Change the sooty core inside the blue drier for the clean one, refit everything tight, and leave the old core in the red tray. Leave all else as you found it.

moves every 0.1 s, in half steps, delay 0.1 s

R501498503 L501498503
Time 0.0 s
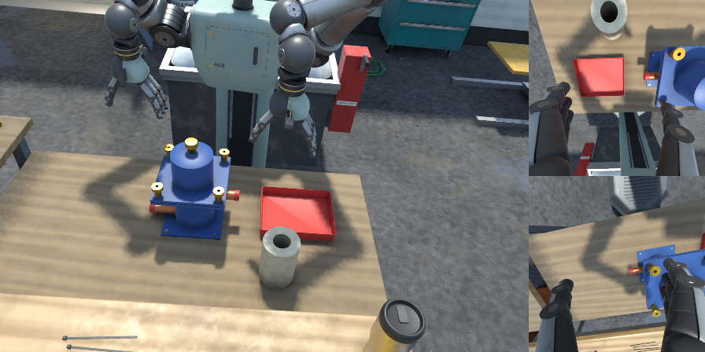C543 R428656486500600501599500486126t500425645i523574647m500574647r477574647e385573548 L527648447499600500401499513126t500576645i523426647m500426647r477426647e576571506

Li500498499r500498499
Li500490495r500490495
Li500486493r500486493
Li500480489r500480489
Li500485491r500485491
Li500487491r500487491
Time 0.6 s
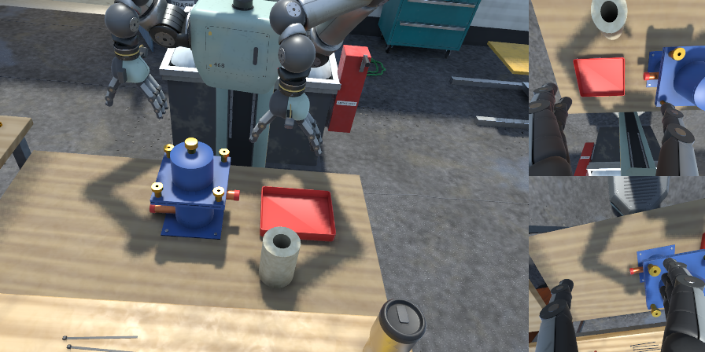C543 R428656486500600501599500486126t500425645i523574647m500574647r477574647e385573548 L528648447500600500401500513126t500576645i523407637m500426647r477407637e576571506

Li500491493r500491493
hold
Li500497497r500497497
Ri500503499r500503499
Ri500511495r500511495 Li500499499r500499499
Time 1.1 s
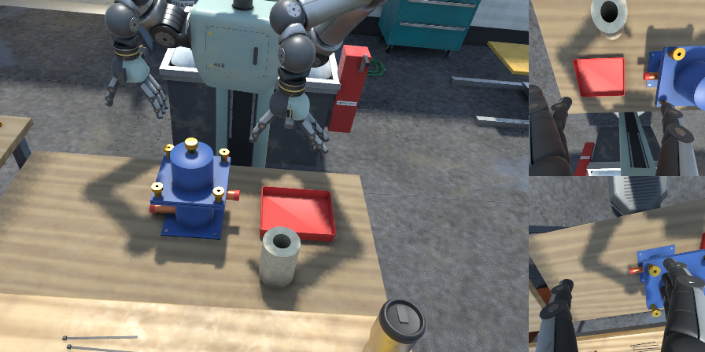C543 R428656486500600501599500486126t500425645i523574647m500574647r477574647e385573548 L528648447500600500401500513126t500576645i523399631m500426647r477399631e576571506

Ri500517491r500517491 Li500497497r500497497
Ri500521487r500521487
Ri500517489r500517489
Ri500511492r500511492
Ri500507494r500507494
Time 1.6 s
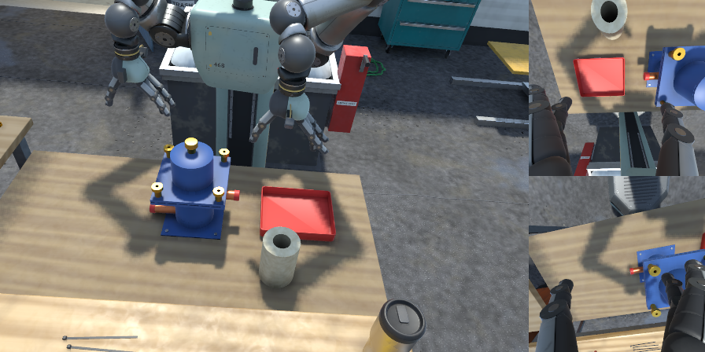C543 R428656486500600501599500486126t500424645i523599632m500574647r477599632e385573548 L528648447500600500401500513126t500576645i523399631m500426647r477399631e576571506

Ri500504496r500504496
hold
R501494503 L501494503
R501482503e501482496 L501482503e497484497
R501464503e501464496 L501466503e497466497
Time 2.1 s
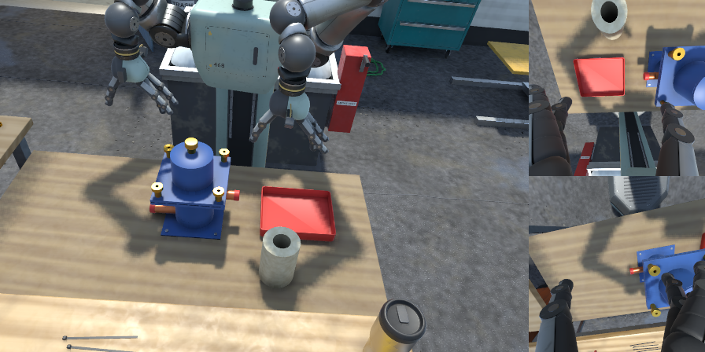C543 R428655486500600501599500486126t500424645i523602629m500574647r477602629e386572548 L528646447500600500401500513126t500576645i523399631m500426647r477399631e576570507

R501452503e501456496 L501452503e496456499
R501448503e503456497 L501446503e494456500
R499450502e503456497 L499450502e494458498
R499454502e503456497 L499456502e495458496
R501456503e501456496 L501458503e497458497
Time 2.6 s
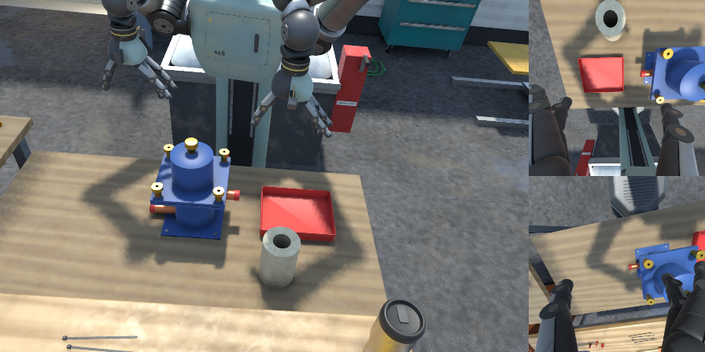C543 R428642486500600501599500486126t500424645i523602629m500574647r477602629e386560549 L527633447499600500401500513126t500576645i523399631m500426647r477399631e575558507

R501458503e502458494 L501458503e499458497
R501466503e498462493 L501466503e500462494
R501480503e498474493 L501478503e501476492
Le500492494
hold
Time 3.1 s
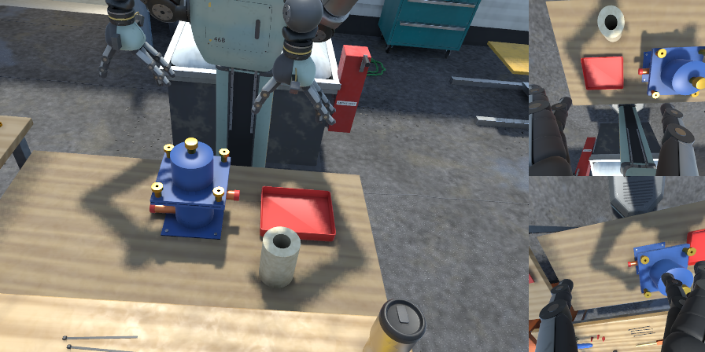C543 R428635486500600501599500486126t500424645i523602629m500574647r477602629e385552548 L527626447499600500401499513126t500576645i523399631m500426647r477399631e576550506

hold
hold
R501496503
B503498495
B509494484
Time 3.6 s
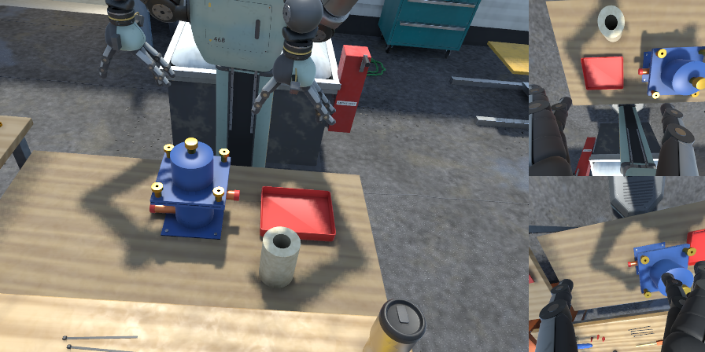C543 R428634486500600501599500486126t500424645i523602629m500574647r477602629e385552548 L527626447499600500401499514126t500576645i523399631m500426647r477399631e575550505

L498500499 B513491475
B512492477
hold
hold
hold
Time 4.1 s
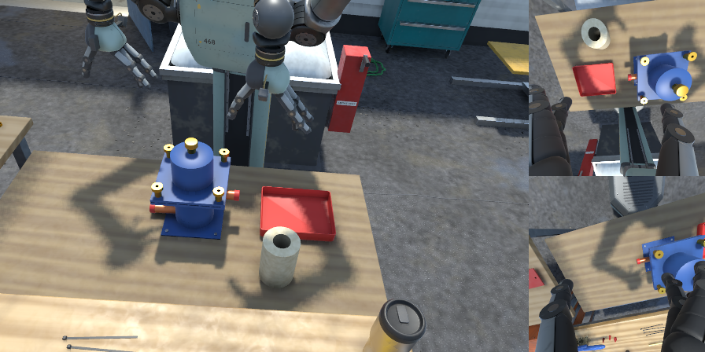C543 R417635486501600502598500480126t500424645i523602629m500574647r477602629e379552551 L514627441500600500402500519126t500576645i523399631m500426647r477399631e567550497

hold
hold
hold
hold
hold
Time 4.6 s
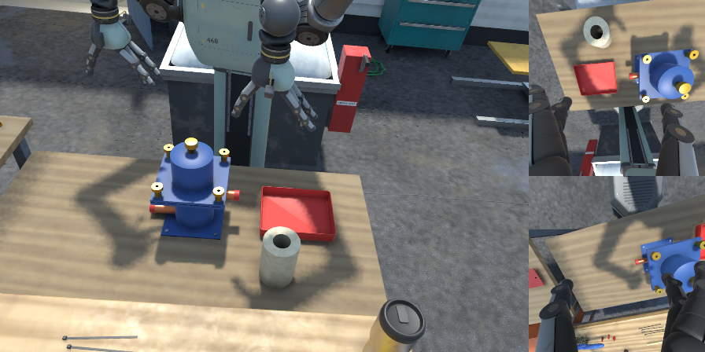C543 R418635486500600501598500480126t500424645i523602629m500574647r477602629e380552551 L515627441500600500402500519126t500576645i523399631m500426647r477399631e568550498

hold
hold
R503482503t500503500m500498500 L501482503t500497500i500498498m500503500r500498498
R502468501t500506500m500494500 L498468499t500494500m500506500
R510476497500498500500t500509500m500491500 L490480498500498500500t500491500m500509500
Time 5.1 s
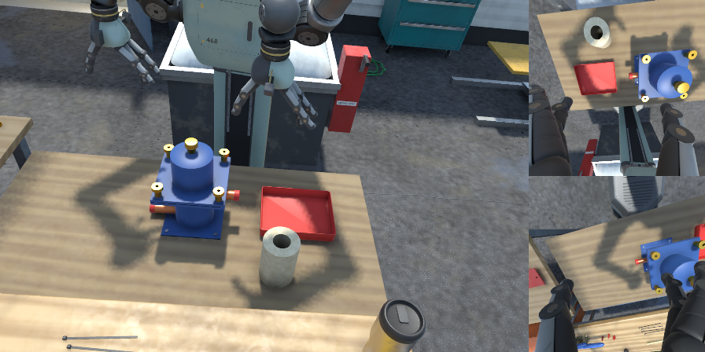C543 R419631486500600501598500480123t500429645i523602629m500569647r477602629e381550552 L515622441499600500402499519123t500571645i523400632m500431647r477400632e566548499

R522496493500494500500t500510500m500490500 L482504496500496500500t500490500m500510500
R540524483500486500500t500510500m500490500 L467536490500492500500t500490500m500511500
R556546476500478500500t500508500m500489500 L453562483500488500500t500492500m500511500
R569558470500474500500t500507499m500489499e532506437 L444578479500484500500t500493500m500511500
R573562469498472499500t500506499m500489499e539508434 L439580480500484500500t500494500m500511500
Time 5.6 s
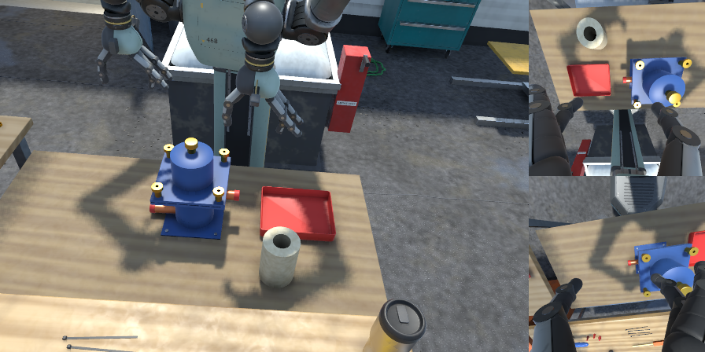C543 R431639481500600502600500495096t500440646i523602629m500554647r477602629e387551541 L505634438500600500400500510096t500560646i523400632m500446647r477400632e559554491

R575564470498472499500t500506500m500490500e543514429 L436582483499484502500t500494499m500511500
R574566472498472499500t500507500m500489500 L438582483499484502500t500493499m500511500
R565572475498472499500t500508500m500489500 L448586485497484501500t500492499m500511500
R550578480498472499500t500509500m500495500 L460590487498484499500t500492500m500505500
R529568490498478499500t500509499m500495500 L477576494500486500500t500491500m500505500
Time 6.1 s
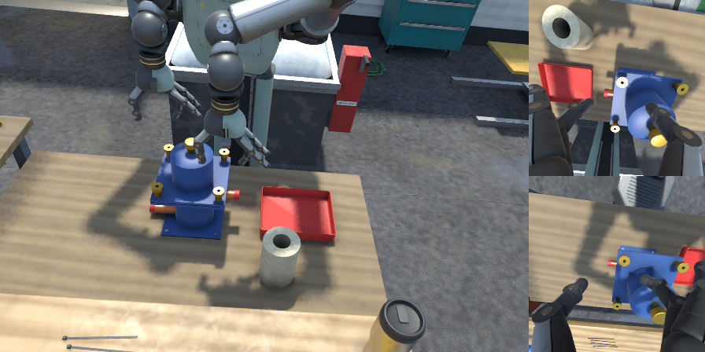C543 R448659473499600501598500522072t500450645i523602629m500540646r477602629e398556522 L490658432500600500400500495072t500550645i523400632m500461647r477400632e547568479

R513556499498484499500t500509499e512522468 L489560500499490502500t500491500
R504538501t500509500m500497500 L497538503t500491500
R501526503t500500501m500495499 L500526506t500499500m500507499
R499514502t500513499i500499502m500476495r500499502 L500514504t500486498i500500499m500525494r500500499
Rt500502500i500501500m500500501r500501500 Lt500498500i500497497m500499500r500497497
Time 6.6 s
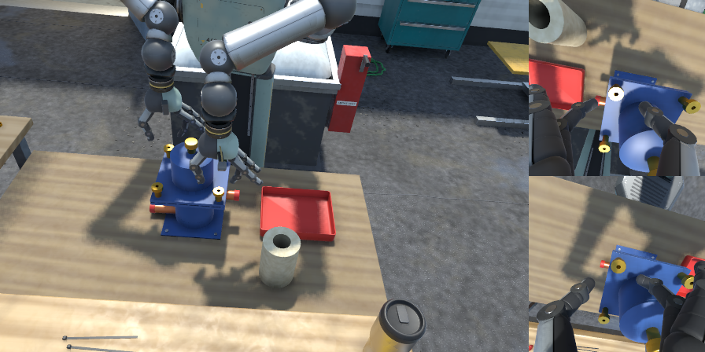C543 R450669472500600500596500529055t500458645i523602629m500531645r477602629e399561517 L488669432500600500400500490053t500541645i523401632m500471646r477401632e547574475

R499498502t500505499i500500501m500498500r500500501 Lt500496499i500497497m500499500r500497497
Rt500499500m500512502 Lt500501500m500487502
hold
hold
hold
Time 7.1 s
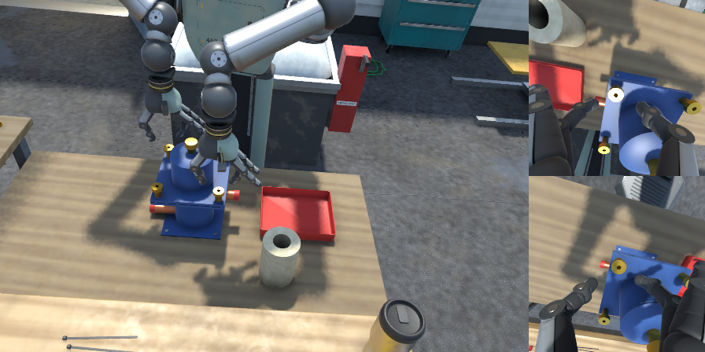C543 R450669472500600500596500528056t500462645i523602630m500536647r477602630e399561517 L488669432500600500400500491055t500537644i523402633m500465646r477402633e547574475

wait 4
R500496504 L500496504
hold
R501498503
hold
hold
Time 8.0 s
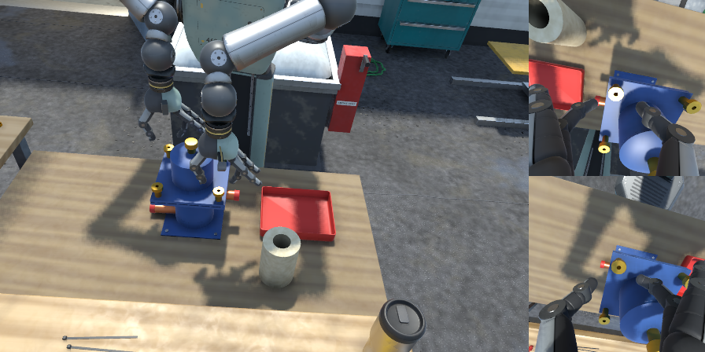C543 R450669473500600500596500528056t500462645i523602630m500536647r477602630e399560517 L488669432500600500400500491056t500537644i523402633m500464646r477402633e547574475

R504516506500504500500t500503500m500497500 L504512501500504500500t500497500m500503500
R507534509500508500500t500505500m500495500 L506528502500508500500t500495500m500505500
R507546509500508500500 L506536502500508500500
R504546506500506500500t500505500m500495500 L504536501500506500500t500495500m500505500
R502532505t500505500m500495500 L501526503t500496500m500505500
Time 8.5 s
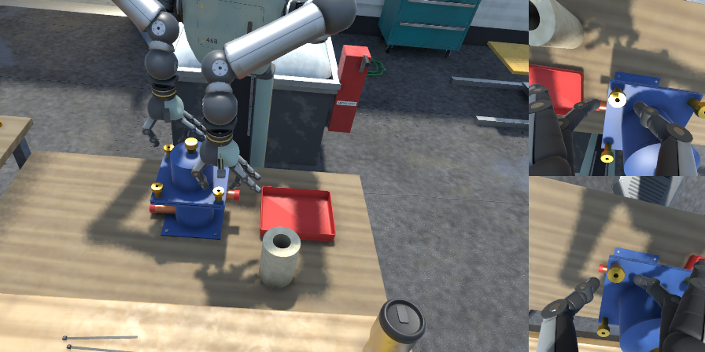C543 R451678474500600500597500523047t500466645i523602630m500532647r477602630e399565513 L489676432500600500400500496047t500533645i523402633m500469646r477402633e547577473

R500518504t500505500m500495500e505508491 L500514504t500496500m500505500
Rt500505500m500495500 Lt500496500m500505500
Rt500505500m500495500 L501500503500498500500t500496500m500505500
R502498501498498499500t500505500m500495500 Lt500496500m500504500
Rt500505500m500495500 L502498501500498500500t500496500m500504500
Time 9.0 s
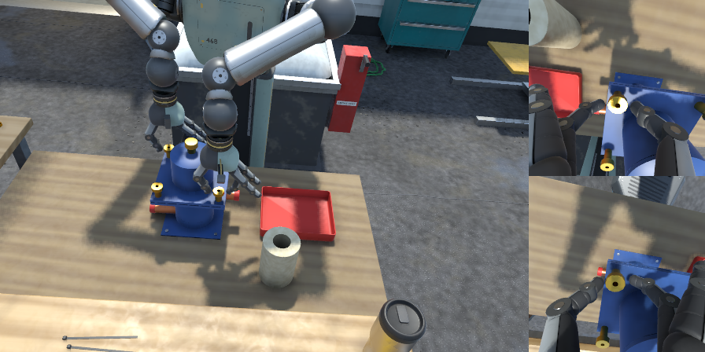C543 R451680474500600500597500524033t500473645i523602630m500524647r477602630e400566512 L489678432500600500400500495034t500528645i523402633m500476646r477402633e547579473

R499498502500498500500t500505500m500495500 Lt500496500m500504500
R501498503500496500500t500505500m500495500 L501498503498496499500t500496500m500504500
Rt500499500m500495500 Lt500496500m500504500
R501498503500498500500t500499500m500495500 L501498503500498500500t500501500m500504500
Rt500505499m500494498 Lt500496499m500507498
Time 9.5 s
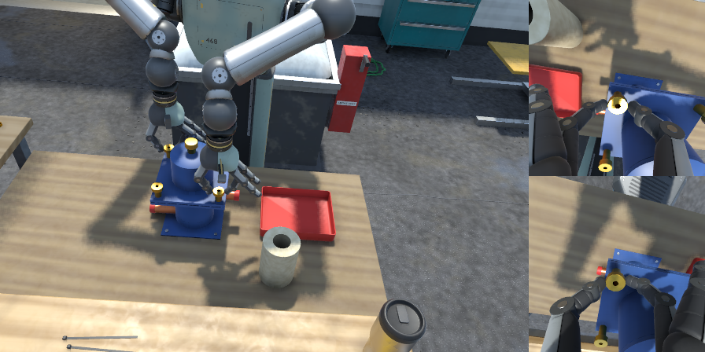C543 R451680474500600500597500526026t500475645i523602630m500519647r477602630e400566512 L489678432500600500400500493027t500525645i523402633m500480647r477402633e547579473

Rt500516495i500497502m500481492r500497502 Lt500486495i500499499m500521491r500499499
Rt500525490i500494505m500469483r500494505 Lt500478491i500502502m500530484r500502502
Rt500527488i500494505m500466480r500494505 Li500505504m500529486r500505504
R501498503500494500500i500494505m500465480r500494505 L499498502500494500500t500478492i500505504m500529486r500505504
R501498503500460500500i500494505m500465481r500494505 L499496502500460500500i500505504m500530486r500505504
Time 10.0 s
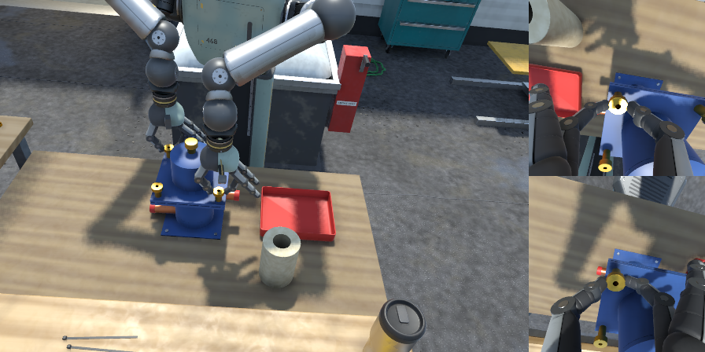C543 R451680474500600500595500531021t500478644i523595635m500517646r477595635e400566512 L489678432500600500401500487022t500522644i523407637m500482645r477407637e547579473

R501496503500422500500i500493505r500493505e501504496 L501496503500422500500i500504503m500531485r500504503
R501496503499406502500i500493504r500493504 L501496503500406500500t500479492i500503502m500532484r500503502
R504498501499402502500 L501498503498402499500t500477490m500534481e503522491
R504498501499402502500i500495503r500495503e500506496 L501498503498404499500i500502501r500502501
R504496501500410500500i500493504r500493504 L501496503500410500500i500502501r500502501
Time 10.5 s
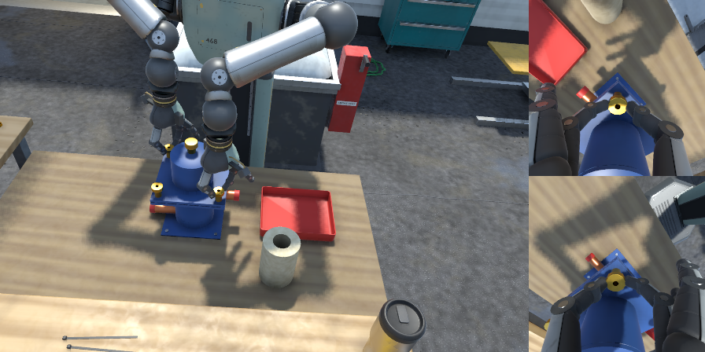C543 R451680474499600500545500590021t500478644i523587641m500517646r477587641e400566512 L489678432500600500439500421022t500522644i523411640m500482646r477411640e549584470

R504498501500442500500 L500498500500442500500i500503502m500534482r500503502
L501498503500480500500i500504502r500504502
hold
hold
Rt500513495m500481492 L501496503500500500500t500488496i500499500m500519493r500499500
R504498501500498500500t500499500i500501500m500499500r500501500 L501496503499498502500t500501500i500498499m500501500r500498499
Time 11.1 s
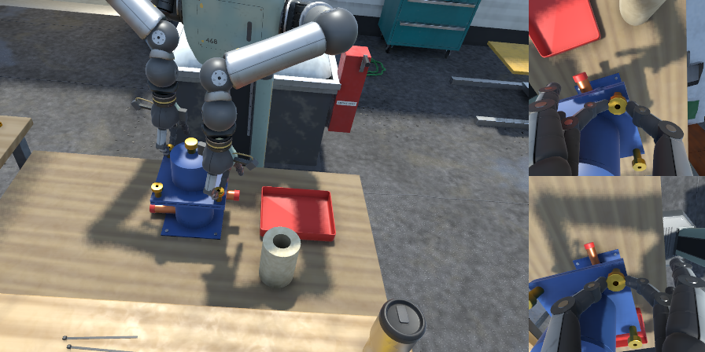C543 R451680474500600500520500598021t500478644i523581644m500517646r477581644e400566512 L489678432500600500461500408022t500522644i523415642m500482646r477415642e550586470

R504498501500500500500m500501500 Lm500499500
R504498501498510499500 L502498501500508500500
R502498501498548499500t500499500i500499500r500499500 L501500503500548500500t500500499i500496497r500496497
R500498506501582498500m500500499 L500500506498582499500i500495497m500500499r500495497
R491500529500574500500t500498500 L498500529500574500500i500493496r500493496e497480508
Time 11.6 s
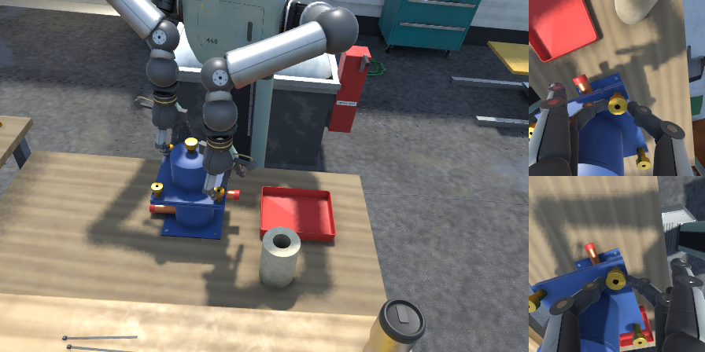C543 R451680474500600500542500591027t500476645i523581644m500520647r477581644e398568511 L489678432500600500442500419027t500524644i523418644m500479646r477418644e550584470

R490502545500548500500 L500502545500548500500t500499500i500496497r500496497e508482507
R529500515500522500500m500501500 L531500509500522500500i500496497r500496497
R562498472500508500500t500503499 L555500461500510500500i500500499r500500499
R543498441t500507498e545508472 L529502434500512500500t500494499
R490500445502500501500t500512497e507504494 L481504446500520500500t500490498
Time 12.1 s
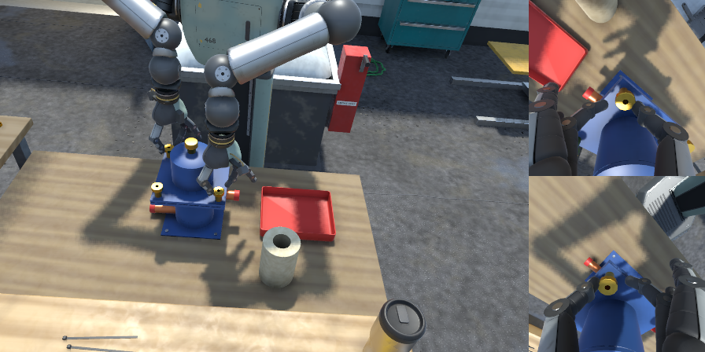C543 R455680474500600500569500572035t500467646i523581644m500520646r477581644e402570508 L493678431500600500417500444033t500531645i523414641m500480646r477414641e551582471

R435498491500502500500t500507499i500505497m500502501r500505497e458500523 L436498506500518500500i500497499m500499501r500497499
R418498542t500502500i500513492m500503501r500513492e432496541 L430494564t500499500i500490494m500498501r500490494
R459498570i500514492r500514492e457494529 L478494577i500489492r500489492
R513500562t500500501i500511493m500489498r500511493 L530496552497502501500i500493495m500509498r500493495
R569498510t500500501i500508494m500495499r500508494 L571498488i500496497m500503499r500496497
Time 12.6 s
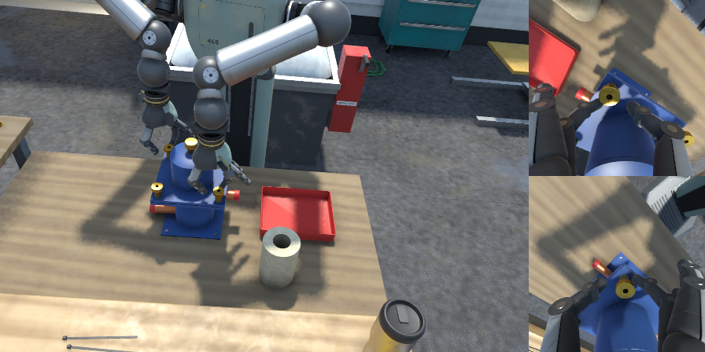C543 R447680479501600499570500572031t500476644i523595636m500524647r477595636e394568514 L486678438500600499412500453029t500524644i523405636m500477647r477405636e549581472

R585500459i500506495m500499500r500506495 L570502436t500501501i500496497r500496497
R546498434i500505496r500505496 L523504427i500496497r500496497
R490502447t500511498 L474504456t500492499i500496496r500496496
R434498495i500502498r500502498e457496525 L434496518t500496499i500496496r500496496
R417494546t500502500e437490543 L432492569
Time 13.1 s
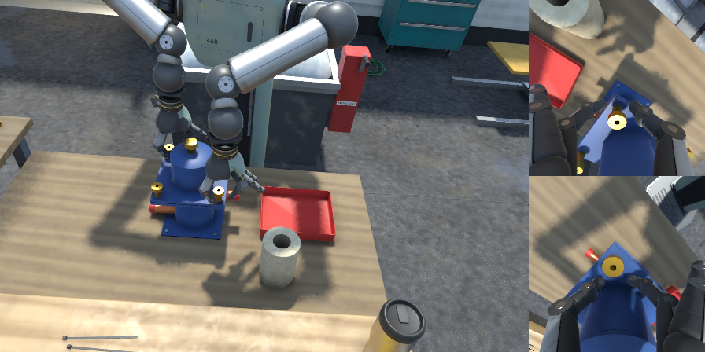C543 R453681468499600501569500572031t500474645i523601630m500523647r477601630e399570510 L489679426499600500412500453030t500525645i523402633m500477646r477402633e545583471

R462494569i500501499r500501499e459492530 L480492578
R519498558m500488498e502496501 L533496549m500510499
R569500509m500495499e550500469 L571502486i500494494m500504500
R584502458i500504497m500499500r500504497e572508456 L570504436t500501500m500501500
R545500436t500502499e545510470 L523502427t500499500
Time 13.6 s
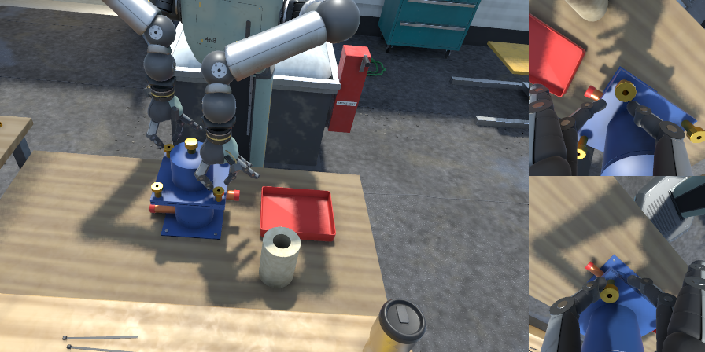C543 R451680478499600500570501571036t500468646i523600631m500522647r477600631e400568510 L490678435499600499411499454035t500530646i523402633m500477647r477402633e552582471

R490500447t500511498i500502498r500502498 L472502455t500492499i500496496
R436496495t500506499 L434496518
R418496544t500502500 L432494569t500498500
R462496569m500498499 L481494576
R517498557m500489498 L533496549m500510499
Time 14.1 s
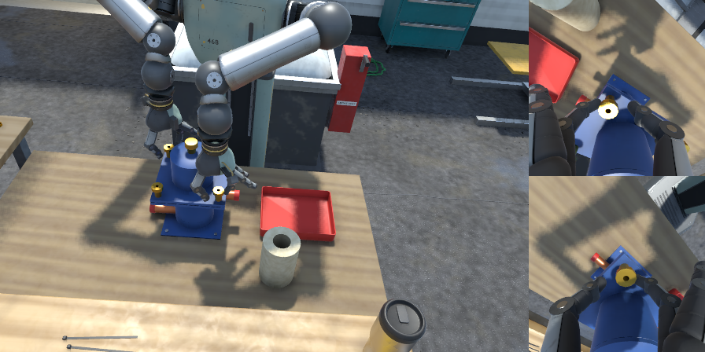C543 R446680476500600500569500572033t500475645i523603629m500527648r477603629e393569514 L484678436500600500412500453033t500525645i523402633m500474647r477402633e546582471

R569500509m500496499e553496471 L571500488i500496496m500504500
R584500458e575502457 L568502436m500501500
R545498436t500502499e545508472 L523502427
R487500448t500511498e500510494 L472504455t500492498
R434496495e456502522 L434496518t500496499i500496496
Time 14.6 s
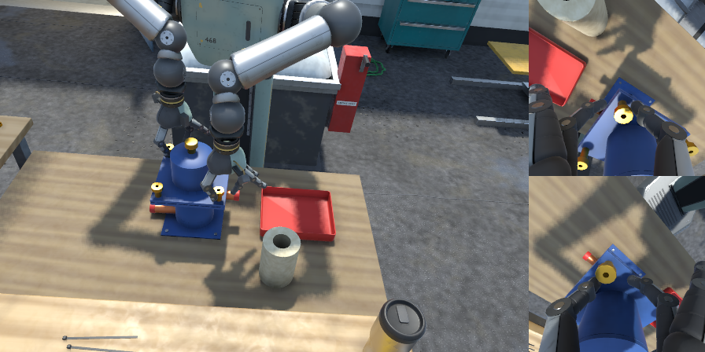C543 R456680470499600500570500572033t500472646i523603629m500523647r477603629e402569509 L492678427499600500412500453032t500527646i523402633m500477647r477402633e547583471

R418496544t500502499e434496540 L432492569
R462498569e460494528 L481492576
R516500559m500489498 L533496549m500510498
R569500509m500496499 L571500488i500496496m500504499
R584500458 L570502436m500501500e523502500
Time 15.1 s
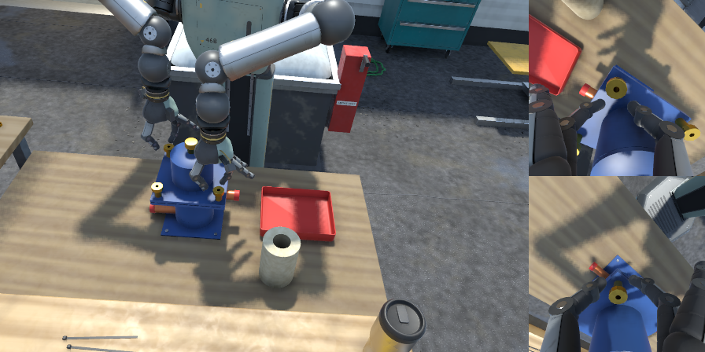C543 R449680480500600499569500572030t500475645i523603629m500523647r477603629e397568512 L489677438500600499412500453030t500525645i523402633m500477647r477402633e553582471

R543498435 L521502427e467506496
R489500449t500511499 L472504455
R436496495 L434496518
R418496544t500502500e436492540 L432494569i500496496
R460496568 L482494577
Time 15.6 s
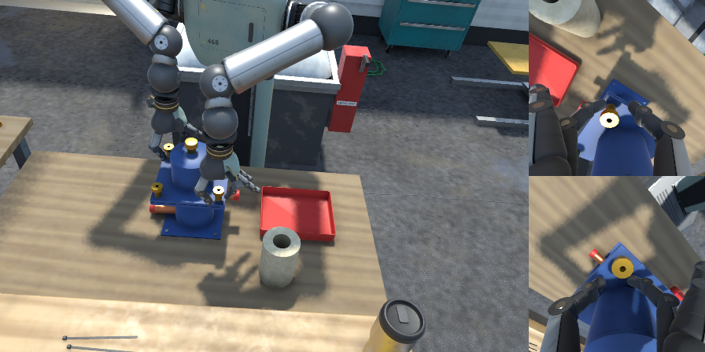C543 R448680472500600500569500572039t500476645i523603629m500533648r477603629e395568513 L485678432500600500412500453039t500525645i523403634m500468648r477402633e545582471

R516498559m500489498 L533496549m500510498
R569500509m500496499 L569500487m500504499
R584500458m500499500 L568502438i500496497m500501500
R543500435e547508470 L523502427
R490500445t500511498 L474504454
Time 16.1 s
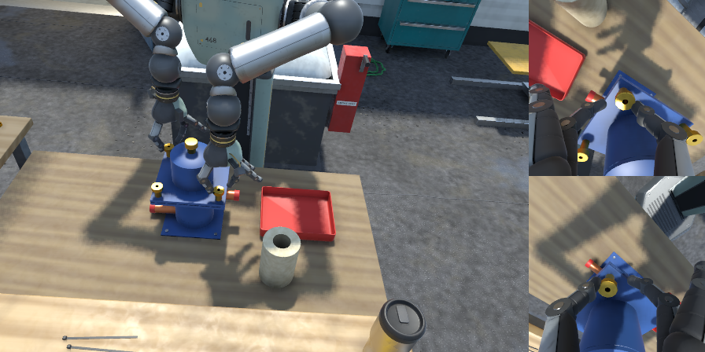C543 R455680474500600500570500571038t500467646i523603629m500523646r477603629e403568509 L493677430500600500411500454035t500530646i523402633m500477647r477402633e551583471

R436496495 L434496516i500496496
R417496546t500502499 L432492569
R462498569 L480492578i500496497m500502499
R517500557m500489498e506492502 L533496549i500497498m500510498
R570498507m500496499e553496471 L571500486i500496497m500504499
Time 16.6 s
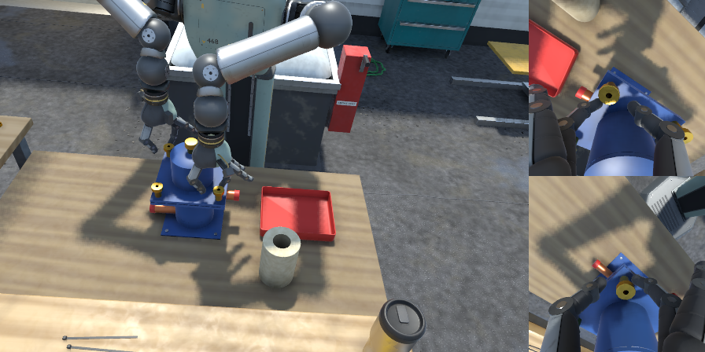C543 R446680478501600500570500572032t500475644i523603629m500525647r477603629e394567514 L485677438500600499412500453032t500525645i523399631m500475647r477402633e550582471

R585498459m500499500e573506457 L570504436i500499499m500501500
R545498436t500502500e545510472 L523504427
R487502448t500511499 L471504457
R432496494 L432494517
R417496546t500503500e425506536 L432492569
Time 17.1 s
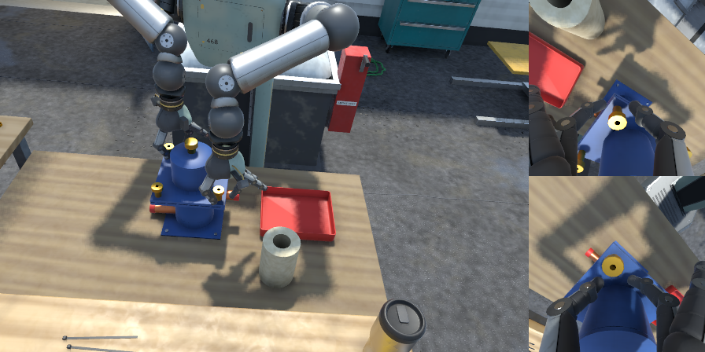C543 R453680468499600501569500572032t500474645i523603629m500523647r477603629e399568511 L489678426499600501412500453031t500526645i523398629m500477647r477402633e545584471

R462498569t500501500e445514522 L481494576
R519500558m500489498e493512495 L533496549m500510498
R569500509e547506466 L571500486m500504499
R585498459m500499500e572506454 L570502436m500501500
R545498436e545510470 L522504429
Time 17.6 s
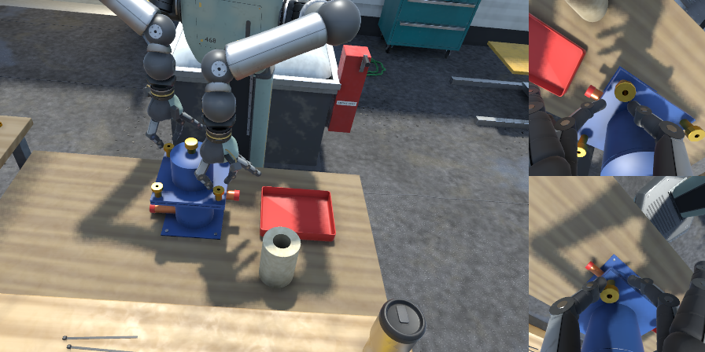C543 R454679476499600499570501571039t500466647i523603629m500523647r477603629e399570510 L492677432499600499411499454037t500532646i523398629m500477647r477402633e553582471

R490502447t500511498e503510492 L472504455
R434498495e453502523 L434496518
R418496544t500502500e432498541 L432492569
R462496569e457496529 L482494577
R511498564m500489498e495496507 L529496555m500510498
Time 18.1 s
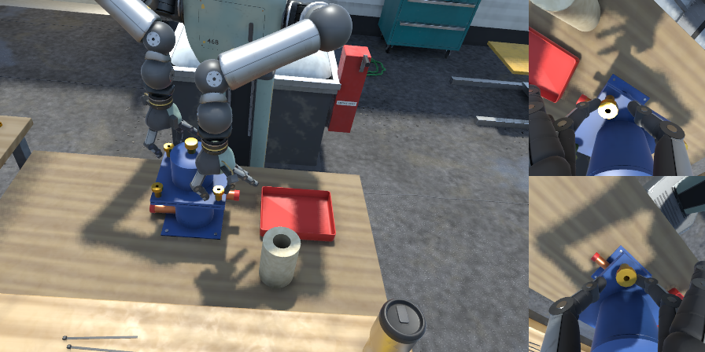C543 R446680474500600500569500572036t500476645i523603629m500530648r477603629e392570514 L484677435500600500412500453036t500525645i523398629m500471648r477402633e547583471

R530500534 L540500523m500504499
Rm500498500 L522502504m500501500
R504500500
Rm500501500
hold
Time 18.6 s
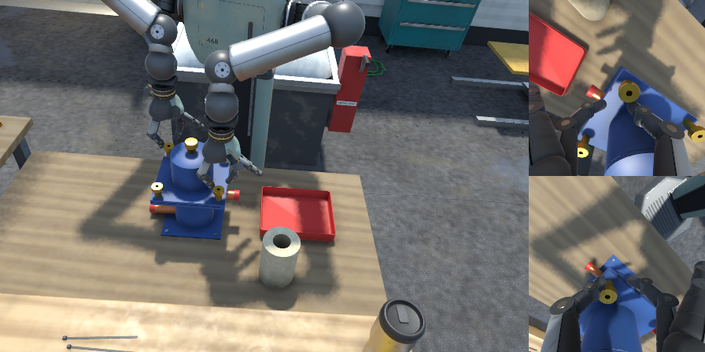C543 R449680480500600500569500572029t500475645i523603629m500523647r477603629e393569514 L489677439500600500412500453030t500525645i523398629m500477647r477402633e552582471

hold
hold
R501498503 L503498503
R501498503
hold
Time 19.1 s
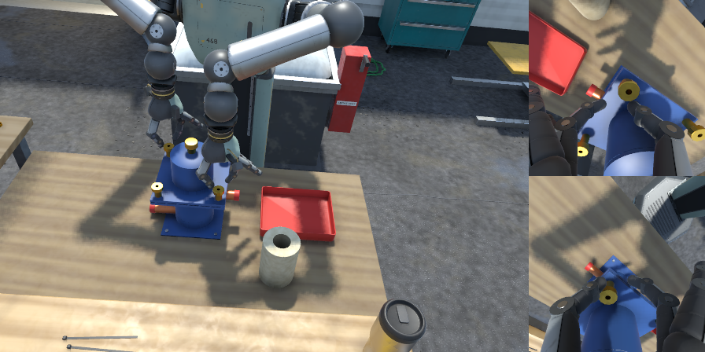C543 R449679481500600500569500572030t500475645i523603629m500524647r477603629e393569514 L489677439500600500412500453030t500525645i523398629m500477647r477402633e553582471

hold
R541498477 L528498465e502498501
R569498451 L549498431
R549498443t500502499 L527500433
R497502461t500508498 L488504464
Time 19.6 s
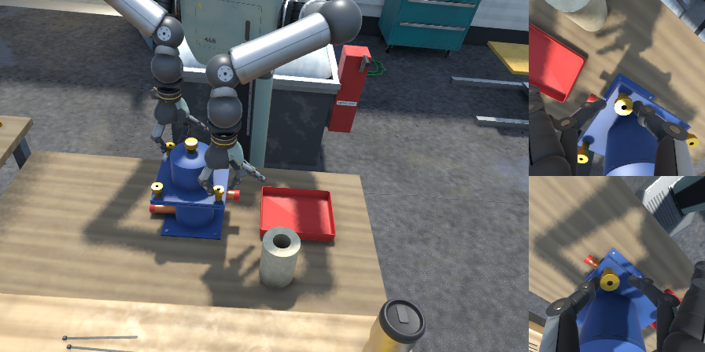C543 R456679473500600500570500572035t500471646i523603629m500524647r477603629e401570508 L493677429500600500412500453033t500528646i523398629m500477647r477402633e552582471

R448498502 L450498520
R429496542e441494538 L440494563
R458498551t500501500 L473494561
R505498532m500499500 L515496529
R552498492 L549500477
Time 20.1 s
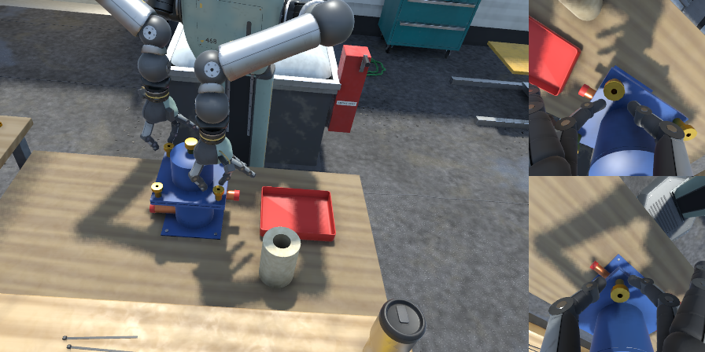C543 R447679478501600499569500572031t500475645i523603629m500524647r477603629e393569514 L486677438500600499412500453030t500525645i523398629m500477647r477402633e550582471

R571500458 L556502440
R540500455 L525502445
R494500475 L487502478
R450498514e467496520 L454496528t500499500
R432498545 L447494563
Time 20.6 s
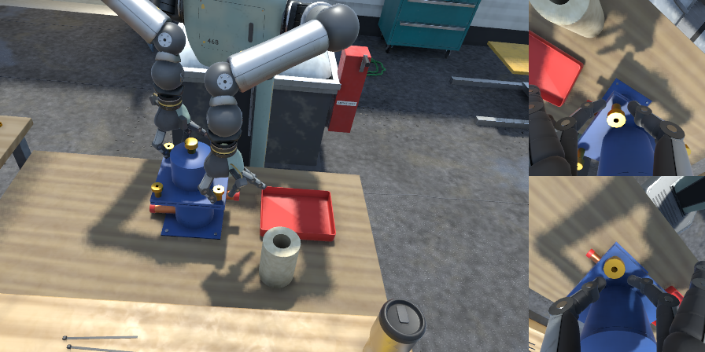C543 R452680471500600500569500572030t500475645i523603629m500523647r477603629e397570510 L489677429499600500412500453031t500525645i523398629m500477647r477402633e548583471

R462498550 L478494560
R509498529 L518498526
R551498489 L548502475
R568500459 L554502441
R539500457 L522500446
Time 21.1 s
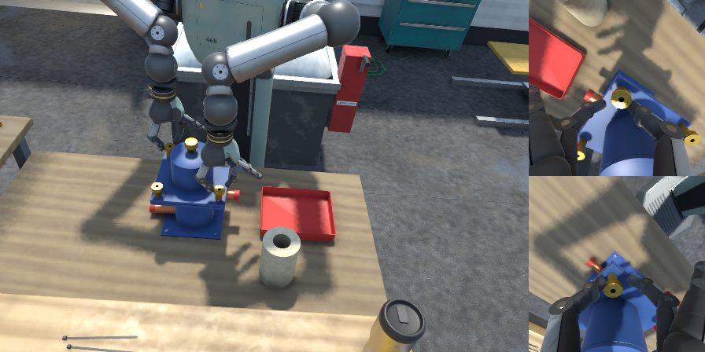C543 R454679474500600500570500572033t500473646i523603629m500523647r477603629e399570510 L492677431499600499412499453032t500526646i523398629m500477647r477402633e552583471

R496500475 L487500478
R450496514e469496521 L455496528
R432496545e446492536 L449494564
R463498548e463496525 L477494557
R506500530 L513498528m500501499
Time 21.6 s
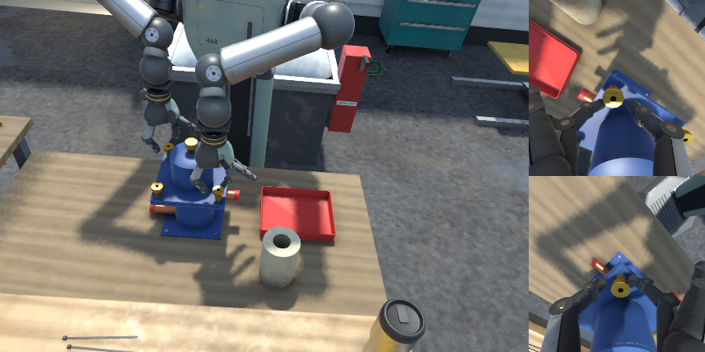C543 R446679477500600500569500572031t500475645i523603629m500524647r477603629e392569514 L485677437500600499412500453031t500525645i523398629m500476647r477402633e548583471

R530500498503500499500 L531502490503498497500
R535498475506500496500 L527500467504500495500
R521498478 L512498474504500495500
L500498494
hold
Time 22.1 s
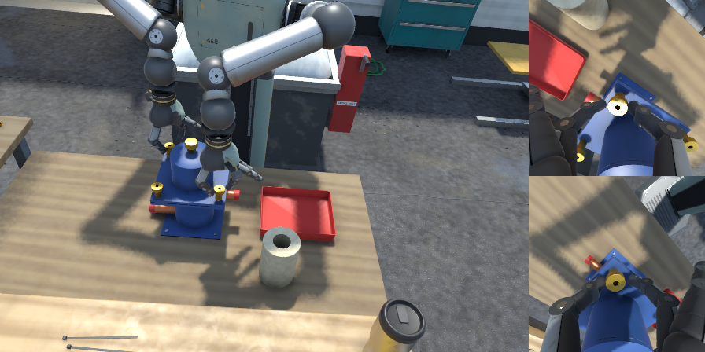C543 R452679474502600502569497572031t500475645i523603629m500523647r477603629e395570511 L489677432503600502412504453030t500525645i523398629m500477646r477402633e547583471

R500496506500500500500
R501498503 L503498503
hold
hold
hold
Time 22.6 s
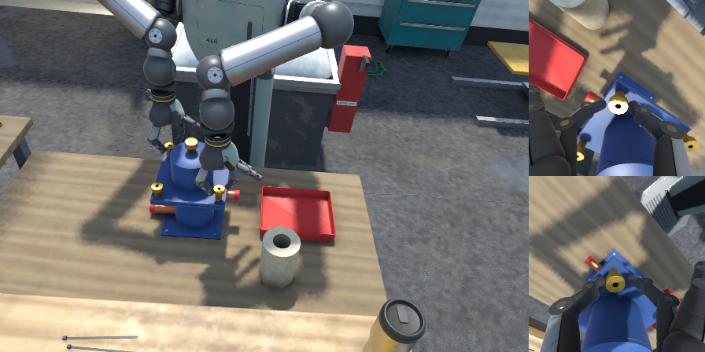C543 R451679475502600503569497572031t500475645i523603629m500523647r477603629e395570511 L489677433503600502412504453030t500525645i523398629m500477646r477402633e547583471

hold
R501498503500490500500 L501498503500508500500
R500498500500482500500 L500498500500518500500t500500499
R500498500500480500500 L498498499500520500500e490492505
R499500502500480500500 L499498502500518500500
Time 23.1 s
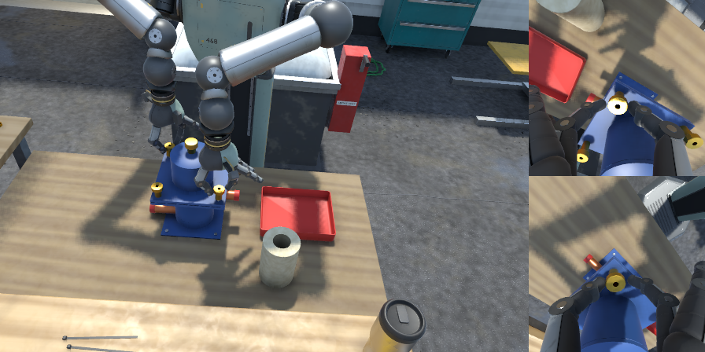C543 R451679474502600503562496579031t500475645i523603629m500523647r477603629e396570511 L489677432503600502408504462030t500525645i523398629m500477646r477402633e546582471

R499498502 L500500504500512500500
hold
L502498501
hold
hold
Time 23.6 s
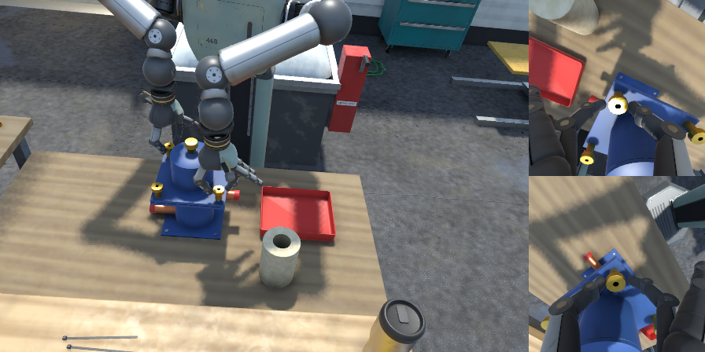C543 R451679474502600503557496582031t500475645i523603629m500523647r477603629e396570511 L489677432503600502406504467030t500525644i523398629m500477646r477402633e546581471

hold
hold
hold
R500500500 L499500502
hold
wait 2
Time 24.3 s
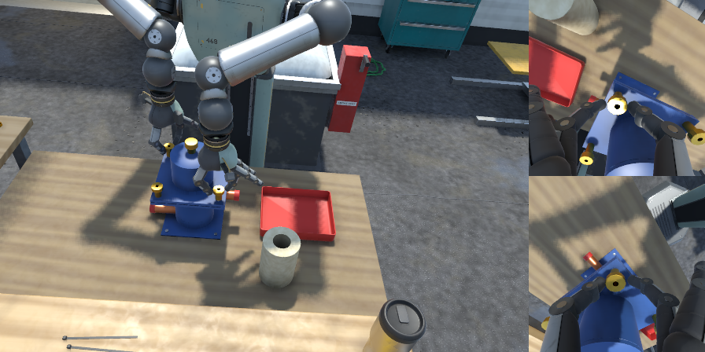C543 R451679474502600503557496582031t500475645i523603629m500523647r477603629e396570511 L489677432503600502406504467030t500525644i523398629m500477646r477402633e545582471

hold
R503500503500496500500t500504500m500496500 L502498501498498499500t500498500m500503500r500495496
R504500501t500505500m500494500 L502500501498496499500t500496500m500504500
R502500501500496500500t500501500 L501500503500496500500m500504500
R501498503500494500500t500499500m500494500 L501498503500496500500t500496500m500504500
R501498503500492500500t500505499i500499501m500493498r500499501 L501498503500494500500t500499500m500504499
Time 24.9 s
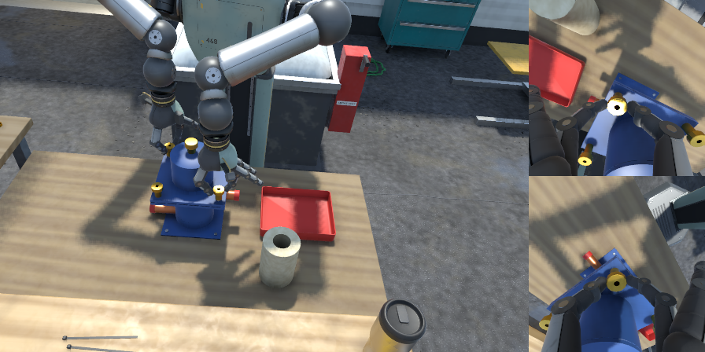C543 R451679474502600503555496584025t500477645i523603629m500520647r477603629e396570511 L489677432504600501407504464026t500523645i523398629m500480647r477399631e545582471

R501498503498492499500t500513496i500495504m500485494r500495504 L501498503499492502500t500492497i500503503m500513495r500501501
R500498500498492499500t500519493i500494505m500478489r500494505 L501498503499490502500t500486495i500506505m500522491r500504504
R501496503500492500500t500519493i500494505m500476489r500494505 L501496503500490500500t500484494i500506505m500524490r500507506
R501494503500490500500t500519493i500494505m500475489r500494505 L501494503500490500500t500484494i500506505m500524490r500508506
R501494503500490500500i500494505r500494505 L501494503498492499500t500483494i500506505r500506505
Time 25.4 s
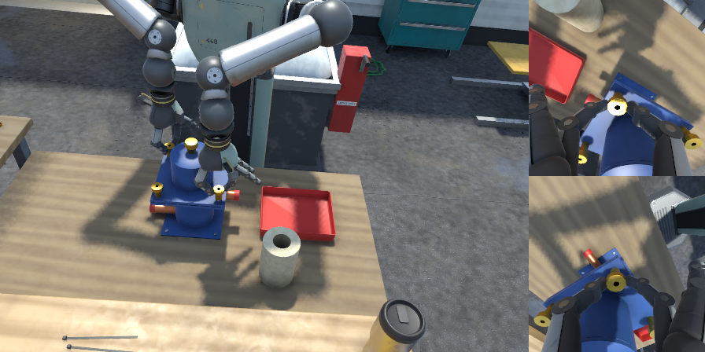C543 R451679474502600503548496588022t500478645i523597634m500518646r477597634e396569511 L489677432503600501410503457022t500522644i523403634m500482646r477403634e546582471

R501494503500494500500i500493505r500493505 L501496503498494499500i500506505r500506504
R501496503500494500500i500493504r500493504 L501496503500494500500i500506504r500506504
R501496503 L501496503500494500500
R501492503500496500500i500494503r500494503 L502492501500496500500t500484494r500505503
R501480503i500493504r500493504e506486507 L502478501
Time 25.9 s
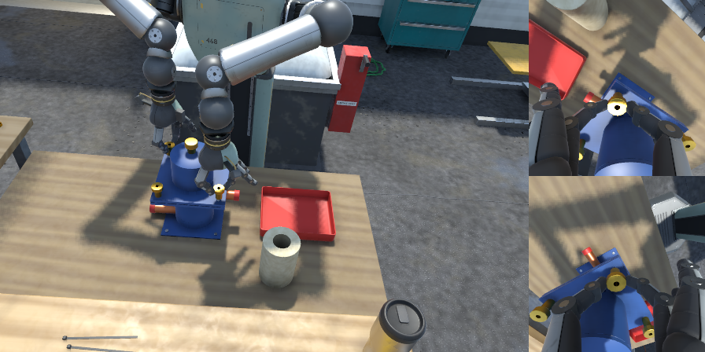C543 R451678474502600503543496590021t500479645i523587640m500518647r477587640e397569512 L489676432503600501413503451022t500521644i523414642m500482646r477412640e546582471

R501470503 L506466500
R501464503i500494503r500494503 L527476495500498500500r500503502
R499464502 L552492487
R497470503500498500500 L577506475500498500500
R493478506 L597512468500496500500r500500499
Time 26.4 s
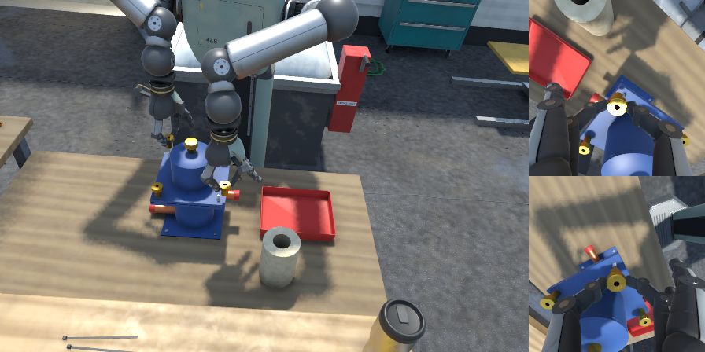C543 R451671474502600503542496591021t500479645i523579644m500518647r477579644e396564516 L496672430503600501413503450022t500521644i523415643m500482646r477416643e554580472

R484500513499496502500 L606514467500496500500
R473522520499494502500 L605512469500496500500r500500499
R462540527500494500500 L601512469500496500500r500504502
R452552531500494500500 L604512468498496499500r500506503e541508504
R448556532500492500500e451544501 L602512467499496497500e536508507
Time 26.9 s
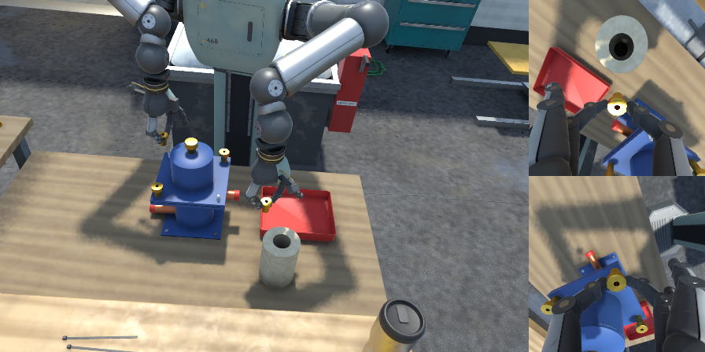C543 R443677479501600503537497593021t500479645i523579645m500518647r477579645e389567518 L527676419503600502415503447022t500521644i523415643m500482646r477420644e570582474

R445560533500490500500e444556503 L604512466500494500500e532512505
R450562533500490500500e446566501 L601516469500494500500
R453566530499490502500e451566501 L601520469
R461570526499492502500e456574497 L591540472498496499500e522546491
R468576522500492500500e466574494 L577562475e518562485
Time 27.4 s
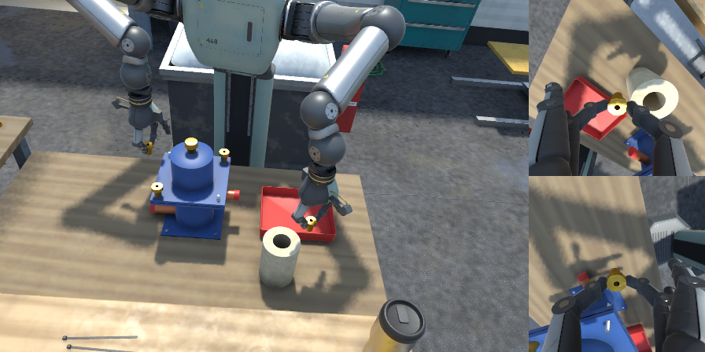C543 R431693487501600503529497596021t500479645i523579645m500518647r477579645e375584519 L552681410503600502417503444022t500521644i523415643m500482646r477422645e580588475

R477580515500490500500e474578490 L550586485500496500500e509574482
R483580511499490502500e486574486 L526598493500496500500e505582481
R489574507499492502500e490574486 L510604502499496497500e495582483
R496562505500494500500e496562488 L503598503498496499500
R499544502 L499576504
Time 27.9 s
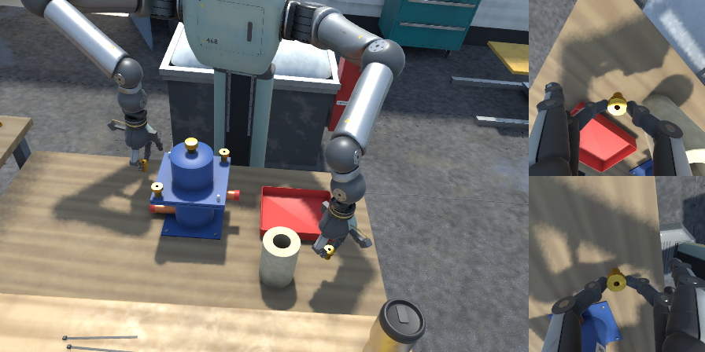C543 R426714490500600504521496598021t500479645i523579645m500518647r477579645e371604516 L562707407503600503420504441022t500521644i523415643m500482646r477422645e581608471

R501528503 L499554504500498500500e486552491
R501518503 L499534504
R499512502 L500520504
R499506502 L499506502
L499500504498500499500
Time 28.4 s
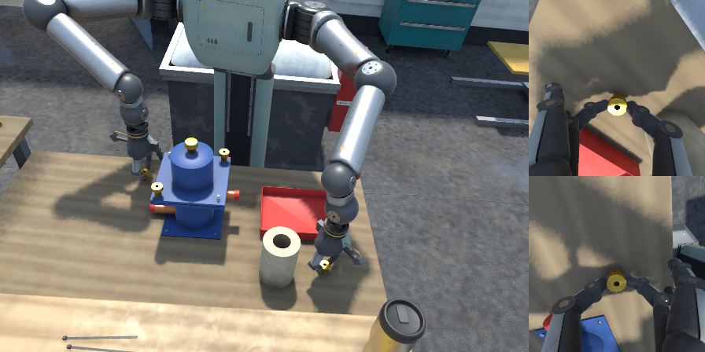C543 R426721490500600504521496598021t500479645i523579645m500518647r477579645e371607515 L562719407503600503420504440022t500521644i523415643m500482646r477422645e580615470

hold
hold
Rt500513495i500499500m500480492r500499500 Lt500488496i500497498m500518493
R499500502500498500500t500505499m500493498 L499500502500498500500t500496499i500499499m500506498
Rt500499500i500501500m500500501r500501500 Lt500501500i500499500m500500501
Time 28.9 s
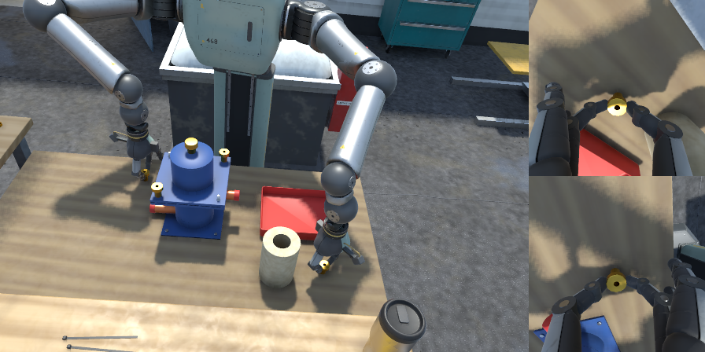C543 R426721490501600504520496598022t500479645i523578645m500518647r477578645e371607515 L562719407503600502420503439022t500521644i523415643m500482646r477422645e580615470

R499500502500498500500i500501500m500501500r500501500 L501500503500498500500m500499500
Rt500499500 L501500503t500501500i500498499
R501498503m500501499 L501496503500500500500t500501500m500500499
R501486503t500497500m500503500 L499476502t500503500i500498499m500497500r500497499
R499470502t500493500i500508496m500508500r500508496 L499452504500498500500t500508500i500493495m500492500r500490495
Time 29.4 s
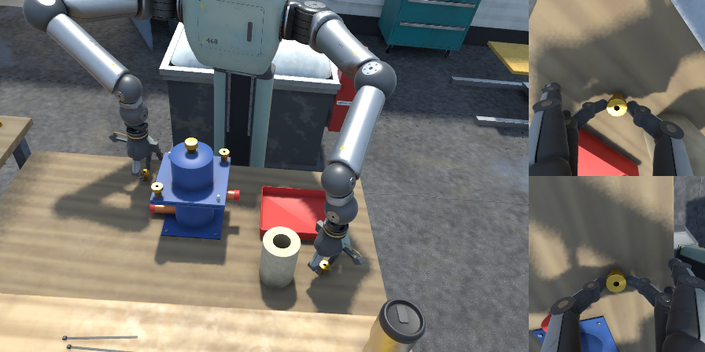C543 R426721490500600504519496598026t500476645i523579645m500521647r477579645e371607515 L562718407503600502421504439027t500523644i523415642m500479646r477422645e581614470

R499450502498498499500t500490500i500514492m500510500r500514492 L498422506500488500500t500512500m500489500r500485491
R501436503500494500500t500489500i500518489m500511500r500518489 L493402512500476500500t500513500i500489492m500488500r500483489
R503426497500490500500t500490500m500510500 L481400529498470499500m500491500r500487491
R507420488500486500500i500510492r500510492e505448508 L471410545498470499500i500492494r500490493e525444520
R512420474498484499500t500496500e515448501 L465432553499472502500i500491492r500494495e520450520
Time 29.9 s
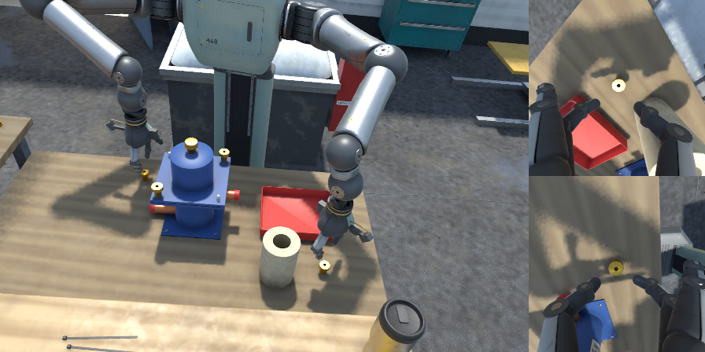C543 R427703488501600503512497599053t500464645i523598633m500535647r477598633e370596519 L558694412502600501435503424054t500537645i523405636m500465646r477402633e588601475

R517426466497484501500 L464456553501476503500r500496497e513462516
R522436453499484502500i500504496r500504496 L467476548502482501500i500493494r500498498e508474512
R525446443500486500500 L470484542500484500500
R527454438500486500500 L459482553500480500500e505482508
R529456434498484499500 L444474571500474500500e501474509
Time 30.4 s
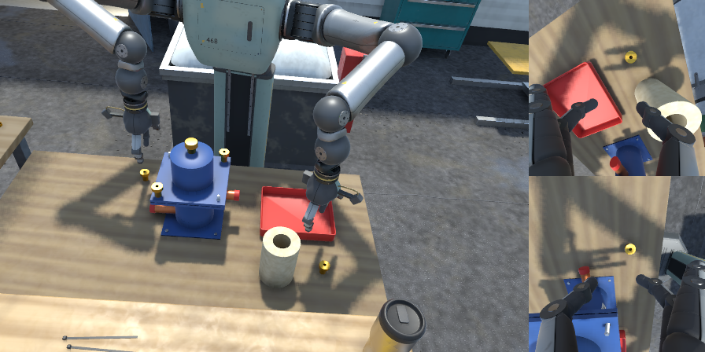C543 R432687476500600502499498600056t500462645i523599632m500536647r477599632e378586515 L550687424502600501450502414056t500538644i523400631m500464646r477398630e592594479

R530460436498484499500 L432470581500470500500i500498498e497474508
R529460434498484499500 L426468584499466502500e486470503
R529460434498486499500 L422468578499466502500e479470499
R529460432497486501500 L417468576501466503500i500498498e465462496
R529462434497484501500 L416470571502466501500e456460492
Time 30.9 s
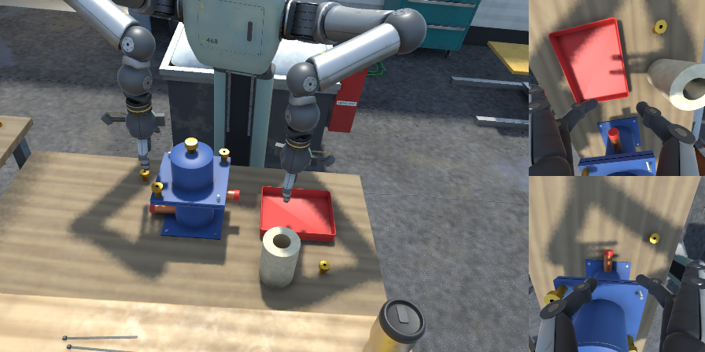C543 R440677457500600502485498599056t500462645i523599632m500536647r477599632e393580507 L531679444501600500477500403056t500538644i523399631m500464646r477398629e589585481

R529462434498484499500 L415468569500466500500i500497497e449468488
R528462436498486499500 L409468567500466500500e444478484
R525464443497486501500 L409470562499466502500e438478483
R519476454497488501500 L408470558501468503500e426462492
R516488463498492499500 L407470555502468501500e421462494
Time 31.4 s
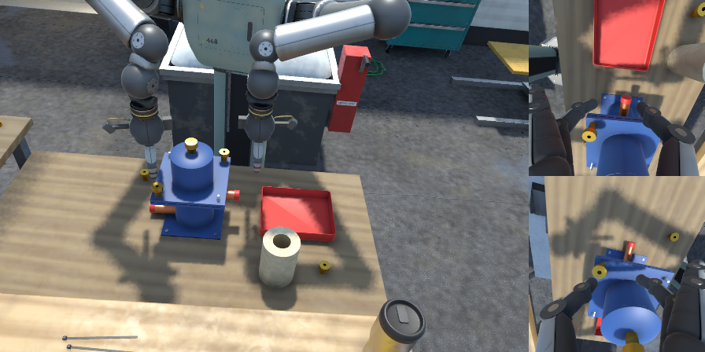C543 R447667439500600501471499596056t500462645i523599632m500536647r477599632e409577501 L508672462500600500508500400056t500538644i523399631m500464646r477398629e573575478

R508506479498494499500 L419474547500470500500e430478493
R500518494 L438482535499478502500e446490495
R500522500500498500500 L462498522499488502500e467502492
R501520503 L483514511500494500500e483512489
R504512501 Le492510493
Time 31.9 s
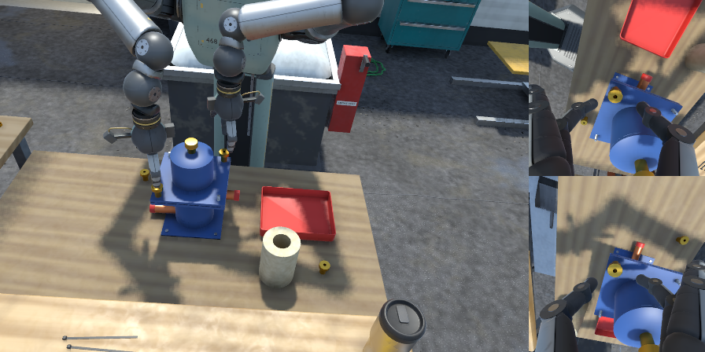C543 R449670435500600500467500594056t500462645i523599632m500536647r477599632e412580498 L491668471500600500527499404056t500538644i523399631m500464646r477398629e560573477

R501504503 L501504503
hold
hold
hold
hold
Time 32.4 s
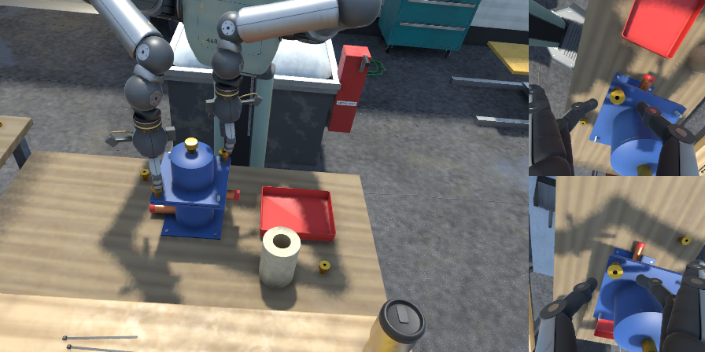C543 R449672435500600500467500594056t500462645i523599632m500536647r477599632e412580498 L491669472500600500528500404056t500538644i523399631m500464646r477398629e560573476

hold
hold
R501512503500502500500t500502500m500498500 L497512501500502500500t500499500i500498498m500502500
R501526503500506500500t500505500m500495500 L496528500500506500500t500495500m500505500
R502536501 L494536500
R502536501498504499500t500505500m500495500 L496536500499504502500m500505500
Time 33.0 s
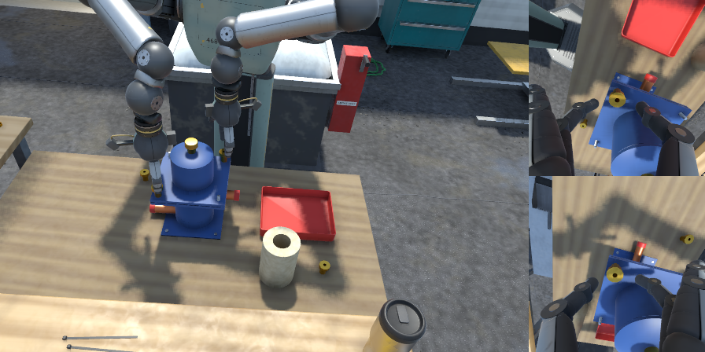C543 R449678435500600501470499595049t500466645i523599632m500532647r477599632e412583497 L490675471500600500525500403049t500535645i523400632m500468646r477398629e559576475

R501526503t500506500m500494500 L499526502t500495500m500505500
R500512504500500500500t500506500m500494500 L501512503500500500500m500505500
Rt500506500m500494500 L500504504t500496500m500505500
R501500503500498500500t500506500m500494500 L499500502500498500500t500496500m500505500
Rt500506500m500494500 L499498502t500496500m500505500
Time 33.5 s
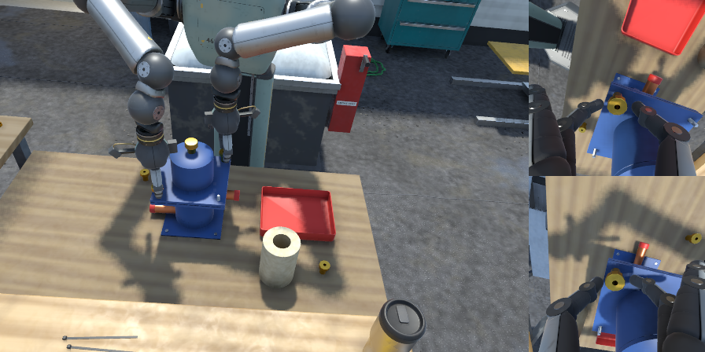C543 R450681435500600500470500595035t500472645i523599632m500525647r477599632e412585496 L490678471500600500525500403038t500530645i523400632m500474646r477398629e558578473

R499498502500498500500t500506500m500494500 L499498502500498500500t500496500m500505500
R499498502500496500500t500506500m500494500 L501498503500498500500t500496500m500505500
Rt500501500m500494500 L501498503500498500500t500496500m500505500
Rt500502499m500498499 L501498503500498500500t500496500m500505500
R499498504500498500500t500511496i500502498m500485494r500502498 L499498502500496500500t500496500m500499500
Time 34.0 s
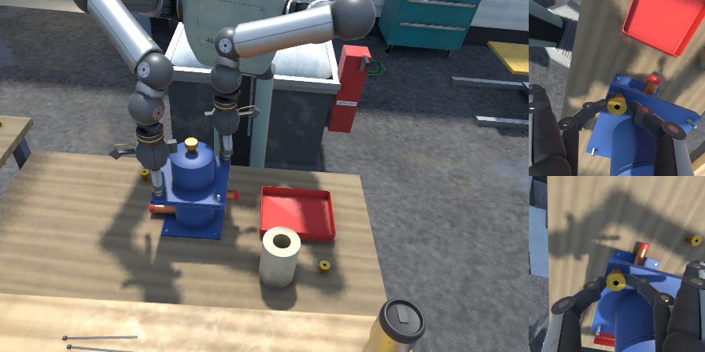C543 R450681435500600500468500595025t500476646i523599632m500519647r477599632e412585496 L490678471500600500527500404027t500525645i523400632m500480647r477398629e558578473

Rt500521492i500499500m500472487r500499500 Lt500496501m500499500
Rt500527488i500496503m500464480r500496503 Lt500499500
Ri500495504r500495504 Lt500492498i500499499m500516495r500502502
Rt500526488i500496503r500496503 Lt500483493i500502501m500529487r500506505
Lt500476489i500505504m500538479
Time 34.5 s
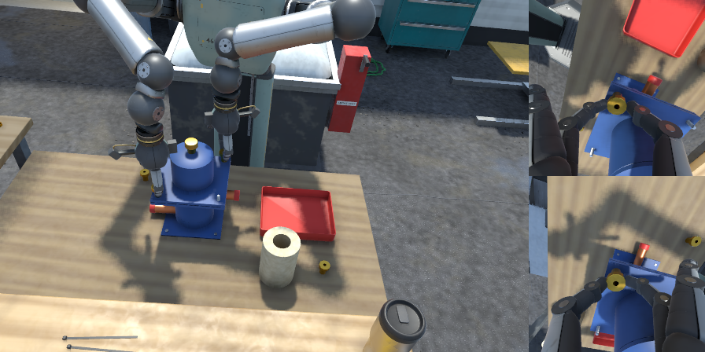C543 R450681435500600501467500594021t500478645i523591639m500517646r477591639e412585496 L490678471500600500528501404022t500521644i523403634m500482646r477401632e558579473

Ri500498501r500498501 Li500506504m500536480r500506505
R500498504500480500500 L501498503498484499500i500504503m500536480r500506505
R500498504497444501500i500498501r500498501 L501498503498452499500i500503502r500507505e499504497
R500496504497418501500i500496502r500496503 L499498502500430500500t500477490r500507505
R500496504500408500500i500495503r500495503 L499498502500422500500r500506504
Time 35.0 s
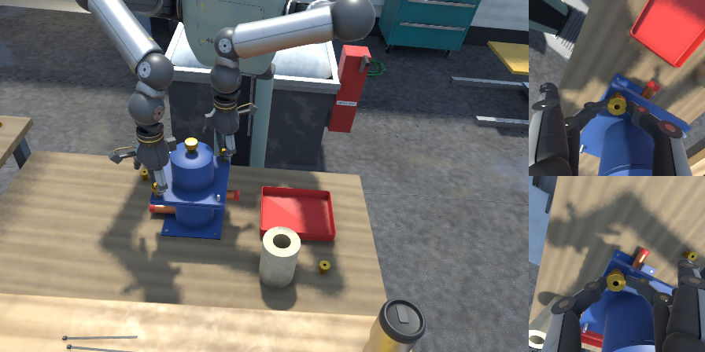C543 R449681435500600500430500571021t500479645i523587641m500517646r477588641e413583497 L490679471500600500562500422021t500521644i523413641m500482646r477410639e558580473

R501498503500408500500 L501498503500422500500i500499499r500506504
R500498504500408500500i500495502r500500499e514490503 L501498503500420500500e501510496
R500496504500430500500t500525489i500497501m500464480r500499500 L499498502500438500500
R500496504500466500500i500497501r500498501 L499498502500470500500
Ri500496502r500495502
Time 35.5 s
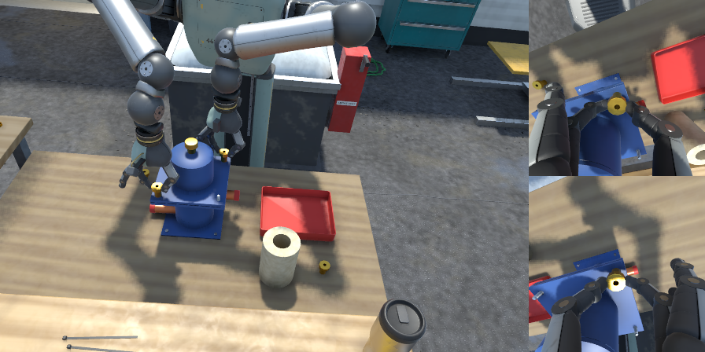C543 R449681435500600500402500521021t500479645i523581643m500517646r477584642e415579498 L490679471499600500592501461021t500521644i523416643m500482646r477415642e559582472

hold
R500498504500500500500
Rr500497501
hold
Rt500513495m500480492r500499500 Lt500488496i500498499m500520493
R500498504500500500500t500499500m500499500r500501500 L500498504498498499500t500501500i500499500m500501500
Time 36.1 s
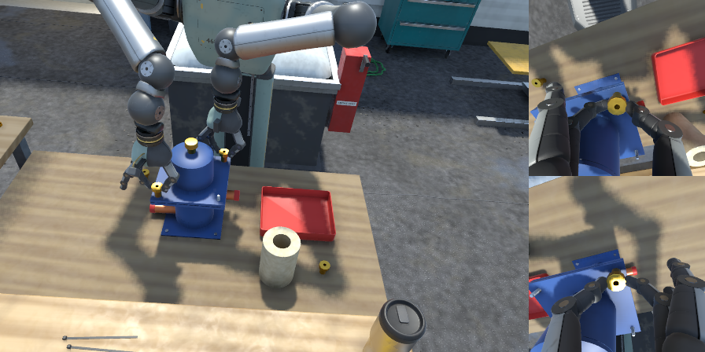C543 R449681435500600500402500520021t500479645i523578645m500518646r477578645e416579498 L490679471499600500592501461021t500521644i523416643m500482646r477415643e559582472

Rm500501500 Lm500499500
hold
R500498504500526500500t500500499 L501500503501526498500t500500499i500501500
R501498503498570499500t500499500m500500499 L499498502500570500500t500501500i500499500m500499500r500499499
R486498497499582497500t500498500m500502500 L485498501500582500500t500502500i500498499m500498500r500497498
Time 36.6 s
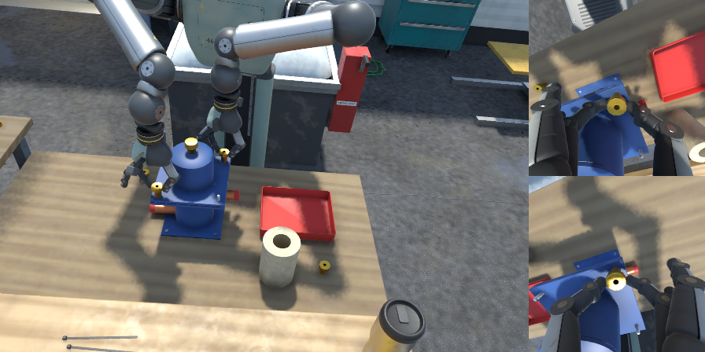C543 R450681435499600500409499542027t500476645i523578645m500521647r477579644e414581498 L490678471500600500581500441027t500523644i523416643m500479647r477415643e559581472

R461500490501562498500t500498500 L461500496500562500500i500499500
R469500510500536500500m500501500 L472500513500534500500i500498499e468492501
R510500553 L522498551500512500500i500498499e519490505
R549498558500502500500t500503499 L560496546500510500500t500497499
R567498520502500501500t500509498 L567498503502522501500t500491498
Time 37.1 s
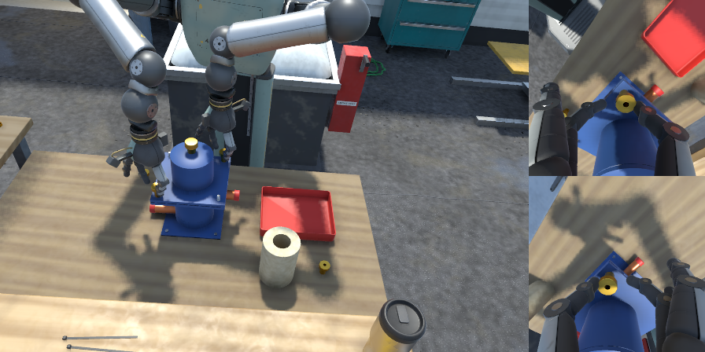C543 R451681440500600500427500569034t500469645i523578645m500522647r477579644e408582499 L493679475500600500555500416034t500529645i523413641m500477647r477413641e559579473

R540496461499502502500t500510498 L526498452499522502500t500490498
R487500420t500504500i500511494m500501500r500511494 L465500427500512500500t500496500i500493495r500492495
R444504439i500515491r500514492 L431504455t500499501i500491493r500490492
R425502485i500514492r500514492 L430500506498500499500t500501501r500490493
R459504547i500510493m500488497r500509494 L477502556i500492494m500511498e482494502
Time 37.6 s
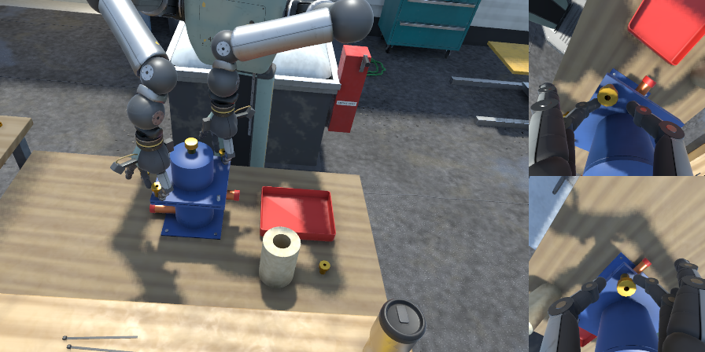C543 R446681430500600500428499570033t500475645i523590638m500526647r477592638e415585496 L485679467500600501547501412032t500524645i523409639m500474647r477404635e553581472

R519494588i500509494m500497499r500507494 L541494579t500501500m500503499r500495496e537490509
R561488567i500508494 L574492549i500495496r500497497e565496509
R578494525t500509498 L575498500i500496496m500499500e560506505
R540494461502498501500t500512498 L524496453t500491498i500495496e515508499
R480502420t500505499i500502498r500505496 L458500429t500496499i500495495r500498499e457508490
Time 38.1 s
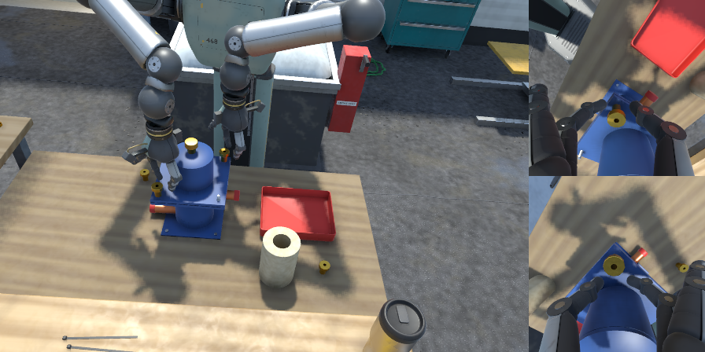C543 R455680435499600501428499569031t500475645i523600632m500524646r477595636e415583496 L495678470500600500547500412032t500525645i523400632m500476646r477399630e564579473

R440504437t500501500 L426504453t500499500i500496497
R423500484i500503497m500491499 L426500505i500498498m500509499
R462504546m500489498r500504497 L477502556m500510498
R520494584i500504496m500497500r500504496 L544494578m500503500
R561490567r500504496 L576492549
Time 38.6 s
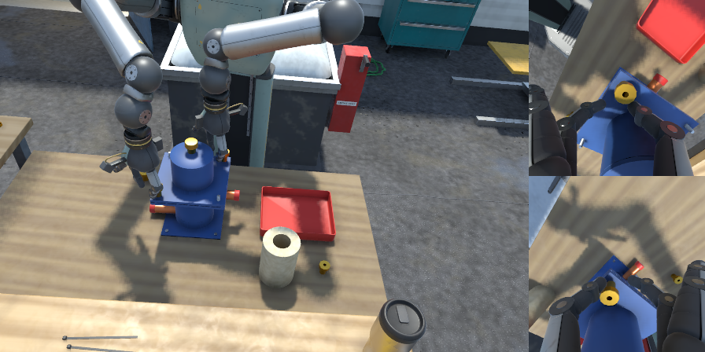C543 R445681436500600499429501570038t500466647i523600632m500522646r477599632e408583499 L486679473500600499547499412037t500532646i523401632m500477646r477398630e557580472

R576496524t500510498 L573496499t500492498e557502508
R539494463t500512498m500501500 L522496451t500490498i500497498e515502501
R480500420t500505499 L456500428t500496499e455506490
R440504437t500501500 L427504456t500499500i500496496e430506487
R424502487m500490499 L430500506
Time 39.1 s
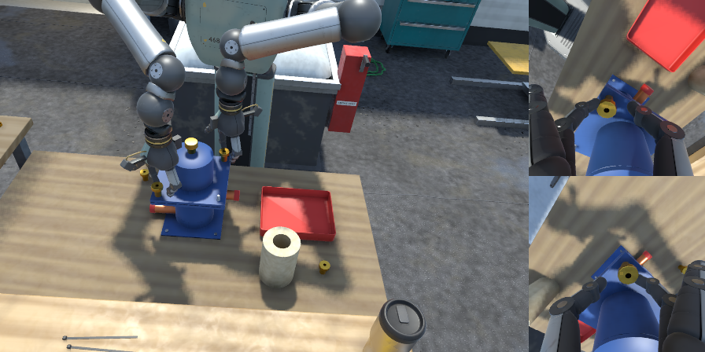C543 R450680430499600501428499569038t500476645i523600632m500532648r477602629e418586495 L488678466500600500547500412037t500524645i523399631m500469648r477398630e556580472

R461504547m500489498 L477502556m500510498
R519494586m500496499 L542496577i500499499m500503499
R561490567m500499500 L576492549
R576496524t500510498 L573496499m500499500
R539494463t500512497 L522496453t500491498e516504502
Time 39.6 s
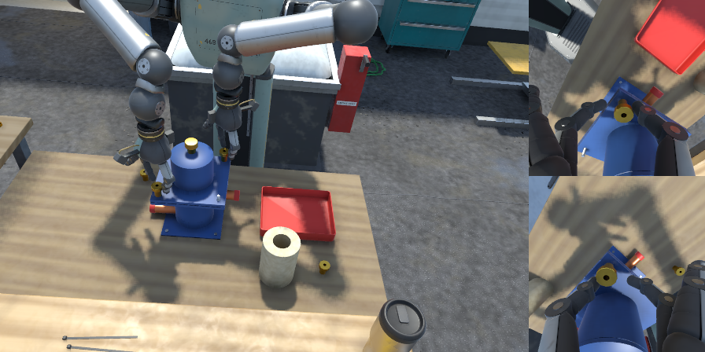C543 R454680439500600500428500569033t500472646i523600632m500523647r477602629e411583497 L495678474500600499547500412033t500528645i523397629m500478646r477398630e564580473

R480500420t500504499 L458502429t500497499e454504492
R440504437 L427504456t500499500e429504489
R423502484 L430500506m500509499
R460504545m500489498 L478502554m500510498
R519494586m500497499 L542494577m500503499
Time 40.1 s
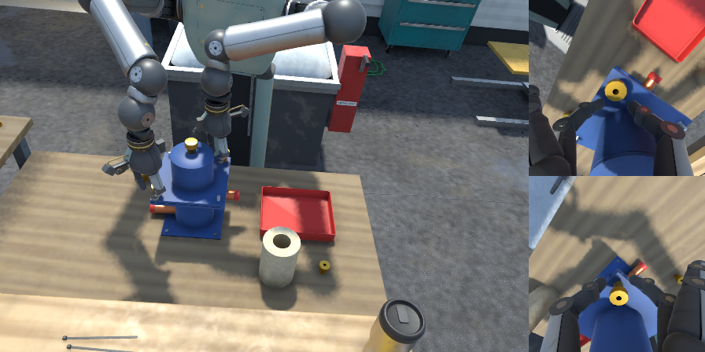C543 R444681433500600501428500569030t500476645i523600632m500524647r477602629e411584497 L484679470501600501547500412031t500525645i523397629m500476647r477398630e554580472

R560490569 L574492549m500501500
R576494524 L571496498
R539494463t500511498 L522496453t500491498e517504500
R482502421t500504499 L458502429t500496499e456502492
R442506438t500501500 L427504456t500499500
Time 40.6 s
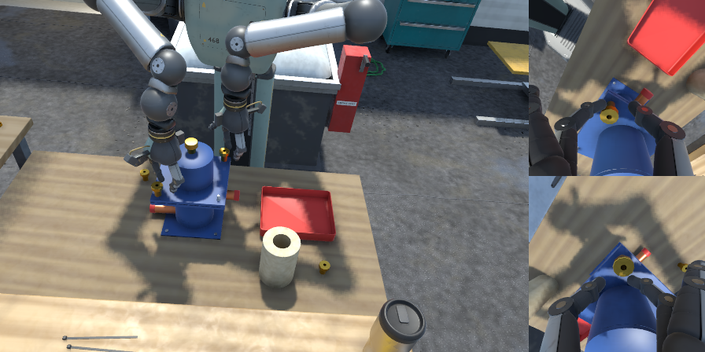C543 R454680433499600502428498569039t500475645i523600632m500532648r477602629e418586495 L493678468500600501547501412039t500525645i523397629m500468648r477398630e560580473

R425502485 L430500506
R462502546m500489498 L480500554m500510498
R519494586m500497500e446474525 L544494578m500503499
R560490569 L574492549
R575494523t500510498 L571498498t500492498m500499500
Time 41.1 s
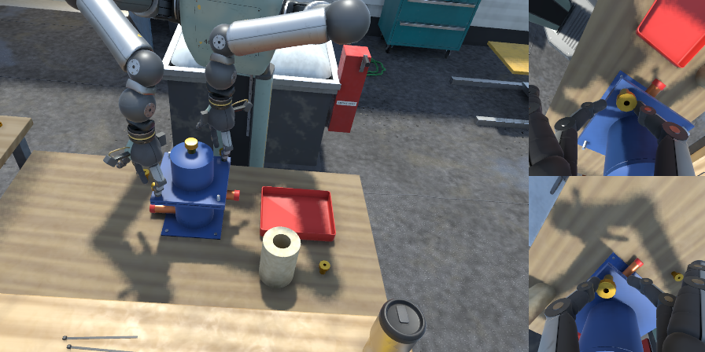C543 R449680439500600500428500570038t500466646i523600632m500523646r477602629e408582498 L491678475500600500547500412036t500532646i523397629m500478646r477398630e561580473

R538494461t500511498 L520498452t500492498
R483502419t500504499 L457502427t500497499
R440506437 L427504454t500499500e429502489
R422502486 L430500506m500509499e439494497
R461502547m500489498 L477500556m500510498
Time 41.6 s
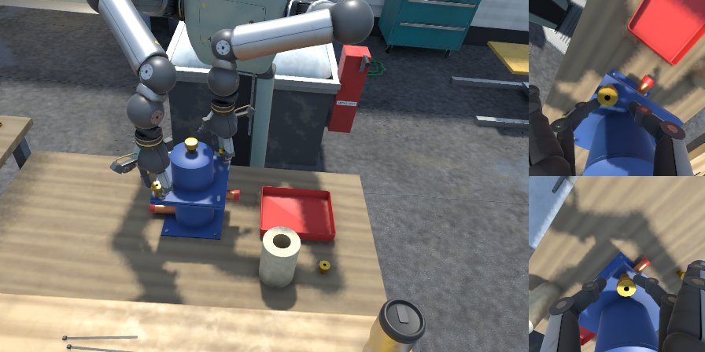C543 R444681431500600501428499570031t500476645i523600632m500525647r477602629e415585496 L484678469500600501547501412032t500525645i523397629m500475647r477398630e554581472

R519494586m500497499 L541494579m500503500
R561490567 L574492549
R576496524 L573498499
R539494463t500511498 L524496453t500491498
R480502420t500504499 L458500429t500496499
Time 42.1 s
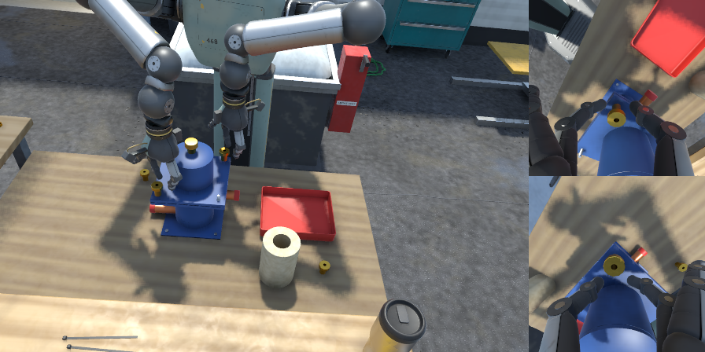C543 R456679437499600500428499569031t500474645i523600632m500523646r477602629e415584496 L496677471499600499547500412032t500526645i523397629m500477647r477398630e564581473

R440504437t500501500 L427504456t500499500e429502489
R425502485 L428500505e437496496
R462502546m500489498 L478502554m500510498e483496500
R519494586m500497500 L542496577m500503499e541496504
R561490567 L574492549
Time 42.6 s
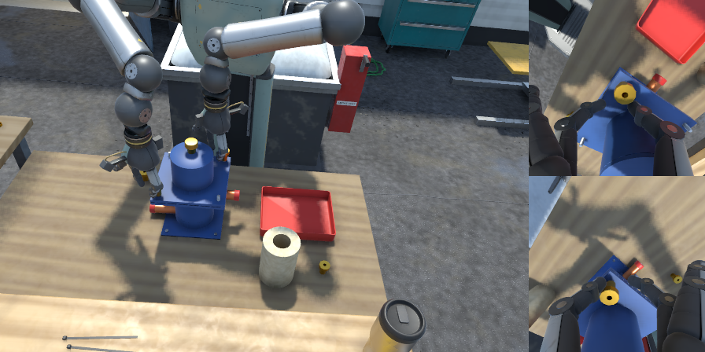C543 R445680436500600499429501570038t500466646i523600632m500522646r477602629e408583498 L486678473500600499547499412037t500532646i523397629m500477646r477398630e557580472

R576496524t500509498 L575498500t500492498
R538494461t500511498 L522496453t500491498m500499500
R480502420t500504499 L458500429t500497499
R440504437 L426504453t500499500
R425502485 L428500505m500509499
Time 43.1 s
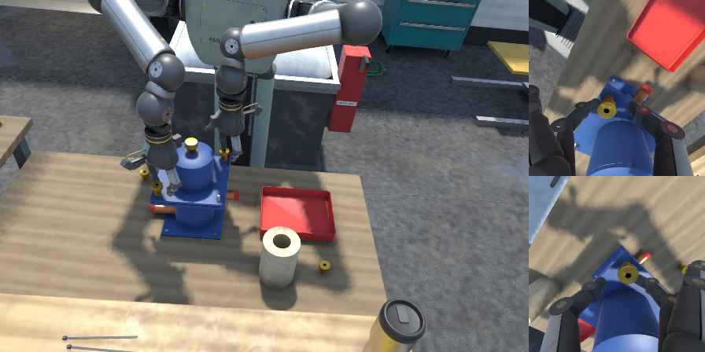C543 R450679430499600501428499570036t500475645i523600632m500530648r477602629e418586495 L488677466499600500547500412036t500525645i523397629m500471647r477398630e557582472

R447502527m500492498 L459502542m500508499e464494499
R481492529m500498499 L488494534m500503500
L505494517m500501500
R507498505 L507498505
hold
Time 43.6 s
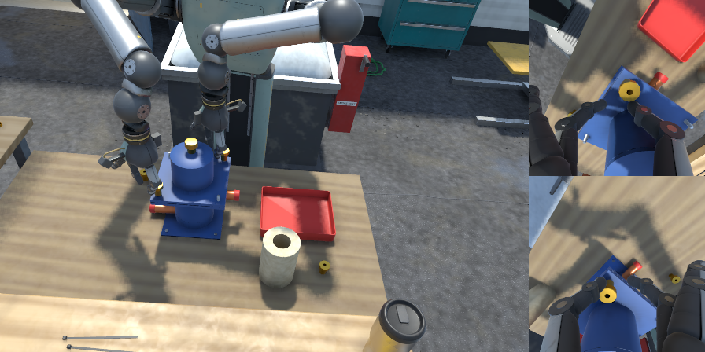C543 R443679433500600500428500569029t500476645i523600632m500523646r477602629e410584497 L483677471500600500547500412030t500525645i523397629m500477647r477398630e552581472

hold
hold
R495498502 L497498503
R495498502 L497500501
hold
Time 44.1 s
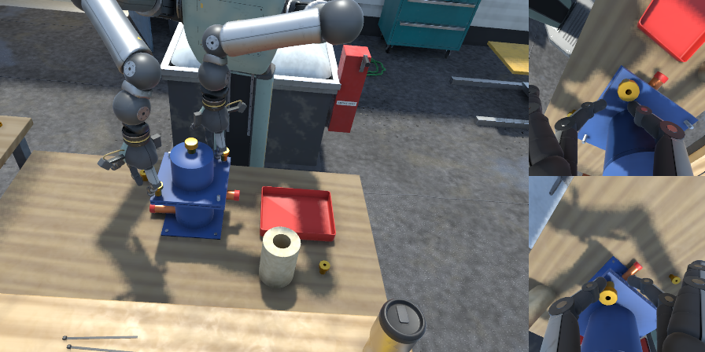C543 R442680433500600500428500569030t500476645i523600632m500523646r477602629e410584497 L482678471500600500547500412030t500525645i523397629m500477647r477398630e552581471

hold
hold
R505500508 L506498507
R527498542 L537496533
R550498567e485486512 L567496550
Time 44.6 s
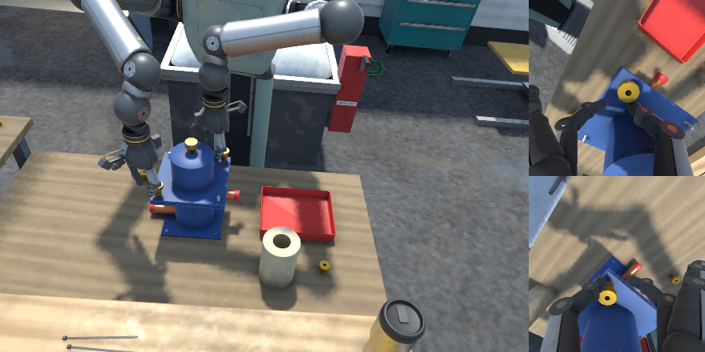C543 R444679436500600499429501570033t500472645i523600632m500523646r477602629e408584498 L487677473500600499547500412034t500529646i523397629m500477647r477398630e555581472

R559498541 L564498522
R558504511t500508499 L538500484t500493499
R507496453 L486498450t500495499
R461502432 L444502445t500498500
R448504462t500501500 L443502477
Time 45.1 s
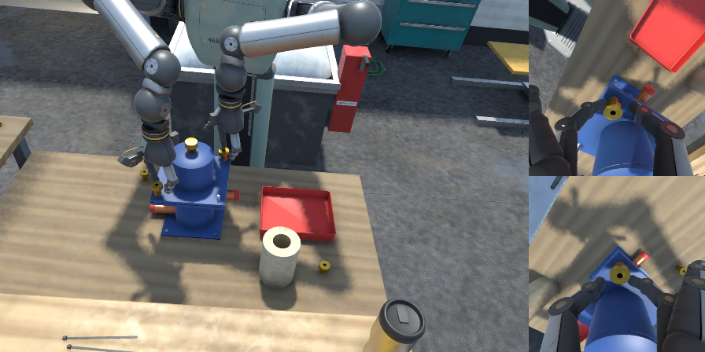C543 R450679432499600500428499569032t500475645i523600632m500525646r477602629e416585496 L489677468499600500547500412032t500525645i523397629m500475647r477398630e557582472

R468502507m500498500 L471500515
R508496552 L521496548e519492505
R543492569 L560494556
R549494541 L559496524
R530500498 L528500487t500498499
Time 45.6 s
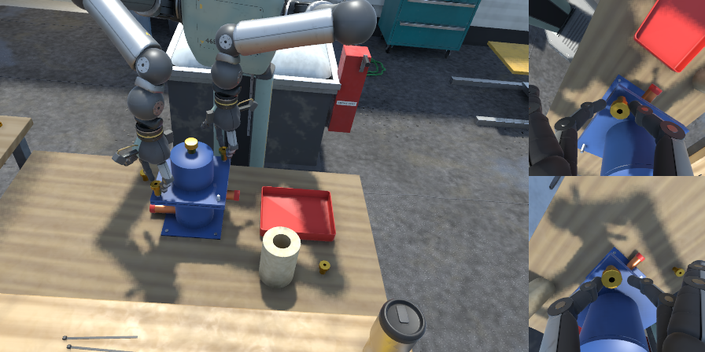C543 R452679439500600500428500569031t500474645i523600632m500523646r477602629e410583498 L493677474500600499547500412031t500526646i523397629m500477647r477398630e562581473

R492502452 L477502458
R458502435 L439502452
R450500467 L443500481
R470498512 L473498520
R508494552 L523494549
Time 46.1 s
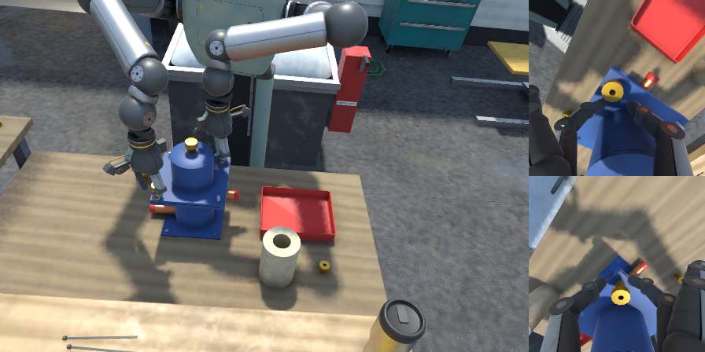C543 R445680432500600501428500569030t500475645i523600632m500523647r477602629e413585496 L485678469500600500547500412030t500525645i523397629m500477647r477398630e554582471

R543494569 L560496552e552494509
R547498539 L558498521
R529502496 L526500486
R491500454 L477500458
R457502437 L441502451
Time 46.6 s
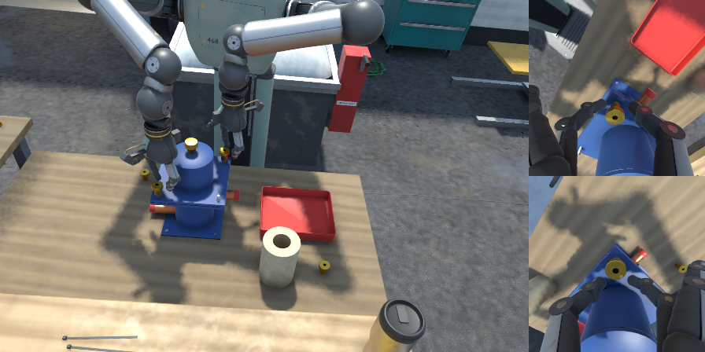C543 R452680435499600500428499569031t500475645i523600632m500523647r477602629e414585496 L493677470500600500547500412031t500526645i523397629m500476647r477398630e561582472

R451500465 L443500481
R469498508 L470498517500500500500
R503494533501500503500 L508496531501500503500
R525494535502500505500 L533496527505500504500
R527498520502500505500 L529498513
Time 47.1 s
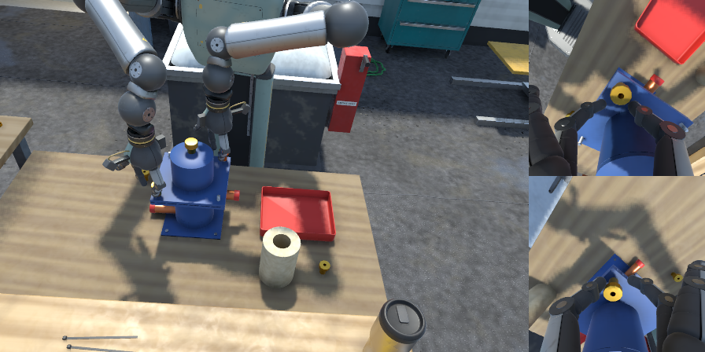C543 R447679434499600501428498569030t500475645i523600632m500523647r477602629e413584496 L487677471499600502547502412031t500525645i523397629m500477647r477398630e558583471

L512500502
hold
hold
hold
hold
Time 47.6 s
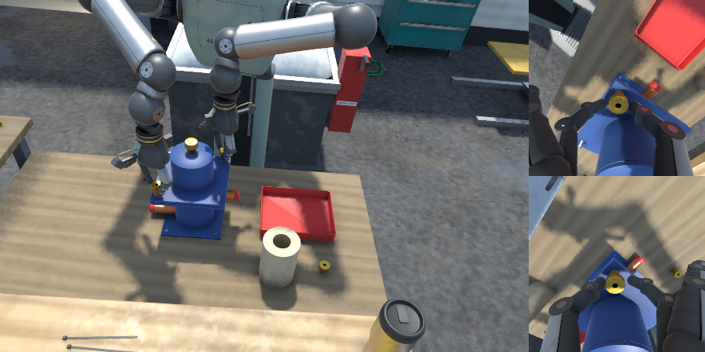C543 R448680435497600502428497569031t500475645i523600632m500523647r477602629e414584496 L489678471498600503547503412031t500525645i523397629m500477647r477398630e560583471

R502496505 L503496503
R504496506 L505496504
R502496505
hold
hold
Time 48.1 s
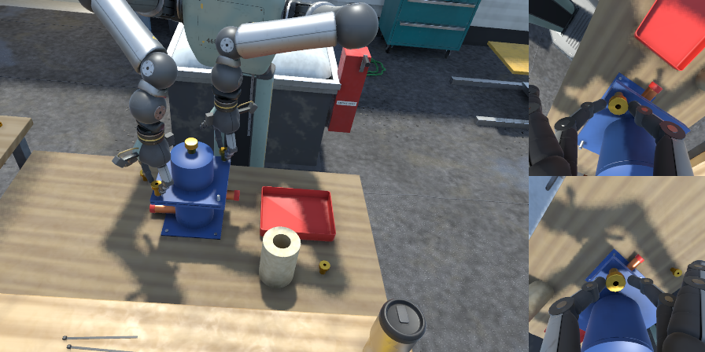C543 R449679435497600502428497569031t500475645i523600632m500523647r477602629e414584496 L490677471498600503547503412031t500525645i523397629m500477647r477398630e561583472

R501498503500484500500 L500498500500512500500
R502498501500470500500 L502498501500520500500
R502498501500478500500 L502498501500514500500
R499498502500492500500
L499500502500502500500
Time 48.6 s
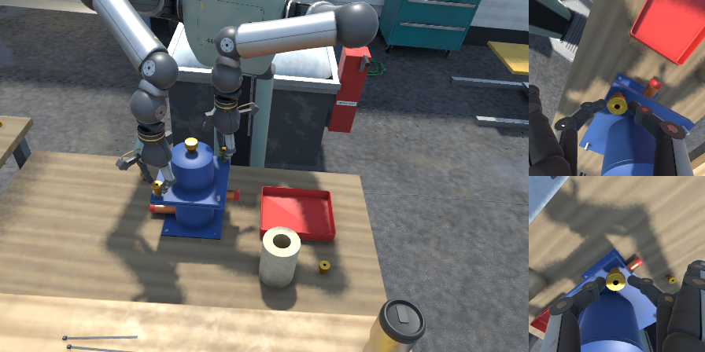C543 R449679435497600502418496558030t500475645i523600632m500523647r477602629e415583496 L490677471499600503538504408031t500525645i523397629m500477647r477398630e561582472

hold
hold
hold
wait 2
R499500502
hold
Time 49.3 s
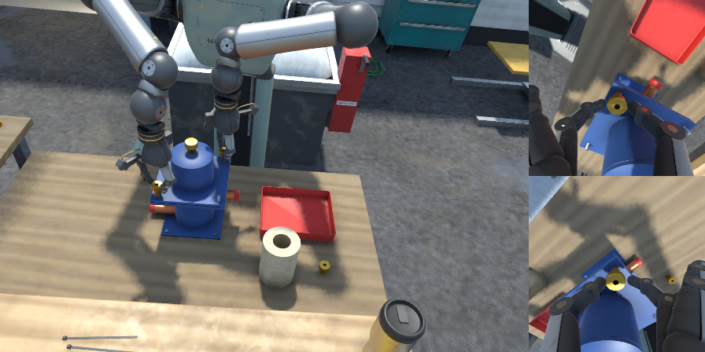C543 R449679435497600502418497558030t500475645i523600632m500523647r477602629e415583496 L490677471499600503538504408031t500525645i523397629m500477647r477398630e560582472

hold
hold
R499498502500498500500i500503497m500497500 L501498503500498500500t500497500m500504500
R499498502500496500500m500495500 L501498503500496500500t500495500m500505500
R499500502500496500500m500495500 L499500502500494500500t500495500m500505500
R501500503500496500500i500503497m500495500 L499500502500494500500t500498500m500501500
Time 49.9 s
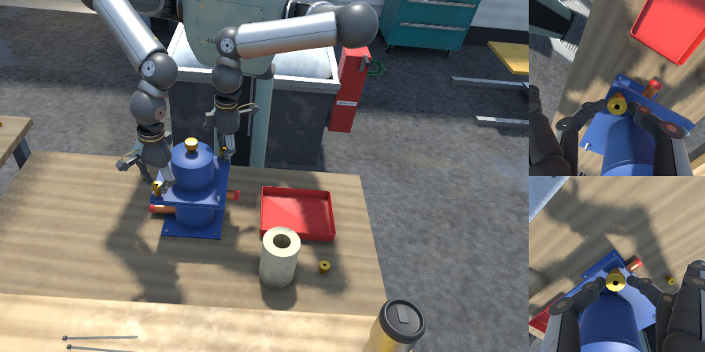C543 R449679435497600502417496556027t500475645i523600632m500520647r477602629e416583496 L490677471499600503540504408026t500523645i523397629m500480647r477398630e561583472

R501498503500494500500m500495500 L499498502500494500500t500495498i500502502m500510496r500501501
R499498502500492500500t500507498i500502498m500492497r500499501 L499498502500492500500t500488496i500505504m500519492r500504504e497496501
R499498502500490500500t500513496i500499500m500483493r500496504 L499498502500492500500t500483493i500506505m500526488r500506505
R500496504500490500500t500518493i500496503m500476488r500494505 L501496503500492500500i500506505r500507505
R500494504500490500500t500517494i500495504r500494505 L501494503500490500500i500506505m500524490r500506505
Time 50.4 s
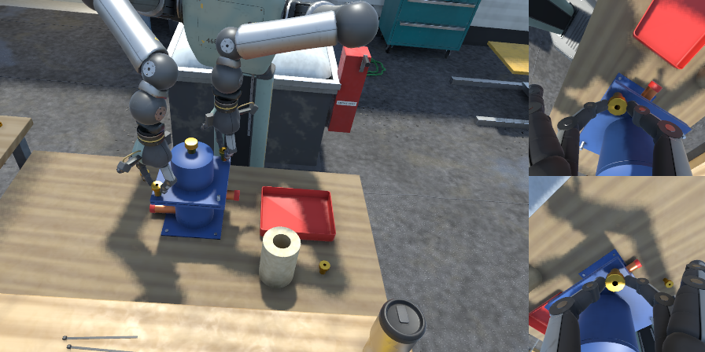C543 R449679435497600502414496550023t500476645i523596634m500517646r477601631e416583496 L490677471498600504546504411022t500521645i523402633m500482646r477402633e561582472

R499494502500492500500t500517494i500496503m500476489r500494505 L499494504498490499500i500506505r500507505
R499494502500494500500t500517494i500497502r500494505 L499496504498494499500i500507505r500507504
R499496504500494500500r500493505 L499496502500496500500i500507504r500506504
R499496504500494500500e508494501 L499494502500494500500i500507504r500507504
R501492503 L501492503i500507504r500507504
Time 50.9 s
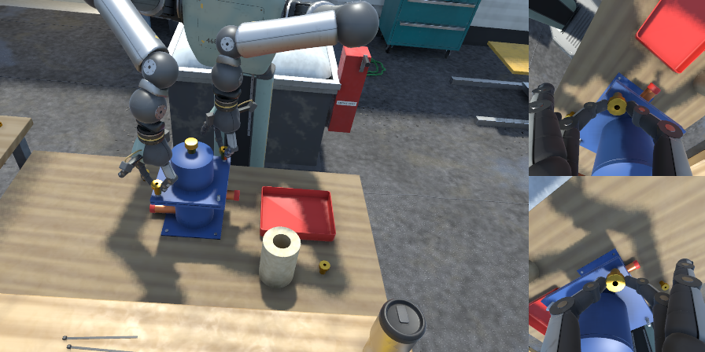C543 R449679435497600502410496544022t500477644i523588641m500517646r477591639e417581497 L490676471498600503552504415022t500521644i523412640m500482646r477412640e561582472

R501474503500498500500i500502499r500496503 L501484503500498500500i500507504e497480508
R498462506r500495503 L501474503e496464516
R491466512 L499470502500498500500i500504502r500504502e496468516
R483482522498498499500r500500499 L499472504
R469508538500496500500r500499500 L497480509500496500500
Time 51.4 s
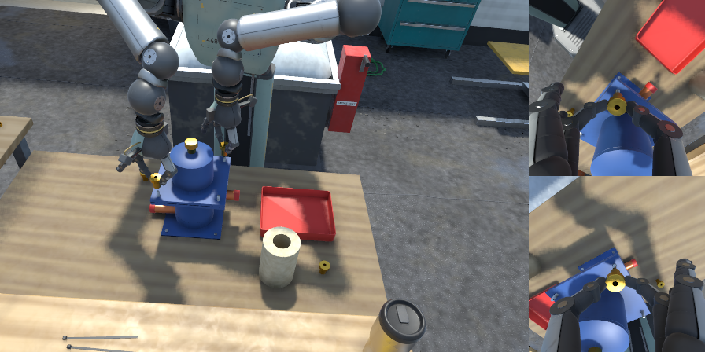C543 R448672436497600502410496543022t500477644i523589640m500517646r477584643e414577500 L490671471498600503554503416022t500521644i523420644m500482646r477419644e561575475

R453528553500494500500r500498501 L496490518500492500500i500502501
R442540566500492500500r500495503 L492510527500488500500
R435542572500492500500 L489528536500486500500
R434544574500492500500 L487540546500482500500
R434546576500492500500e417524535 L486550555500478500500
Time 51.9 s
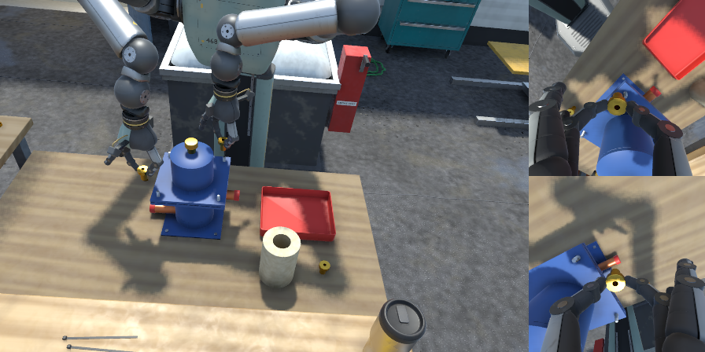C543 R434681452497600502407497537022t500477644i523589640m500517646r477581644e394578508 L488674477498600503562504422022t500521644i523421645m500482646r477421645e559578473

R434544576500492500500e418536538 L486554556500476500500
R434544576500492500500e423536542 L486556555500474500500
R436546576502492501500e422548544 L488560551500474500500
R437544573502492501500e430546547 L490564545500476500500
R437546573499492502500 L492568538502476501500
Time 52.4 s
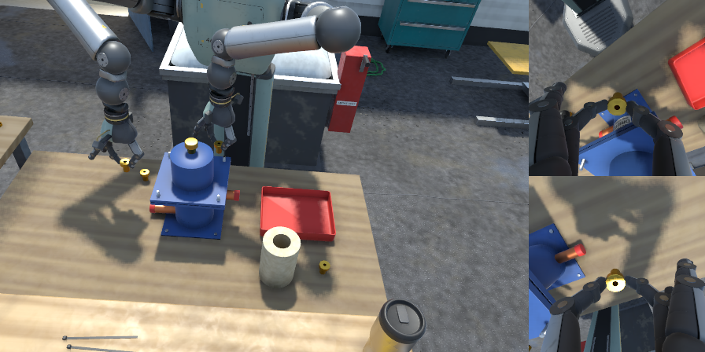C543 R415695474497600502404497529022t500477644i523589640m500517646r477580645e372588520 L484692492498600502580503440022t500521644i523421645m500482646r477421645e548589469

R439546573499492502500e438544558 L495572530501476503500
R443554567500492500500e441560557 L497572520499476502500e480568486
R451564557502492501500e450568550 L497572514500478500500
R467564539e471560528 L501566509500482500500
R486556516499496502500e486548508 L501552503499486502500
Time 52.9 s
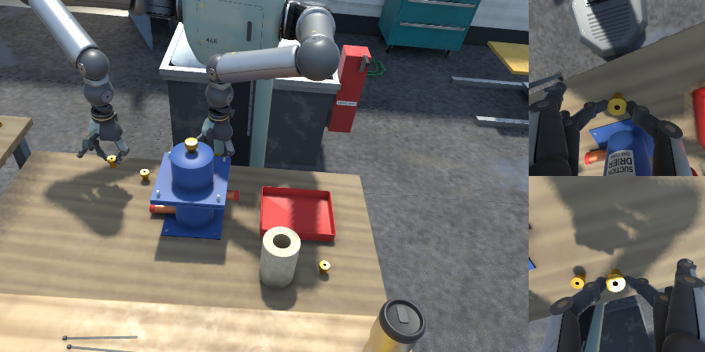C543 R401710490497600501403497522022t500477644i523589640m500517646r477580645e358603534 L482710497497600502590503457022t500521644i523421645m500482646r477421645e541605465

R498546506e494546500 L504536501
R503532503e500530494 L504522501
R503522503500500500500 L502514501
R502516501 L501510503
L503506503
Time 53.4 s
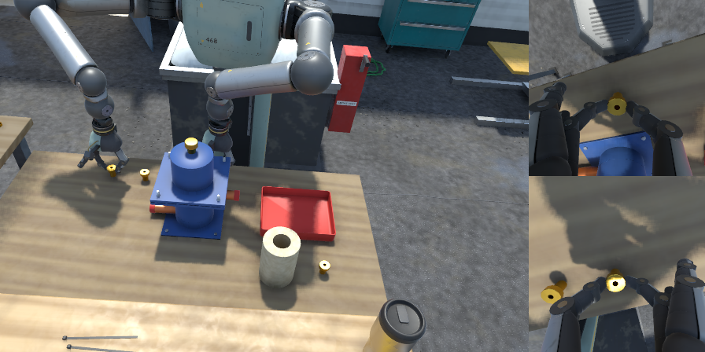C543 R400720491496600501402496521022t500477644i523589640m500517646r477580645e357611534 L482718497496600502592504461022t500521644i523421645m500482646r477421645e541611465

hold
hold
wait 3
L503498499
hold
hold
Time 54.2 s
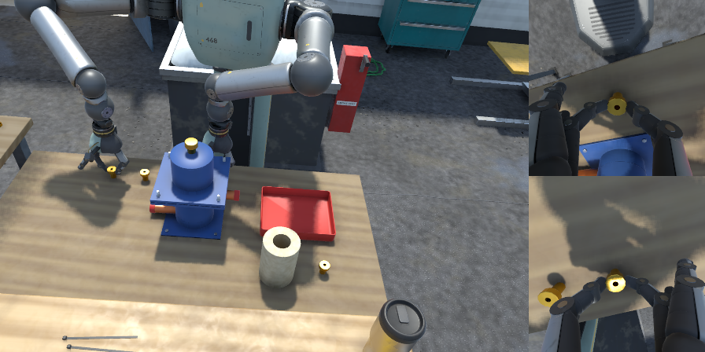C543 R400721491497600501402496521022t500477644i523589640m500517646r477580645e357611534 L483719497496600502592504461022t500521644i523421645m500482646r477421645e541611465

hold
R501500503500498500500t500509498m500487496 L501500503500498500500t500492498m500513496
Rt500501500m500499500 Lt500499500m500501500
R502500501500498500500t500499500m500501500 L502498501500498500500t500501500m500499500
hold
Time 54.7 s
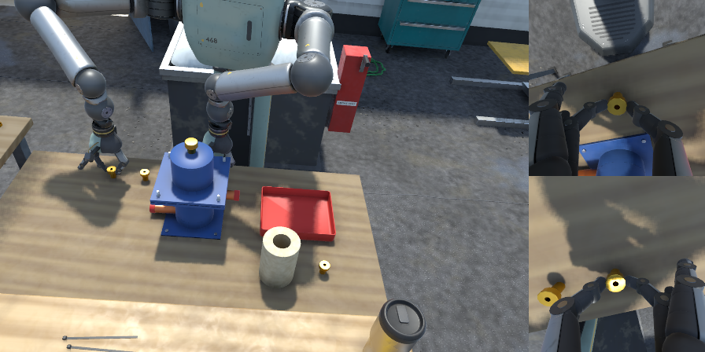C543 R400721491497600501402497519025t500476645i523589640m500519647r477580645e357611534 L483719497497600502592504462025t500522645i523421645m500480647r477421645e541611465

Rt500499500 Lt500501499m500500499
R501496503t500499500m500500499 L501496503m500500499
R503478503t500495500i500501499m500505500r500501499 L501482503t500505500i500498499m500496500r500498499
R503454503t500490500i500507495m500512500r500512493 L502468501t500510500i500488493m500490500r500488493
R504426501500504500500t500487500i500510492m500514500r500514492 L504466501498502499500t500513500i500483490m500488500r500484490
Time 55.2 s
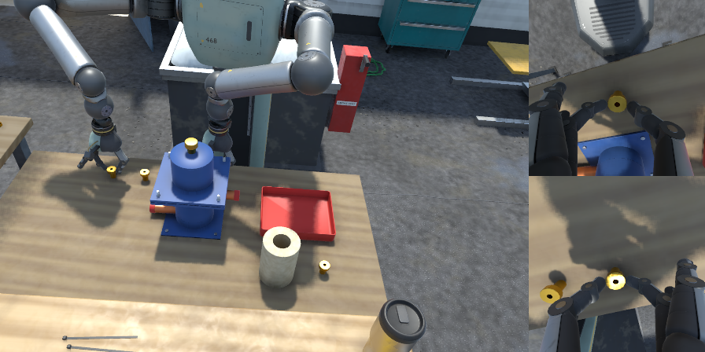C543 R400717491497600501402497519034t500472645i523590639m500523646r477583643e356609535 L482715496496600502593504462033t500526644i523419644m500476646r477418643e541609465

R502404501500506500500t500487500m500514500r500513491 L504464501498506499500t500512500i500483489m500488500r500484489
R502394501500506500500t500487500m500512500r500509493e496452522 L507454498500512500500i500487491r500488491
R503390503500506500500t500488500i500505496m500512500r500508494e502432522 L512442490500520500500i500492493r500492494
R505388504500506500500t500488500i500505496m500512500r500508494e509424521 L530436477500526500500i500495496r500495496
R509390499500508500500t500487500i500503497m500512500e515424518 L545434463498530499500t500501501i500497497r500496497
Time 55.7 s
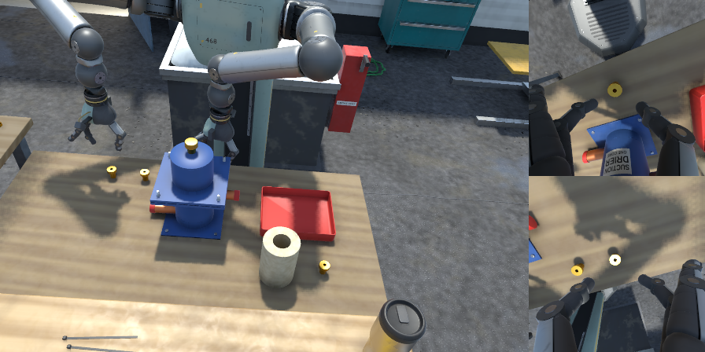C543 R400686491497600500403497526074t500453645i523598633m500545647r477601631e356594542 L487700493497600501585503447056t500538644i523398630m500464646r477399631e548598466

R520394492501508498500t500487500i500504496m500512500e524422509 L555440454498532499500
R535400485501506498500t500487500i500504496m500512500r500501499e538416495 L559446449500532500500
R557414474502506501500t500487500m500512500e553416473 L561450446500532500500
R573430463502506501500t500487500m500511500e560434454 L562450446498534499500i500498498
R586450457501506498500t500490500m500511500e562454442 L562450446499532497500
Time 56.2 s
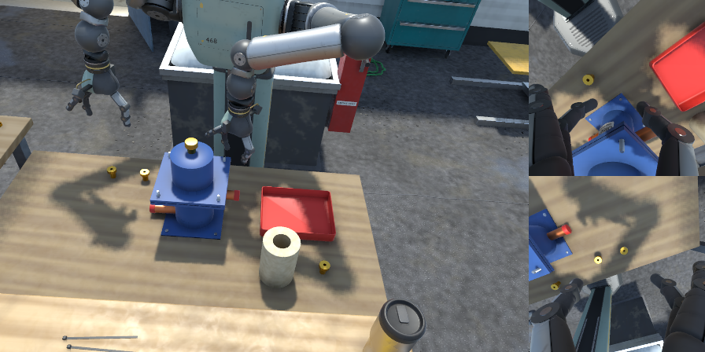C543 R414663483498600501405498532110t500434645i523602629m500562647r477601630e367573539 L503686478498600501564503423057t500538645i523402633m500464646r477397629e570587472

R591462455499508497500t500489500m500511500e566466437 L560450447499532497500
R594468454499508497500m500510500 L560450447498534499500i500498498
R594468454501506498500t500494500e578466444 L560450447498532499500
R593466455500506500500e588458452 L559450449498532499500e542466537
R593466455498506499500e587468455 L562448448499534497500i500497498e532458540
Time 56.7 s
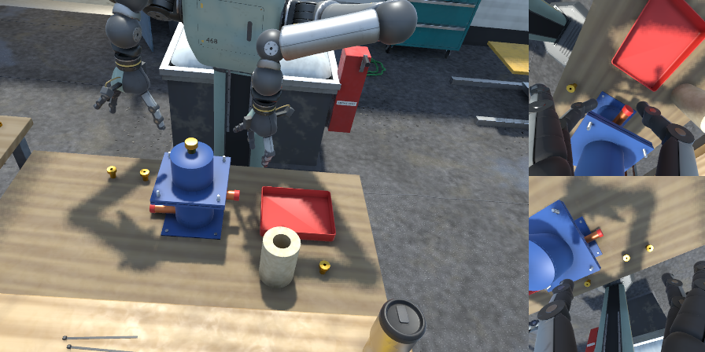C543 R436655471498600501407498538126t500425645i523602629m500574647r477601630e387562524 L517673465498600501541502409057t500538645i523404635m500464646r477397629e587579482

R593468455499506497500e582484456 L560448447499534497500e529468536
R592468453499508497500 L558448447498532499500i500496497e527480531
R589468454499508497500 L557450449498532499500i500495496e523484525
R587474455499506497500 L557450449499532497500e510472525
R573496463498504499500 L555454454499530497500e499464525
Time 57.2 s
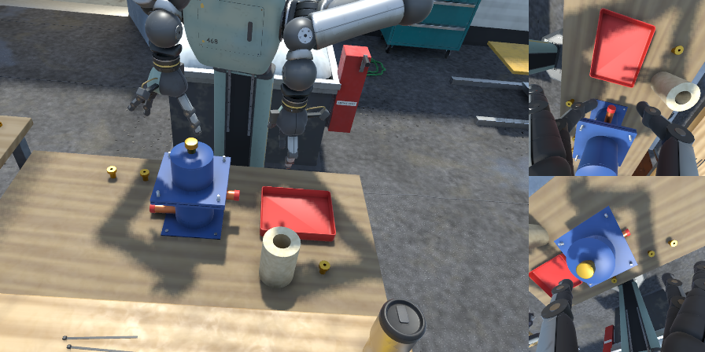C543 R464647457499600501410499544126t500424645i523602629m500574647r477601630e411559513 L536658449499600501509501400057t500538645i523398630m500464646r477397629e594572491

R557520472498504499500 L548456458496528499500e499472521
R532532484498504499500 L533468469498520499500
R510532495499504497500 L520478482499512497500
R499520502 L507488494499506497500
hold
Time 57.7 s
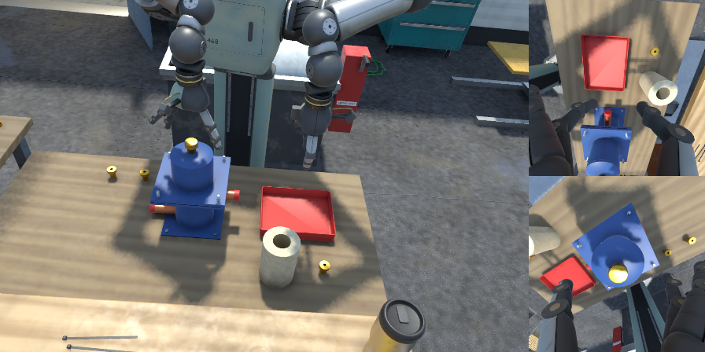C543 R470654453500600500412500547126t500424645i523602629m500574647r477601630e418563507 L542652443500600500495500400057t500538645i523397629m500464646r477397629e594568494

L499498504
hold
hold
hold
R496498500
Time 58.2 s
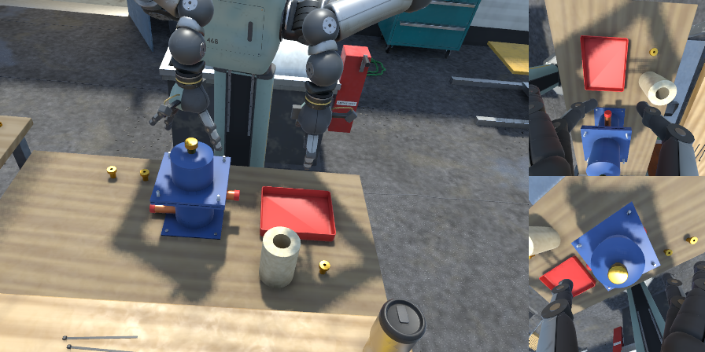C543 R470654453500600500412500547126t500424645i523602629m500574647r477601630e418563507 L543652443500600500495500400057t500538645i523397629m500464646r477397629e594568494

L494498504
R497498503
hold
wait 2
Ri500497503r500498501
Ri500489509r500490508
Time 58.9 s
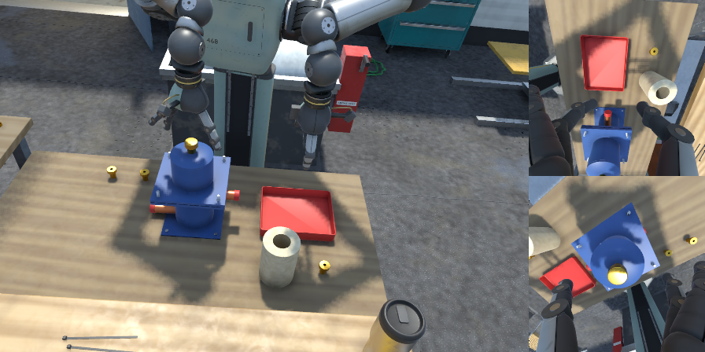C543 R470653453500600500412500547126t500424645i523601630m500574647r477599632e418563507 L542652443500600500495500400057t500538645i523397629m500464646r477397629e594568494

Ri500479514r500482512
Ri500475515r500478512
hold
hold
Rr500497500
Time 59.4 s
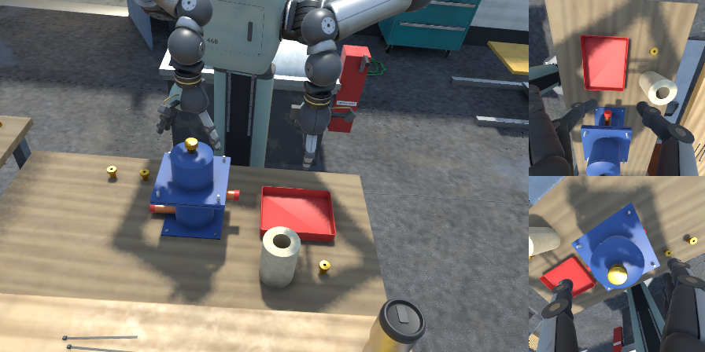C543 R470653453500600500412500547126t500424645i523576646m500574647r477575647e418563507 L542652443500600500495500400057t500538645i523397629m500464646r477397629e594568494

hold
R497502503i500499500
R497518503
R499540502
R499566502
R497582501
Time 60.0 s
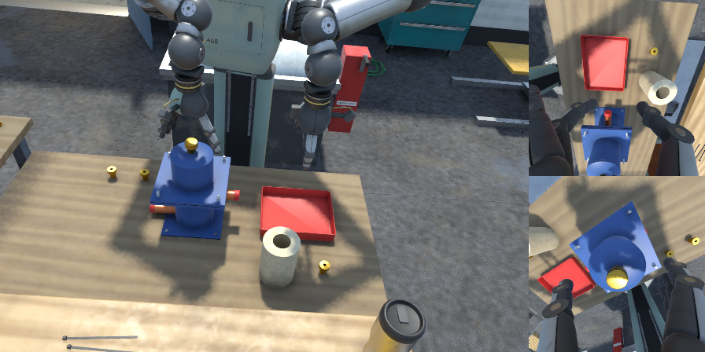C543 R470660453500600500412500547126t500424645i523574647m500574647r477573647e417568504 L542652443500600500495500400057t500538645i523397629m500464646r477397629e594568494

R497570503
R499546504
R499522504 L499498504
R499506504
hold
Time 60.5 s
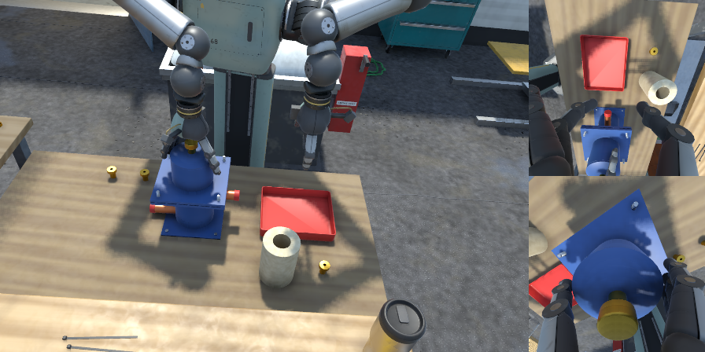C543 R470674453500600500412500547126t500424645i523574647m500574647r477573647e416574500 L542653443500600500495500400057t500538645i523397629m500464646r477397629e594568494

hold
Rt500501500i500499500m500498500r500498500
Rt500505500i500495500m500495500r500495500
Rr500495500
Ri500496500m500496500r500495500
Rt500503499i500496500m500496500r500495500
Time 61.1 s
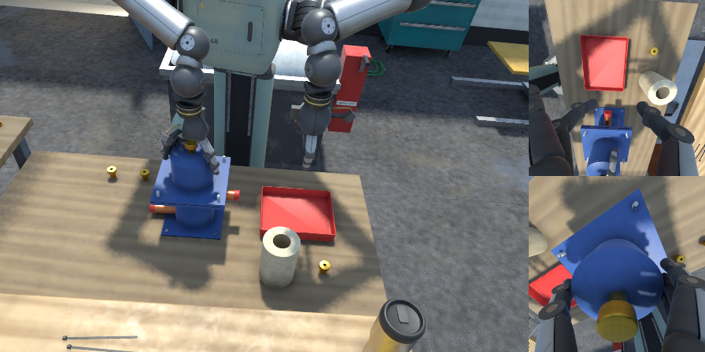C543 R470674453500600500412500547120t500430646i523568647m500568647r477566647e416574500 L542653443500600500495500400057t500538645i523397629m500464646r477397629e594568494

Ri500496500m500496500r500495500
Rt500503500i500496500m500496500r500496500
Rt500503500i500496500m500497500r500496500
Rt500504500i500496500m500497500r500496500
Ri500496500m500497500r500496500
Rt500503500i500496500m500501500r500496500
Rt500503500i500496500r500496500
Rt500499500i500496500r500501500
Ri500496500r500501500
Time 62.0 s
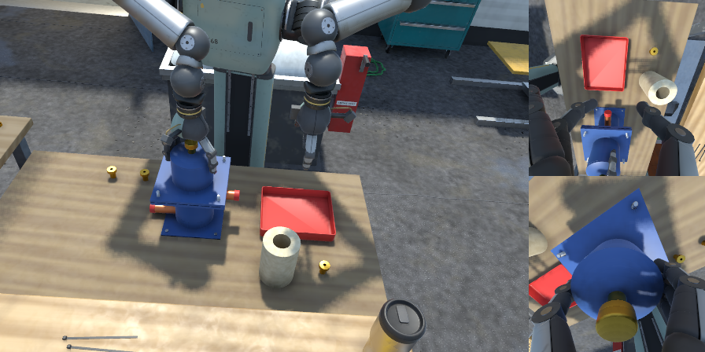C543 R470674453500600500412500547110t500436645i523558647m500564647r477559647e416574500 L542653443500600500495500400057t500538645i523397629m500464646r477397629e594568494

Rt500513502i500495501m500494501r500493501
Rt500531501i500487501m500485502r500484501
Rt500546497i500478501m500477502r500476501
Rt500542497i500477501
R497496503t500542496i500476500m500476501r500475500
R497488503r500474500
R497478503m500476502
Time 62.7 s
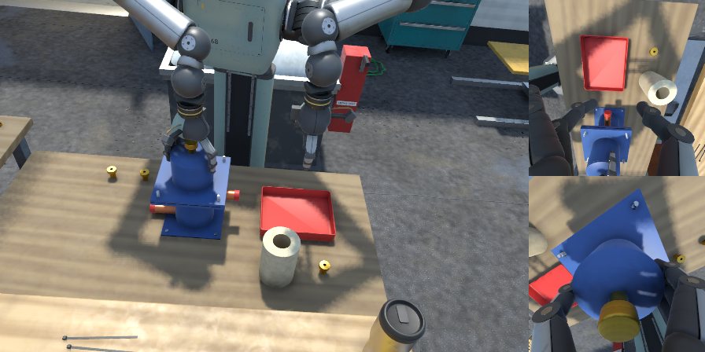C543 R470674453500600500412500547104t500440645i523558647m500563647r477558647e417574500 L542653443500600500495500400057t500538645i523397629m500464646r477397629e594568494

R499462504
R499446504
R499428504
R500426504
R501436503
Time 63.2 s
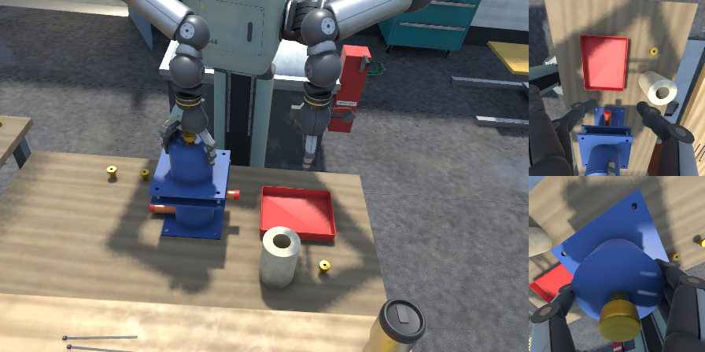C543 R470662453500600500412500547104t500440645i523558647m500563647r477558647e416568504 L542652443500600500495500400057t500538645i523397629m500464646r477397629e594568494

R499450504
R499460504
R499470504
R499480504
hold
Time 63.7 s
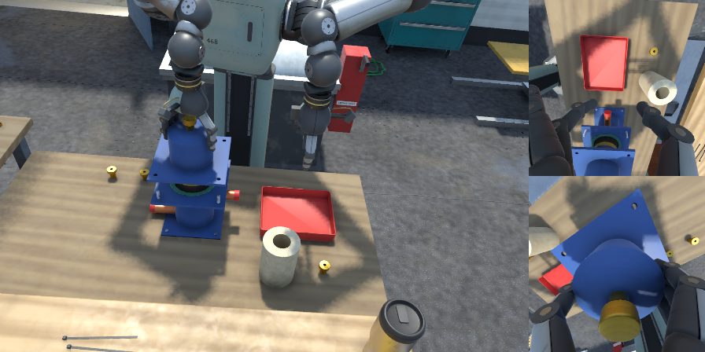C543 R470655453500600500412500547104t500440645i523558647m500563647r477558647e417565506 L542653443500600500495500400057t500538645i523397629m500464646r477397629e594568494

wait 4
R498490506
hold
hold
hold
R496474505 L478498507
R492456505 L453500511
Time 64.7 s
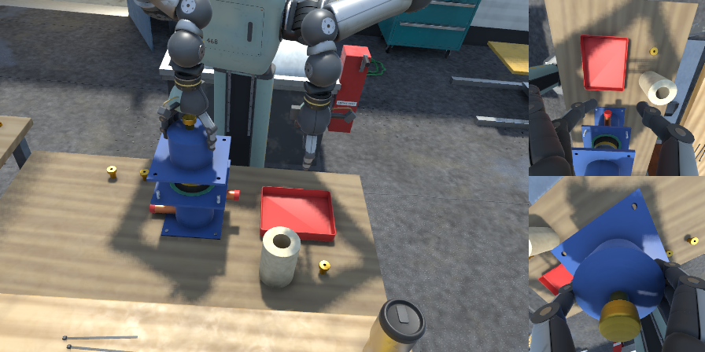C543 R469653453500600500412500547104t500440645i523558647m500563647r477558647e417564507 L539653443500600500495500400057t500538645i523397629m500464646r477397629e593568494

R471444502 L427504514
R444446501 L406506517e436490466
R418466497e466484524 L394506516e425490466
R403490498e454496521 L387506516e420494464
R396504498e449504517 L389506517e419500466
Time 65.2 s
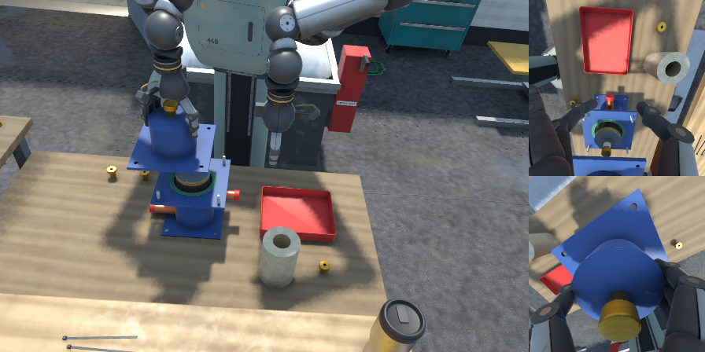C543 R453646452501600500412500547104t500440645i523558647m500563647r477558647e408560513 L516655446501600500495500400057t500538645i523397629m500464646r477397629e576565486

R399506497499500502500e451506516 L391506517e415502471
R401506498e456508516 L393506518e412504474
R401506498e458508516 L393506518e408506479
R401504498e462508516 L393506518e406508482
R401506498e465510513 L396506517e406512489
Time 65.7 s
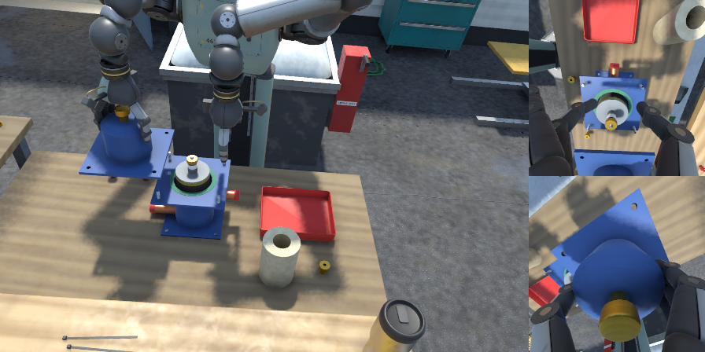C543 R423651451500600500412500547104t500440645i523558647m500563647r477558647e393563519 L483657451501600500495500400057t500538645i523397629m500464646r477397629e552566480

R405516497e469516510 L409506515e415512494
R412528497e471522504 L427506512
R429548497e472532494 L459514508
R448564498e468552484 L485518505
R473580499 L501512503
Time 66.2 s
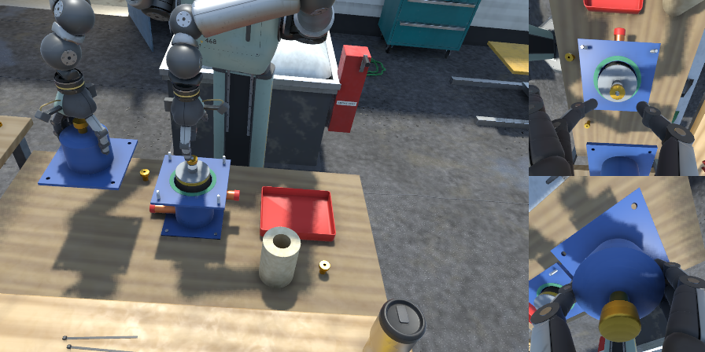C543 R403664449500600500412500547104t500440645i523558647m500563647r477558647e383571520 L469660452501600500495500400057t500538645i523397629m500464646r477397629e537569479

R491588501e474570473
R501590503e481572472
R503590503e484574473
R503588503
R503586503e496568475 L503498503
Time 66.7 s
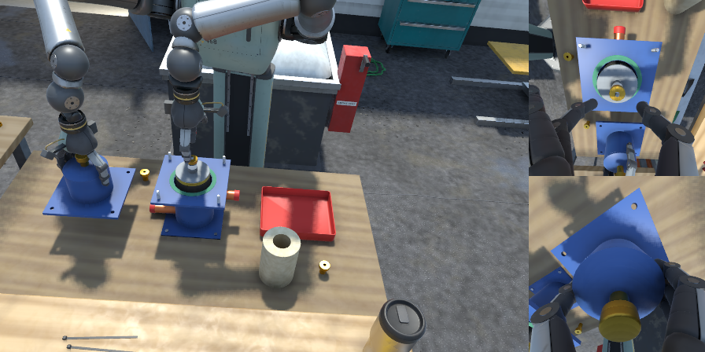C543 R401692449500600500412500547104t500440645i523558647m500563647r477558647e377590514 L469661452500600500495500400057t500538645i523397629m500464646r477397629e537569479

R506576502e500568477
R505564504e502556482
R503540503e507530486
R503522503
R504508501i500477500m500477502r500475500
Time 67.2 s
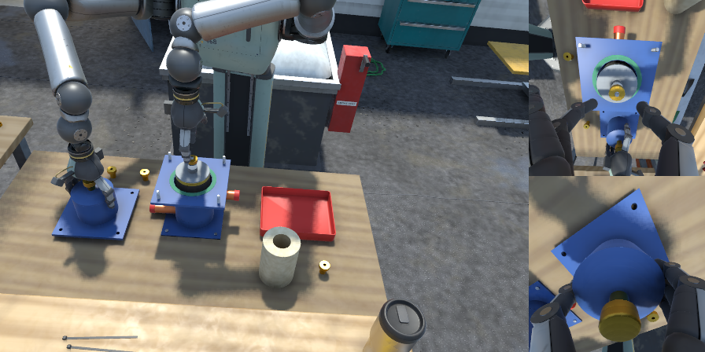C543 R401710449500600500412500547104t500440645i523558647m500563647r477558647e376602511 L469661452500600500495500400057t500538645i523397629m500464646r477397629e537569479

R503504503
R503498503
hold
hold
hold
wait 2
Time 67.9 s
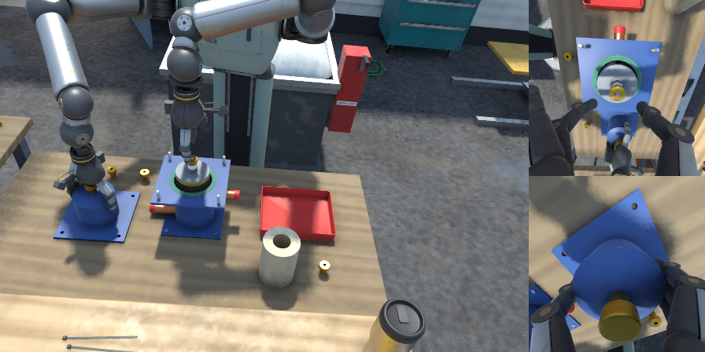C543 R401712449500600500412500547104t500441645i523558647m500563647r477558647e376603510 L469661452500600500495500400057t500538645i523397629m500464646r477397629e537569479

L507498505
hold
L506496502
hold
hold
R501500503t500538499
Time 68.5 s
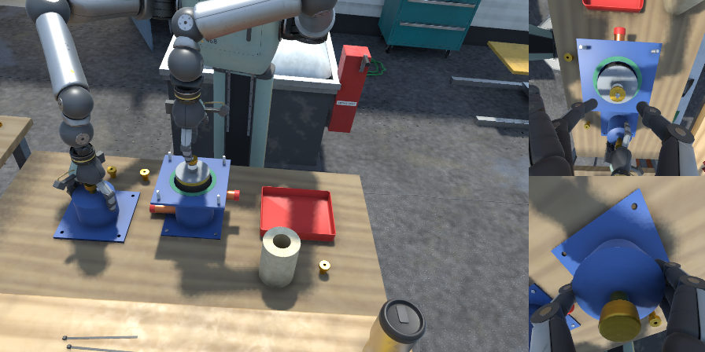C543 R401712449500600500412500547104t500441645i523558647m500563647r477558647e376603510 L469661452500600500495500400057t500538645i523397629m500464646r477397629e537569479

Rt500530500i500485502m500480503r500485503
Rt500521503i500499501m500489503r500498501
Rt500500504i500526495m500502502r500523496
R501500503t500485500i500537487m500508500r500533490
Ri500534486m500508499r500532487
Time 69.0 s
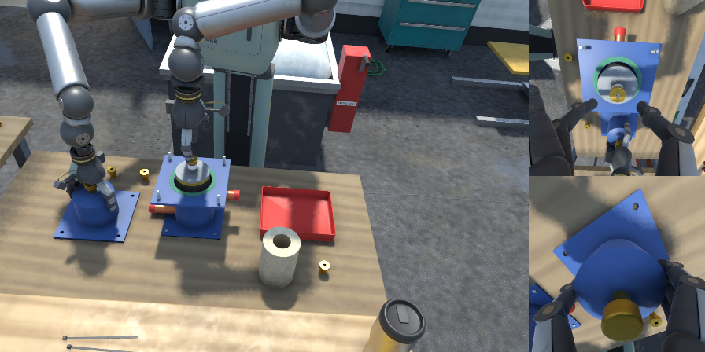C543 R402712449500600500412500547114t500437647i523580643m500569647r477578644e376603510 L470661452500600500495500400057t500538645i523397629m500464646r477397629e537569479

Rt500489498i500520488m500505499r500520488
Ri500511492r500512491
Rt500496499
L503498503t500499500m500500501
Ri500503497r500503498 L503508503500502500500t500496500m500504501
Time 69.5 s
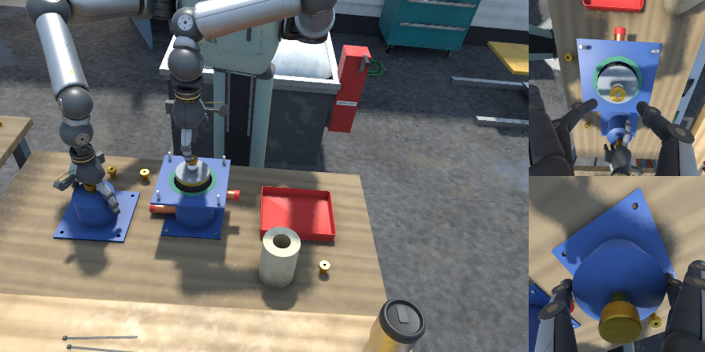C543 R401712450500600500412500547126t500425645i523600631m500574646r477600631e376604511 L469661453500600500495500400057t500538645i523397629m500464646r477397629e537569479

L504522501500504500500t500495500m500505500
Rr500502499 L504532501500506500500t500495500m500505500
Ri500504497 L504534501t500495500m500506500
L504528501499502502500t500495500m500505500
Ri500503497 L503516503t500494500m500505500
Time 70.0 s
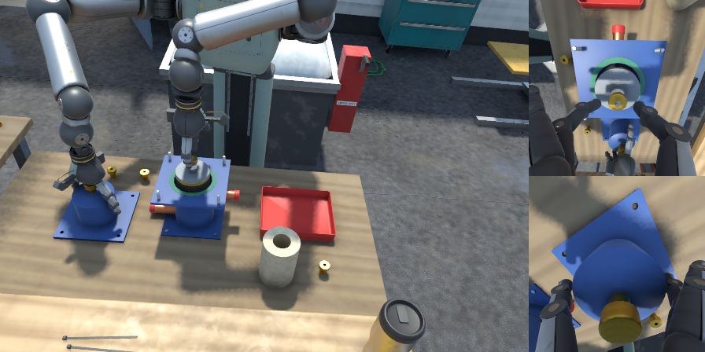C543 R401712449500600500412500547126t500424645i523602629m500574646r477603629e376604511 L470669452500600500492500400042t500532645i523397629m500472647r477397629e537573476

Ri500501499 L503504503t500494500m500506500
L501500503500498500500t500494500m500506500
Lt500494500m500506500
L502498501500498500500t500494500m500506500
L504498501t500494500m500506500
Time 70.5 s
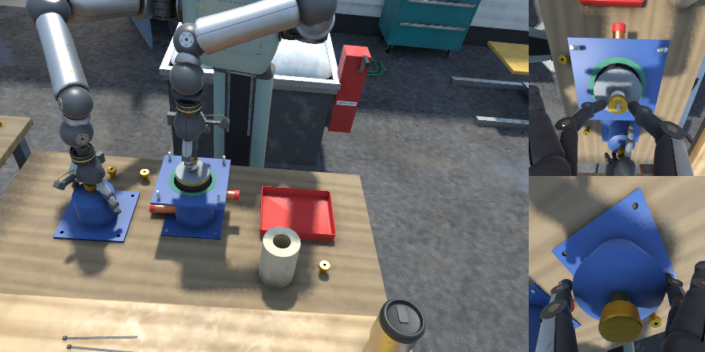C543 R401712449500600500412500547126t500424645i523603629m500574646r477603629e376604511 L470670452500600500493500400028t500525645i523397629m500479647r477397629e537574476

L503498503500498500500t500498499m500502499
L503498503500496500500t500489496i500503502m500517494r500502502
Lt500480492i500506505m500530486r500505504
Lt500474488i500506505m500536480r500507506
Li500506505r500506505
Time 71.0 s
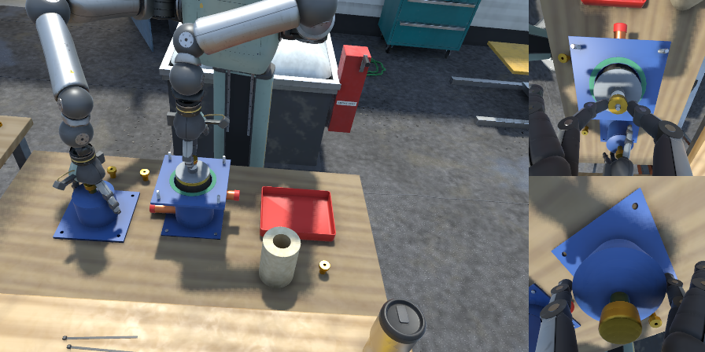C543 R401712449500600500412500547126t500424645i523603629m500574646r477603629e376604511 L469670452500600500495500400023t500523645i523402633m500482646r477401633e537574476

Lt500474489i500506505m500535481r500506505
Li500507505r500506505
L506498502500498500500i500507504r500507505
L506498502500470500500i500506504
L506496502500432500500i500507504
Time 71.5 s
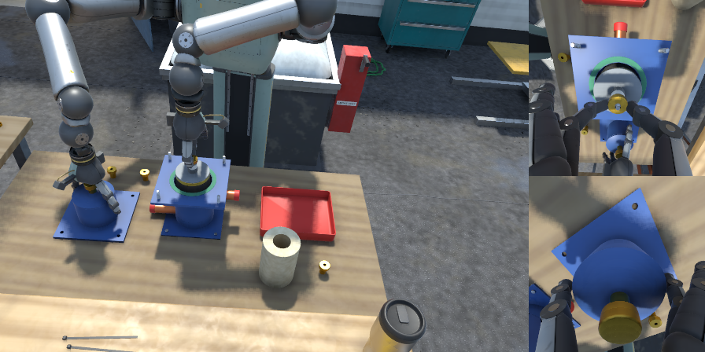C543 R401712449500600500412500547126t500424645i523603629m500574646r477603629e376604511 L469670452500600500510500401022t500522645i523412640m500483646r477410640e537575475

L506496502500410500500i500507504r500503502
L507498505500404500500e499506497
L505498504500404500500t500478491i500504502m500531484e495498502
L501496503498404499500t500476489i500503502m500534481
L501498503500428500500t500475489i500503501m500535481e495508496
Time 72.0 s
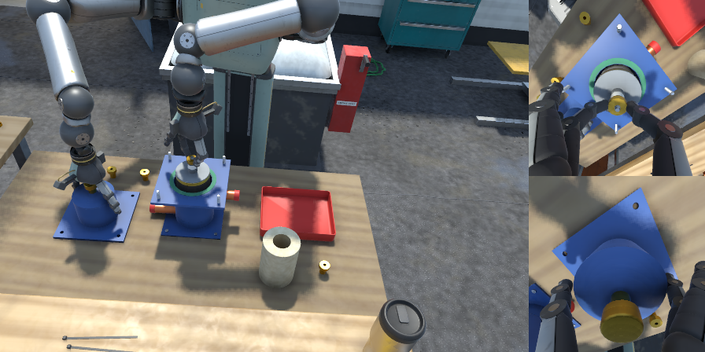C543 R401712450500600500412500547126t500424645i523603629m500574646r477603629e376604511 L470670452500600500582500443021t500522645i523419644m500483646r477413641e538577474

L501498503500468500500m500534482
Lt500478491m500531485
Lt500484494i500503501m500522490r500501500
Rt500501500m500499500 Lt500490497m500514495
R501484503t500505500m500496500 Lt500495499i500501500m500507498
R501462503t500508500m500492500 L503498503500498500500t500499500i500498499m500501500r500499500
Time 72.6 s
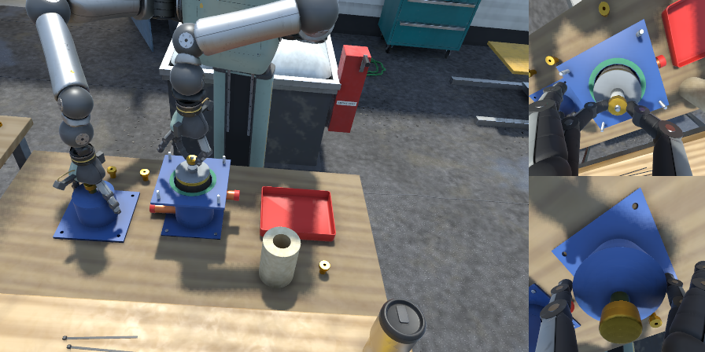C543 R401711450500600500412500547126t500426645i523603629m500572647r477603629e376603511 L470670452500600500586500449023t500522645i523424645m500482646r477414642e538577474

R504436501t500510500m500490500 Lt500500499i500498499m500501500
R503416503t500510500m500490500 L503498503500502500500m500500499
R503420503t500509500m500489500 L504498501500534500500t500500499m500500499
R501436503t500508500m500489500 L502498501500574500500t500501500m500499500
R502444505t500506500m500489500 L483500500500568500500m500499500
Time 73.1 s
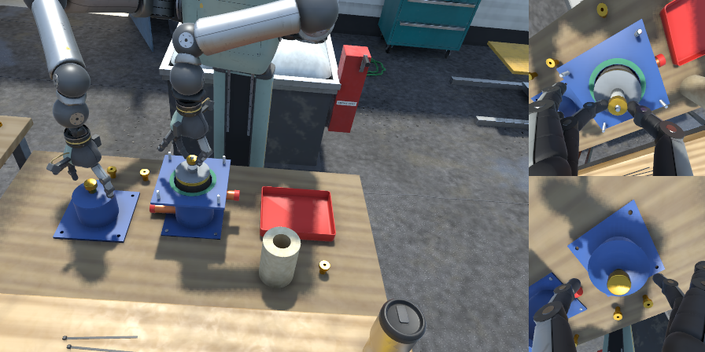C543 R401693450500600499412500547099t500439646i523603629m500556647r477603629e375594515 L470670452500600500570500428027t500524645i523422645m500480646r477413642e538576475

R501438509t500506499m500489500 L458502497500532500500t500501500m500499500
R498424523t500507499m500489500e497458520 L482500521e483498505
R496410541t500508499m500488500e491446537 L535498556e543488499
R498404557t500508500m500495500e488438549 L568498540t500496499e566492494
R502404569t500509500m500495500e488440555 L563498496t500488498e549502495
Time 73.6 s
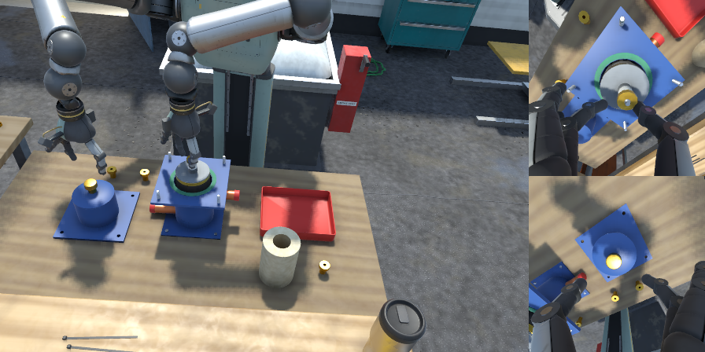C543 R400675455500600500412500547075t500448645i523603629m500541647r477603629e372581524 L470670457501600500559499419037t500534646i523422645m500479646r477413642e541574476

R495412571t500509500m500496500e490440560 L518498445i500495498m500499500r500497498e495510496
R490424562t500509500e494448557 L460500423t500496499i500488494m500498500r500495496e437518498
R490442545t500505500m500499500e502456546 L434502461500500500500t500499500i500486492r500489492e425516502
R491462529t500510499i500497503m500481496r500498501e504470529 L440502512i500487492m500511498
R500476517t500501500i500499500m500499500r500500499e503484514 L488500562i500490493m500507499r500490493
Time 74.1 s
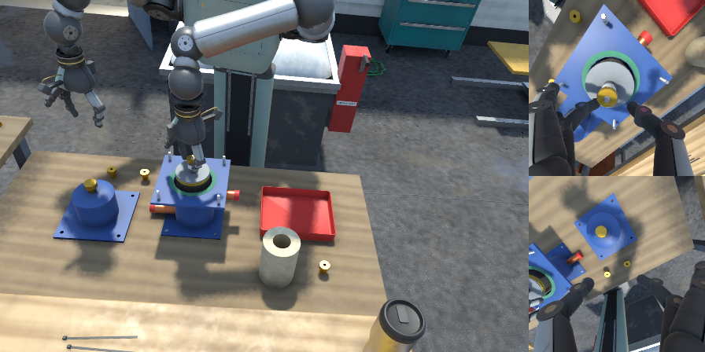C543 R398654471500600499412500547057t500459645i523603629m500534646r477602630e370568540 L464670449500600501559500419031t500524644i523408638m500475646r477406637e531576476

Rt500503500r500501499 L548494577i500492494m500502500r500493494
L574494542i500494495
Ri500504496 L566498499
Ri500504496 L516496446t500493499r500496496
R496502500i500504496 L457500425t500497500i500498498m500499500
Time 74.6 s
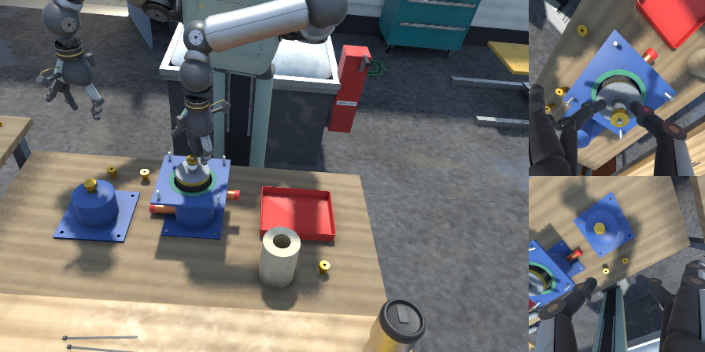C543 R400652473500600500412500547056t500461645i523599632m500536647r477603629e370567540 L476669454499600499559500419031t500526645i523400631m500478646r477402634e542575475

Ri500504496 L434502461t500499500r500497498
Ri500504496 L442502513m500511498r500495496
Ri500504496 L488500562r500496496e500492504
L545494581i500499500m500502500r500497497e553482500
L571492543r500498498
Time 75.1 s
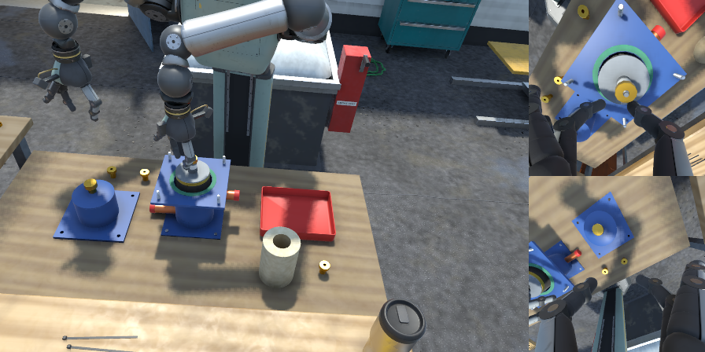C543 R398653472500600500412500547056t500462645i523598633m500536647r477603629e370567540 L467670455500600499559499419040t500535647i523398629m500477646r477401632e537574476

L565496496t500489498r500497498
Ri500504496 L516498444
L459502425t500497499r500497497
L434502461t500499500
L440500512m500512498r500499499
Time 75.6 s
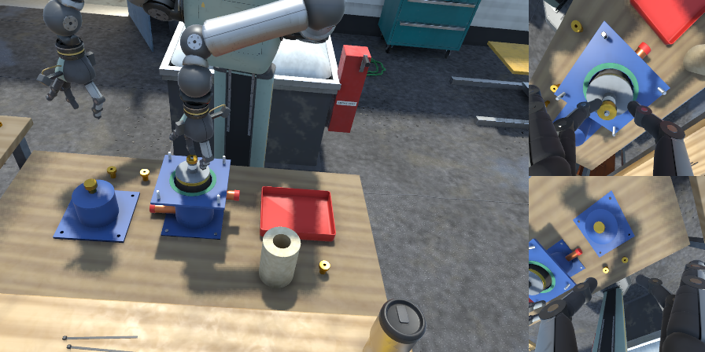C543 R399652473500600500412500547056t500462645i523598633m500536647r477603629e370568540 L469669447499600500559501419039t500524645i523398629m500468648r477398630e534577475

Ri500504496 L490500562m500506499
L547494581m500502500e556484499
L572494542e567486497
L563498498m500499500e544498495
Ri500504496 L514496445t500493499e492508497
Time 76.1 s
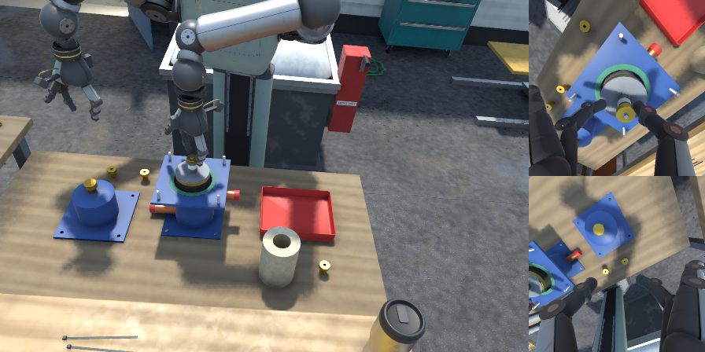C543 R400652473500600500412500547056t500462645i523598633m500536647r477603629e370567540 L475669456499600499559500419032t500527645i523398629m500477647r477397629e544574475

L460500423t500498499e434516499
L435502461
L442500513m500512499
Ri500504496 L489500564m500507499
L547494579m500502499
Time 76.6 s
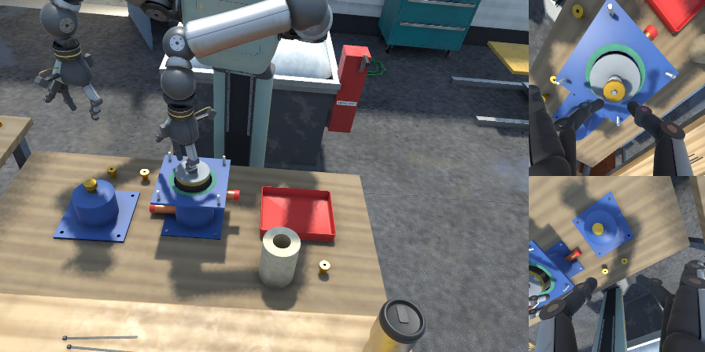C543 R398653472500600500412500547056t500462645i523597634m500536647r477603629e370568540 L463670451500600501559500419031t500525645i523398629m500476647r477397629e533576475

L572494542
L562498495t500489498m500499500
Ri500504497 L514498444t500493499e489504500
L457500425t500497500e431510502
L433500462t500499500
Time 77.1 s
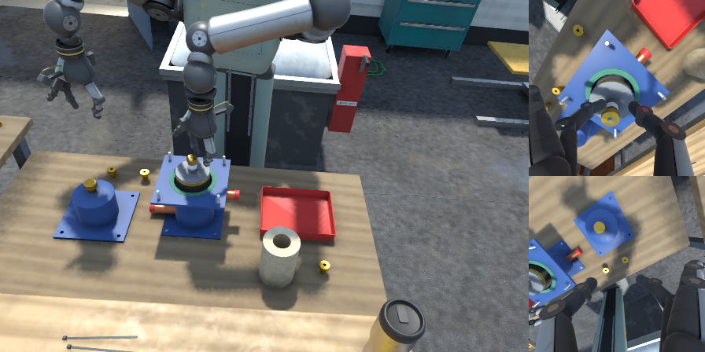C543 R400652473500600500412500547056t500462645i523598633m500536647r477603629e370568540 L474669451500600501559501419036t500525645i523398629m500471647r477397629e538576475

Ri500504496 L440502512m500512498
L490500562
Ri500504497 L547494581m500502500
Ri500503498 L572494542
Ri500504497 L565498496t500489498
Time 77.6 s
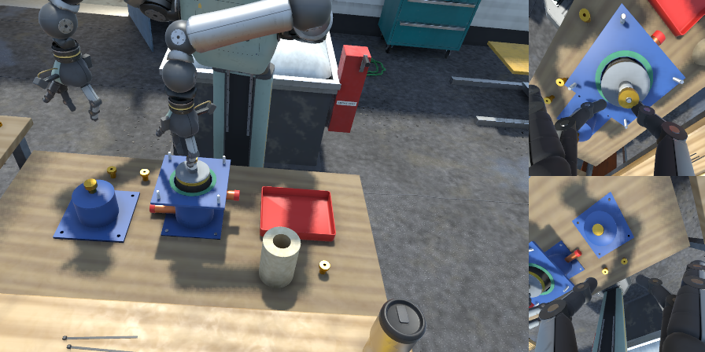C543 R398653472500600500412500547056t500462645i523601631m500536647r477603629e370567540 L470670457500600500559500419039t500534646i523398629m500477646r477397629e542575474

Ri500501499 L516496444e491502501
L457500425t500497500
L434500461t500499500
L442502513m500511498
L490500562m500506499
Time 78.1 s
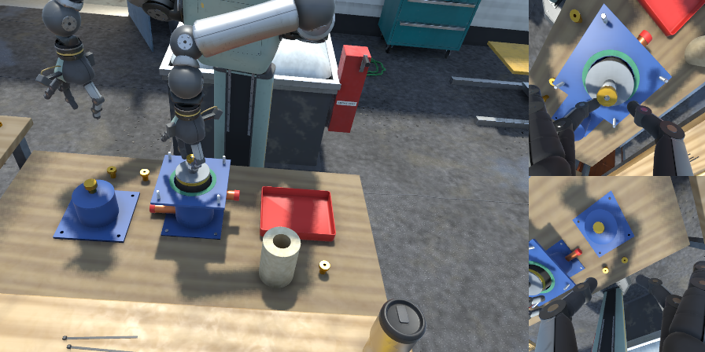C543 R398653472500600500412500547056t500462645i523602629m500536647r477603629e370568540 L466669447500600500559500419033t500524645i523398629m500474647r477397629e532577475

L547494579m500502500
L572494542
L563498498
L514496445t500493499e490502498
L457500425t500498500e431510502
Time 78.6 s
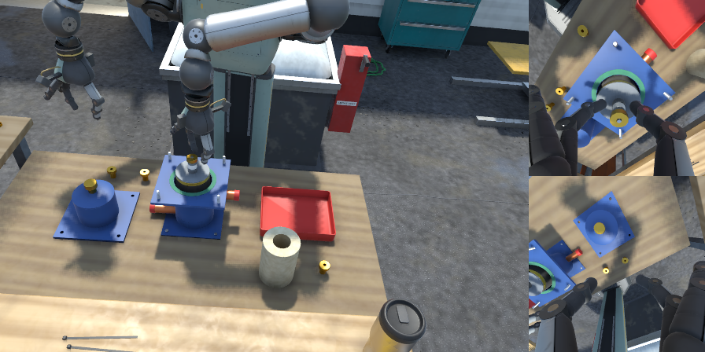C543 R400652473500600500412500547056t500462645i523602629m500536647r477603629e370567541 L476669454499600500559500419031t500526645i523398629m500477647r477397629e543576474

L434502461e421512505
L440502512m500512498
L490500562
L549494580m500501500
L572494542
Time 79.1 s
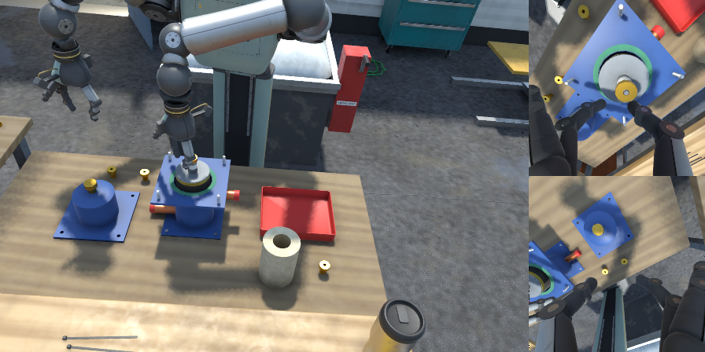C543 R398653472500600500412500547056t500462645i523602629m500536647r477603629e370567540 L465669453500600499559499419035t500530646i523398629m500478647r477397629e538576475

L563498496t500489498m500499500
L514498444
L457502425t500497499
L433502462t500499500e421508507
L440500512m500512498
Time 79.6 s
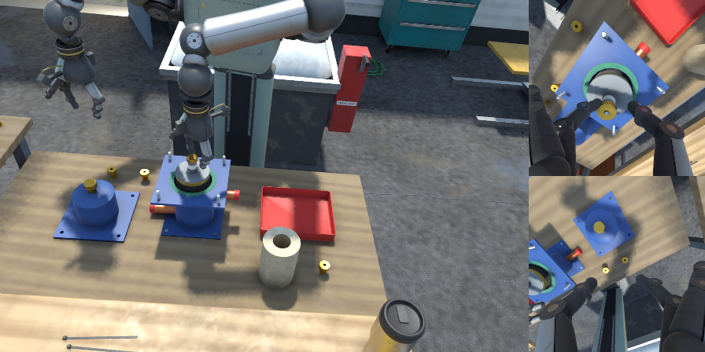C543 R399652473500600500412500547056t500462645i523602629m500536647r477603629e370568540 L469669447499600500559501419039t500524645i523398629m500468648r477397629e534577475

L467498537
L493496525m500502500
hold
hold
hold
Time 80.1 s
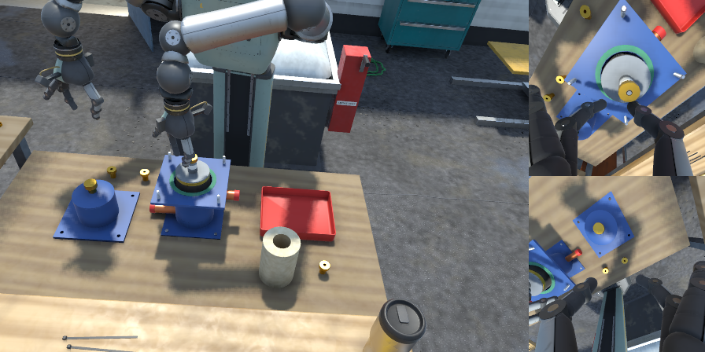C543 R399652472500600500412500547056t500462645i523602629m500536647r477603629e370567540 L463669452500600500559500419030t500524645i523398629m500477647r477397629e531577475

hold
hold
R506498500 L501498503
R506496500
hold
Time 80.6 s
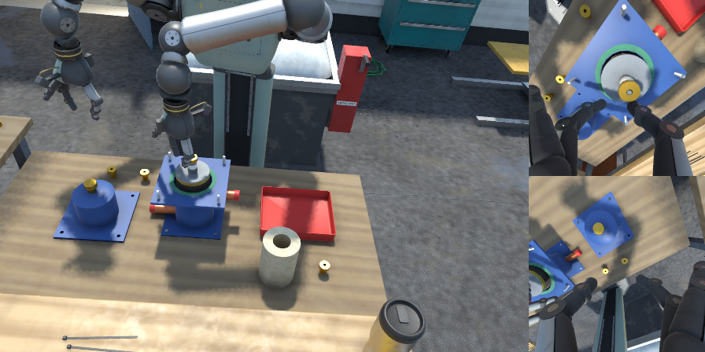C543 R399653472500600500412500547056t500462645i523602629m500536647r477603629e370567540 L462669451500600500559500419030t500524645i523398629m500477647r477397629e531577475

hold
L534498534
L565498560
L570498534t500498499
L540498491t500489498
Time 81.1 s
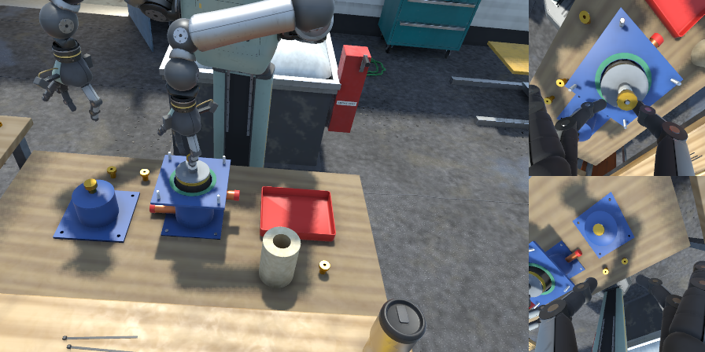C543 R399653471500600500412500547056t500462645i523602629m500536647r477603629e370567540 L471669457500600500559500419038t500532647i523398629m500477647r477397629e542576474

L491498450
L452502440t500498500
L449502471
L474500512m500503499e472498507
L521498548
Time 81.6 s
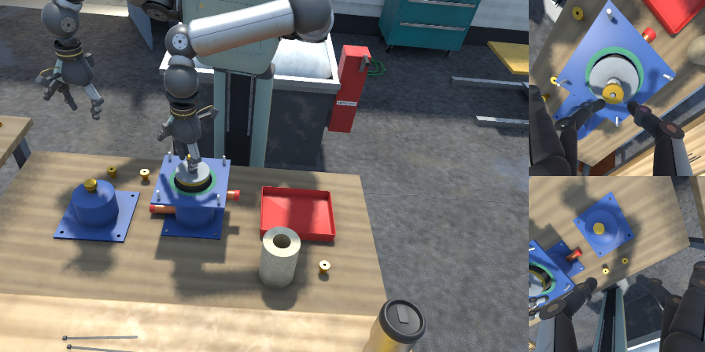C543 R398653472500600500412500547056t500462645i523602629m500536647r477603629e370568540 L464669449500600501559500419030t500525645i523398629m500477647r477397629e533577475

L557494559
L555496531
L526500493t500496499
L482500457
L449502447
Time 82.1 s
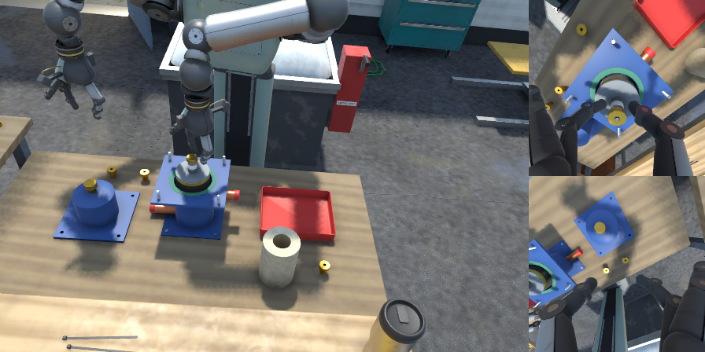C543 R400652472500600500412500547056t500462645i523602629m500536647r477603629e370568540 L474669453500600500559500419030t500525645i523398629m500477647r477397629e540577474

L452500474m500501500
L477498515
L521496548
L556496557e559488496
L554498528e548490498
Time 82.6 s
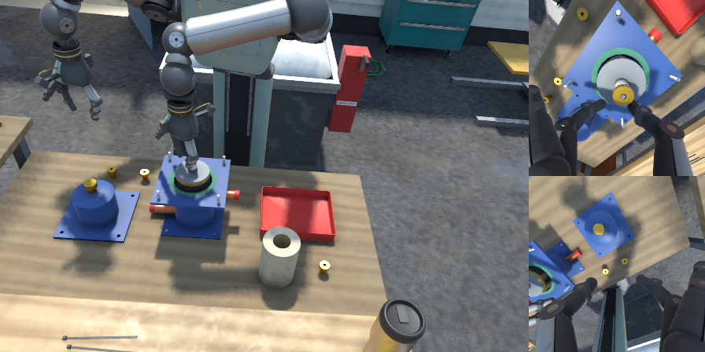C543 R399653472500600500412500547056t500462645i523602629m500536647r477603629e370567540 L468669453500600499559499419034t500529646i523398629m500476647r477397629e540576474

L526498493
L484500458
L450500445
L451500476
L474500512m500503499
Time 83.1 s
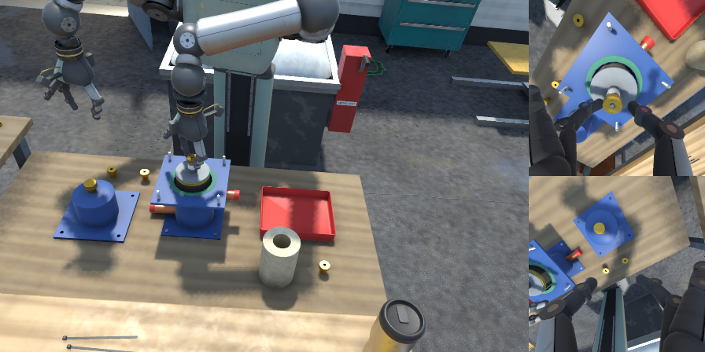C543 R399653472500600500412500547056t500462645i523602629m500536647r477603629e370568540 L467669448500600500559500419032t500525645i523398629m500475647r477397629e533578475

L509496529501500503500
L535494528504500506500
L529496515
L511500506
hold
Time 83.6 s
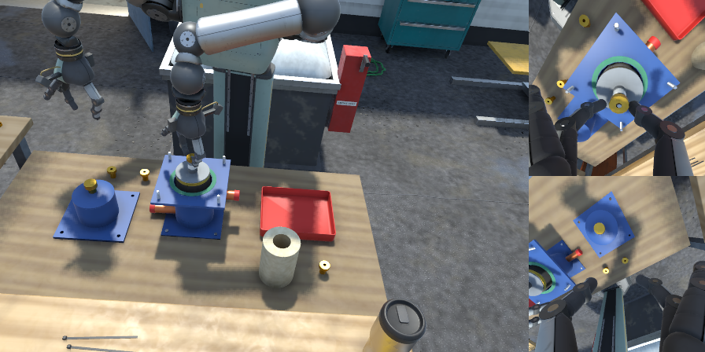C543 R400652472500600500412500547056t500462645i523602629m500536647r477603629e370567540 L469669452497600502559503419031t500525645i523398629m500477646r477397629e539578474

hold
hold
hold
R506496502
R507496505 Lt500498499
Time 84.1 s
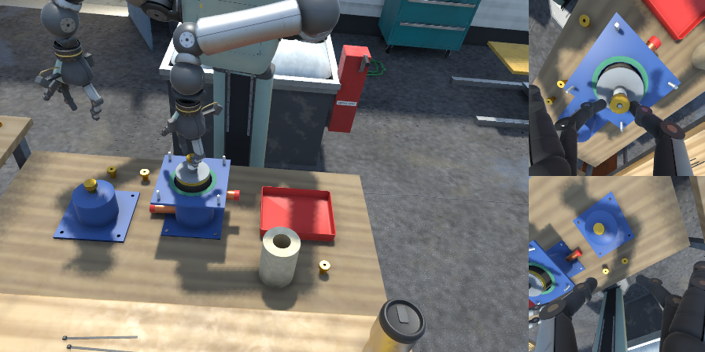C543 R399652472500600500412500547056t500462645i523602629m500536647r477603629e370567540 L469669452498600502559503419031t500526645i523398629m500477646r477397629e539578474

hold
hold
L504498501502490501500
L504498500502478501500
L504498500500474500500
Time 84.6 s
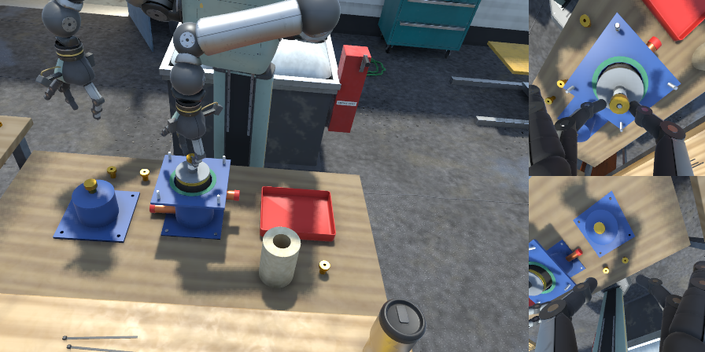C543 R399652472500600500412500547056t500462645i523602629m500536647r477603629e370567540 L469669452497600503565504424031t500525645i523398629m500477646r477397629e540578473

L504498501498476499500t500498499
L504498501500486500500t500498500
Lt500499500
hold
hold
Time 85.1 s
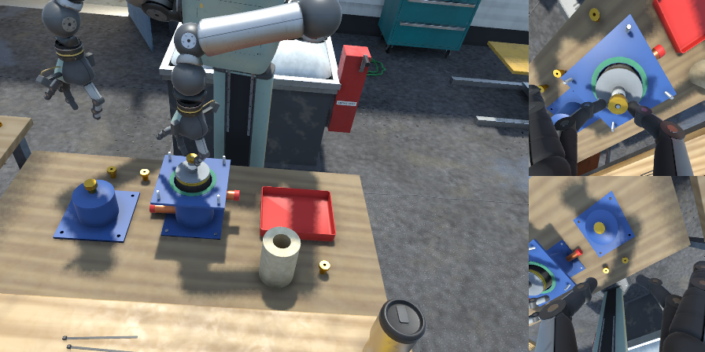C543 R399652472500600500412500547056t500462645i523602629m500536647r477603629e370567540 L469669452497600503573504432030t500524645i523398629m500477646r477397629e540579473

L501498503
Lt500500501
L503498503
hold
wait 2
L503498503500498500500t500495499m500503500e496492505
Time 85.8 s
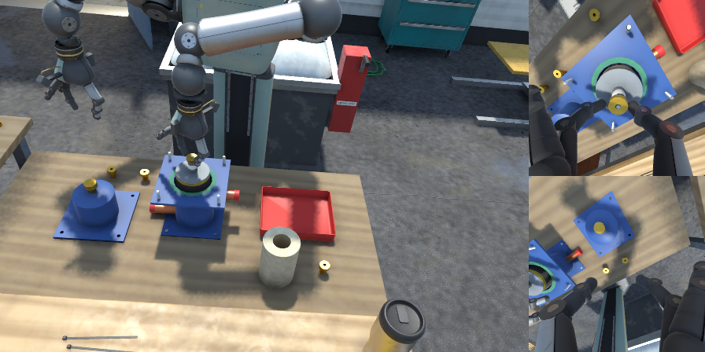C543 R399652472500600500412500547056t500462645i523602629m500536647r477603629e370567540 L469669452497600503573504432030t500525646i523398629m500477646r477397629e540579473

R504498501500498500500 L503498503500496500500t500493499m500504500e495486507
L503498503500494500500t500498499m500504500e495488507
R502498501500500500500 L502500505500494500500m500504500e496492505
R501498503 L502500505500494500500t500496499m500504499
L501498503500492500500t500488496i500502502m500513495r500504504
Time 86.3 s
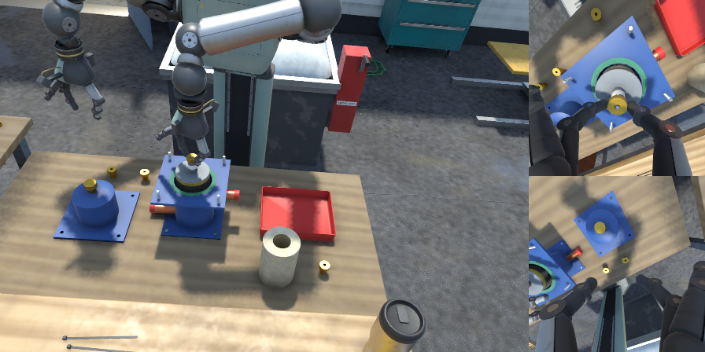C543 R400652472500600500411500546056t500462645i523602629m500536647r477603629e370567540 L470669452497600502576504436025t500524645i523398629m500481647r477397629e540576474

L504496501500492500500t500481494i500506505m500521491r500506505
L503496503500492500500t500480493i500507506m500523490r500506505
L501494503500490500500i500507505r500506505
L501494503500490500500i500506505m500523490r500506505
L501496503500492500500i500507505r500507505
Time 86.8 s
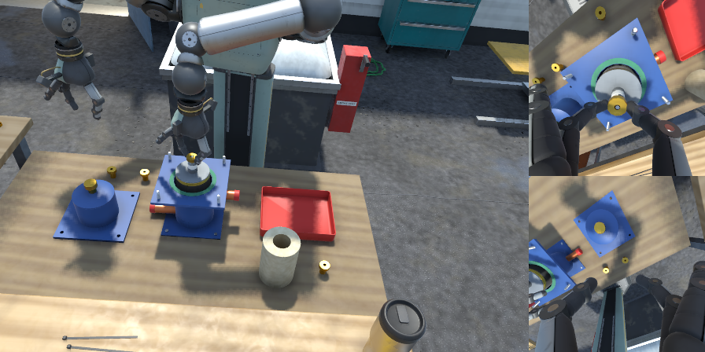C543 R400652472500600500411500546056t500462645i523602629m500536647r477603629e370567540 L470668452498600502582503443022t500521645i523406636m500482646r477405636e540577474

L501496503i500507504r500506504
L501494503500496500500
R506498500 L501490503500496500500i500505503r500504503
R520500497 L501476503i500507504r500505503
R539504493 L501460503
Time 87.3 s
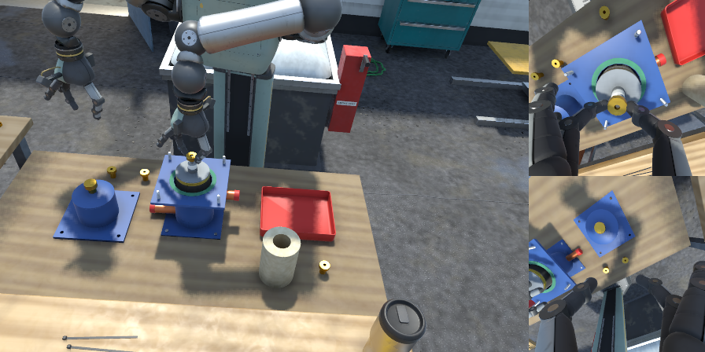C543 R400652472500600500411500546056t500462645i523602629m500536647r477603629e371567539 L470667452498600503584503446022t500521645i523414641m500482646r477412640e540576475

R564506487499502502500 L503454503t500482493r500501500e498466518
R586508481 L508458501500504500500m500524490r500501500e497460525
R600512477501500503500 L524470492500510500500i500502501r500502501e510470519
R603514476 L544484484500516500500r500504502
R603512474 L569508474500524500500
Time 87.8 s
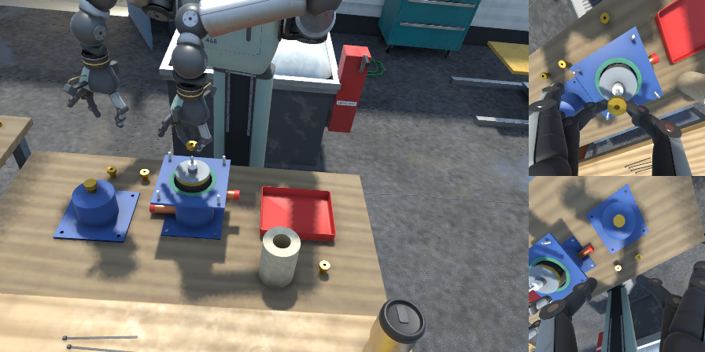C543 R423656466498600501412498547056t500462645i523602629m500536647r477603629e383566526 L474657451498600503580503440022t500521645i523420645m500481646r477417643e543568479

R603510476 L586526468500530500500
R600510477500500500500e571500445 L593536466500534500500r500503501
R600512477e577500447 L595536467500534500500
R600512477500500500500 L598536466499534502500
R597512478 L596536465499534502500r500502501
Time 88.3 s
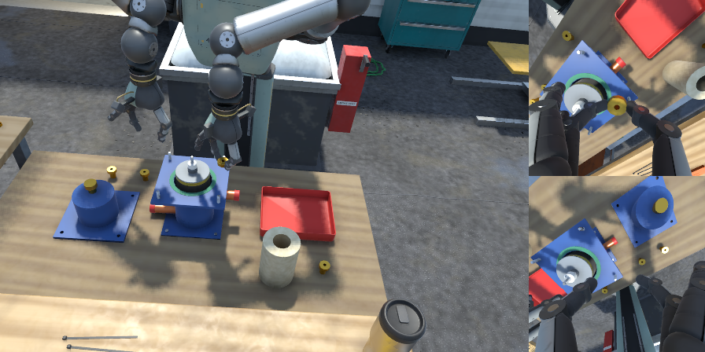C543 R448659459498600501412497547056t500462645i523602629m500536647r477603629e402566511 L496665442498600503560504420022t500521645i523420645m500481646r477421645e560570478

R593512479500500500500 L596538465500534500500e556532493
R584510480 L594538464498534499500e554540492
R562508487499500502500 L594538464498534499500e551538495
R539504493 L596536465500536500500e548538496
R515500499 L592534466500534500500e542540496
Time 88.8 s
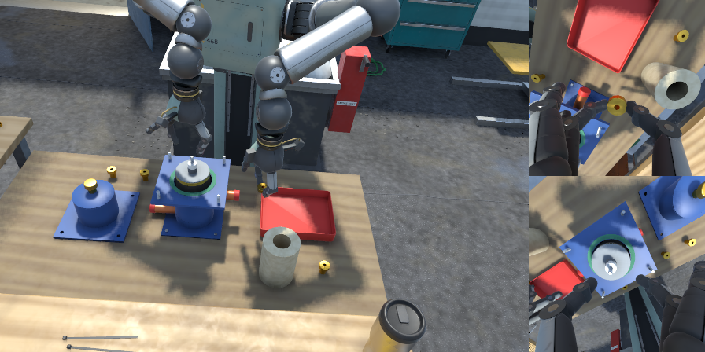C543 R469662454496600502412496547056t500462645i523602629m500536647r477603629e420569503 L522676431498600504532504405022t500521645i523420645m500481646r477423645e576579477

R501498503 L592536466499534497500e540544496
R497498503 L592534466499534497500e535540498
L592536464498536499500e532540499
L594538464498536499500e526538499
L594538464500534500500e520540497
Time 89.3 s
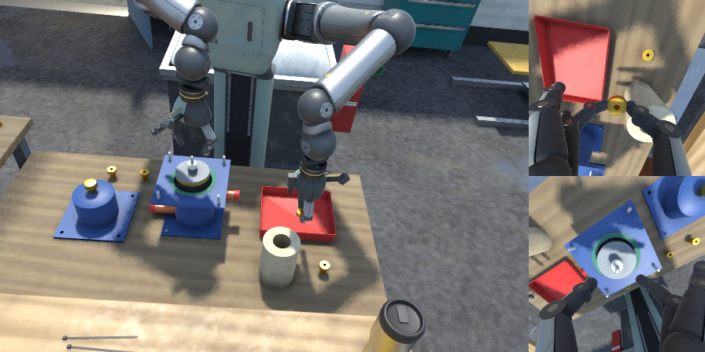C543 R470662453496600502412496547056t500462645i523602629m500536647r477603629e420569503 L548687421500600504499504400022t500521645i523420645m500481646r477423645e587590477

L593538466500534500500e515542495
L588544469498534499500e511546493
L577560471498536499500e502554488
L564576477498536499500e494568483
L542588485498534499500e493574485
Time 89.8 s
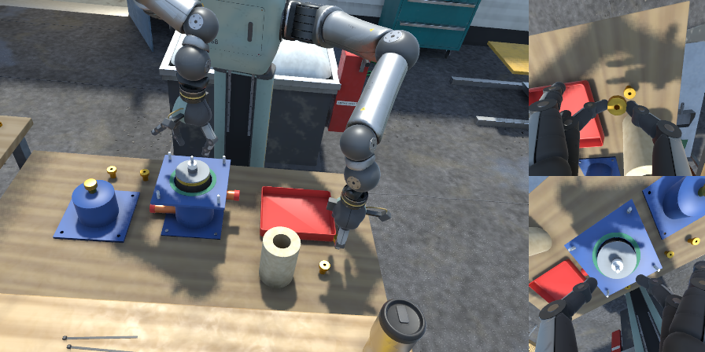C543 R471662453496600501412496547056t500462645i523602629m500536647r477603629e420569503 L572701411501600504467504406022t500521645i523420645m500481646r477423645e590604475

L522590493498530499500e488576487
L509576499498522499500e488562487
L499554502498512499500e486544493
L497530503e488526491
L498518506
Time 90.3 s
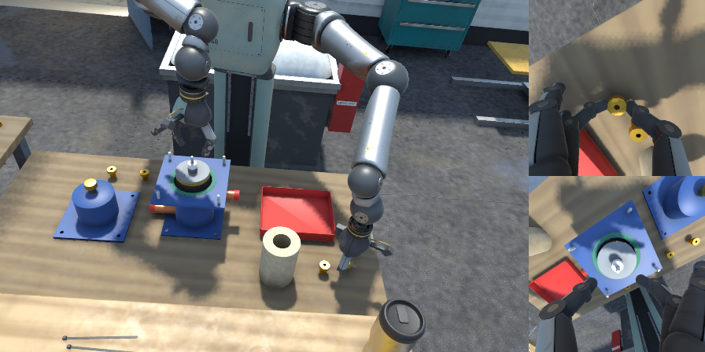C543 R471662453496600502412496547056t500462645i523602629m500536647r477603629e420568503 L577722409502600503449504414022t500521645i523420645m500481646r477423645e588617473

L499506504500500500500
hold
L499500502
hold
hold
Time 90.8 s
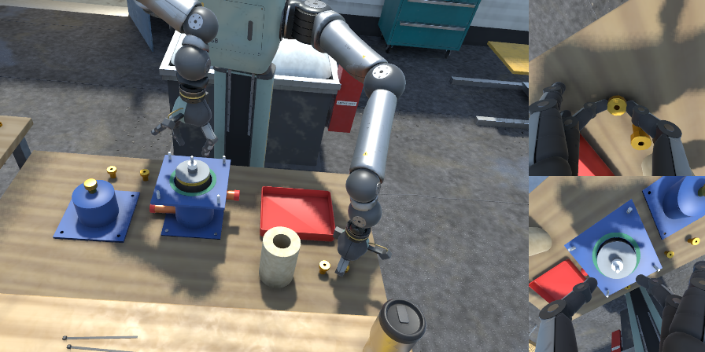C543 R470662453496600501412496547056t500462645i523602629m500536647r477603629e420568503 L577723409502600503449504414022t500521645i523420645m500481646r477423645e587618473

hold
hold
R497500501
R493500502
hold
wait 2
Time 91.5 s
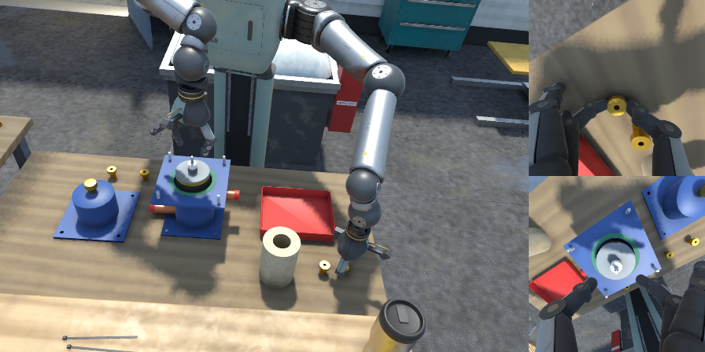C543 R470662453496600502412496547056t500462645i523602629m500536647r477603629e419568503 L577723409502600503449504414022t500521645i523420645m500481646r477423645e587618473

R497516503500502500500t500502500m500498500 Lt500488496m500518493
R492538504500504500500t500505500m500495500 L499500504500498500500t500496499m500505499
R490560503m500495500 Lt500501500m500499500
R493568502t500505500m500495500 L497500501500498500500
R497558501500502500500t500505500m500495500 Lt500501500
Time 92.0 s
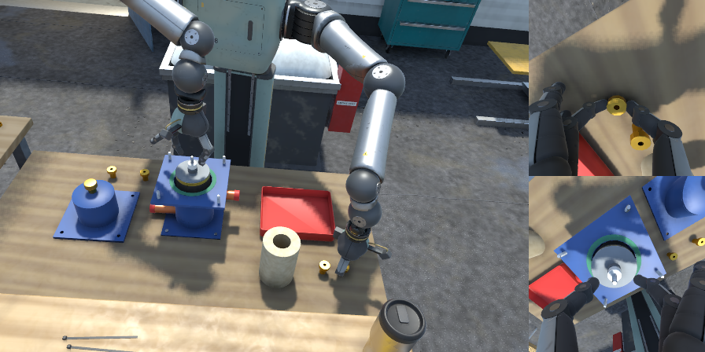C543 R468676454496600502413496549046t500466645i523602629m500531647r477603629e418575499 L577723409502600503450504414025t500521645i523420645m500479646r477423645e587618473

R499540502t500505500m500495500 L499496504t500502500m500500499
R501520503498500499500t500505500m500495500 L500482504t500505500m500498500
Rt500505500m500494500 L499464504t500509500i500491495m500493500r500491495
R496500505500498500500t500505500m500495500 L497456503t500511500i500486492m500490500r500485492
Rt500505500m500495500 L498456506t500512500i500483489m500488500r500483490
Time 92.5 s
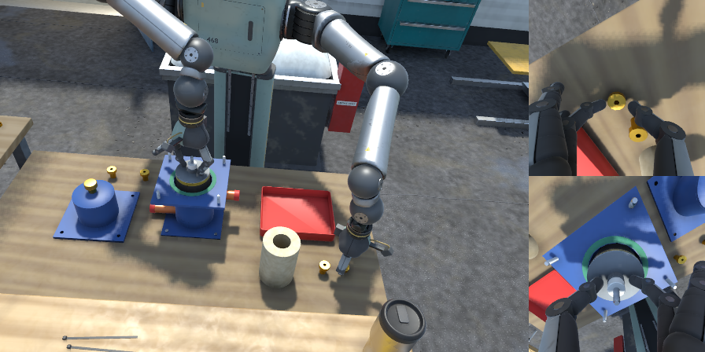C543 R469679453497600501413496548034t500472645i523602629m500524647r477603629e418578498 L577718409501600503450503413038t500529645i523413641m500473646r477416642e589615474

R497500503500498500500t500505500m500494500 L493442508498502499500t500509500i500486490m500491500r500485490
Rt500505500m500495500 L484426513m500494500r500489491
Rt500505500m500494500 L473416528i500494495r500492494
R497500503500498500500t500505500m500494500 L459414540i500497497
Rt500501500m500494500 L453416547499500502500i500498498e518454520
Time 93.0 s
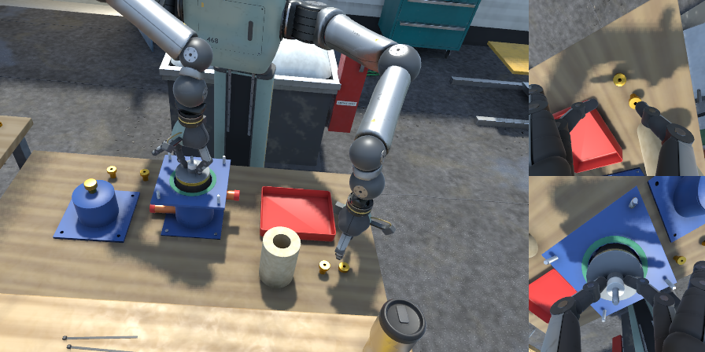C543 R469679453497600501412497547022t500477645i523602629m500517647r477603629e417578498 L571699415502600502449503414055t500537645i523399631m500464646r477398630e596605479

Rt500505498m500492497r500499501 L453422547i500498498r500499499e512448519
Rt500515494i500496503m500478489r500495504 L471452532e501466509
Rt500524489i500494505m500467480r500494505 Le496486500
Rt500527488i500494505m500465478r500494505 L499500502i500497497
Ri500494505m500465479r500494505 Li500497497
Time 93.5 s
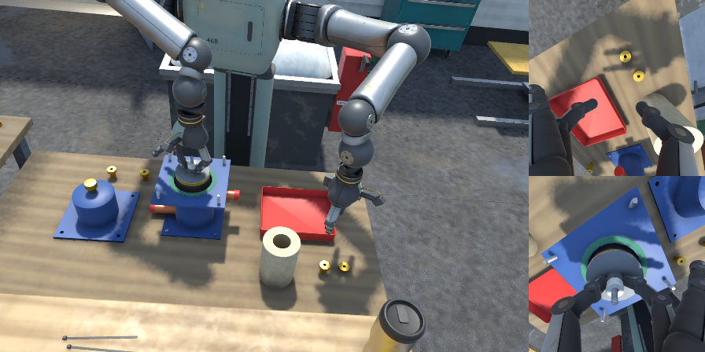C543 R469680453497600502412497547017t500479644i523597634m500514646r477597634e417578498 L565689421501600502449502414056t500537645i523400631m500464646r477397629e598597482

R499498504i500494505r500494505
Rt500525489i500493505r500493505
R498498506i500493504r500493505 L497496503
L495496502
Ri500495503r500496503
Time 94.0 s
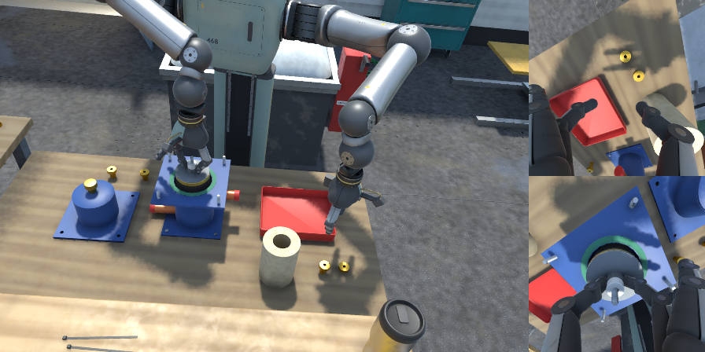C543 R469680454497600501412497547017t500479644i523587640m500514646r477588640e417578498 L565688421501600502449502414056t500537645i523400631m500464646r477397629e598597482

Ri500493504r500498501
Ri500493504r500500499
L499498504
hold
R499494504 L486480514
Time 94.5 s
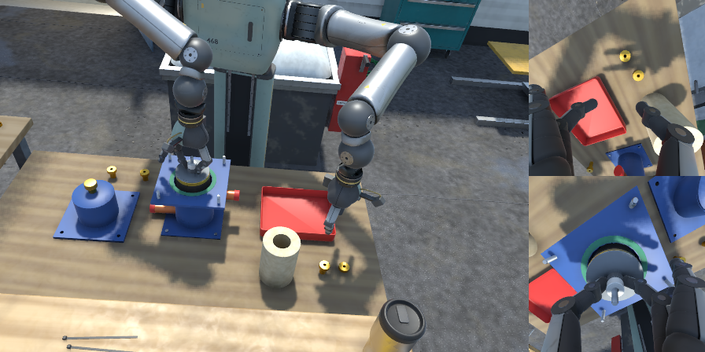C543 R469680454497600502412497547017t500479644i523580644m500514646r477584643e417578498 L565688421501600502449502414056t500537645i523400631m500464646r477397629e598597482

R498486506 L467448532e500466511
R498474506 L453422547e498442518
R496464505 L448416553498500499500e492436521
R498456506 L448418553e488434521
R499450504 L451420552e486440520
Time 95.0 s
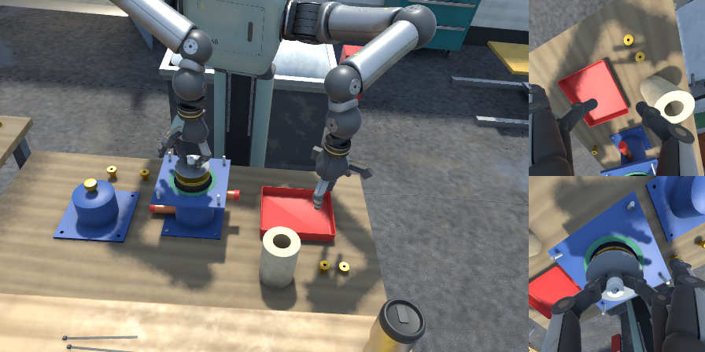C543 R469673454497600501412497547017t500479644i523580644m500514646r477583643e417574500 L553670432501600500449501414056t500537645i523400631m500464646r477397629e598583487

R499450504 L452422548499500502500e483440522
R498456506 L454426545e482444521
R498466506 L460438539e478450520
R499476504 L473458528e480464514
R500486500 L484476515e487480506
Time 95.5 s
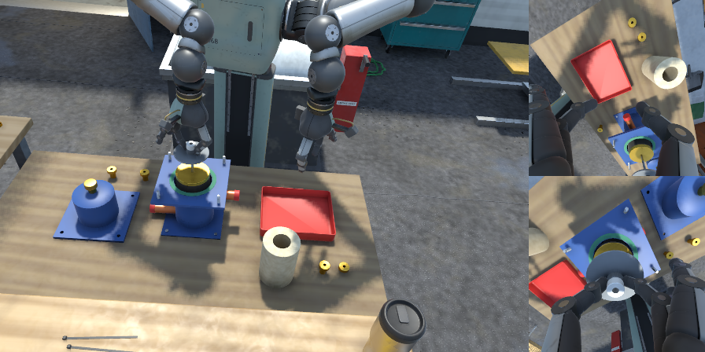C543 R469662454497600501412497547017t500479644i523580644m500514646r477583643e418569503 L542653443500600500449500414056t500537645i523400631m500464646r477397629e595569494

L493490506
R500498500
hold
hold
hold
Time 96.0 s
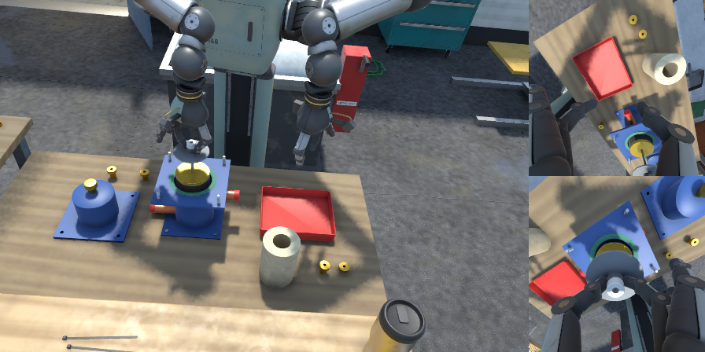C543 R469662454497600502412496547017t500479644i523580644m500514646r477583643e418569503 L542652443500600500449500414056t500537645i523400631m500464646r477397629e594568494

hold
R499498504
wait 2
Lt500501500
Lt500506502i500501501m500494502r500504504
Lt500518504i500509507m500482503r500513510
Lt500527503i500516511m500475502r500522515
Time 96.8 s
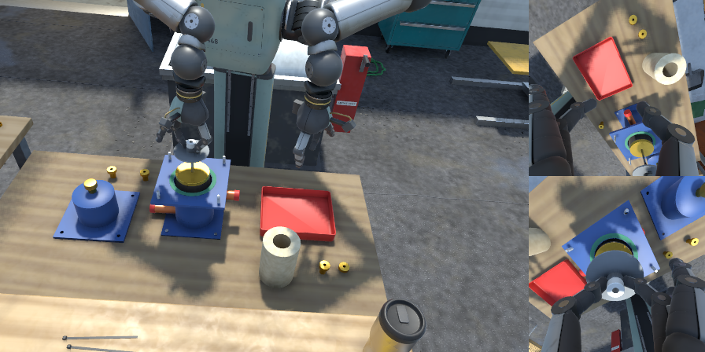C543 R469662454497600502412496547017t500479644i523580644m500514646r477583643e418569503 L542652443500600500449500414068t500543647i523402633m500457648r477401632e594568494

Lt500530499i500523513m500469498r500524514
Li500518509r500518508
Lt500515496i500512505r500510504
Li500505502m500495499
hold
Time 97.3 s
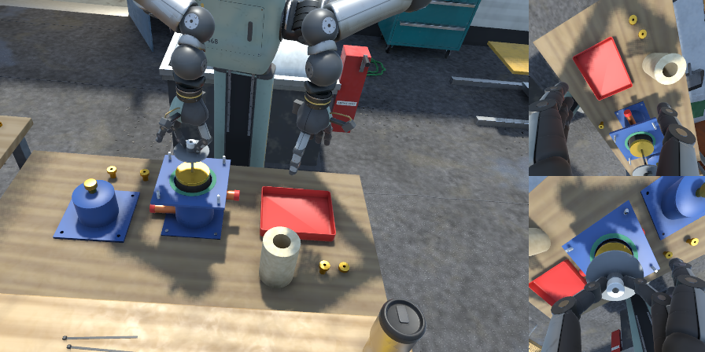C543 R469662454497600502412496547017t500479644i523580644m500514646r477583643e418569503 L542652443500600500449500414126t500573646i523425646m500427647r477426646e594568494

R497496503 L495498502t500498499i500503500m500502500r500503500
R494486504 L479502505t500495500i500505500m500505500r500506500
R487478506 L459510508i500505500m500505500
R466480511 L432516511t500496500i500505500m500504500r500505500
R443486515 L410522514t500497500i500505500m500505500r500504500
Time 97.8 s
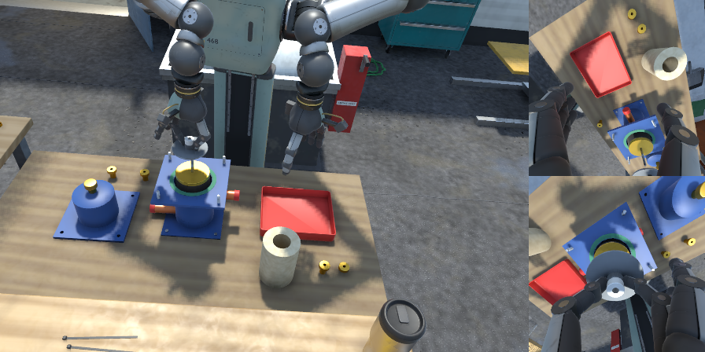C543 R466659455497600501412496547017t500479644i523580644m500514646r477583643e415567505 L534655444500600500449500414120t500569645i523432647m500432647r477433647e589568491

R422490520 L396526515t500499500i500499500m500500499r500501500
R409490526501500498500 L394528516502502501500t500494502i500503501m500503501r500504501e421502460
R407490527e427490541 L396526517t500501500i500501500m500501500r500501500
R404488529498500499500 L396526517500500500500t500498500m500502500r500502500
R405488527 L396528517t500489502i500505501m500507501r500506501
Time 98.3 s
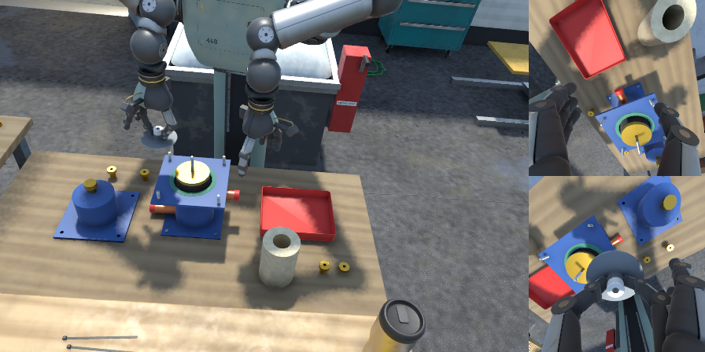C543 R442657461498600501412498547017t500479644i523580644m500514646r477583643e396565516 L506662448501600501449501414113t500566646i523435647m500435647r477436647e569569481

R405490527500500500500 L398528516500500500500t500500499i500499500m500500499r500499500
R407490527 L399528514i500499500m500499500
R407488526501500498500 L397528513502500501500i500498499
R407488526 L403526513m500498500
R409488526498500499500e453504551 L412526514e415520494
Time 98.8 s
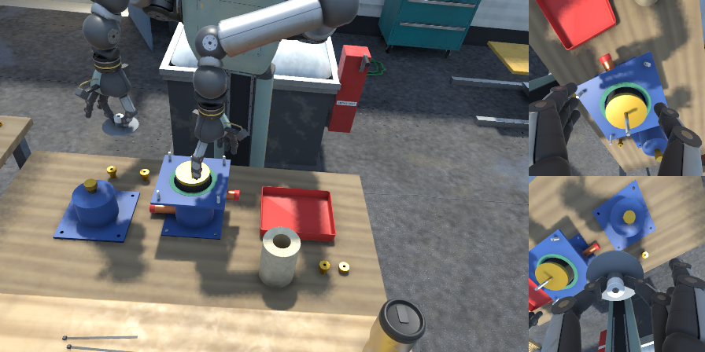C543 R417654467500600501412499547017t500479644i523580644m500514646r477583643e378566530 L478670451502600502449503414113t500566645i523435647m500436647r477436647e544574475

R418488525e463502548 L441532510
R432490522 L472536507
R454492515 L495540502
R473494509 L504542501
R488496504 L504538501
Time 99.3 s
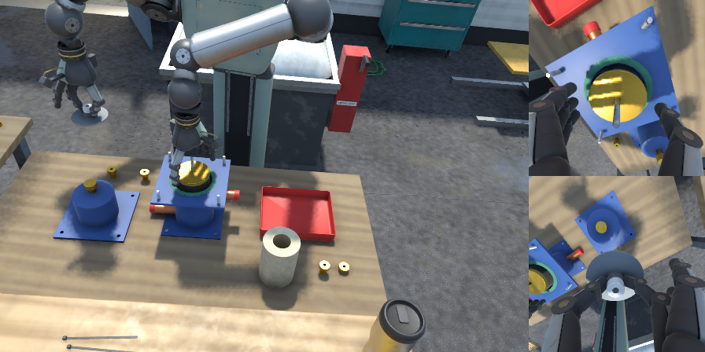C543 R400652472500600500412500547017t500479644i523580644m500514646r477583643e370567540 L469681452501600502449503414113t500566645i523435647m500435647r477436647e535581473

L501530503
L501516503
L503504503
hold
L504498501
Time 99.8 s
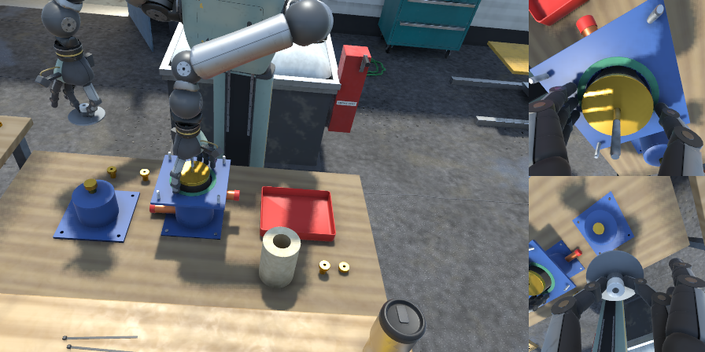C543 R399652472500600500412500547017t500479644i523580644m500514646r477583643e370567540 L469685453501600502449502414113t500566645i523435647m500435647r477436647e534583472

hold
hold
R504498501 L504500501
R506496500 L506500500
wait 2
R504498501 L504498501
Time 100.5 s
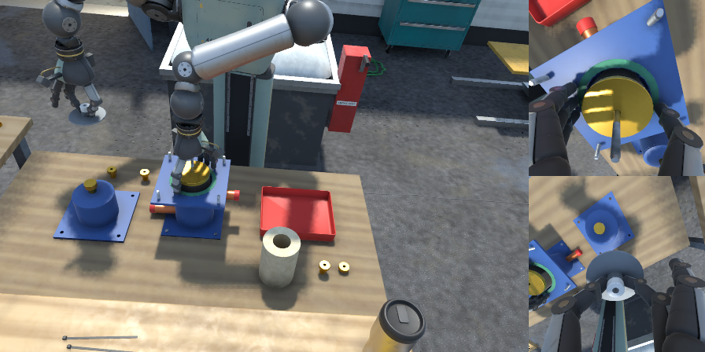C543 R400652472500600500412500547017t500479644i523580644m500514646r477583643e370567540 L470685452501600502449502414113t500566645i523435647m500435647r477436647e534583472

hold
Lt500497500i500502500m500501500r500501500
Lt500494500i500505500m500504500r500504500
hold
Li500505500m500504500r500504500
Li500505500m500504500r500504500
Lt500499500i500505500m500504500
Lt500498500i500505500m500504500r500504500
Lt500497500i500505500m500504500r500504500
Lt500497500i500505500m500505500r500504500
Lt500497500i500505500m500505500r500504500
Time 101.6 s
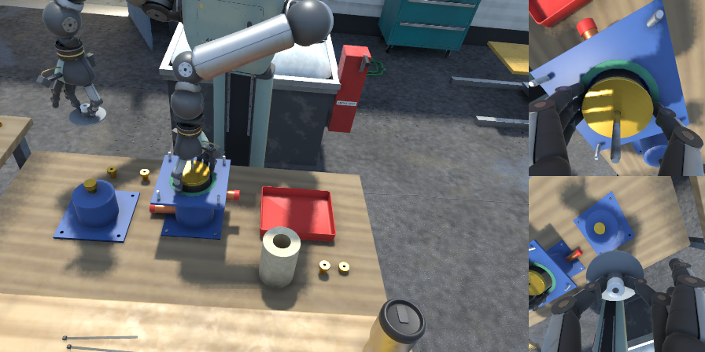C543 R400652472500600500412500547017t500479644i523580644m500514646r477583643e371567540 L470685452501600502449502414095t500558645i523448647m500446647r477446647e535583472

Lt500496500i500505500m500505500r500504500
Lt500496500i500505500m500505500r500504500
Lt500496500i500505500m500499500r500504500
Lt500501500i500505500m500499500r500504500
Lt500501500i500501500r500504500
Lr500504500
Lr500504500
Lt500497500r500499500
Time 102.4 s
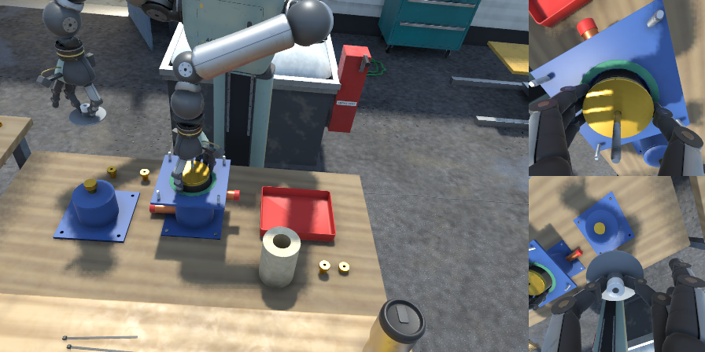C543 R400652472500600500412500547017t500479644i523580644m500514646r477583643e371567540 L470685452501600502449502414092t500557645i523453646m500447647r477453647e535583472

Lt500485500i500506500m500506500r500505500
Lt500474499i500512500m500512501r500511500
Lt500468497i500517499m500516500r500516499
Lm500516500
Lt500469497i500518499m500517500r500517499
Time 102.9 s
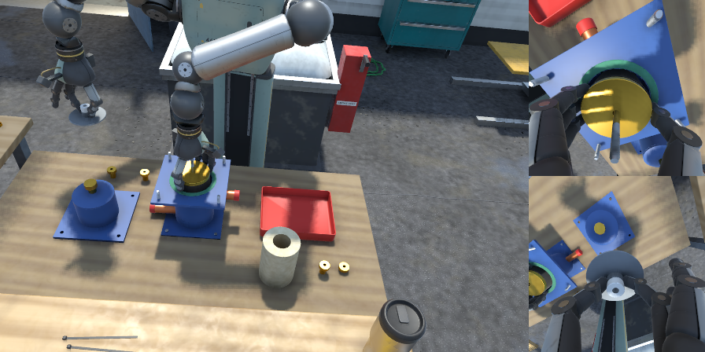C543 R400652472500600500412500547017t500479644i523580644m500514646r477583643e371567540 L470685452501600502449502414087t500553645i523454647m500449647r477454647e535583472

L503496503
L503494503
L502490501
L502484501
L501472503
L503460503
L503452503
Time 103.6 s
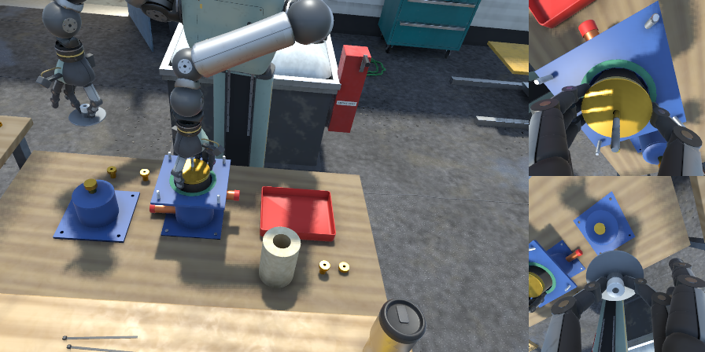C543 R400652472500600500412500547017t500479644i523580644m500514646r477583643e370567540 L470681452501600502449502414086t500553645i523455647m500449647r477454647e535581473

L502440501
L502432501
L502434501
L503444503e496472516
L504446501e496472516
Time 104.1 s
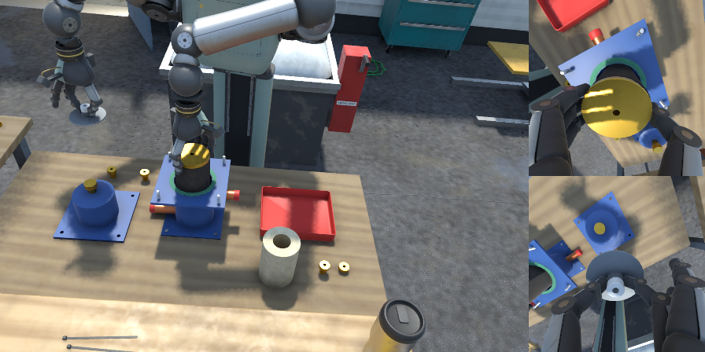C543 R400652472500600500412500547017t500479644i523580644m500514646r477583643e370567540 L470667452501600502449502414086t500553645i523455647m500449647r477454647e537573476

L502432501e495468519
L502414501e494458528
L503402503e489444541
L503396503e484438549
L504392501e479444550
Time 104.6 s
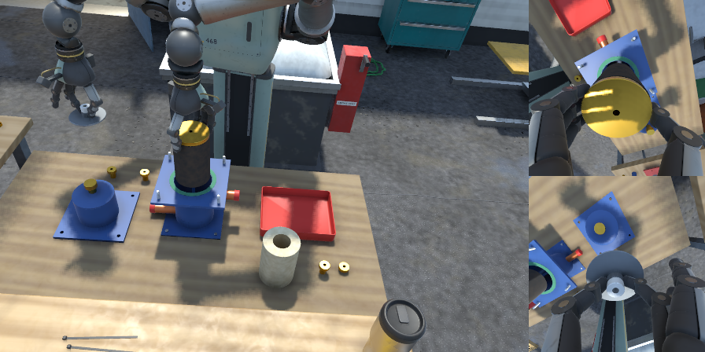C543 R400652472500600500412500547017t500479644i523580644m500514646r477583643e370567540 L470645452501600502449502414086t500553645i523455647m500449647r477454647e536560486

L506402502e479450552
L518422502e491456548
L535446502e510468531
L561482503e542486507
L581514506e567498491
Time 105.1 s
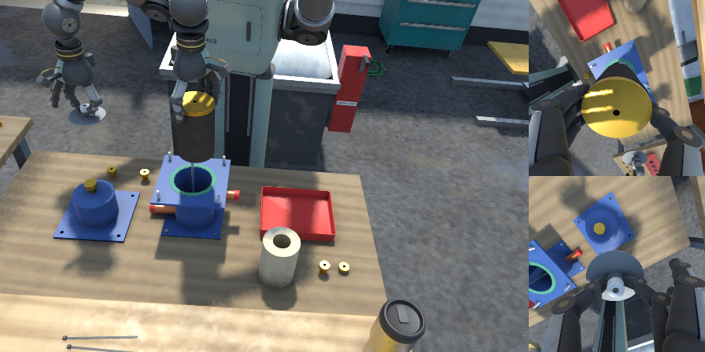C543 R399652472500600500412500547017t500479644i523580644m500514646r477583643e371567540 L476629452501600502449502414086t500553645i523455647m500449647r477454647e540550495

L591528508e579506489
L593530509e580508491
L593530509e579510495
L592530510
L595532509
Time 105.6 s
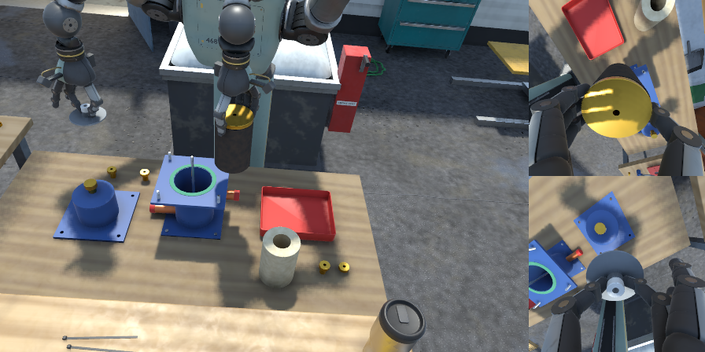C543 R400652472500600500412500547017t500479644i523580644m500514646r477583643e370567540 L501639453501600502449502414086t500553645i523455647m500449647r477454647e564553493

R501498503 L595532507
L593532507
L595532509
L593532509
L591532508
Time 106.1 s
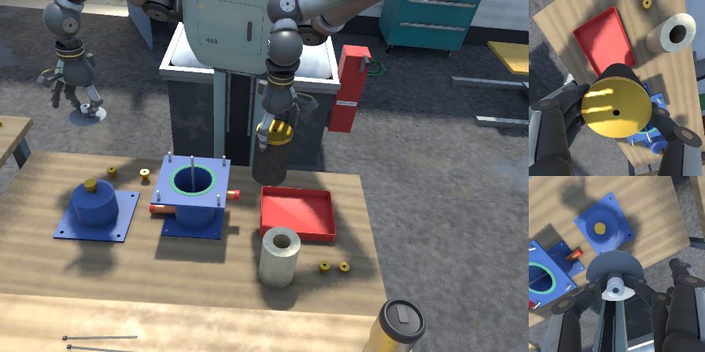C543 R400652472500600500412500547017t500479644i523580644m500514646r477583643e370567540 L527650455500600502449502414086t500553645i523455647m500449647r477454647e587560496

L591532508
L586538508
L566556507
L540572506
L518576504e514554473
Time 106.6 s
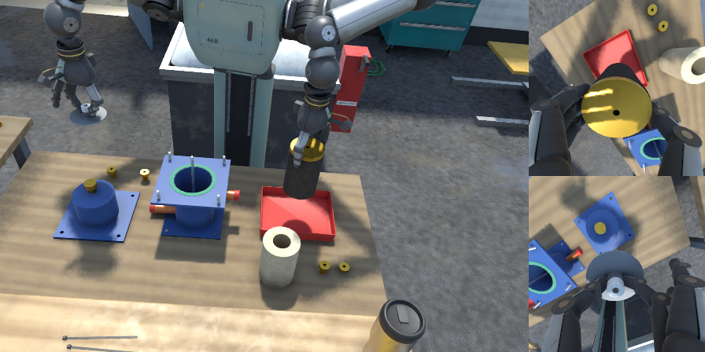C543 R400652472499600500412499547017t500479644i523580644m500514646r477583643e370567540 L547665456500600502449502414086t500553645i523455647m500449647r477454647e602571498

L503568503e507554469
L497548503
L499524504
L500506504
L499496504
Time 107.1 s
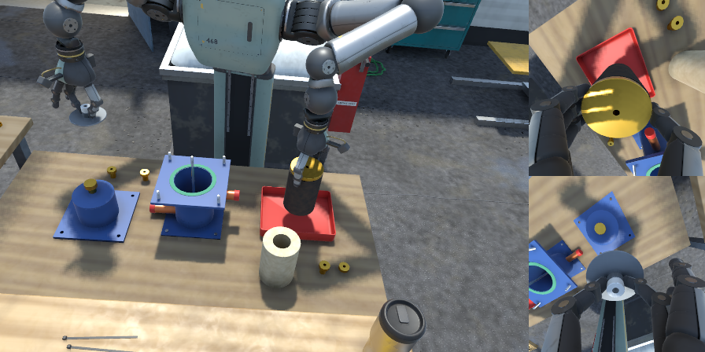C543 R400652472499600500412499547017t500479644i523580644m500514646r477583643e370567540 L547679456501600502449502414086t500553645i523455647m500449647r477454647e603580493

hold
hold
hold
hold
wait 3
L499492504
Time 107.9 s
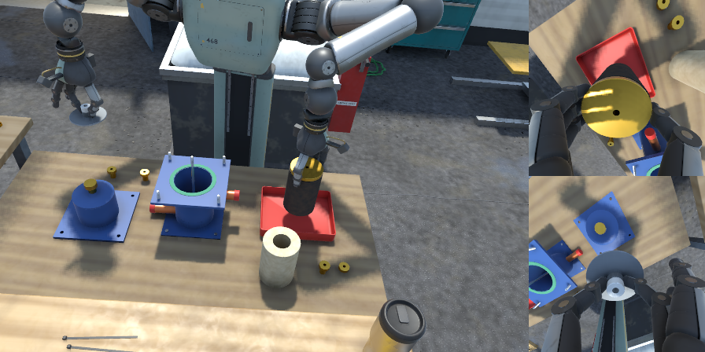C543 R400652472499600500412499547017t500479644i523580644m500514646r477583643e371567540 L547679456501600502449502414086t500553645i523455647m500449647r477454647e603580493

L496492505
hold
hold
L499494502
L490500503
L483510505e488516481
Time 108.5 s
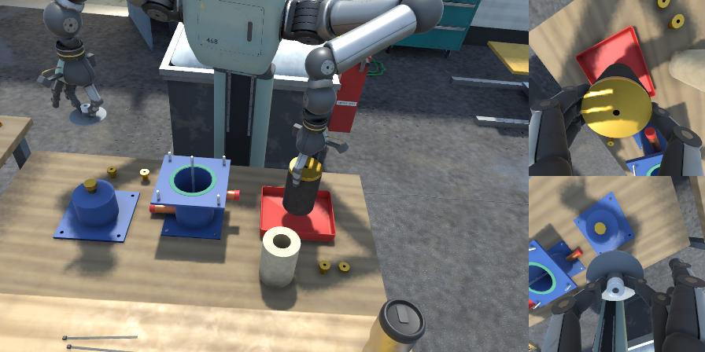C543 R400652472499600500412499547017t500479644i523580644m500514646r477583643e371567540 L546679456501600502449502414086t500553645i523455647m500449647r477454647e602580492

L485528505e494532476
L495544502e495532479
L499540502e494526483
L500528504e499526487
L499516504e502526490
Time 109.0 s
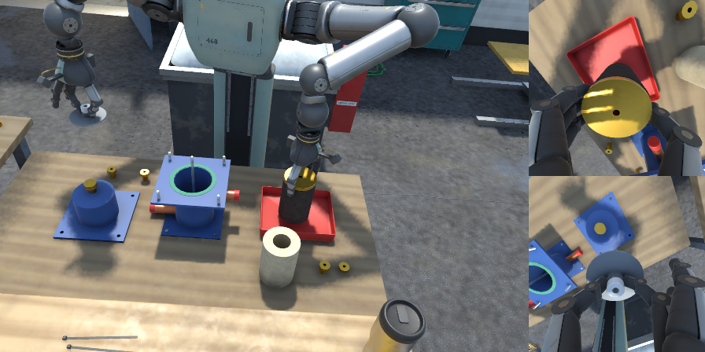C543 R400652472499600500412499547017t500479644i523580644m500514646r477583643e370567540 L544691456501600502449503414086t500553645i523455647m500449647r477454647e602588488

L500510504
L499502502
hold
hold
hold
L501500503500498500500t500484500i500508500m500508500r500508500
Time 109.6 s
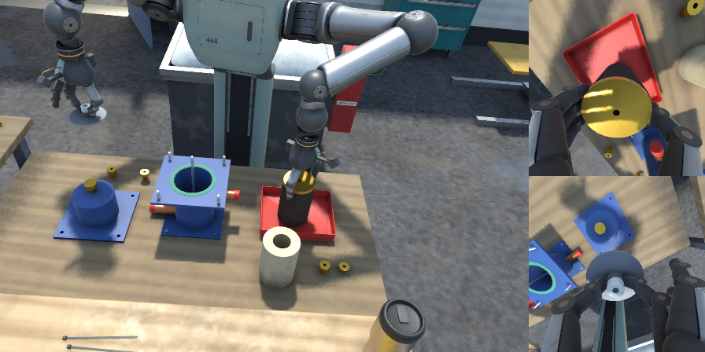C543 R400652472499600500412499547017t500479644i523580644m500514646r477583643e370567540 L544692456501600502449502414086t500553645i523455647m500449647r477454647e602590487

Lt500499500i500500501m500500501r500500501
L501498503500498500500t500501500i500499500m500499500r500499500
L501500503500498500500
Lt500499500i500499500m500499500r500499500
Lt500499500
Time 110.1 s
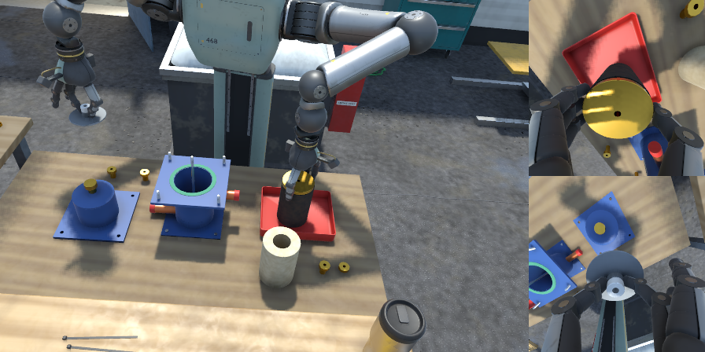C543 R400652472500600500412499547017t500479644i523580644m500514646r477583643e370567540 L544692456501600502450502413091t500556645i523453647m500447647r477453647e602590487

Lt500503500i500495500m500495500r500495500
Lt500506500i500490499m500492499r500490499
Lt500509500i500487499m500489499r500487499
L501494503t500510500i500486500m500488500r500487500
L501478503500502500500t500506500i500491500m500492500r500491500
L499462502t500502500m500497500
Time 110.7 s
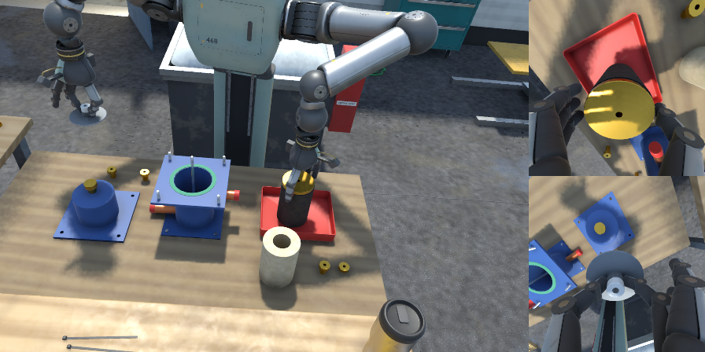C543 R400652472499600500412499547017t500479644i523580644m500514646r477583643e370567540 L544691456501600502450503413114t500566645i523438647m500434647r477438647e603590488

L499454502m500502500
L498454499
L496460488m500502500
L494470470
L485486441
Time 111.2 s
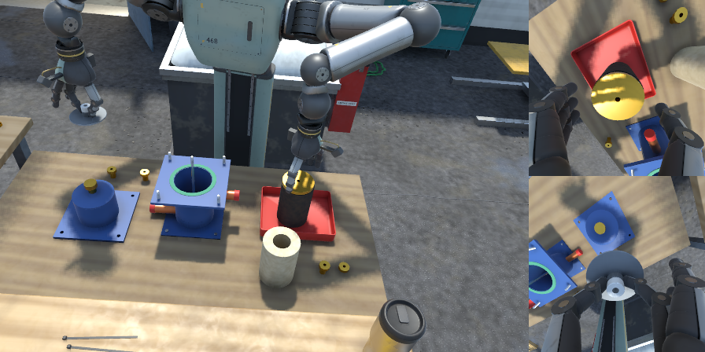C543 R400652472499600500412499547017t500479644i523580644m500514646r477583643e371567539 L543680453501600502449502414114t500567645i523436647m500435647r477436647e602585489

L479502418
L477510406e431496455
L477510402
L475506399
L477508402
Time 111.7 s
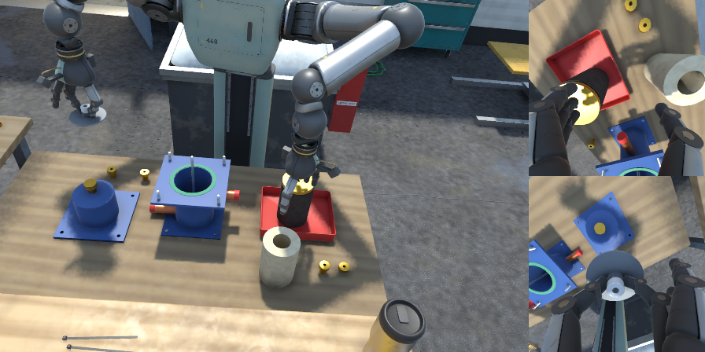C543 R400652472499600500412499547017t500479644i523580644m500514646r477583643e371567540 L538681430501600503449503414114t500567645i523436647m500436647r477436647e584585477

L477508406
L479508413498502499500
L484504434
L492500459
L498498482
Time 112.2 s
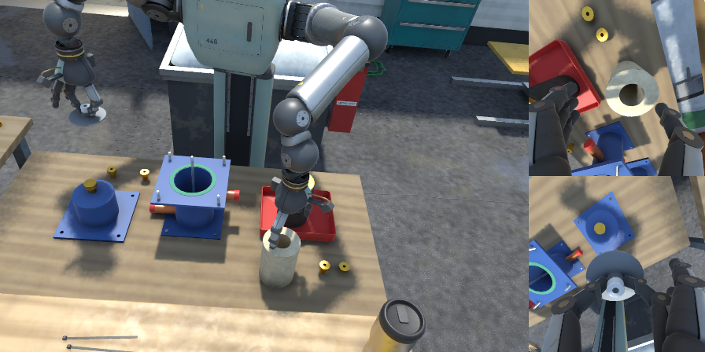C543 R400652472499600500412499547017t500479644i523580644m500514646r477583643e370567540 L532683408501600503448503414114t500567645i523436647m500436647r477436647e564590470

L501498498
hold
hold
hold
hold
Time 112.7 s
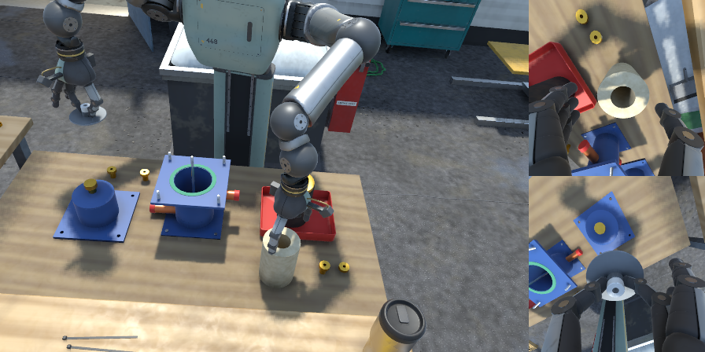C543 R400652472499600500412500547017t500479644i523580644m500514646r477583643e370567540 L532683406501600502449503414114t500567645i523436647m500436647r477436647e564590469

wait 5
L504500501
hold
hold
hold
L497518497500502500500
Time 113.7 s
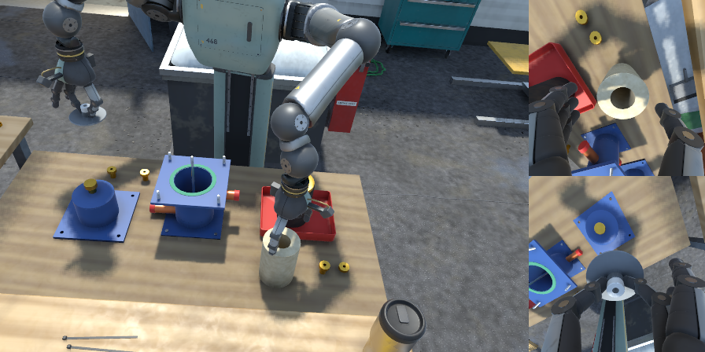C543 R400652472500600500412500547017t500479644i523580644m500514646r477583643e370567540 L532683406501600502449503414114t500567645i523436647m500436647r477436647e564591469

L493538491500504500500
L492544493500504500500
L496538499
L501522503498498499500e500526494
L503506503498494499500
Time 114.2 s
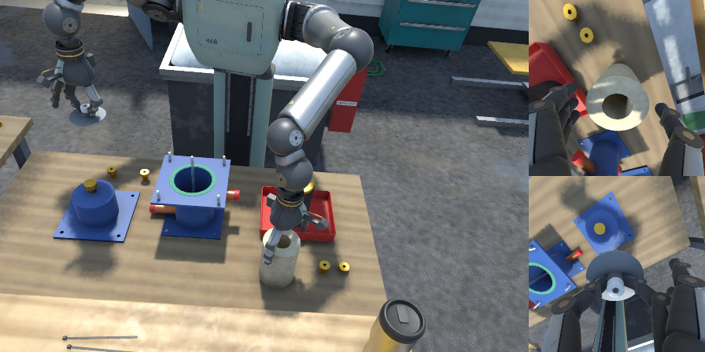C543 R400652472500600500412500547017t500479644i523580644m500514646r477583643e370567540 L530693404501600503447503415114t500567645i523436647m500436647r477436647e561597467

hold
hold
hold
hold
Lt500498501i500501500m500501500r500501500
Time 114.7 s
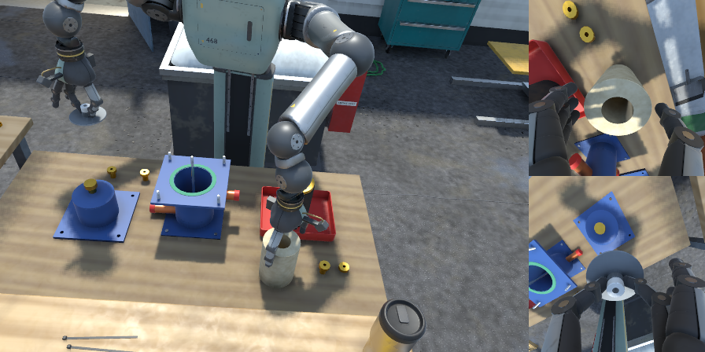C543 R400652472500600500412500547017t500479644i523580644m500514646r477583643e370567540 L531693404502600502449503414114t500567645i523436647m500436647r477436647e562598467

Lt500494501i500504500m500505500r500504500
Lt500495500
Lt500496500i500504500m500504500r500504500
Lt500498500i500504500m500505500r500504500
Lt500498500i500505500r500504500
Lt500498500i500505500m500505500r500504500
Lt500497500i500505500m500505500r500504500
Lt500497500i500505500m500505500r500504500
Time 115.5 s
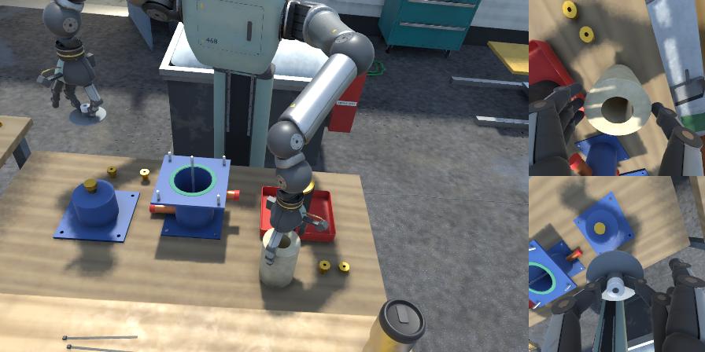C543 R400652472500600500412500547017t500479644i523580644m500514646r477583643e370567540 L531693404502600502449503414095t500559645i523446647m500446647r477445647e562598467

Lt500497500i500505500m500505500r500504500
Lt500496500i500505500m500505500r500504500
Lt500496500i500505500m500501500r500504500
Lt500496500i500505500m500499500r500504500
Lt500501500i500505500r500504500
Lt500501500i500505500r500504500
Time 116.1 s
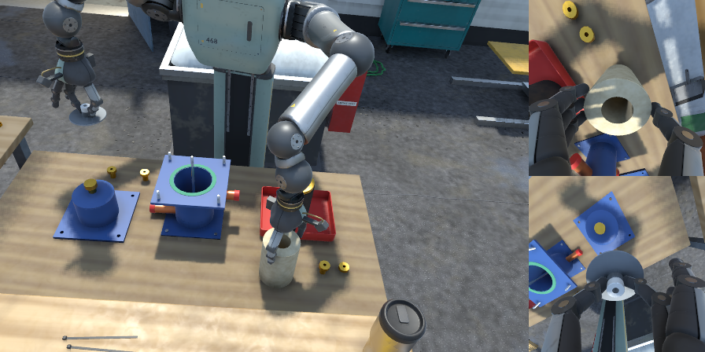C543 R400652472500600500412500547017t500479644i523580644m500514646r477583643e370567540 L531693404502600502449503414092t500557645i523455647m500447647r477452647e562598467

Li500505500r500505500
Li500499500
Lt500492500i500502500m500503500r500502500
Lt500480500i500508500m500509501r500507500
Lt500470498i500514499m500514500r500513499
Lt500469497i500516499m500516500r500516499
Lt500468496i500518498m500517499r500518498
L502496505
hold
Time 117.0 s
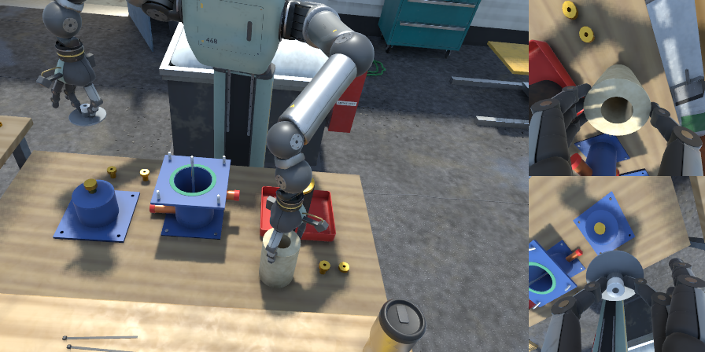C543 R400652472500600500412500547017t500479644i523580644m500514646r477583643e370567540 L531693404502600502449503414086t500553645i523456647m500449646r477453646e562598467

L501494503r500517499
L501488503
L501482503
L501472503
L499466504
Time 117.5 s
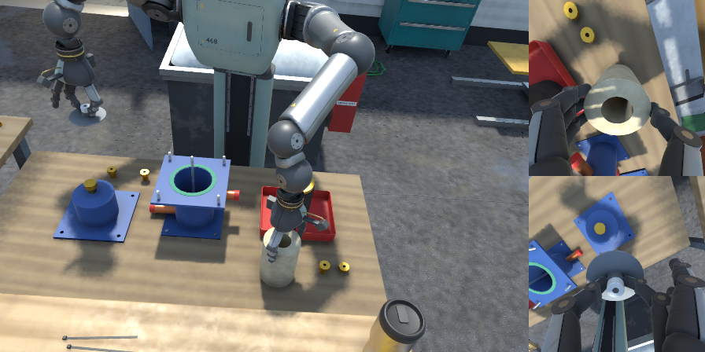C543 R400652472499600500412499547017t500479644i523580644m500514646r477583643e370567540 L531692404502600502449503414086t500553645i523456647m500449646r477453647e562596467

L499454504
L501448503
L501434503
L501418503
L499402502
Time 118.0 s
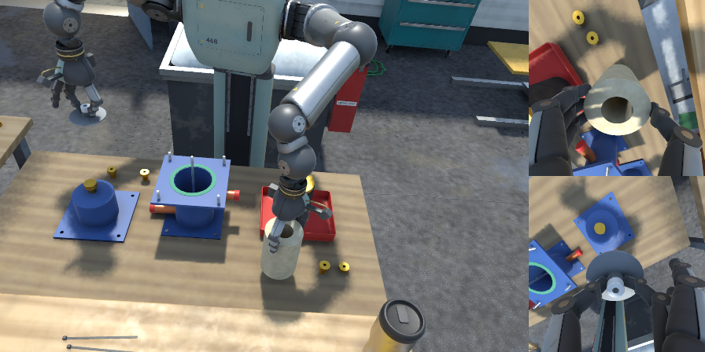C543 R400652472499600500412499547017t500479644i523580644m500514646r477583643e370567540 L531679404502600502449502414086t500553645i523456647m500449646r477453647e561589469

L499396504e468448516
L494398511e465444519
L485402518e461442524
L462422533e468448524
L442442549e476452525
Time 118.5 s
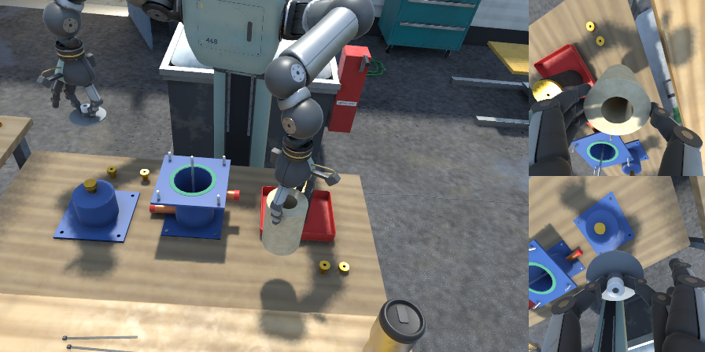C543 R400652472499600500412499547017t500479644i523580644m500514646r477583643e370567540 L528653407501600502449502414086t500553645i523456647m500449646r477453647e556573476

L431454560e478458524
L428458561e477464521
L427460560e472464524
L427460560e468466524
L428460561e467474520
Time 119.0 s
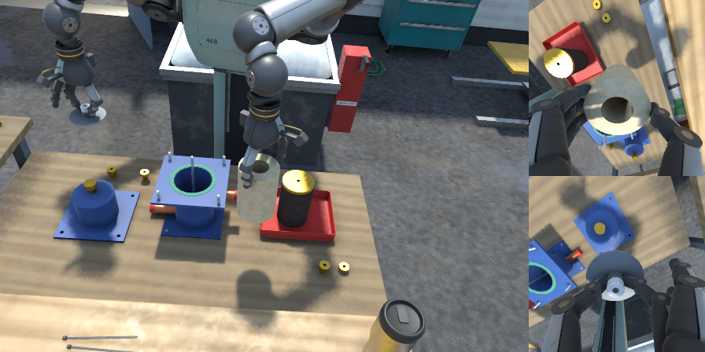C543 R400652472500600500412499547017t500479644i523580644m500514646r477583643e370567540 L509643422502600502449502414086t500553645i523456647m500449646r477453647e551562483

L427458560e463470525
L429460559e460470528
L428460561e459478523
L428460561e456478526
L429460559e451474533
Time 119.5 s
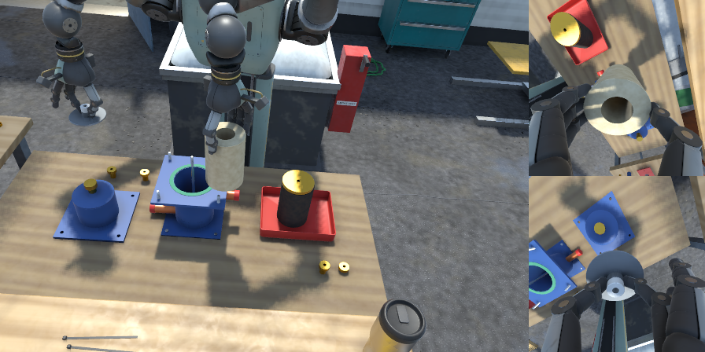C543 R400652472500600500412500547017t500479644i523580644m500514646r477583643e370567540 L488633438502600502449502414086t500553645i523456647m500449646r477453647e542554490

L432462556e451480529
L438468554e456490522
L449490545e469502508
L464520534e484514490
L483556517e500528470
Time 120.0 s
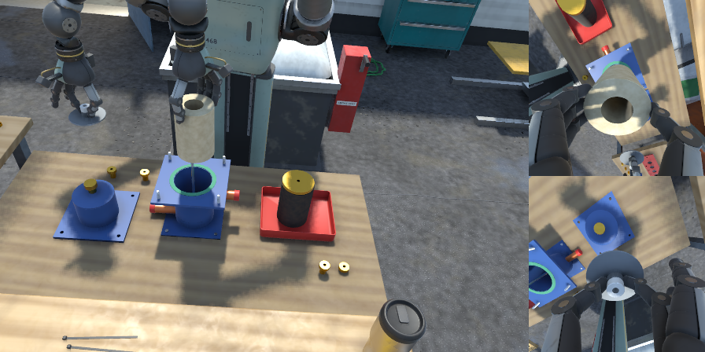C543 R399652472500600500412500547017t500479644i523580644m500514646r477583643e371567540 L471628451502600502449502414086t500553645i523456647m500449646r477453647e533552494

L498578506e508536460
L503582503e510538461
L503568503e507534469
L502548505e502528477
L502528505499500502500e501518485
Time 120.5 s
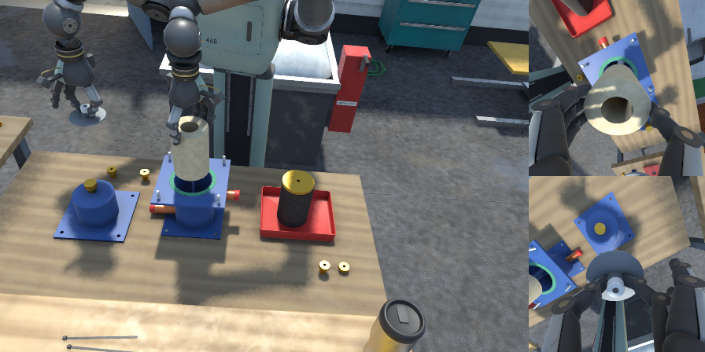C543 R400652472500600500412500547017t500479644i523580644m500514646r477583643e370567540 L470650452502600502449503414086t500553645i523456647m500449646r477453647e535561485

L503508503e500508494
L504498501e496502499
Le496502500
hold
hold
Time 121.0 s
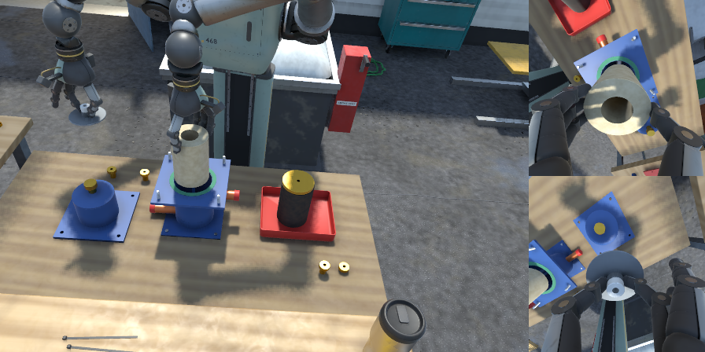C543 R400652472500600500412500547017t500479644i523580644m500514646r477583643e371567540 L470652452501600502449502414086t500553645i523456647m500449646r477453647e536562484

hold
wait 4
L505498504
L509504503
L508508503
L505510504
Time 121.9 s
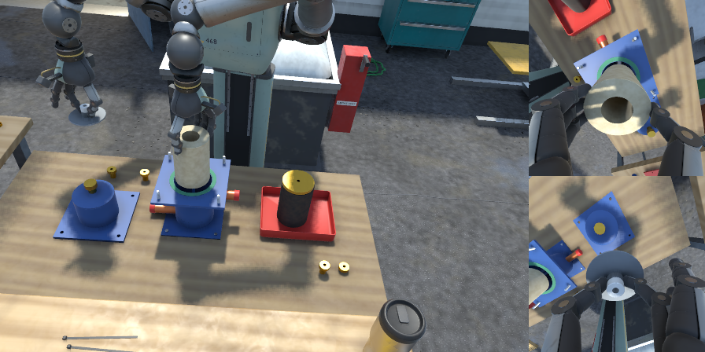C543 R400652472500600500412500547017t500479644i523580644m500514646r477583643e371567540 L470654452501600502449502414086t500553645i523456647m500449646r477453647e537563483

L503514503
L503518503
L503528503
L503542503
L503558503
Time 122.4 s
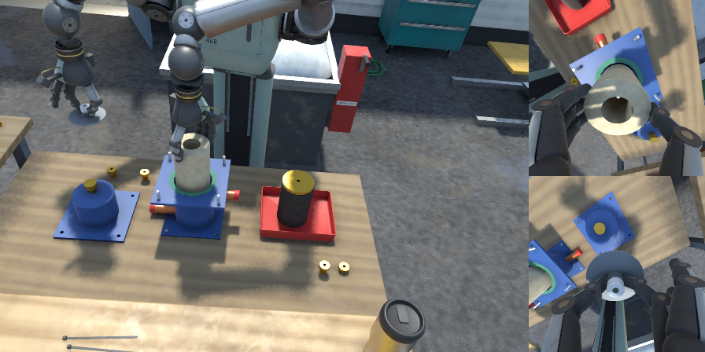C543 R400652472500600500412500547017t500479644i523580644m500514646r477583643e371567540 L470662452501600502449502414086t500553645i523456647m500449646r477453647e536568480

L501568503
L501572503e487540478
L501566503e488538481
L503550503e490530486
L503532503e493524489
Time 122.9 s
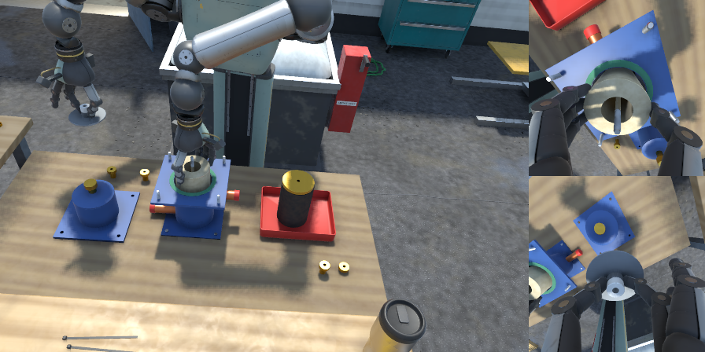C543 R400652472500600500412500547017t500479644i523580644m500514646r477583643e370567540 L470682452502600502449503414086t500553645i523456647m500449646r477453647e534578475

L503518503e494516493
L503510503e495510496
L503502503e496506499
Le496504499
hold
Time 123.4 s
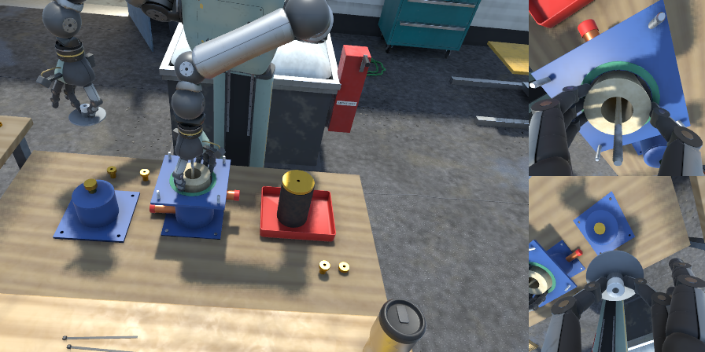C543 R400652472500600500412500547017t500479644i523580644m500514646r477583643e370567540 L470685452501600502449502414086t500553645i523456647m500449646r477453647e534580474

hold
L503500503t500476499i500513499m500513500r500513499
L503500503502498501500t500492500i500504500m500504500r500504500
Lt500501500i500499500m500499500r500499500
L502498501503498499500
Li500499500m500499500r500499500
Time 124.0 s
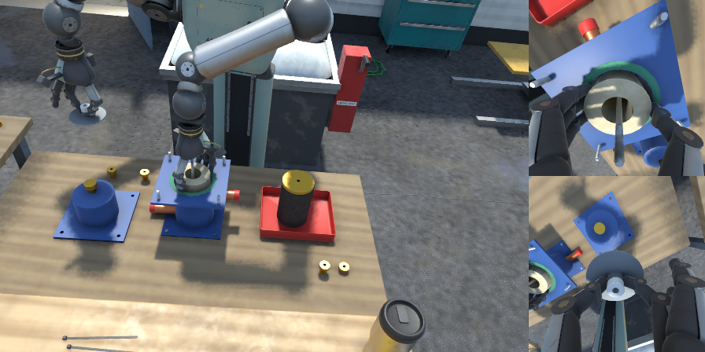C543 R400652472500600500412500547017t500479644i523580644m500514646r477583643e370567540 L470686452501600502450502414090t500555645i523455647m500448646r477452647e534580473

L504500501500500500500t500500501i500499500m500499500r500499500
L503500503t500502500i500497500m500497500r500497500
Lt500505500i500491500m500494500r500493500
Lt500507500i500487500m500491500r500490500
L503496503t500510500i500486500m500489500r500488500
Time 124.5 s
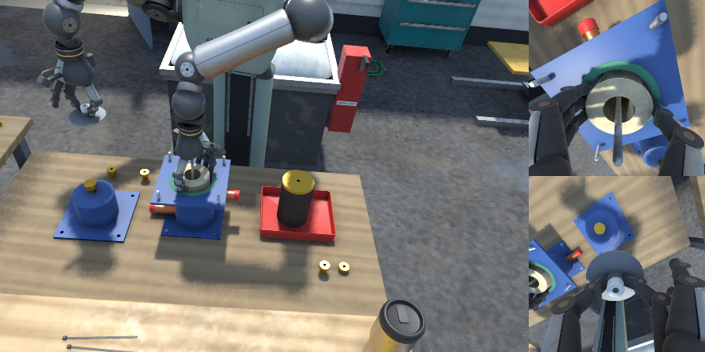C543 R400652472500600500412500547017t500479644i523580644m500514646r477583643e370567540 L470686452501600502450502414101t500561645i523447647m500442647r477446647e534580473

L504480501t500512499i500489500m500490500r500489500
L502464501t500510499m500495500
L502458501t500501500m500499500
L506462502t500497501m500502500
L523470502e516478510
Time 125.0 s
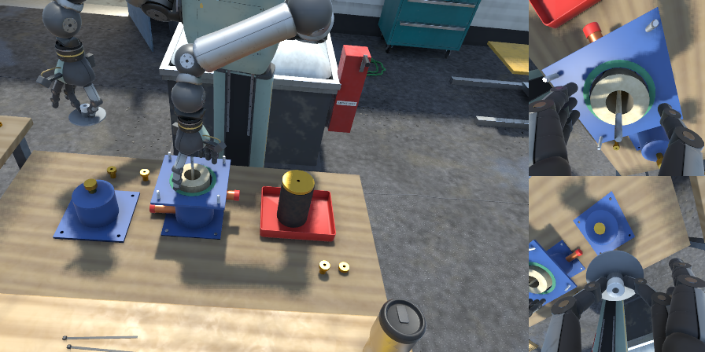C543 R400652472500600500412500547017t500479644i523580644m500514646r477583643e371567540 L471678452501600502450502414117t500569645i523436647m500434647r477435647e536576475

L543478505
L571490505t500499500
L593500507500502500500t500499500
L604506508
L604508508
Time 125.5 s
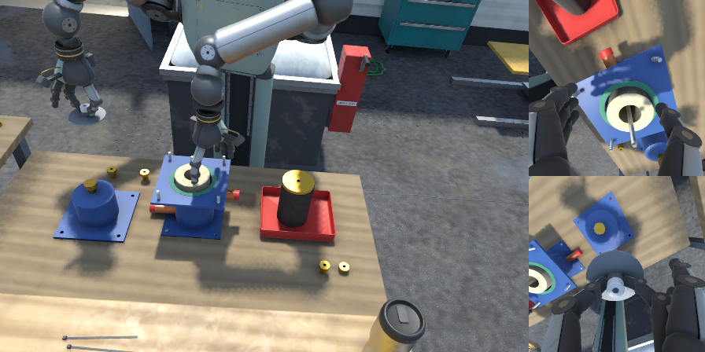C543 R400652472500600500412500547017t500479644i523580644m500514646r477583643e371567540 L487676453501600502449502414113t500567645i523436647m500436647r477435647e554572476

L602508508e583498511
L604508508e589510512
L605508509e596526512
L604508506e593526519
L604508506e594534524
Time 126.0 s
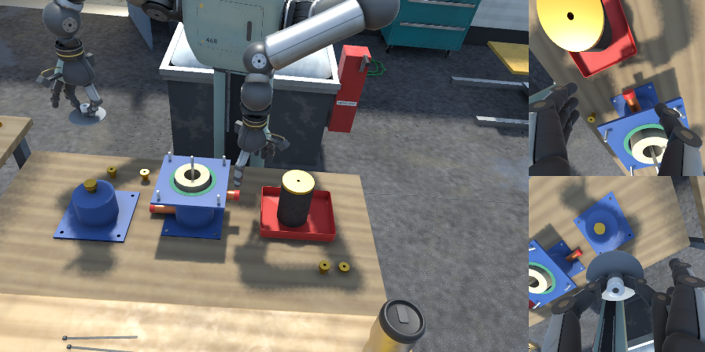C543 R400652472500600500412500547017t500479644i523580644m500514646r477583643e370567540 L515679455501600502449502414113t500566645i523436647m500436647r477435647e580576480

L602506508e588534528
L597506508
L587506507
L564504505
L541502504
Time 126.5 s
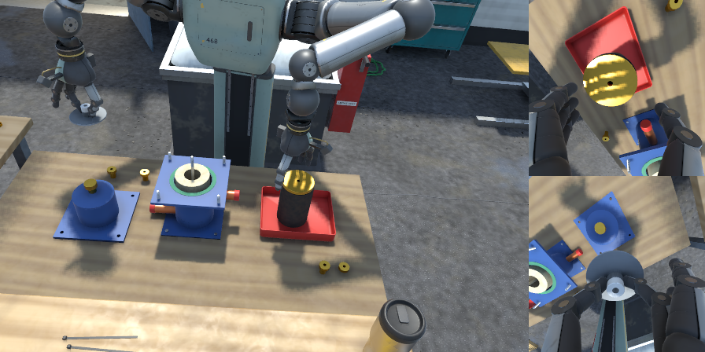C543 R400652472500600500412500547017t500479644i523580644m500514646r477583643e370567540 L541681456501600502449502414113t500566645i523436647m500436647r477435647e601583489

L518500502
hold
L499498502
hold
hold
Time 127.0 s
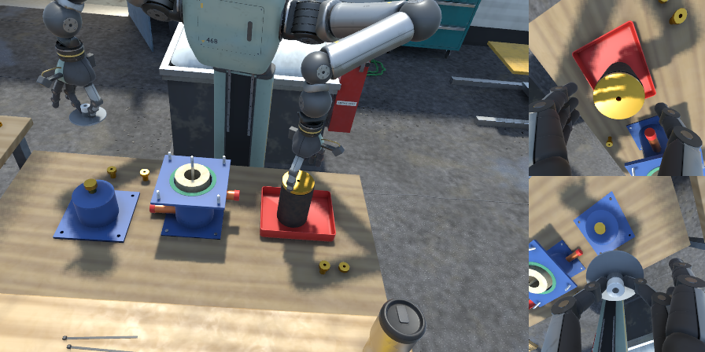C543 R400652472499600500412499547017t500479644i523580644m500514646r477583643e371567539 L544681456501600502449502414113t500566645i523436647m500436647r477435647e603584490

hold
hold
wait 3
L497514501500504500500
L496530500500506500500
L497536501
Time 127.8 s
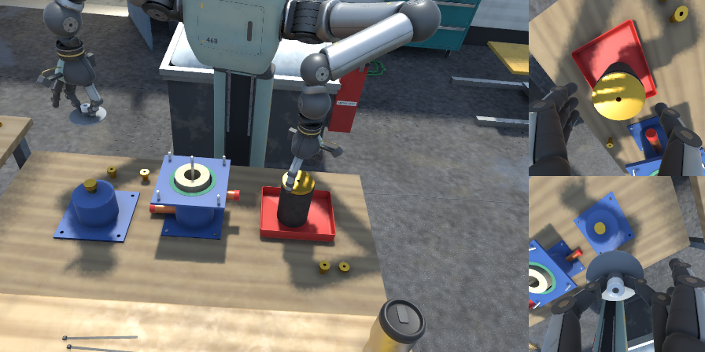C543 R400652472499600500412500547017t500479644i523580644m500514646r477583643e371567540 L544684456501600502447503415113t500566645i523436647m500436647r477435647e602585489

L499530502
L501516503500498500500e503518492
L500504504500496500500e504518495
hold
L499498502498498499500
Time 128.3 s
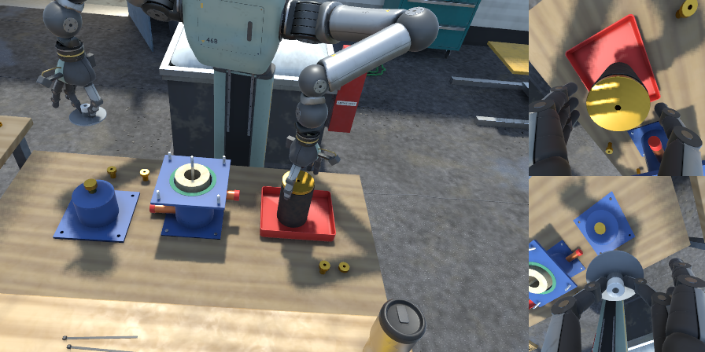C543 R400652472499600500412499547017t500479644i523580644m500514646r477583643e370567540 L544689456501600503448503414113t500566645i523436647m500436647r477435647e602589487

L500496500
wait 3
Lt500497500i500503500m500503500r500503500
Lt500495500i500504500m500505500r500504500
Lr500504500
Li500504500m500505500r500504500
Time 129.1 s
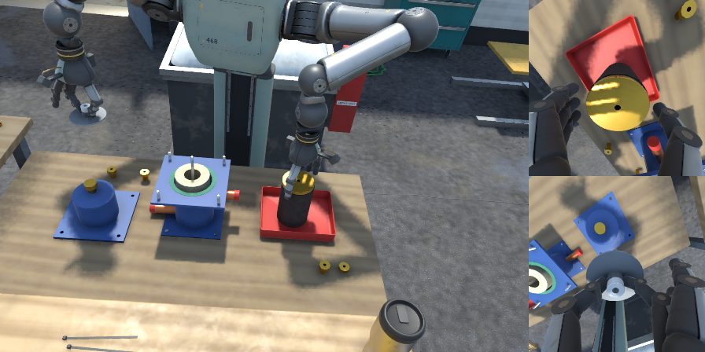C543 R400652472499600500412499547017t500479644i523580644m500514646r477583643e371567540 L544689456502600502449502414103t500562645i523441647m500441647r477440647e602589487

Lt500498500i500504500m500505500r500504500
Lt500498500i500504500m500505500r500504500
Lt500497500i500504500m500505500r500504500
Lt500497500i500504500m500505500r500504500
Lt500497500i500504500m500505500r500504500
Lt500497500i500504500m500505500r500504500
Lt500496500i500504500m500505500r500504500
Lt500496500i500504500m500500501r500504500
Lt500501500i500504500m500499500r500504500
Li500505500r500505500
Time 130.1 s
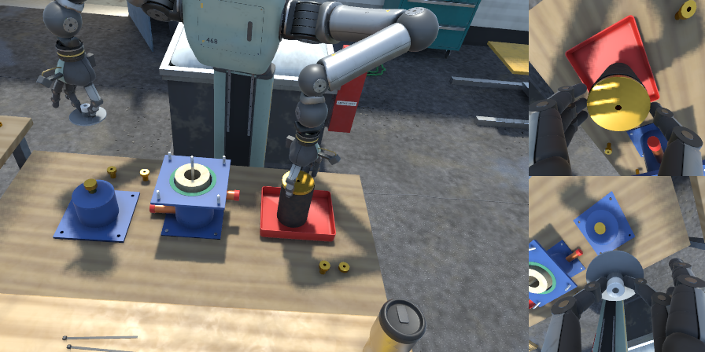C543 R400652472499600500412499547017t500479644i523580644m500514646r477583643e371567540 L544689456502600502449502414092t500557645i523453647m500448647r477452647e602589487

Li500505500
Li500505500r500505500
Li500505500r500505500
Li500505500m500499500r500505500
Li500500499r500505500
Lt500491500i500502500m500503500r500502500
Lt500479500i500507500m500509501r500506500
Lt500469498i500513499m500514500r500512499
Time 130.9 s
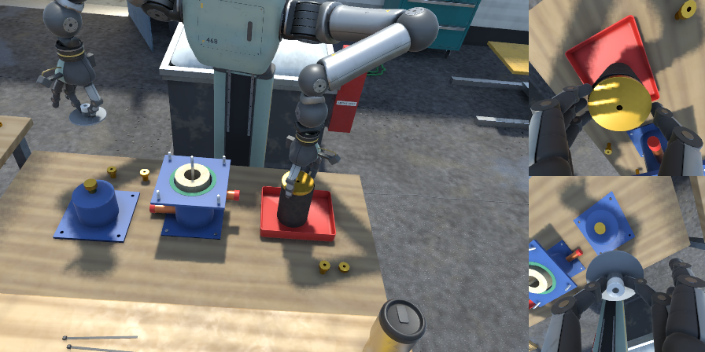C543 R400652472499600500412499547017t500479644i523580644m500514646r477583643e371567540 L544689456502600502449502414088t500556645i523456647m500450647r477456647e602589487

Lt500467497i500516498m500515500r500516498
Lt500467496i500519498m500517499r500518498
Lr500519498
L501496503
L501492503
L499488502
L499482502
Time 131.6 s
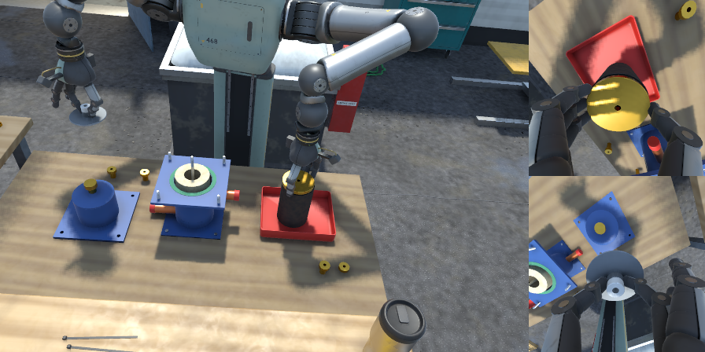C543 R400652472499600500412499547017t500479644i523580644m500514646r477583643e371567540 L544688456502600502449502414086t500554645i523457647m500450647r477456647e602588488

L499474502
L497468503
L489462502
L468464501
L439466499
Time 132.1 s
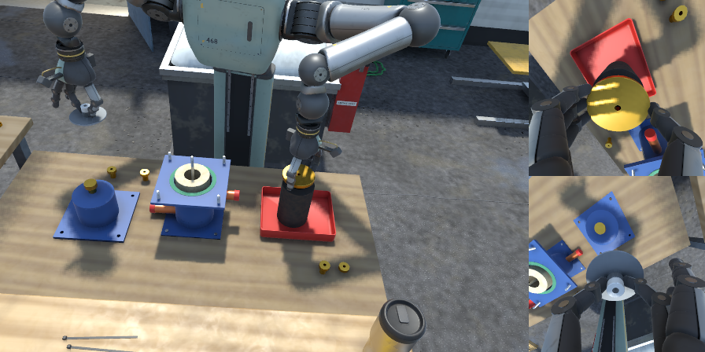C543 R400652472499600500412499547017t500479644i523580644m500514646r477583643e371567540 L542680456501600502449502414086t500554645i523456647m500450647r477456647e600585488

L416470497
L403470496e420472462
L401472498e414472466
L403470498e415476471
L405470497e416480473
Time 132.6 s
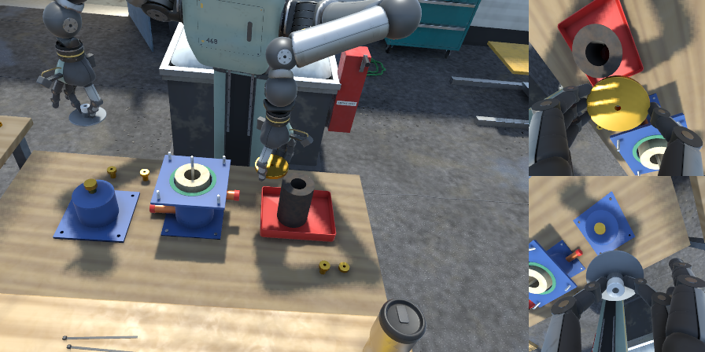C543 R400652472499600500412499547017t500479644i523580644m500514646r477583643e371567540 L518673455502600502449503414086t500554645i523457647m500450647r477456647e580577479

L403470496e412482478
L403472496e410482484
L403472498e405470497
L403470496e405470503
L403470496e405484503
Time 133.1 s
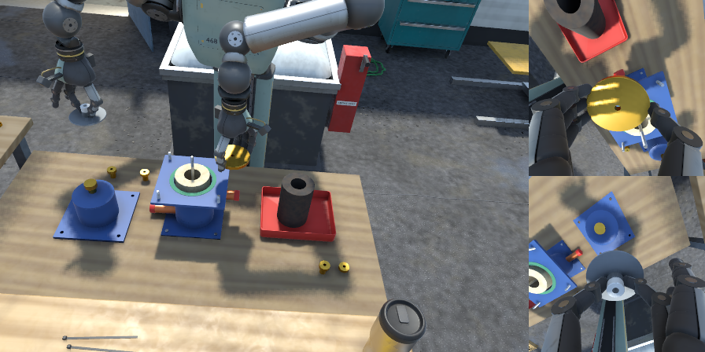C543 R400652472499600500412499547017t500479644i523580644m500514646r477583643e370567540 L491665454502600502449503414085t500554645i523457647m500450647r477456647e555570477

L412474497e413494504
L426480498
L445492499
L472510500
L491514501
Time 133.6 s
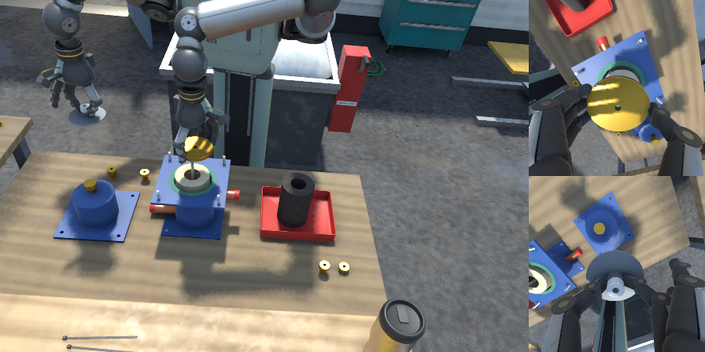C543 R399652472500600500412500547017t500479644i523580644m500514646r477583643e371567540 L470662453502600502449503414085t500554645i523457647m500451647r477456647e537571478

hold
hold
hold
hold
hold
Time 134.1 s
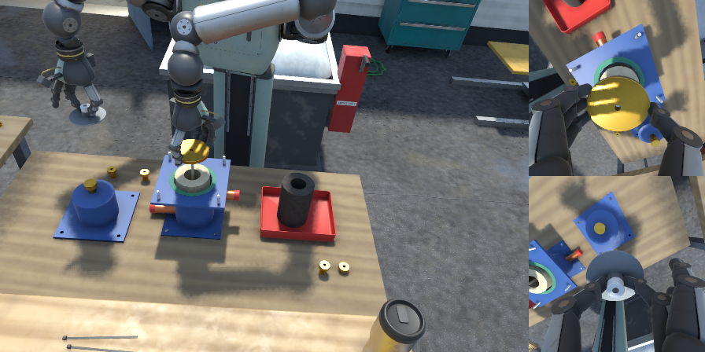C543 R400652472500600500412500547017t500479644i523580644m500514646r477583643e371567540 L470663453502600502449502414085t500554645i523457647m500451647r477456647e537571478

hold
hold
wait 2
L504504501
L504510500
L504512500
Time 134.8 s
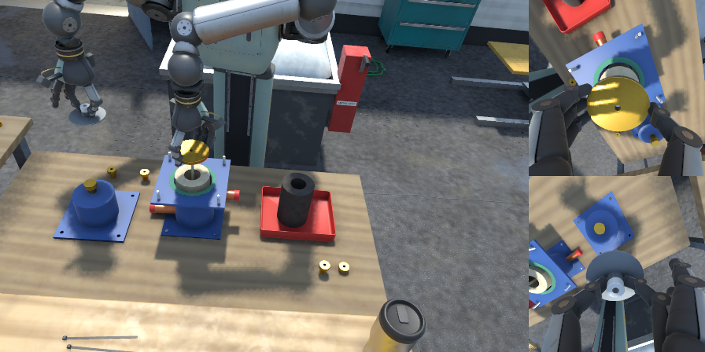C543 R400652472500600500412500547017t500479644i523580644m500514646r477583643e371567540 L470664452502600502449502414085t500554645i523457647m500451647r477456647e537572477

L504512501
L503512503
L503514503
L504518501
L504522501
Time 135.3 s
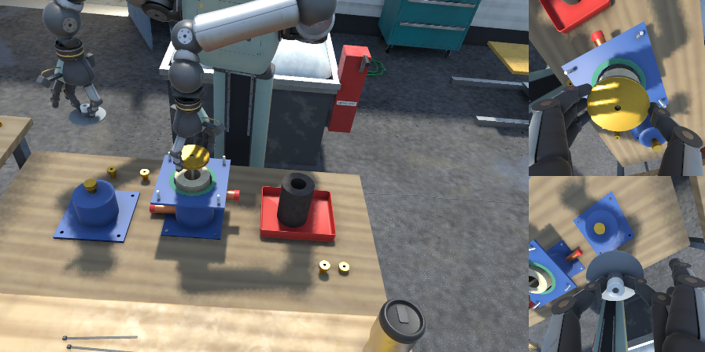C543 R400652472500600500412500547017t500479644i523580644m500514646r477583643e371567540 L470669452502600502449502414085t500554645i523457647m500451647r477456647e537574476

L503526503
L501524503
L501520503
L503514503
L503508503
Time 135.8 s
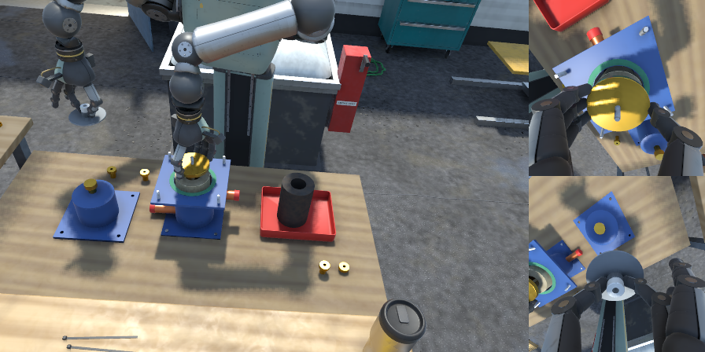C543 R400652472500600500412500547017t500479644i523580644m500514646r477583643e371567540 L470675452502600502449502414085t500554645i523457647m500451647r477456647e536578474

hold
L502500501
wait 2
L503498503
hold
L503504503
L501512503
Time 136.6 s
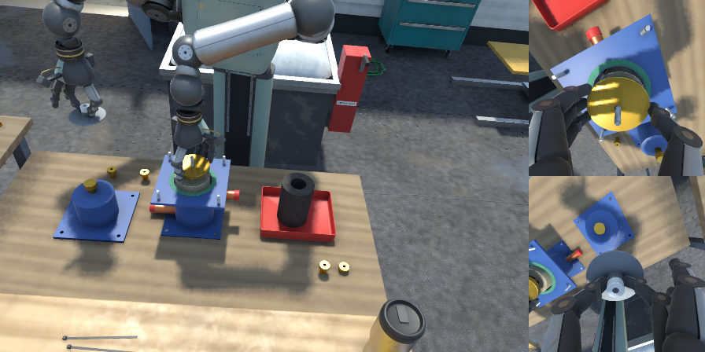C543 R400652472500600500412500547017t500479644i523580644m500514646r477583643e370567540 L470676452502600502449502414085t500554645i523457647m500451647r477456647e536579474

L501520503
L504522501
L504520501
L504514501
L503506503
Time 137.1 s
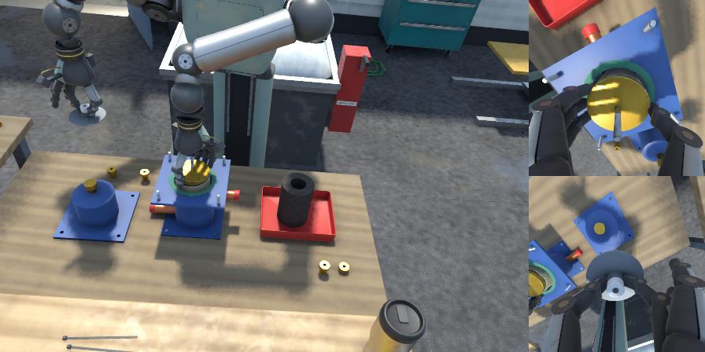C543 R400652472500600500412500547017t500479644i523580644m500514646r477583643e371567540 L470682452502600502449502414085t500554645i523457647m500451647r477456647e536582472

hold
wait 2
Lt500470498i500512500m500514500r500512500
L503502503t500487502i500498502m500504502r500498502
Lt500504504i500469499m500490503r500473500
Lt500517502i500451489m500484501r500448486
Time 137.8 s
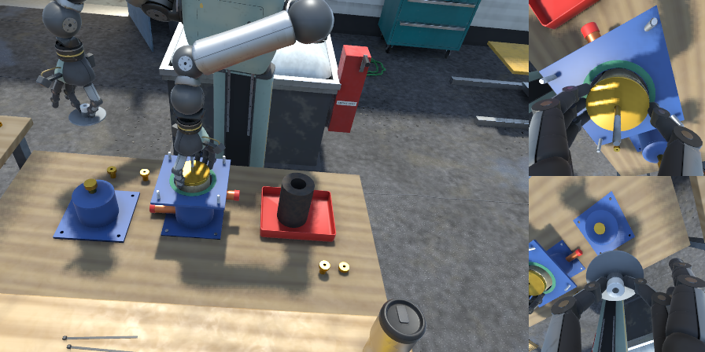C543 R400652472500600500412500547017t500479644i523580644m500514646r477583643e371567540 L470682452501600502449502414089t500554646i523449649m500447648r477449649e535582472

Lt500521499i500450482m500480498r500454485
Li500474487m500485498
Lt500509498i500487491m500491498r500487491
L502498501i500493494r500492493
Lt500503499
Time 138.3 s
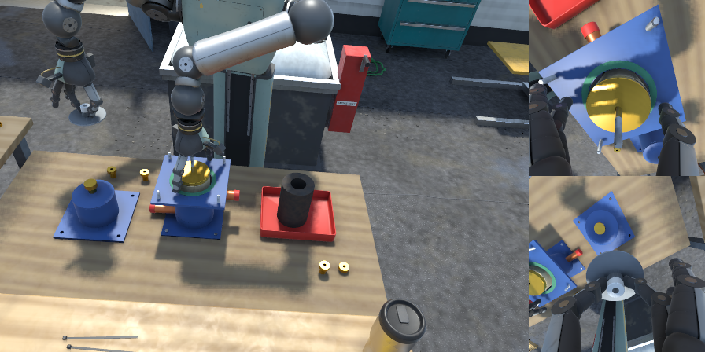C543 R400652472500600500412500547017t500479644i523580644m500514646r477583643e371567540 L470682452502600502449502414126t500574646i523399631m500427647r477400632e536582472

R511498500 L502488501t500497499i500498498m500503500
R525500496 L503470503t500493499m500507500
R548500492 L504460501t500490500m500510500
R569502485 L504460501t500490500m500510500e502476511
R586504481 L514466497t500491500m500510500e509478510
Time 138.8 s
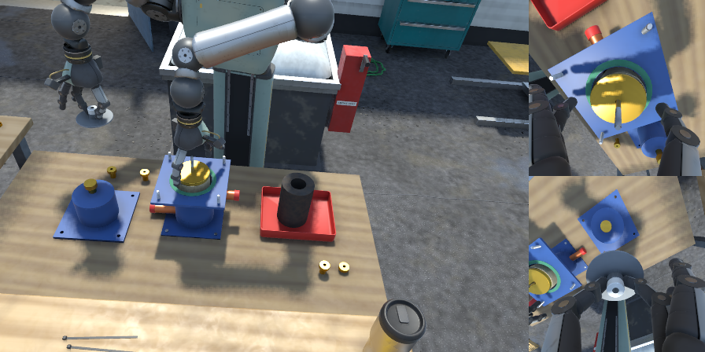C543 R411653469499600500412499547017t500479644i523580644m500514646r477583643e374566534 L471674452501600502449502414108t500564645i523400631m500438647r477398629e536578474

R594504477 L532476488t500493500m500511500e522486504
R598506477502500501500 L556490480t500494500m500511500e541494498
R600506477 L579506471t500494500m500511500e557500495
R600504477499500502500 L593514466502500501500t500493500m500511500
R597504478499500502500 L597516463t500493499m500511500
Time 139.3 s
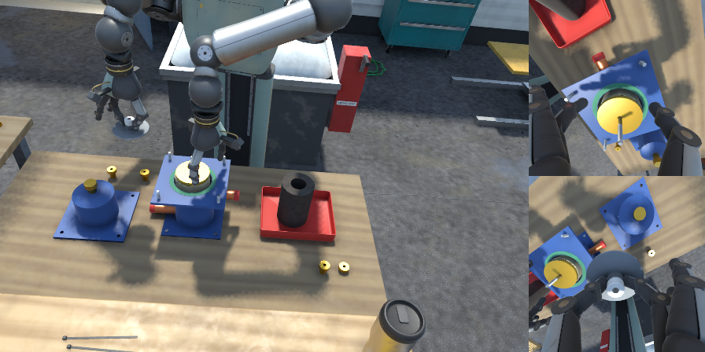C543 R434655463498600501412498547017t500479644i523580644m500514646r477583643e390565519 L487674446501600502449503414085t500556646i523400631m500453647r477398629e550576474

R596504478 L596516465t500492499m500511500
R596506478500500500500e579502453 L598516466t500492500m500505500
R596506478e584502458 L599516464t500491500m500504500
R593504479500500500500 L597516463t500491500
R579506482 L594516464t500491500m500502500e556524504
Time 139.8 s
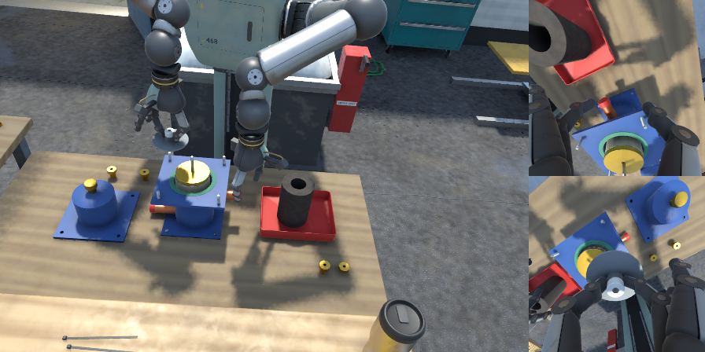C543 R463657455497600502412497547017t500479644i523580644m500514646r477583643e411565508 L516680434501600503449503414063t500544645i523400631m500462647r477398629e568579475

R558512487500500500500 L594516464t500499500i500498498m500507499e554528503
R534518493 L596516465t500491499i500501500m500520496r500501502
R513522499 L592514466t500498500i500498498m500499500r500499500e543526505
R500518504 L592514466t500497500i500496496m500494501e539532504
L594516464i500496496
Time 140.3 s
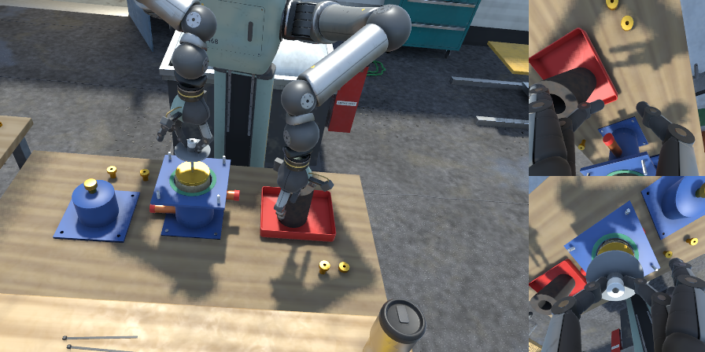C543 R469662454497600502412496547017t500479644i523580644m500514646r477583643e419568503 L539684425501600503449503414053t500538645i523402633m500468646r477397629e583586477

R497500503 L597516463i500496496
L596516465
L592520466499500497500i500496496e516532497
L590524465e509536493
L582540468e504544489
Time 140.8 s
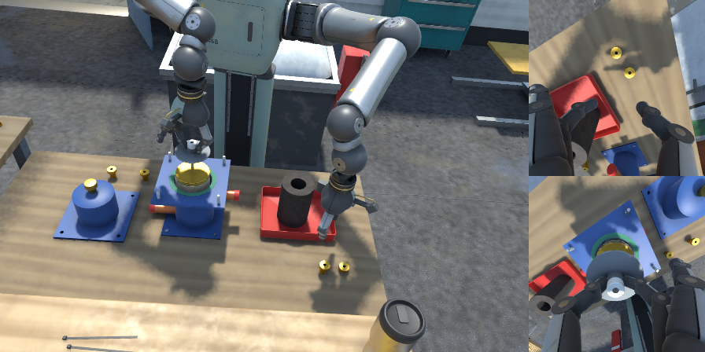C543 R469662454497600502412496547017t500479644i523580644m500514646r477583643e419569503 L568691413501600503449503414056t500538645i523402633m500464647r477397629e589593478

L569562474i500494494e501556485
L546578485e497566484
L524584494e491568484
L509576499i500496496e488560487
L500550500e491546490
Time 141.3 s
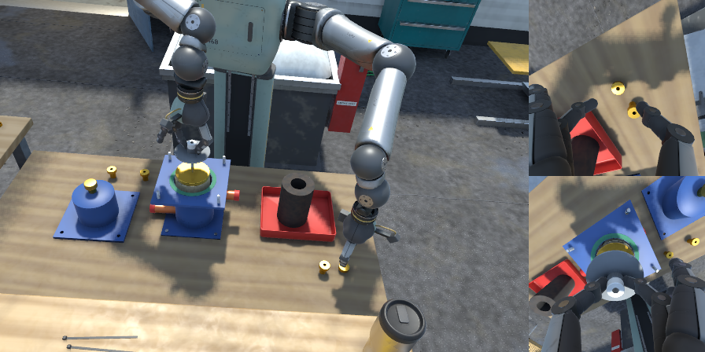C543 R469663453497600502412496547017t500479644i523580644m500514646r477583643e419569504 L577712409502600503449504414056t500538645i523401632m500464647r477397629e590609475

L499524502e494530493
L499508504500500500500e494516493
L498504506
Li500496496
hold
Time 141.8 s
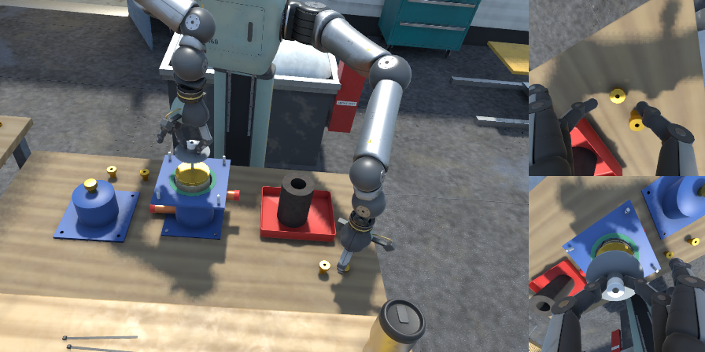C543 R469662453497600502412496547017t500479644i523580644m500514646r477583643e419569503 L577714409502600503449504414056t500538645i523402633m500464647r477397629e590612474

hold
Ri500499500m500464478
Li500496496
hold
Ri500498501
hold
Li500496496
hold
R495498502 L497494503
R494498504
L497496503i500496496
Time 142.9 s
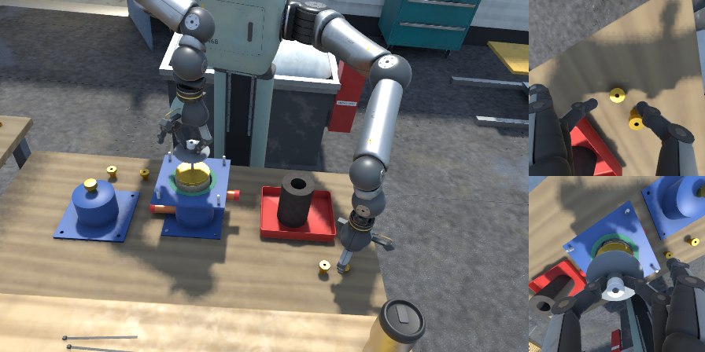C543 R469662454497600502412496547017t500479644i523577645m500514646r477583643e418569503 L577714409502600503449504414056t500538645i523402633m500464647r477397629e590612474

hold
hold
R499506502
R500514500
R497518501 Li500496496
R497514501
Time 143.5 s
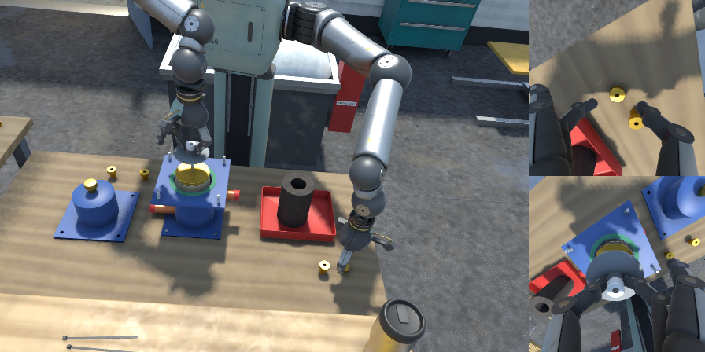C543 R469665453497600502412496547017t500479644i523577645m500514646r477583643e418570502 L577714409502600503449504414056t500538645i523403634m500464647r477397629e589612474

R499512504
R499514504
R499520504 Li500496497
R499524502
R499526502
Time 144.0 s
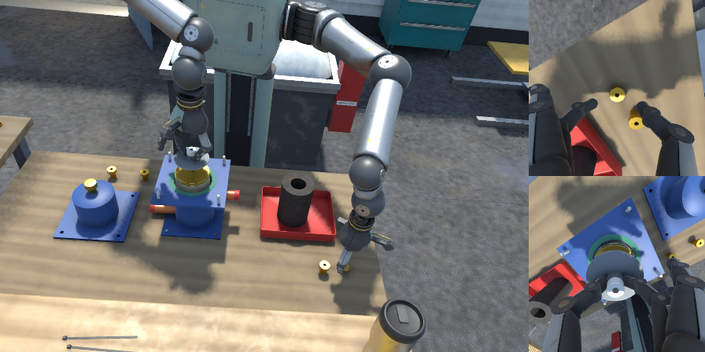C543 R469669453497600502412496547017t500479644i523577645m500514646r477583643e418573501 L577714409502600503449504414056t500538645i523402633m500464647r477397629e590612474

R499524504 Li500496496
R499520504
R497516503 Li500496497
R497510503 Li500498498
Li500496496
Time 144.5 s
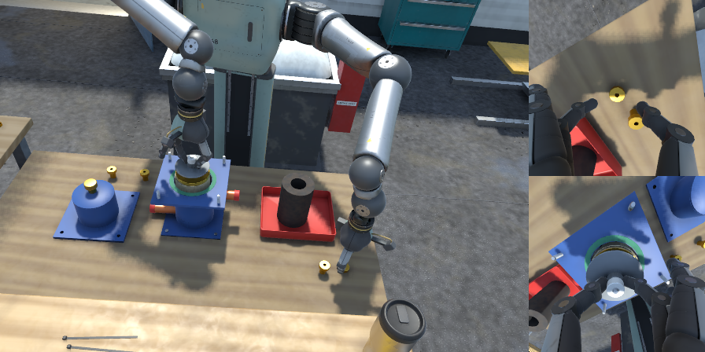C543 R469676453497600502412496547017t500479644i523577645m500514646r477583643e418576499 L577714409502600503449504414056t500538645i523399631m500464647r477397629e590612474

R499500502 Li500498498
hold
hold
hold
R499506504
R499514504
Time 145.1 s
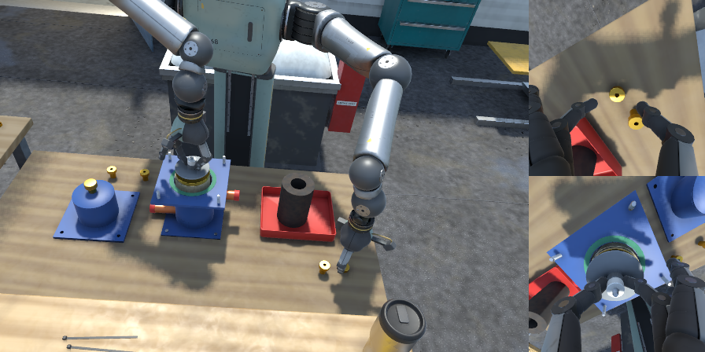C543 R469677453497600502412497547017t500479644i523577645m500514646r477583643e418577499 L577714409502600503449504414056t500538645i523397629m500464647r477397629e590612474

R497518503
R497516501
hold
R499502504
hold
hold
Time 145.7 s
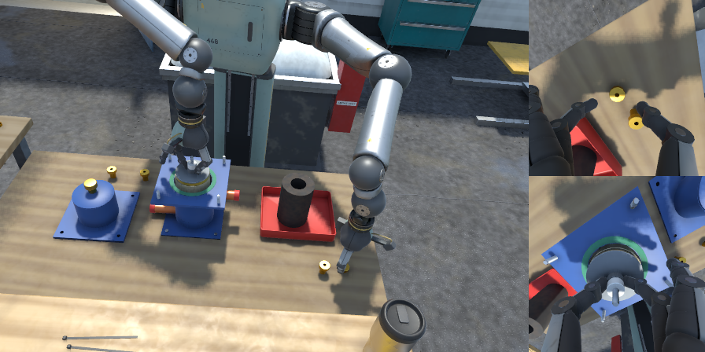C543 R469680453497600501412497547017t500479644i523577645m500514646r477583643e418578498 L576714409502600503449503414056t500538645i523397629m500464647r477397629e589612474

Rt500516494m500471486
Rt500504502i500499500m500491497r500505497
Rt500476508i500498501m500518506r500500499
Rt500454504i500497501m500548504r500496502
Rt500448500m500550502r500490504
Rt500462498m500540496r500493502
Rt500476494m500521495r500495501
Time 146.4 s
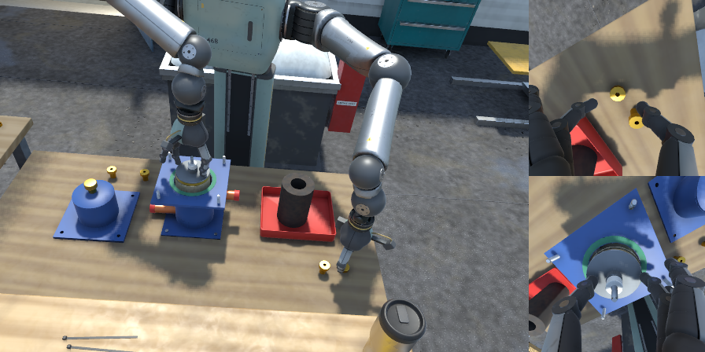C543 R469680454498600501412497547107t500437650i523574647m500562651r477572649e417579498 L576714409502600503448503414056t500538645i523397629m500464647r477397629e589612474

Rt500484494m500512496r500497500
Rt500489496r500505497
R498486506t500493497r500507495 L498502506500492500500t500496500m500504500
R497474503t500498499m500501499r500508495 L499518504500480500500t500495500m500505500
R497464501t500501500 L501532503500474500500t500495500m500505500
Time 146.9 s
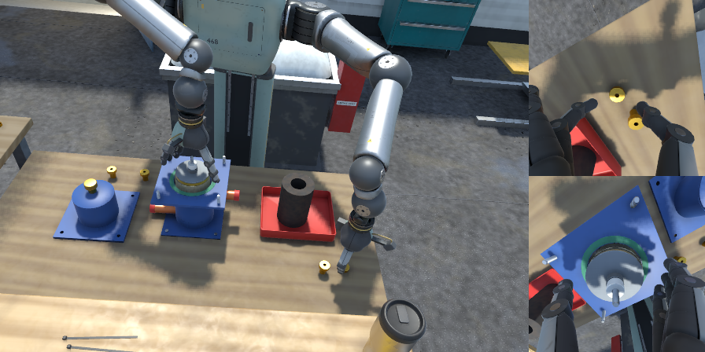C543 R469679454497600502412497547126t500423645i523574647m500574647r477570650e418577498 L577715409501600503452504412054t500537645i523397629m500465647r477397629e589614474

R497462501 L502538501500476500500t500495500m500505500
R487462501 L501532503500486500500t500495500m500505500
R470458502 L499518504498494499500t500495500m500505500
R444472501 L499506504t500494500m500505500
R422498499 Lt500494500m500505500
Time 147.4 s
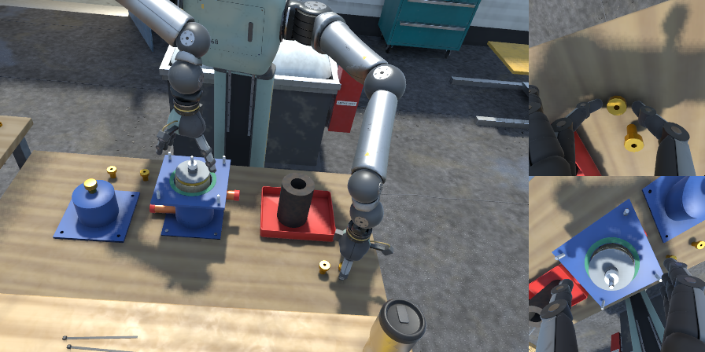C543 R465668453497600502412497547126t500425645i523574647m500574646r477574647e413572503 L577723409501600503466503406040t500530645i523397629m500473647r477397629e588619473

R408522496499500497500 L499498504500498500500t500494500m500505500
R404532494 Lt500494500m500505500
R401532496e445514516 L499498502500498500500t500494500m500505500
R401530496e449512517 L501498503500498500500t500494500m500505500
R403530496498500499500e451516518 L500498504500496500500t500494500m500501500
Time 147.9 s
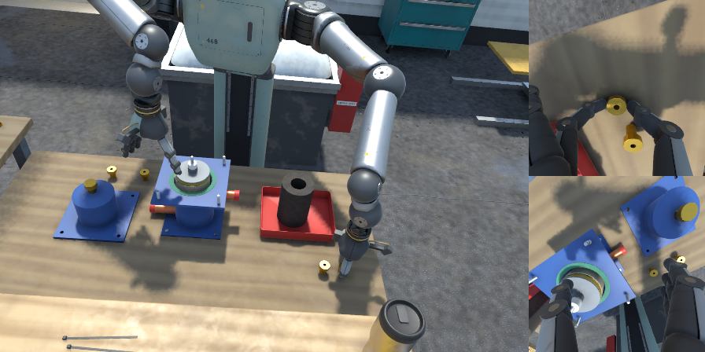C543 R437676451498600501412498547126t500425645i523574647m500574646r477574647e396575508 L577723409501600503467503406026t500522645i523397629m500479647r477397629e588619473

R403530496e445530516 Lt500494498i500502502m500510497r500502501
R401532496e444540513 Lt500488495i500506505m500520492r500504504
R401532496 L499500502501498498500t500484493m500528488r500506505
R408532496498500499500e458534515 Li500506505m500526488r500506505
R416530497e459542513 L499498504500498500500t500484493i500506505m500527488r500506505
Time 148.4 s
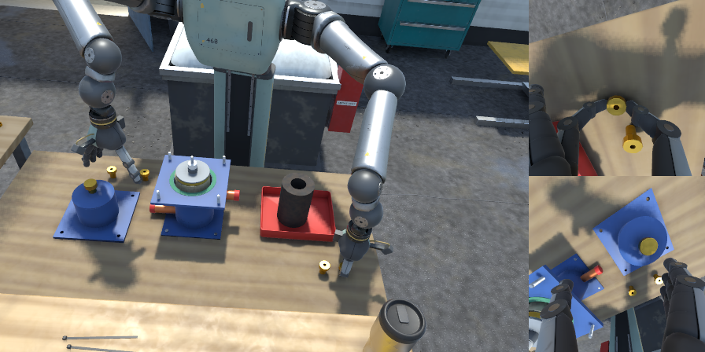C543 R414684450499600501412499547126t500425645i523574647m500574646r477574647e382583513 L577723409501600504469504405022t500520645i523402633m500480647r477401633e587619473

R435530497 L499496504t500484494i500506505r500506505
R466530500 L499496502500498500500i500507505r500507505
R489522502500500500500 L501492503i500507504
L501486503
L499474502i500505503r500504502
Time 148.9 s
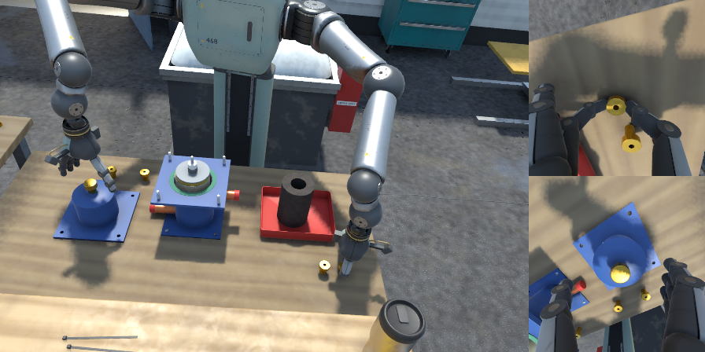C543 R402691449500600500412500547126t500425645i523574647m500574646r477574647e377589514 L577722409501600504471504405022t500520645i523412640m500480646r477411640e588618473

R501498503 L499460502498496499500i500507504r500504502
L494438504500488500500r500505503
L486414508500478500500i500504502r500505503
L469400514500472500500
L451404523500470500500i500502501r500502501e504444508
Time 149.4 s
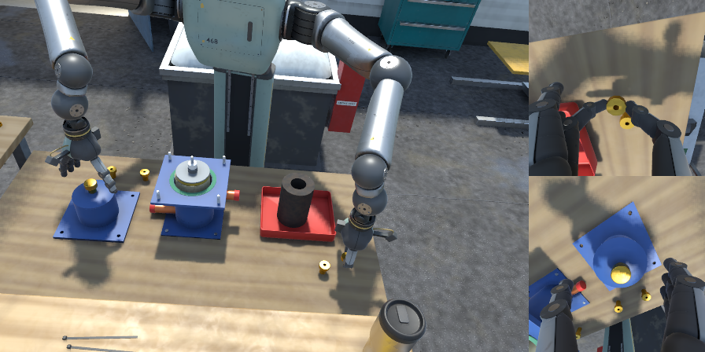C543 R402691449500600500412500547126t500425645i523574647m500574646r477574647e378589514 L575707410500600503482503402022t500520645i523419644m500480646r477417643e592609476

L429418529500470500500e490438503
L414436537500470500500e484452498
L404448539502470501500e476456495
L406456540502470501500i500501500r500501500e470460493
L404456539502470501500e465462491
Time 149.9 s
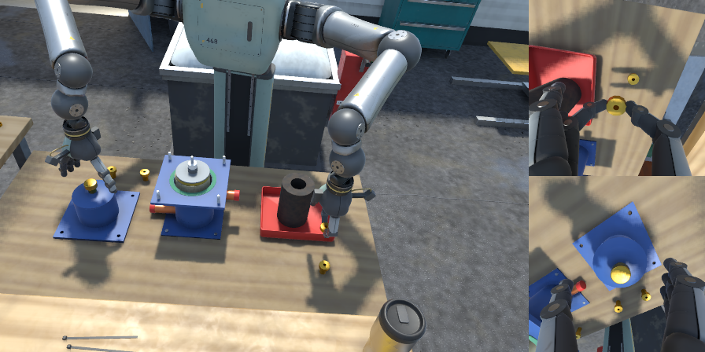C543 R402691449500600500412500547126t500425645i523574647m500574646r477574647e378589514 L554688418500600503510503401022t500520645i523420645m500480646r477418644e590595477

L404456541500470500500e461466490
L404456541500470500500i500501500r500503501e456460492
L402456541502470501500e450464490
L402454541502470501500e445460493
L404456539500470500500e447464493
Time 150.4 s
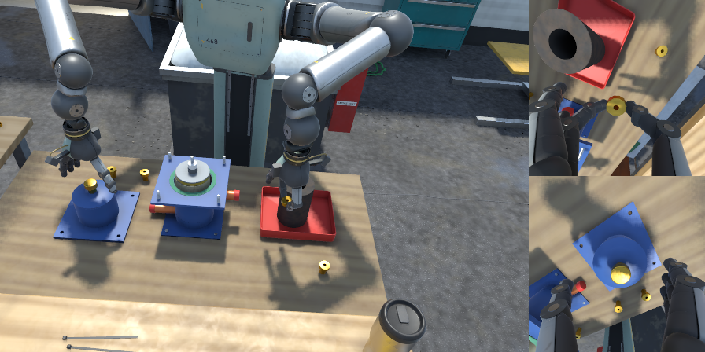C543 R402691449500600500412500547126t500425645i523574647m500574646r477574647e378589514 L525676430499600503540503408022t500520645i523422645m500480646r477422645e579584476

L406456540500470500500e442464496
L404456541499468502500e437464498
L404456539501470503500e437470498
L404456539502470501500e431466502
L407456538500470500500e426468505
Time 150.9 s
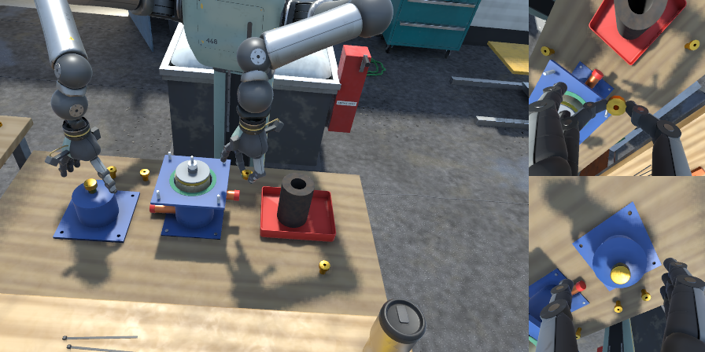C543 R402691449500600500412500547126t500425645i523574647m500574646r477574647e378589514 L499664441498600503564504423022t500520645i523422645m500480646r477422645e562574476

L404456539500470500500e426468509
L406456540500470500500e425470513
L411458540500470500500e427478514
L422468533499474502500e437492509
L447490523499482502500e455504500
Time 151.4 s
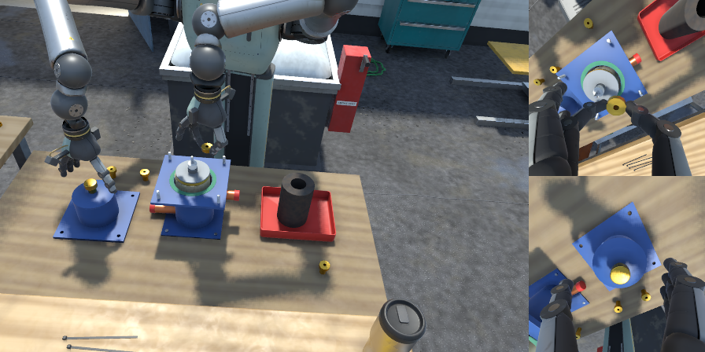C543 R402692449500600500412500547126t500425645i523574647m500574646r477574647e378589514 L474653451497600502582503443022t500520645i523422645m500480646r477422645e544567479

L469508514502488501500
L489520507502492501500
L501518503
L505508504499500502500
L503500503
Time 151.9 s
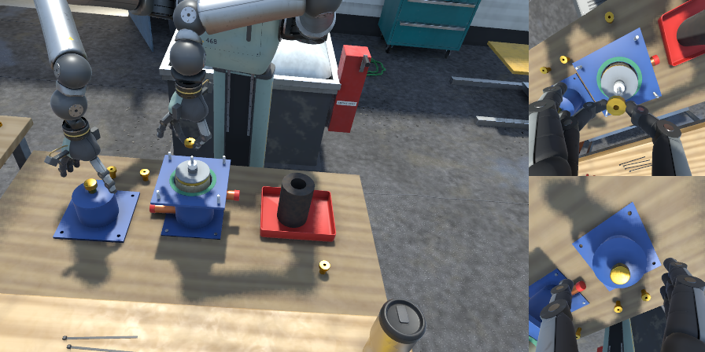C543 R402692449500600500412500547126t500425645i523574647m500574646r477574647e378589514 L469657452497600502586504449022t500520645i523422645m500480646r477422645e540570478

hold
hold
hold
hold
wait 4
L504498501
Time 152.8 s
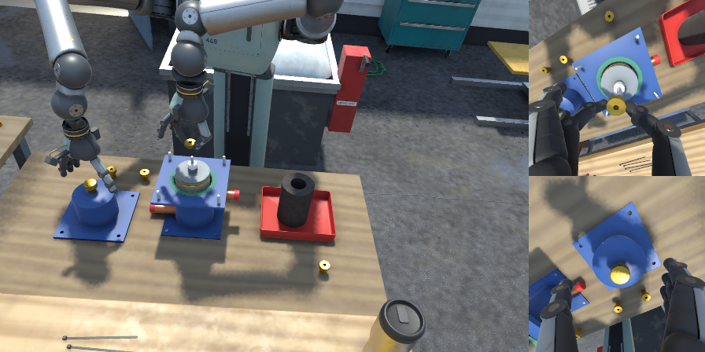C543 R402691449500600500412500547126t500425645i523574647m500574646r477574647e378589514 L469657452497600502586504449022t500520645i523422645m500480646r477422645e540570478

R504498501 L506498500
hold
R504496501
R504496501
hold
L503500503
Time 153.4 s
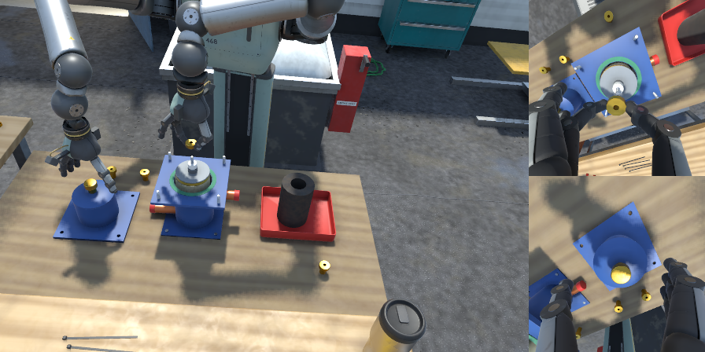C543 R402691449500600500412500547126t500425645i523574647m500574646r477574647e378589514 L470657452497600502586504449022t500520645i523422645m500480646r477422645e541570478

L504510501
L504520501
L504526501
L503526503
L503522503
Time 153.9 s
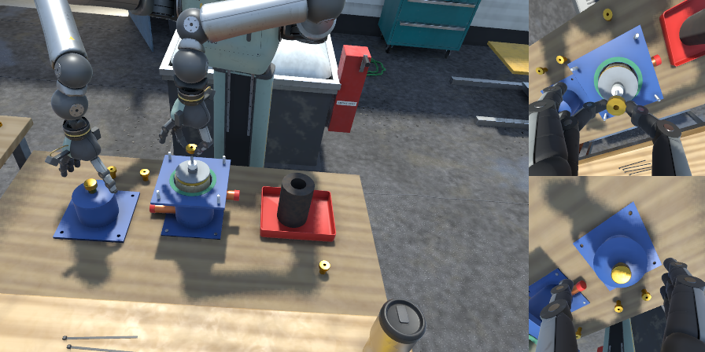C543 R402691449500600500412500547126t500425645i523574647m500574646r477574647e378589514 L470663452497600502586504449022t500520645i523422645m500480646r477422645e541573476

L503514503
L503510503
L501508503
L502510501
L504514501
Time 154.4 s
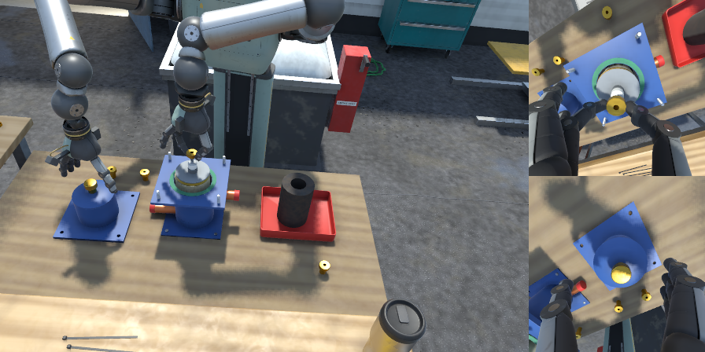C543 R402691449500600500412500547126t500425645i523574647m500574646r477574647e378589514 L470666452497600502586504449022t500520645i523422645m500480646r477422645e541575475

L504516501
L503514503
L503510503500512500500
L504504501500528500500
L503500503500538500500e489490507
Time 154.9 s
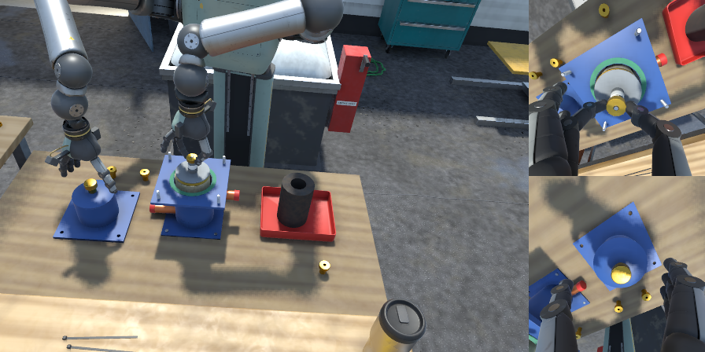C543 R402691449500600500412500547126t500425645i523574647m500574646r477574647e378589514 L470669452497600502578504438022t500520645i523422645m500480646r477422645e540576474

L503502503500538500500
L504502501500538500500
L504502501500538500500
L504502501500526500500
L504502501500512500500
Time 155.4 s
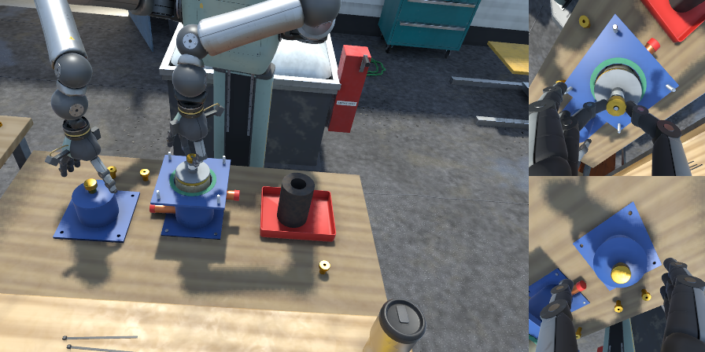C543 R402691449500600500412500547126t500425645i523574647m500574646r477574647e378589514 L470669452498600503557504418022t500520645i523422645m500480646r477422645e539574476

hold
hold
L505502504500498500500t500490497m500517494
L506502507498498499500t500498499m500503499
L514498526497500497500t500501500m500499500
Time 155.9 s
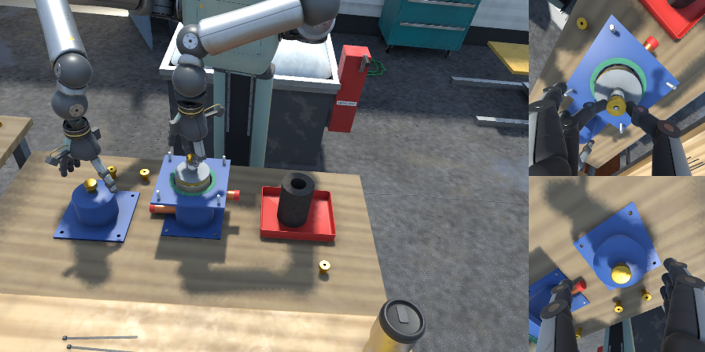C543 R402691449500600500412500547126t500425645i523574647m500574646r477574647e378589514 L470669452498600503557503418023t500521645i523422645m500480646r477422645e539573476

L515494542495502496500
L473494520t500499499m500499500
L436494478498500499500t500500499m500498500
L454498451m500497500e440508506
L506498449t500491498m500498500
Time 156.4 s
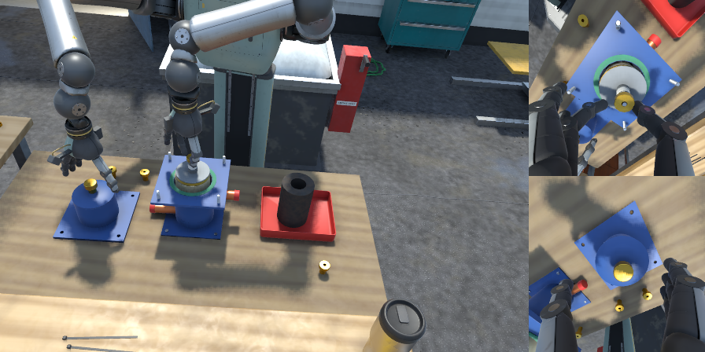C543 R403691449500600500412500547126t500425645i523574647m500574646r477574647e378589514 L465669451500600500557500417031t500527645i523422645m500478646r477422645e531573478

L564498483t500496499i500493497r500493497
L588496528t500499500i500484491r500486492
R509494503 L551498557t500501500i500484491r500486492
L494498557i500488492m500512498r500488492
L434500523i500492494m500505499r500491494
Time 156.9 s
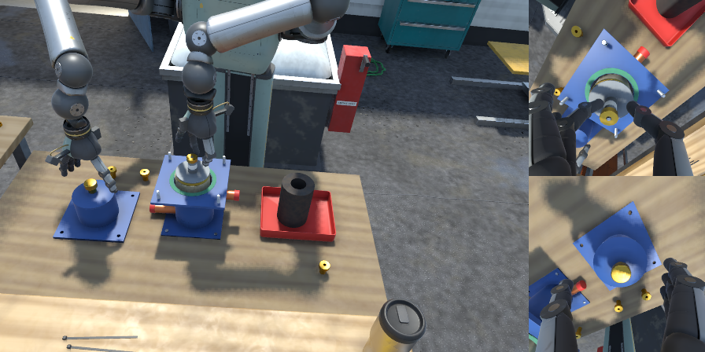C543 R403691449500600500412499547126t500425645i523574647m500574646r477574647e378589514 L473668457500600500556500417029t500524644i523406636m500477646r477407636e542571477

L412502478i500493495m500501500r500492494
L451500448i500494496r500494495e443512505
L510502448t500492499e494504500
L568496483i500499499
L590496527t500499500i500499499r500498499
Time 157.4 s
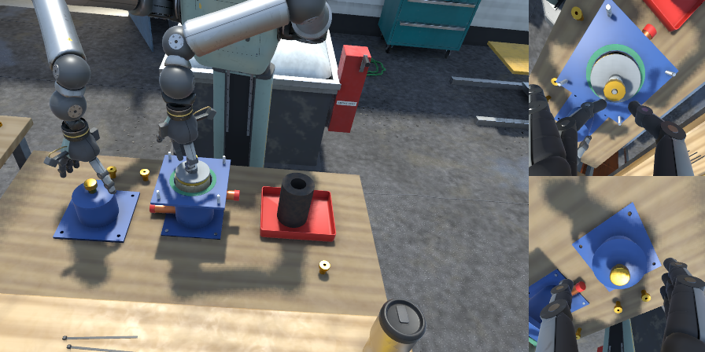C543 R402692449500600500412500547126t500425645i523574647m500574646r477574647e378589514 L469669447500600500556500417033t500525645i523400631m500474647r477400631e536572477

L553498558i500498498r500498499
L492498557i500497497m500512498
L432500522m500505499
L415502477i500496497m500501500
L451500448i500497498
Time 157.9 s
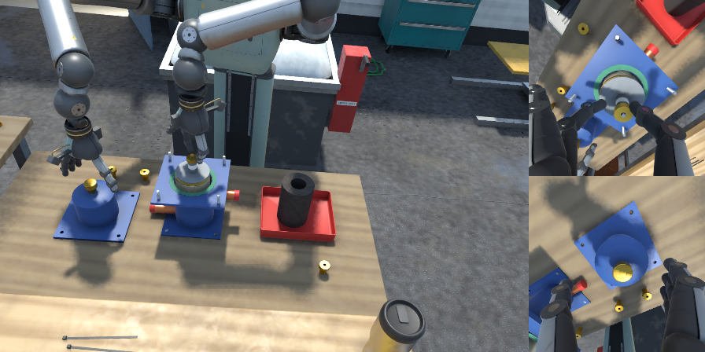C543 R403691449500600500412500547126t500425645i523574647m500574646r477574647e378589513 L466669453500600500557500418037t500532646i523400631m500477647r477398630e533573477

L514502450t500492499e496504499
L570498483
L590496529t500498500
L551498557
L492498557m500512498
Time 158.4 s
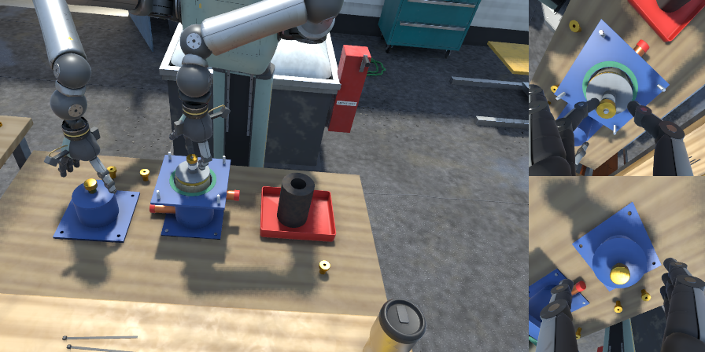C543 R403691449500600500412500547126t500425645i523574647m500574646r477574647e378589514 L476669453500600500556500417034t500525645i523399631m500473647r477398630e543571477

L433500520i500498498m500505499
L415502477m500501500
L451500448
L512502449t500492498e496504499
L570498483t500496499
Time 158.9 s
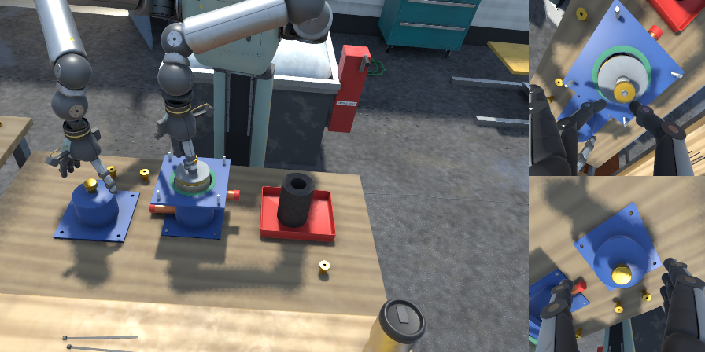C543 R402692449500600500412500547126t500425645i523574647m500574646r477574647e378589514 L465669447501600501556500417031t500526645i523399631m500477647r477398630e532573477

L590496529
L553496558m500503499
L492498557t500501500m500512497
L433500520t500501500m500505499
L415502477m500501500
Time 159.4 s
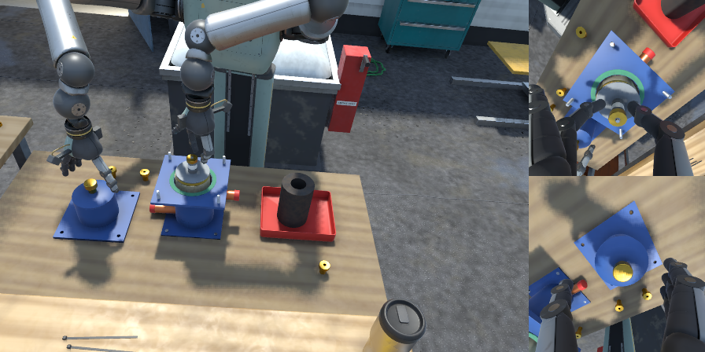C543 R403691449500600500412500547126t500425645i523574647m500574646r477574647e378589514 L471669456501600500557500418032t500527645i523399631m500477646r477398630e538572477

L451500448t500498499e443512505
L512502449t500491499
L568496483t500495499
L590496529t500498500
L553498558
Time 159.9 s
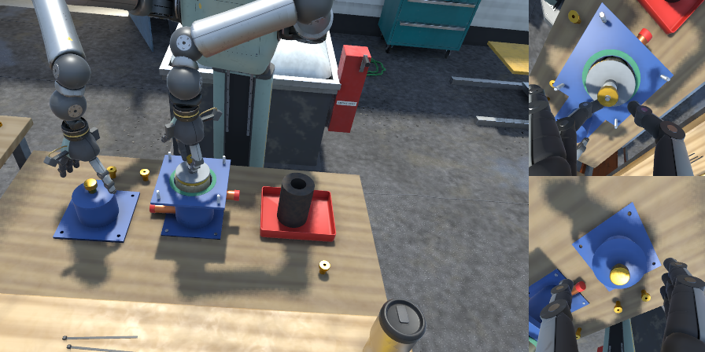C543 R402691449500600500412500547126t500425645i523574647m500574646r477574647e378589514 L476669451500600500556500417037t500525645i523399631m500470648r477398630e541572477

L492498557m500512497
L433500520m500505499e434504506
L415502477m500501500
L451500448
L512502449t500492498
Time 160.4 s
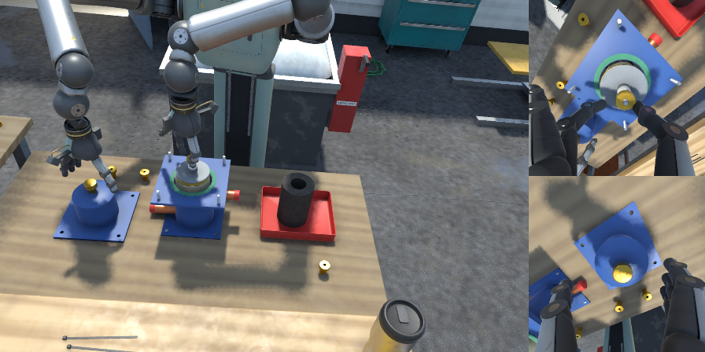C543 R402692449500600500412500547126t500425645i523574647m500574646r477574647e378589513 L464669450500600500557500418033t500528646i523399631m500477647r477398630e530573478

L570498483t500496499
L590496527t500499500
L551498557
L492498557m500513497e492494505
L432500522m500505499e433502507
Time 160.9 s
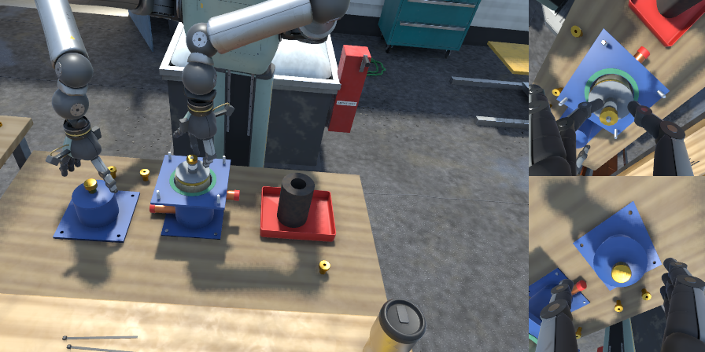C543 R403691449500600500412500547126t500425645i523574647m500574646r477574647e378589514 L474669456499600500556500417032t500525645i523399631m500476647r477398630e542571477

L415500477m500501500
L451500448
L512502449t500491498
L571498481t500496499
L590496527
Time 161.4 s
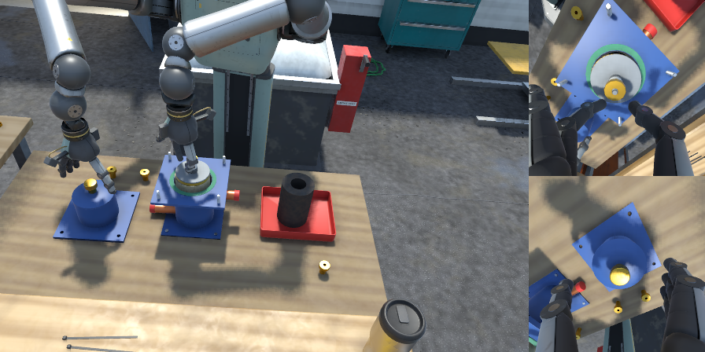C543 R402692449500600500412500547126t500425645i523574647m500574646r477574647e378589514 L469670447500600500556500417034t500525645i523399631m500474647r477398630e536573477

L553498560
L491498559m500513497e492494505
L433500520m500505499e433504507
L413500476m500501500e410514507
L453500449
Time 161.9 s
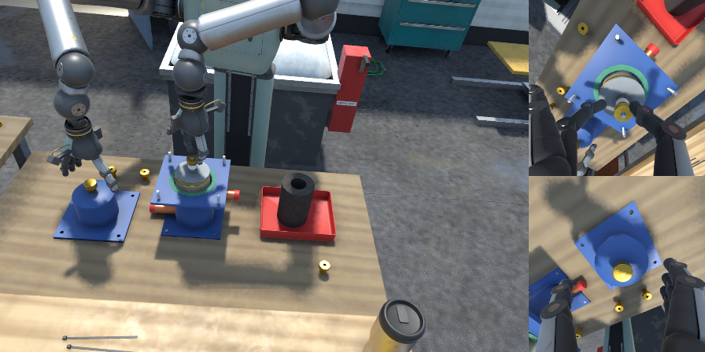C543 R403691449500600500412500547126t500425645i523574647m500574646r477574647e378589514 L466669453500600500557500418037t500532646i523399631m500477646r477398630e533572478

L512502449t500492499
L570498483
L588496526t500499500
L554498550
L497500544m500513498
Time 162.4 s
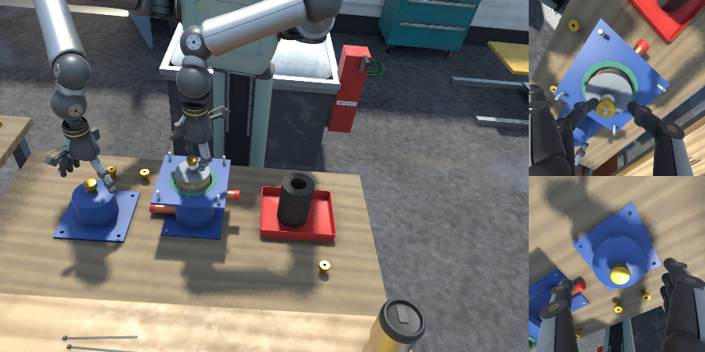C543 R403691449500600500412500547126t500425645i523574647m500574646r477574647e378589514 L476669452500600500556500417035t500525645i523399631m500472648r477398630e543571477

L443500511m500506499
L424500476m500502500
L457502465e447508506
L498500471m500499500e484502503
L517496483
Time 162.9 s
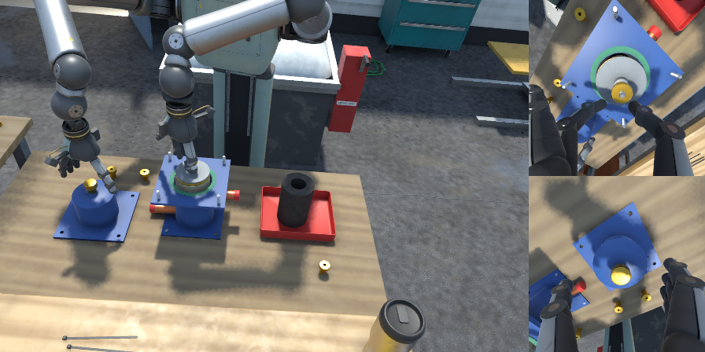C543 R402692449500600500412500547126t500425645i523574647m500574646r477574647e378589514 L466670448500600500556500417031t500526645i523399630m500477647r477398630e531573478

hold
hold
hold
hold
hold
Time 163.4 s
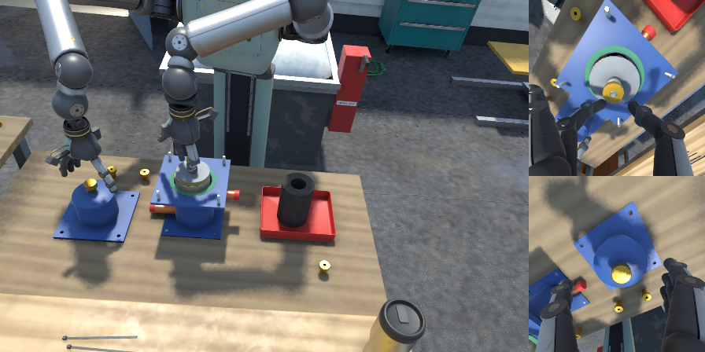C543 R402691449500600500412500547126t500425645i523574647m500574646r477574647e378589514 L466670448500600500556500417031t500525645i523399630m500477647r477398630e532573478

L539498521
L569498538
L548498543
L505498532m500505499
L454498502
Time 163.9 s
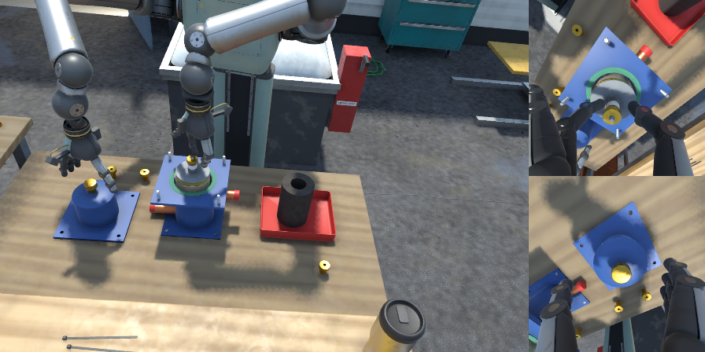C543 R403691449500600500412500547126t500425645i523574647m500574646r477574647e378589514 L473670455500600500556500417031t500525645i523399630m500476647r477398630e541571477

L431500474
L457502465
L503500474t500497499
L552498502
L576496530t500499500e569484498
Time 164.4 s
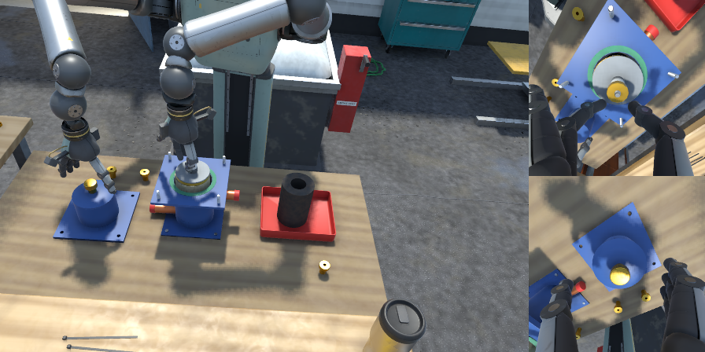C543 R402692449500600500412500547126t500425645i523574647m500574646r477574647e378589514 L469670449500600500556500417032t500525645i523399630m500476647r477398630e536573477

L547496539
L502498530m500505499
L451500501m500501500
L429500474
L457500465
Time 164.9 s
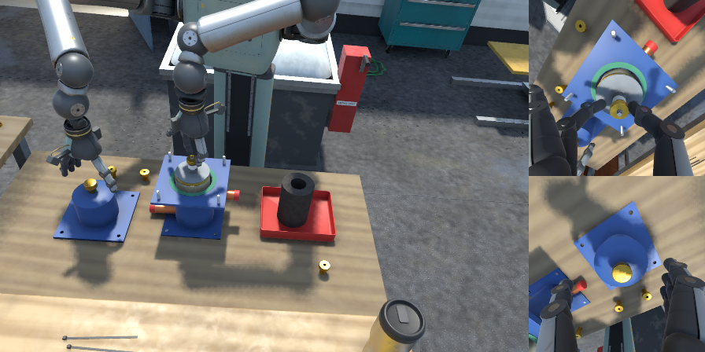C543 R403691449500600500412500547126t500425645i523574647m500574646r477574647e378589514 L467670452500600500557500418033t500527646i523399630m500477647r477398630e533573477

L503500475
L552498502
L574496530
L547496539e544486501
L502498530m500505499
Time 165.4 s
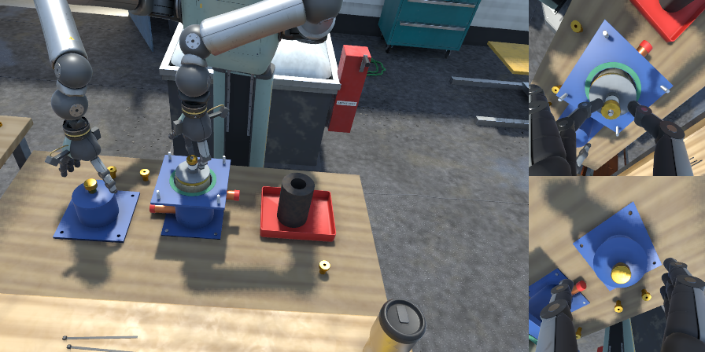C543 R403691449500600500412500547126t500425645i523574647m500574646r477574647e378589514 L475670454500600500556500417032t500525645i523399630m500475647r477398630e542571477

L452500502
L431500474
L457500465
L501500475
L552498502
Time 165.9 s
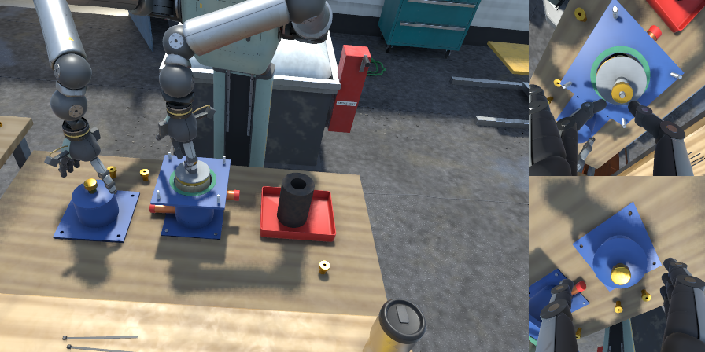C543 R402692449500600500412500547126t500425645i523574647m500574646r477574647e378589514 L465670449501600500556500417031t500525645i523399630m500477647r477398630e532573477

L574496530
L547496539
L502498530
L452500502e449504505
L431500474500498500500
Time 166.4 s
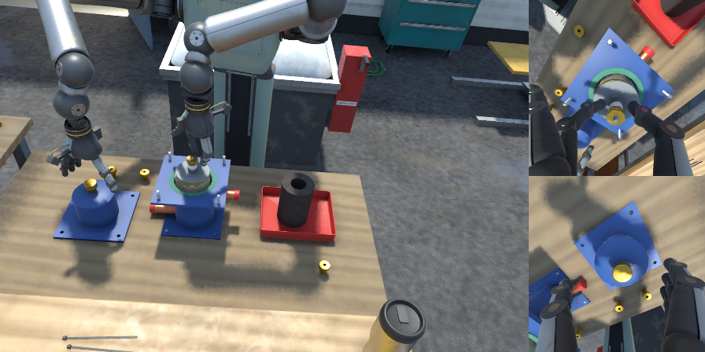C543 R403691449500600500412500547126t500425645i523574647m500574646r477574647e378589514 L471670454500600500556500417031t500525645i523399630m500477647r477398630e538572477

L455500471500484500500
L497498486500470500500
L528496504500464500500
L536496518499464502500
L524498515499478502500
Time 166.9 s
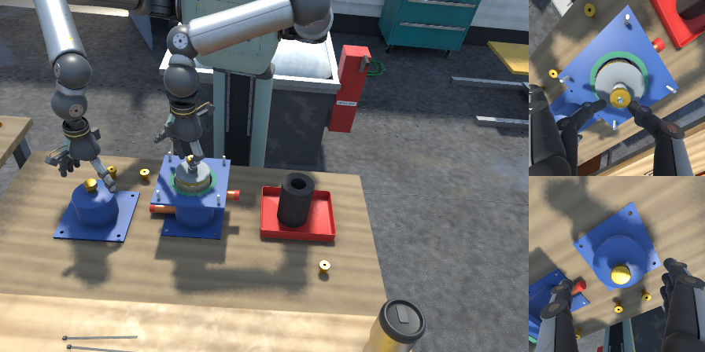C543 R403691449500600500412500547126t500425645i523574647m500574646r477574647e378589514 L470670452500600500577500436030t500525645i523399630m500477647r477398630e536574476

L508498507500492500500
hold
hold
hold
hold
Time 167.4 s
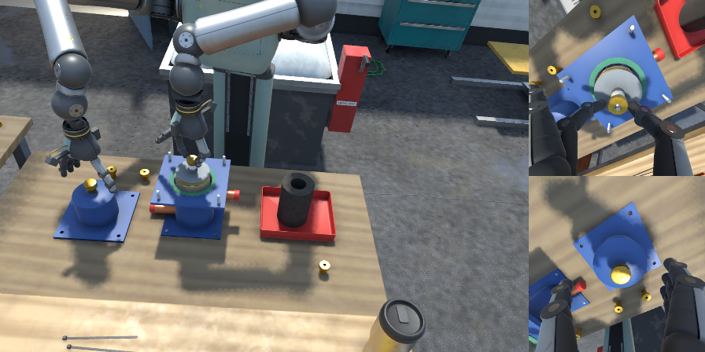C543 R402691449500600500412500547126t500425645i523574647m500574646r477574647e378589514 L469670452500600500578500437030t500525645i523399630m500477647r477398630e537574476

L504500501500492500500t500496500i500499499m500504500
L502500501500482500500t500494500m500506500
L502498501500476500500
L502498501500478500500t500495499m500506498
Lt500486494i500501500m500521491r500502502
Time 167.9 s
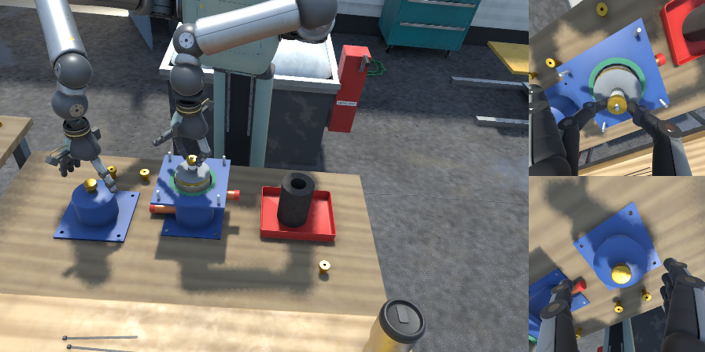C543 R402691449500600500412500547126t500425645i523574647m500574646r477574647e378589514 L470670452500600500586500449026t500523646i523399631m500479648r477398630e538576475

Lt500478490i500504503m500534483r500505504
Lt500475488i500506505m500537479r500508507
L501498503500502500500t500475489i500505504m500537480
Li500504503r500506505
L501496503497504501500r500507505
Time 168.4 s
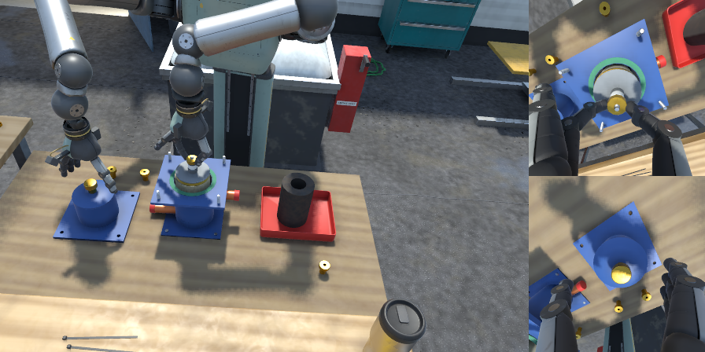C543 R403691449500600500412500547126t500425645i523574647m500574646r477574647e378589514 L470670452500600501586500449022t500521645i523408638m500481646r477406636e537576475

L501496503497514501500i500503502r500505503
L501496503500526500500e493490506
L501496503500530500500
L503496503500530500500
L503496503500530500500i500502501
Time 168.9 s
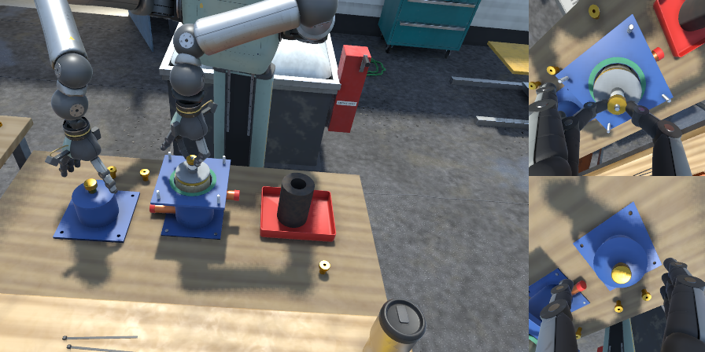C543 R402691449500600500412500547126t500425645i523574647m500574646r477574647e378589514 L470670452500600500573500432022t500521645i523411640m500481646r477415643e537574476

L503498503500530500500
L503498503500530500500
L503496503500528500500i500503502r500496497
L501496503500528500500
L502498501500528500500
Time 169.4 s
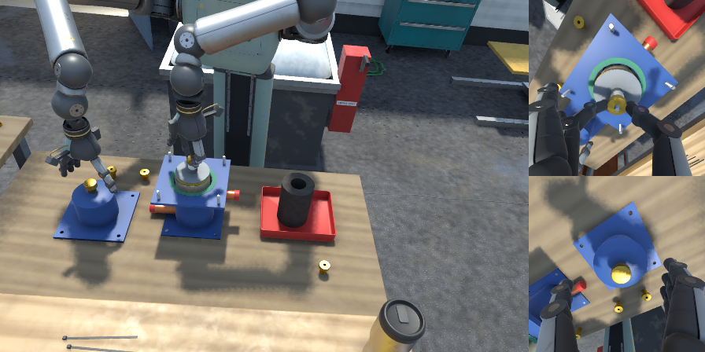C543 R402691449500600500412500547126t500425645i523574647m500574646r477574647e378589514 L470670452500600500553500415021t500521645i523414642m500482646r477416643e537572477

L504498501500528500500
L503496503500528500500i500499499
L503498503500528500500e493490508
L503498503499532502500
L503496503499534502500i500502501
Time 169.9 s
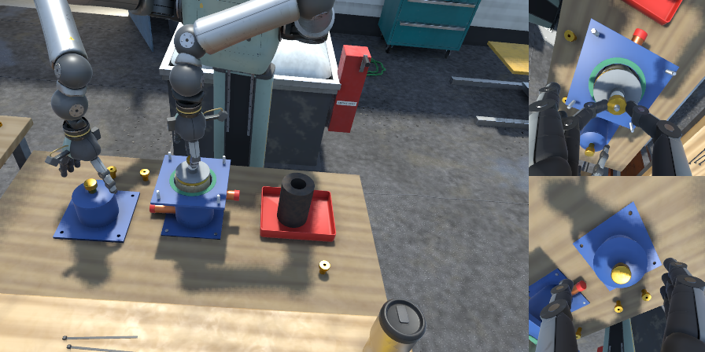C543 R402691449500600500412500547126t500425645i523574647m500574646r477574647e378589514 L470670452500600500528500404021t500520645i523415642m500482646r477417643e536570479

L504498501500532500500
L501498503500520500500
Li500503501
hold
hold
L504498501498510499500i500503501
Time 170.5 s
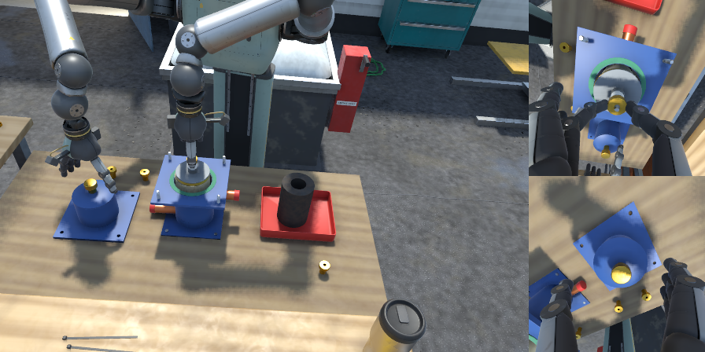C543 R402691449500600500412500547126t500425645i523574647m500574646r477574647e378589514 L470670452500600500514500401021t500520645i523419644m500482646r477417643e536569479

L504498501498520499500
L503498503500524500500
L504498501500526500500
L502498501500530500500
L501498503500532500500
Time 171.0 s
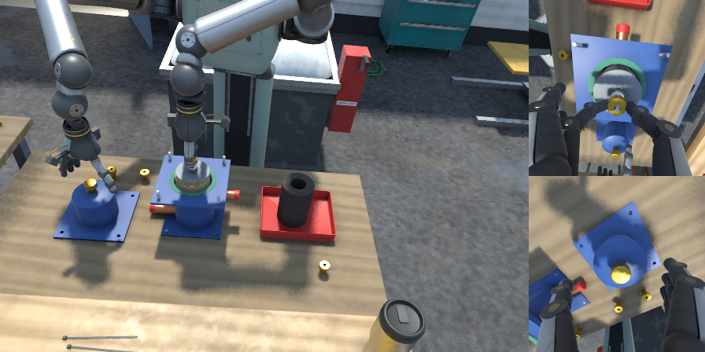C543 R402691449500600500412500547126t500425645i523574647m500574646r477574647e378589514 L470670452500600500496500400021t500520645i523421644m500482646r477417643e535568480

L503498503499522502500
hold
hold
L503498503500518500500
L503498503500534500500
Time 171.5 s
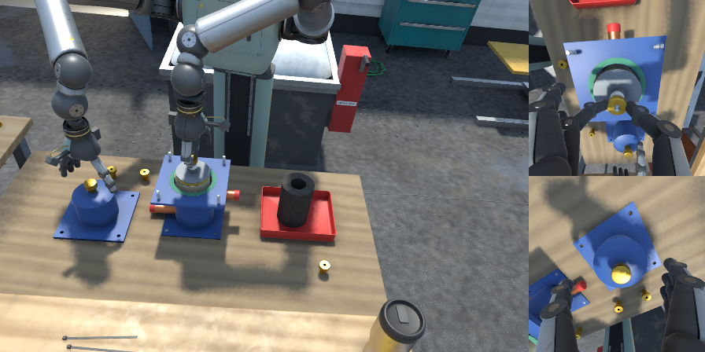C543 R402691449500600500412500547126t500425645i523574647m500574646r477574647e378589514 L470670452500600500480500402021t500521645i523421644m500482646r477417643e535567481

L503498503500536500500e488490510
L501498503500530500500
L501498503500518500500
hold
hold
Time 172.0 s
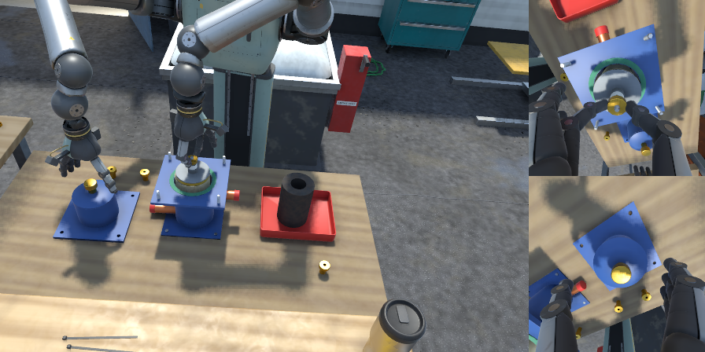C543 R402691449500600500412500547126t500425645i523574647m500574646r477574647e378589514 L470670452500600500461500408022t500521645i523421644m500481646r477417643e534565482

R494518504e496522494
R489542507e487542495
R489568507500498500500e491552490
R494578504
R499568504
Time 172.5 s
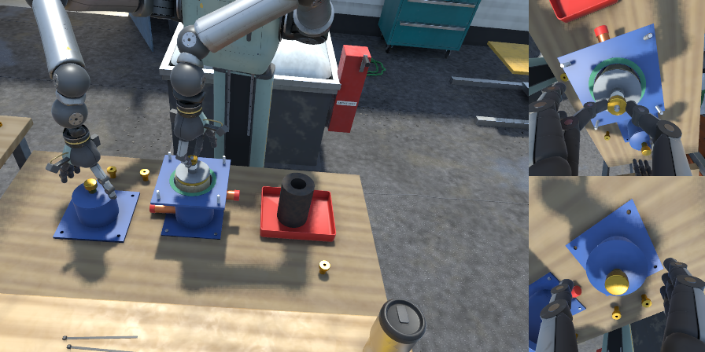C543 R400702450500600501411500546126t500425645i523574647m500574646r477574647e376599512 L470670452500600500461500408022t500521645i523421644m500481646r477417643e534565482

R501546503
R503522503498498499500
R501504503498496499500
R501498503499496502500e501510496
hold
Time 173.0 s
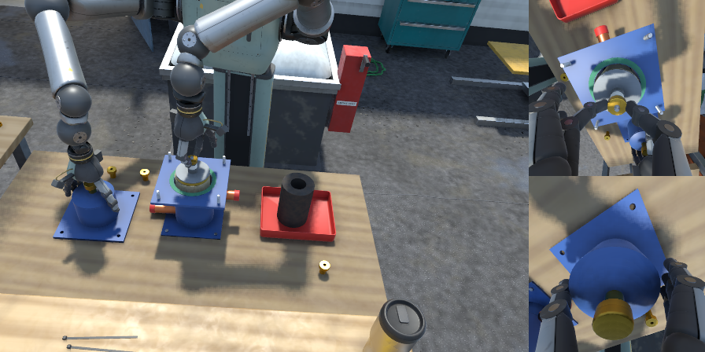C543 R400711450500600500410500544126t500424645i523574647m500574646r477574647e376603511 L470670452500600500461500408022t500521645i523421644m500481646r477417643e534565482

R502498501500500500500
hold
Rt500502500i500498500m500498500r500498500
Rt500505500i500495500m500495500r500495500
Ri500495500m500495500
Rt500504500i500496500m500495500r500496500
Rt500503500i500496500m500495500r500496500
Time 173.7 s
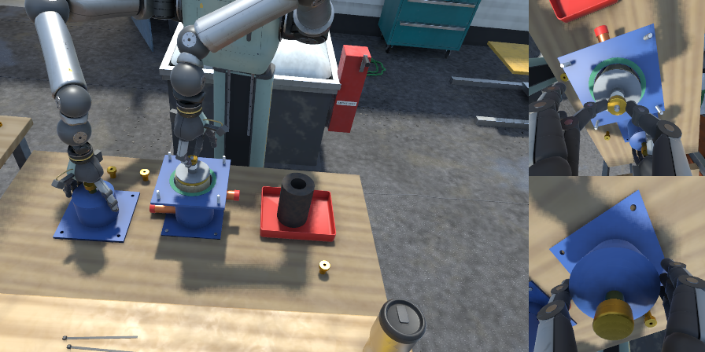C543 R400711450500600500410500544120t500430645i523568647m500567647r477568647e375603511 L470670452500600500461500408022t500521645i523421644m500481646r477417643e534565482

Rt500503500i500496500m500495500r500496500
Rt500503500i500496500m500496500r500496500
Rt500498500i500496500m500496500r500496500
Ri500496500m500496500r500496500
Ri500496500m500496500r500496500
Ri500496500m500496500r500496500
Ri500496500m500501500r500496500
Ri500496500r500496500
Ri500496500r500496500
Ri500496500r500496500
Ri500496500r500501500
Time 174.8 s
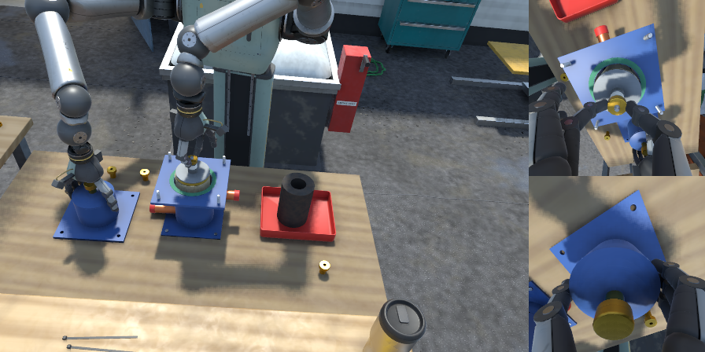C543 R400711450500600500410500544114t500430645i523556647m500561647r477557647e375603511 L470670452500600500461500408022t500521645i523421644m500481646r477417643e534565482

Rt500505500i500501500r500501500
Rt500520503i500493501m500492501r500492501
Rt500536503i500484501m500483502r500483501
Rt500545500i500475500m500477501r500476500
Ri500475499m500476501r500476499
R499496504t500542499i500472499m500473501r500473499
R499494504t500541499
R499486504
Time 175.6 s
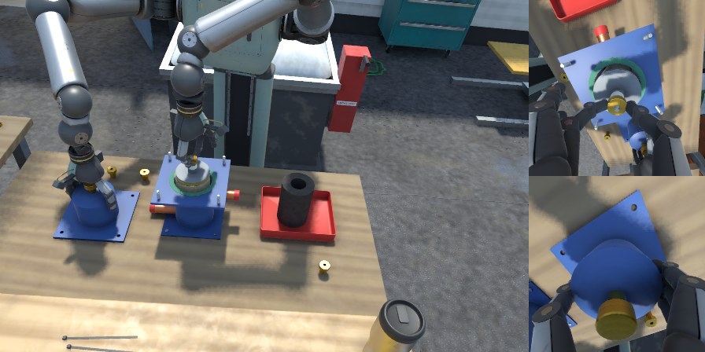C543 R400711450499600500410499544105t500437646i523555647m500560647r477556647e376603511 L470670452500600500461500408022t500521645i523421644m500481646r477417643e534565482

R500474504
R502454501
R504438500
R506426500
R504434501 L503498503
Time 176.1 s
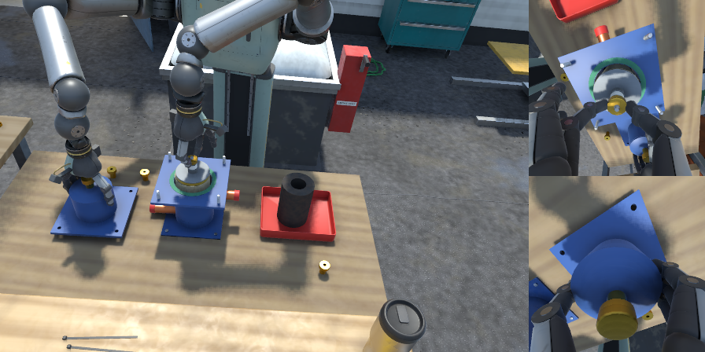C543 R400704450500600500410500544105t500437645i523555647m500560647r477556647e375598513 L470670452500600501461500408022t500521645i523421644m500481646r477417643e534565482

R502448501
R503468503
hold
R504484501
hold
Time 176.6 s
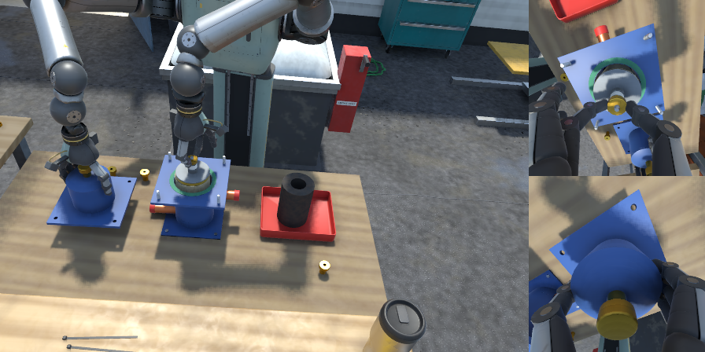C543 R400696450500600500410500544105t500437645i523555647m500560647r477556647e374595514 L470670452500600500461500408022t500521645i523421644m500481646r477417643e534565482

hold
Lt500481492m500528487r500496497
R503488503500498500500 Lt500493498m500510497r500498499
L503498503498500499500t500501500m500500501r500499500
R503486503500500500500 Lm500499500
R503472503 L503498503t500501500
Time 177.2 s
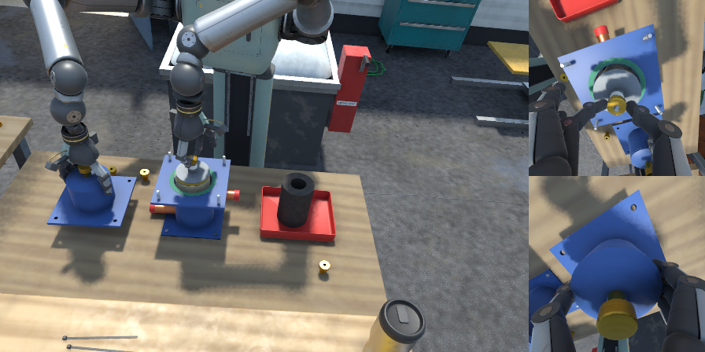C543 R400696450500600500410500543105t500437645i523555647m500560647r477556647e374595515 L470670452500600500462500408026t500523645i523421644m500479647r477416643e534565482

R504452501 L503496503m500500499
R504426501 L503480503500502500500t500503500i500496498m500498500r500497498
R503406503 L508464503t500507500i500489494m500494500r500492495
R502390505e513448511 L516464502499494502500t500511499i500486492m500489499r500487491
R504388506e523434513 L530476500499486502500t500512500i500487492m500488500r500487491
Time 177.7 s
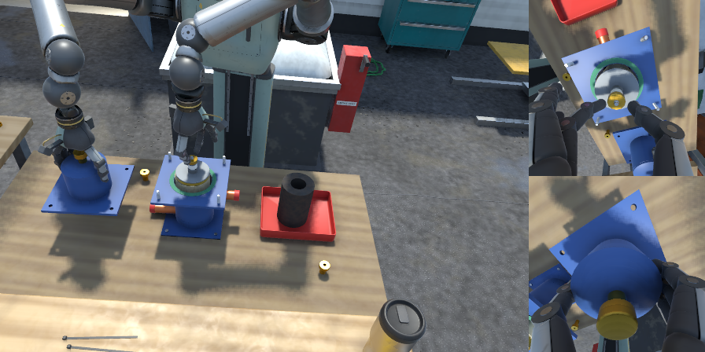C543 R400678450500600500410500543105t500437645i523555647m500560647r477556647e375586518 L471664452500600500462500407037t500528645i523413640m500473647r477409639e536562484

R511388504e530430511 L544484497500476500500t500510500i500489492m500490500r500491493
R523388502e539428510 L555488495500468500500i500491493
R544400503e545434506 L559490496500464500500i500493495r500495496
R566416507500502500500e555438501 L561488497500464500500m500499500
R586438508e554454492 L561488497500464500500i500497498
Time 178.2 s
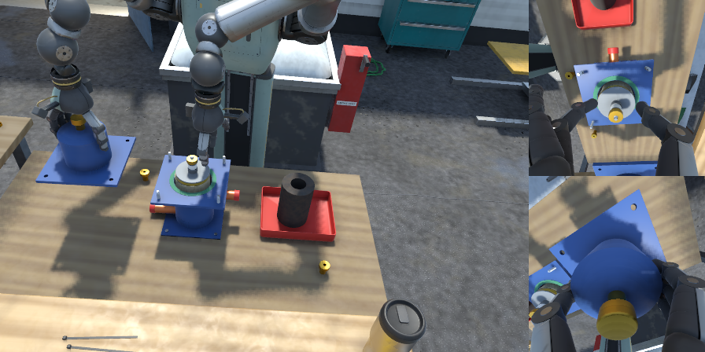C543 R408654450500600500410500544105t500437645i523555647m500560647r477556647e384568521 L484661450500600500490500400056t500537645i523398630m500464647r477400631e549561484

R596460510e549474482 L561490497500464500500r500498498
R605476509e549484476 L560490494500464500500r500498498
R604482508e559478479 L557490495501466498500
R605484509e563478480 L557488495501466498500r500497497
R603482510e560486477 L556488497500464500500
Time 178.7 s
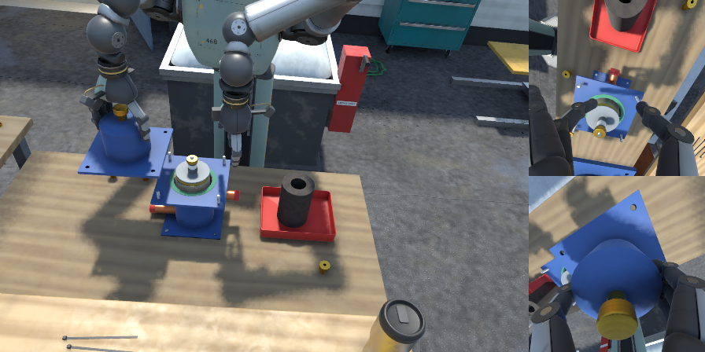C543 R435649452500600501410499544105t500437645i523555647m500560647r477556647e398562517 L500659448500600500523500403056t500538645i523397629m500464647r477400631e562561485

R605482511e559492473 L558488498500464500500e552518498
R603482510e561496473 L558490498500466500500e551524495
R602482508e567498476 L558490494498464499500
R593486509e563500479 L557490495499464497500
R571500509e550506480 L556488497501464498500
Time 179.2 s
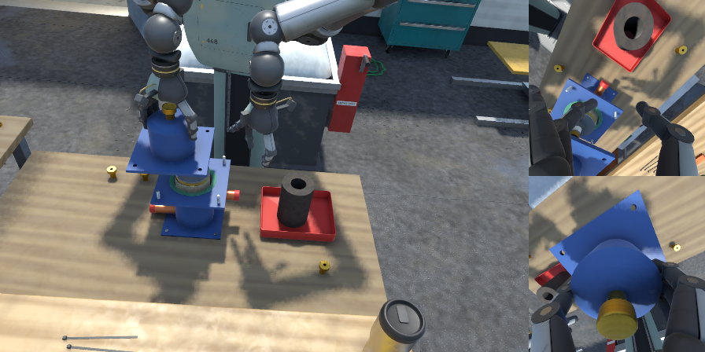C543 R465647453500600501410499544105t500437645i523555647m500560647r477556647e414561510 L517656446500600500557500418056t500538645i523397629m500464647r477400631e576564487

R548514507e533514480 L556488497500464500500
R520524503e513518481 L555488497500464500500
R503528503e501518485 L553488496501464498500
R494542504e495524483 L555488497501464498500e528500517
R496550505e496528482 L554490499498466499500e528500517
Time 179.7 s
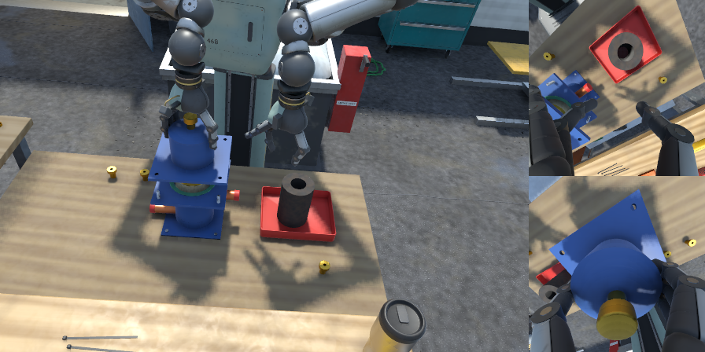C543 R470657453500600500410500544105t500437645i523555647m500560647r477556647e417566506 L531654444500600501580501439056t500538645i523397629m500464647r477400631e587566491

R497542503e498524482 L552488498498466499500
R499524504e500516487 L548490498500470500500
R499506504e502508494 L537492499501478498500
Re503502499 L521494501501486498500
L508494503498492499500
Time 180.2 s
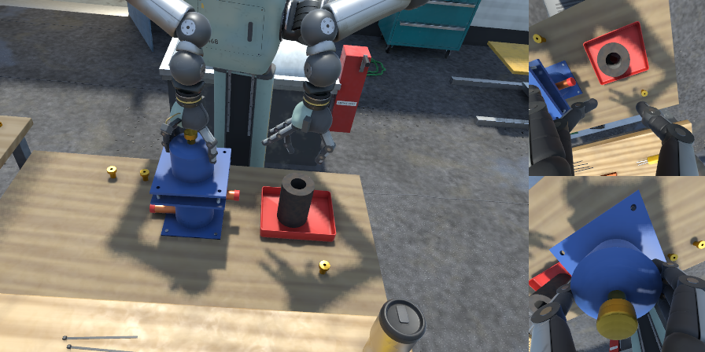C543 R470666454500600501410500544105t500437645i523555647m500560647r477556647e416570503 L542653443500600501592501460056t500538645i523397629m500464647r477400631e594567495

L500496504
hold
hold
hold
hold
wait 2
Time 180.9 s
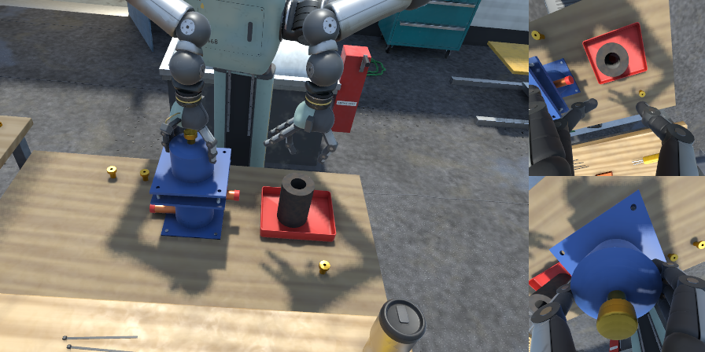C543 R469665454500600500410500544105t500437645i523555647m500560647r477556647e416570503 L543652443500600500592500461056t500538645i523397629m500464647r477400631e594567495

hold
R496488505 L496496505
hold
R496488505 L496496505
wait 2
R499494504
R499496502500502500500
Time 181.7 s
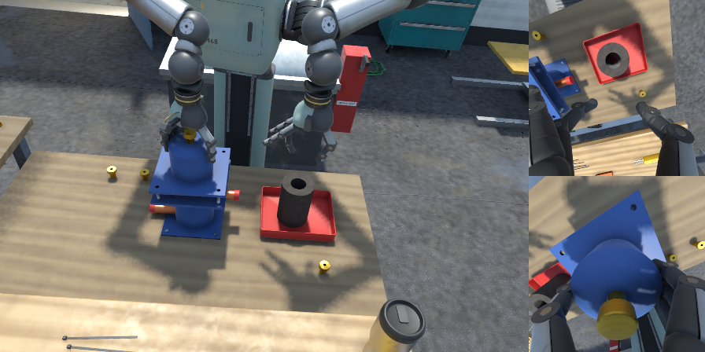C543 R469665454500600500410500544105t500437645i523555647m500560647r477556647e415570503 L542652443500600500592500461056t500538645i523397629m500464647r477400631e594567495

R499498502
R499496504
R499496504
R499496504
R499496504
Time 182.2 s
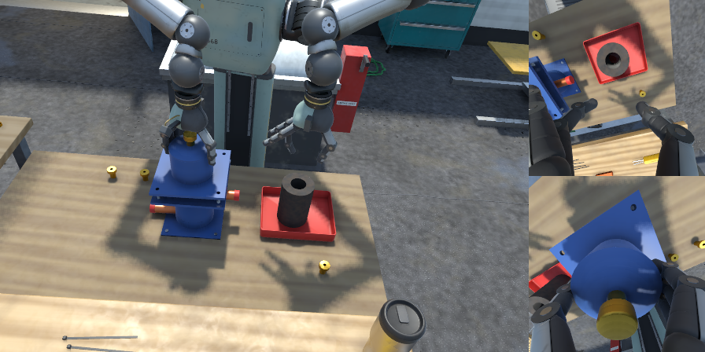C543 R469668454500600501411500545105t500437645i523555647m500560647r477556647e416571502 L542652443500600500592500461056t500538645i523397629m500464647r477400631e594567495

R499496504
hold
hold
hold
R498494506
R499500504
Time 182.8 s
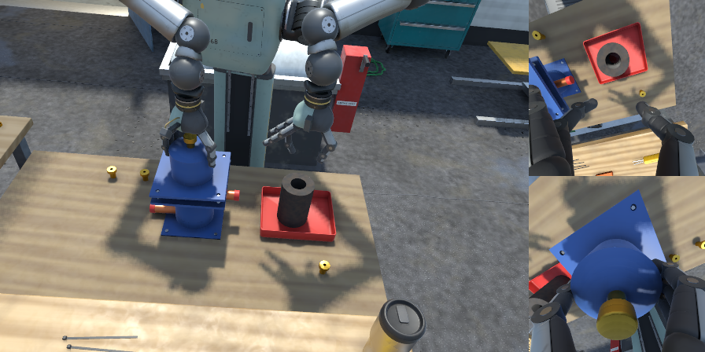C543 R469669454500600501411500545105t500437645i523555647m500560647r477556647e415572502 L542652443500600500592500461056t500538645i523397629m500464647r477400631e594567495

R499508504
R499508504
R499506504
R499502504
hold
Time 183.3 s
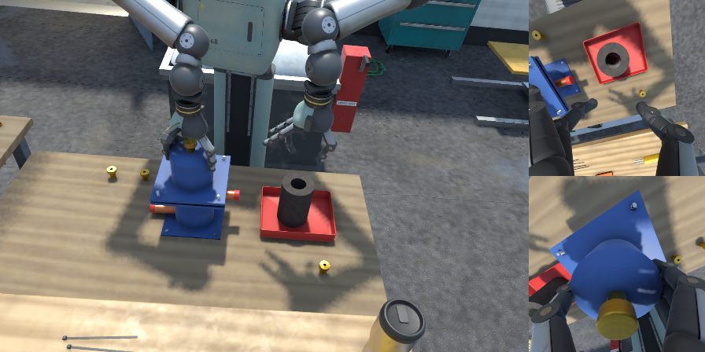C543 R469673453500600501411500545105t500437645i523555647m500560647r477556647e416574501 L542652443500600500592500461056t500538645i523397629m500464647r477400631e594567495

hold
hold
R497502503t500535500i500478500m500475501r500479500
Rt500528502i500487501m500479502r500487502
Rt500512504i500509501m500492503r500509501
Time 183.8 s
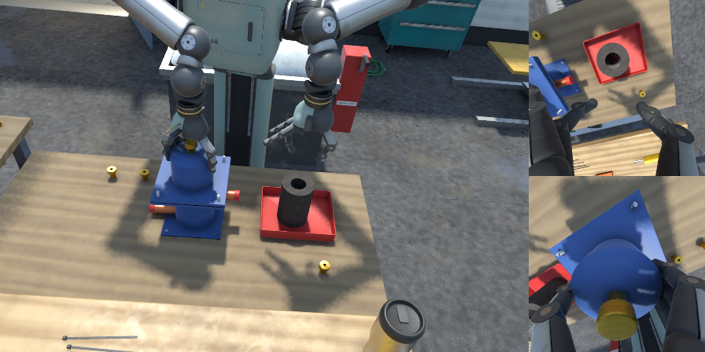C543 R469673453499600501411499545105t500437645i523555647m500560647r477556647e417574500 L542652443500600500592500461056t500538645i523397629m500464647r477400631e594567495

Rt500495502i500530494m500506502r500533492
Rt500491501i500537488m500511500r500536488
Rt500491499i500531486m500510499r500530487
Ri500520488r500516490
Rt500497500i500512492r500510492
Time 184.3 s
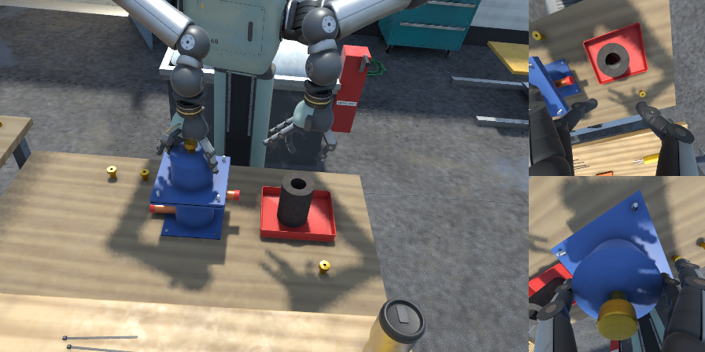C543 R469673454500600500411500545126t500428646i523595635m500573647r477595635e415575500 L542652443500600500592500461056t500538645i523397629m500464647r477400631e594567495

Rt500498500r500507494
R499496504t500501499i500503497m500499500 L499496504
R499480504t500506499i500501499m500495500 L499484504
R499458504t500509499m500492500 L499472504
R499430504t500510500m500490500 L493472506
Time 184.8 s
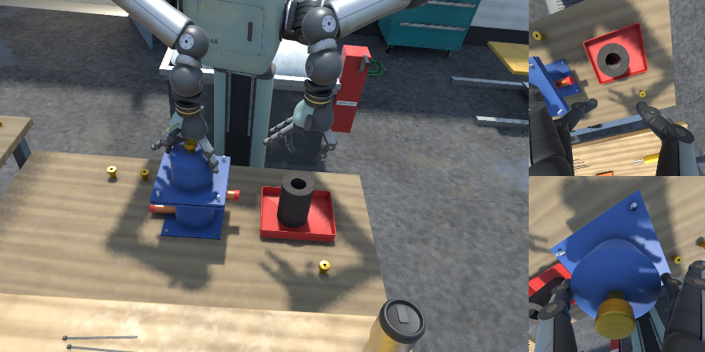C543 R469671454500600501411500545122t500430645i523600631m500570647r477602629e415572502 L542650443500600500592500461056t500538645i523397629m500464647r477400631e594566496

R499406504t500509500m500490500 L489480513
R499394504500498500500t500507500m500489500e517444534 L479498522
R499396504t500506499m500490499e525444537 L467518531
R496408505499496502500t500505499m500490499e527444542 L458534540502500501500
R488424508499494502500t500506500m500490500e522452540 L449540547
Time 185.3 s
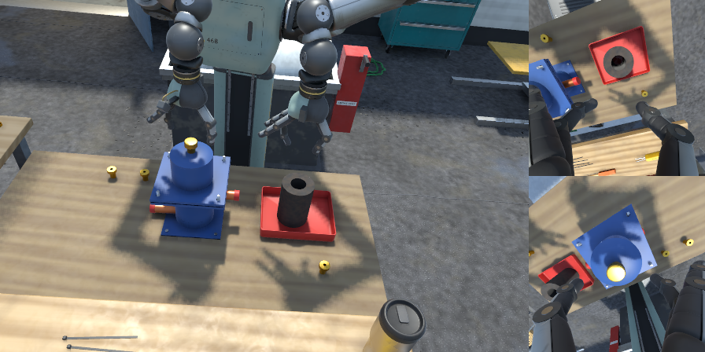C543 R469646454500600500410500544094t500442645i523601631m500554647r477602629e419558512 L537650448500600500592500461056t500538645i523397629m500464647r477400631e593566495

R470464517t500507500m500489500e490474526 L445542550
R452502527500496500500t500508500m500488500 L443544551
R434536535500496500500t500509500m500490500 L443544551
R424552538502494501500t500509500m500495500 L443542551501500503500
R423558542502494501500t500508500m500497500 L445542552e467510475
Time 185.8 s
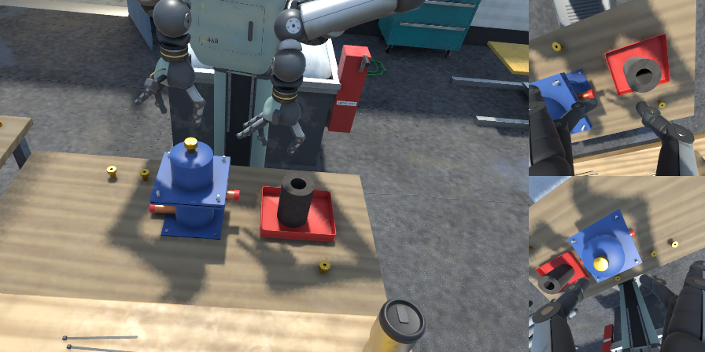C543 R458644460499600500408499540070t500451645i523601631m500539646r477602629e407556517 L522663461500600500592500461056t500538645i523397629m500464647r477400631e587569488

R424558544500494500500t500508500 L446544553e461508473
R422558544499494502500t500497500m500498500e422532516 L446544553e454512468
R420558543499494502500t500507499i500500499m500483497r500498502e427534518 L445544552501500503500e450514467
R423558542502494501500t500501500i500502498m500499500r500501500 L445542552
R422560544502494501500t500505500i500502498 L445544552
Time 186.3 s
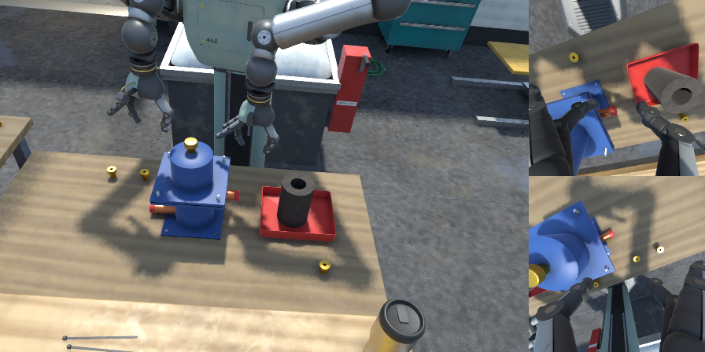C543 R434662472499600501406498534052t500459645i523599632m500529645r477602630e386564524 L506677476499600501592502461056t500538645i523397629m500464647r477400631e573571480

R423558542499494502500t500503500i500503498 L447542551
R422560544499494502500i500504496 L447544551501500503500
R424558544501492503500i500503497 L447544551
R425558543501492503500m500501500e436558534 L447546551e423526478
R423560542499494502500e432570539 L450550550e420530481
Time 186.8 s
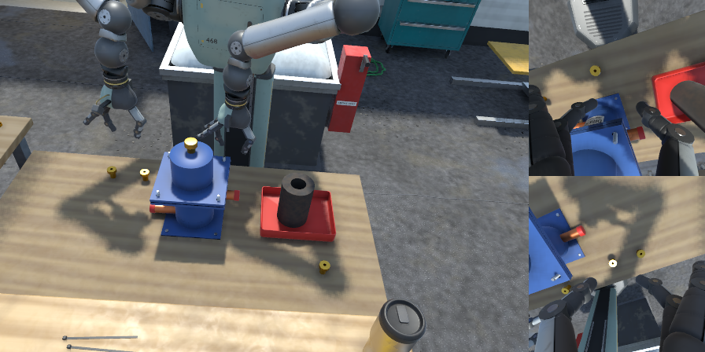C543 R413678484498600501404497527056t500461645i523603629m500536646r477601630e368576533 L491689490498600501592503461056t500538645i523397629m500464647r477400631e553578473

R428564539499496502500r500502498 L456552545499500502500e428538482
R446576531499494502500e460564522 L466558534e440544482
R467588520501494503500e473570499 L482558521e456546486
R486592508501494503500e485570482 L495548509e476538489
R497590501499494502500e494568476 L500536504501500503500e488528493
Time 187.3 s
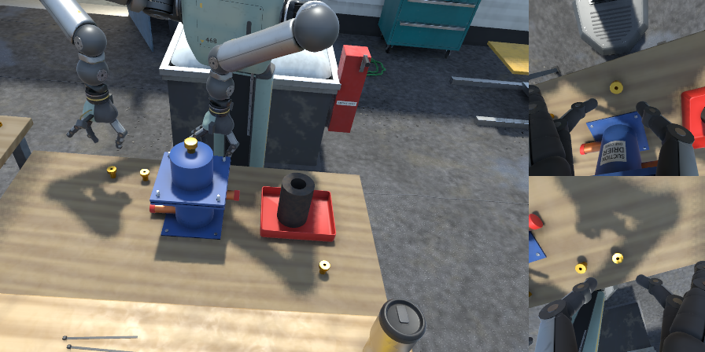C543 R400698491497600501403497523057t500461645i523603629m500536646r477601631e358594538 L483703497498600501592503461056t500538645i523397629m500464647r477400631e538589469

R504566501e495556483 L501526503e496522494
R503542503e497544490 L501520503
R501518503e500526494 L501510503
L504502501
hold
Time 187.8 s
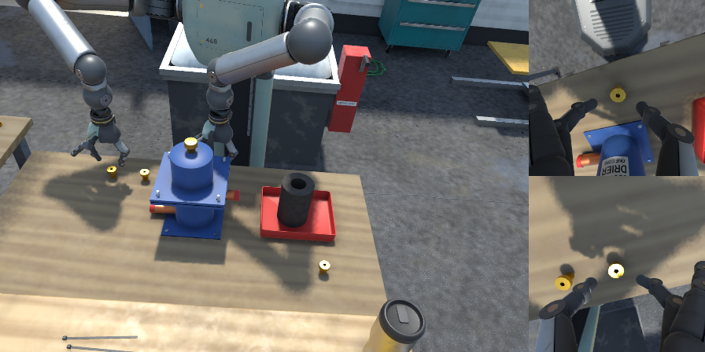C543 R400711491496600501402496521057t500461645i523603629m500536646r477601631e357604536 L483709497497600501592504461056t500538645i523397629m500464647r477400631e537592468

R504498501
hold
R502498501
hold
hold
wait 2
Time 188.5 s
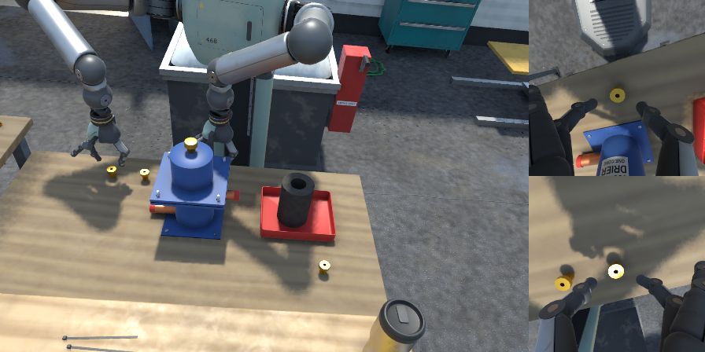C543 R400711491497600500402497521057t500461645i523603629m500536646r477601631e357604536 L483709497497600502592504461056t500538645i523397629m500464647r477400631e537592468

R504498501 L504500501
R506498500 L504500500
L504500500
hold
R502498501
hold
R502502501500498500500t500502500m500498500r500502498 L501504503500498500500t500498500m500503500r500498498
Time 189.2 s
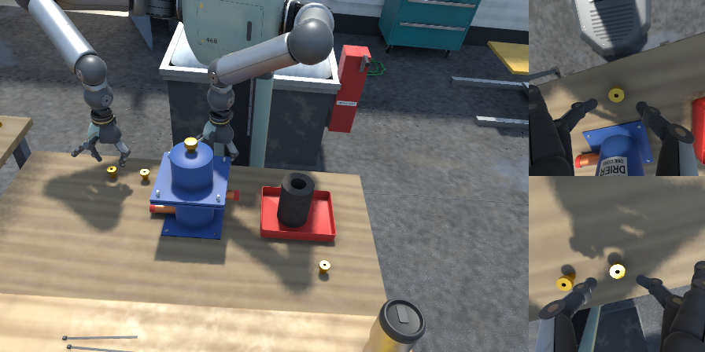C543 R401711491497600500402497521057t500461645i523603629m500536646r477601631e357604535 L483709497497600502592504461056t500538645i523397629m500464647r477400631e538593468

R499514502500492500500t500505500m500495500 L500518500500492500500t500495500m500505500
R497526503500488500500 L498530499500488500500m500505500
R496534500500490500500t500505500m500495500r500502498e500528496 L498536499500490500500t500495500m500505500
R497532501500492500500t500505500m500495500e500532496 L500538500498492499500t500495500m500505500
R499522502t500505500m500495500e499524497 L501526503t500495500m500505500
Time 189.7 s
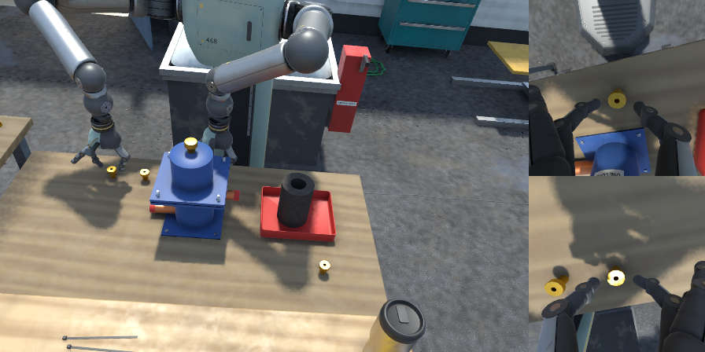C543 R400718491497600501401497513046t500467645i523603629m500530647r477600631e357609534 L483717496497600501595503469045t500533645i523397629m500470647r477400632e535599467

R502510501t500505500m500495500e501512496 L501512503499498502500t500495500m500505500
Rt500505500m500495500 Lt500495500m500505500
R504498501499498502500t500505500m500495500 Lt500494500m500505500
Rt500505500m500495500 L502498501500498500500t500494500m500505500
R501498503500498500500t500505500m500495500 Lt500495500m500505500
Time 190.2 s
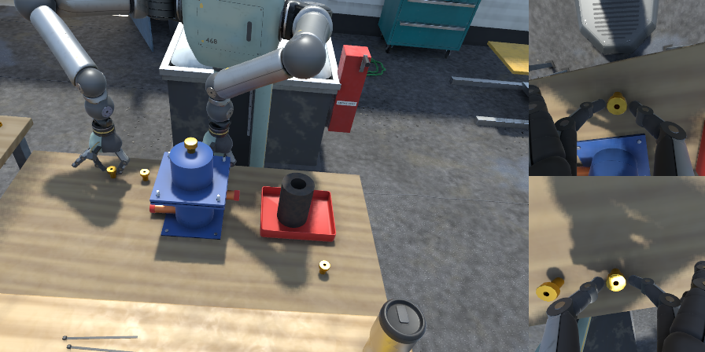C543 R400720491496600500401496511032t500473645i523603629m500523646r477600632e357610534 L482719496496600501595504470030t500525645i523397629m500477647r477400632e535601467

R501498503500498500500t500505500m500495500 L502498501500498500500t500495500m500505500
R502498501500498500500t500505500m500495500 L502498501500496500500t500495500m500505500
R502498501500498500500t500501500m500499500 Lt500496499m500506498
R502498501500498500500t500505498i500499501m500492497r500502498 L501500503500498500500t500490496i500503503m500516494r500500499
R501498503500496500500t500511496i500494505m500483493r500499501 L501500503500498500500t500484494i500506505m500525489r500503503
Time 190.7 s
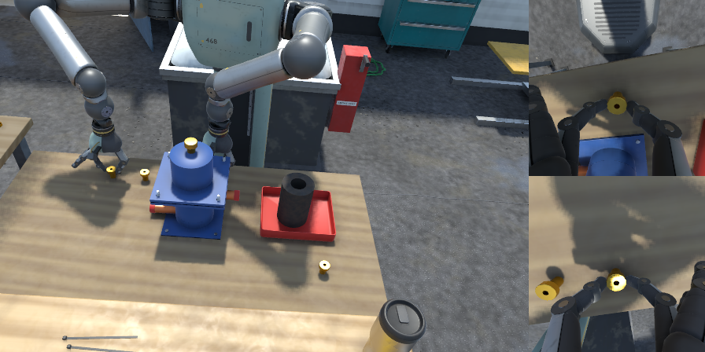C543 R400720491497600500400497509025t500477645i523603629m500520647r477600632e357610534 L482719496497600501596503473024t500522645i523398630m500481647r477401632e535601467

Rt500517493m500474488r500496503 Lt500483493i500508506m500525488r500506504
Ri500494505m500476489r500494505 L502498501500498500500t500483493i500506505m500526488r500506504
R502496501500498500500t500517494i500494505m500476490r500493505 Li500506505r500506504
Ri500494505r500493505 L504496501i500507505m500525489r500507504
R502494501i500493505 L504494501i500506504r500507504
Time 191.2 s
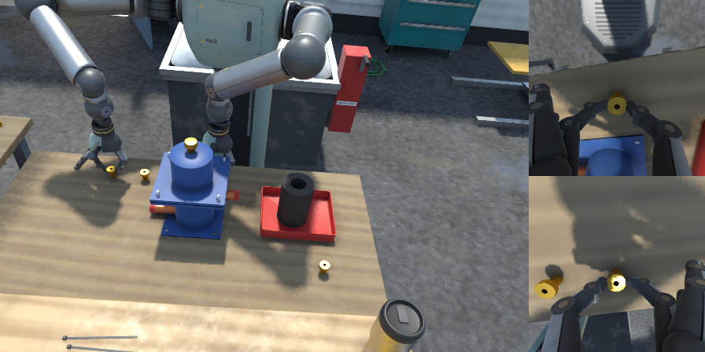C543 R400720491497600501400497507022t500479644i523594636m500518646r477592638e357610534 L482719496497600501596503474022t500521645i523408638m500481646r477410639e535601467

R501488503i500493504r500494504 L501488503r500507504
R503482503 L501484503i500504502r500507504
R504474501i500494504m500475489r500496502 L502480501i500504503r500507504
R504464500i500493504 L502474501i500505503
R508448495r500498501 L502462501
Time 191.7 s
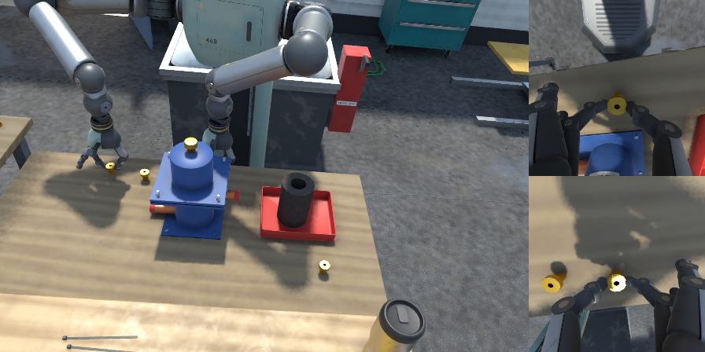C543 R400715490497600500400497507022t500479644i523585642m500518646r477585642e356608536 L482714496497600501596503474022t500521645i523414642m500481646r477420644e536598467

R518436485t500516494i500497501r500496502e510464489 L503452499500502500500i500499499e512460507
R534430466i500498501e528452465 L503442497500504500500i500500499e518454509
R551428448i500498501 L505434493500504500500i500501500e523450513
R562434436i500497501r500497501 L507432486500504500500i500503501e531450514
R567442433500498500500 L509434480500504500500i500505502e535454515
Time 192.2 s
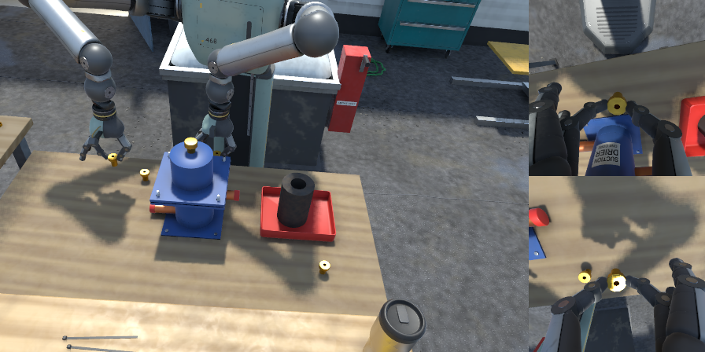C543 R410697480497600500400497507022t500479644i523579645m500518646r477581644e364597526 L483699494497600501596503471022t500521645i523417643m500481646r477421645e542586470

R565444432e566458437 L511436476500504500500e537458516
R566442431r500498501e573450442 L510438472500504500500e539460516
R567444433e580446446 L512442468500504500500e537464516
R567444433e580456451 L514444462500504500500
R565444432e579470454 L515448459500504500500
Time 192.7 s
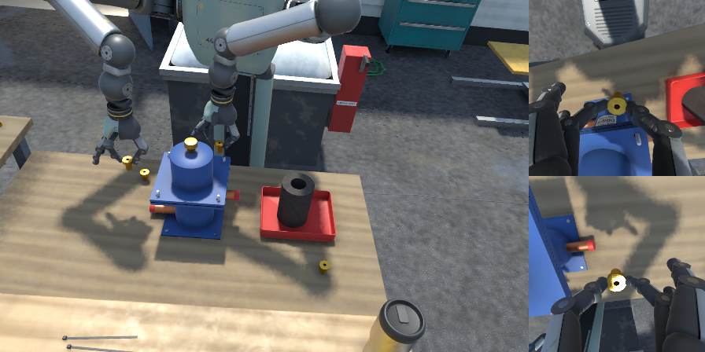C543 R427683460497600501400496506022t500479644i523578645m500518646r477578645e383584512 L486683486497600501595504468022t500521645i523421644m500481646r477421645e552575474

R565446432e587464460 L514448456500504500500
R565446432498498499500e594462464 L513448458500504500500
R563444434e595472467 L513450460498504499500
R559448439 L512458466498504499500
R552458445 L509464471
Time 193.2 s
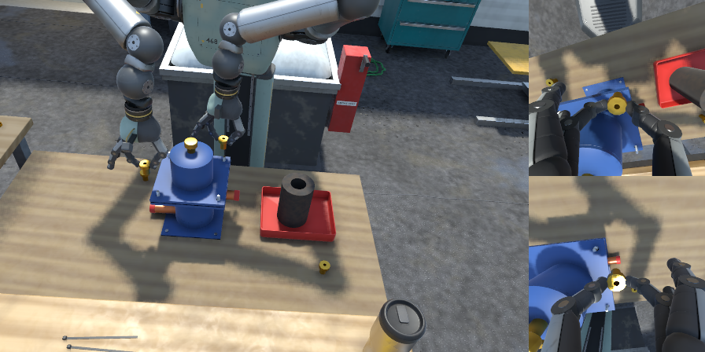C543 R444669441497600500400497505022t500479644i523578645m500518646r477578645e407576502 L489669475496600501593504464022t500521645i523421644m500481646r477421645e561569479

R541480460 L508474479500502500500
R526500476 L506486485
R508514490 L502500494
R500518500 L497506501
R499512504 L497504503
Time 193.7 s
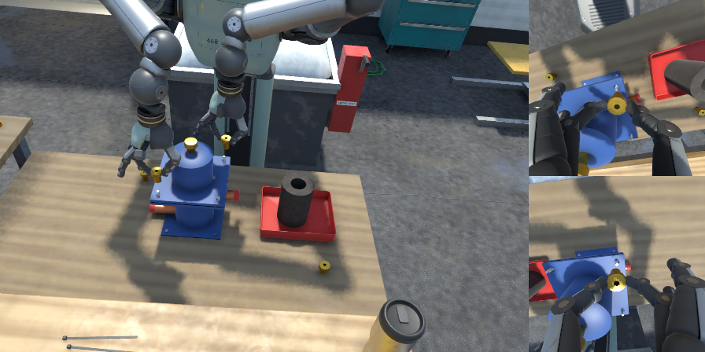C543 R450669434497600500400497505022t500479644i523578645m500518646r477578645e416578499 L491667471496600501593504463022t500521645i523421644m500481646r477421645e562568480

hold
hold
hold
hold
hold
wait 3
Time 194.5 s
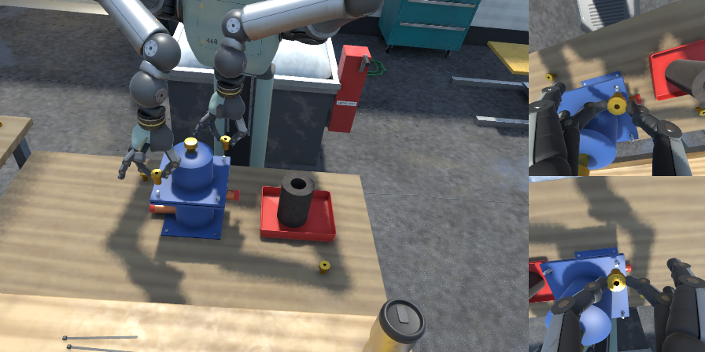C543 R450669435497600500400497505022t500479644i523578645m500518646r477578645e416578498 L490667471496600501593504463022t500521645i523421644m500481646r477421645e562568480

hold
hold
R497500503 L499498504
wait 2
R499498504
L499498502
hold
R499504502 L497506503
R496512500 L497518503
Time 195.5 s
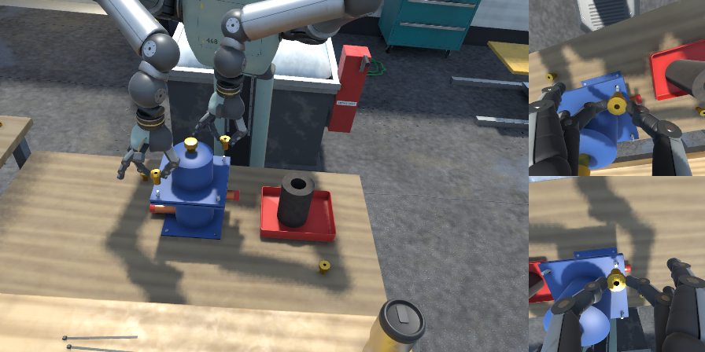C543 R450670435497600500400497505022t500479644i523578645m500518646r477578645e415578498 L490667471496600501593504463022t500521645i523421644m500481646r477421645e562568479

R496520500 L497524501
R497524501 L499526502
R499522504 L499522502
R500514504 L500514504
R500510504 L500510504
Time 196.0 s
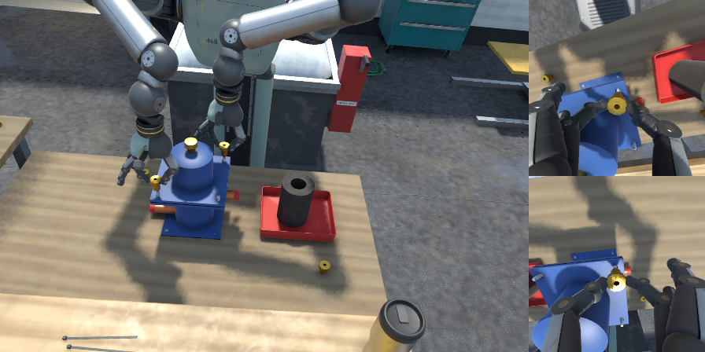C543 R449675434497600500400497505022t500479644i523578645m500518646r477578645e414582497 L490674471497600501593504463022t500521645i523421644m500481646r477421645e560572477

R501508503 L500508504
R499508502 L499508502
R499510502 L499508502e492502497
R499510504 L499508502e492502497
R500508504 L499508502e495504496
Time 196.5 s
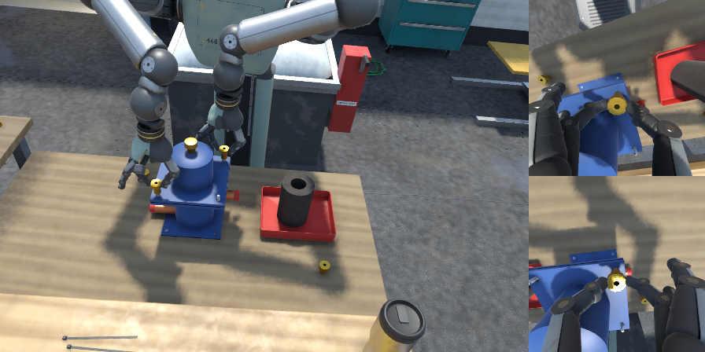C543 R449679434497600500400497505022t500479644i523578645m500518646r477578645e414583496 L490677471497600501593504463022t500521645i523421644m500481646r477421645e559573476

R500504504500510500500 L499506502500512500500
R499500502500526500500 L499502502500528500500
R499498504500536500500 L499500504500536500500
R499500504500540500500 L499500504500540500500
R497500501500540500500 L499502504500540500500
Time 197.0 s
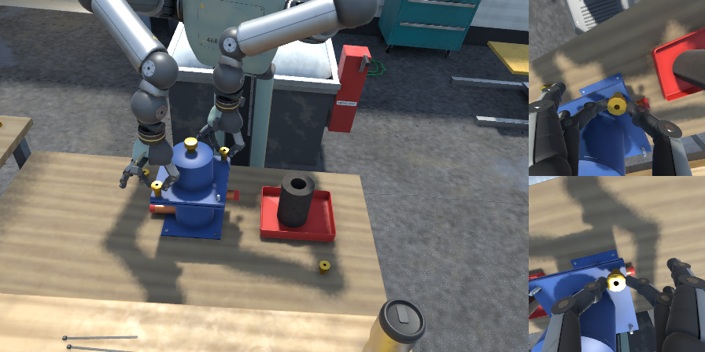C543 R449680435497600501404497529022t500478644i523578645m500518646r477578645e414585496 L490678471497600502581504442022t500521644i523421644m500481646r477421645e558572476

R497500501500538500500 L499502504500538500500
R497500503500526500500e507502498 L499502504500528500500
Le495496502
hold
hold
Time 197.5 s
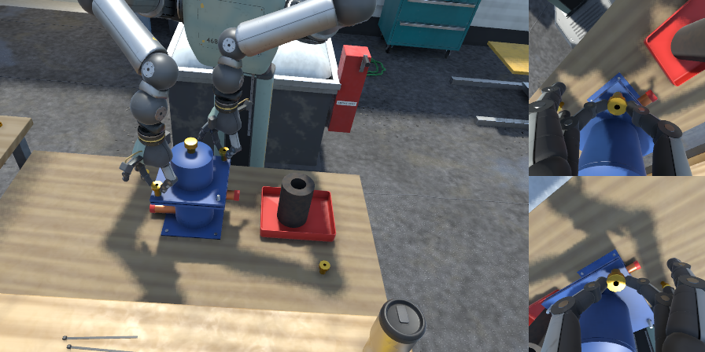C543 R449680435497600502412496547022t500478644i523578645m500518646r477578645e415586495 L490678471497600502569504427022t500521644i523421644m500481646r477421645e557571477

Rt500511497m500484494 Lt500489496m500517494
R497500508500498500500t500503499m500496499 L502502507t500497499m500504499
R497500531499496497500t500499500m500501500 L509498529497500497500t500501500m500499500
R492500546496494492500 L507496545496500494500
R468498507t500501499m500502500 L470496517m500499500
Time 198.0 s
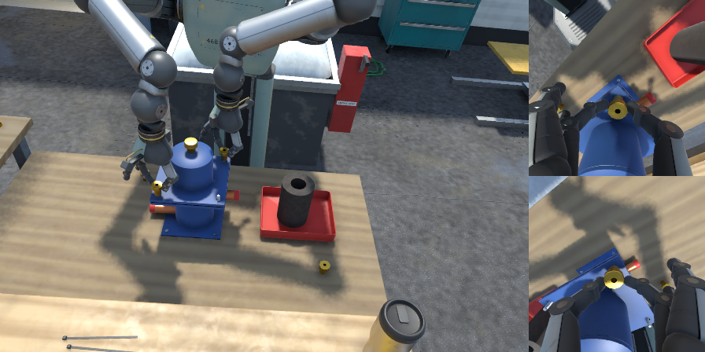C543 R448680439500600500410500544025t500475645i523578645m500518646r477578645e408585498 L490678475500600501569501427025t500523645i523421644m500481646r477421645e557570478

R454494451t500500499m500502500 L436496470t500500499m500498500
R488500434m500502500 L462500441499502502500t500499499m500498500
R529506451t500507498 L511504442t500492498m500498500e515502499
R564502513t500504499i500507497m500502500r500507496 L564500489i500493497m500498500r500493496
R562494568t500502500i500514492m500502500r500514492 L580494544t500499500i500487493r500486492
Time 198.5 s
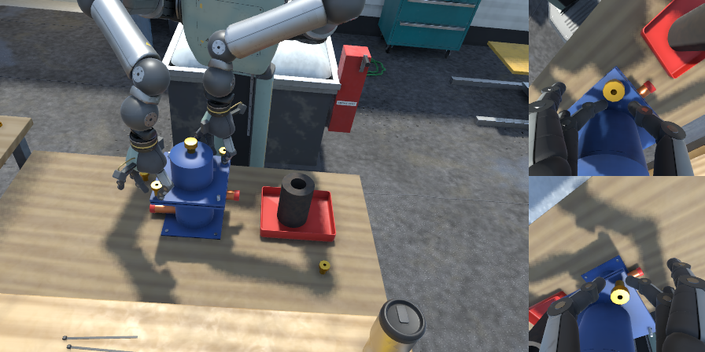C543 R451681430500600501410500544028t500475644i523579644m500522646r477579645e416587495 L489678465499600500568501427031t500524644i523420644m500475647r477420645e556570477

R512492577t500500501i500514492m500501500r500514492 L541496573i500486492r500486492
R465492549i500512492m500494499r500511493 L485498563i500488492m500513498r500488492
R433498486i500509494r500509494 L432500511i500491494m500505499r500492494e429502491
R435504433i500508494r500509494 L417504459i500492494m500501500r500492494e422506491
R482504427i500506495r500507495 L457500433
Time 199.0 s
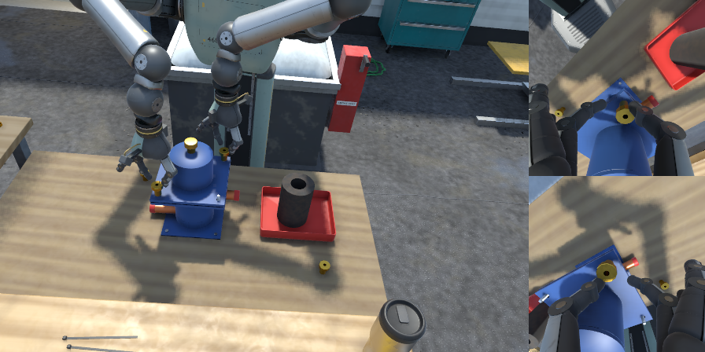C543 R447679435501600500410501543037t500468646i523597634m500523646r477597634e409586497 L487677472500600499569499428038t500534646i523401633m500477646r477403633e551570478

R530504458t500508498 L514502445t500490499
R564498522t500504499i500503498r500502498 L567498497i500497497r500499499
R564494570m500501500 L583494548t500498500r500499499
R516494578i500501499r500501498 L539496572r500498498e527492508
R466496547m500491498r500504497 L483498558i500497498m500513498e470492502
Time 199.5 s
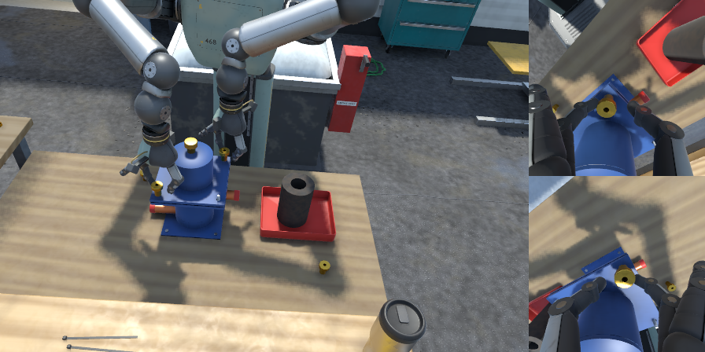C543 R454680439500600500410500544033t500475645i523602630m500526647r477599632e410586497 L495677473499600500568500427034t500524645i523401632m500473647r477400632e561569478

R432500483m500496499r500504496 L431500507m500505499r500497497
R435504433i500501499m500499500 L417502459i500497497m500501500
R483502425t500502500r500501499 L458502435r500497497
R532504461t500508499 L517502449t500490498
R566498522 L567498497t500495499
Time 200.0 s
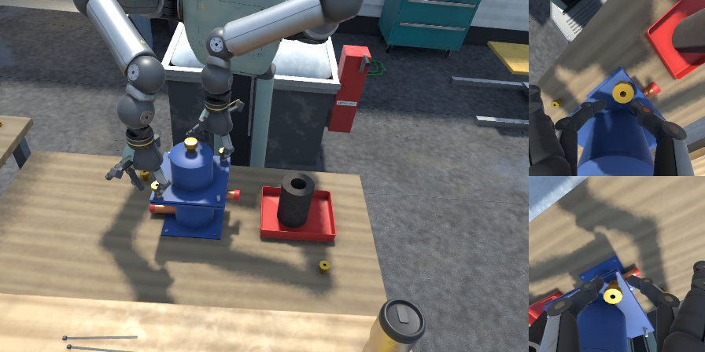C543 R448681428500600501410500544032t500474645i523602629m500523646r477603629e416588494 L486678465500600501568500427031t500526645i523398629m500477647r477400632e552571477

R565492571t500502500 L581494547t500498500e572490514
R515494576 L538496570e524490509
R464496546m500490498 L481498557m500512498e470496500
R430502483m500496500 L431502509m500505499r500496496e431504490
R434504435m500499500 L417502459t500501500m500501500e426510488
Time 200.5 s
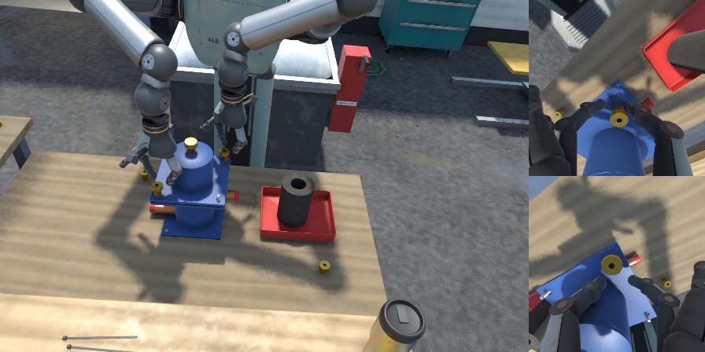C543 R448679439501600500410501543032t500473646i523602629m500523647r477602629e406587498 L490678476501600500569499427032t500527646i523397629m500477647r477400631e554569478

R482502427 L458500435t500498499r500497498e469510493
R532504461t500508498 L517502449t500490498e520506497
R566498522 L567498497t500495499e562498506
R564492570t500501499 L581494547
R515494576 L538496570
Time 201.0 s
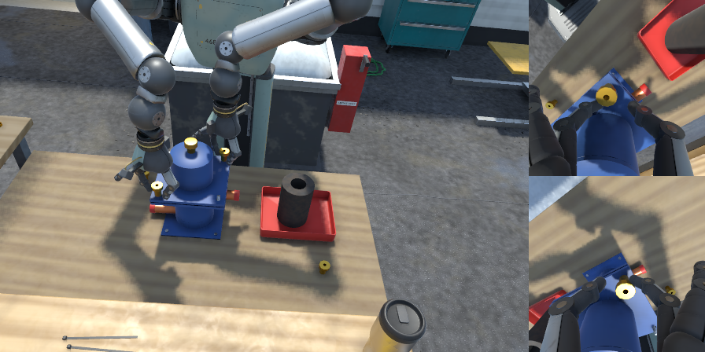C543 R453680435500600500410500544038t500475645i523602629m500531648r477602629e413587495 L493678469500600501568501427041t500525645i523397629m500466649r477398629e560569478

R464496546m500491498 L481498557m500513497
R432502483m500497499 L431500509m500505499
R434504435m500499500 L417502459m500501500
R482504427 L458500435t500498499e466506494
R532506459t500509499 L515502448t500490498e517502500
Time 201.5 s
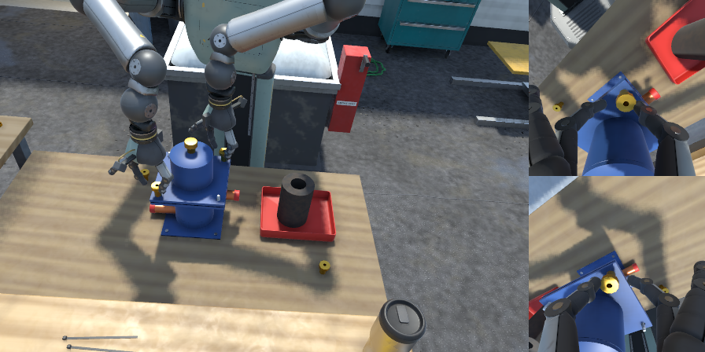C543 R445680430500600500410500544034t500471645i523602629m500523647r477602629e412589495 L485678468500600500569500427034t500529646i523397629m500477647r477397629e550570477

R567498520t500505500 L566498494t500495499e561496508
R564492570t500502500e492478510 L581496545t500498500e572494512
R514492578e463468520 L540496570
R463496548m500490498e449480522 L484496560m500513497
R431502485m500496499 L431500509m500505498
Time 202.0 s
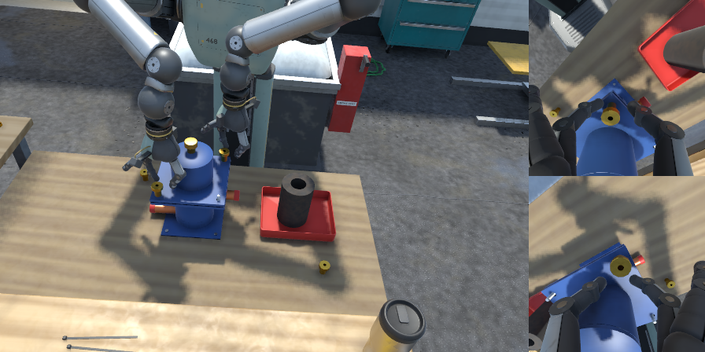C543 R451679441499600499410500544030t500476645i523602629m500524647r477602629e408584498 L493677476499600500568500427031t500525645i523397629m500476647r477397629e558568479

R437504434m500499500 L417504459m500501499
R482502427 L458502435
R532504459t500509498 L515502448t500490498
R567498520t500504499 L567496497t500495499m500500501e561494508
R563494572 L583494548t500498500e571488516
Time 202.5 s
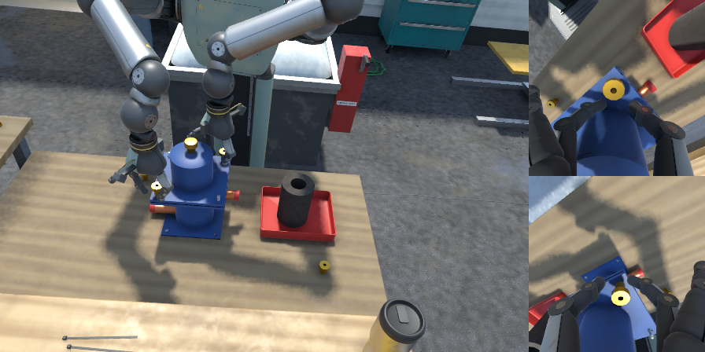C543 R451681430500600500410500544033t500475645i523602629m500526647r477602629e416586495 L490678465499600500568501427033t500525645i523397629m500474647r477397629e556570477

R514492578 L540496570
R464494546m500491498 L481498557m500512498
R432500483m500497499 L431500509m500505499
R434506435 L417504459m500501500
R482504427t500502500 L458502435t500498499e466508494
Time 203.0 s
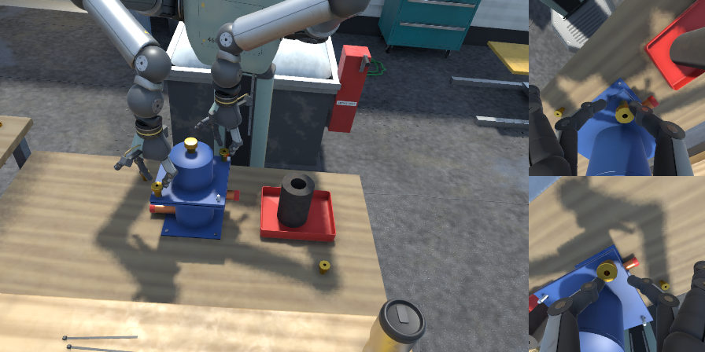C543 R446680435501600500410501543037t500468646i523602629m500523646r477602629e410586497 L487678472500600500569499428038t500533647i523397629m500477647r477397629e551570478

R532504459t500508499 L515502448t500490498
R567496520 L565496496t500495499
R563494572t500502500 L581494547t500498500
R514494578 L540496570m500503499
R463496544m500491499 L481498557m500512497e470494500
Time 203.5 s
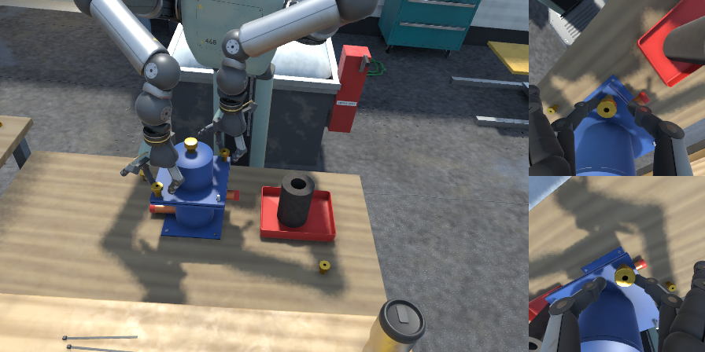C543 R454680439500600500410500544032t500475645i523602629m500526647r477602629e410585497 L495678473499600500568500427034t500525645i523397629m500473648r477397629e560569479

R432500483m500497500 L431500507m500505499e428500493
R434504435 L417502459m500501500e423510489
R482504427 L459500438e471512491
R532504459t500509498 L517502449t500490498e520506497
R567498520t500504499 L568498495t500495499e562498506
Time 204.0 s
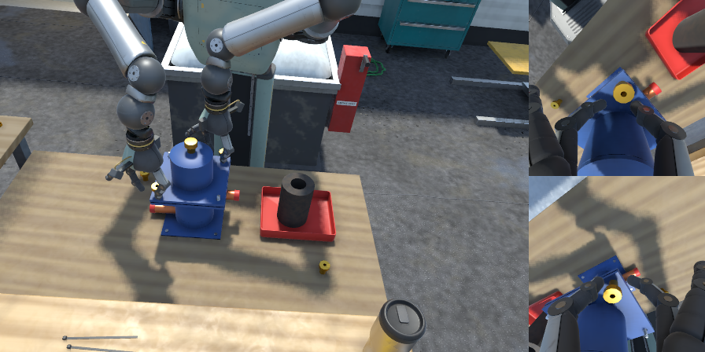C543 R447681428500600501410500544031t500474645i523602629m500523647r477602629e416588494 L486679465500600501568500427032t500526646i523397629m500477647r477397629e551570477

R565492571 L581494545t500498499e572494512
R514494578m500498499 L540496570e528496506
R464496546m500491498 L481498557m500512497e471498498
R432500483m500497499 L431502507m500505499e431504490
R432504435 L416504461t500501500m500501499
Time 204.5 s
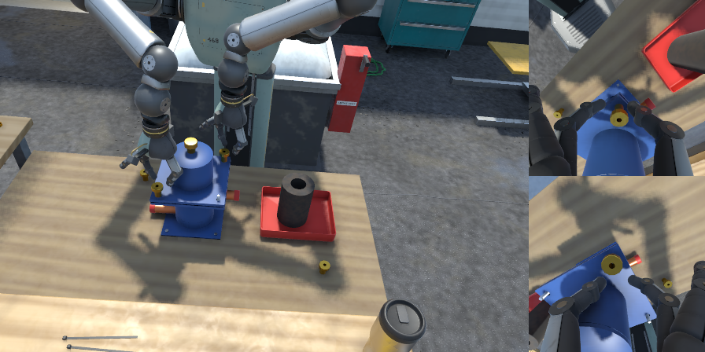C543 R448680439501600500410500543033t500473646i523602629m500523647r477602629e407586498 L490678476501600500569499427032t500527645i523397629m500477646r477397629e553568478

R476504433 L454500445
R517504466t500509498 L503502458t500490498m500499500
R531496492t500504499 L522498480t500495499
R519492505 L515494499t500498500
hold
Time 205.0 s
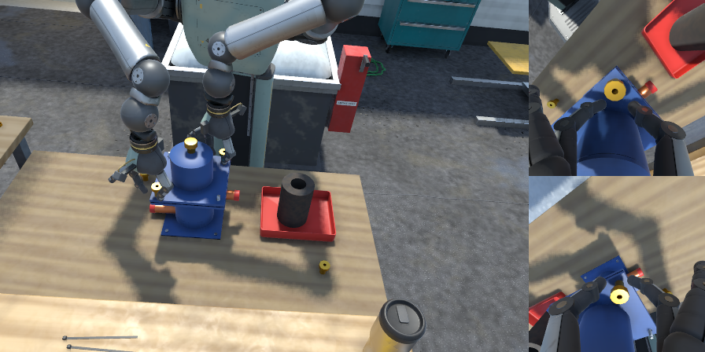C543 R448680429500600500410500544030t500475645i523602629m500523646r477602629e415588494 L487678466500600500568500427031t500525645i523397629m500477646r477397629e552570477

hold
hold
hold
R499500502
R499498502 L501500503
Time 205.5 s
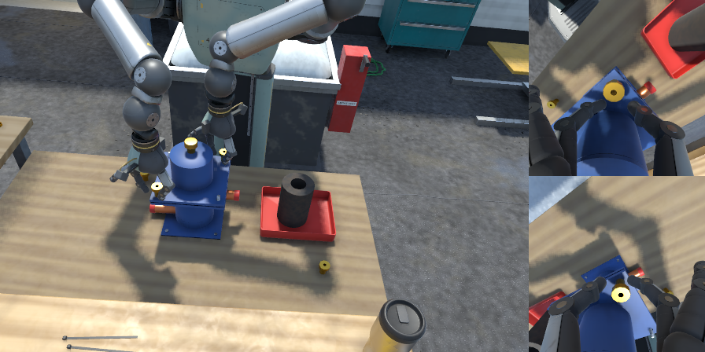C543 R448681429500600500410500544030t500475645i523602629m500523646r477602629e415588494 L487678466500600500568500427031t500525645i523397629m500477646r477397629e552570477

R499498502
hold
L500498500
hold
R511500521 L518498515
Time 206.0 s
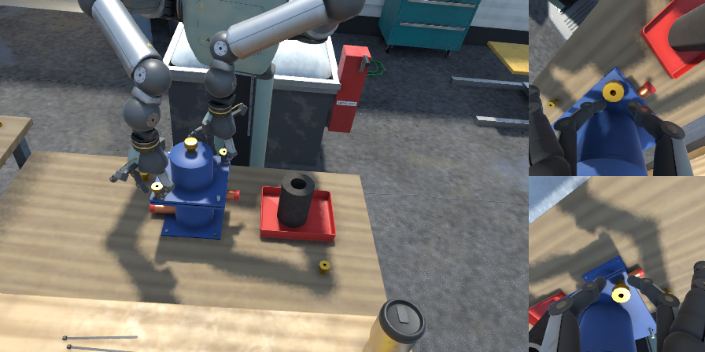C543 R448681429500600500410500544030t500475645i523602629m500523646r477602629e416588494 L487679466500600500568500427031t500525645i523397629m500477646r477397629e552570477

R534500553 L549498540
R530498564 L550498550
R504496546 L518498543m500505499e509494505
R471498504 L474498514e468498499
R451500454 L439500473e439506492
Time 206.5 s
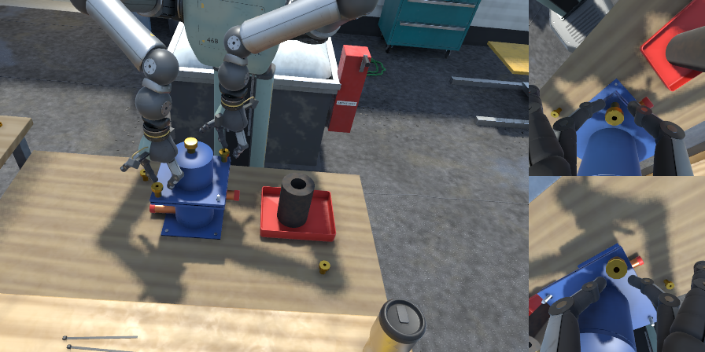C543 R451681439500600499410500544030t500475645i523602629m500523646r477602629e409586497 L492678474499600500568500427031t500525645i523397629m500476646r477397629e556569479

R465502440 L446502457
R496502460 L482502461
R531498503 L529498491
R550494550 L563496532
R535494566 L554496550
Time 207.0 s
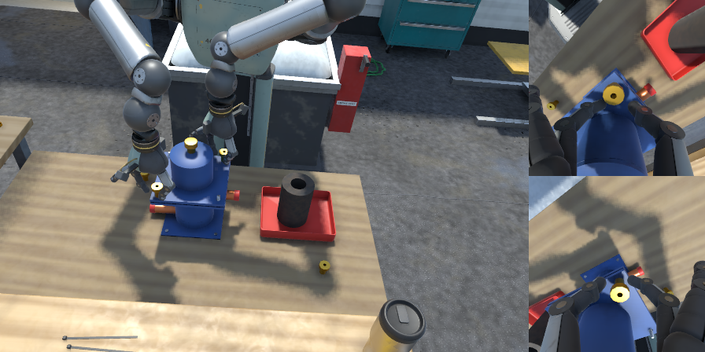C543 R451681434500600500410500544033t500475645i523602629m500526647r477602629e413587495 L491679469499600500568501427036t500525645i523397629m500472647r477397629e556569478

R504498546 L518498543
R470500502 L472500511
R449502453 L438502473m500501500e439504492
R463502439 L444502456
R494500459 L480498463
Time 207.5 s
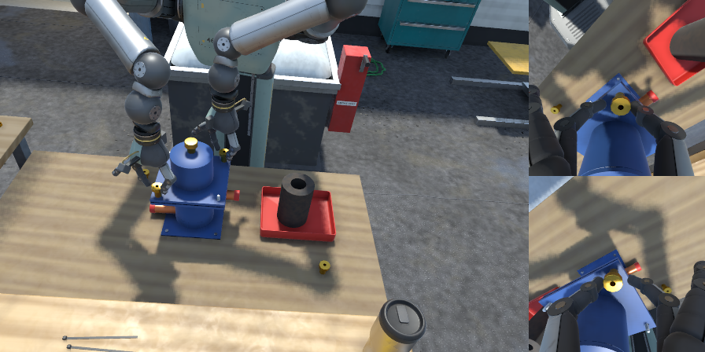C543 R446682430500600500410500544031t500474645i523602629m500523646r477602629e412588495 L485679468500600501568500427032t500526645i523397629m500477646r477397629e550569478

R531496503 L529496491
R552494551t500501500 L563496532
R538496565 L556496550
R502498546e475490510 L520498544
R468500501 L472500511
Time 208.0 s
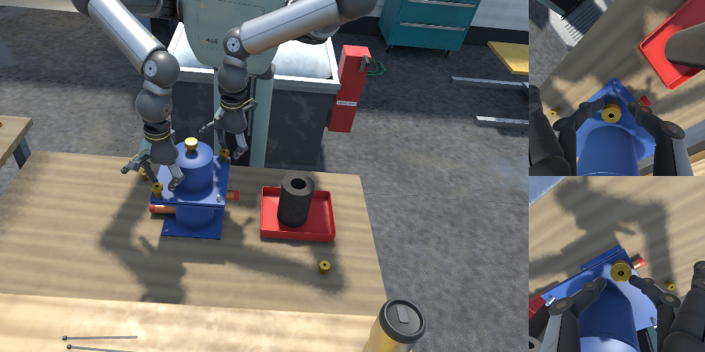C543 R453681439500600500410500544030t500475645i523602629m500524647r477602629e409586497 L494678474499600500568500427032t500525645i523397629m500476647r477397629e559569479

R449500453 L436502472e439504492
R464502442 L444502456
R496500460 L482498463
R533496504 L530496494
R552494551 L564496530
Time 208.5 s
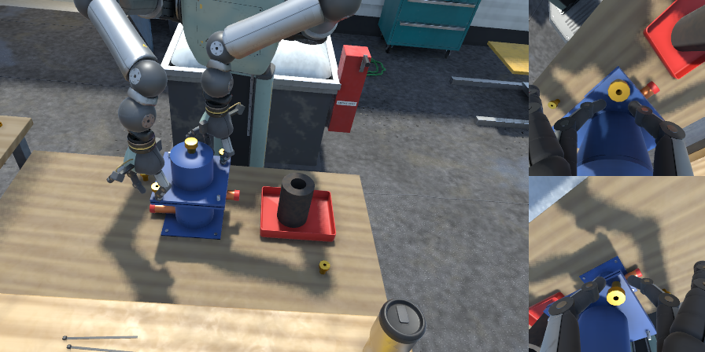C543 R449681430500600501410500544030t500475645i523602629m500523646r477602629e415588495 L487679467500600501568500427031t500526645i523397629m500477647r477397629e552569478

R535496566 L555496548
R502498548 L518498543
R468500501 L472500513
R450502452 L438502473e439504492
R465502440 L446502455
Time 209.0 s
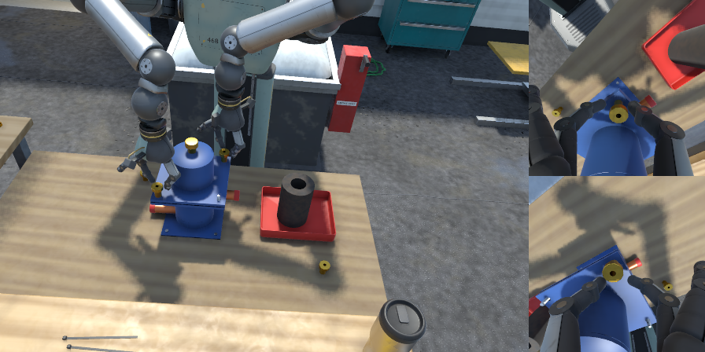C543 R447681433500600500410500544033t500472646i523602629m500523646r477602629e410587496 L487679470500600500568500427033t500528646i523397629m500477647r477397629e553569478

R496500460 L480498461
R531496503 L528496493
R550494550 L563496532
R537494563499490502500 L555496546497490501500
R507496539500474500500 L519498535498476499500
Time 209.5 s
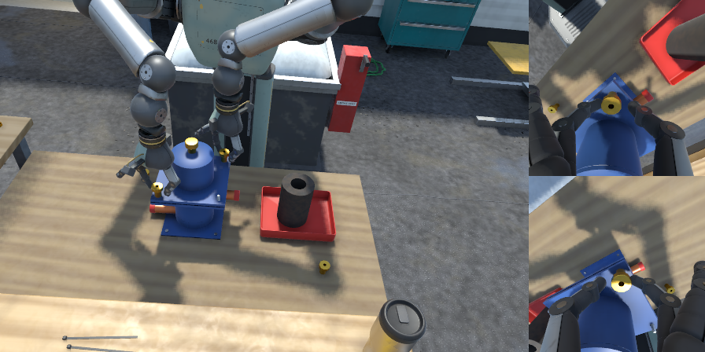C543 R453681438499600500408500539031t500475645i523602629m500524647r477602629e412586496 L495678473499600499572500431033t500525645i523397629m500475647r477397629e559569479

R482500504500466500500 L484498509501466498500
R474502478500462500500 L467500486503462499500e469506493
R482500474500470500500 L473500481502470501500
R493498489500486500500 L490500492500486500500
R500496500 L501498503
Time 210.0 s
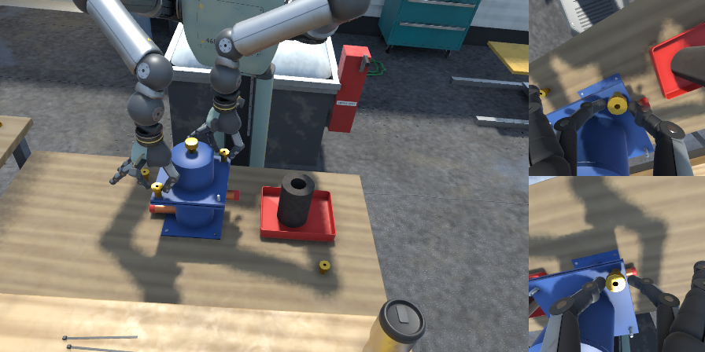C543 R449681434500600500401500516030t500475645i523602629m500523646r477602629e412585496 L489679470500600500586500450031t500525645i523397629m500477647r477397629e555570477

R500496504
R499498504500500500500
hold
hold
hold
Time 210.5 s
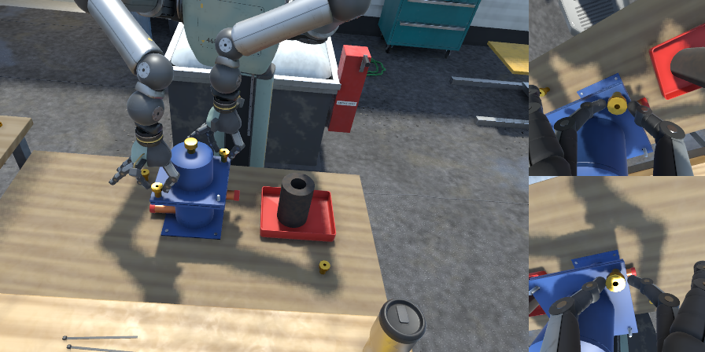C543 R449681434500600500401500516030t500475645i523602629m500523646r477602629e412585496 L490679471500600500586500449031t500525645i523397629m500477647r477397629e555570478

R500498504
R502496507 L500498504
L500496504
hold
hold
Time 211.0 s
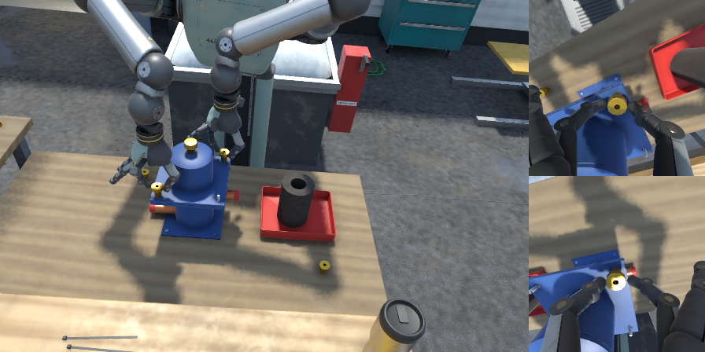C543 R449681435500600500401500516030t500475645i523602629m500523646r477602629e412585496 L490678471500600500586500449031t500525645i523397629m500477647r477397629e555570478

hold
R499498502500492500500m500497500 L499500502500490500500t500496500m500503500
R499498502500484500500m500495500 L499500502500480500500t500495500m500505500
R499498502500482500500 L499498502500476500500t500495500
R499498502500484500500m500495500 L499498502500478500500t500500499m500505500
Rt500505499m500494498 Lt500494498i500501501m500508497r500501501
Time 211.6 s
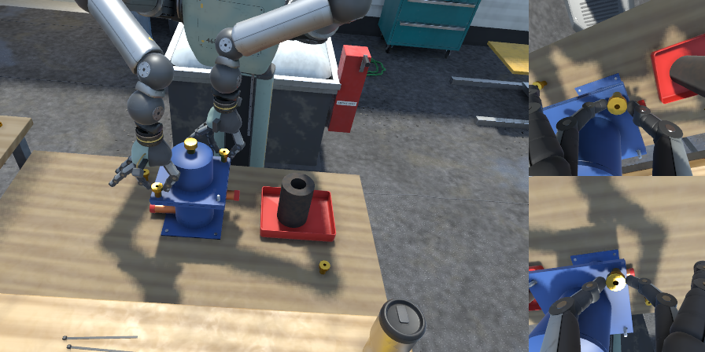C543 R449681435500600500400500504027t500475645i523602629m500520647r477602629e412584497 L490678471500600500593500464026t500523645i523397629m500479647r477397629e555571477

Rt500515495i500496504m500480492r500496504 Lt500485494i500505504m500522491r500505505
Rt500524491i500494505m500468484r500494505 Lt500475490i500506505m500533483r500506505
R501498503500502500500t500526489i500494505m500465481r500494505 L501498503500502500500t500474488i500506505m500535481r500506505
Rt500526489i500494505m500465481r500494505 L501498503500504500500i500506505m500535481r500506505
R499498504500504500500i500494505r500494505 L499498504498504499500t500475489i500506505r500506505
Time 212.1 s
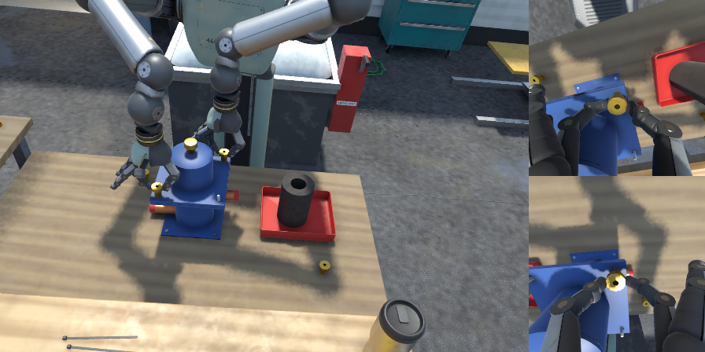C543 R449681435500600500400500504023t500478645i523596634m500518646r477596635e413584496 L490679471500600500593500463022t500521644i523404635m500481646r477404635e555571477

R499498504498512499500i500493505r500493505 L499496504498512499500i500507505r500507505
R499498504498522499500 L499496504500522500500i500507504
R499498504500526500500 L499498504500526500500i500506504
R499498502500526500500i500495503m500465481r500496502 L499498504500526500500i500507504r500504502
R499498504500526500500i500495503r500496503 L499496504500526500500i500507504r500504502
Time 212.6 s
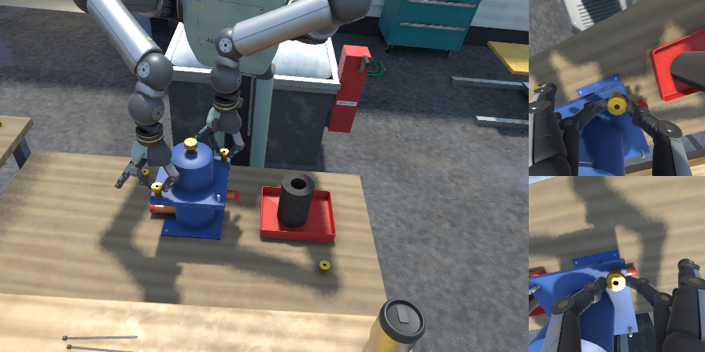C543 R449681435500600500403500523021t500478644i523589640m500517646r477588640e412586496 L490679471500600500585500447022t500521644i523413641m500481646r477412640e555570477

R499498504500528500500i500495503r500495503 L499496504500526500500i500504502r500504502e494492504
R499498504500530500500 L499498504500528500500i500503501r500505503
R499498504501534498500i500497501r500500499 L499498504500532500500i500503501r500505502
R499498504501536498500r500500499 L499496502500534500500
R499498504500534500500i500498501r500498501 L499496504500534500500i500503501r500503501
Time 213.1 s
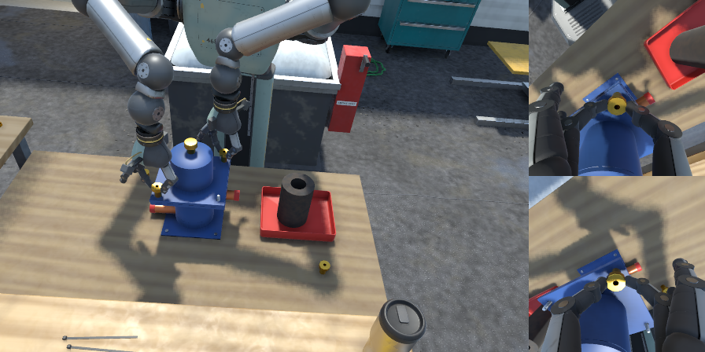C543 R449681435500600501414500550021t500478644i523582643m500517646r477584642e411588496 L490679471500600501567501426021t500520644i523420644m500481646r477419644e554569478

R499498504498532499500i500496502r500495503e504498500 L500498504498532499500r500503501
R499498504498530499500 L500498504498530499500
R499498504500528500500e507498498 L500496504500528500500e494492504
R499498504500526500500 L499498502500526500500
R499498504500516500500 L499498502500516500500
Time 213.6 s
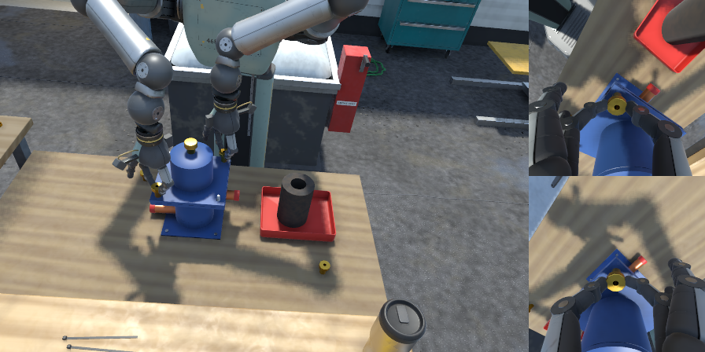C543 R449681435500600500429500570021t500478644i523579645m500517646r477580645e411587496 L490679471500600500546500411021t500520644i523422645m500482646r477422645e553567479

hold
R499498504500502500500
hold
hold
R499498504500508500500 L499498504500510500500
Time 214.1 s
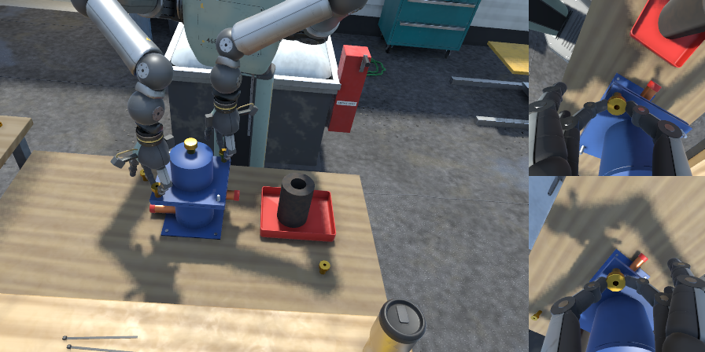C543 R449681435500600500432500574021t500478644i523579645m500517646r477579645e411587496 L490679471500600500543500410021t500520644i523422645m500482646r477422645e553567479

R499498504500516500500 L499498504500518500500
R499498504500520500500 L499498504500520500500
R499498504498522499500e504498500 L499498504498520499500
R499498504498526499500 L500498504498526499500
R499498504500526500500e507498498 L500496504500528500500
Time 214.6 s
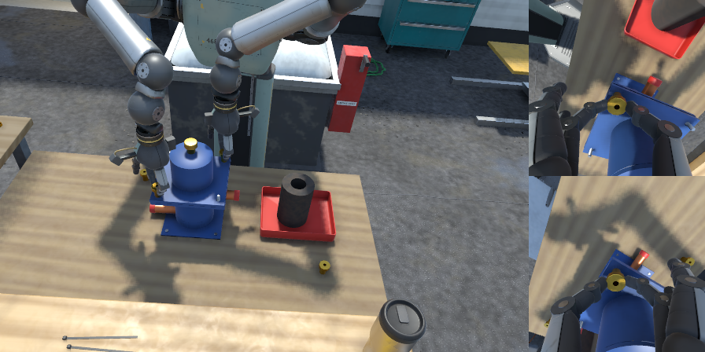C543 R449681435500600500449500586021t500478644i523579645m500517646r477579645e411587496 L490679471500600500523500403021t500520644i523422645m500482646r477422645e553566480

R500498504500518500500 L499498504500518500500
hold
hold
R499498504501514498500 L500498504500514500500
R500498504501528498500 L500498504500528500500
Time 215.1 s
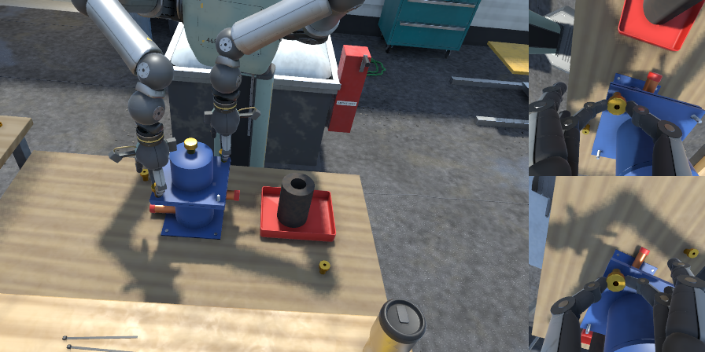C543 R449681435500600500460500592021t500478644i523579645m500517646r477579645e411587496 L490679471500600500512500401021t500520644i523422645m500482646r477422645e553566480

R500498504500530500500 L500498504500530500500
R499498504500526500500e507500498 L500498504500526500500e494494504
L499498504500516500500
R499498504498506499500
hold
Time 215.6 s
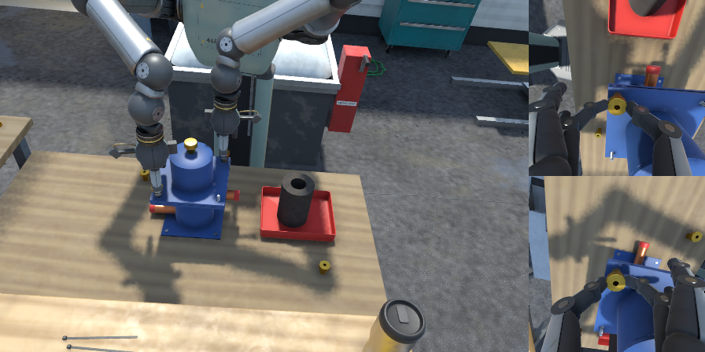C543 R450681435500600500473500596021t500478644i523579645m500517646r477579645e411587496 L490679471500600500498500400022t500521644i523422645m500481646r477422645e552565481

R499498504500502500500
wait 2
Lt500481493m500528487
Lt500493498m500510497
Lt500501500m500500501
L501498503500496500500m500499500
L501498503500464500500
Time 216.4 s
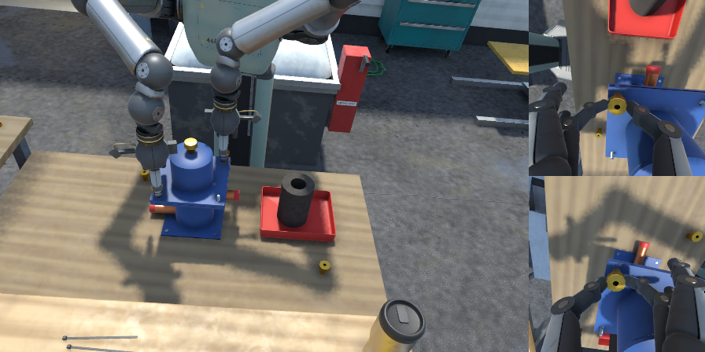C543 R450681435500600500473500596021t500478644i523579645m500517646r477579645e411587496 L490678471500600500498500400025t500523645i523422645m500480647r477422645e552565481

L499498502500428500500t500500499m500500499
L499498502500412500500t500501499m500499499e506516489
L501500503498406499500
L499498504498406499500m500499500
L499498502501414498500e503516491
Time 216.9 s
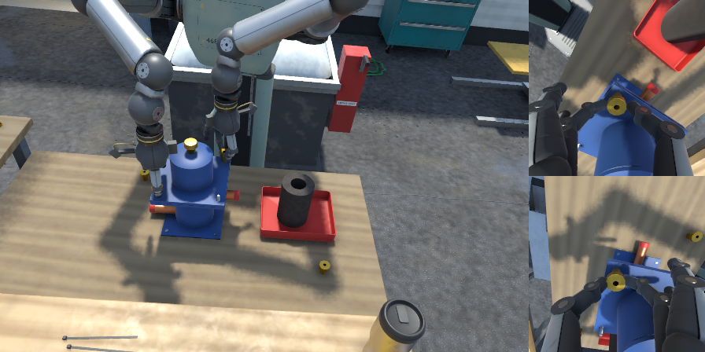C543 R450681435500600500473500596021t500478644i523579645m500517646r477579645e411587496 L490678471500600500570500428029t500524644i523422645m500478646r477422645e555569478

L499498502500446500500
L499498502500480500500i500492496r500492496
Lt500500501i500486493r500484491
Li500486492m500499501r500483491
L499500504500500500500i500482487m500501501r500482488
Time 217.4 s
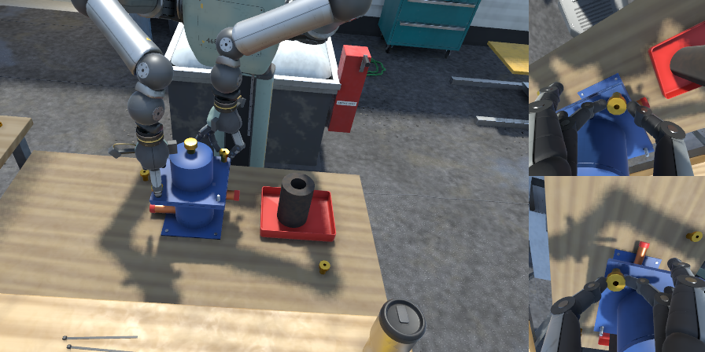C543 R450681435500600500473500596021t500478644i523579645m500517646r477579645e411587496 L490678471500600500585500447029t500524645i523411639m500477646r477409638e555570478

L499500504500498500500t500496500m500505500
L497498501500496500500t500495500
Lt500495500m500506500
Lt500496499i500499499m500508498
Lt500487495i500502502m500522491r500502502
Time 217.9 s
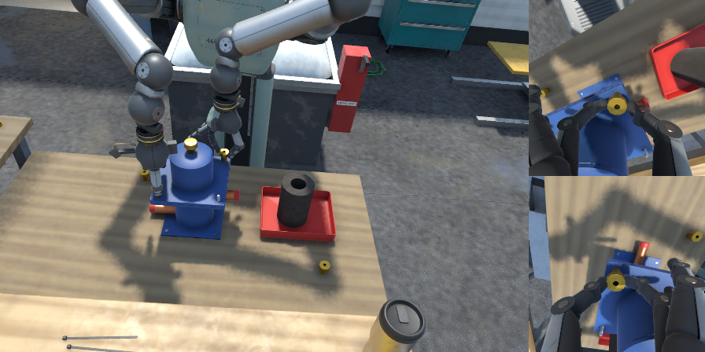C543 R450681435500600500473500596021t500478644i523579645m500517646r477579645e411587496 L490678471500600500586500449024t500522645i523398629m500481647r477398630e555570478

L499498502498502499500t500478490i500504504m500534482r500505505
L499498502498504499500t500475488i500506505m500536479r500508506
L499498502500506500500t500475488i500506505m500537479r500507506
L499498502500516500500i500506505m500537480r500506505
L499496502500528500500i500507505r500507504
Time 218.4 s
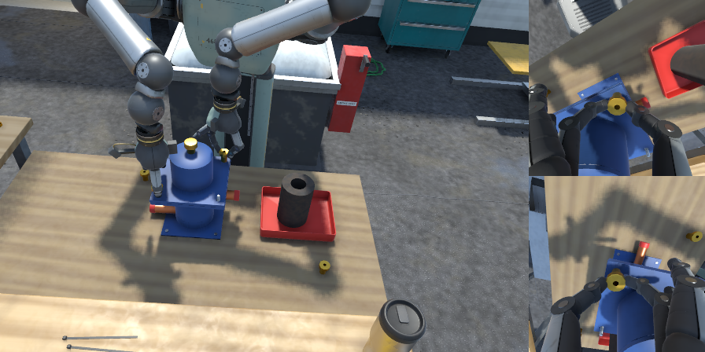C543 R450681435500600500473500596021t500478644i523579645m500517646r477579645e411587496 L490679471500600500583500444021t500521644i523405635m500482646r477406636e555570478

L499496502500534500500i500507504
L499498504500536500500i500507504r500503502
L500498504500534500500t500476489i500507504
L500498504500532500500i500507504e494492504
L500498504500532500500i500507504
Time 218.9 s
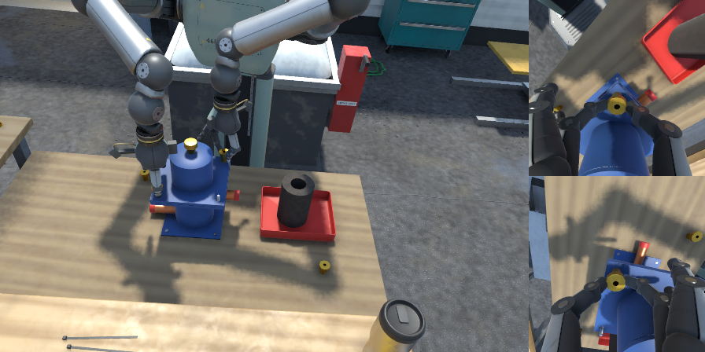C543 R450681435500600500473500596021t500478644i523579645m500517646r477579645e411587496 L490679471500600500562500422022t500521644i523415642m500481647r477414642e554568478

L500498504500532500500i500507503
L499498504500532500500
L499498502498530499500
L499498502498528499500
L499498504500526500500
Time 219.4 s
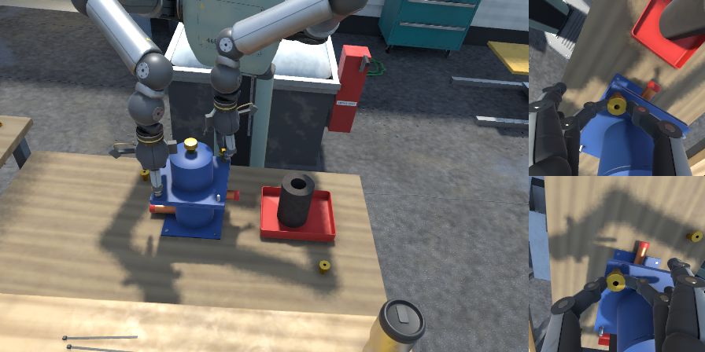C543 R450681435500600500473500596021t500478644i523579645m500517646r477579645e411587496 L490679471500600500540500408023t500521644i523422645m500481647r477413642e553567479

L499498504500518500500
hold
hold
L494498500499512502500
L494498500499522502500e494494504
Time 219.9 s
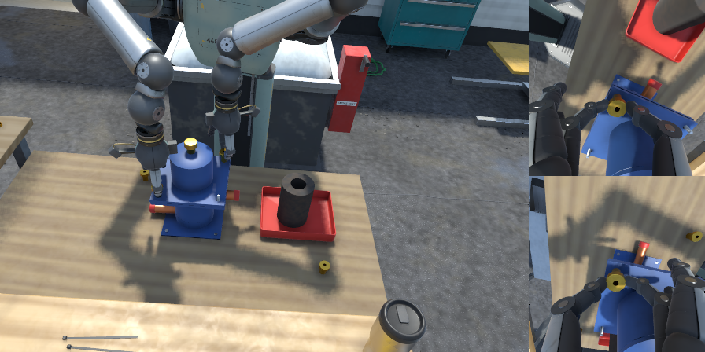C543 R450681435500600500473500596021t500478644i523579645m500517646r477579645e411587496 L491679471500600500530500405021t500521644i523422645m500482647r477413642e554567479

L493498502499526502500
L493496502500526500500
L491496501500526500500
L490498503497524501500
L490498503497524501500
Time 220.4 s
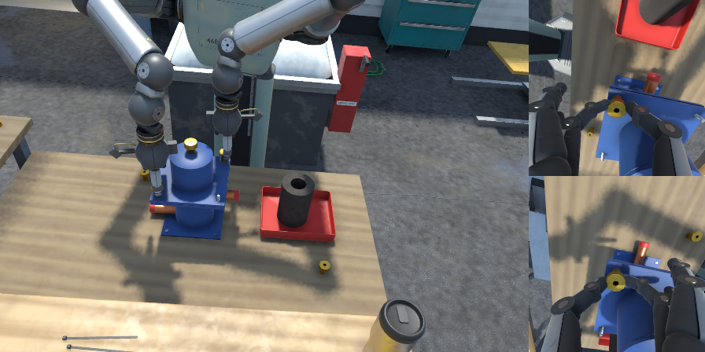C543 R450681435500600500473500596021t500478644i523579645m500517646r477579645e411587496 L491679471501600500508500400021t500521644i523422645m500482647r477413641e553565481

L490496503499522502500
L490496503499516502500
L490498503
hold
hold
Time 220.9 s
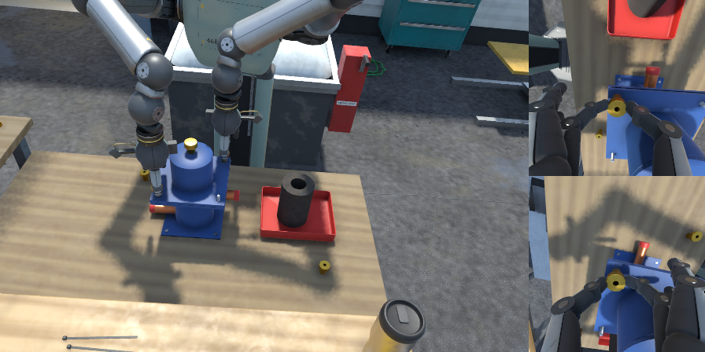C543 R450681435500600500473500596021t500478645i523579645m500517646r477579645e411587496 L491679471500600500497500400021t500521644i523422645m500482647r477413642e552565481

Rt500513496m500481493 Lt500487496m500520492r500499499
R499498504500500500500t500499500m500499500 L492498504500498500500t500499500m500501500r500499500
Rm500501500 L492498504500496500500t500501500m500499500
R499498504498500499500 Lr500499499
Rt500500499 L497498503t500500499
R497496501500502500500m500501500 L499494502499500502500t500501500i500498499m500499500
R499482502t500496500i500502499m500505500r500502499 L501478503t500504500i500497499m500495500
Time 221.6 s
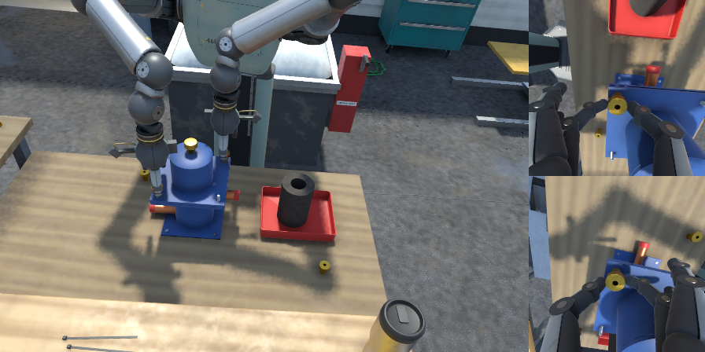C543 R449681435500600500472500596026t500475645i523579645m500519646r477579645e411587496 L490678471500600500498500400026t500523645i523422645m500480647r477414641e552565481

R501466503t500491500i500512493m500512500r500512493 L501462503t500509500i500487493m500489499r500491494
R500446504t500487500i500517490m500513500r500517489e513462511 L501456503500502500500t500512500i500483491m500488499r500488491
R500438504t500488500i500516490m500513500r500516489e518454515 L504462500501504498500t500513500i500484490m500488500r500489492
R501446503t500492500i500513491r500511492 L521474484501508498500t500509500i500488491m500492500r500491493
R499464504500502500500t500497500i500508493r500508494 L538488467500512500500t500505500i500495495r500494495e526494510
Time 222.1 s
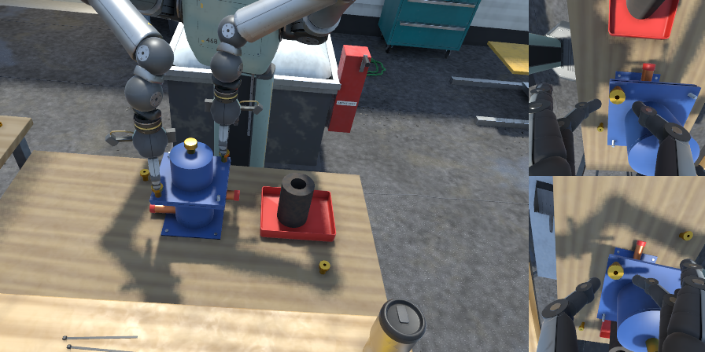C543 R449668435500600500473500596054t500463645i523597634m500535646r477597634e413578499 L492669470500600500494500400053t500536645i523404635m500465647r477401632e556560485

R495478513500504500500i500505495r500505496 L557504449500518500500i500492493e542512496
R490492526500506500500i500503497r500503497 L572514437500522500500e559540479
R482514544500510500500 L580520434500524500500e571562471
R476532559502514501500r500502498 L580522434500524500500r500498498e564560477
R470542570502514501500r500504496 L578520433501524498500i500498498e555554484
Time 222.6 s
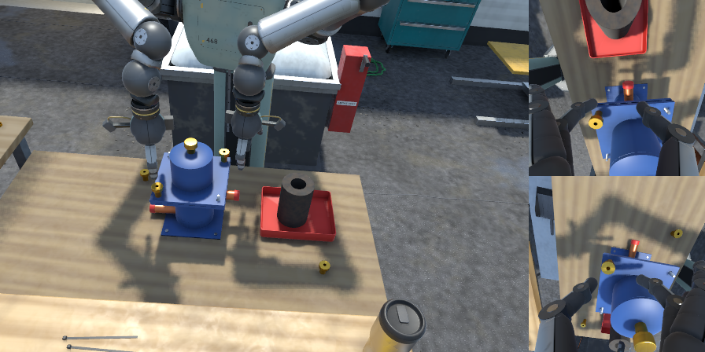C543 R446669444500600500481500598056t500462645i523602629m500536646r477599632e403577503 L511673452500600501475501403057t500538645i523398630m500464647r477399631e573570481

R466546575503516499500r500504496 L578518433499524497500e542542490
R467548577503516499500 L580520434499526497500e537542492
R468546576500516500500 L578520433499526497500
R468548576502516501500 L581520432500524500500
R468546576503516499500 L579518431500524500500e516532491
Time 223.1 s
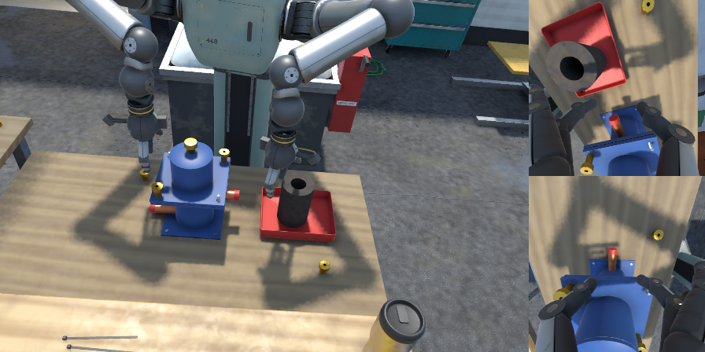C543 R438681462500600501494499600056t500462645i523602629m500536646r477599632e385584510 L530678435501600502455502411057t500538645i523399631m500464647r477399631e583580480

R468548576503516499500 L581520432499524497500e509534488
R468550576502518501500 L580522434499526497500e499528487
R468550576502518501500 L578524433500526500500e495536483
R469552572502516501500 L575530434500524500500e489542479
R475560557502514501500 L568552444499524497500e484554475
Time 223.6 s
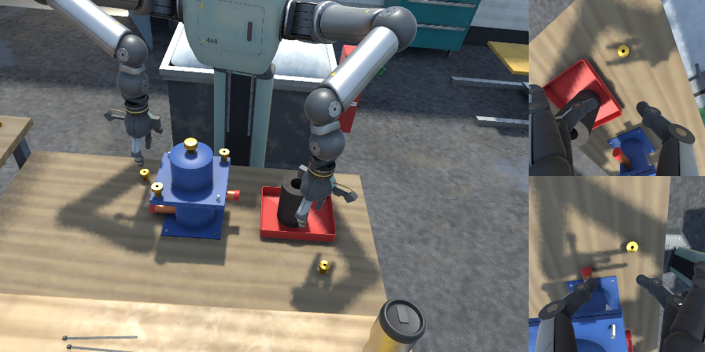C543 R430694482500600503511497599056t500462645i523602629m500536646r477599632e372592518 L552684416501600503436503423057t500538645i523399631m500464647r477399631e584589476

R482566538501514498500 L551570455498526499500e483566472
R490558522501512498500 L531586473500524500500e486574476
R497542509502508501500e499534491 L515586488498520499500e488570481
R500530504 L507570498498514499500e490552488
R499522502 L502544501498506499500e490530492
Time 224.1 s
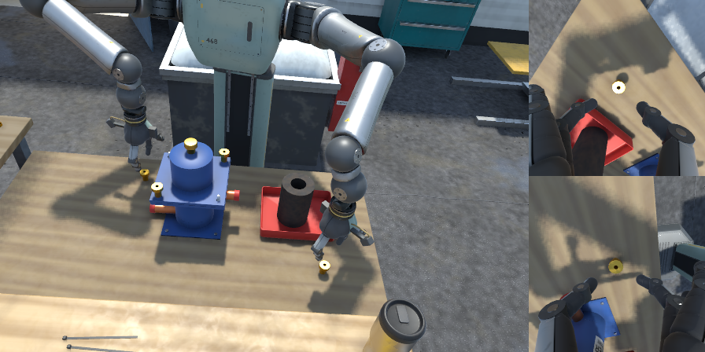C543 R427709490501600504521496598056t500462645i523602629m500536646r477599632e370602518 L563705407502600503421504438057t500538645i523399631m500464647r477399631e582606471

R499512502 L499518504e491518495
L499504504
hold
R499498502
hold
hold
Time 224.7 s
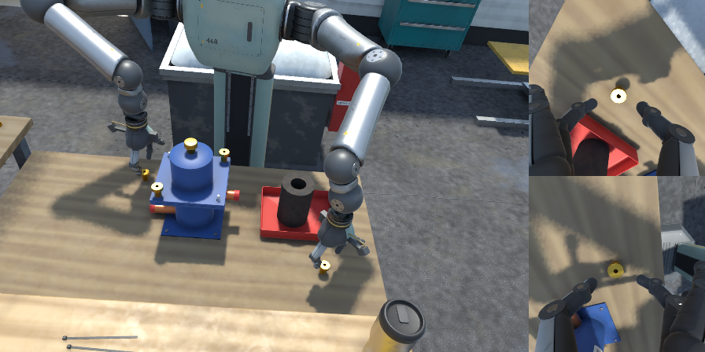C543 R427712490501600504521496598056t500462645i523602629m500536646r477599632e370603517 L563709407503600502421503439057t500538645i523399631m500464647r477399631e582608471

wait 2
R499512504500490500500t500502500m500498500r500504497 L499512504500508500500t500498500i500498498m500502500r500498498
R499526504500480500500t500505500m500495500 L497526503500514500500t500495500m500505500
R499534504500480500500 L497534503500512500500e489534494
R497534503500486500500t500505500m500495500 L499534502500508500500t500495500m500505500
R499524504498492499500t500505500m500495500 L501526503t500495500m500505500
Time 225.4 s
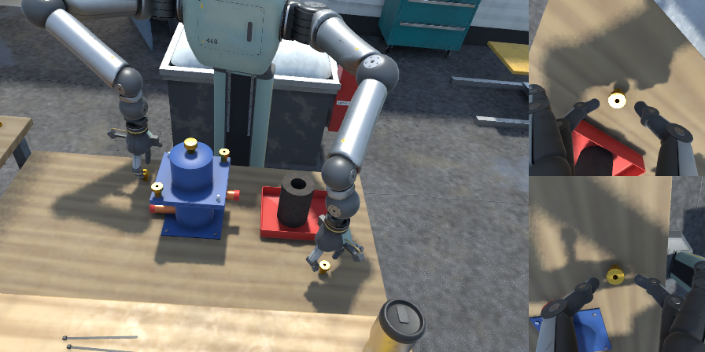C543 R426718490500600504508496600048t500466645i523602629m500532646r477602629e370607516 L562716407503600502416504446049t500534645i523400631m500468647r477400631e581613470

R501512503t500505500m500495500 L499512504t500495500m500505500
R499504502500498500500t500505500m500495500 Lt500495500m500505500
R499500502t500505500m500495500 Lt500495500m500505500
R499498502500498500500t500505500m500495500 L499498502500498500500t500495500m500505500
Rt500505500m500495500 Lt500495500m500505500
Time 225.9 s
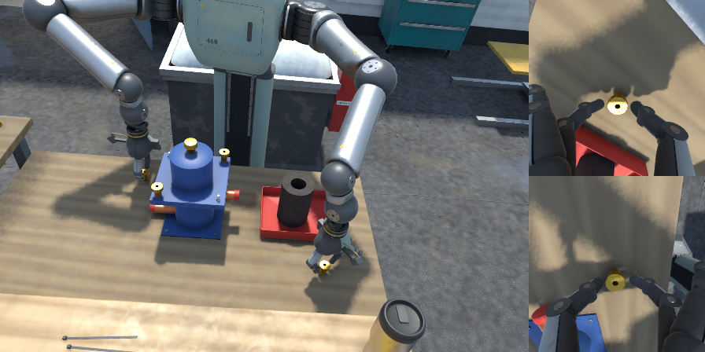C543 R426720490500600504505496600034t500473645i523602629m500525646r477603629e371608516 L562718407503600502416504446035t500528645i523400631m500475647r477400631e580614470

R499498502500498500500t500505500m500495500 L499498502500498500500t500495500m500505500
Rt500504500m500495500 L499496502t500495500m500505500
R501500503500498500500t500504500m500495500 L499496502500496500500t500495500m500505500
R501500503500496500500t500499500m500499500 Lt500498500m500505500
Rt500506498i500498502m500491497r500498502 Lt500497499i500498498m500506498r500498498
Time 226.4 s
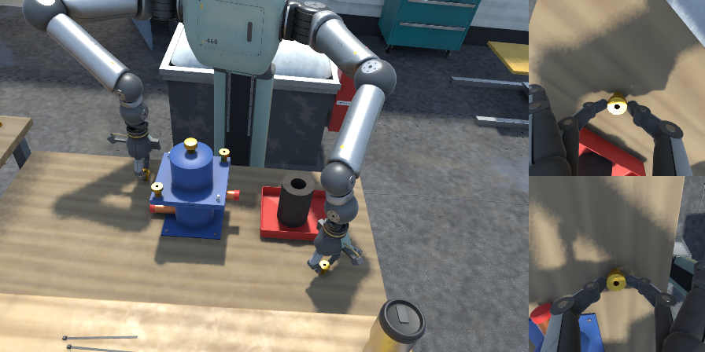C543 R426720490500600504503496600025t500477645i523602629m500520647r477603629e371608515 L562718407503600503417504444025t500523645i523400631m500480647r477400631e580614470

R499498502498498499500t500512496i500496504m500482493r500495504 L500498504498498499500t500490497i500501500m500516494r500501500
Rt500518494i500494505m500475489r500494505 Lt500484494i500504503m500524489r500504503
R499498502500498500500i500494505m500477490r500494505 L499496502500498500500t500483493i500506504m500524489r500506505
Rt500517494i500494505m500476490r500494505 Lt500482493i500505504m500525489r500505504
R500494500i500494505m500476489r500494505 L499494502i500503502r500503502
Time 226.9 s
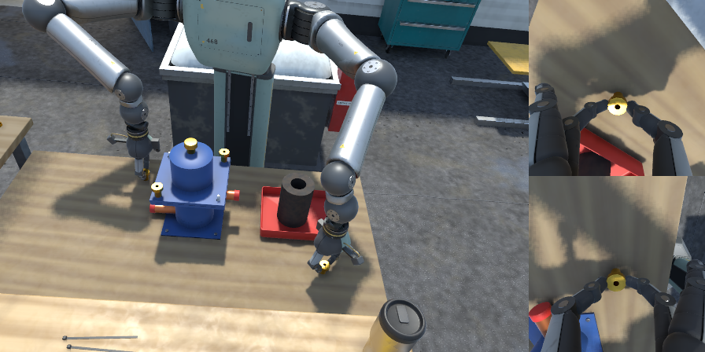C543 R426720490500600504501496600022t500478644i523596635m500518646r477596635e371608515 L562718407503600502418504443022t500521644i523409639m500482646r477407638e580614470

R499490502i500493505r500493505 L500490504r500503502
R499484502 L500484504i500501500
R501480503 L501476503500498500500i500503501r500503502
R501474503i500497502r500498501 L499468502i500504503
R499464502i500496502r500497501 L494454504500494500500i500506504
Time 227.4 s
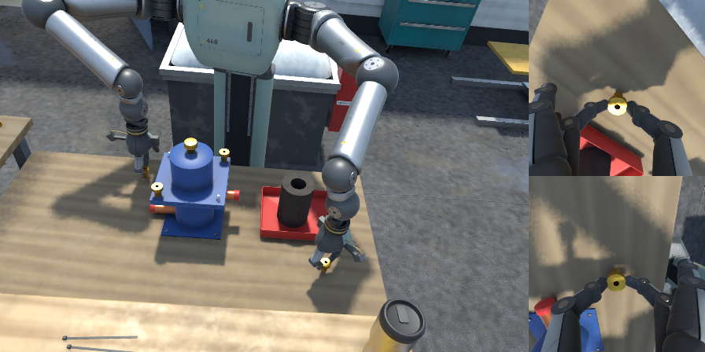C543 R426716490500600504501496600022t500478644i523589640m500518646r477588640e370605516 L562714407503600502418504442022t500521645i523413641m500482646r477412640e581612470

R499452502 L485442507500490500500
R504442501r500496502e502462507 L462434516500486500500i500500499
R508434496500502500500i500496502r500494503 L438430524500484500500i500498499
R515432495 L424438527500482500500i500500499r500501500e482466498
R518434492i500496502r500495502 L416448531500482500500e472470494
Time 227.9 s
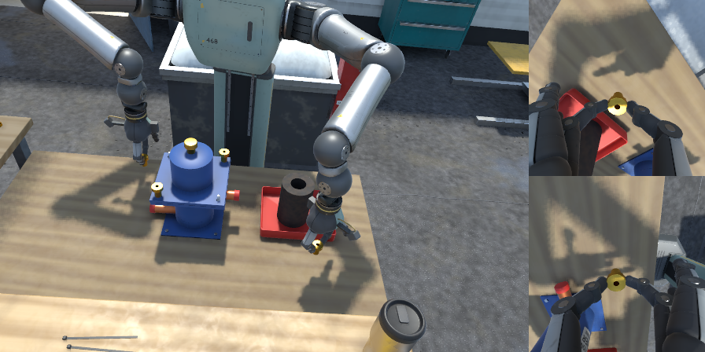C543 R428700489500600504502496600022t500478644i523583643m500518646r477582643e370596519 L550697411502600502427503432022t500521645i523414642m500482646r477413641e581603472

R524434486500502500500i500497501r500496502 L411452533500482500500i500501500r500501501e466466494
R530438483 L412452531500482500500i500504502r500504502e458462493
R537442482i500497501 L410450531500482500500e451454495
R537446480e539456482 L414452532500482500500i500505502r500501500e448456498
R541448477500502500500e546448485 L415452535502482501500r500501500e448464496
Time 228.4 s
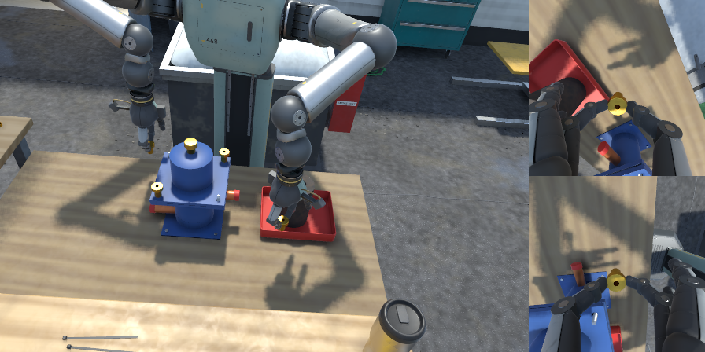C543 R436684484500600504503496600022t500478644i523579645m500518646r477578645e377585516 L526684419502600502440503420022t500521644i523420644m500482646r477417643e571591471

R543448475e547456483 L413452534502482501500i500502501r500503501e443464498
R545452476e542470484 L414454532500482500500e440464501
R543452475e540474485 L412452531500482500500r500504502e437460504
R537456480500502500500e536476488 L412452531500480500500e436466506
R532462484e534472493 L416452531500482500500e437468509
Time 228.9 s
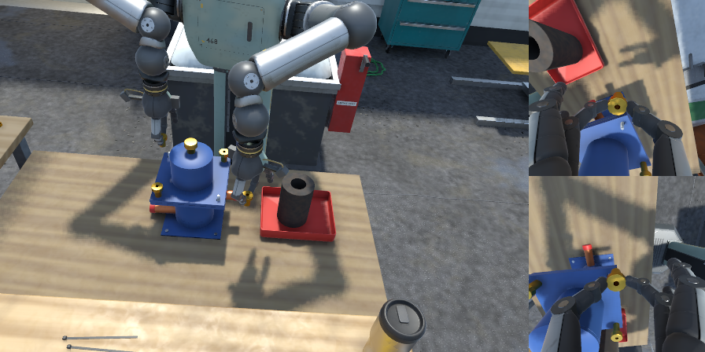C543 R447672476500600504505496600022t500478644i523578645m500518646r477578645e388575513 L502672428502600503455503411022t500521645i523422645m500482646r477421645e556580472

R523474489e531474497 L430460528500486500500e443472511
R518484492e524478498 L445468522499488502500e454480509
R510496495 L467488514
R504506500 L485504505
R502506501 L497508503502498501500
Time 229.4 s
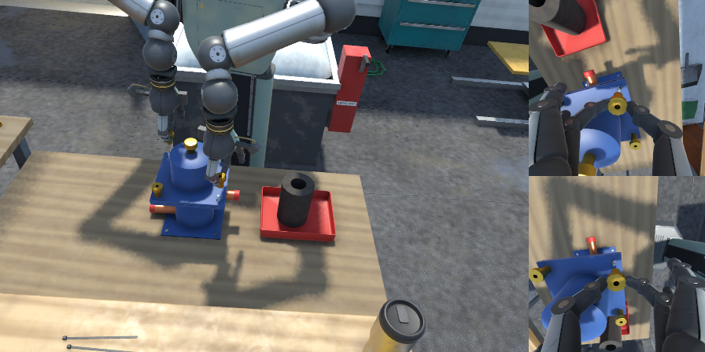C543 R451669474500600504505496600022t500478644i523578645m500518646r477578645e394571512 L489667432501600503463503407022t500521645i523422645m500482646r477422645e547576474

hold
R501498503498500499500 L501498503500500500500
R500498504
hold
hold
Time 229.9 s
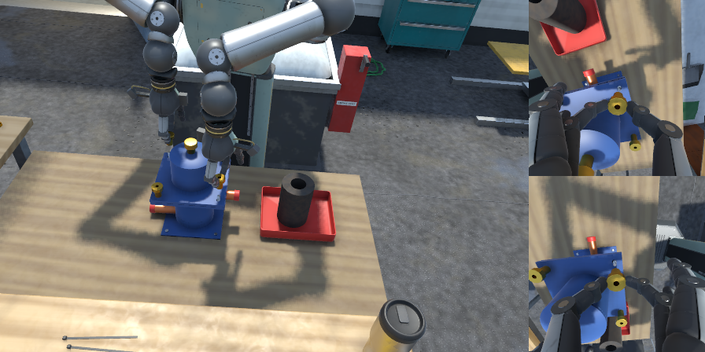C543 R451669474500600503505497600022t500478644i523578645m500518646r477578645e393571512 L489667432501600504463504407022t500521644i523422645m500482646r477422645e547577474

hold
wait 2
R497508501 L499508502
R496518500 L499520502
R496526499 L499526502
R498524499 L499524502
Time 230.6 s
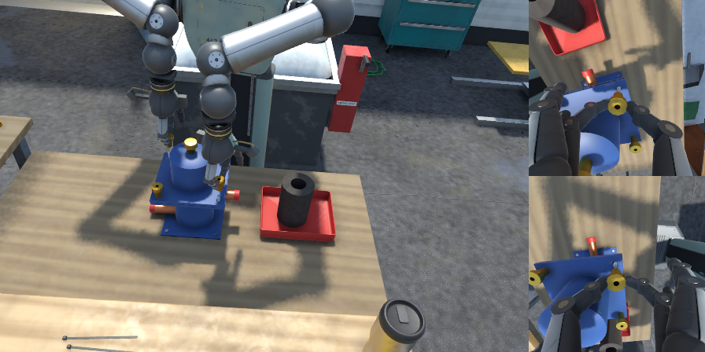C543 R451672474500600503505497600022t500478644i523578645m500518646r477578645e393573511 L489670432501600504463504407022t500521645i523422645m500482646r477422645e546579473

R499520502 L501518503
R500514504 L501514503
R500510504 L501510503
R501508503 L501508503
R502508501 L501508503
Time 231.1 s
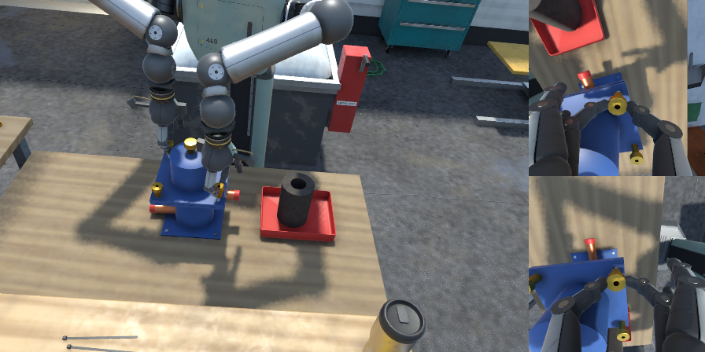C543 R450677474500600503505497600022t500478644i523578645m500518646r477578645e393576509 L489675432501600504463504407022t500521644i523422645m500482646r477422645e546581471

R502508501 L501508503
R501508503 L501508503
R501506503500502500500 L501506503500502500500
R501504503500516500500 L500504504500516500500
R499502502500532500500 L501500503498530499500
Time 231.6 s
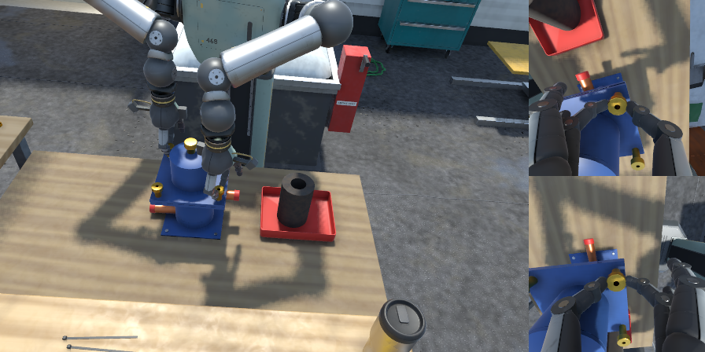C543 R451679474500600503510497599022t500478644i523578645m500518646r477578645e393577508 L489677432501600504458504409022t500521645i523422645m500482646r477422645e546582471

R499502502500538500500e496506499 L501502503500538500500
R499502502500538500500 L501502503500538500500
R499502502500538500500 L501502503500538500500
R499502502500536500500 L501502503500536500500
R499502502500524500500 L501502503500524500500
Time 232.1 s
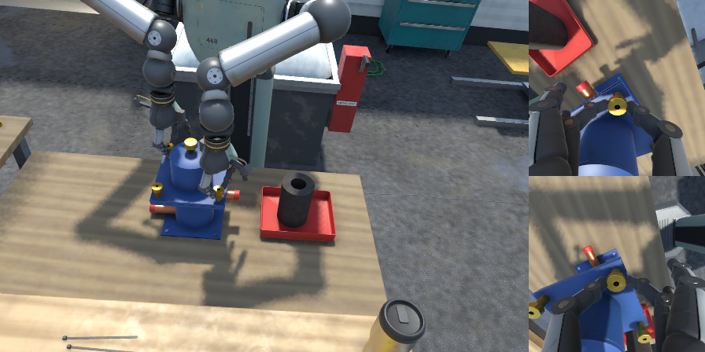C543 R451679474501600503540497592022t500479644i523578645m500518646r477578645e391579508 L489677432503600502432504427022t500521644i523422645m500482646r477422645e544580472

hold
hold
Rt500513495m500482493 L501502503500498500500t500487496m500519493
R503502503t500504499m500494498 L506502500t500496499m500507498
R528500506497496503500t500499500m500500501 L527500495499500504500t500501500m500500501
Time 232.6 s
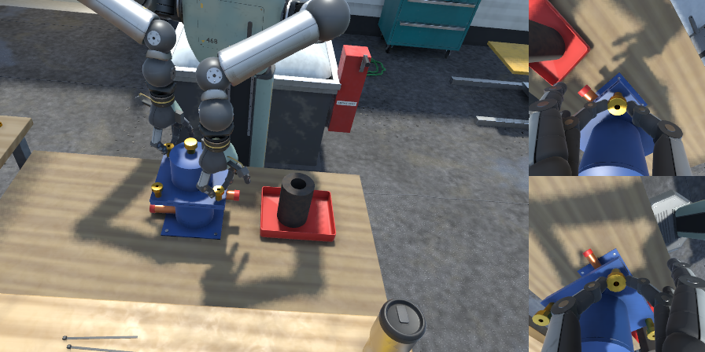C543 R451679474502600503546497589022t500478644i523578645m500518646r477578645e391579508 L489677432503600502427503431022t500522645i523422645m500482646r477422645e545580472

R545500512494494504500m500501500 L543498494496500505500m500499500
R509498533t500501500 L517496530496500505500
R453496547t500501500m500502500e446496536 L472496564t500499499m500498499e499490504
R430498517500500500500t500502499m500502500e450500533 L441496540t500498499m500497500
R448500474t500507498e485506507 L438498494t500492498
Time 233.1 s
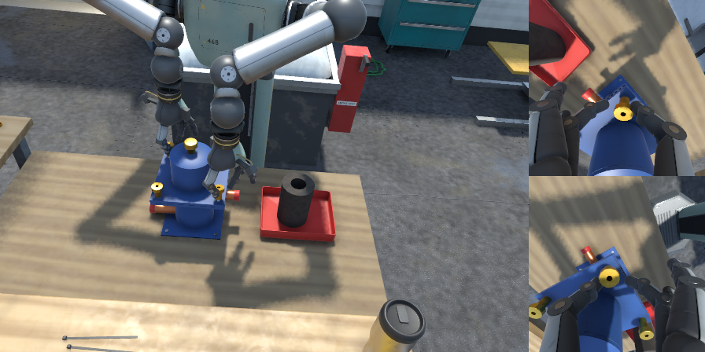C543 R450679478499600500544500590032t500470646i523578645m500519646r477578645e387578511 L489677437499600500427499432032t500531646i523422645m500481646r477422645e548578473

R510498438i500506497m500502500r500506497e536506471 L484498439i500494497m500497500r500494497
R565502439i500515492m500502500r500514492e571506452 L542504420t500498500i500486492m500498500r500486492
R580500487t500501500i500516491r500515491e552502468 L574504461i500484490r500485491
R554500533i500512492m500489498r500513492e515498493 L572502507i500487492m500514498r500487492
R488500566i500508494r500509494e461498524 L512500566i500491494r500491494
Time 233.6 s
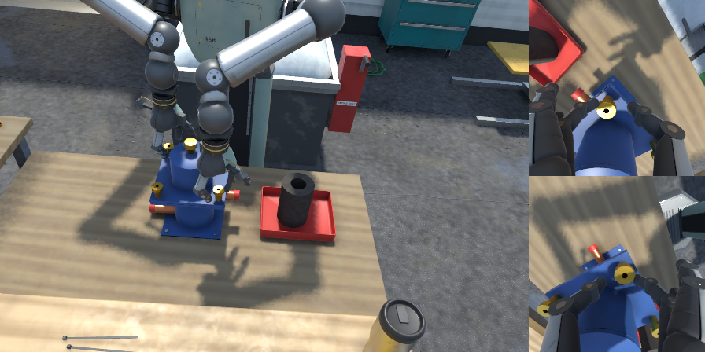C543 R456680471500600501543500590031t500476644i523592638m500525647r477590638e397578505 L493677427500600500427500431033t500524645i523409638m500474647r477409638e550579472

R431496566i500507495m500499500r500508494e428500544 L456492586498500499500i500493495m500502500r500493494
R420498520t500501500i500506495r500506495e446504531 L428492546t500499500i500495496r500495496
R445500475t500510498 L434496499t500489498
R514496439t500506499i500501499 L490498441i500498498
R570500438t500502500i500504496r500502498 L547504419i500498498r500499499
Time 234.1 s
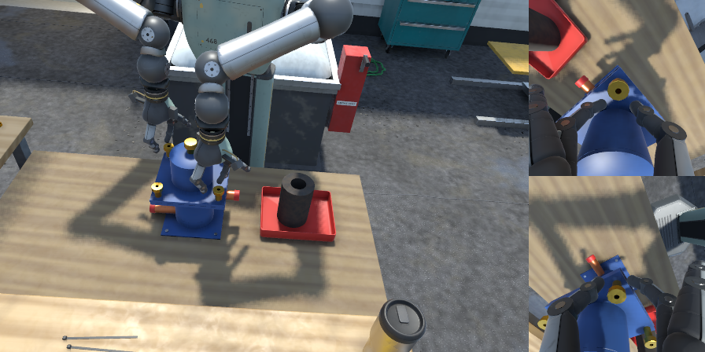C543 R444679474501600500544500590030t500474645i523598633m500523646r477600631e389579510 L482676434500600499427500432031t500526645i523400631m500477647r477399631e543579472

R580502487i500504496 L572504461t500499500r500499499
R551502534m500490498 L569502510m500514498
R484500567i500504496e463494525 L511500568i500499499r500498498
R431496566i500504496m500499500e432494545 L456492586m500502500
R420498520i500506494 L428494546r500497497
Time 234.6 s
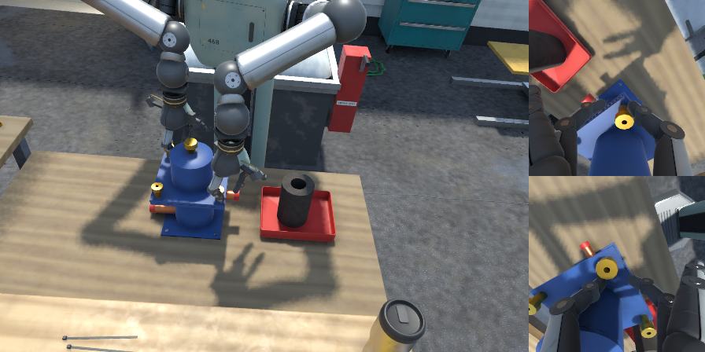C543 R455679476500600499543501590036t500469646i523598633m500523646r477602629e390578510 L494678432499600499428499430036t500531646i523398630m500477647r477400631e552578473

R450498475t500510498 L435498497t500488498m500499500
R516496440i500504496 L491496439
R570500438t500502499i500504496r500501500 L547504419t500498500
R578502486 L571504462
R550502533i500504496m500490498 L564502511m500514498
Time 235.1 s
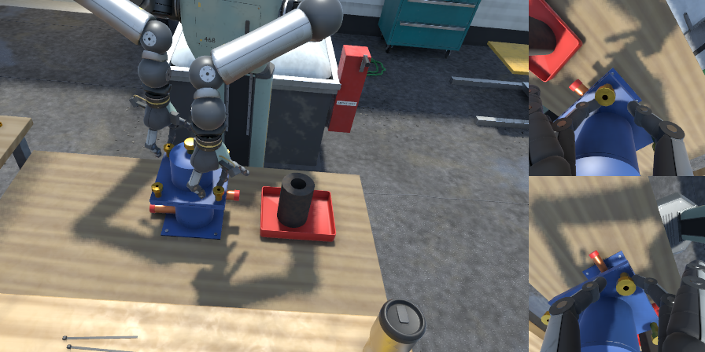C543 R453679469500600500543500590036t500476645i523598633m500530648r477603629e396580505 L488677427500600500428500431040t500525645i523398629m500467648r477400631e546581472

R483500568e463494525 L509500567m500506499e535482509
R431496566m500499500e432494545 L456492586
R422498520 L428492546t500498499
R450498475t500510498i500504496 L437498496t500488497
R515496437t500505499 L491498437t500493498
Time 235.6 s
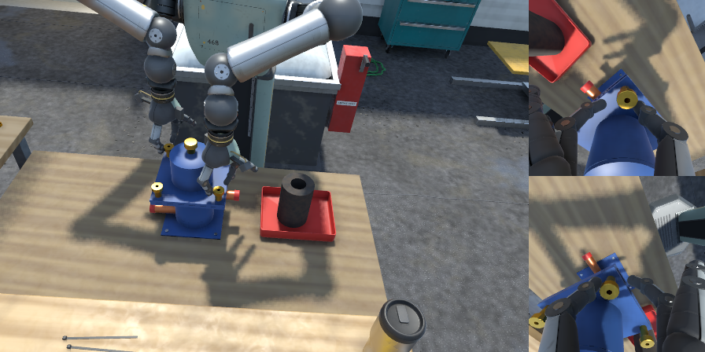C543 R445680477500600500544500590033t500472645i523598633m500523647r477603629e386580511 L484677437500600500427500431034t500528646i523398629m500477647r477400631e544579473

R570500436t500502500 L546504417t500498499
R580502487i500506494 L571504462
R551502534m500489498e515494493 L568502512m500514498
R483500568m500495499 L510500570
R431494566i500504496m500498500 L454492585m500502500
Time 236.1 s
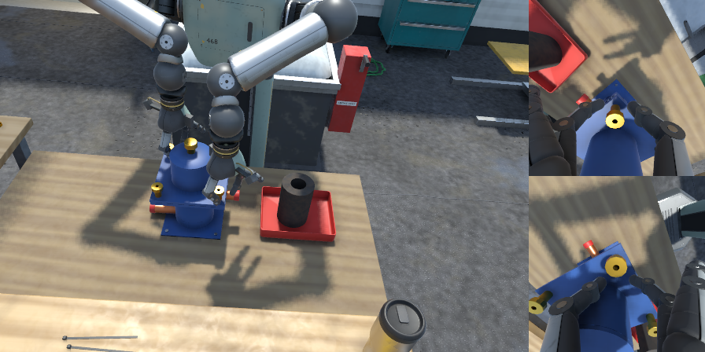C543 R457680474499600501543500590030t500476645i523599632m500524647r477603629e393579507 L495678430499600501428500431031t500525644i523398629m500476647r477400631e552579473

R421498518 L428494544t500498500
R450498475t500510498m500501500 L437498496t500488499
R514498439 L491498437t500493499
R570502438t500502500e573502452 L545504419t500497500
R578500486i500504496m500499500e557498468 L571504462m500501500
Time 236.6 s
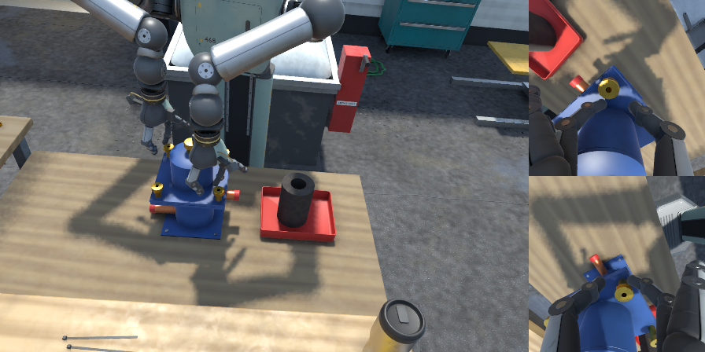C543 R450680470500600501543499590039t500475645i523598633m500532648r477603629e393580507 L485677430501600501427501431043t500525645i523398629m500465649r477400631e543581472

R551500534m500489498e518496492 L566502512m500514498
R486500567m500495499e459498523 L511500568
R431496566i500504496m500499500e431500543 L456492584m500502499
R420498520 L428492546t500498499
R447500476t500510498 L434496499t500488498m500499500
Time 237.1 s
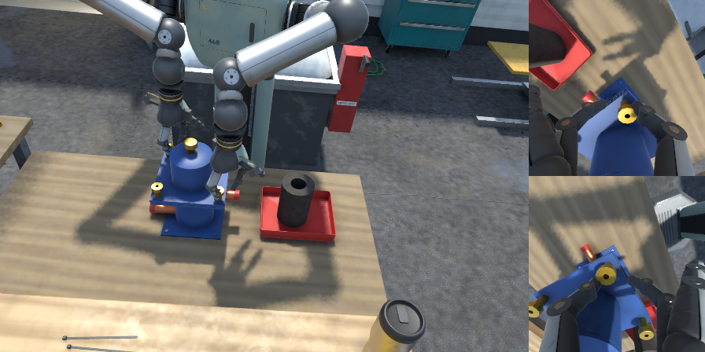C543 R449680478499600500543500590037t500468647i523598633m500523646r477603629e386580511 L489678436499600500428499431038t500534647i523398629m500478647r477400631e548579472

R514496439 L489496438t500493498
R570500438t500502499i500504496 L547504419t500498499e487512495
R578502486 L571506462e530496500
R551502534i500506494m500489498 L567502510m500514498
R486500567m500495499 L511500568
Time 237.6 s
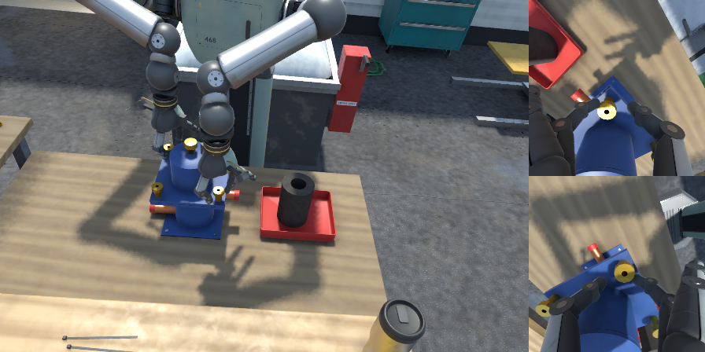C543 R456680471500600501543500590032t500476645i523598633m500526647r477603629e396581505 L493678427500600501428500431033t500525645i523398629m500474647r477399631e550579472

R431496566m500499500e430496545 L456492586m500502499
R420498520t500501500i500504496e446498536 L428494546
R447498476t500510498 L435498497t500488498m500499500
R514496439t500506499 L491496439t500493499
R570500438t500502500 L547504419t500497500
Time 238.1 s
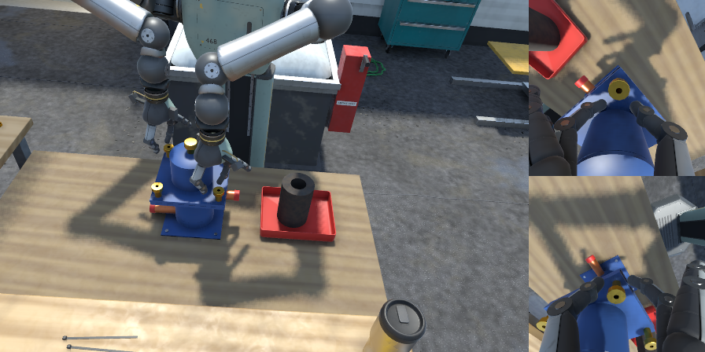C543 R444680474501600500544500590031t500474645i523599633m500523647r477603629e389581509 L482677434500600499427500432031t500526645i523398629m500477646r477399631e542580472

R578502486 L571504462t500499500
R551502534i500504496m500490498 L566502512m500514498
R486500567 L511500568
R431496566m500498500e430496545 L456492586m500502500
R420498520e449498534 L428494546
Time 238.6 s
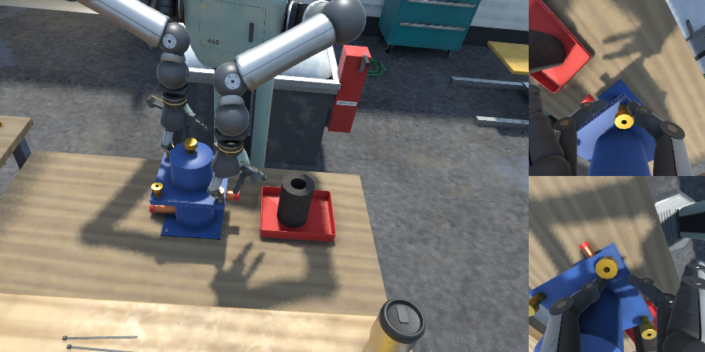C543 R452680477499600499543501590039t500466647i523598633m500523646r477603629e389581509 L492678434499600499428498430040t500535647i523398629m500478646r477399631e552578473

R450498475t500510498i500504496 L437498498t500488498
R515496437 L491496439
R568500438t500502500 L546504417t500498500
R578502486 L571506462
R551502534i500504496m500489498 L566502512m500514498e557484506
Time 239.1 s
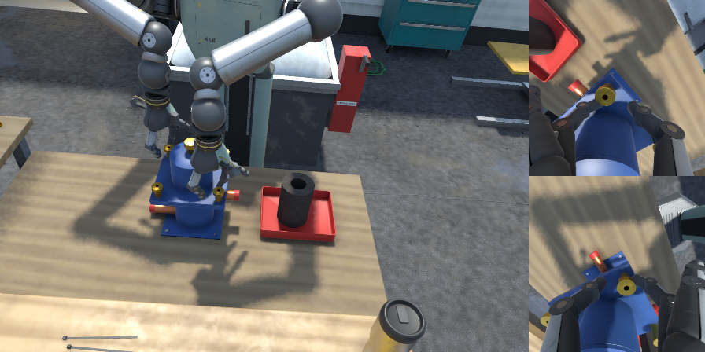C543 R452680469500600500543500590037t500475645i523598633m500530648r477603629e395582505 L488678427500600500427500431040t500524645i523398629m500467648r477399631e546581472

R486500567m500495499 L511498568
R432494569i500506494m500499500e433496543 L457492587m500502500
R428498527t500502499e452498531 L435494549
R455498490t500510498 L445498510t500488498m500499500
R484496473t500506498i500504496 L475496482
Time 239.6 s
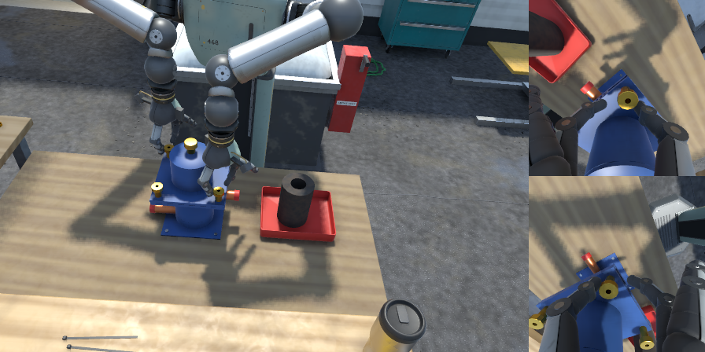C543 R446681478500600500543500590033t500472646i523599632m500523647r477603629e386581511 L486678437500600499427500431034t500529646i523398629m500477647r477399631e546578473

R502500482t500502499 Lt500497499
Lt500499500
hold
R506498502 L503498499
R532498482i500504496 L524498470
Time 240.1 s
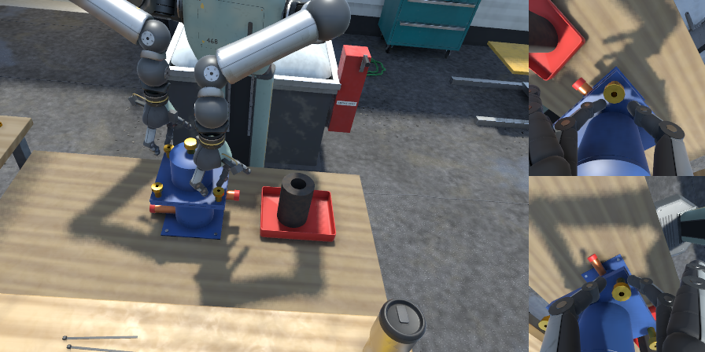C543 R446681475500600500544500590030t500475645i523598633m500523647r477603629e387581510 L484678435500600500427500431030t500525645i523398629m500477647r477399631e544579473

R561498467 L545500446
R557500483m500499499 L547500466
R529500513 L533500504m500506499
R478500543i500504496 L493498548m500502500
R439496550e441496538 L458494568m500501500
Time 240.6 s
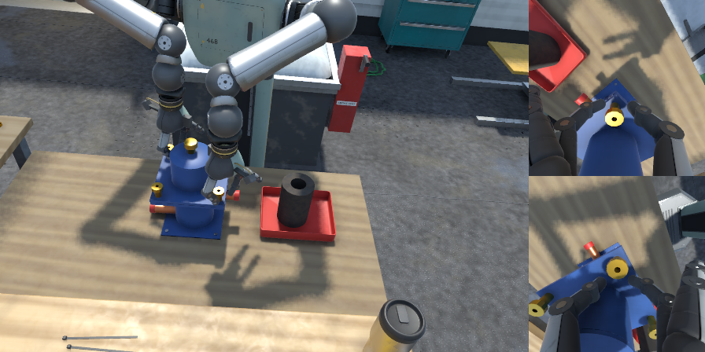C543 R455681473499600501544500590030t500475645i523598633m500523646r477603629e392582506 L493679430499600500427500431030t500525645i523398629m500477647r477399631e550579472

R442496523 L450496543
R473500492 L470498502t500496499
R525500460t500502500i500504496 L510500455
R562500453i500506494 L546504434
R560500482 L552502462
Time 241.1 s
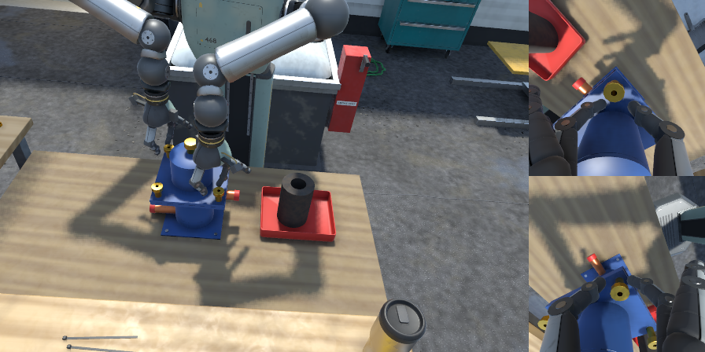C543 R450681472500600500544500590033t500475645i523598633m500526647r477603629e393582506 L486678431500600500427501432035t500525645i523398629m500472648r477399631e545580472

R528498517 L532498505
R475498546i500504496 L490496552m500502499
R437496549 L457494570
R440498523e457498529 L451496541
R474498490 L470498502t500495499
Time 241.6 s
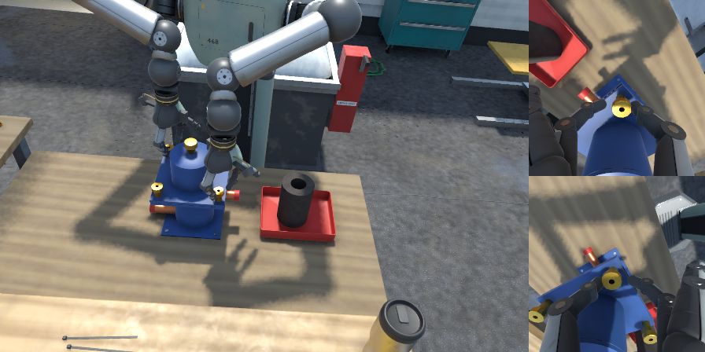C543 R448681477500600500544500590033t500473646i523599633m500523646r477603629e386582510 L487678436500600500427500431033t500528646i523398629m500477646r477399631e547579472

R525498460 L510500457
R563500455i500504496 L545504436
R560500482 L552502462e517500500
R529498515 L533498504m500506499
R475498546i500504496 L490496552m500502500
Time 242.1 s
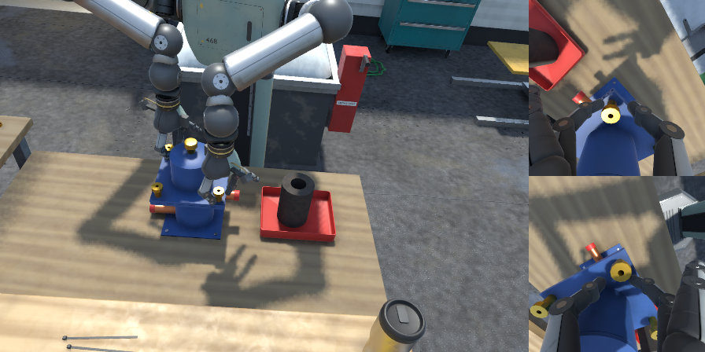C543 R456681471499600501544500590031t500475645i523598633m500524646r477603629e395582505 L493679427500600500427500431031t500525645i523398629m500476647r477399631e549580472

R436496551 L457492570
R442498523 L451496541t500499499
R473500492 L470500502t500495499
R525498460i500504496e536496477 L510500455t500498500
R562500453 L545502436t500499500
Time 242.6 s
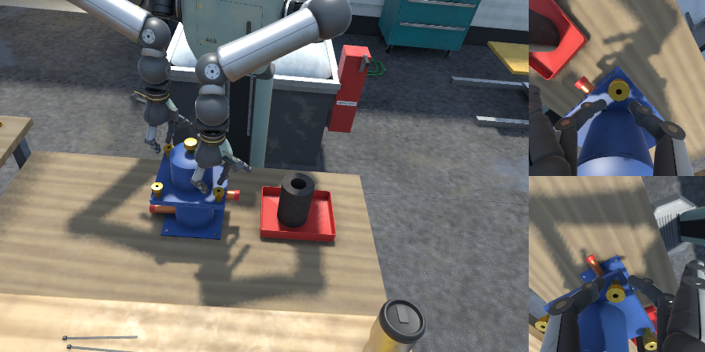C543 R446681475500600500544500590031t500475645i523598633m500523646r477603629e389582508 L484678435500600500427500432030t500525645i523398629m500477647r477399631e545580472

R560500482 L552500464
R529498515i500507494 L532498505
R475498546 L490496552
R437496549i500504496 L458494568
R442498523 L452496542
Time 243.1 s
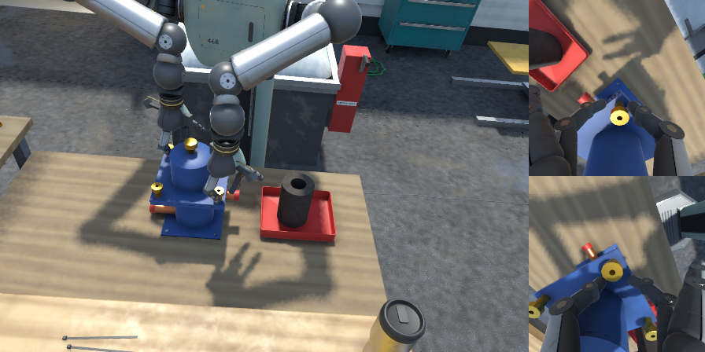C543 R452681475500600500544501590034t500472646i523603629m500523646r477603629e388582509 L491678433499600500427499431034t500528646i523398629m500477647r477399630e549579472

R473500492 L470500502t500495499
R525498460i500504497 L510500455t500498500
R562500453502498501500i500504496e564500460 L543502435502498501500t500499500
R554498480499484502500e549490476 L546500462500484500500
R522498510497470501500i500501499 L525496501497470501500
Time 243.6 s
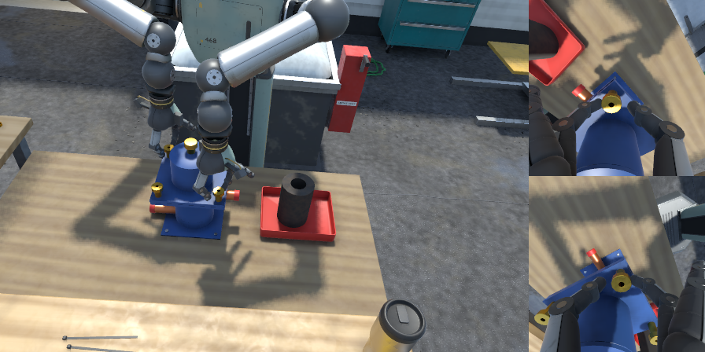C543 R454681470500600500542500591033t500475645i523602630m500525647r477603629e395581505 L490678428500600501429500430033t500525645i523398629m500474647r477399630e546581472

R488498527500462500500 L495496530498462499500e511500500
R469496525500464500500 L477494534500464500500
R476498514500478500500 L479498522500478500500
hold
hold
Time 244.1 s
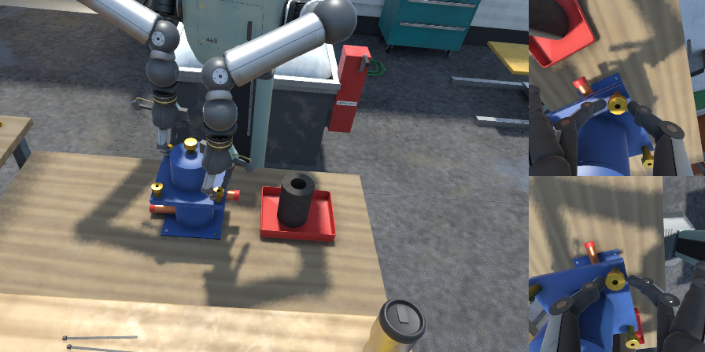C543 R450681474500600500516500599031t500475645i523603629m500523646r477603629e391580508 L488678432500600500450500413030t500525645i523398629m500477647r477399630e548581471

R504498501500500500500
L503496503
hold
L500496504
hold
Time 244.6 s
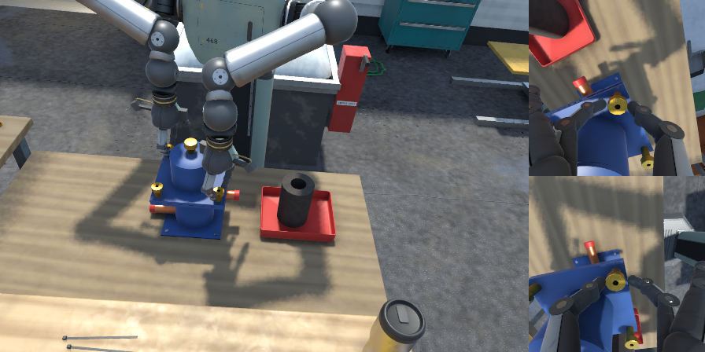C543 R451680474500600500516500599030t500475645i523603629m500523646r477603629e391580508 L489678432500600500450500414030t500525645i523398629m500477647r477399630e549581471

L501496503
hold
hold
hold
R501498503500492500500t500504500m500497500 L501500503500490500500t500496500m500504500r500499499
R501498503500484500500t500505500m500496500 L501500503500482500500t500494500m500505500
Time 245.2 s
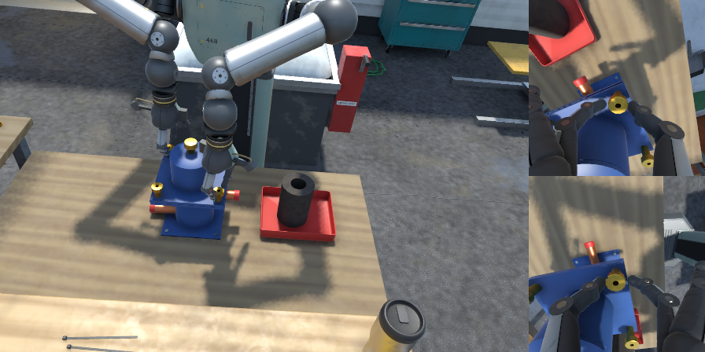C543 R451681474500600500515500599030t500475645i523603629m500523646r477603629e391580508 L489678432500600500451500413030t500525645i523398629m500477647r477399630e549581471

R499500502500482500500t500501500m500496500 L501498503500478500500t500499500m500505500
R501500503500484500500m500496500 L501498503500478500500m500505500r500498498
Rt500502499m500499500 Lt500493498m500508497r500498499
R501498503t500512496i500497503m500486495r500498502 Lt500483494i500505504m500522491r500501501
Rt500522492i500494505m500474488r500495504 Lt500474489i500506505m500533482r500504504
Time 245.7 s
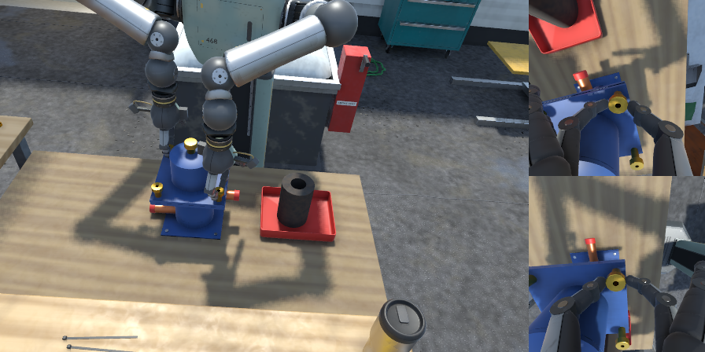C543 R451681474500600500503500600026t500476645i523603629m500520647r477603629e391580508 L489678433499600500465500406025t500524645i523398629m500481647r477399631e549582471

R501498503500502500500t500527488i500494505m500465481r500494505 L501498503500502500500t500473487i500506505m500535480r500506505
Ri500494505r500494505 Lt500473488i500506505m500536480r500506505
R500496504498504499500i500494505r500494505 L500498504500504500500i500507505r500506505
R500496504498512499500t500525489i500494505r500494505 L500496504498512499500i500507505r500507505
R501496503500522500500i500493505r500493505 L500496504498522499500i500507504
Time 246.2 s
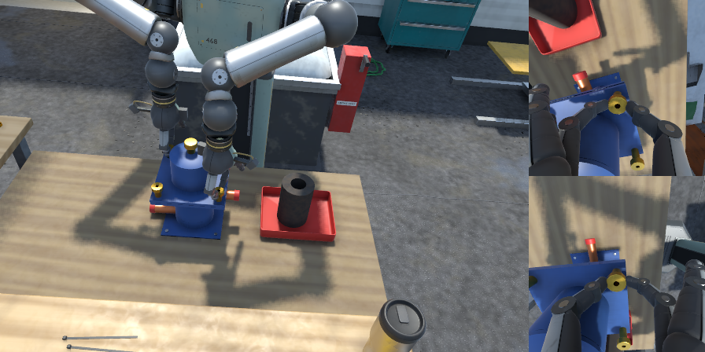C543 R451681474500600500508500600021t500479645i523594637m500518646r477594636e391580508 L489678432500600500460500408022t500521645i523409638m500482646r477408638e549582471

R501496503500526500500 L501498503500526500500i500507504
R501496503500526500500 L503498503500526500500i500507504r500503502
R500498504500528500500i500498501r500497502 L503496503500526500500t500475489i500507504r500503502
R501498503500528500500 L500498504500526500500i500507504
R501496503500530500500i500498501 L500498504500530500500
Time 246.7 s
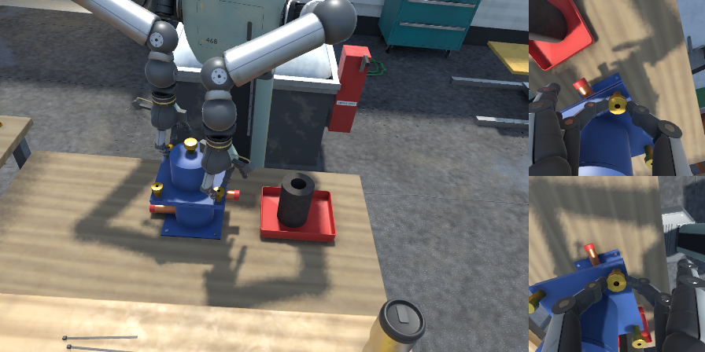C543 R451681474500600501532500595021t500479645i523588641m500518646r477588641e390582507 L489678432500600500439500421021t500521645i523419644m500482646r477413641e548580472

R503496503498534499500i500497502 L503496503500534500500
R501498503498536499500e503502499 L503498503500534500500
R500498504500536500500 L502498505499534502500
R501498503500532500500 L500498504499532502500
R503498503500530500500 L501498503500530500500
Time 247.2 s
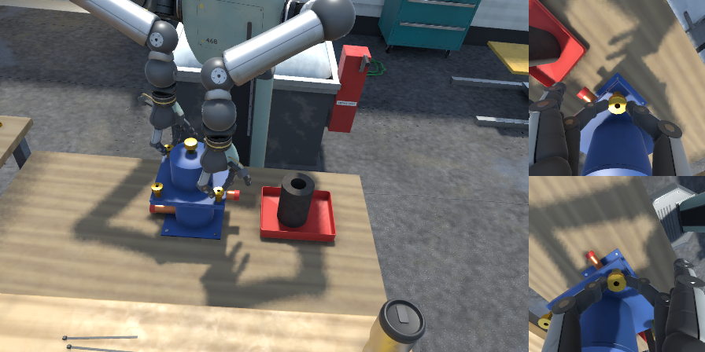C543 R451681474500600500558500582021t500479645i523585642m500518646r477587641e390582507 L489678432500600500420500440021t500521645i523421645m500482646r477413641e547579473

R501498503500530500500 L503498503500528500500
R500498504500528500500e504494500 L503498503500526500500
R500498504500518500500 L503498503500518500500
R503498503500508500500
hold
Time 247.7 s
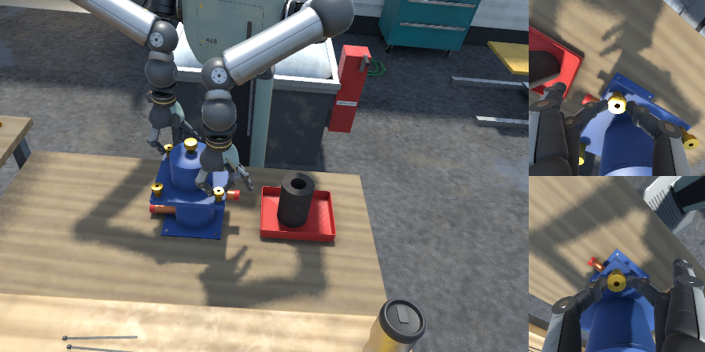C543 R451681474500600500573500568022t500479645i523585643m500518646r477587641e390582507 L489678432500600500410500457022t500521645i523421645m500482646r477413641e546577473

hold
R503498503500510500500
R503498503500518500500
R503498503498522499500
R503498503498524499500
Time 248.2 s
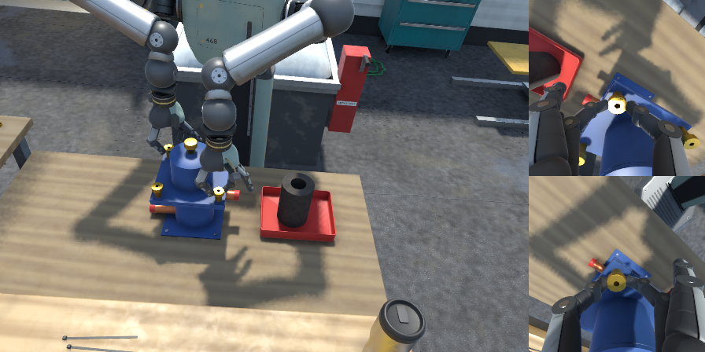C543 R451681474500600500578500562022t500479645i523585643m500518646r477587641e390582507 L489678432500600500410500457022t500521645i523421645m500482646r477413641e547577473

R501498503500526500500
R501498503500528500500
R501498503500520500500
hold
R503498503
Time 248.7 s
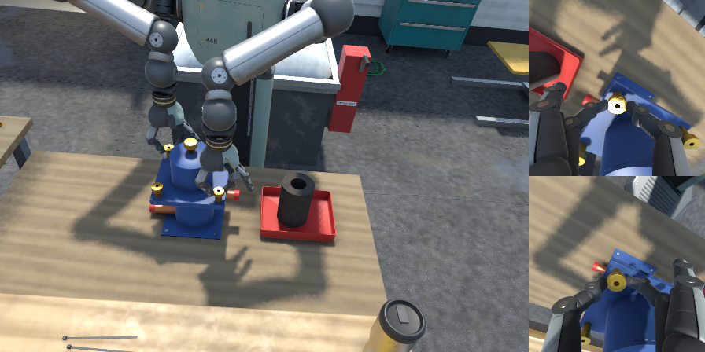C543 R451681474500600500588500548022t500479645i523585643m500519646r477587641e390583507 L489678432500600500410500457022t500521645i523421645m500482646r477413641e547577473

R503498503
Rt500519492m500472487 Lt500480492m500528487
Rt500507498m500490497 Lt500493498m500510497
Rt500499500m500500501 Lt500501500m500500501
R503498503500500500500m500501500 L501498503500500500500m500499500
hold
Rt500500499m500501499 Lt500500499m500499499
R502496501499502502500t500499500m500503500e506492500 L501496503t500502499m500498499
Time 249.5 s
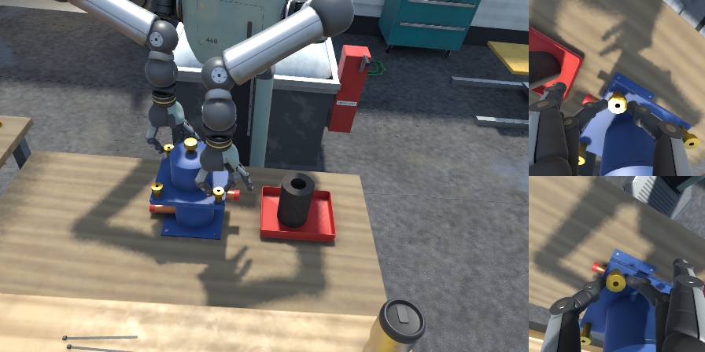C543 R451681474500600500588500547028t500475645i523585643m500521646r477587641e390583507 L489678432500600500410500457027t500524645i523421645m500480647r477413641e546577473

R501482503t500494500i500506496m500508500r500505497e510474508 L501482503t500506500i500492496m500493500r500495496e495488507
R501466503t500490499i500509494m500510500r500508494e507460515 L505468504t500511500i500486492m500489500r500492494
R499458502t500488499i500509494m500512500e505464517 L517462506t500512500i500486492m500488500r500488491
R495460502t500488500i500509493m500512500r500508494e499476515 L533466510t500512500i500487492m500488500r500489491
R474464501t500488500i500508494m500512500r500509493e481484523 L555468512t500512500i500490492m500489500r500492493
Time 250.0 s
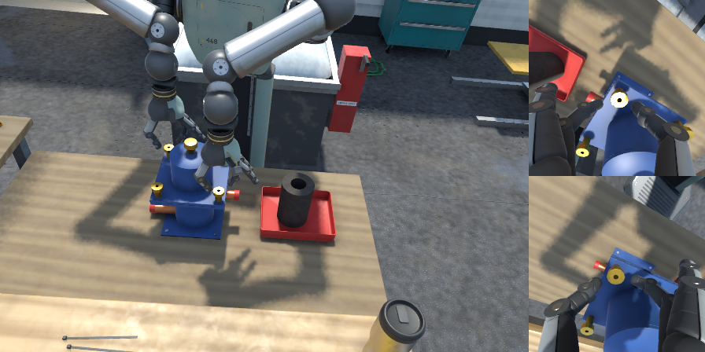C543 R451674474500600500588500547048t500466644i523593637m500532646r477593637e391575511 L491672433500600500410500457048t500534645i523408638m500469646r477405635e550572476

R448464498t500488500i500507494m500512500r500507494e464486534 L575470515t500512500i500494495m500488500r500495496e578494509
R423466499t500488500i500506495m500512500r500504496e453486547 L587470519500502500500t500512500i500493494m500488500e588498511
R409468498t500488500m500512500r500502498e456476556 L590470521t500513500i500494495m500488500
R402468500t500490500m500510500r500504496e457478559 L590468522t500511500i500496496m500489500
R403468498500502500500t500493500r500504496e459488553 L588468522i500498498
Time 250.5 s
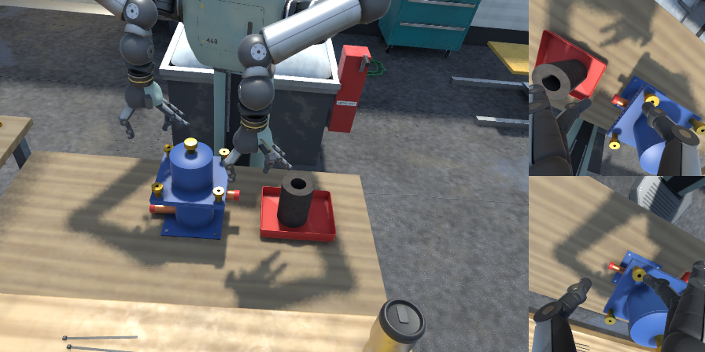C543 R430664473500600500588500547085t500448645i523603629m500551647r477599632e379570524 L515663438500600500409500458085t500552645i523399630m500450647r477398629e572569482

R401470498e460496549 L589470520
R403470498 L587472519
R407470498 L583472518
R420474498 L573474516
R441480499r500504496 L553482513
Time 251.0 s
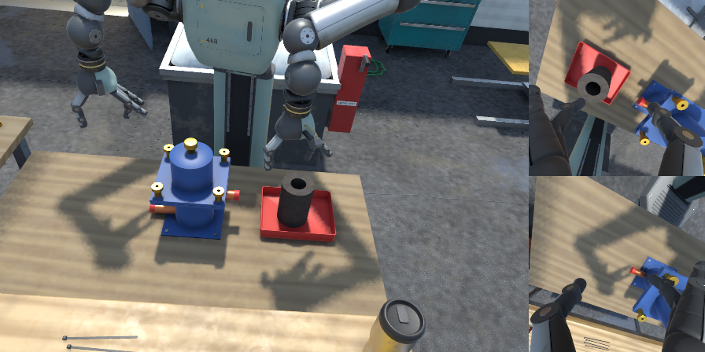C543 R407657472501600500589499546091t500445645i523603629m500554646r477598633e370570537 L536656442499600500409500458092t500556645i523398629m500446647r477398630e591567492

R461488501 L533488508
R481494499 L518494504
hold
Rr500504496
hold
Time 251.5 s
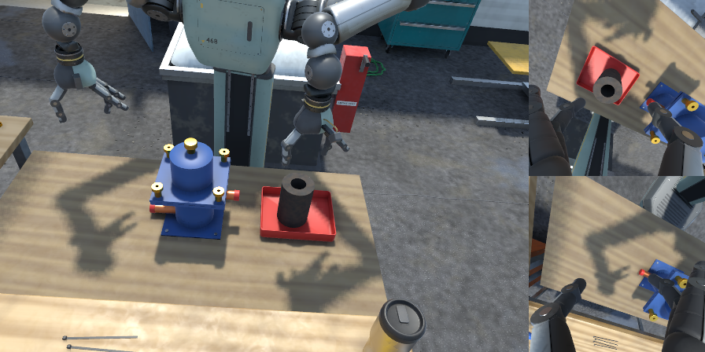C543 R399655472500600500589500546091t500445645i523603629m500554646r477598633e369570539 L542654443500600500409500458092t500556645i523398629m500446647r477398630e594568494

hold
hold
Rr500504496 L499500502
hold
L499500502
hold
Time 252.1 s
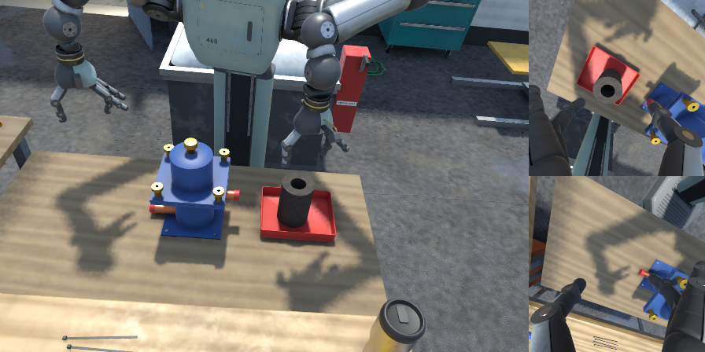C543 R399655472500600500589500546091t500445645i523603629m500554646r477597634e369570539 L542655443500600500409500458092t500556645i523398629m500446647r477398630e594568494

Rr500504496
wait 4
Rr500504496
hold
hold
hold
Rr500504497
hold
hold
Rr500504496
hold
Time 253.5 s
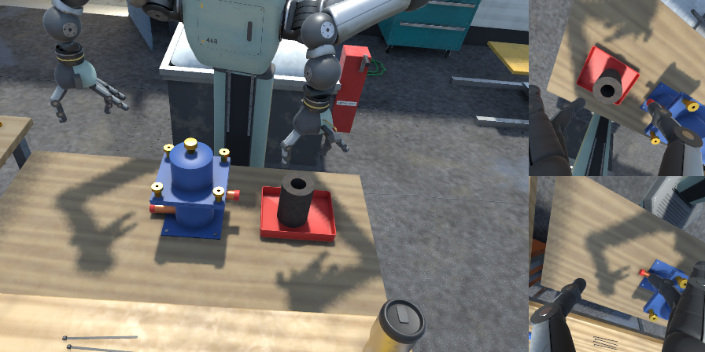C543 R399655472500600500589500546091t500445645i523603629m500554646r477599632e369570539 L542655443500600500409500458092t500556645i523398629m500446647r477398630e594568494

Rr500504497
Rr500502498
Rr500504496
Rr500502498
done
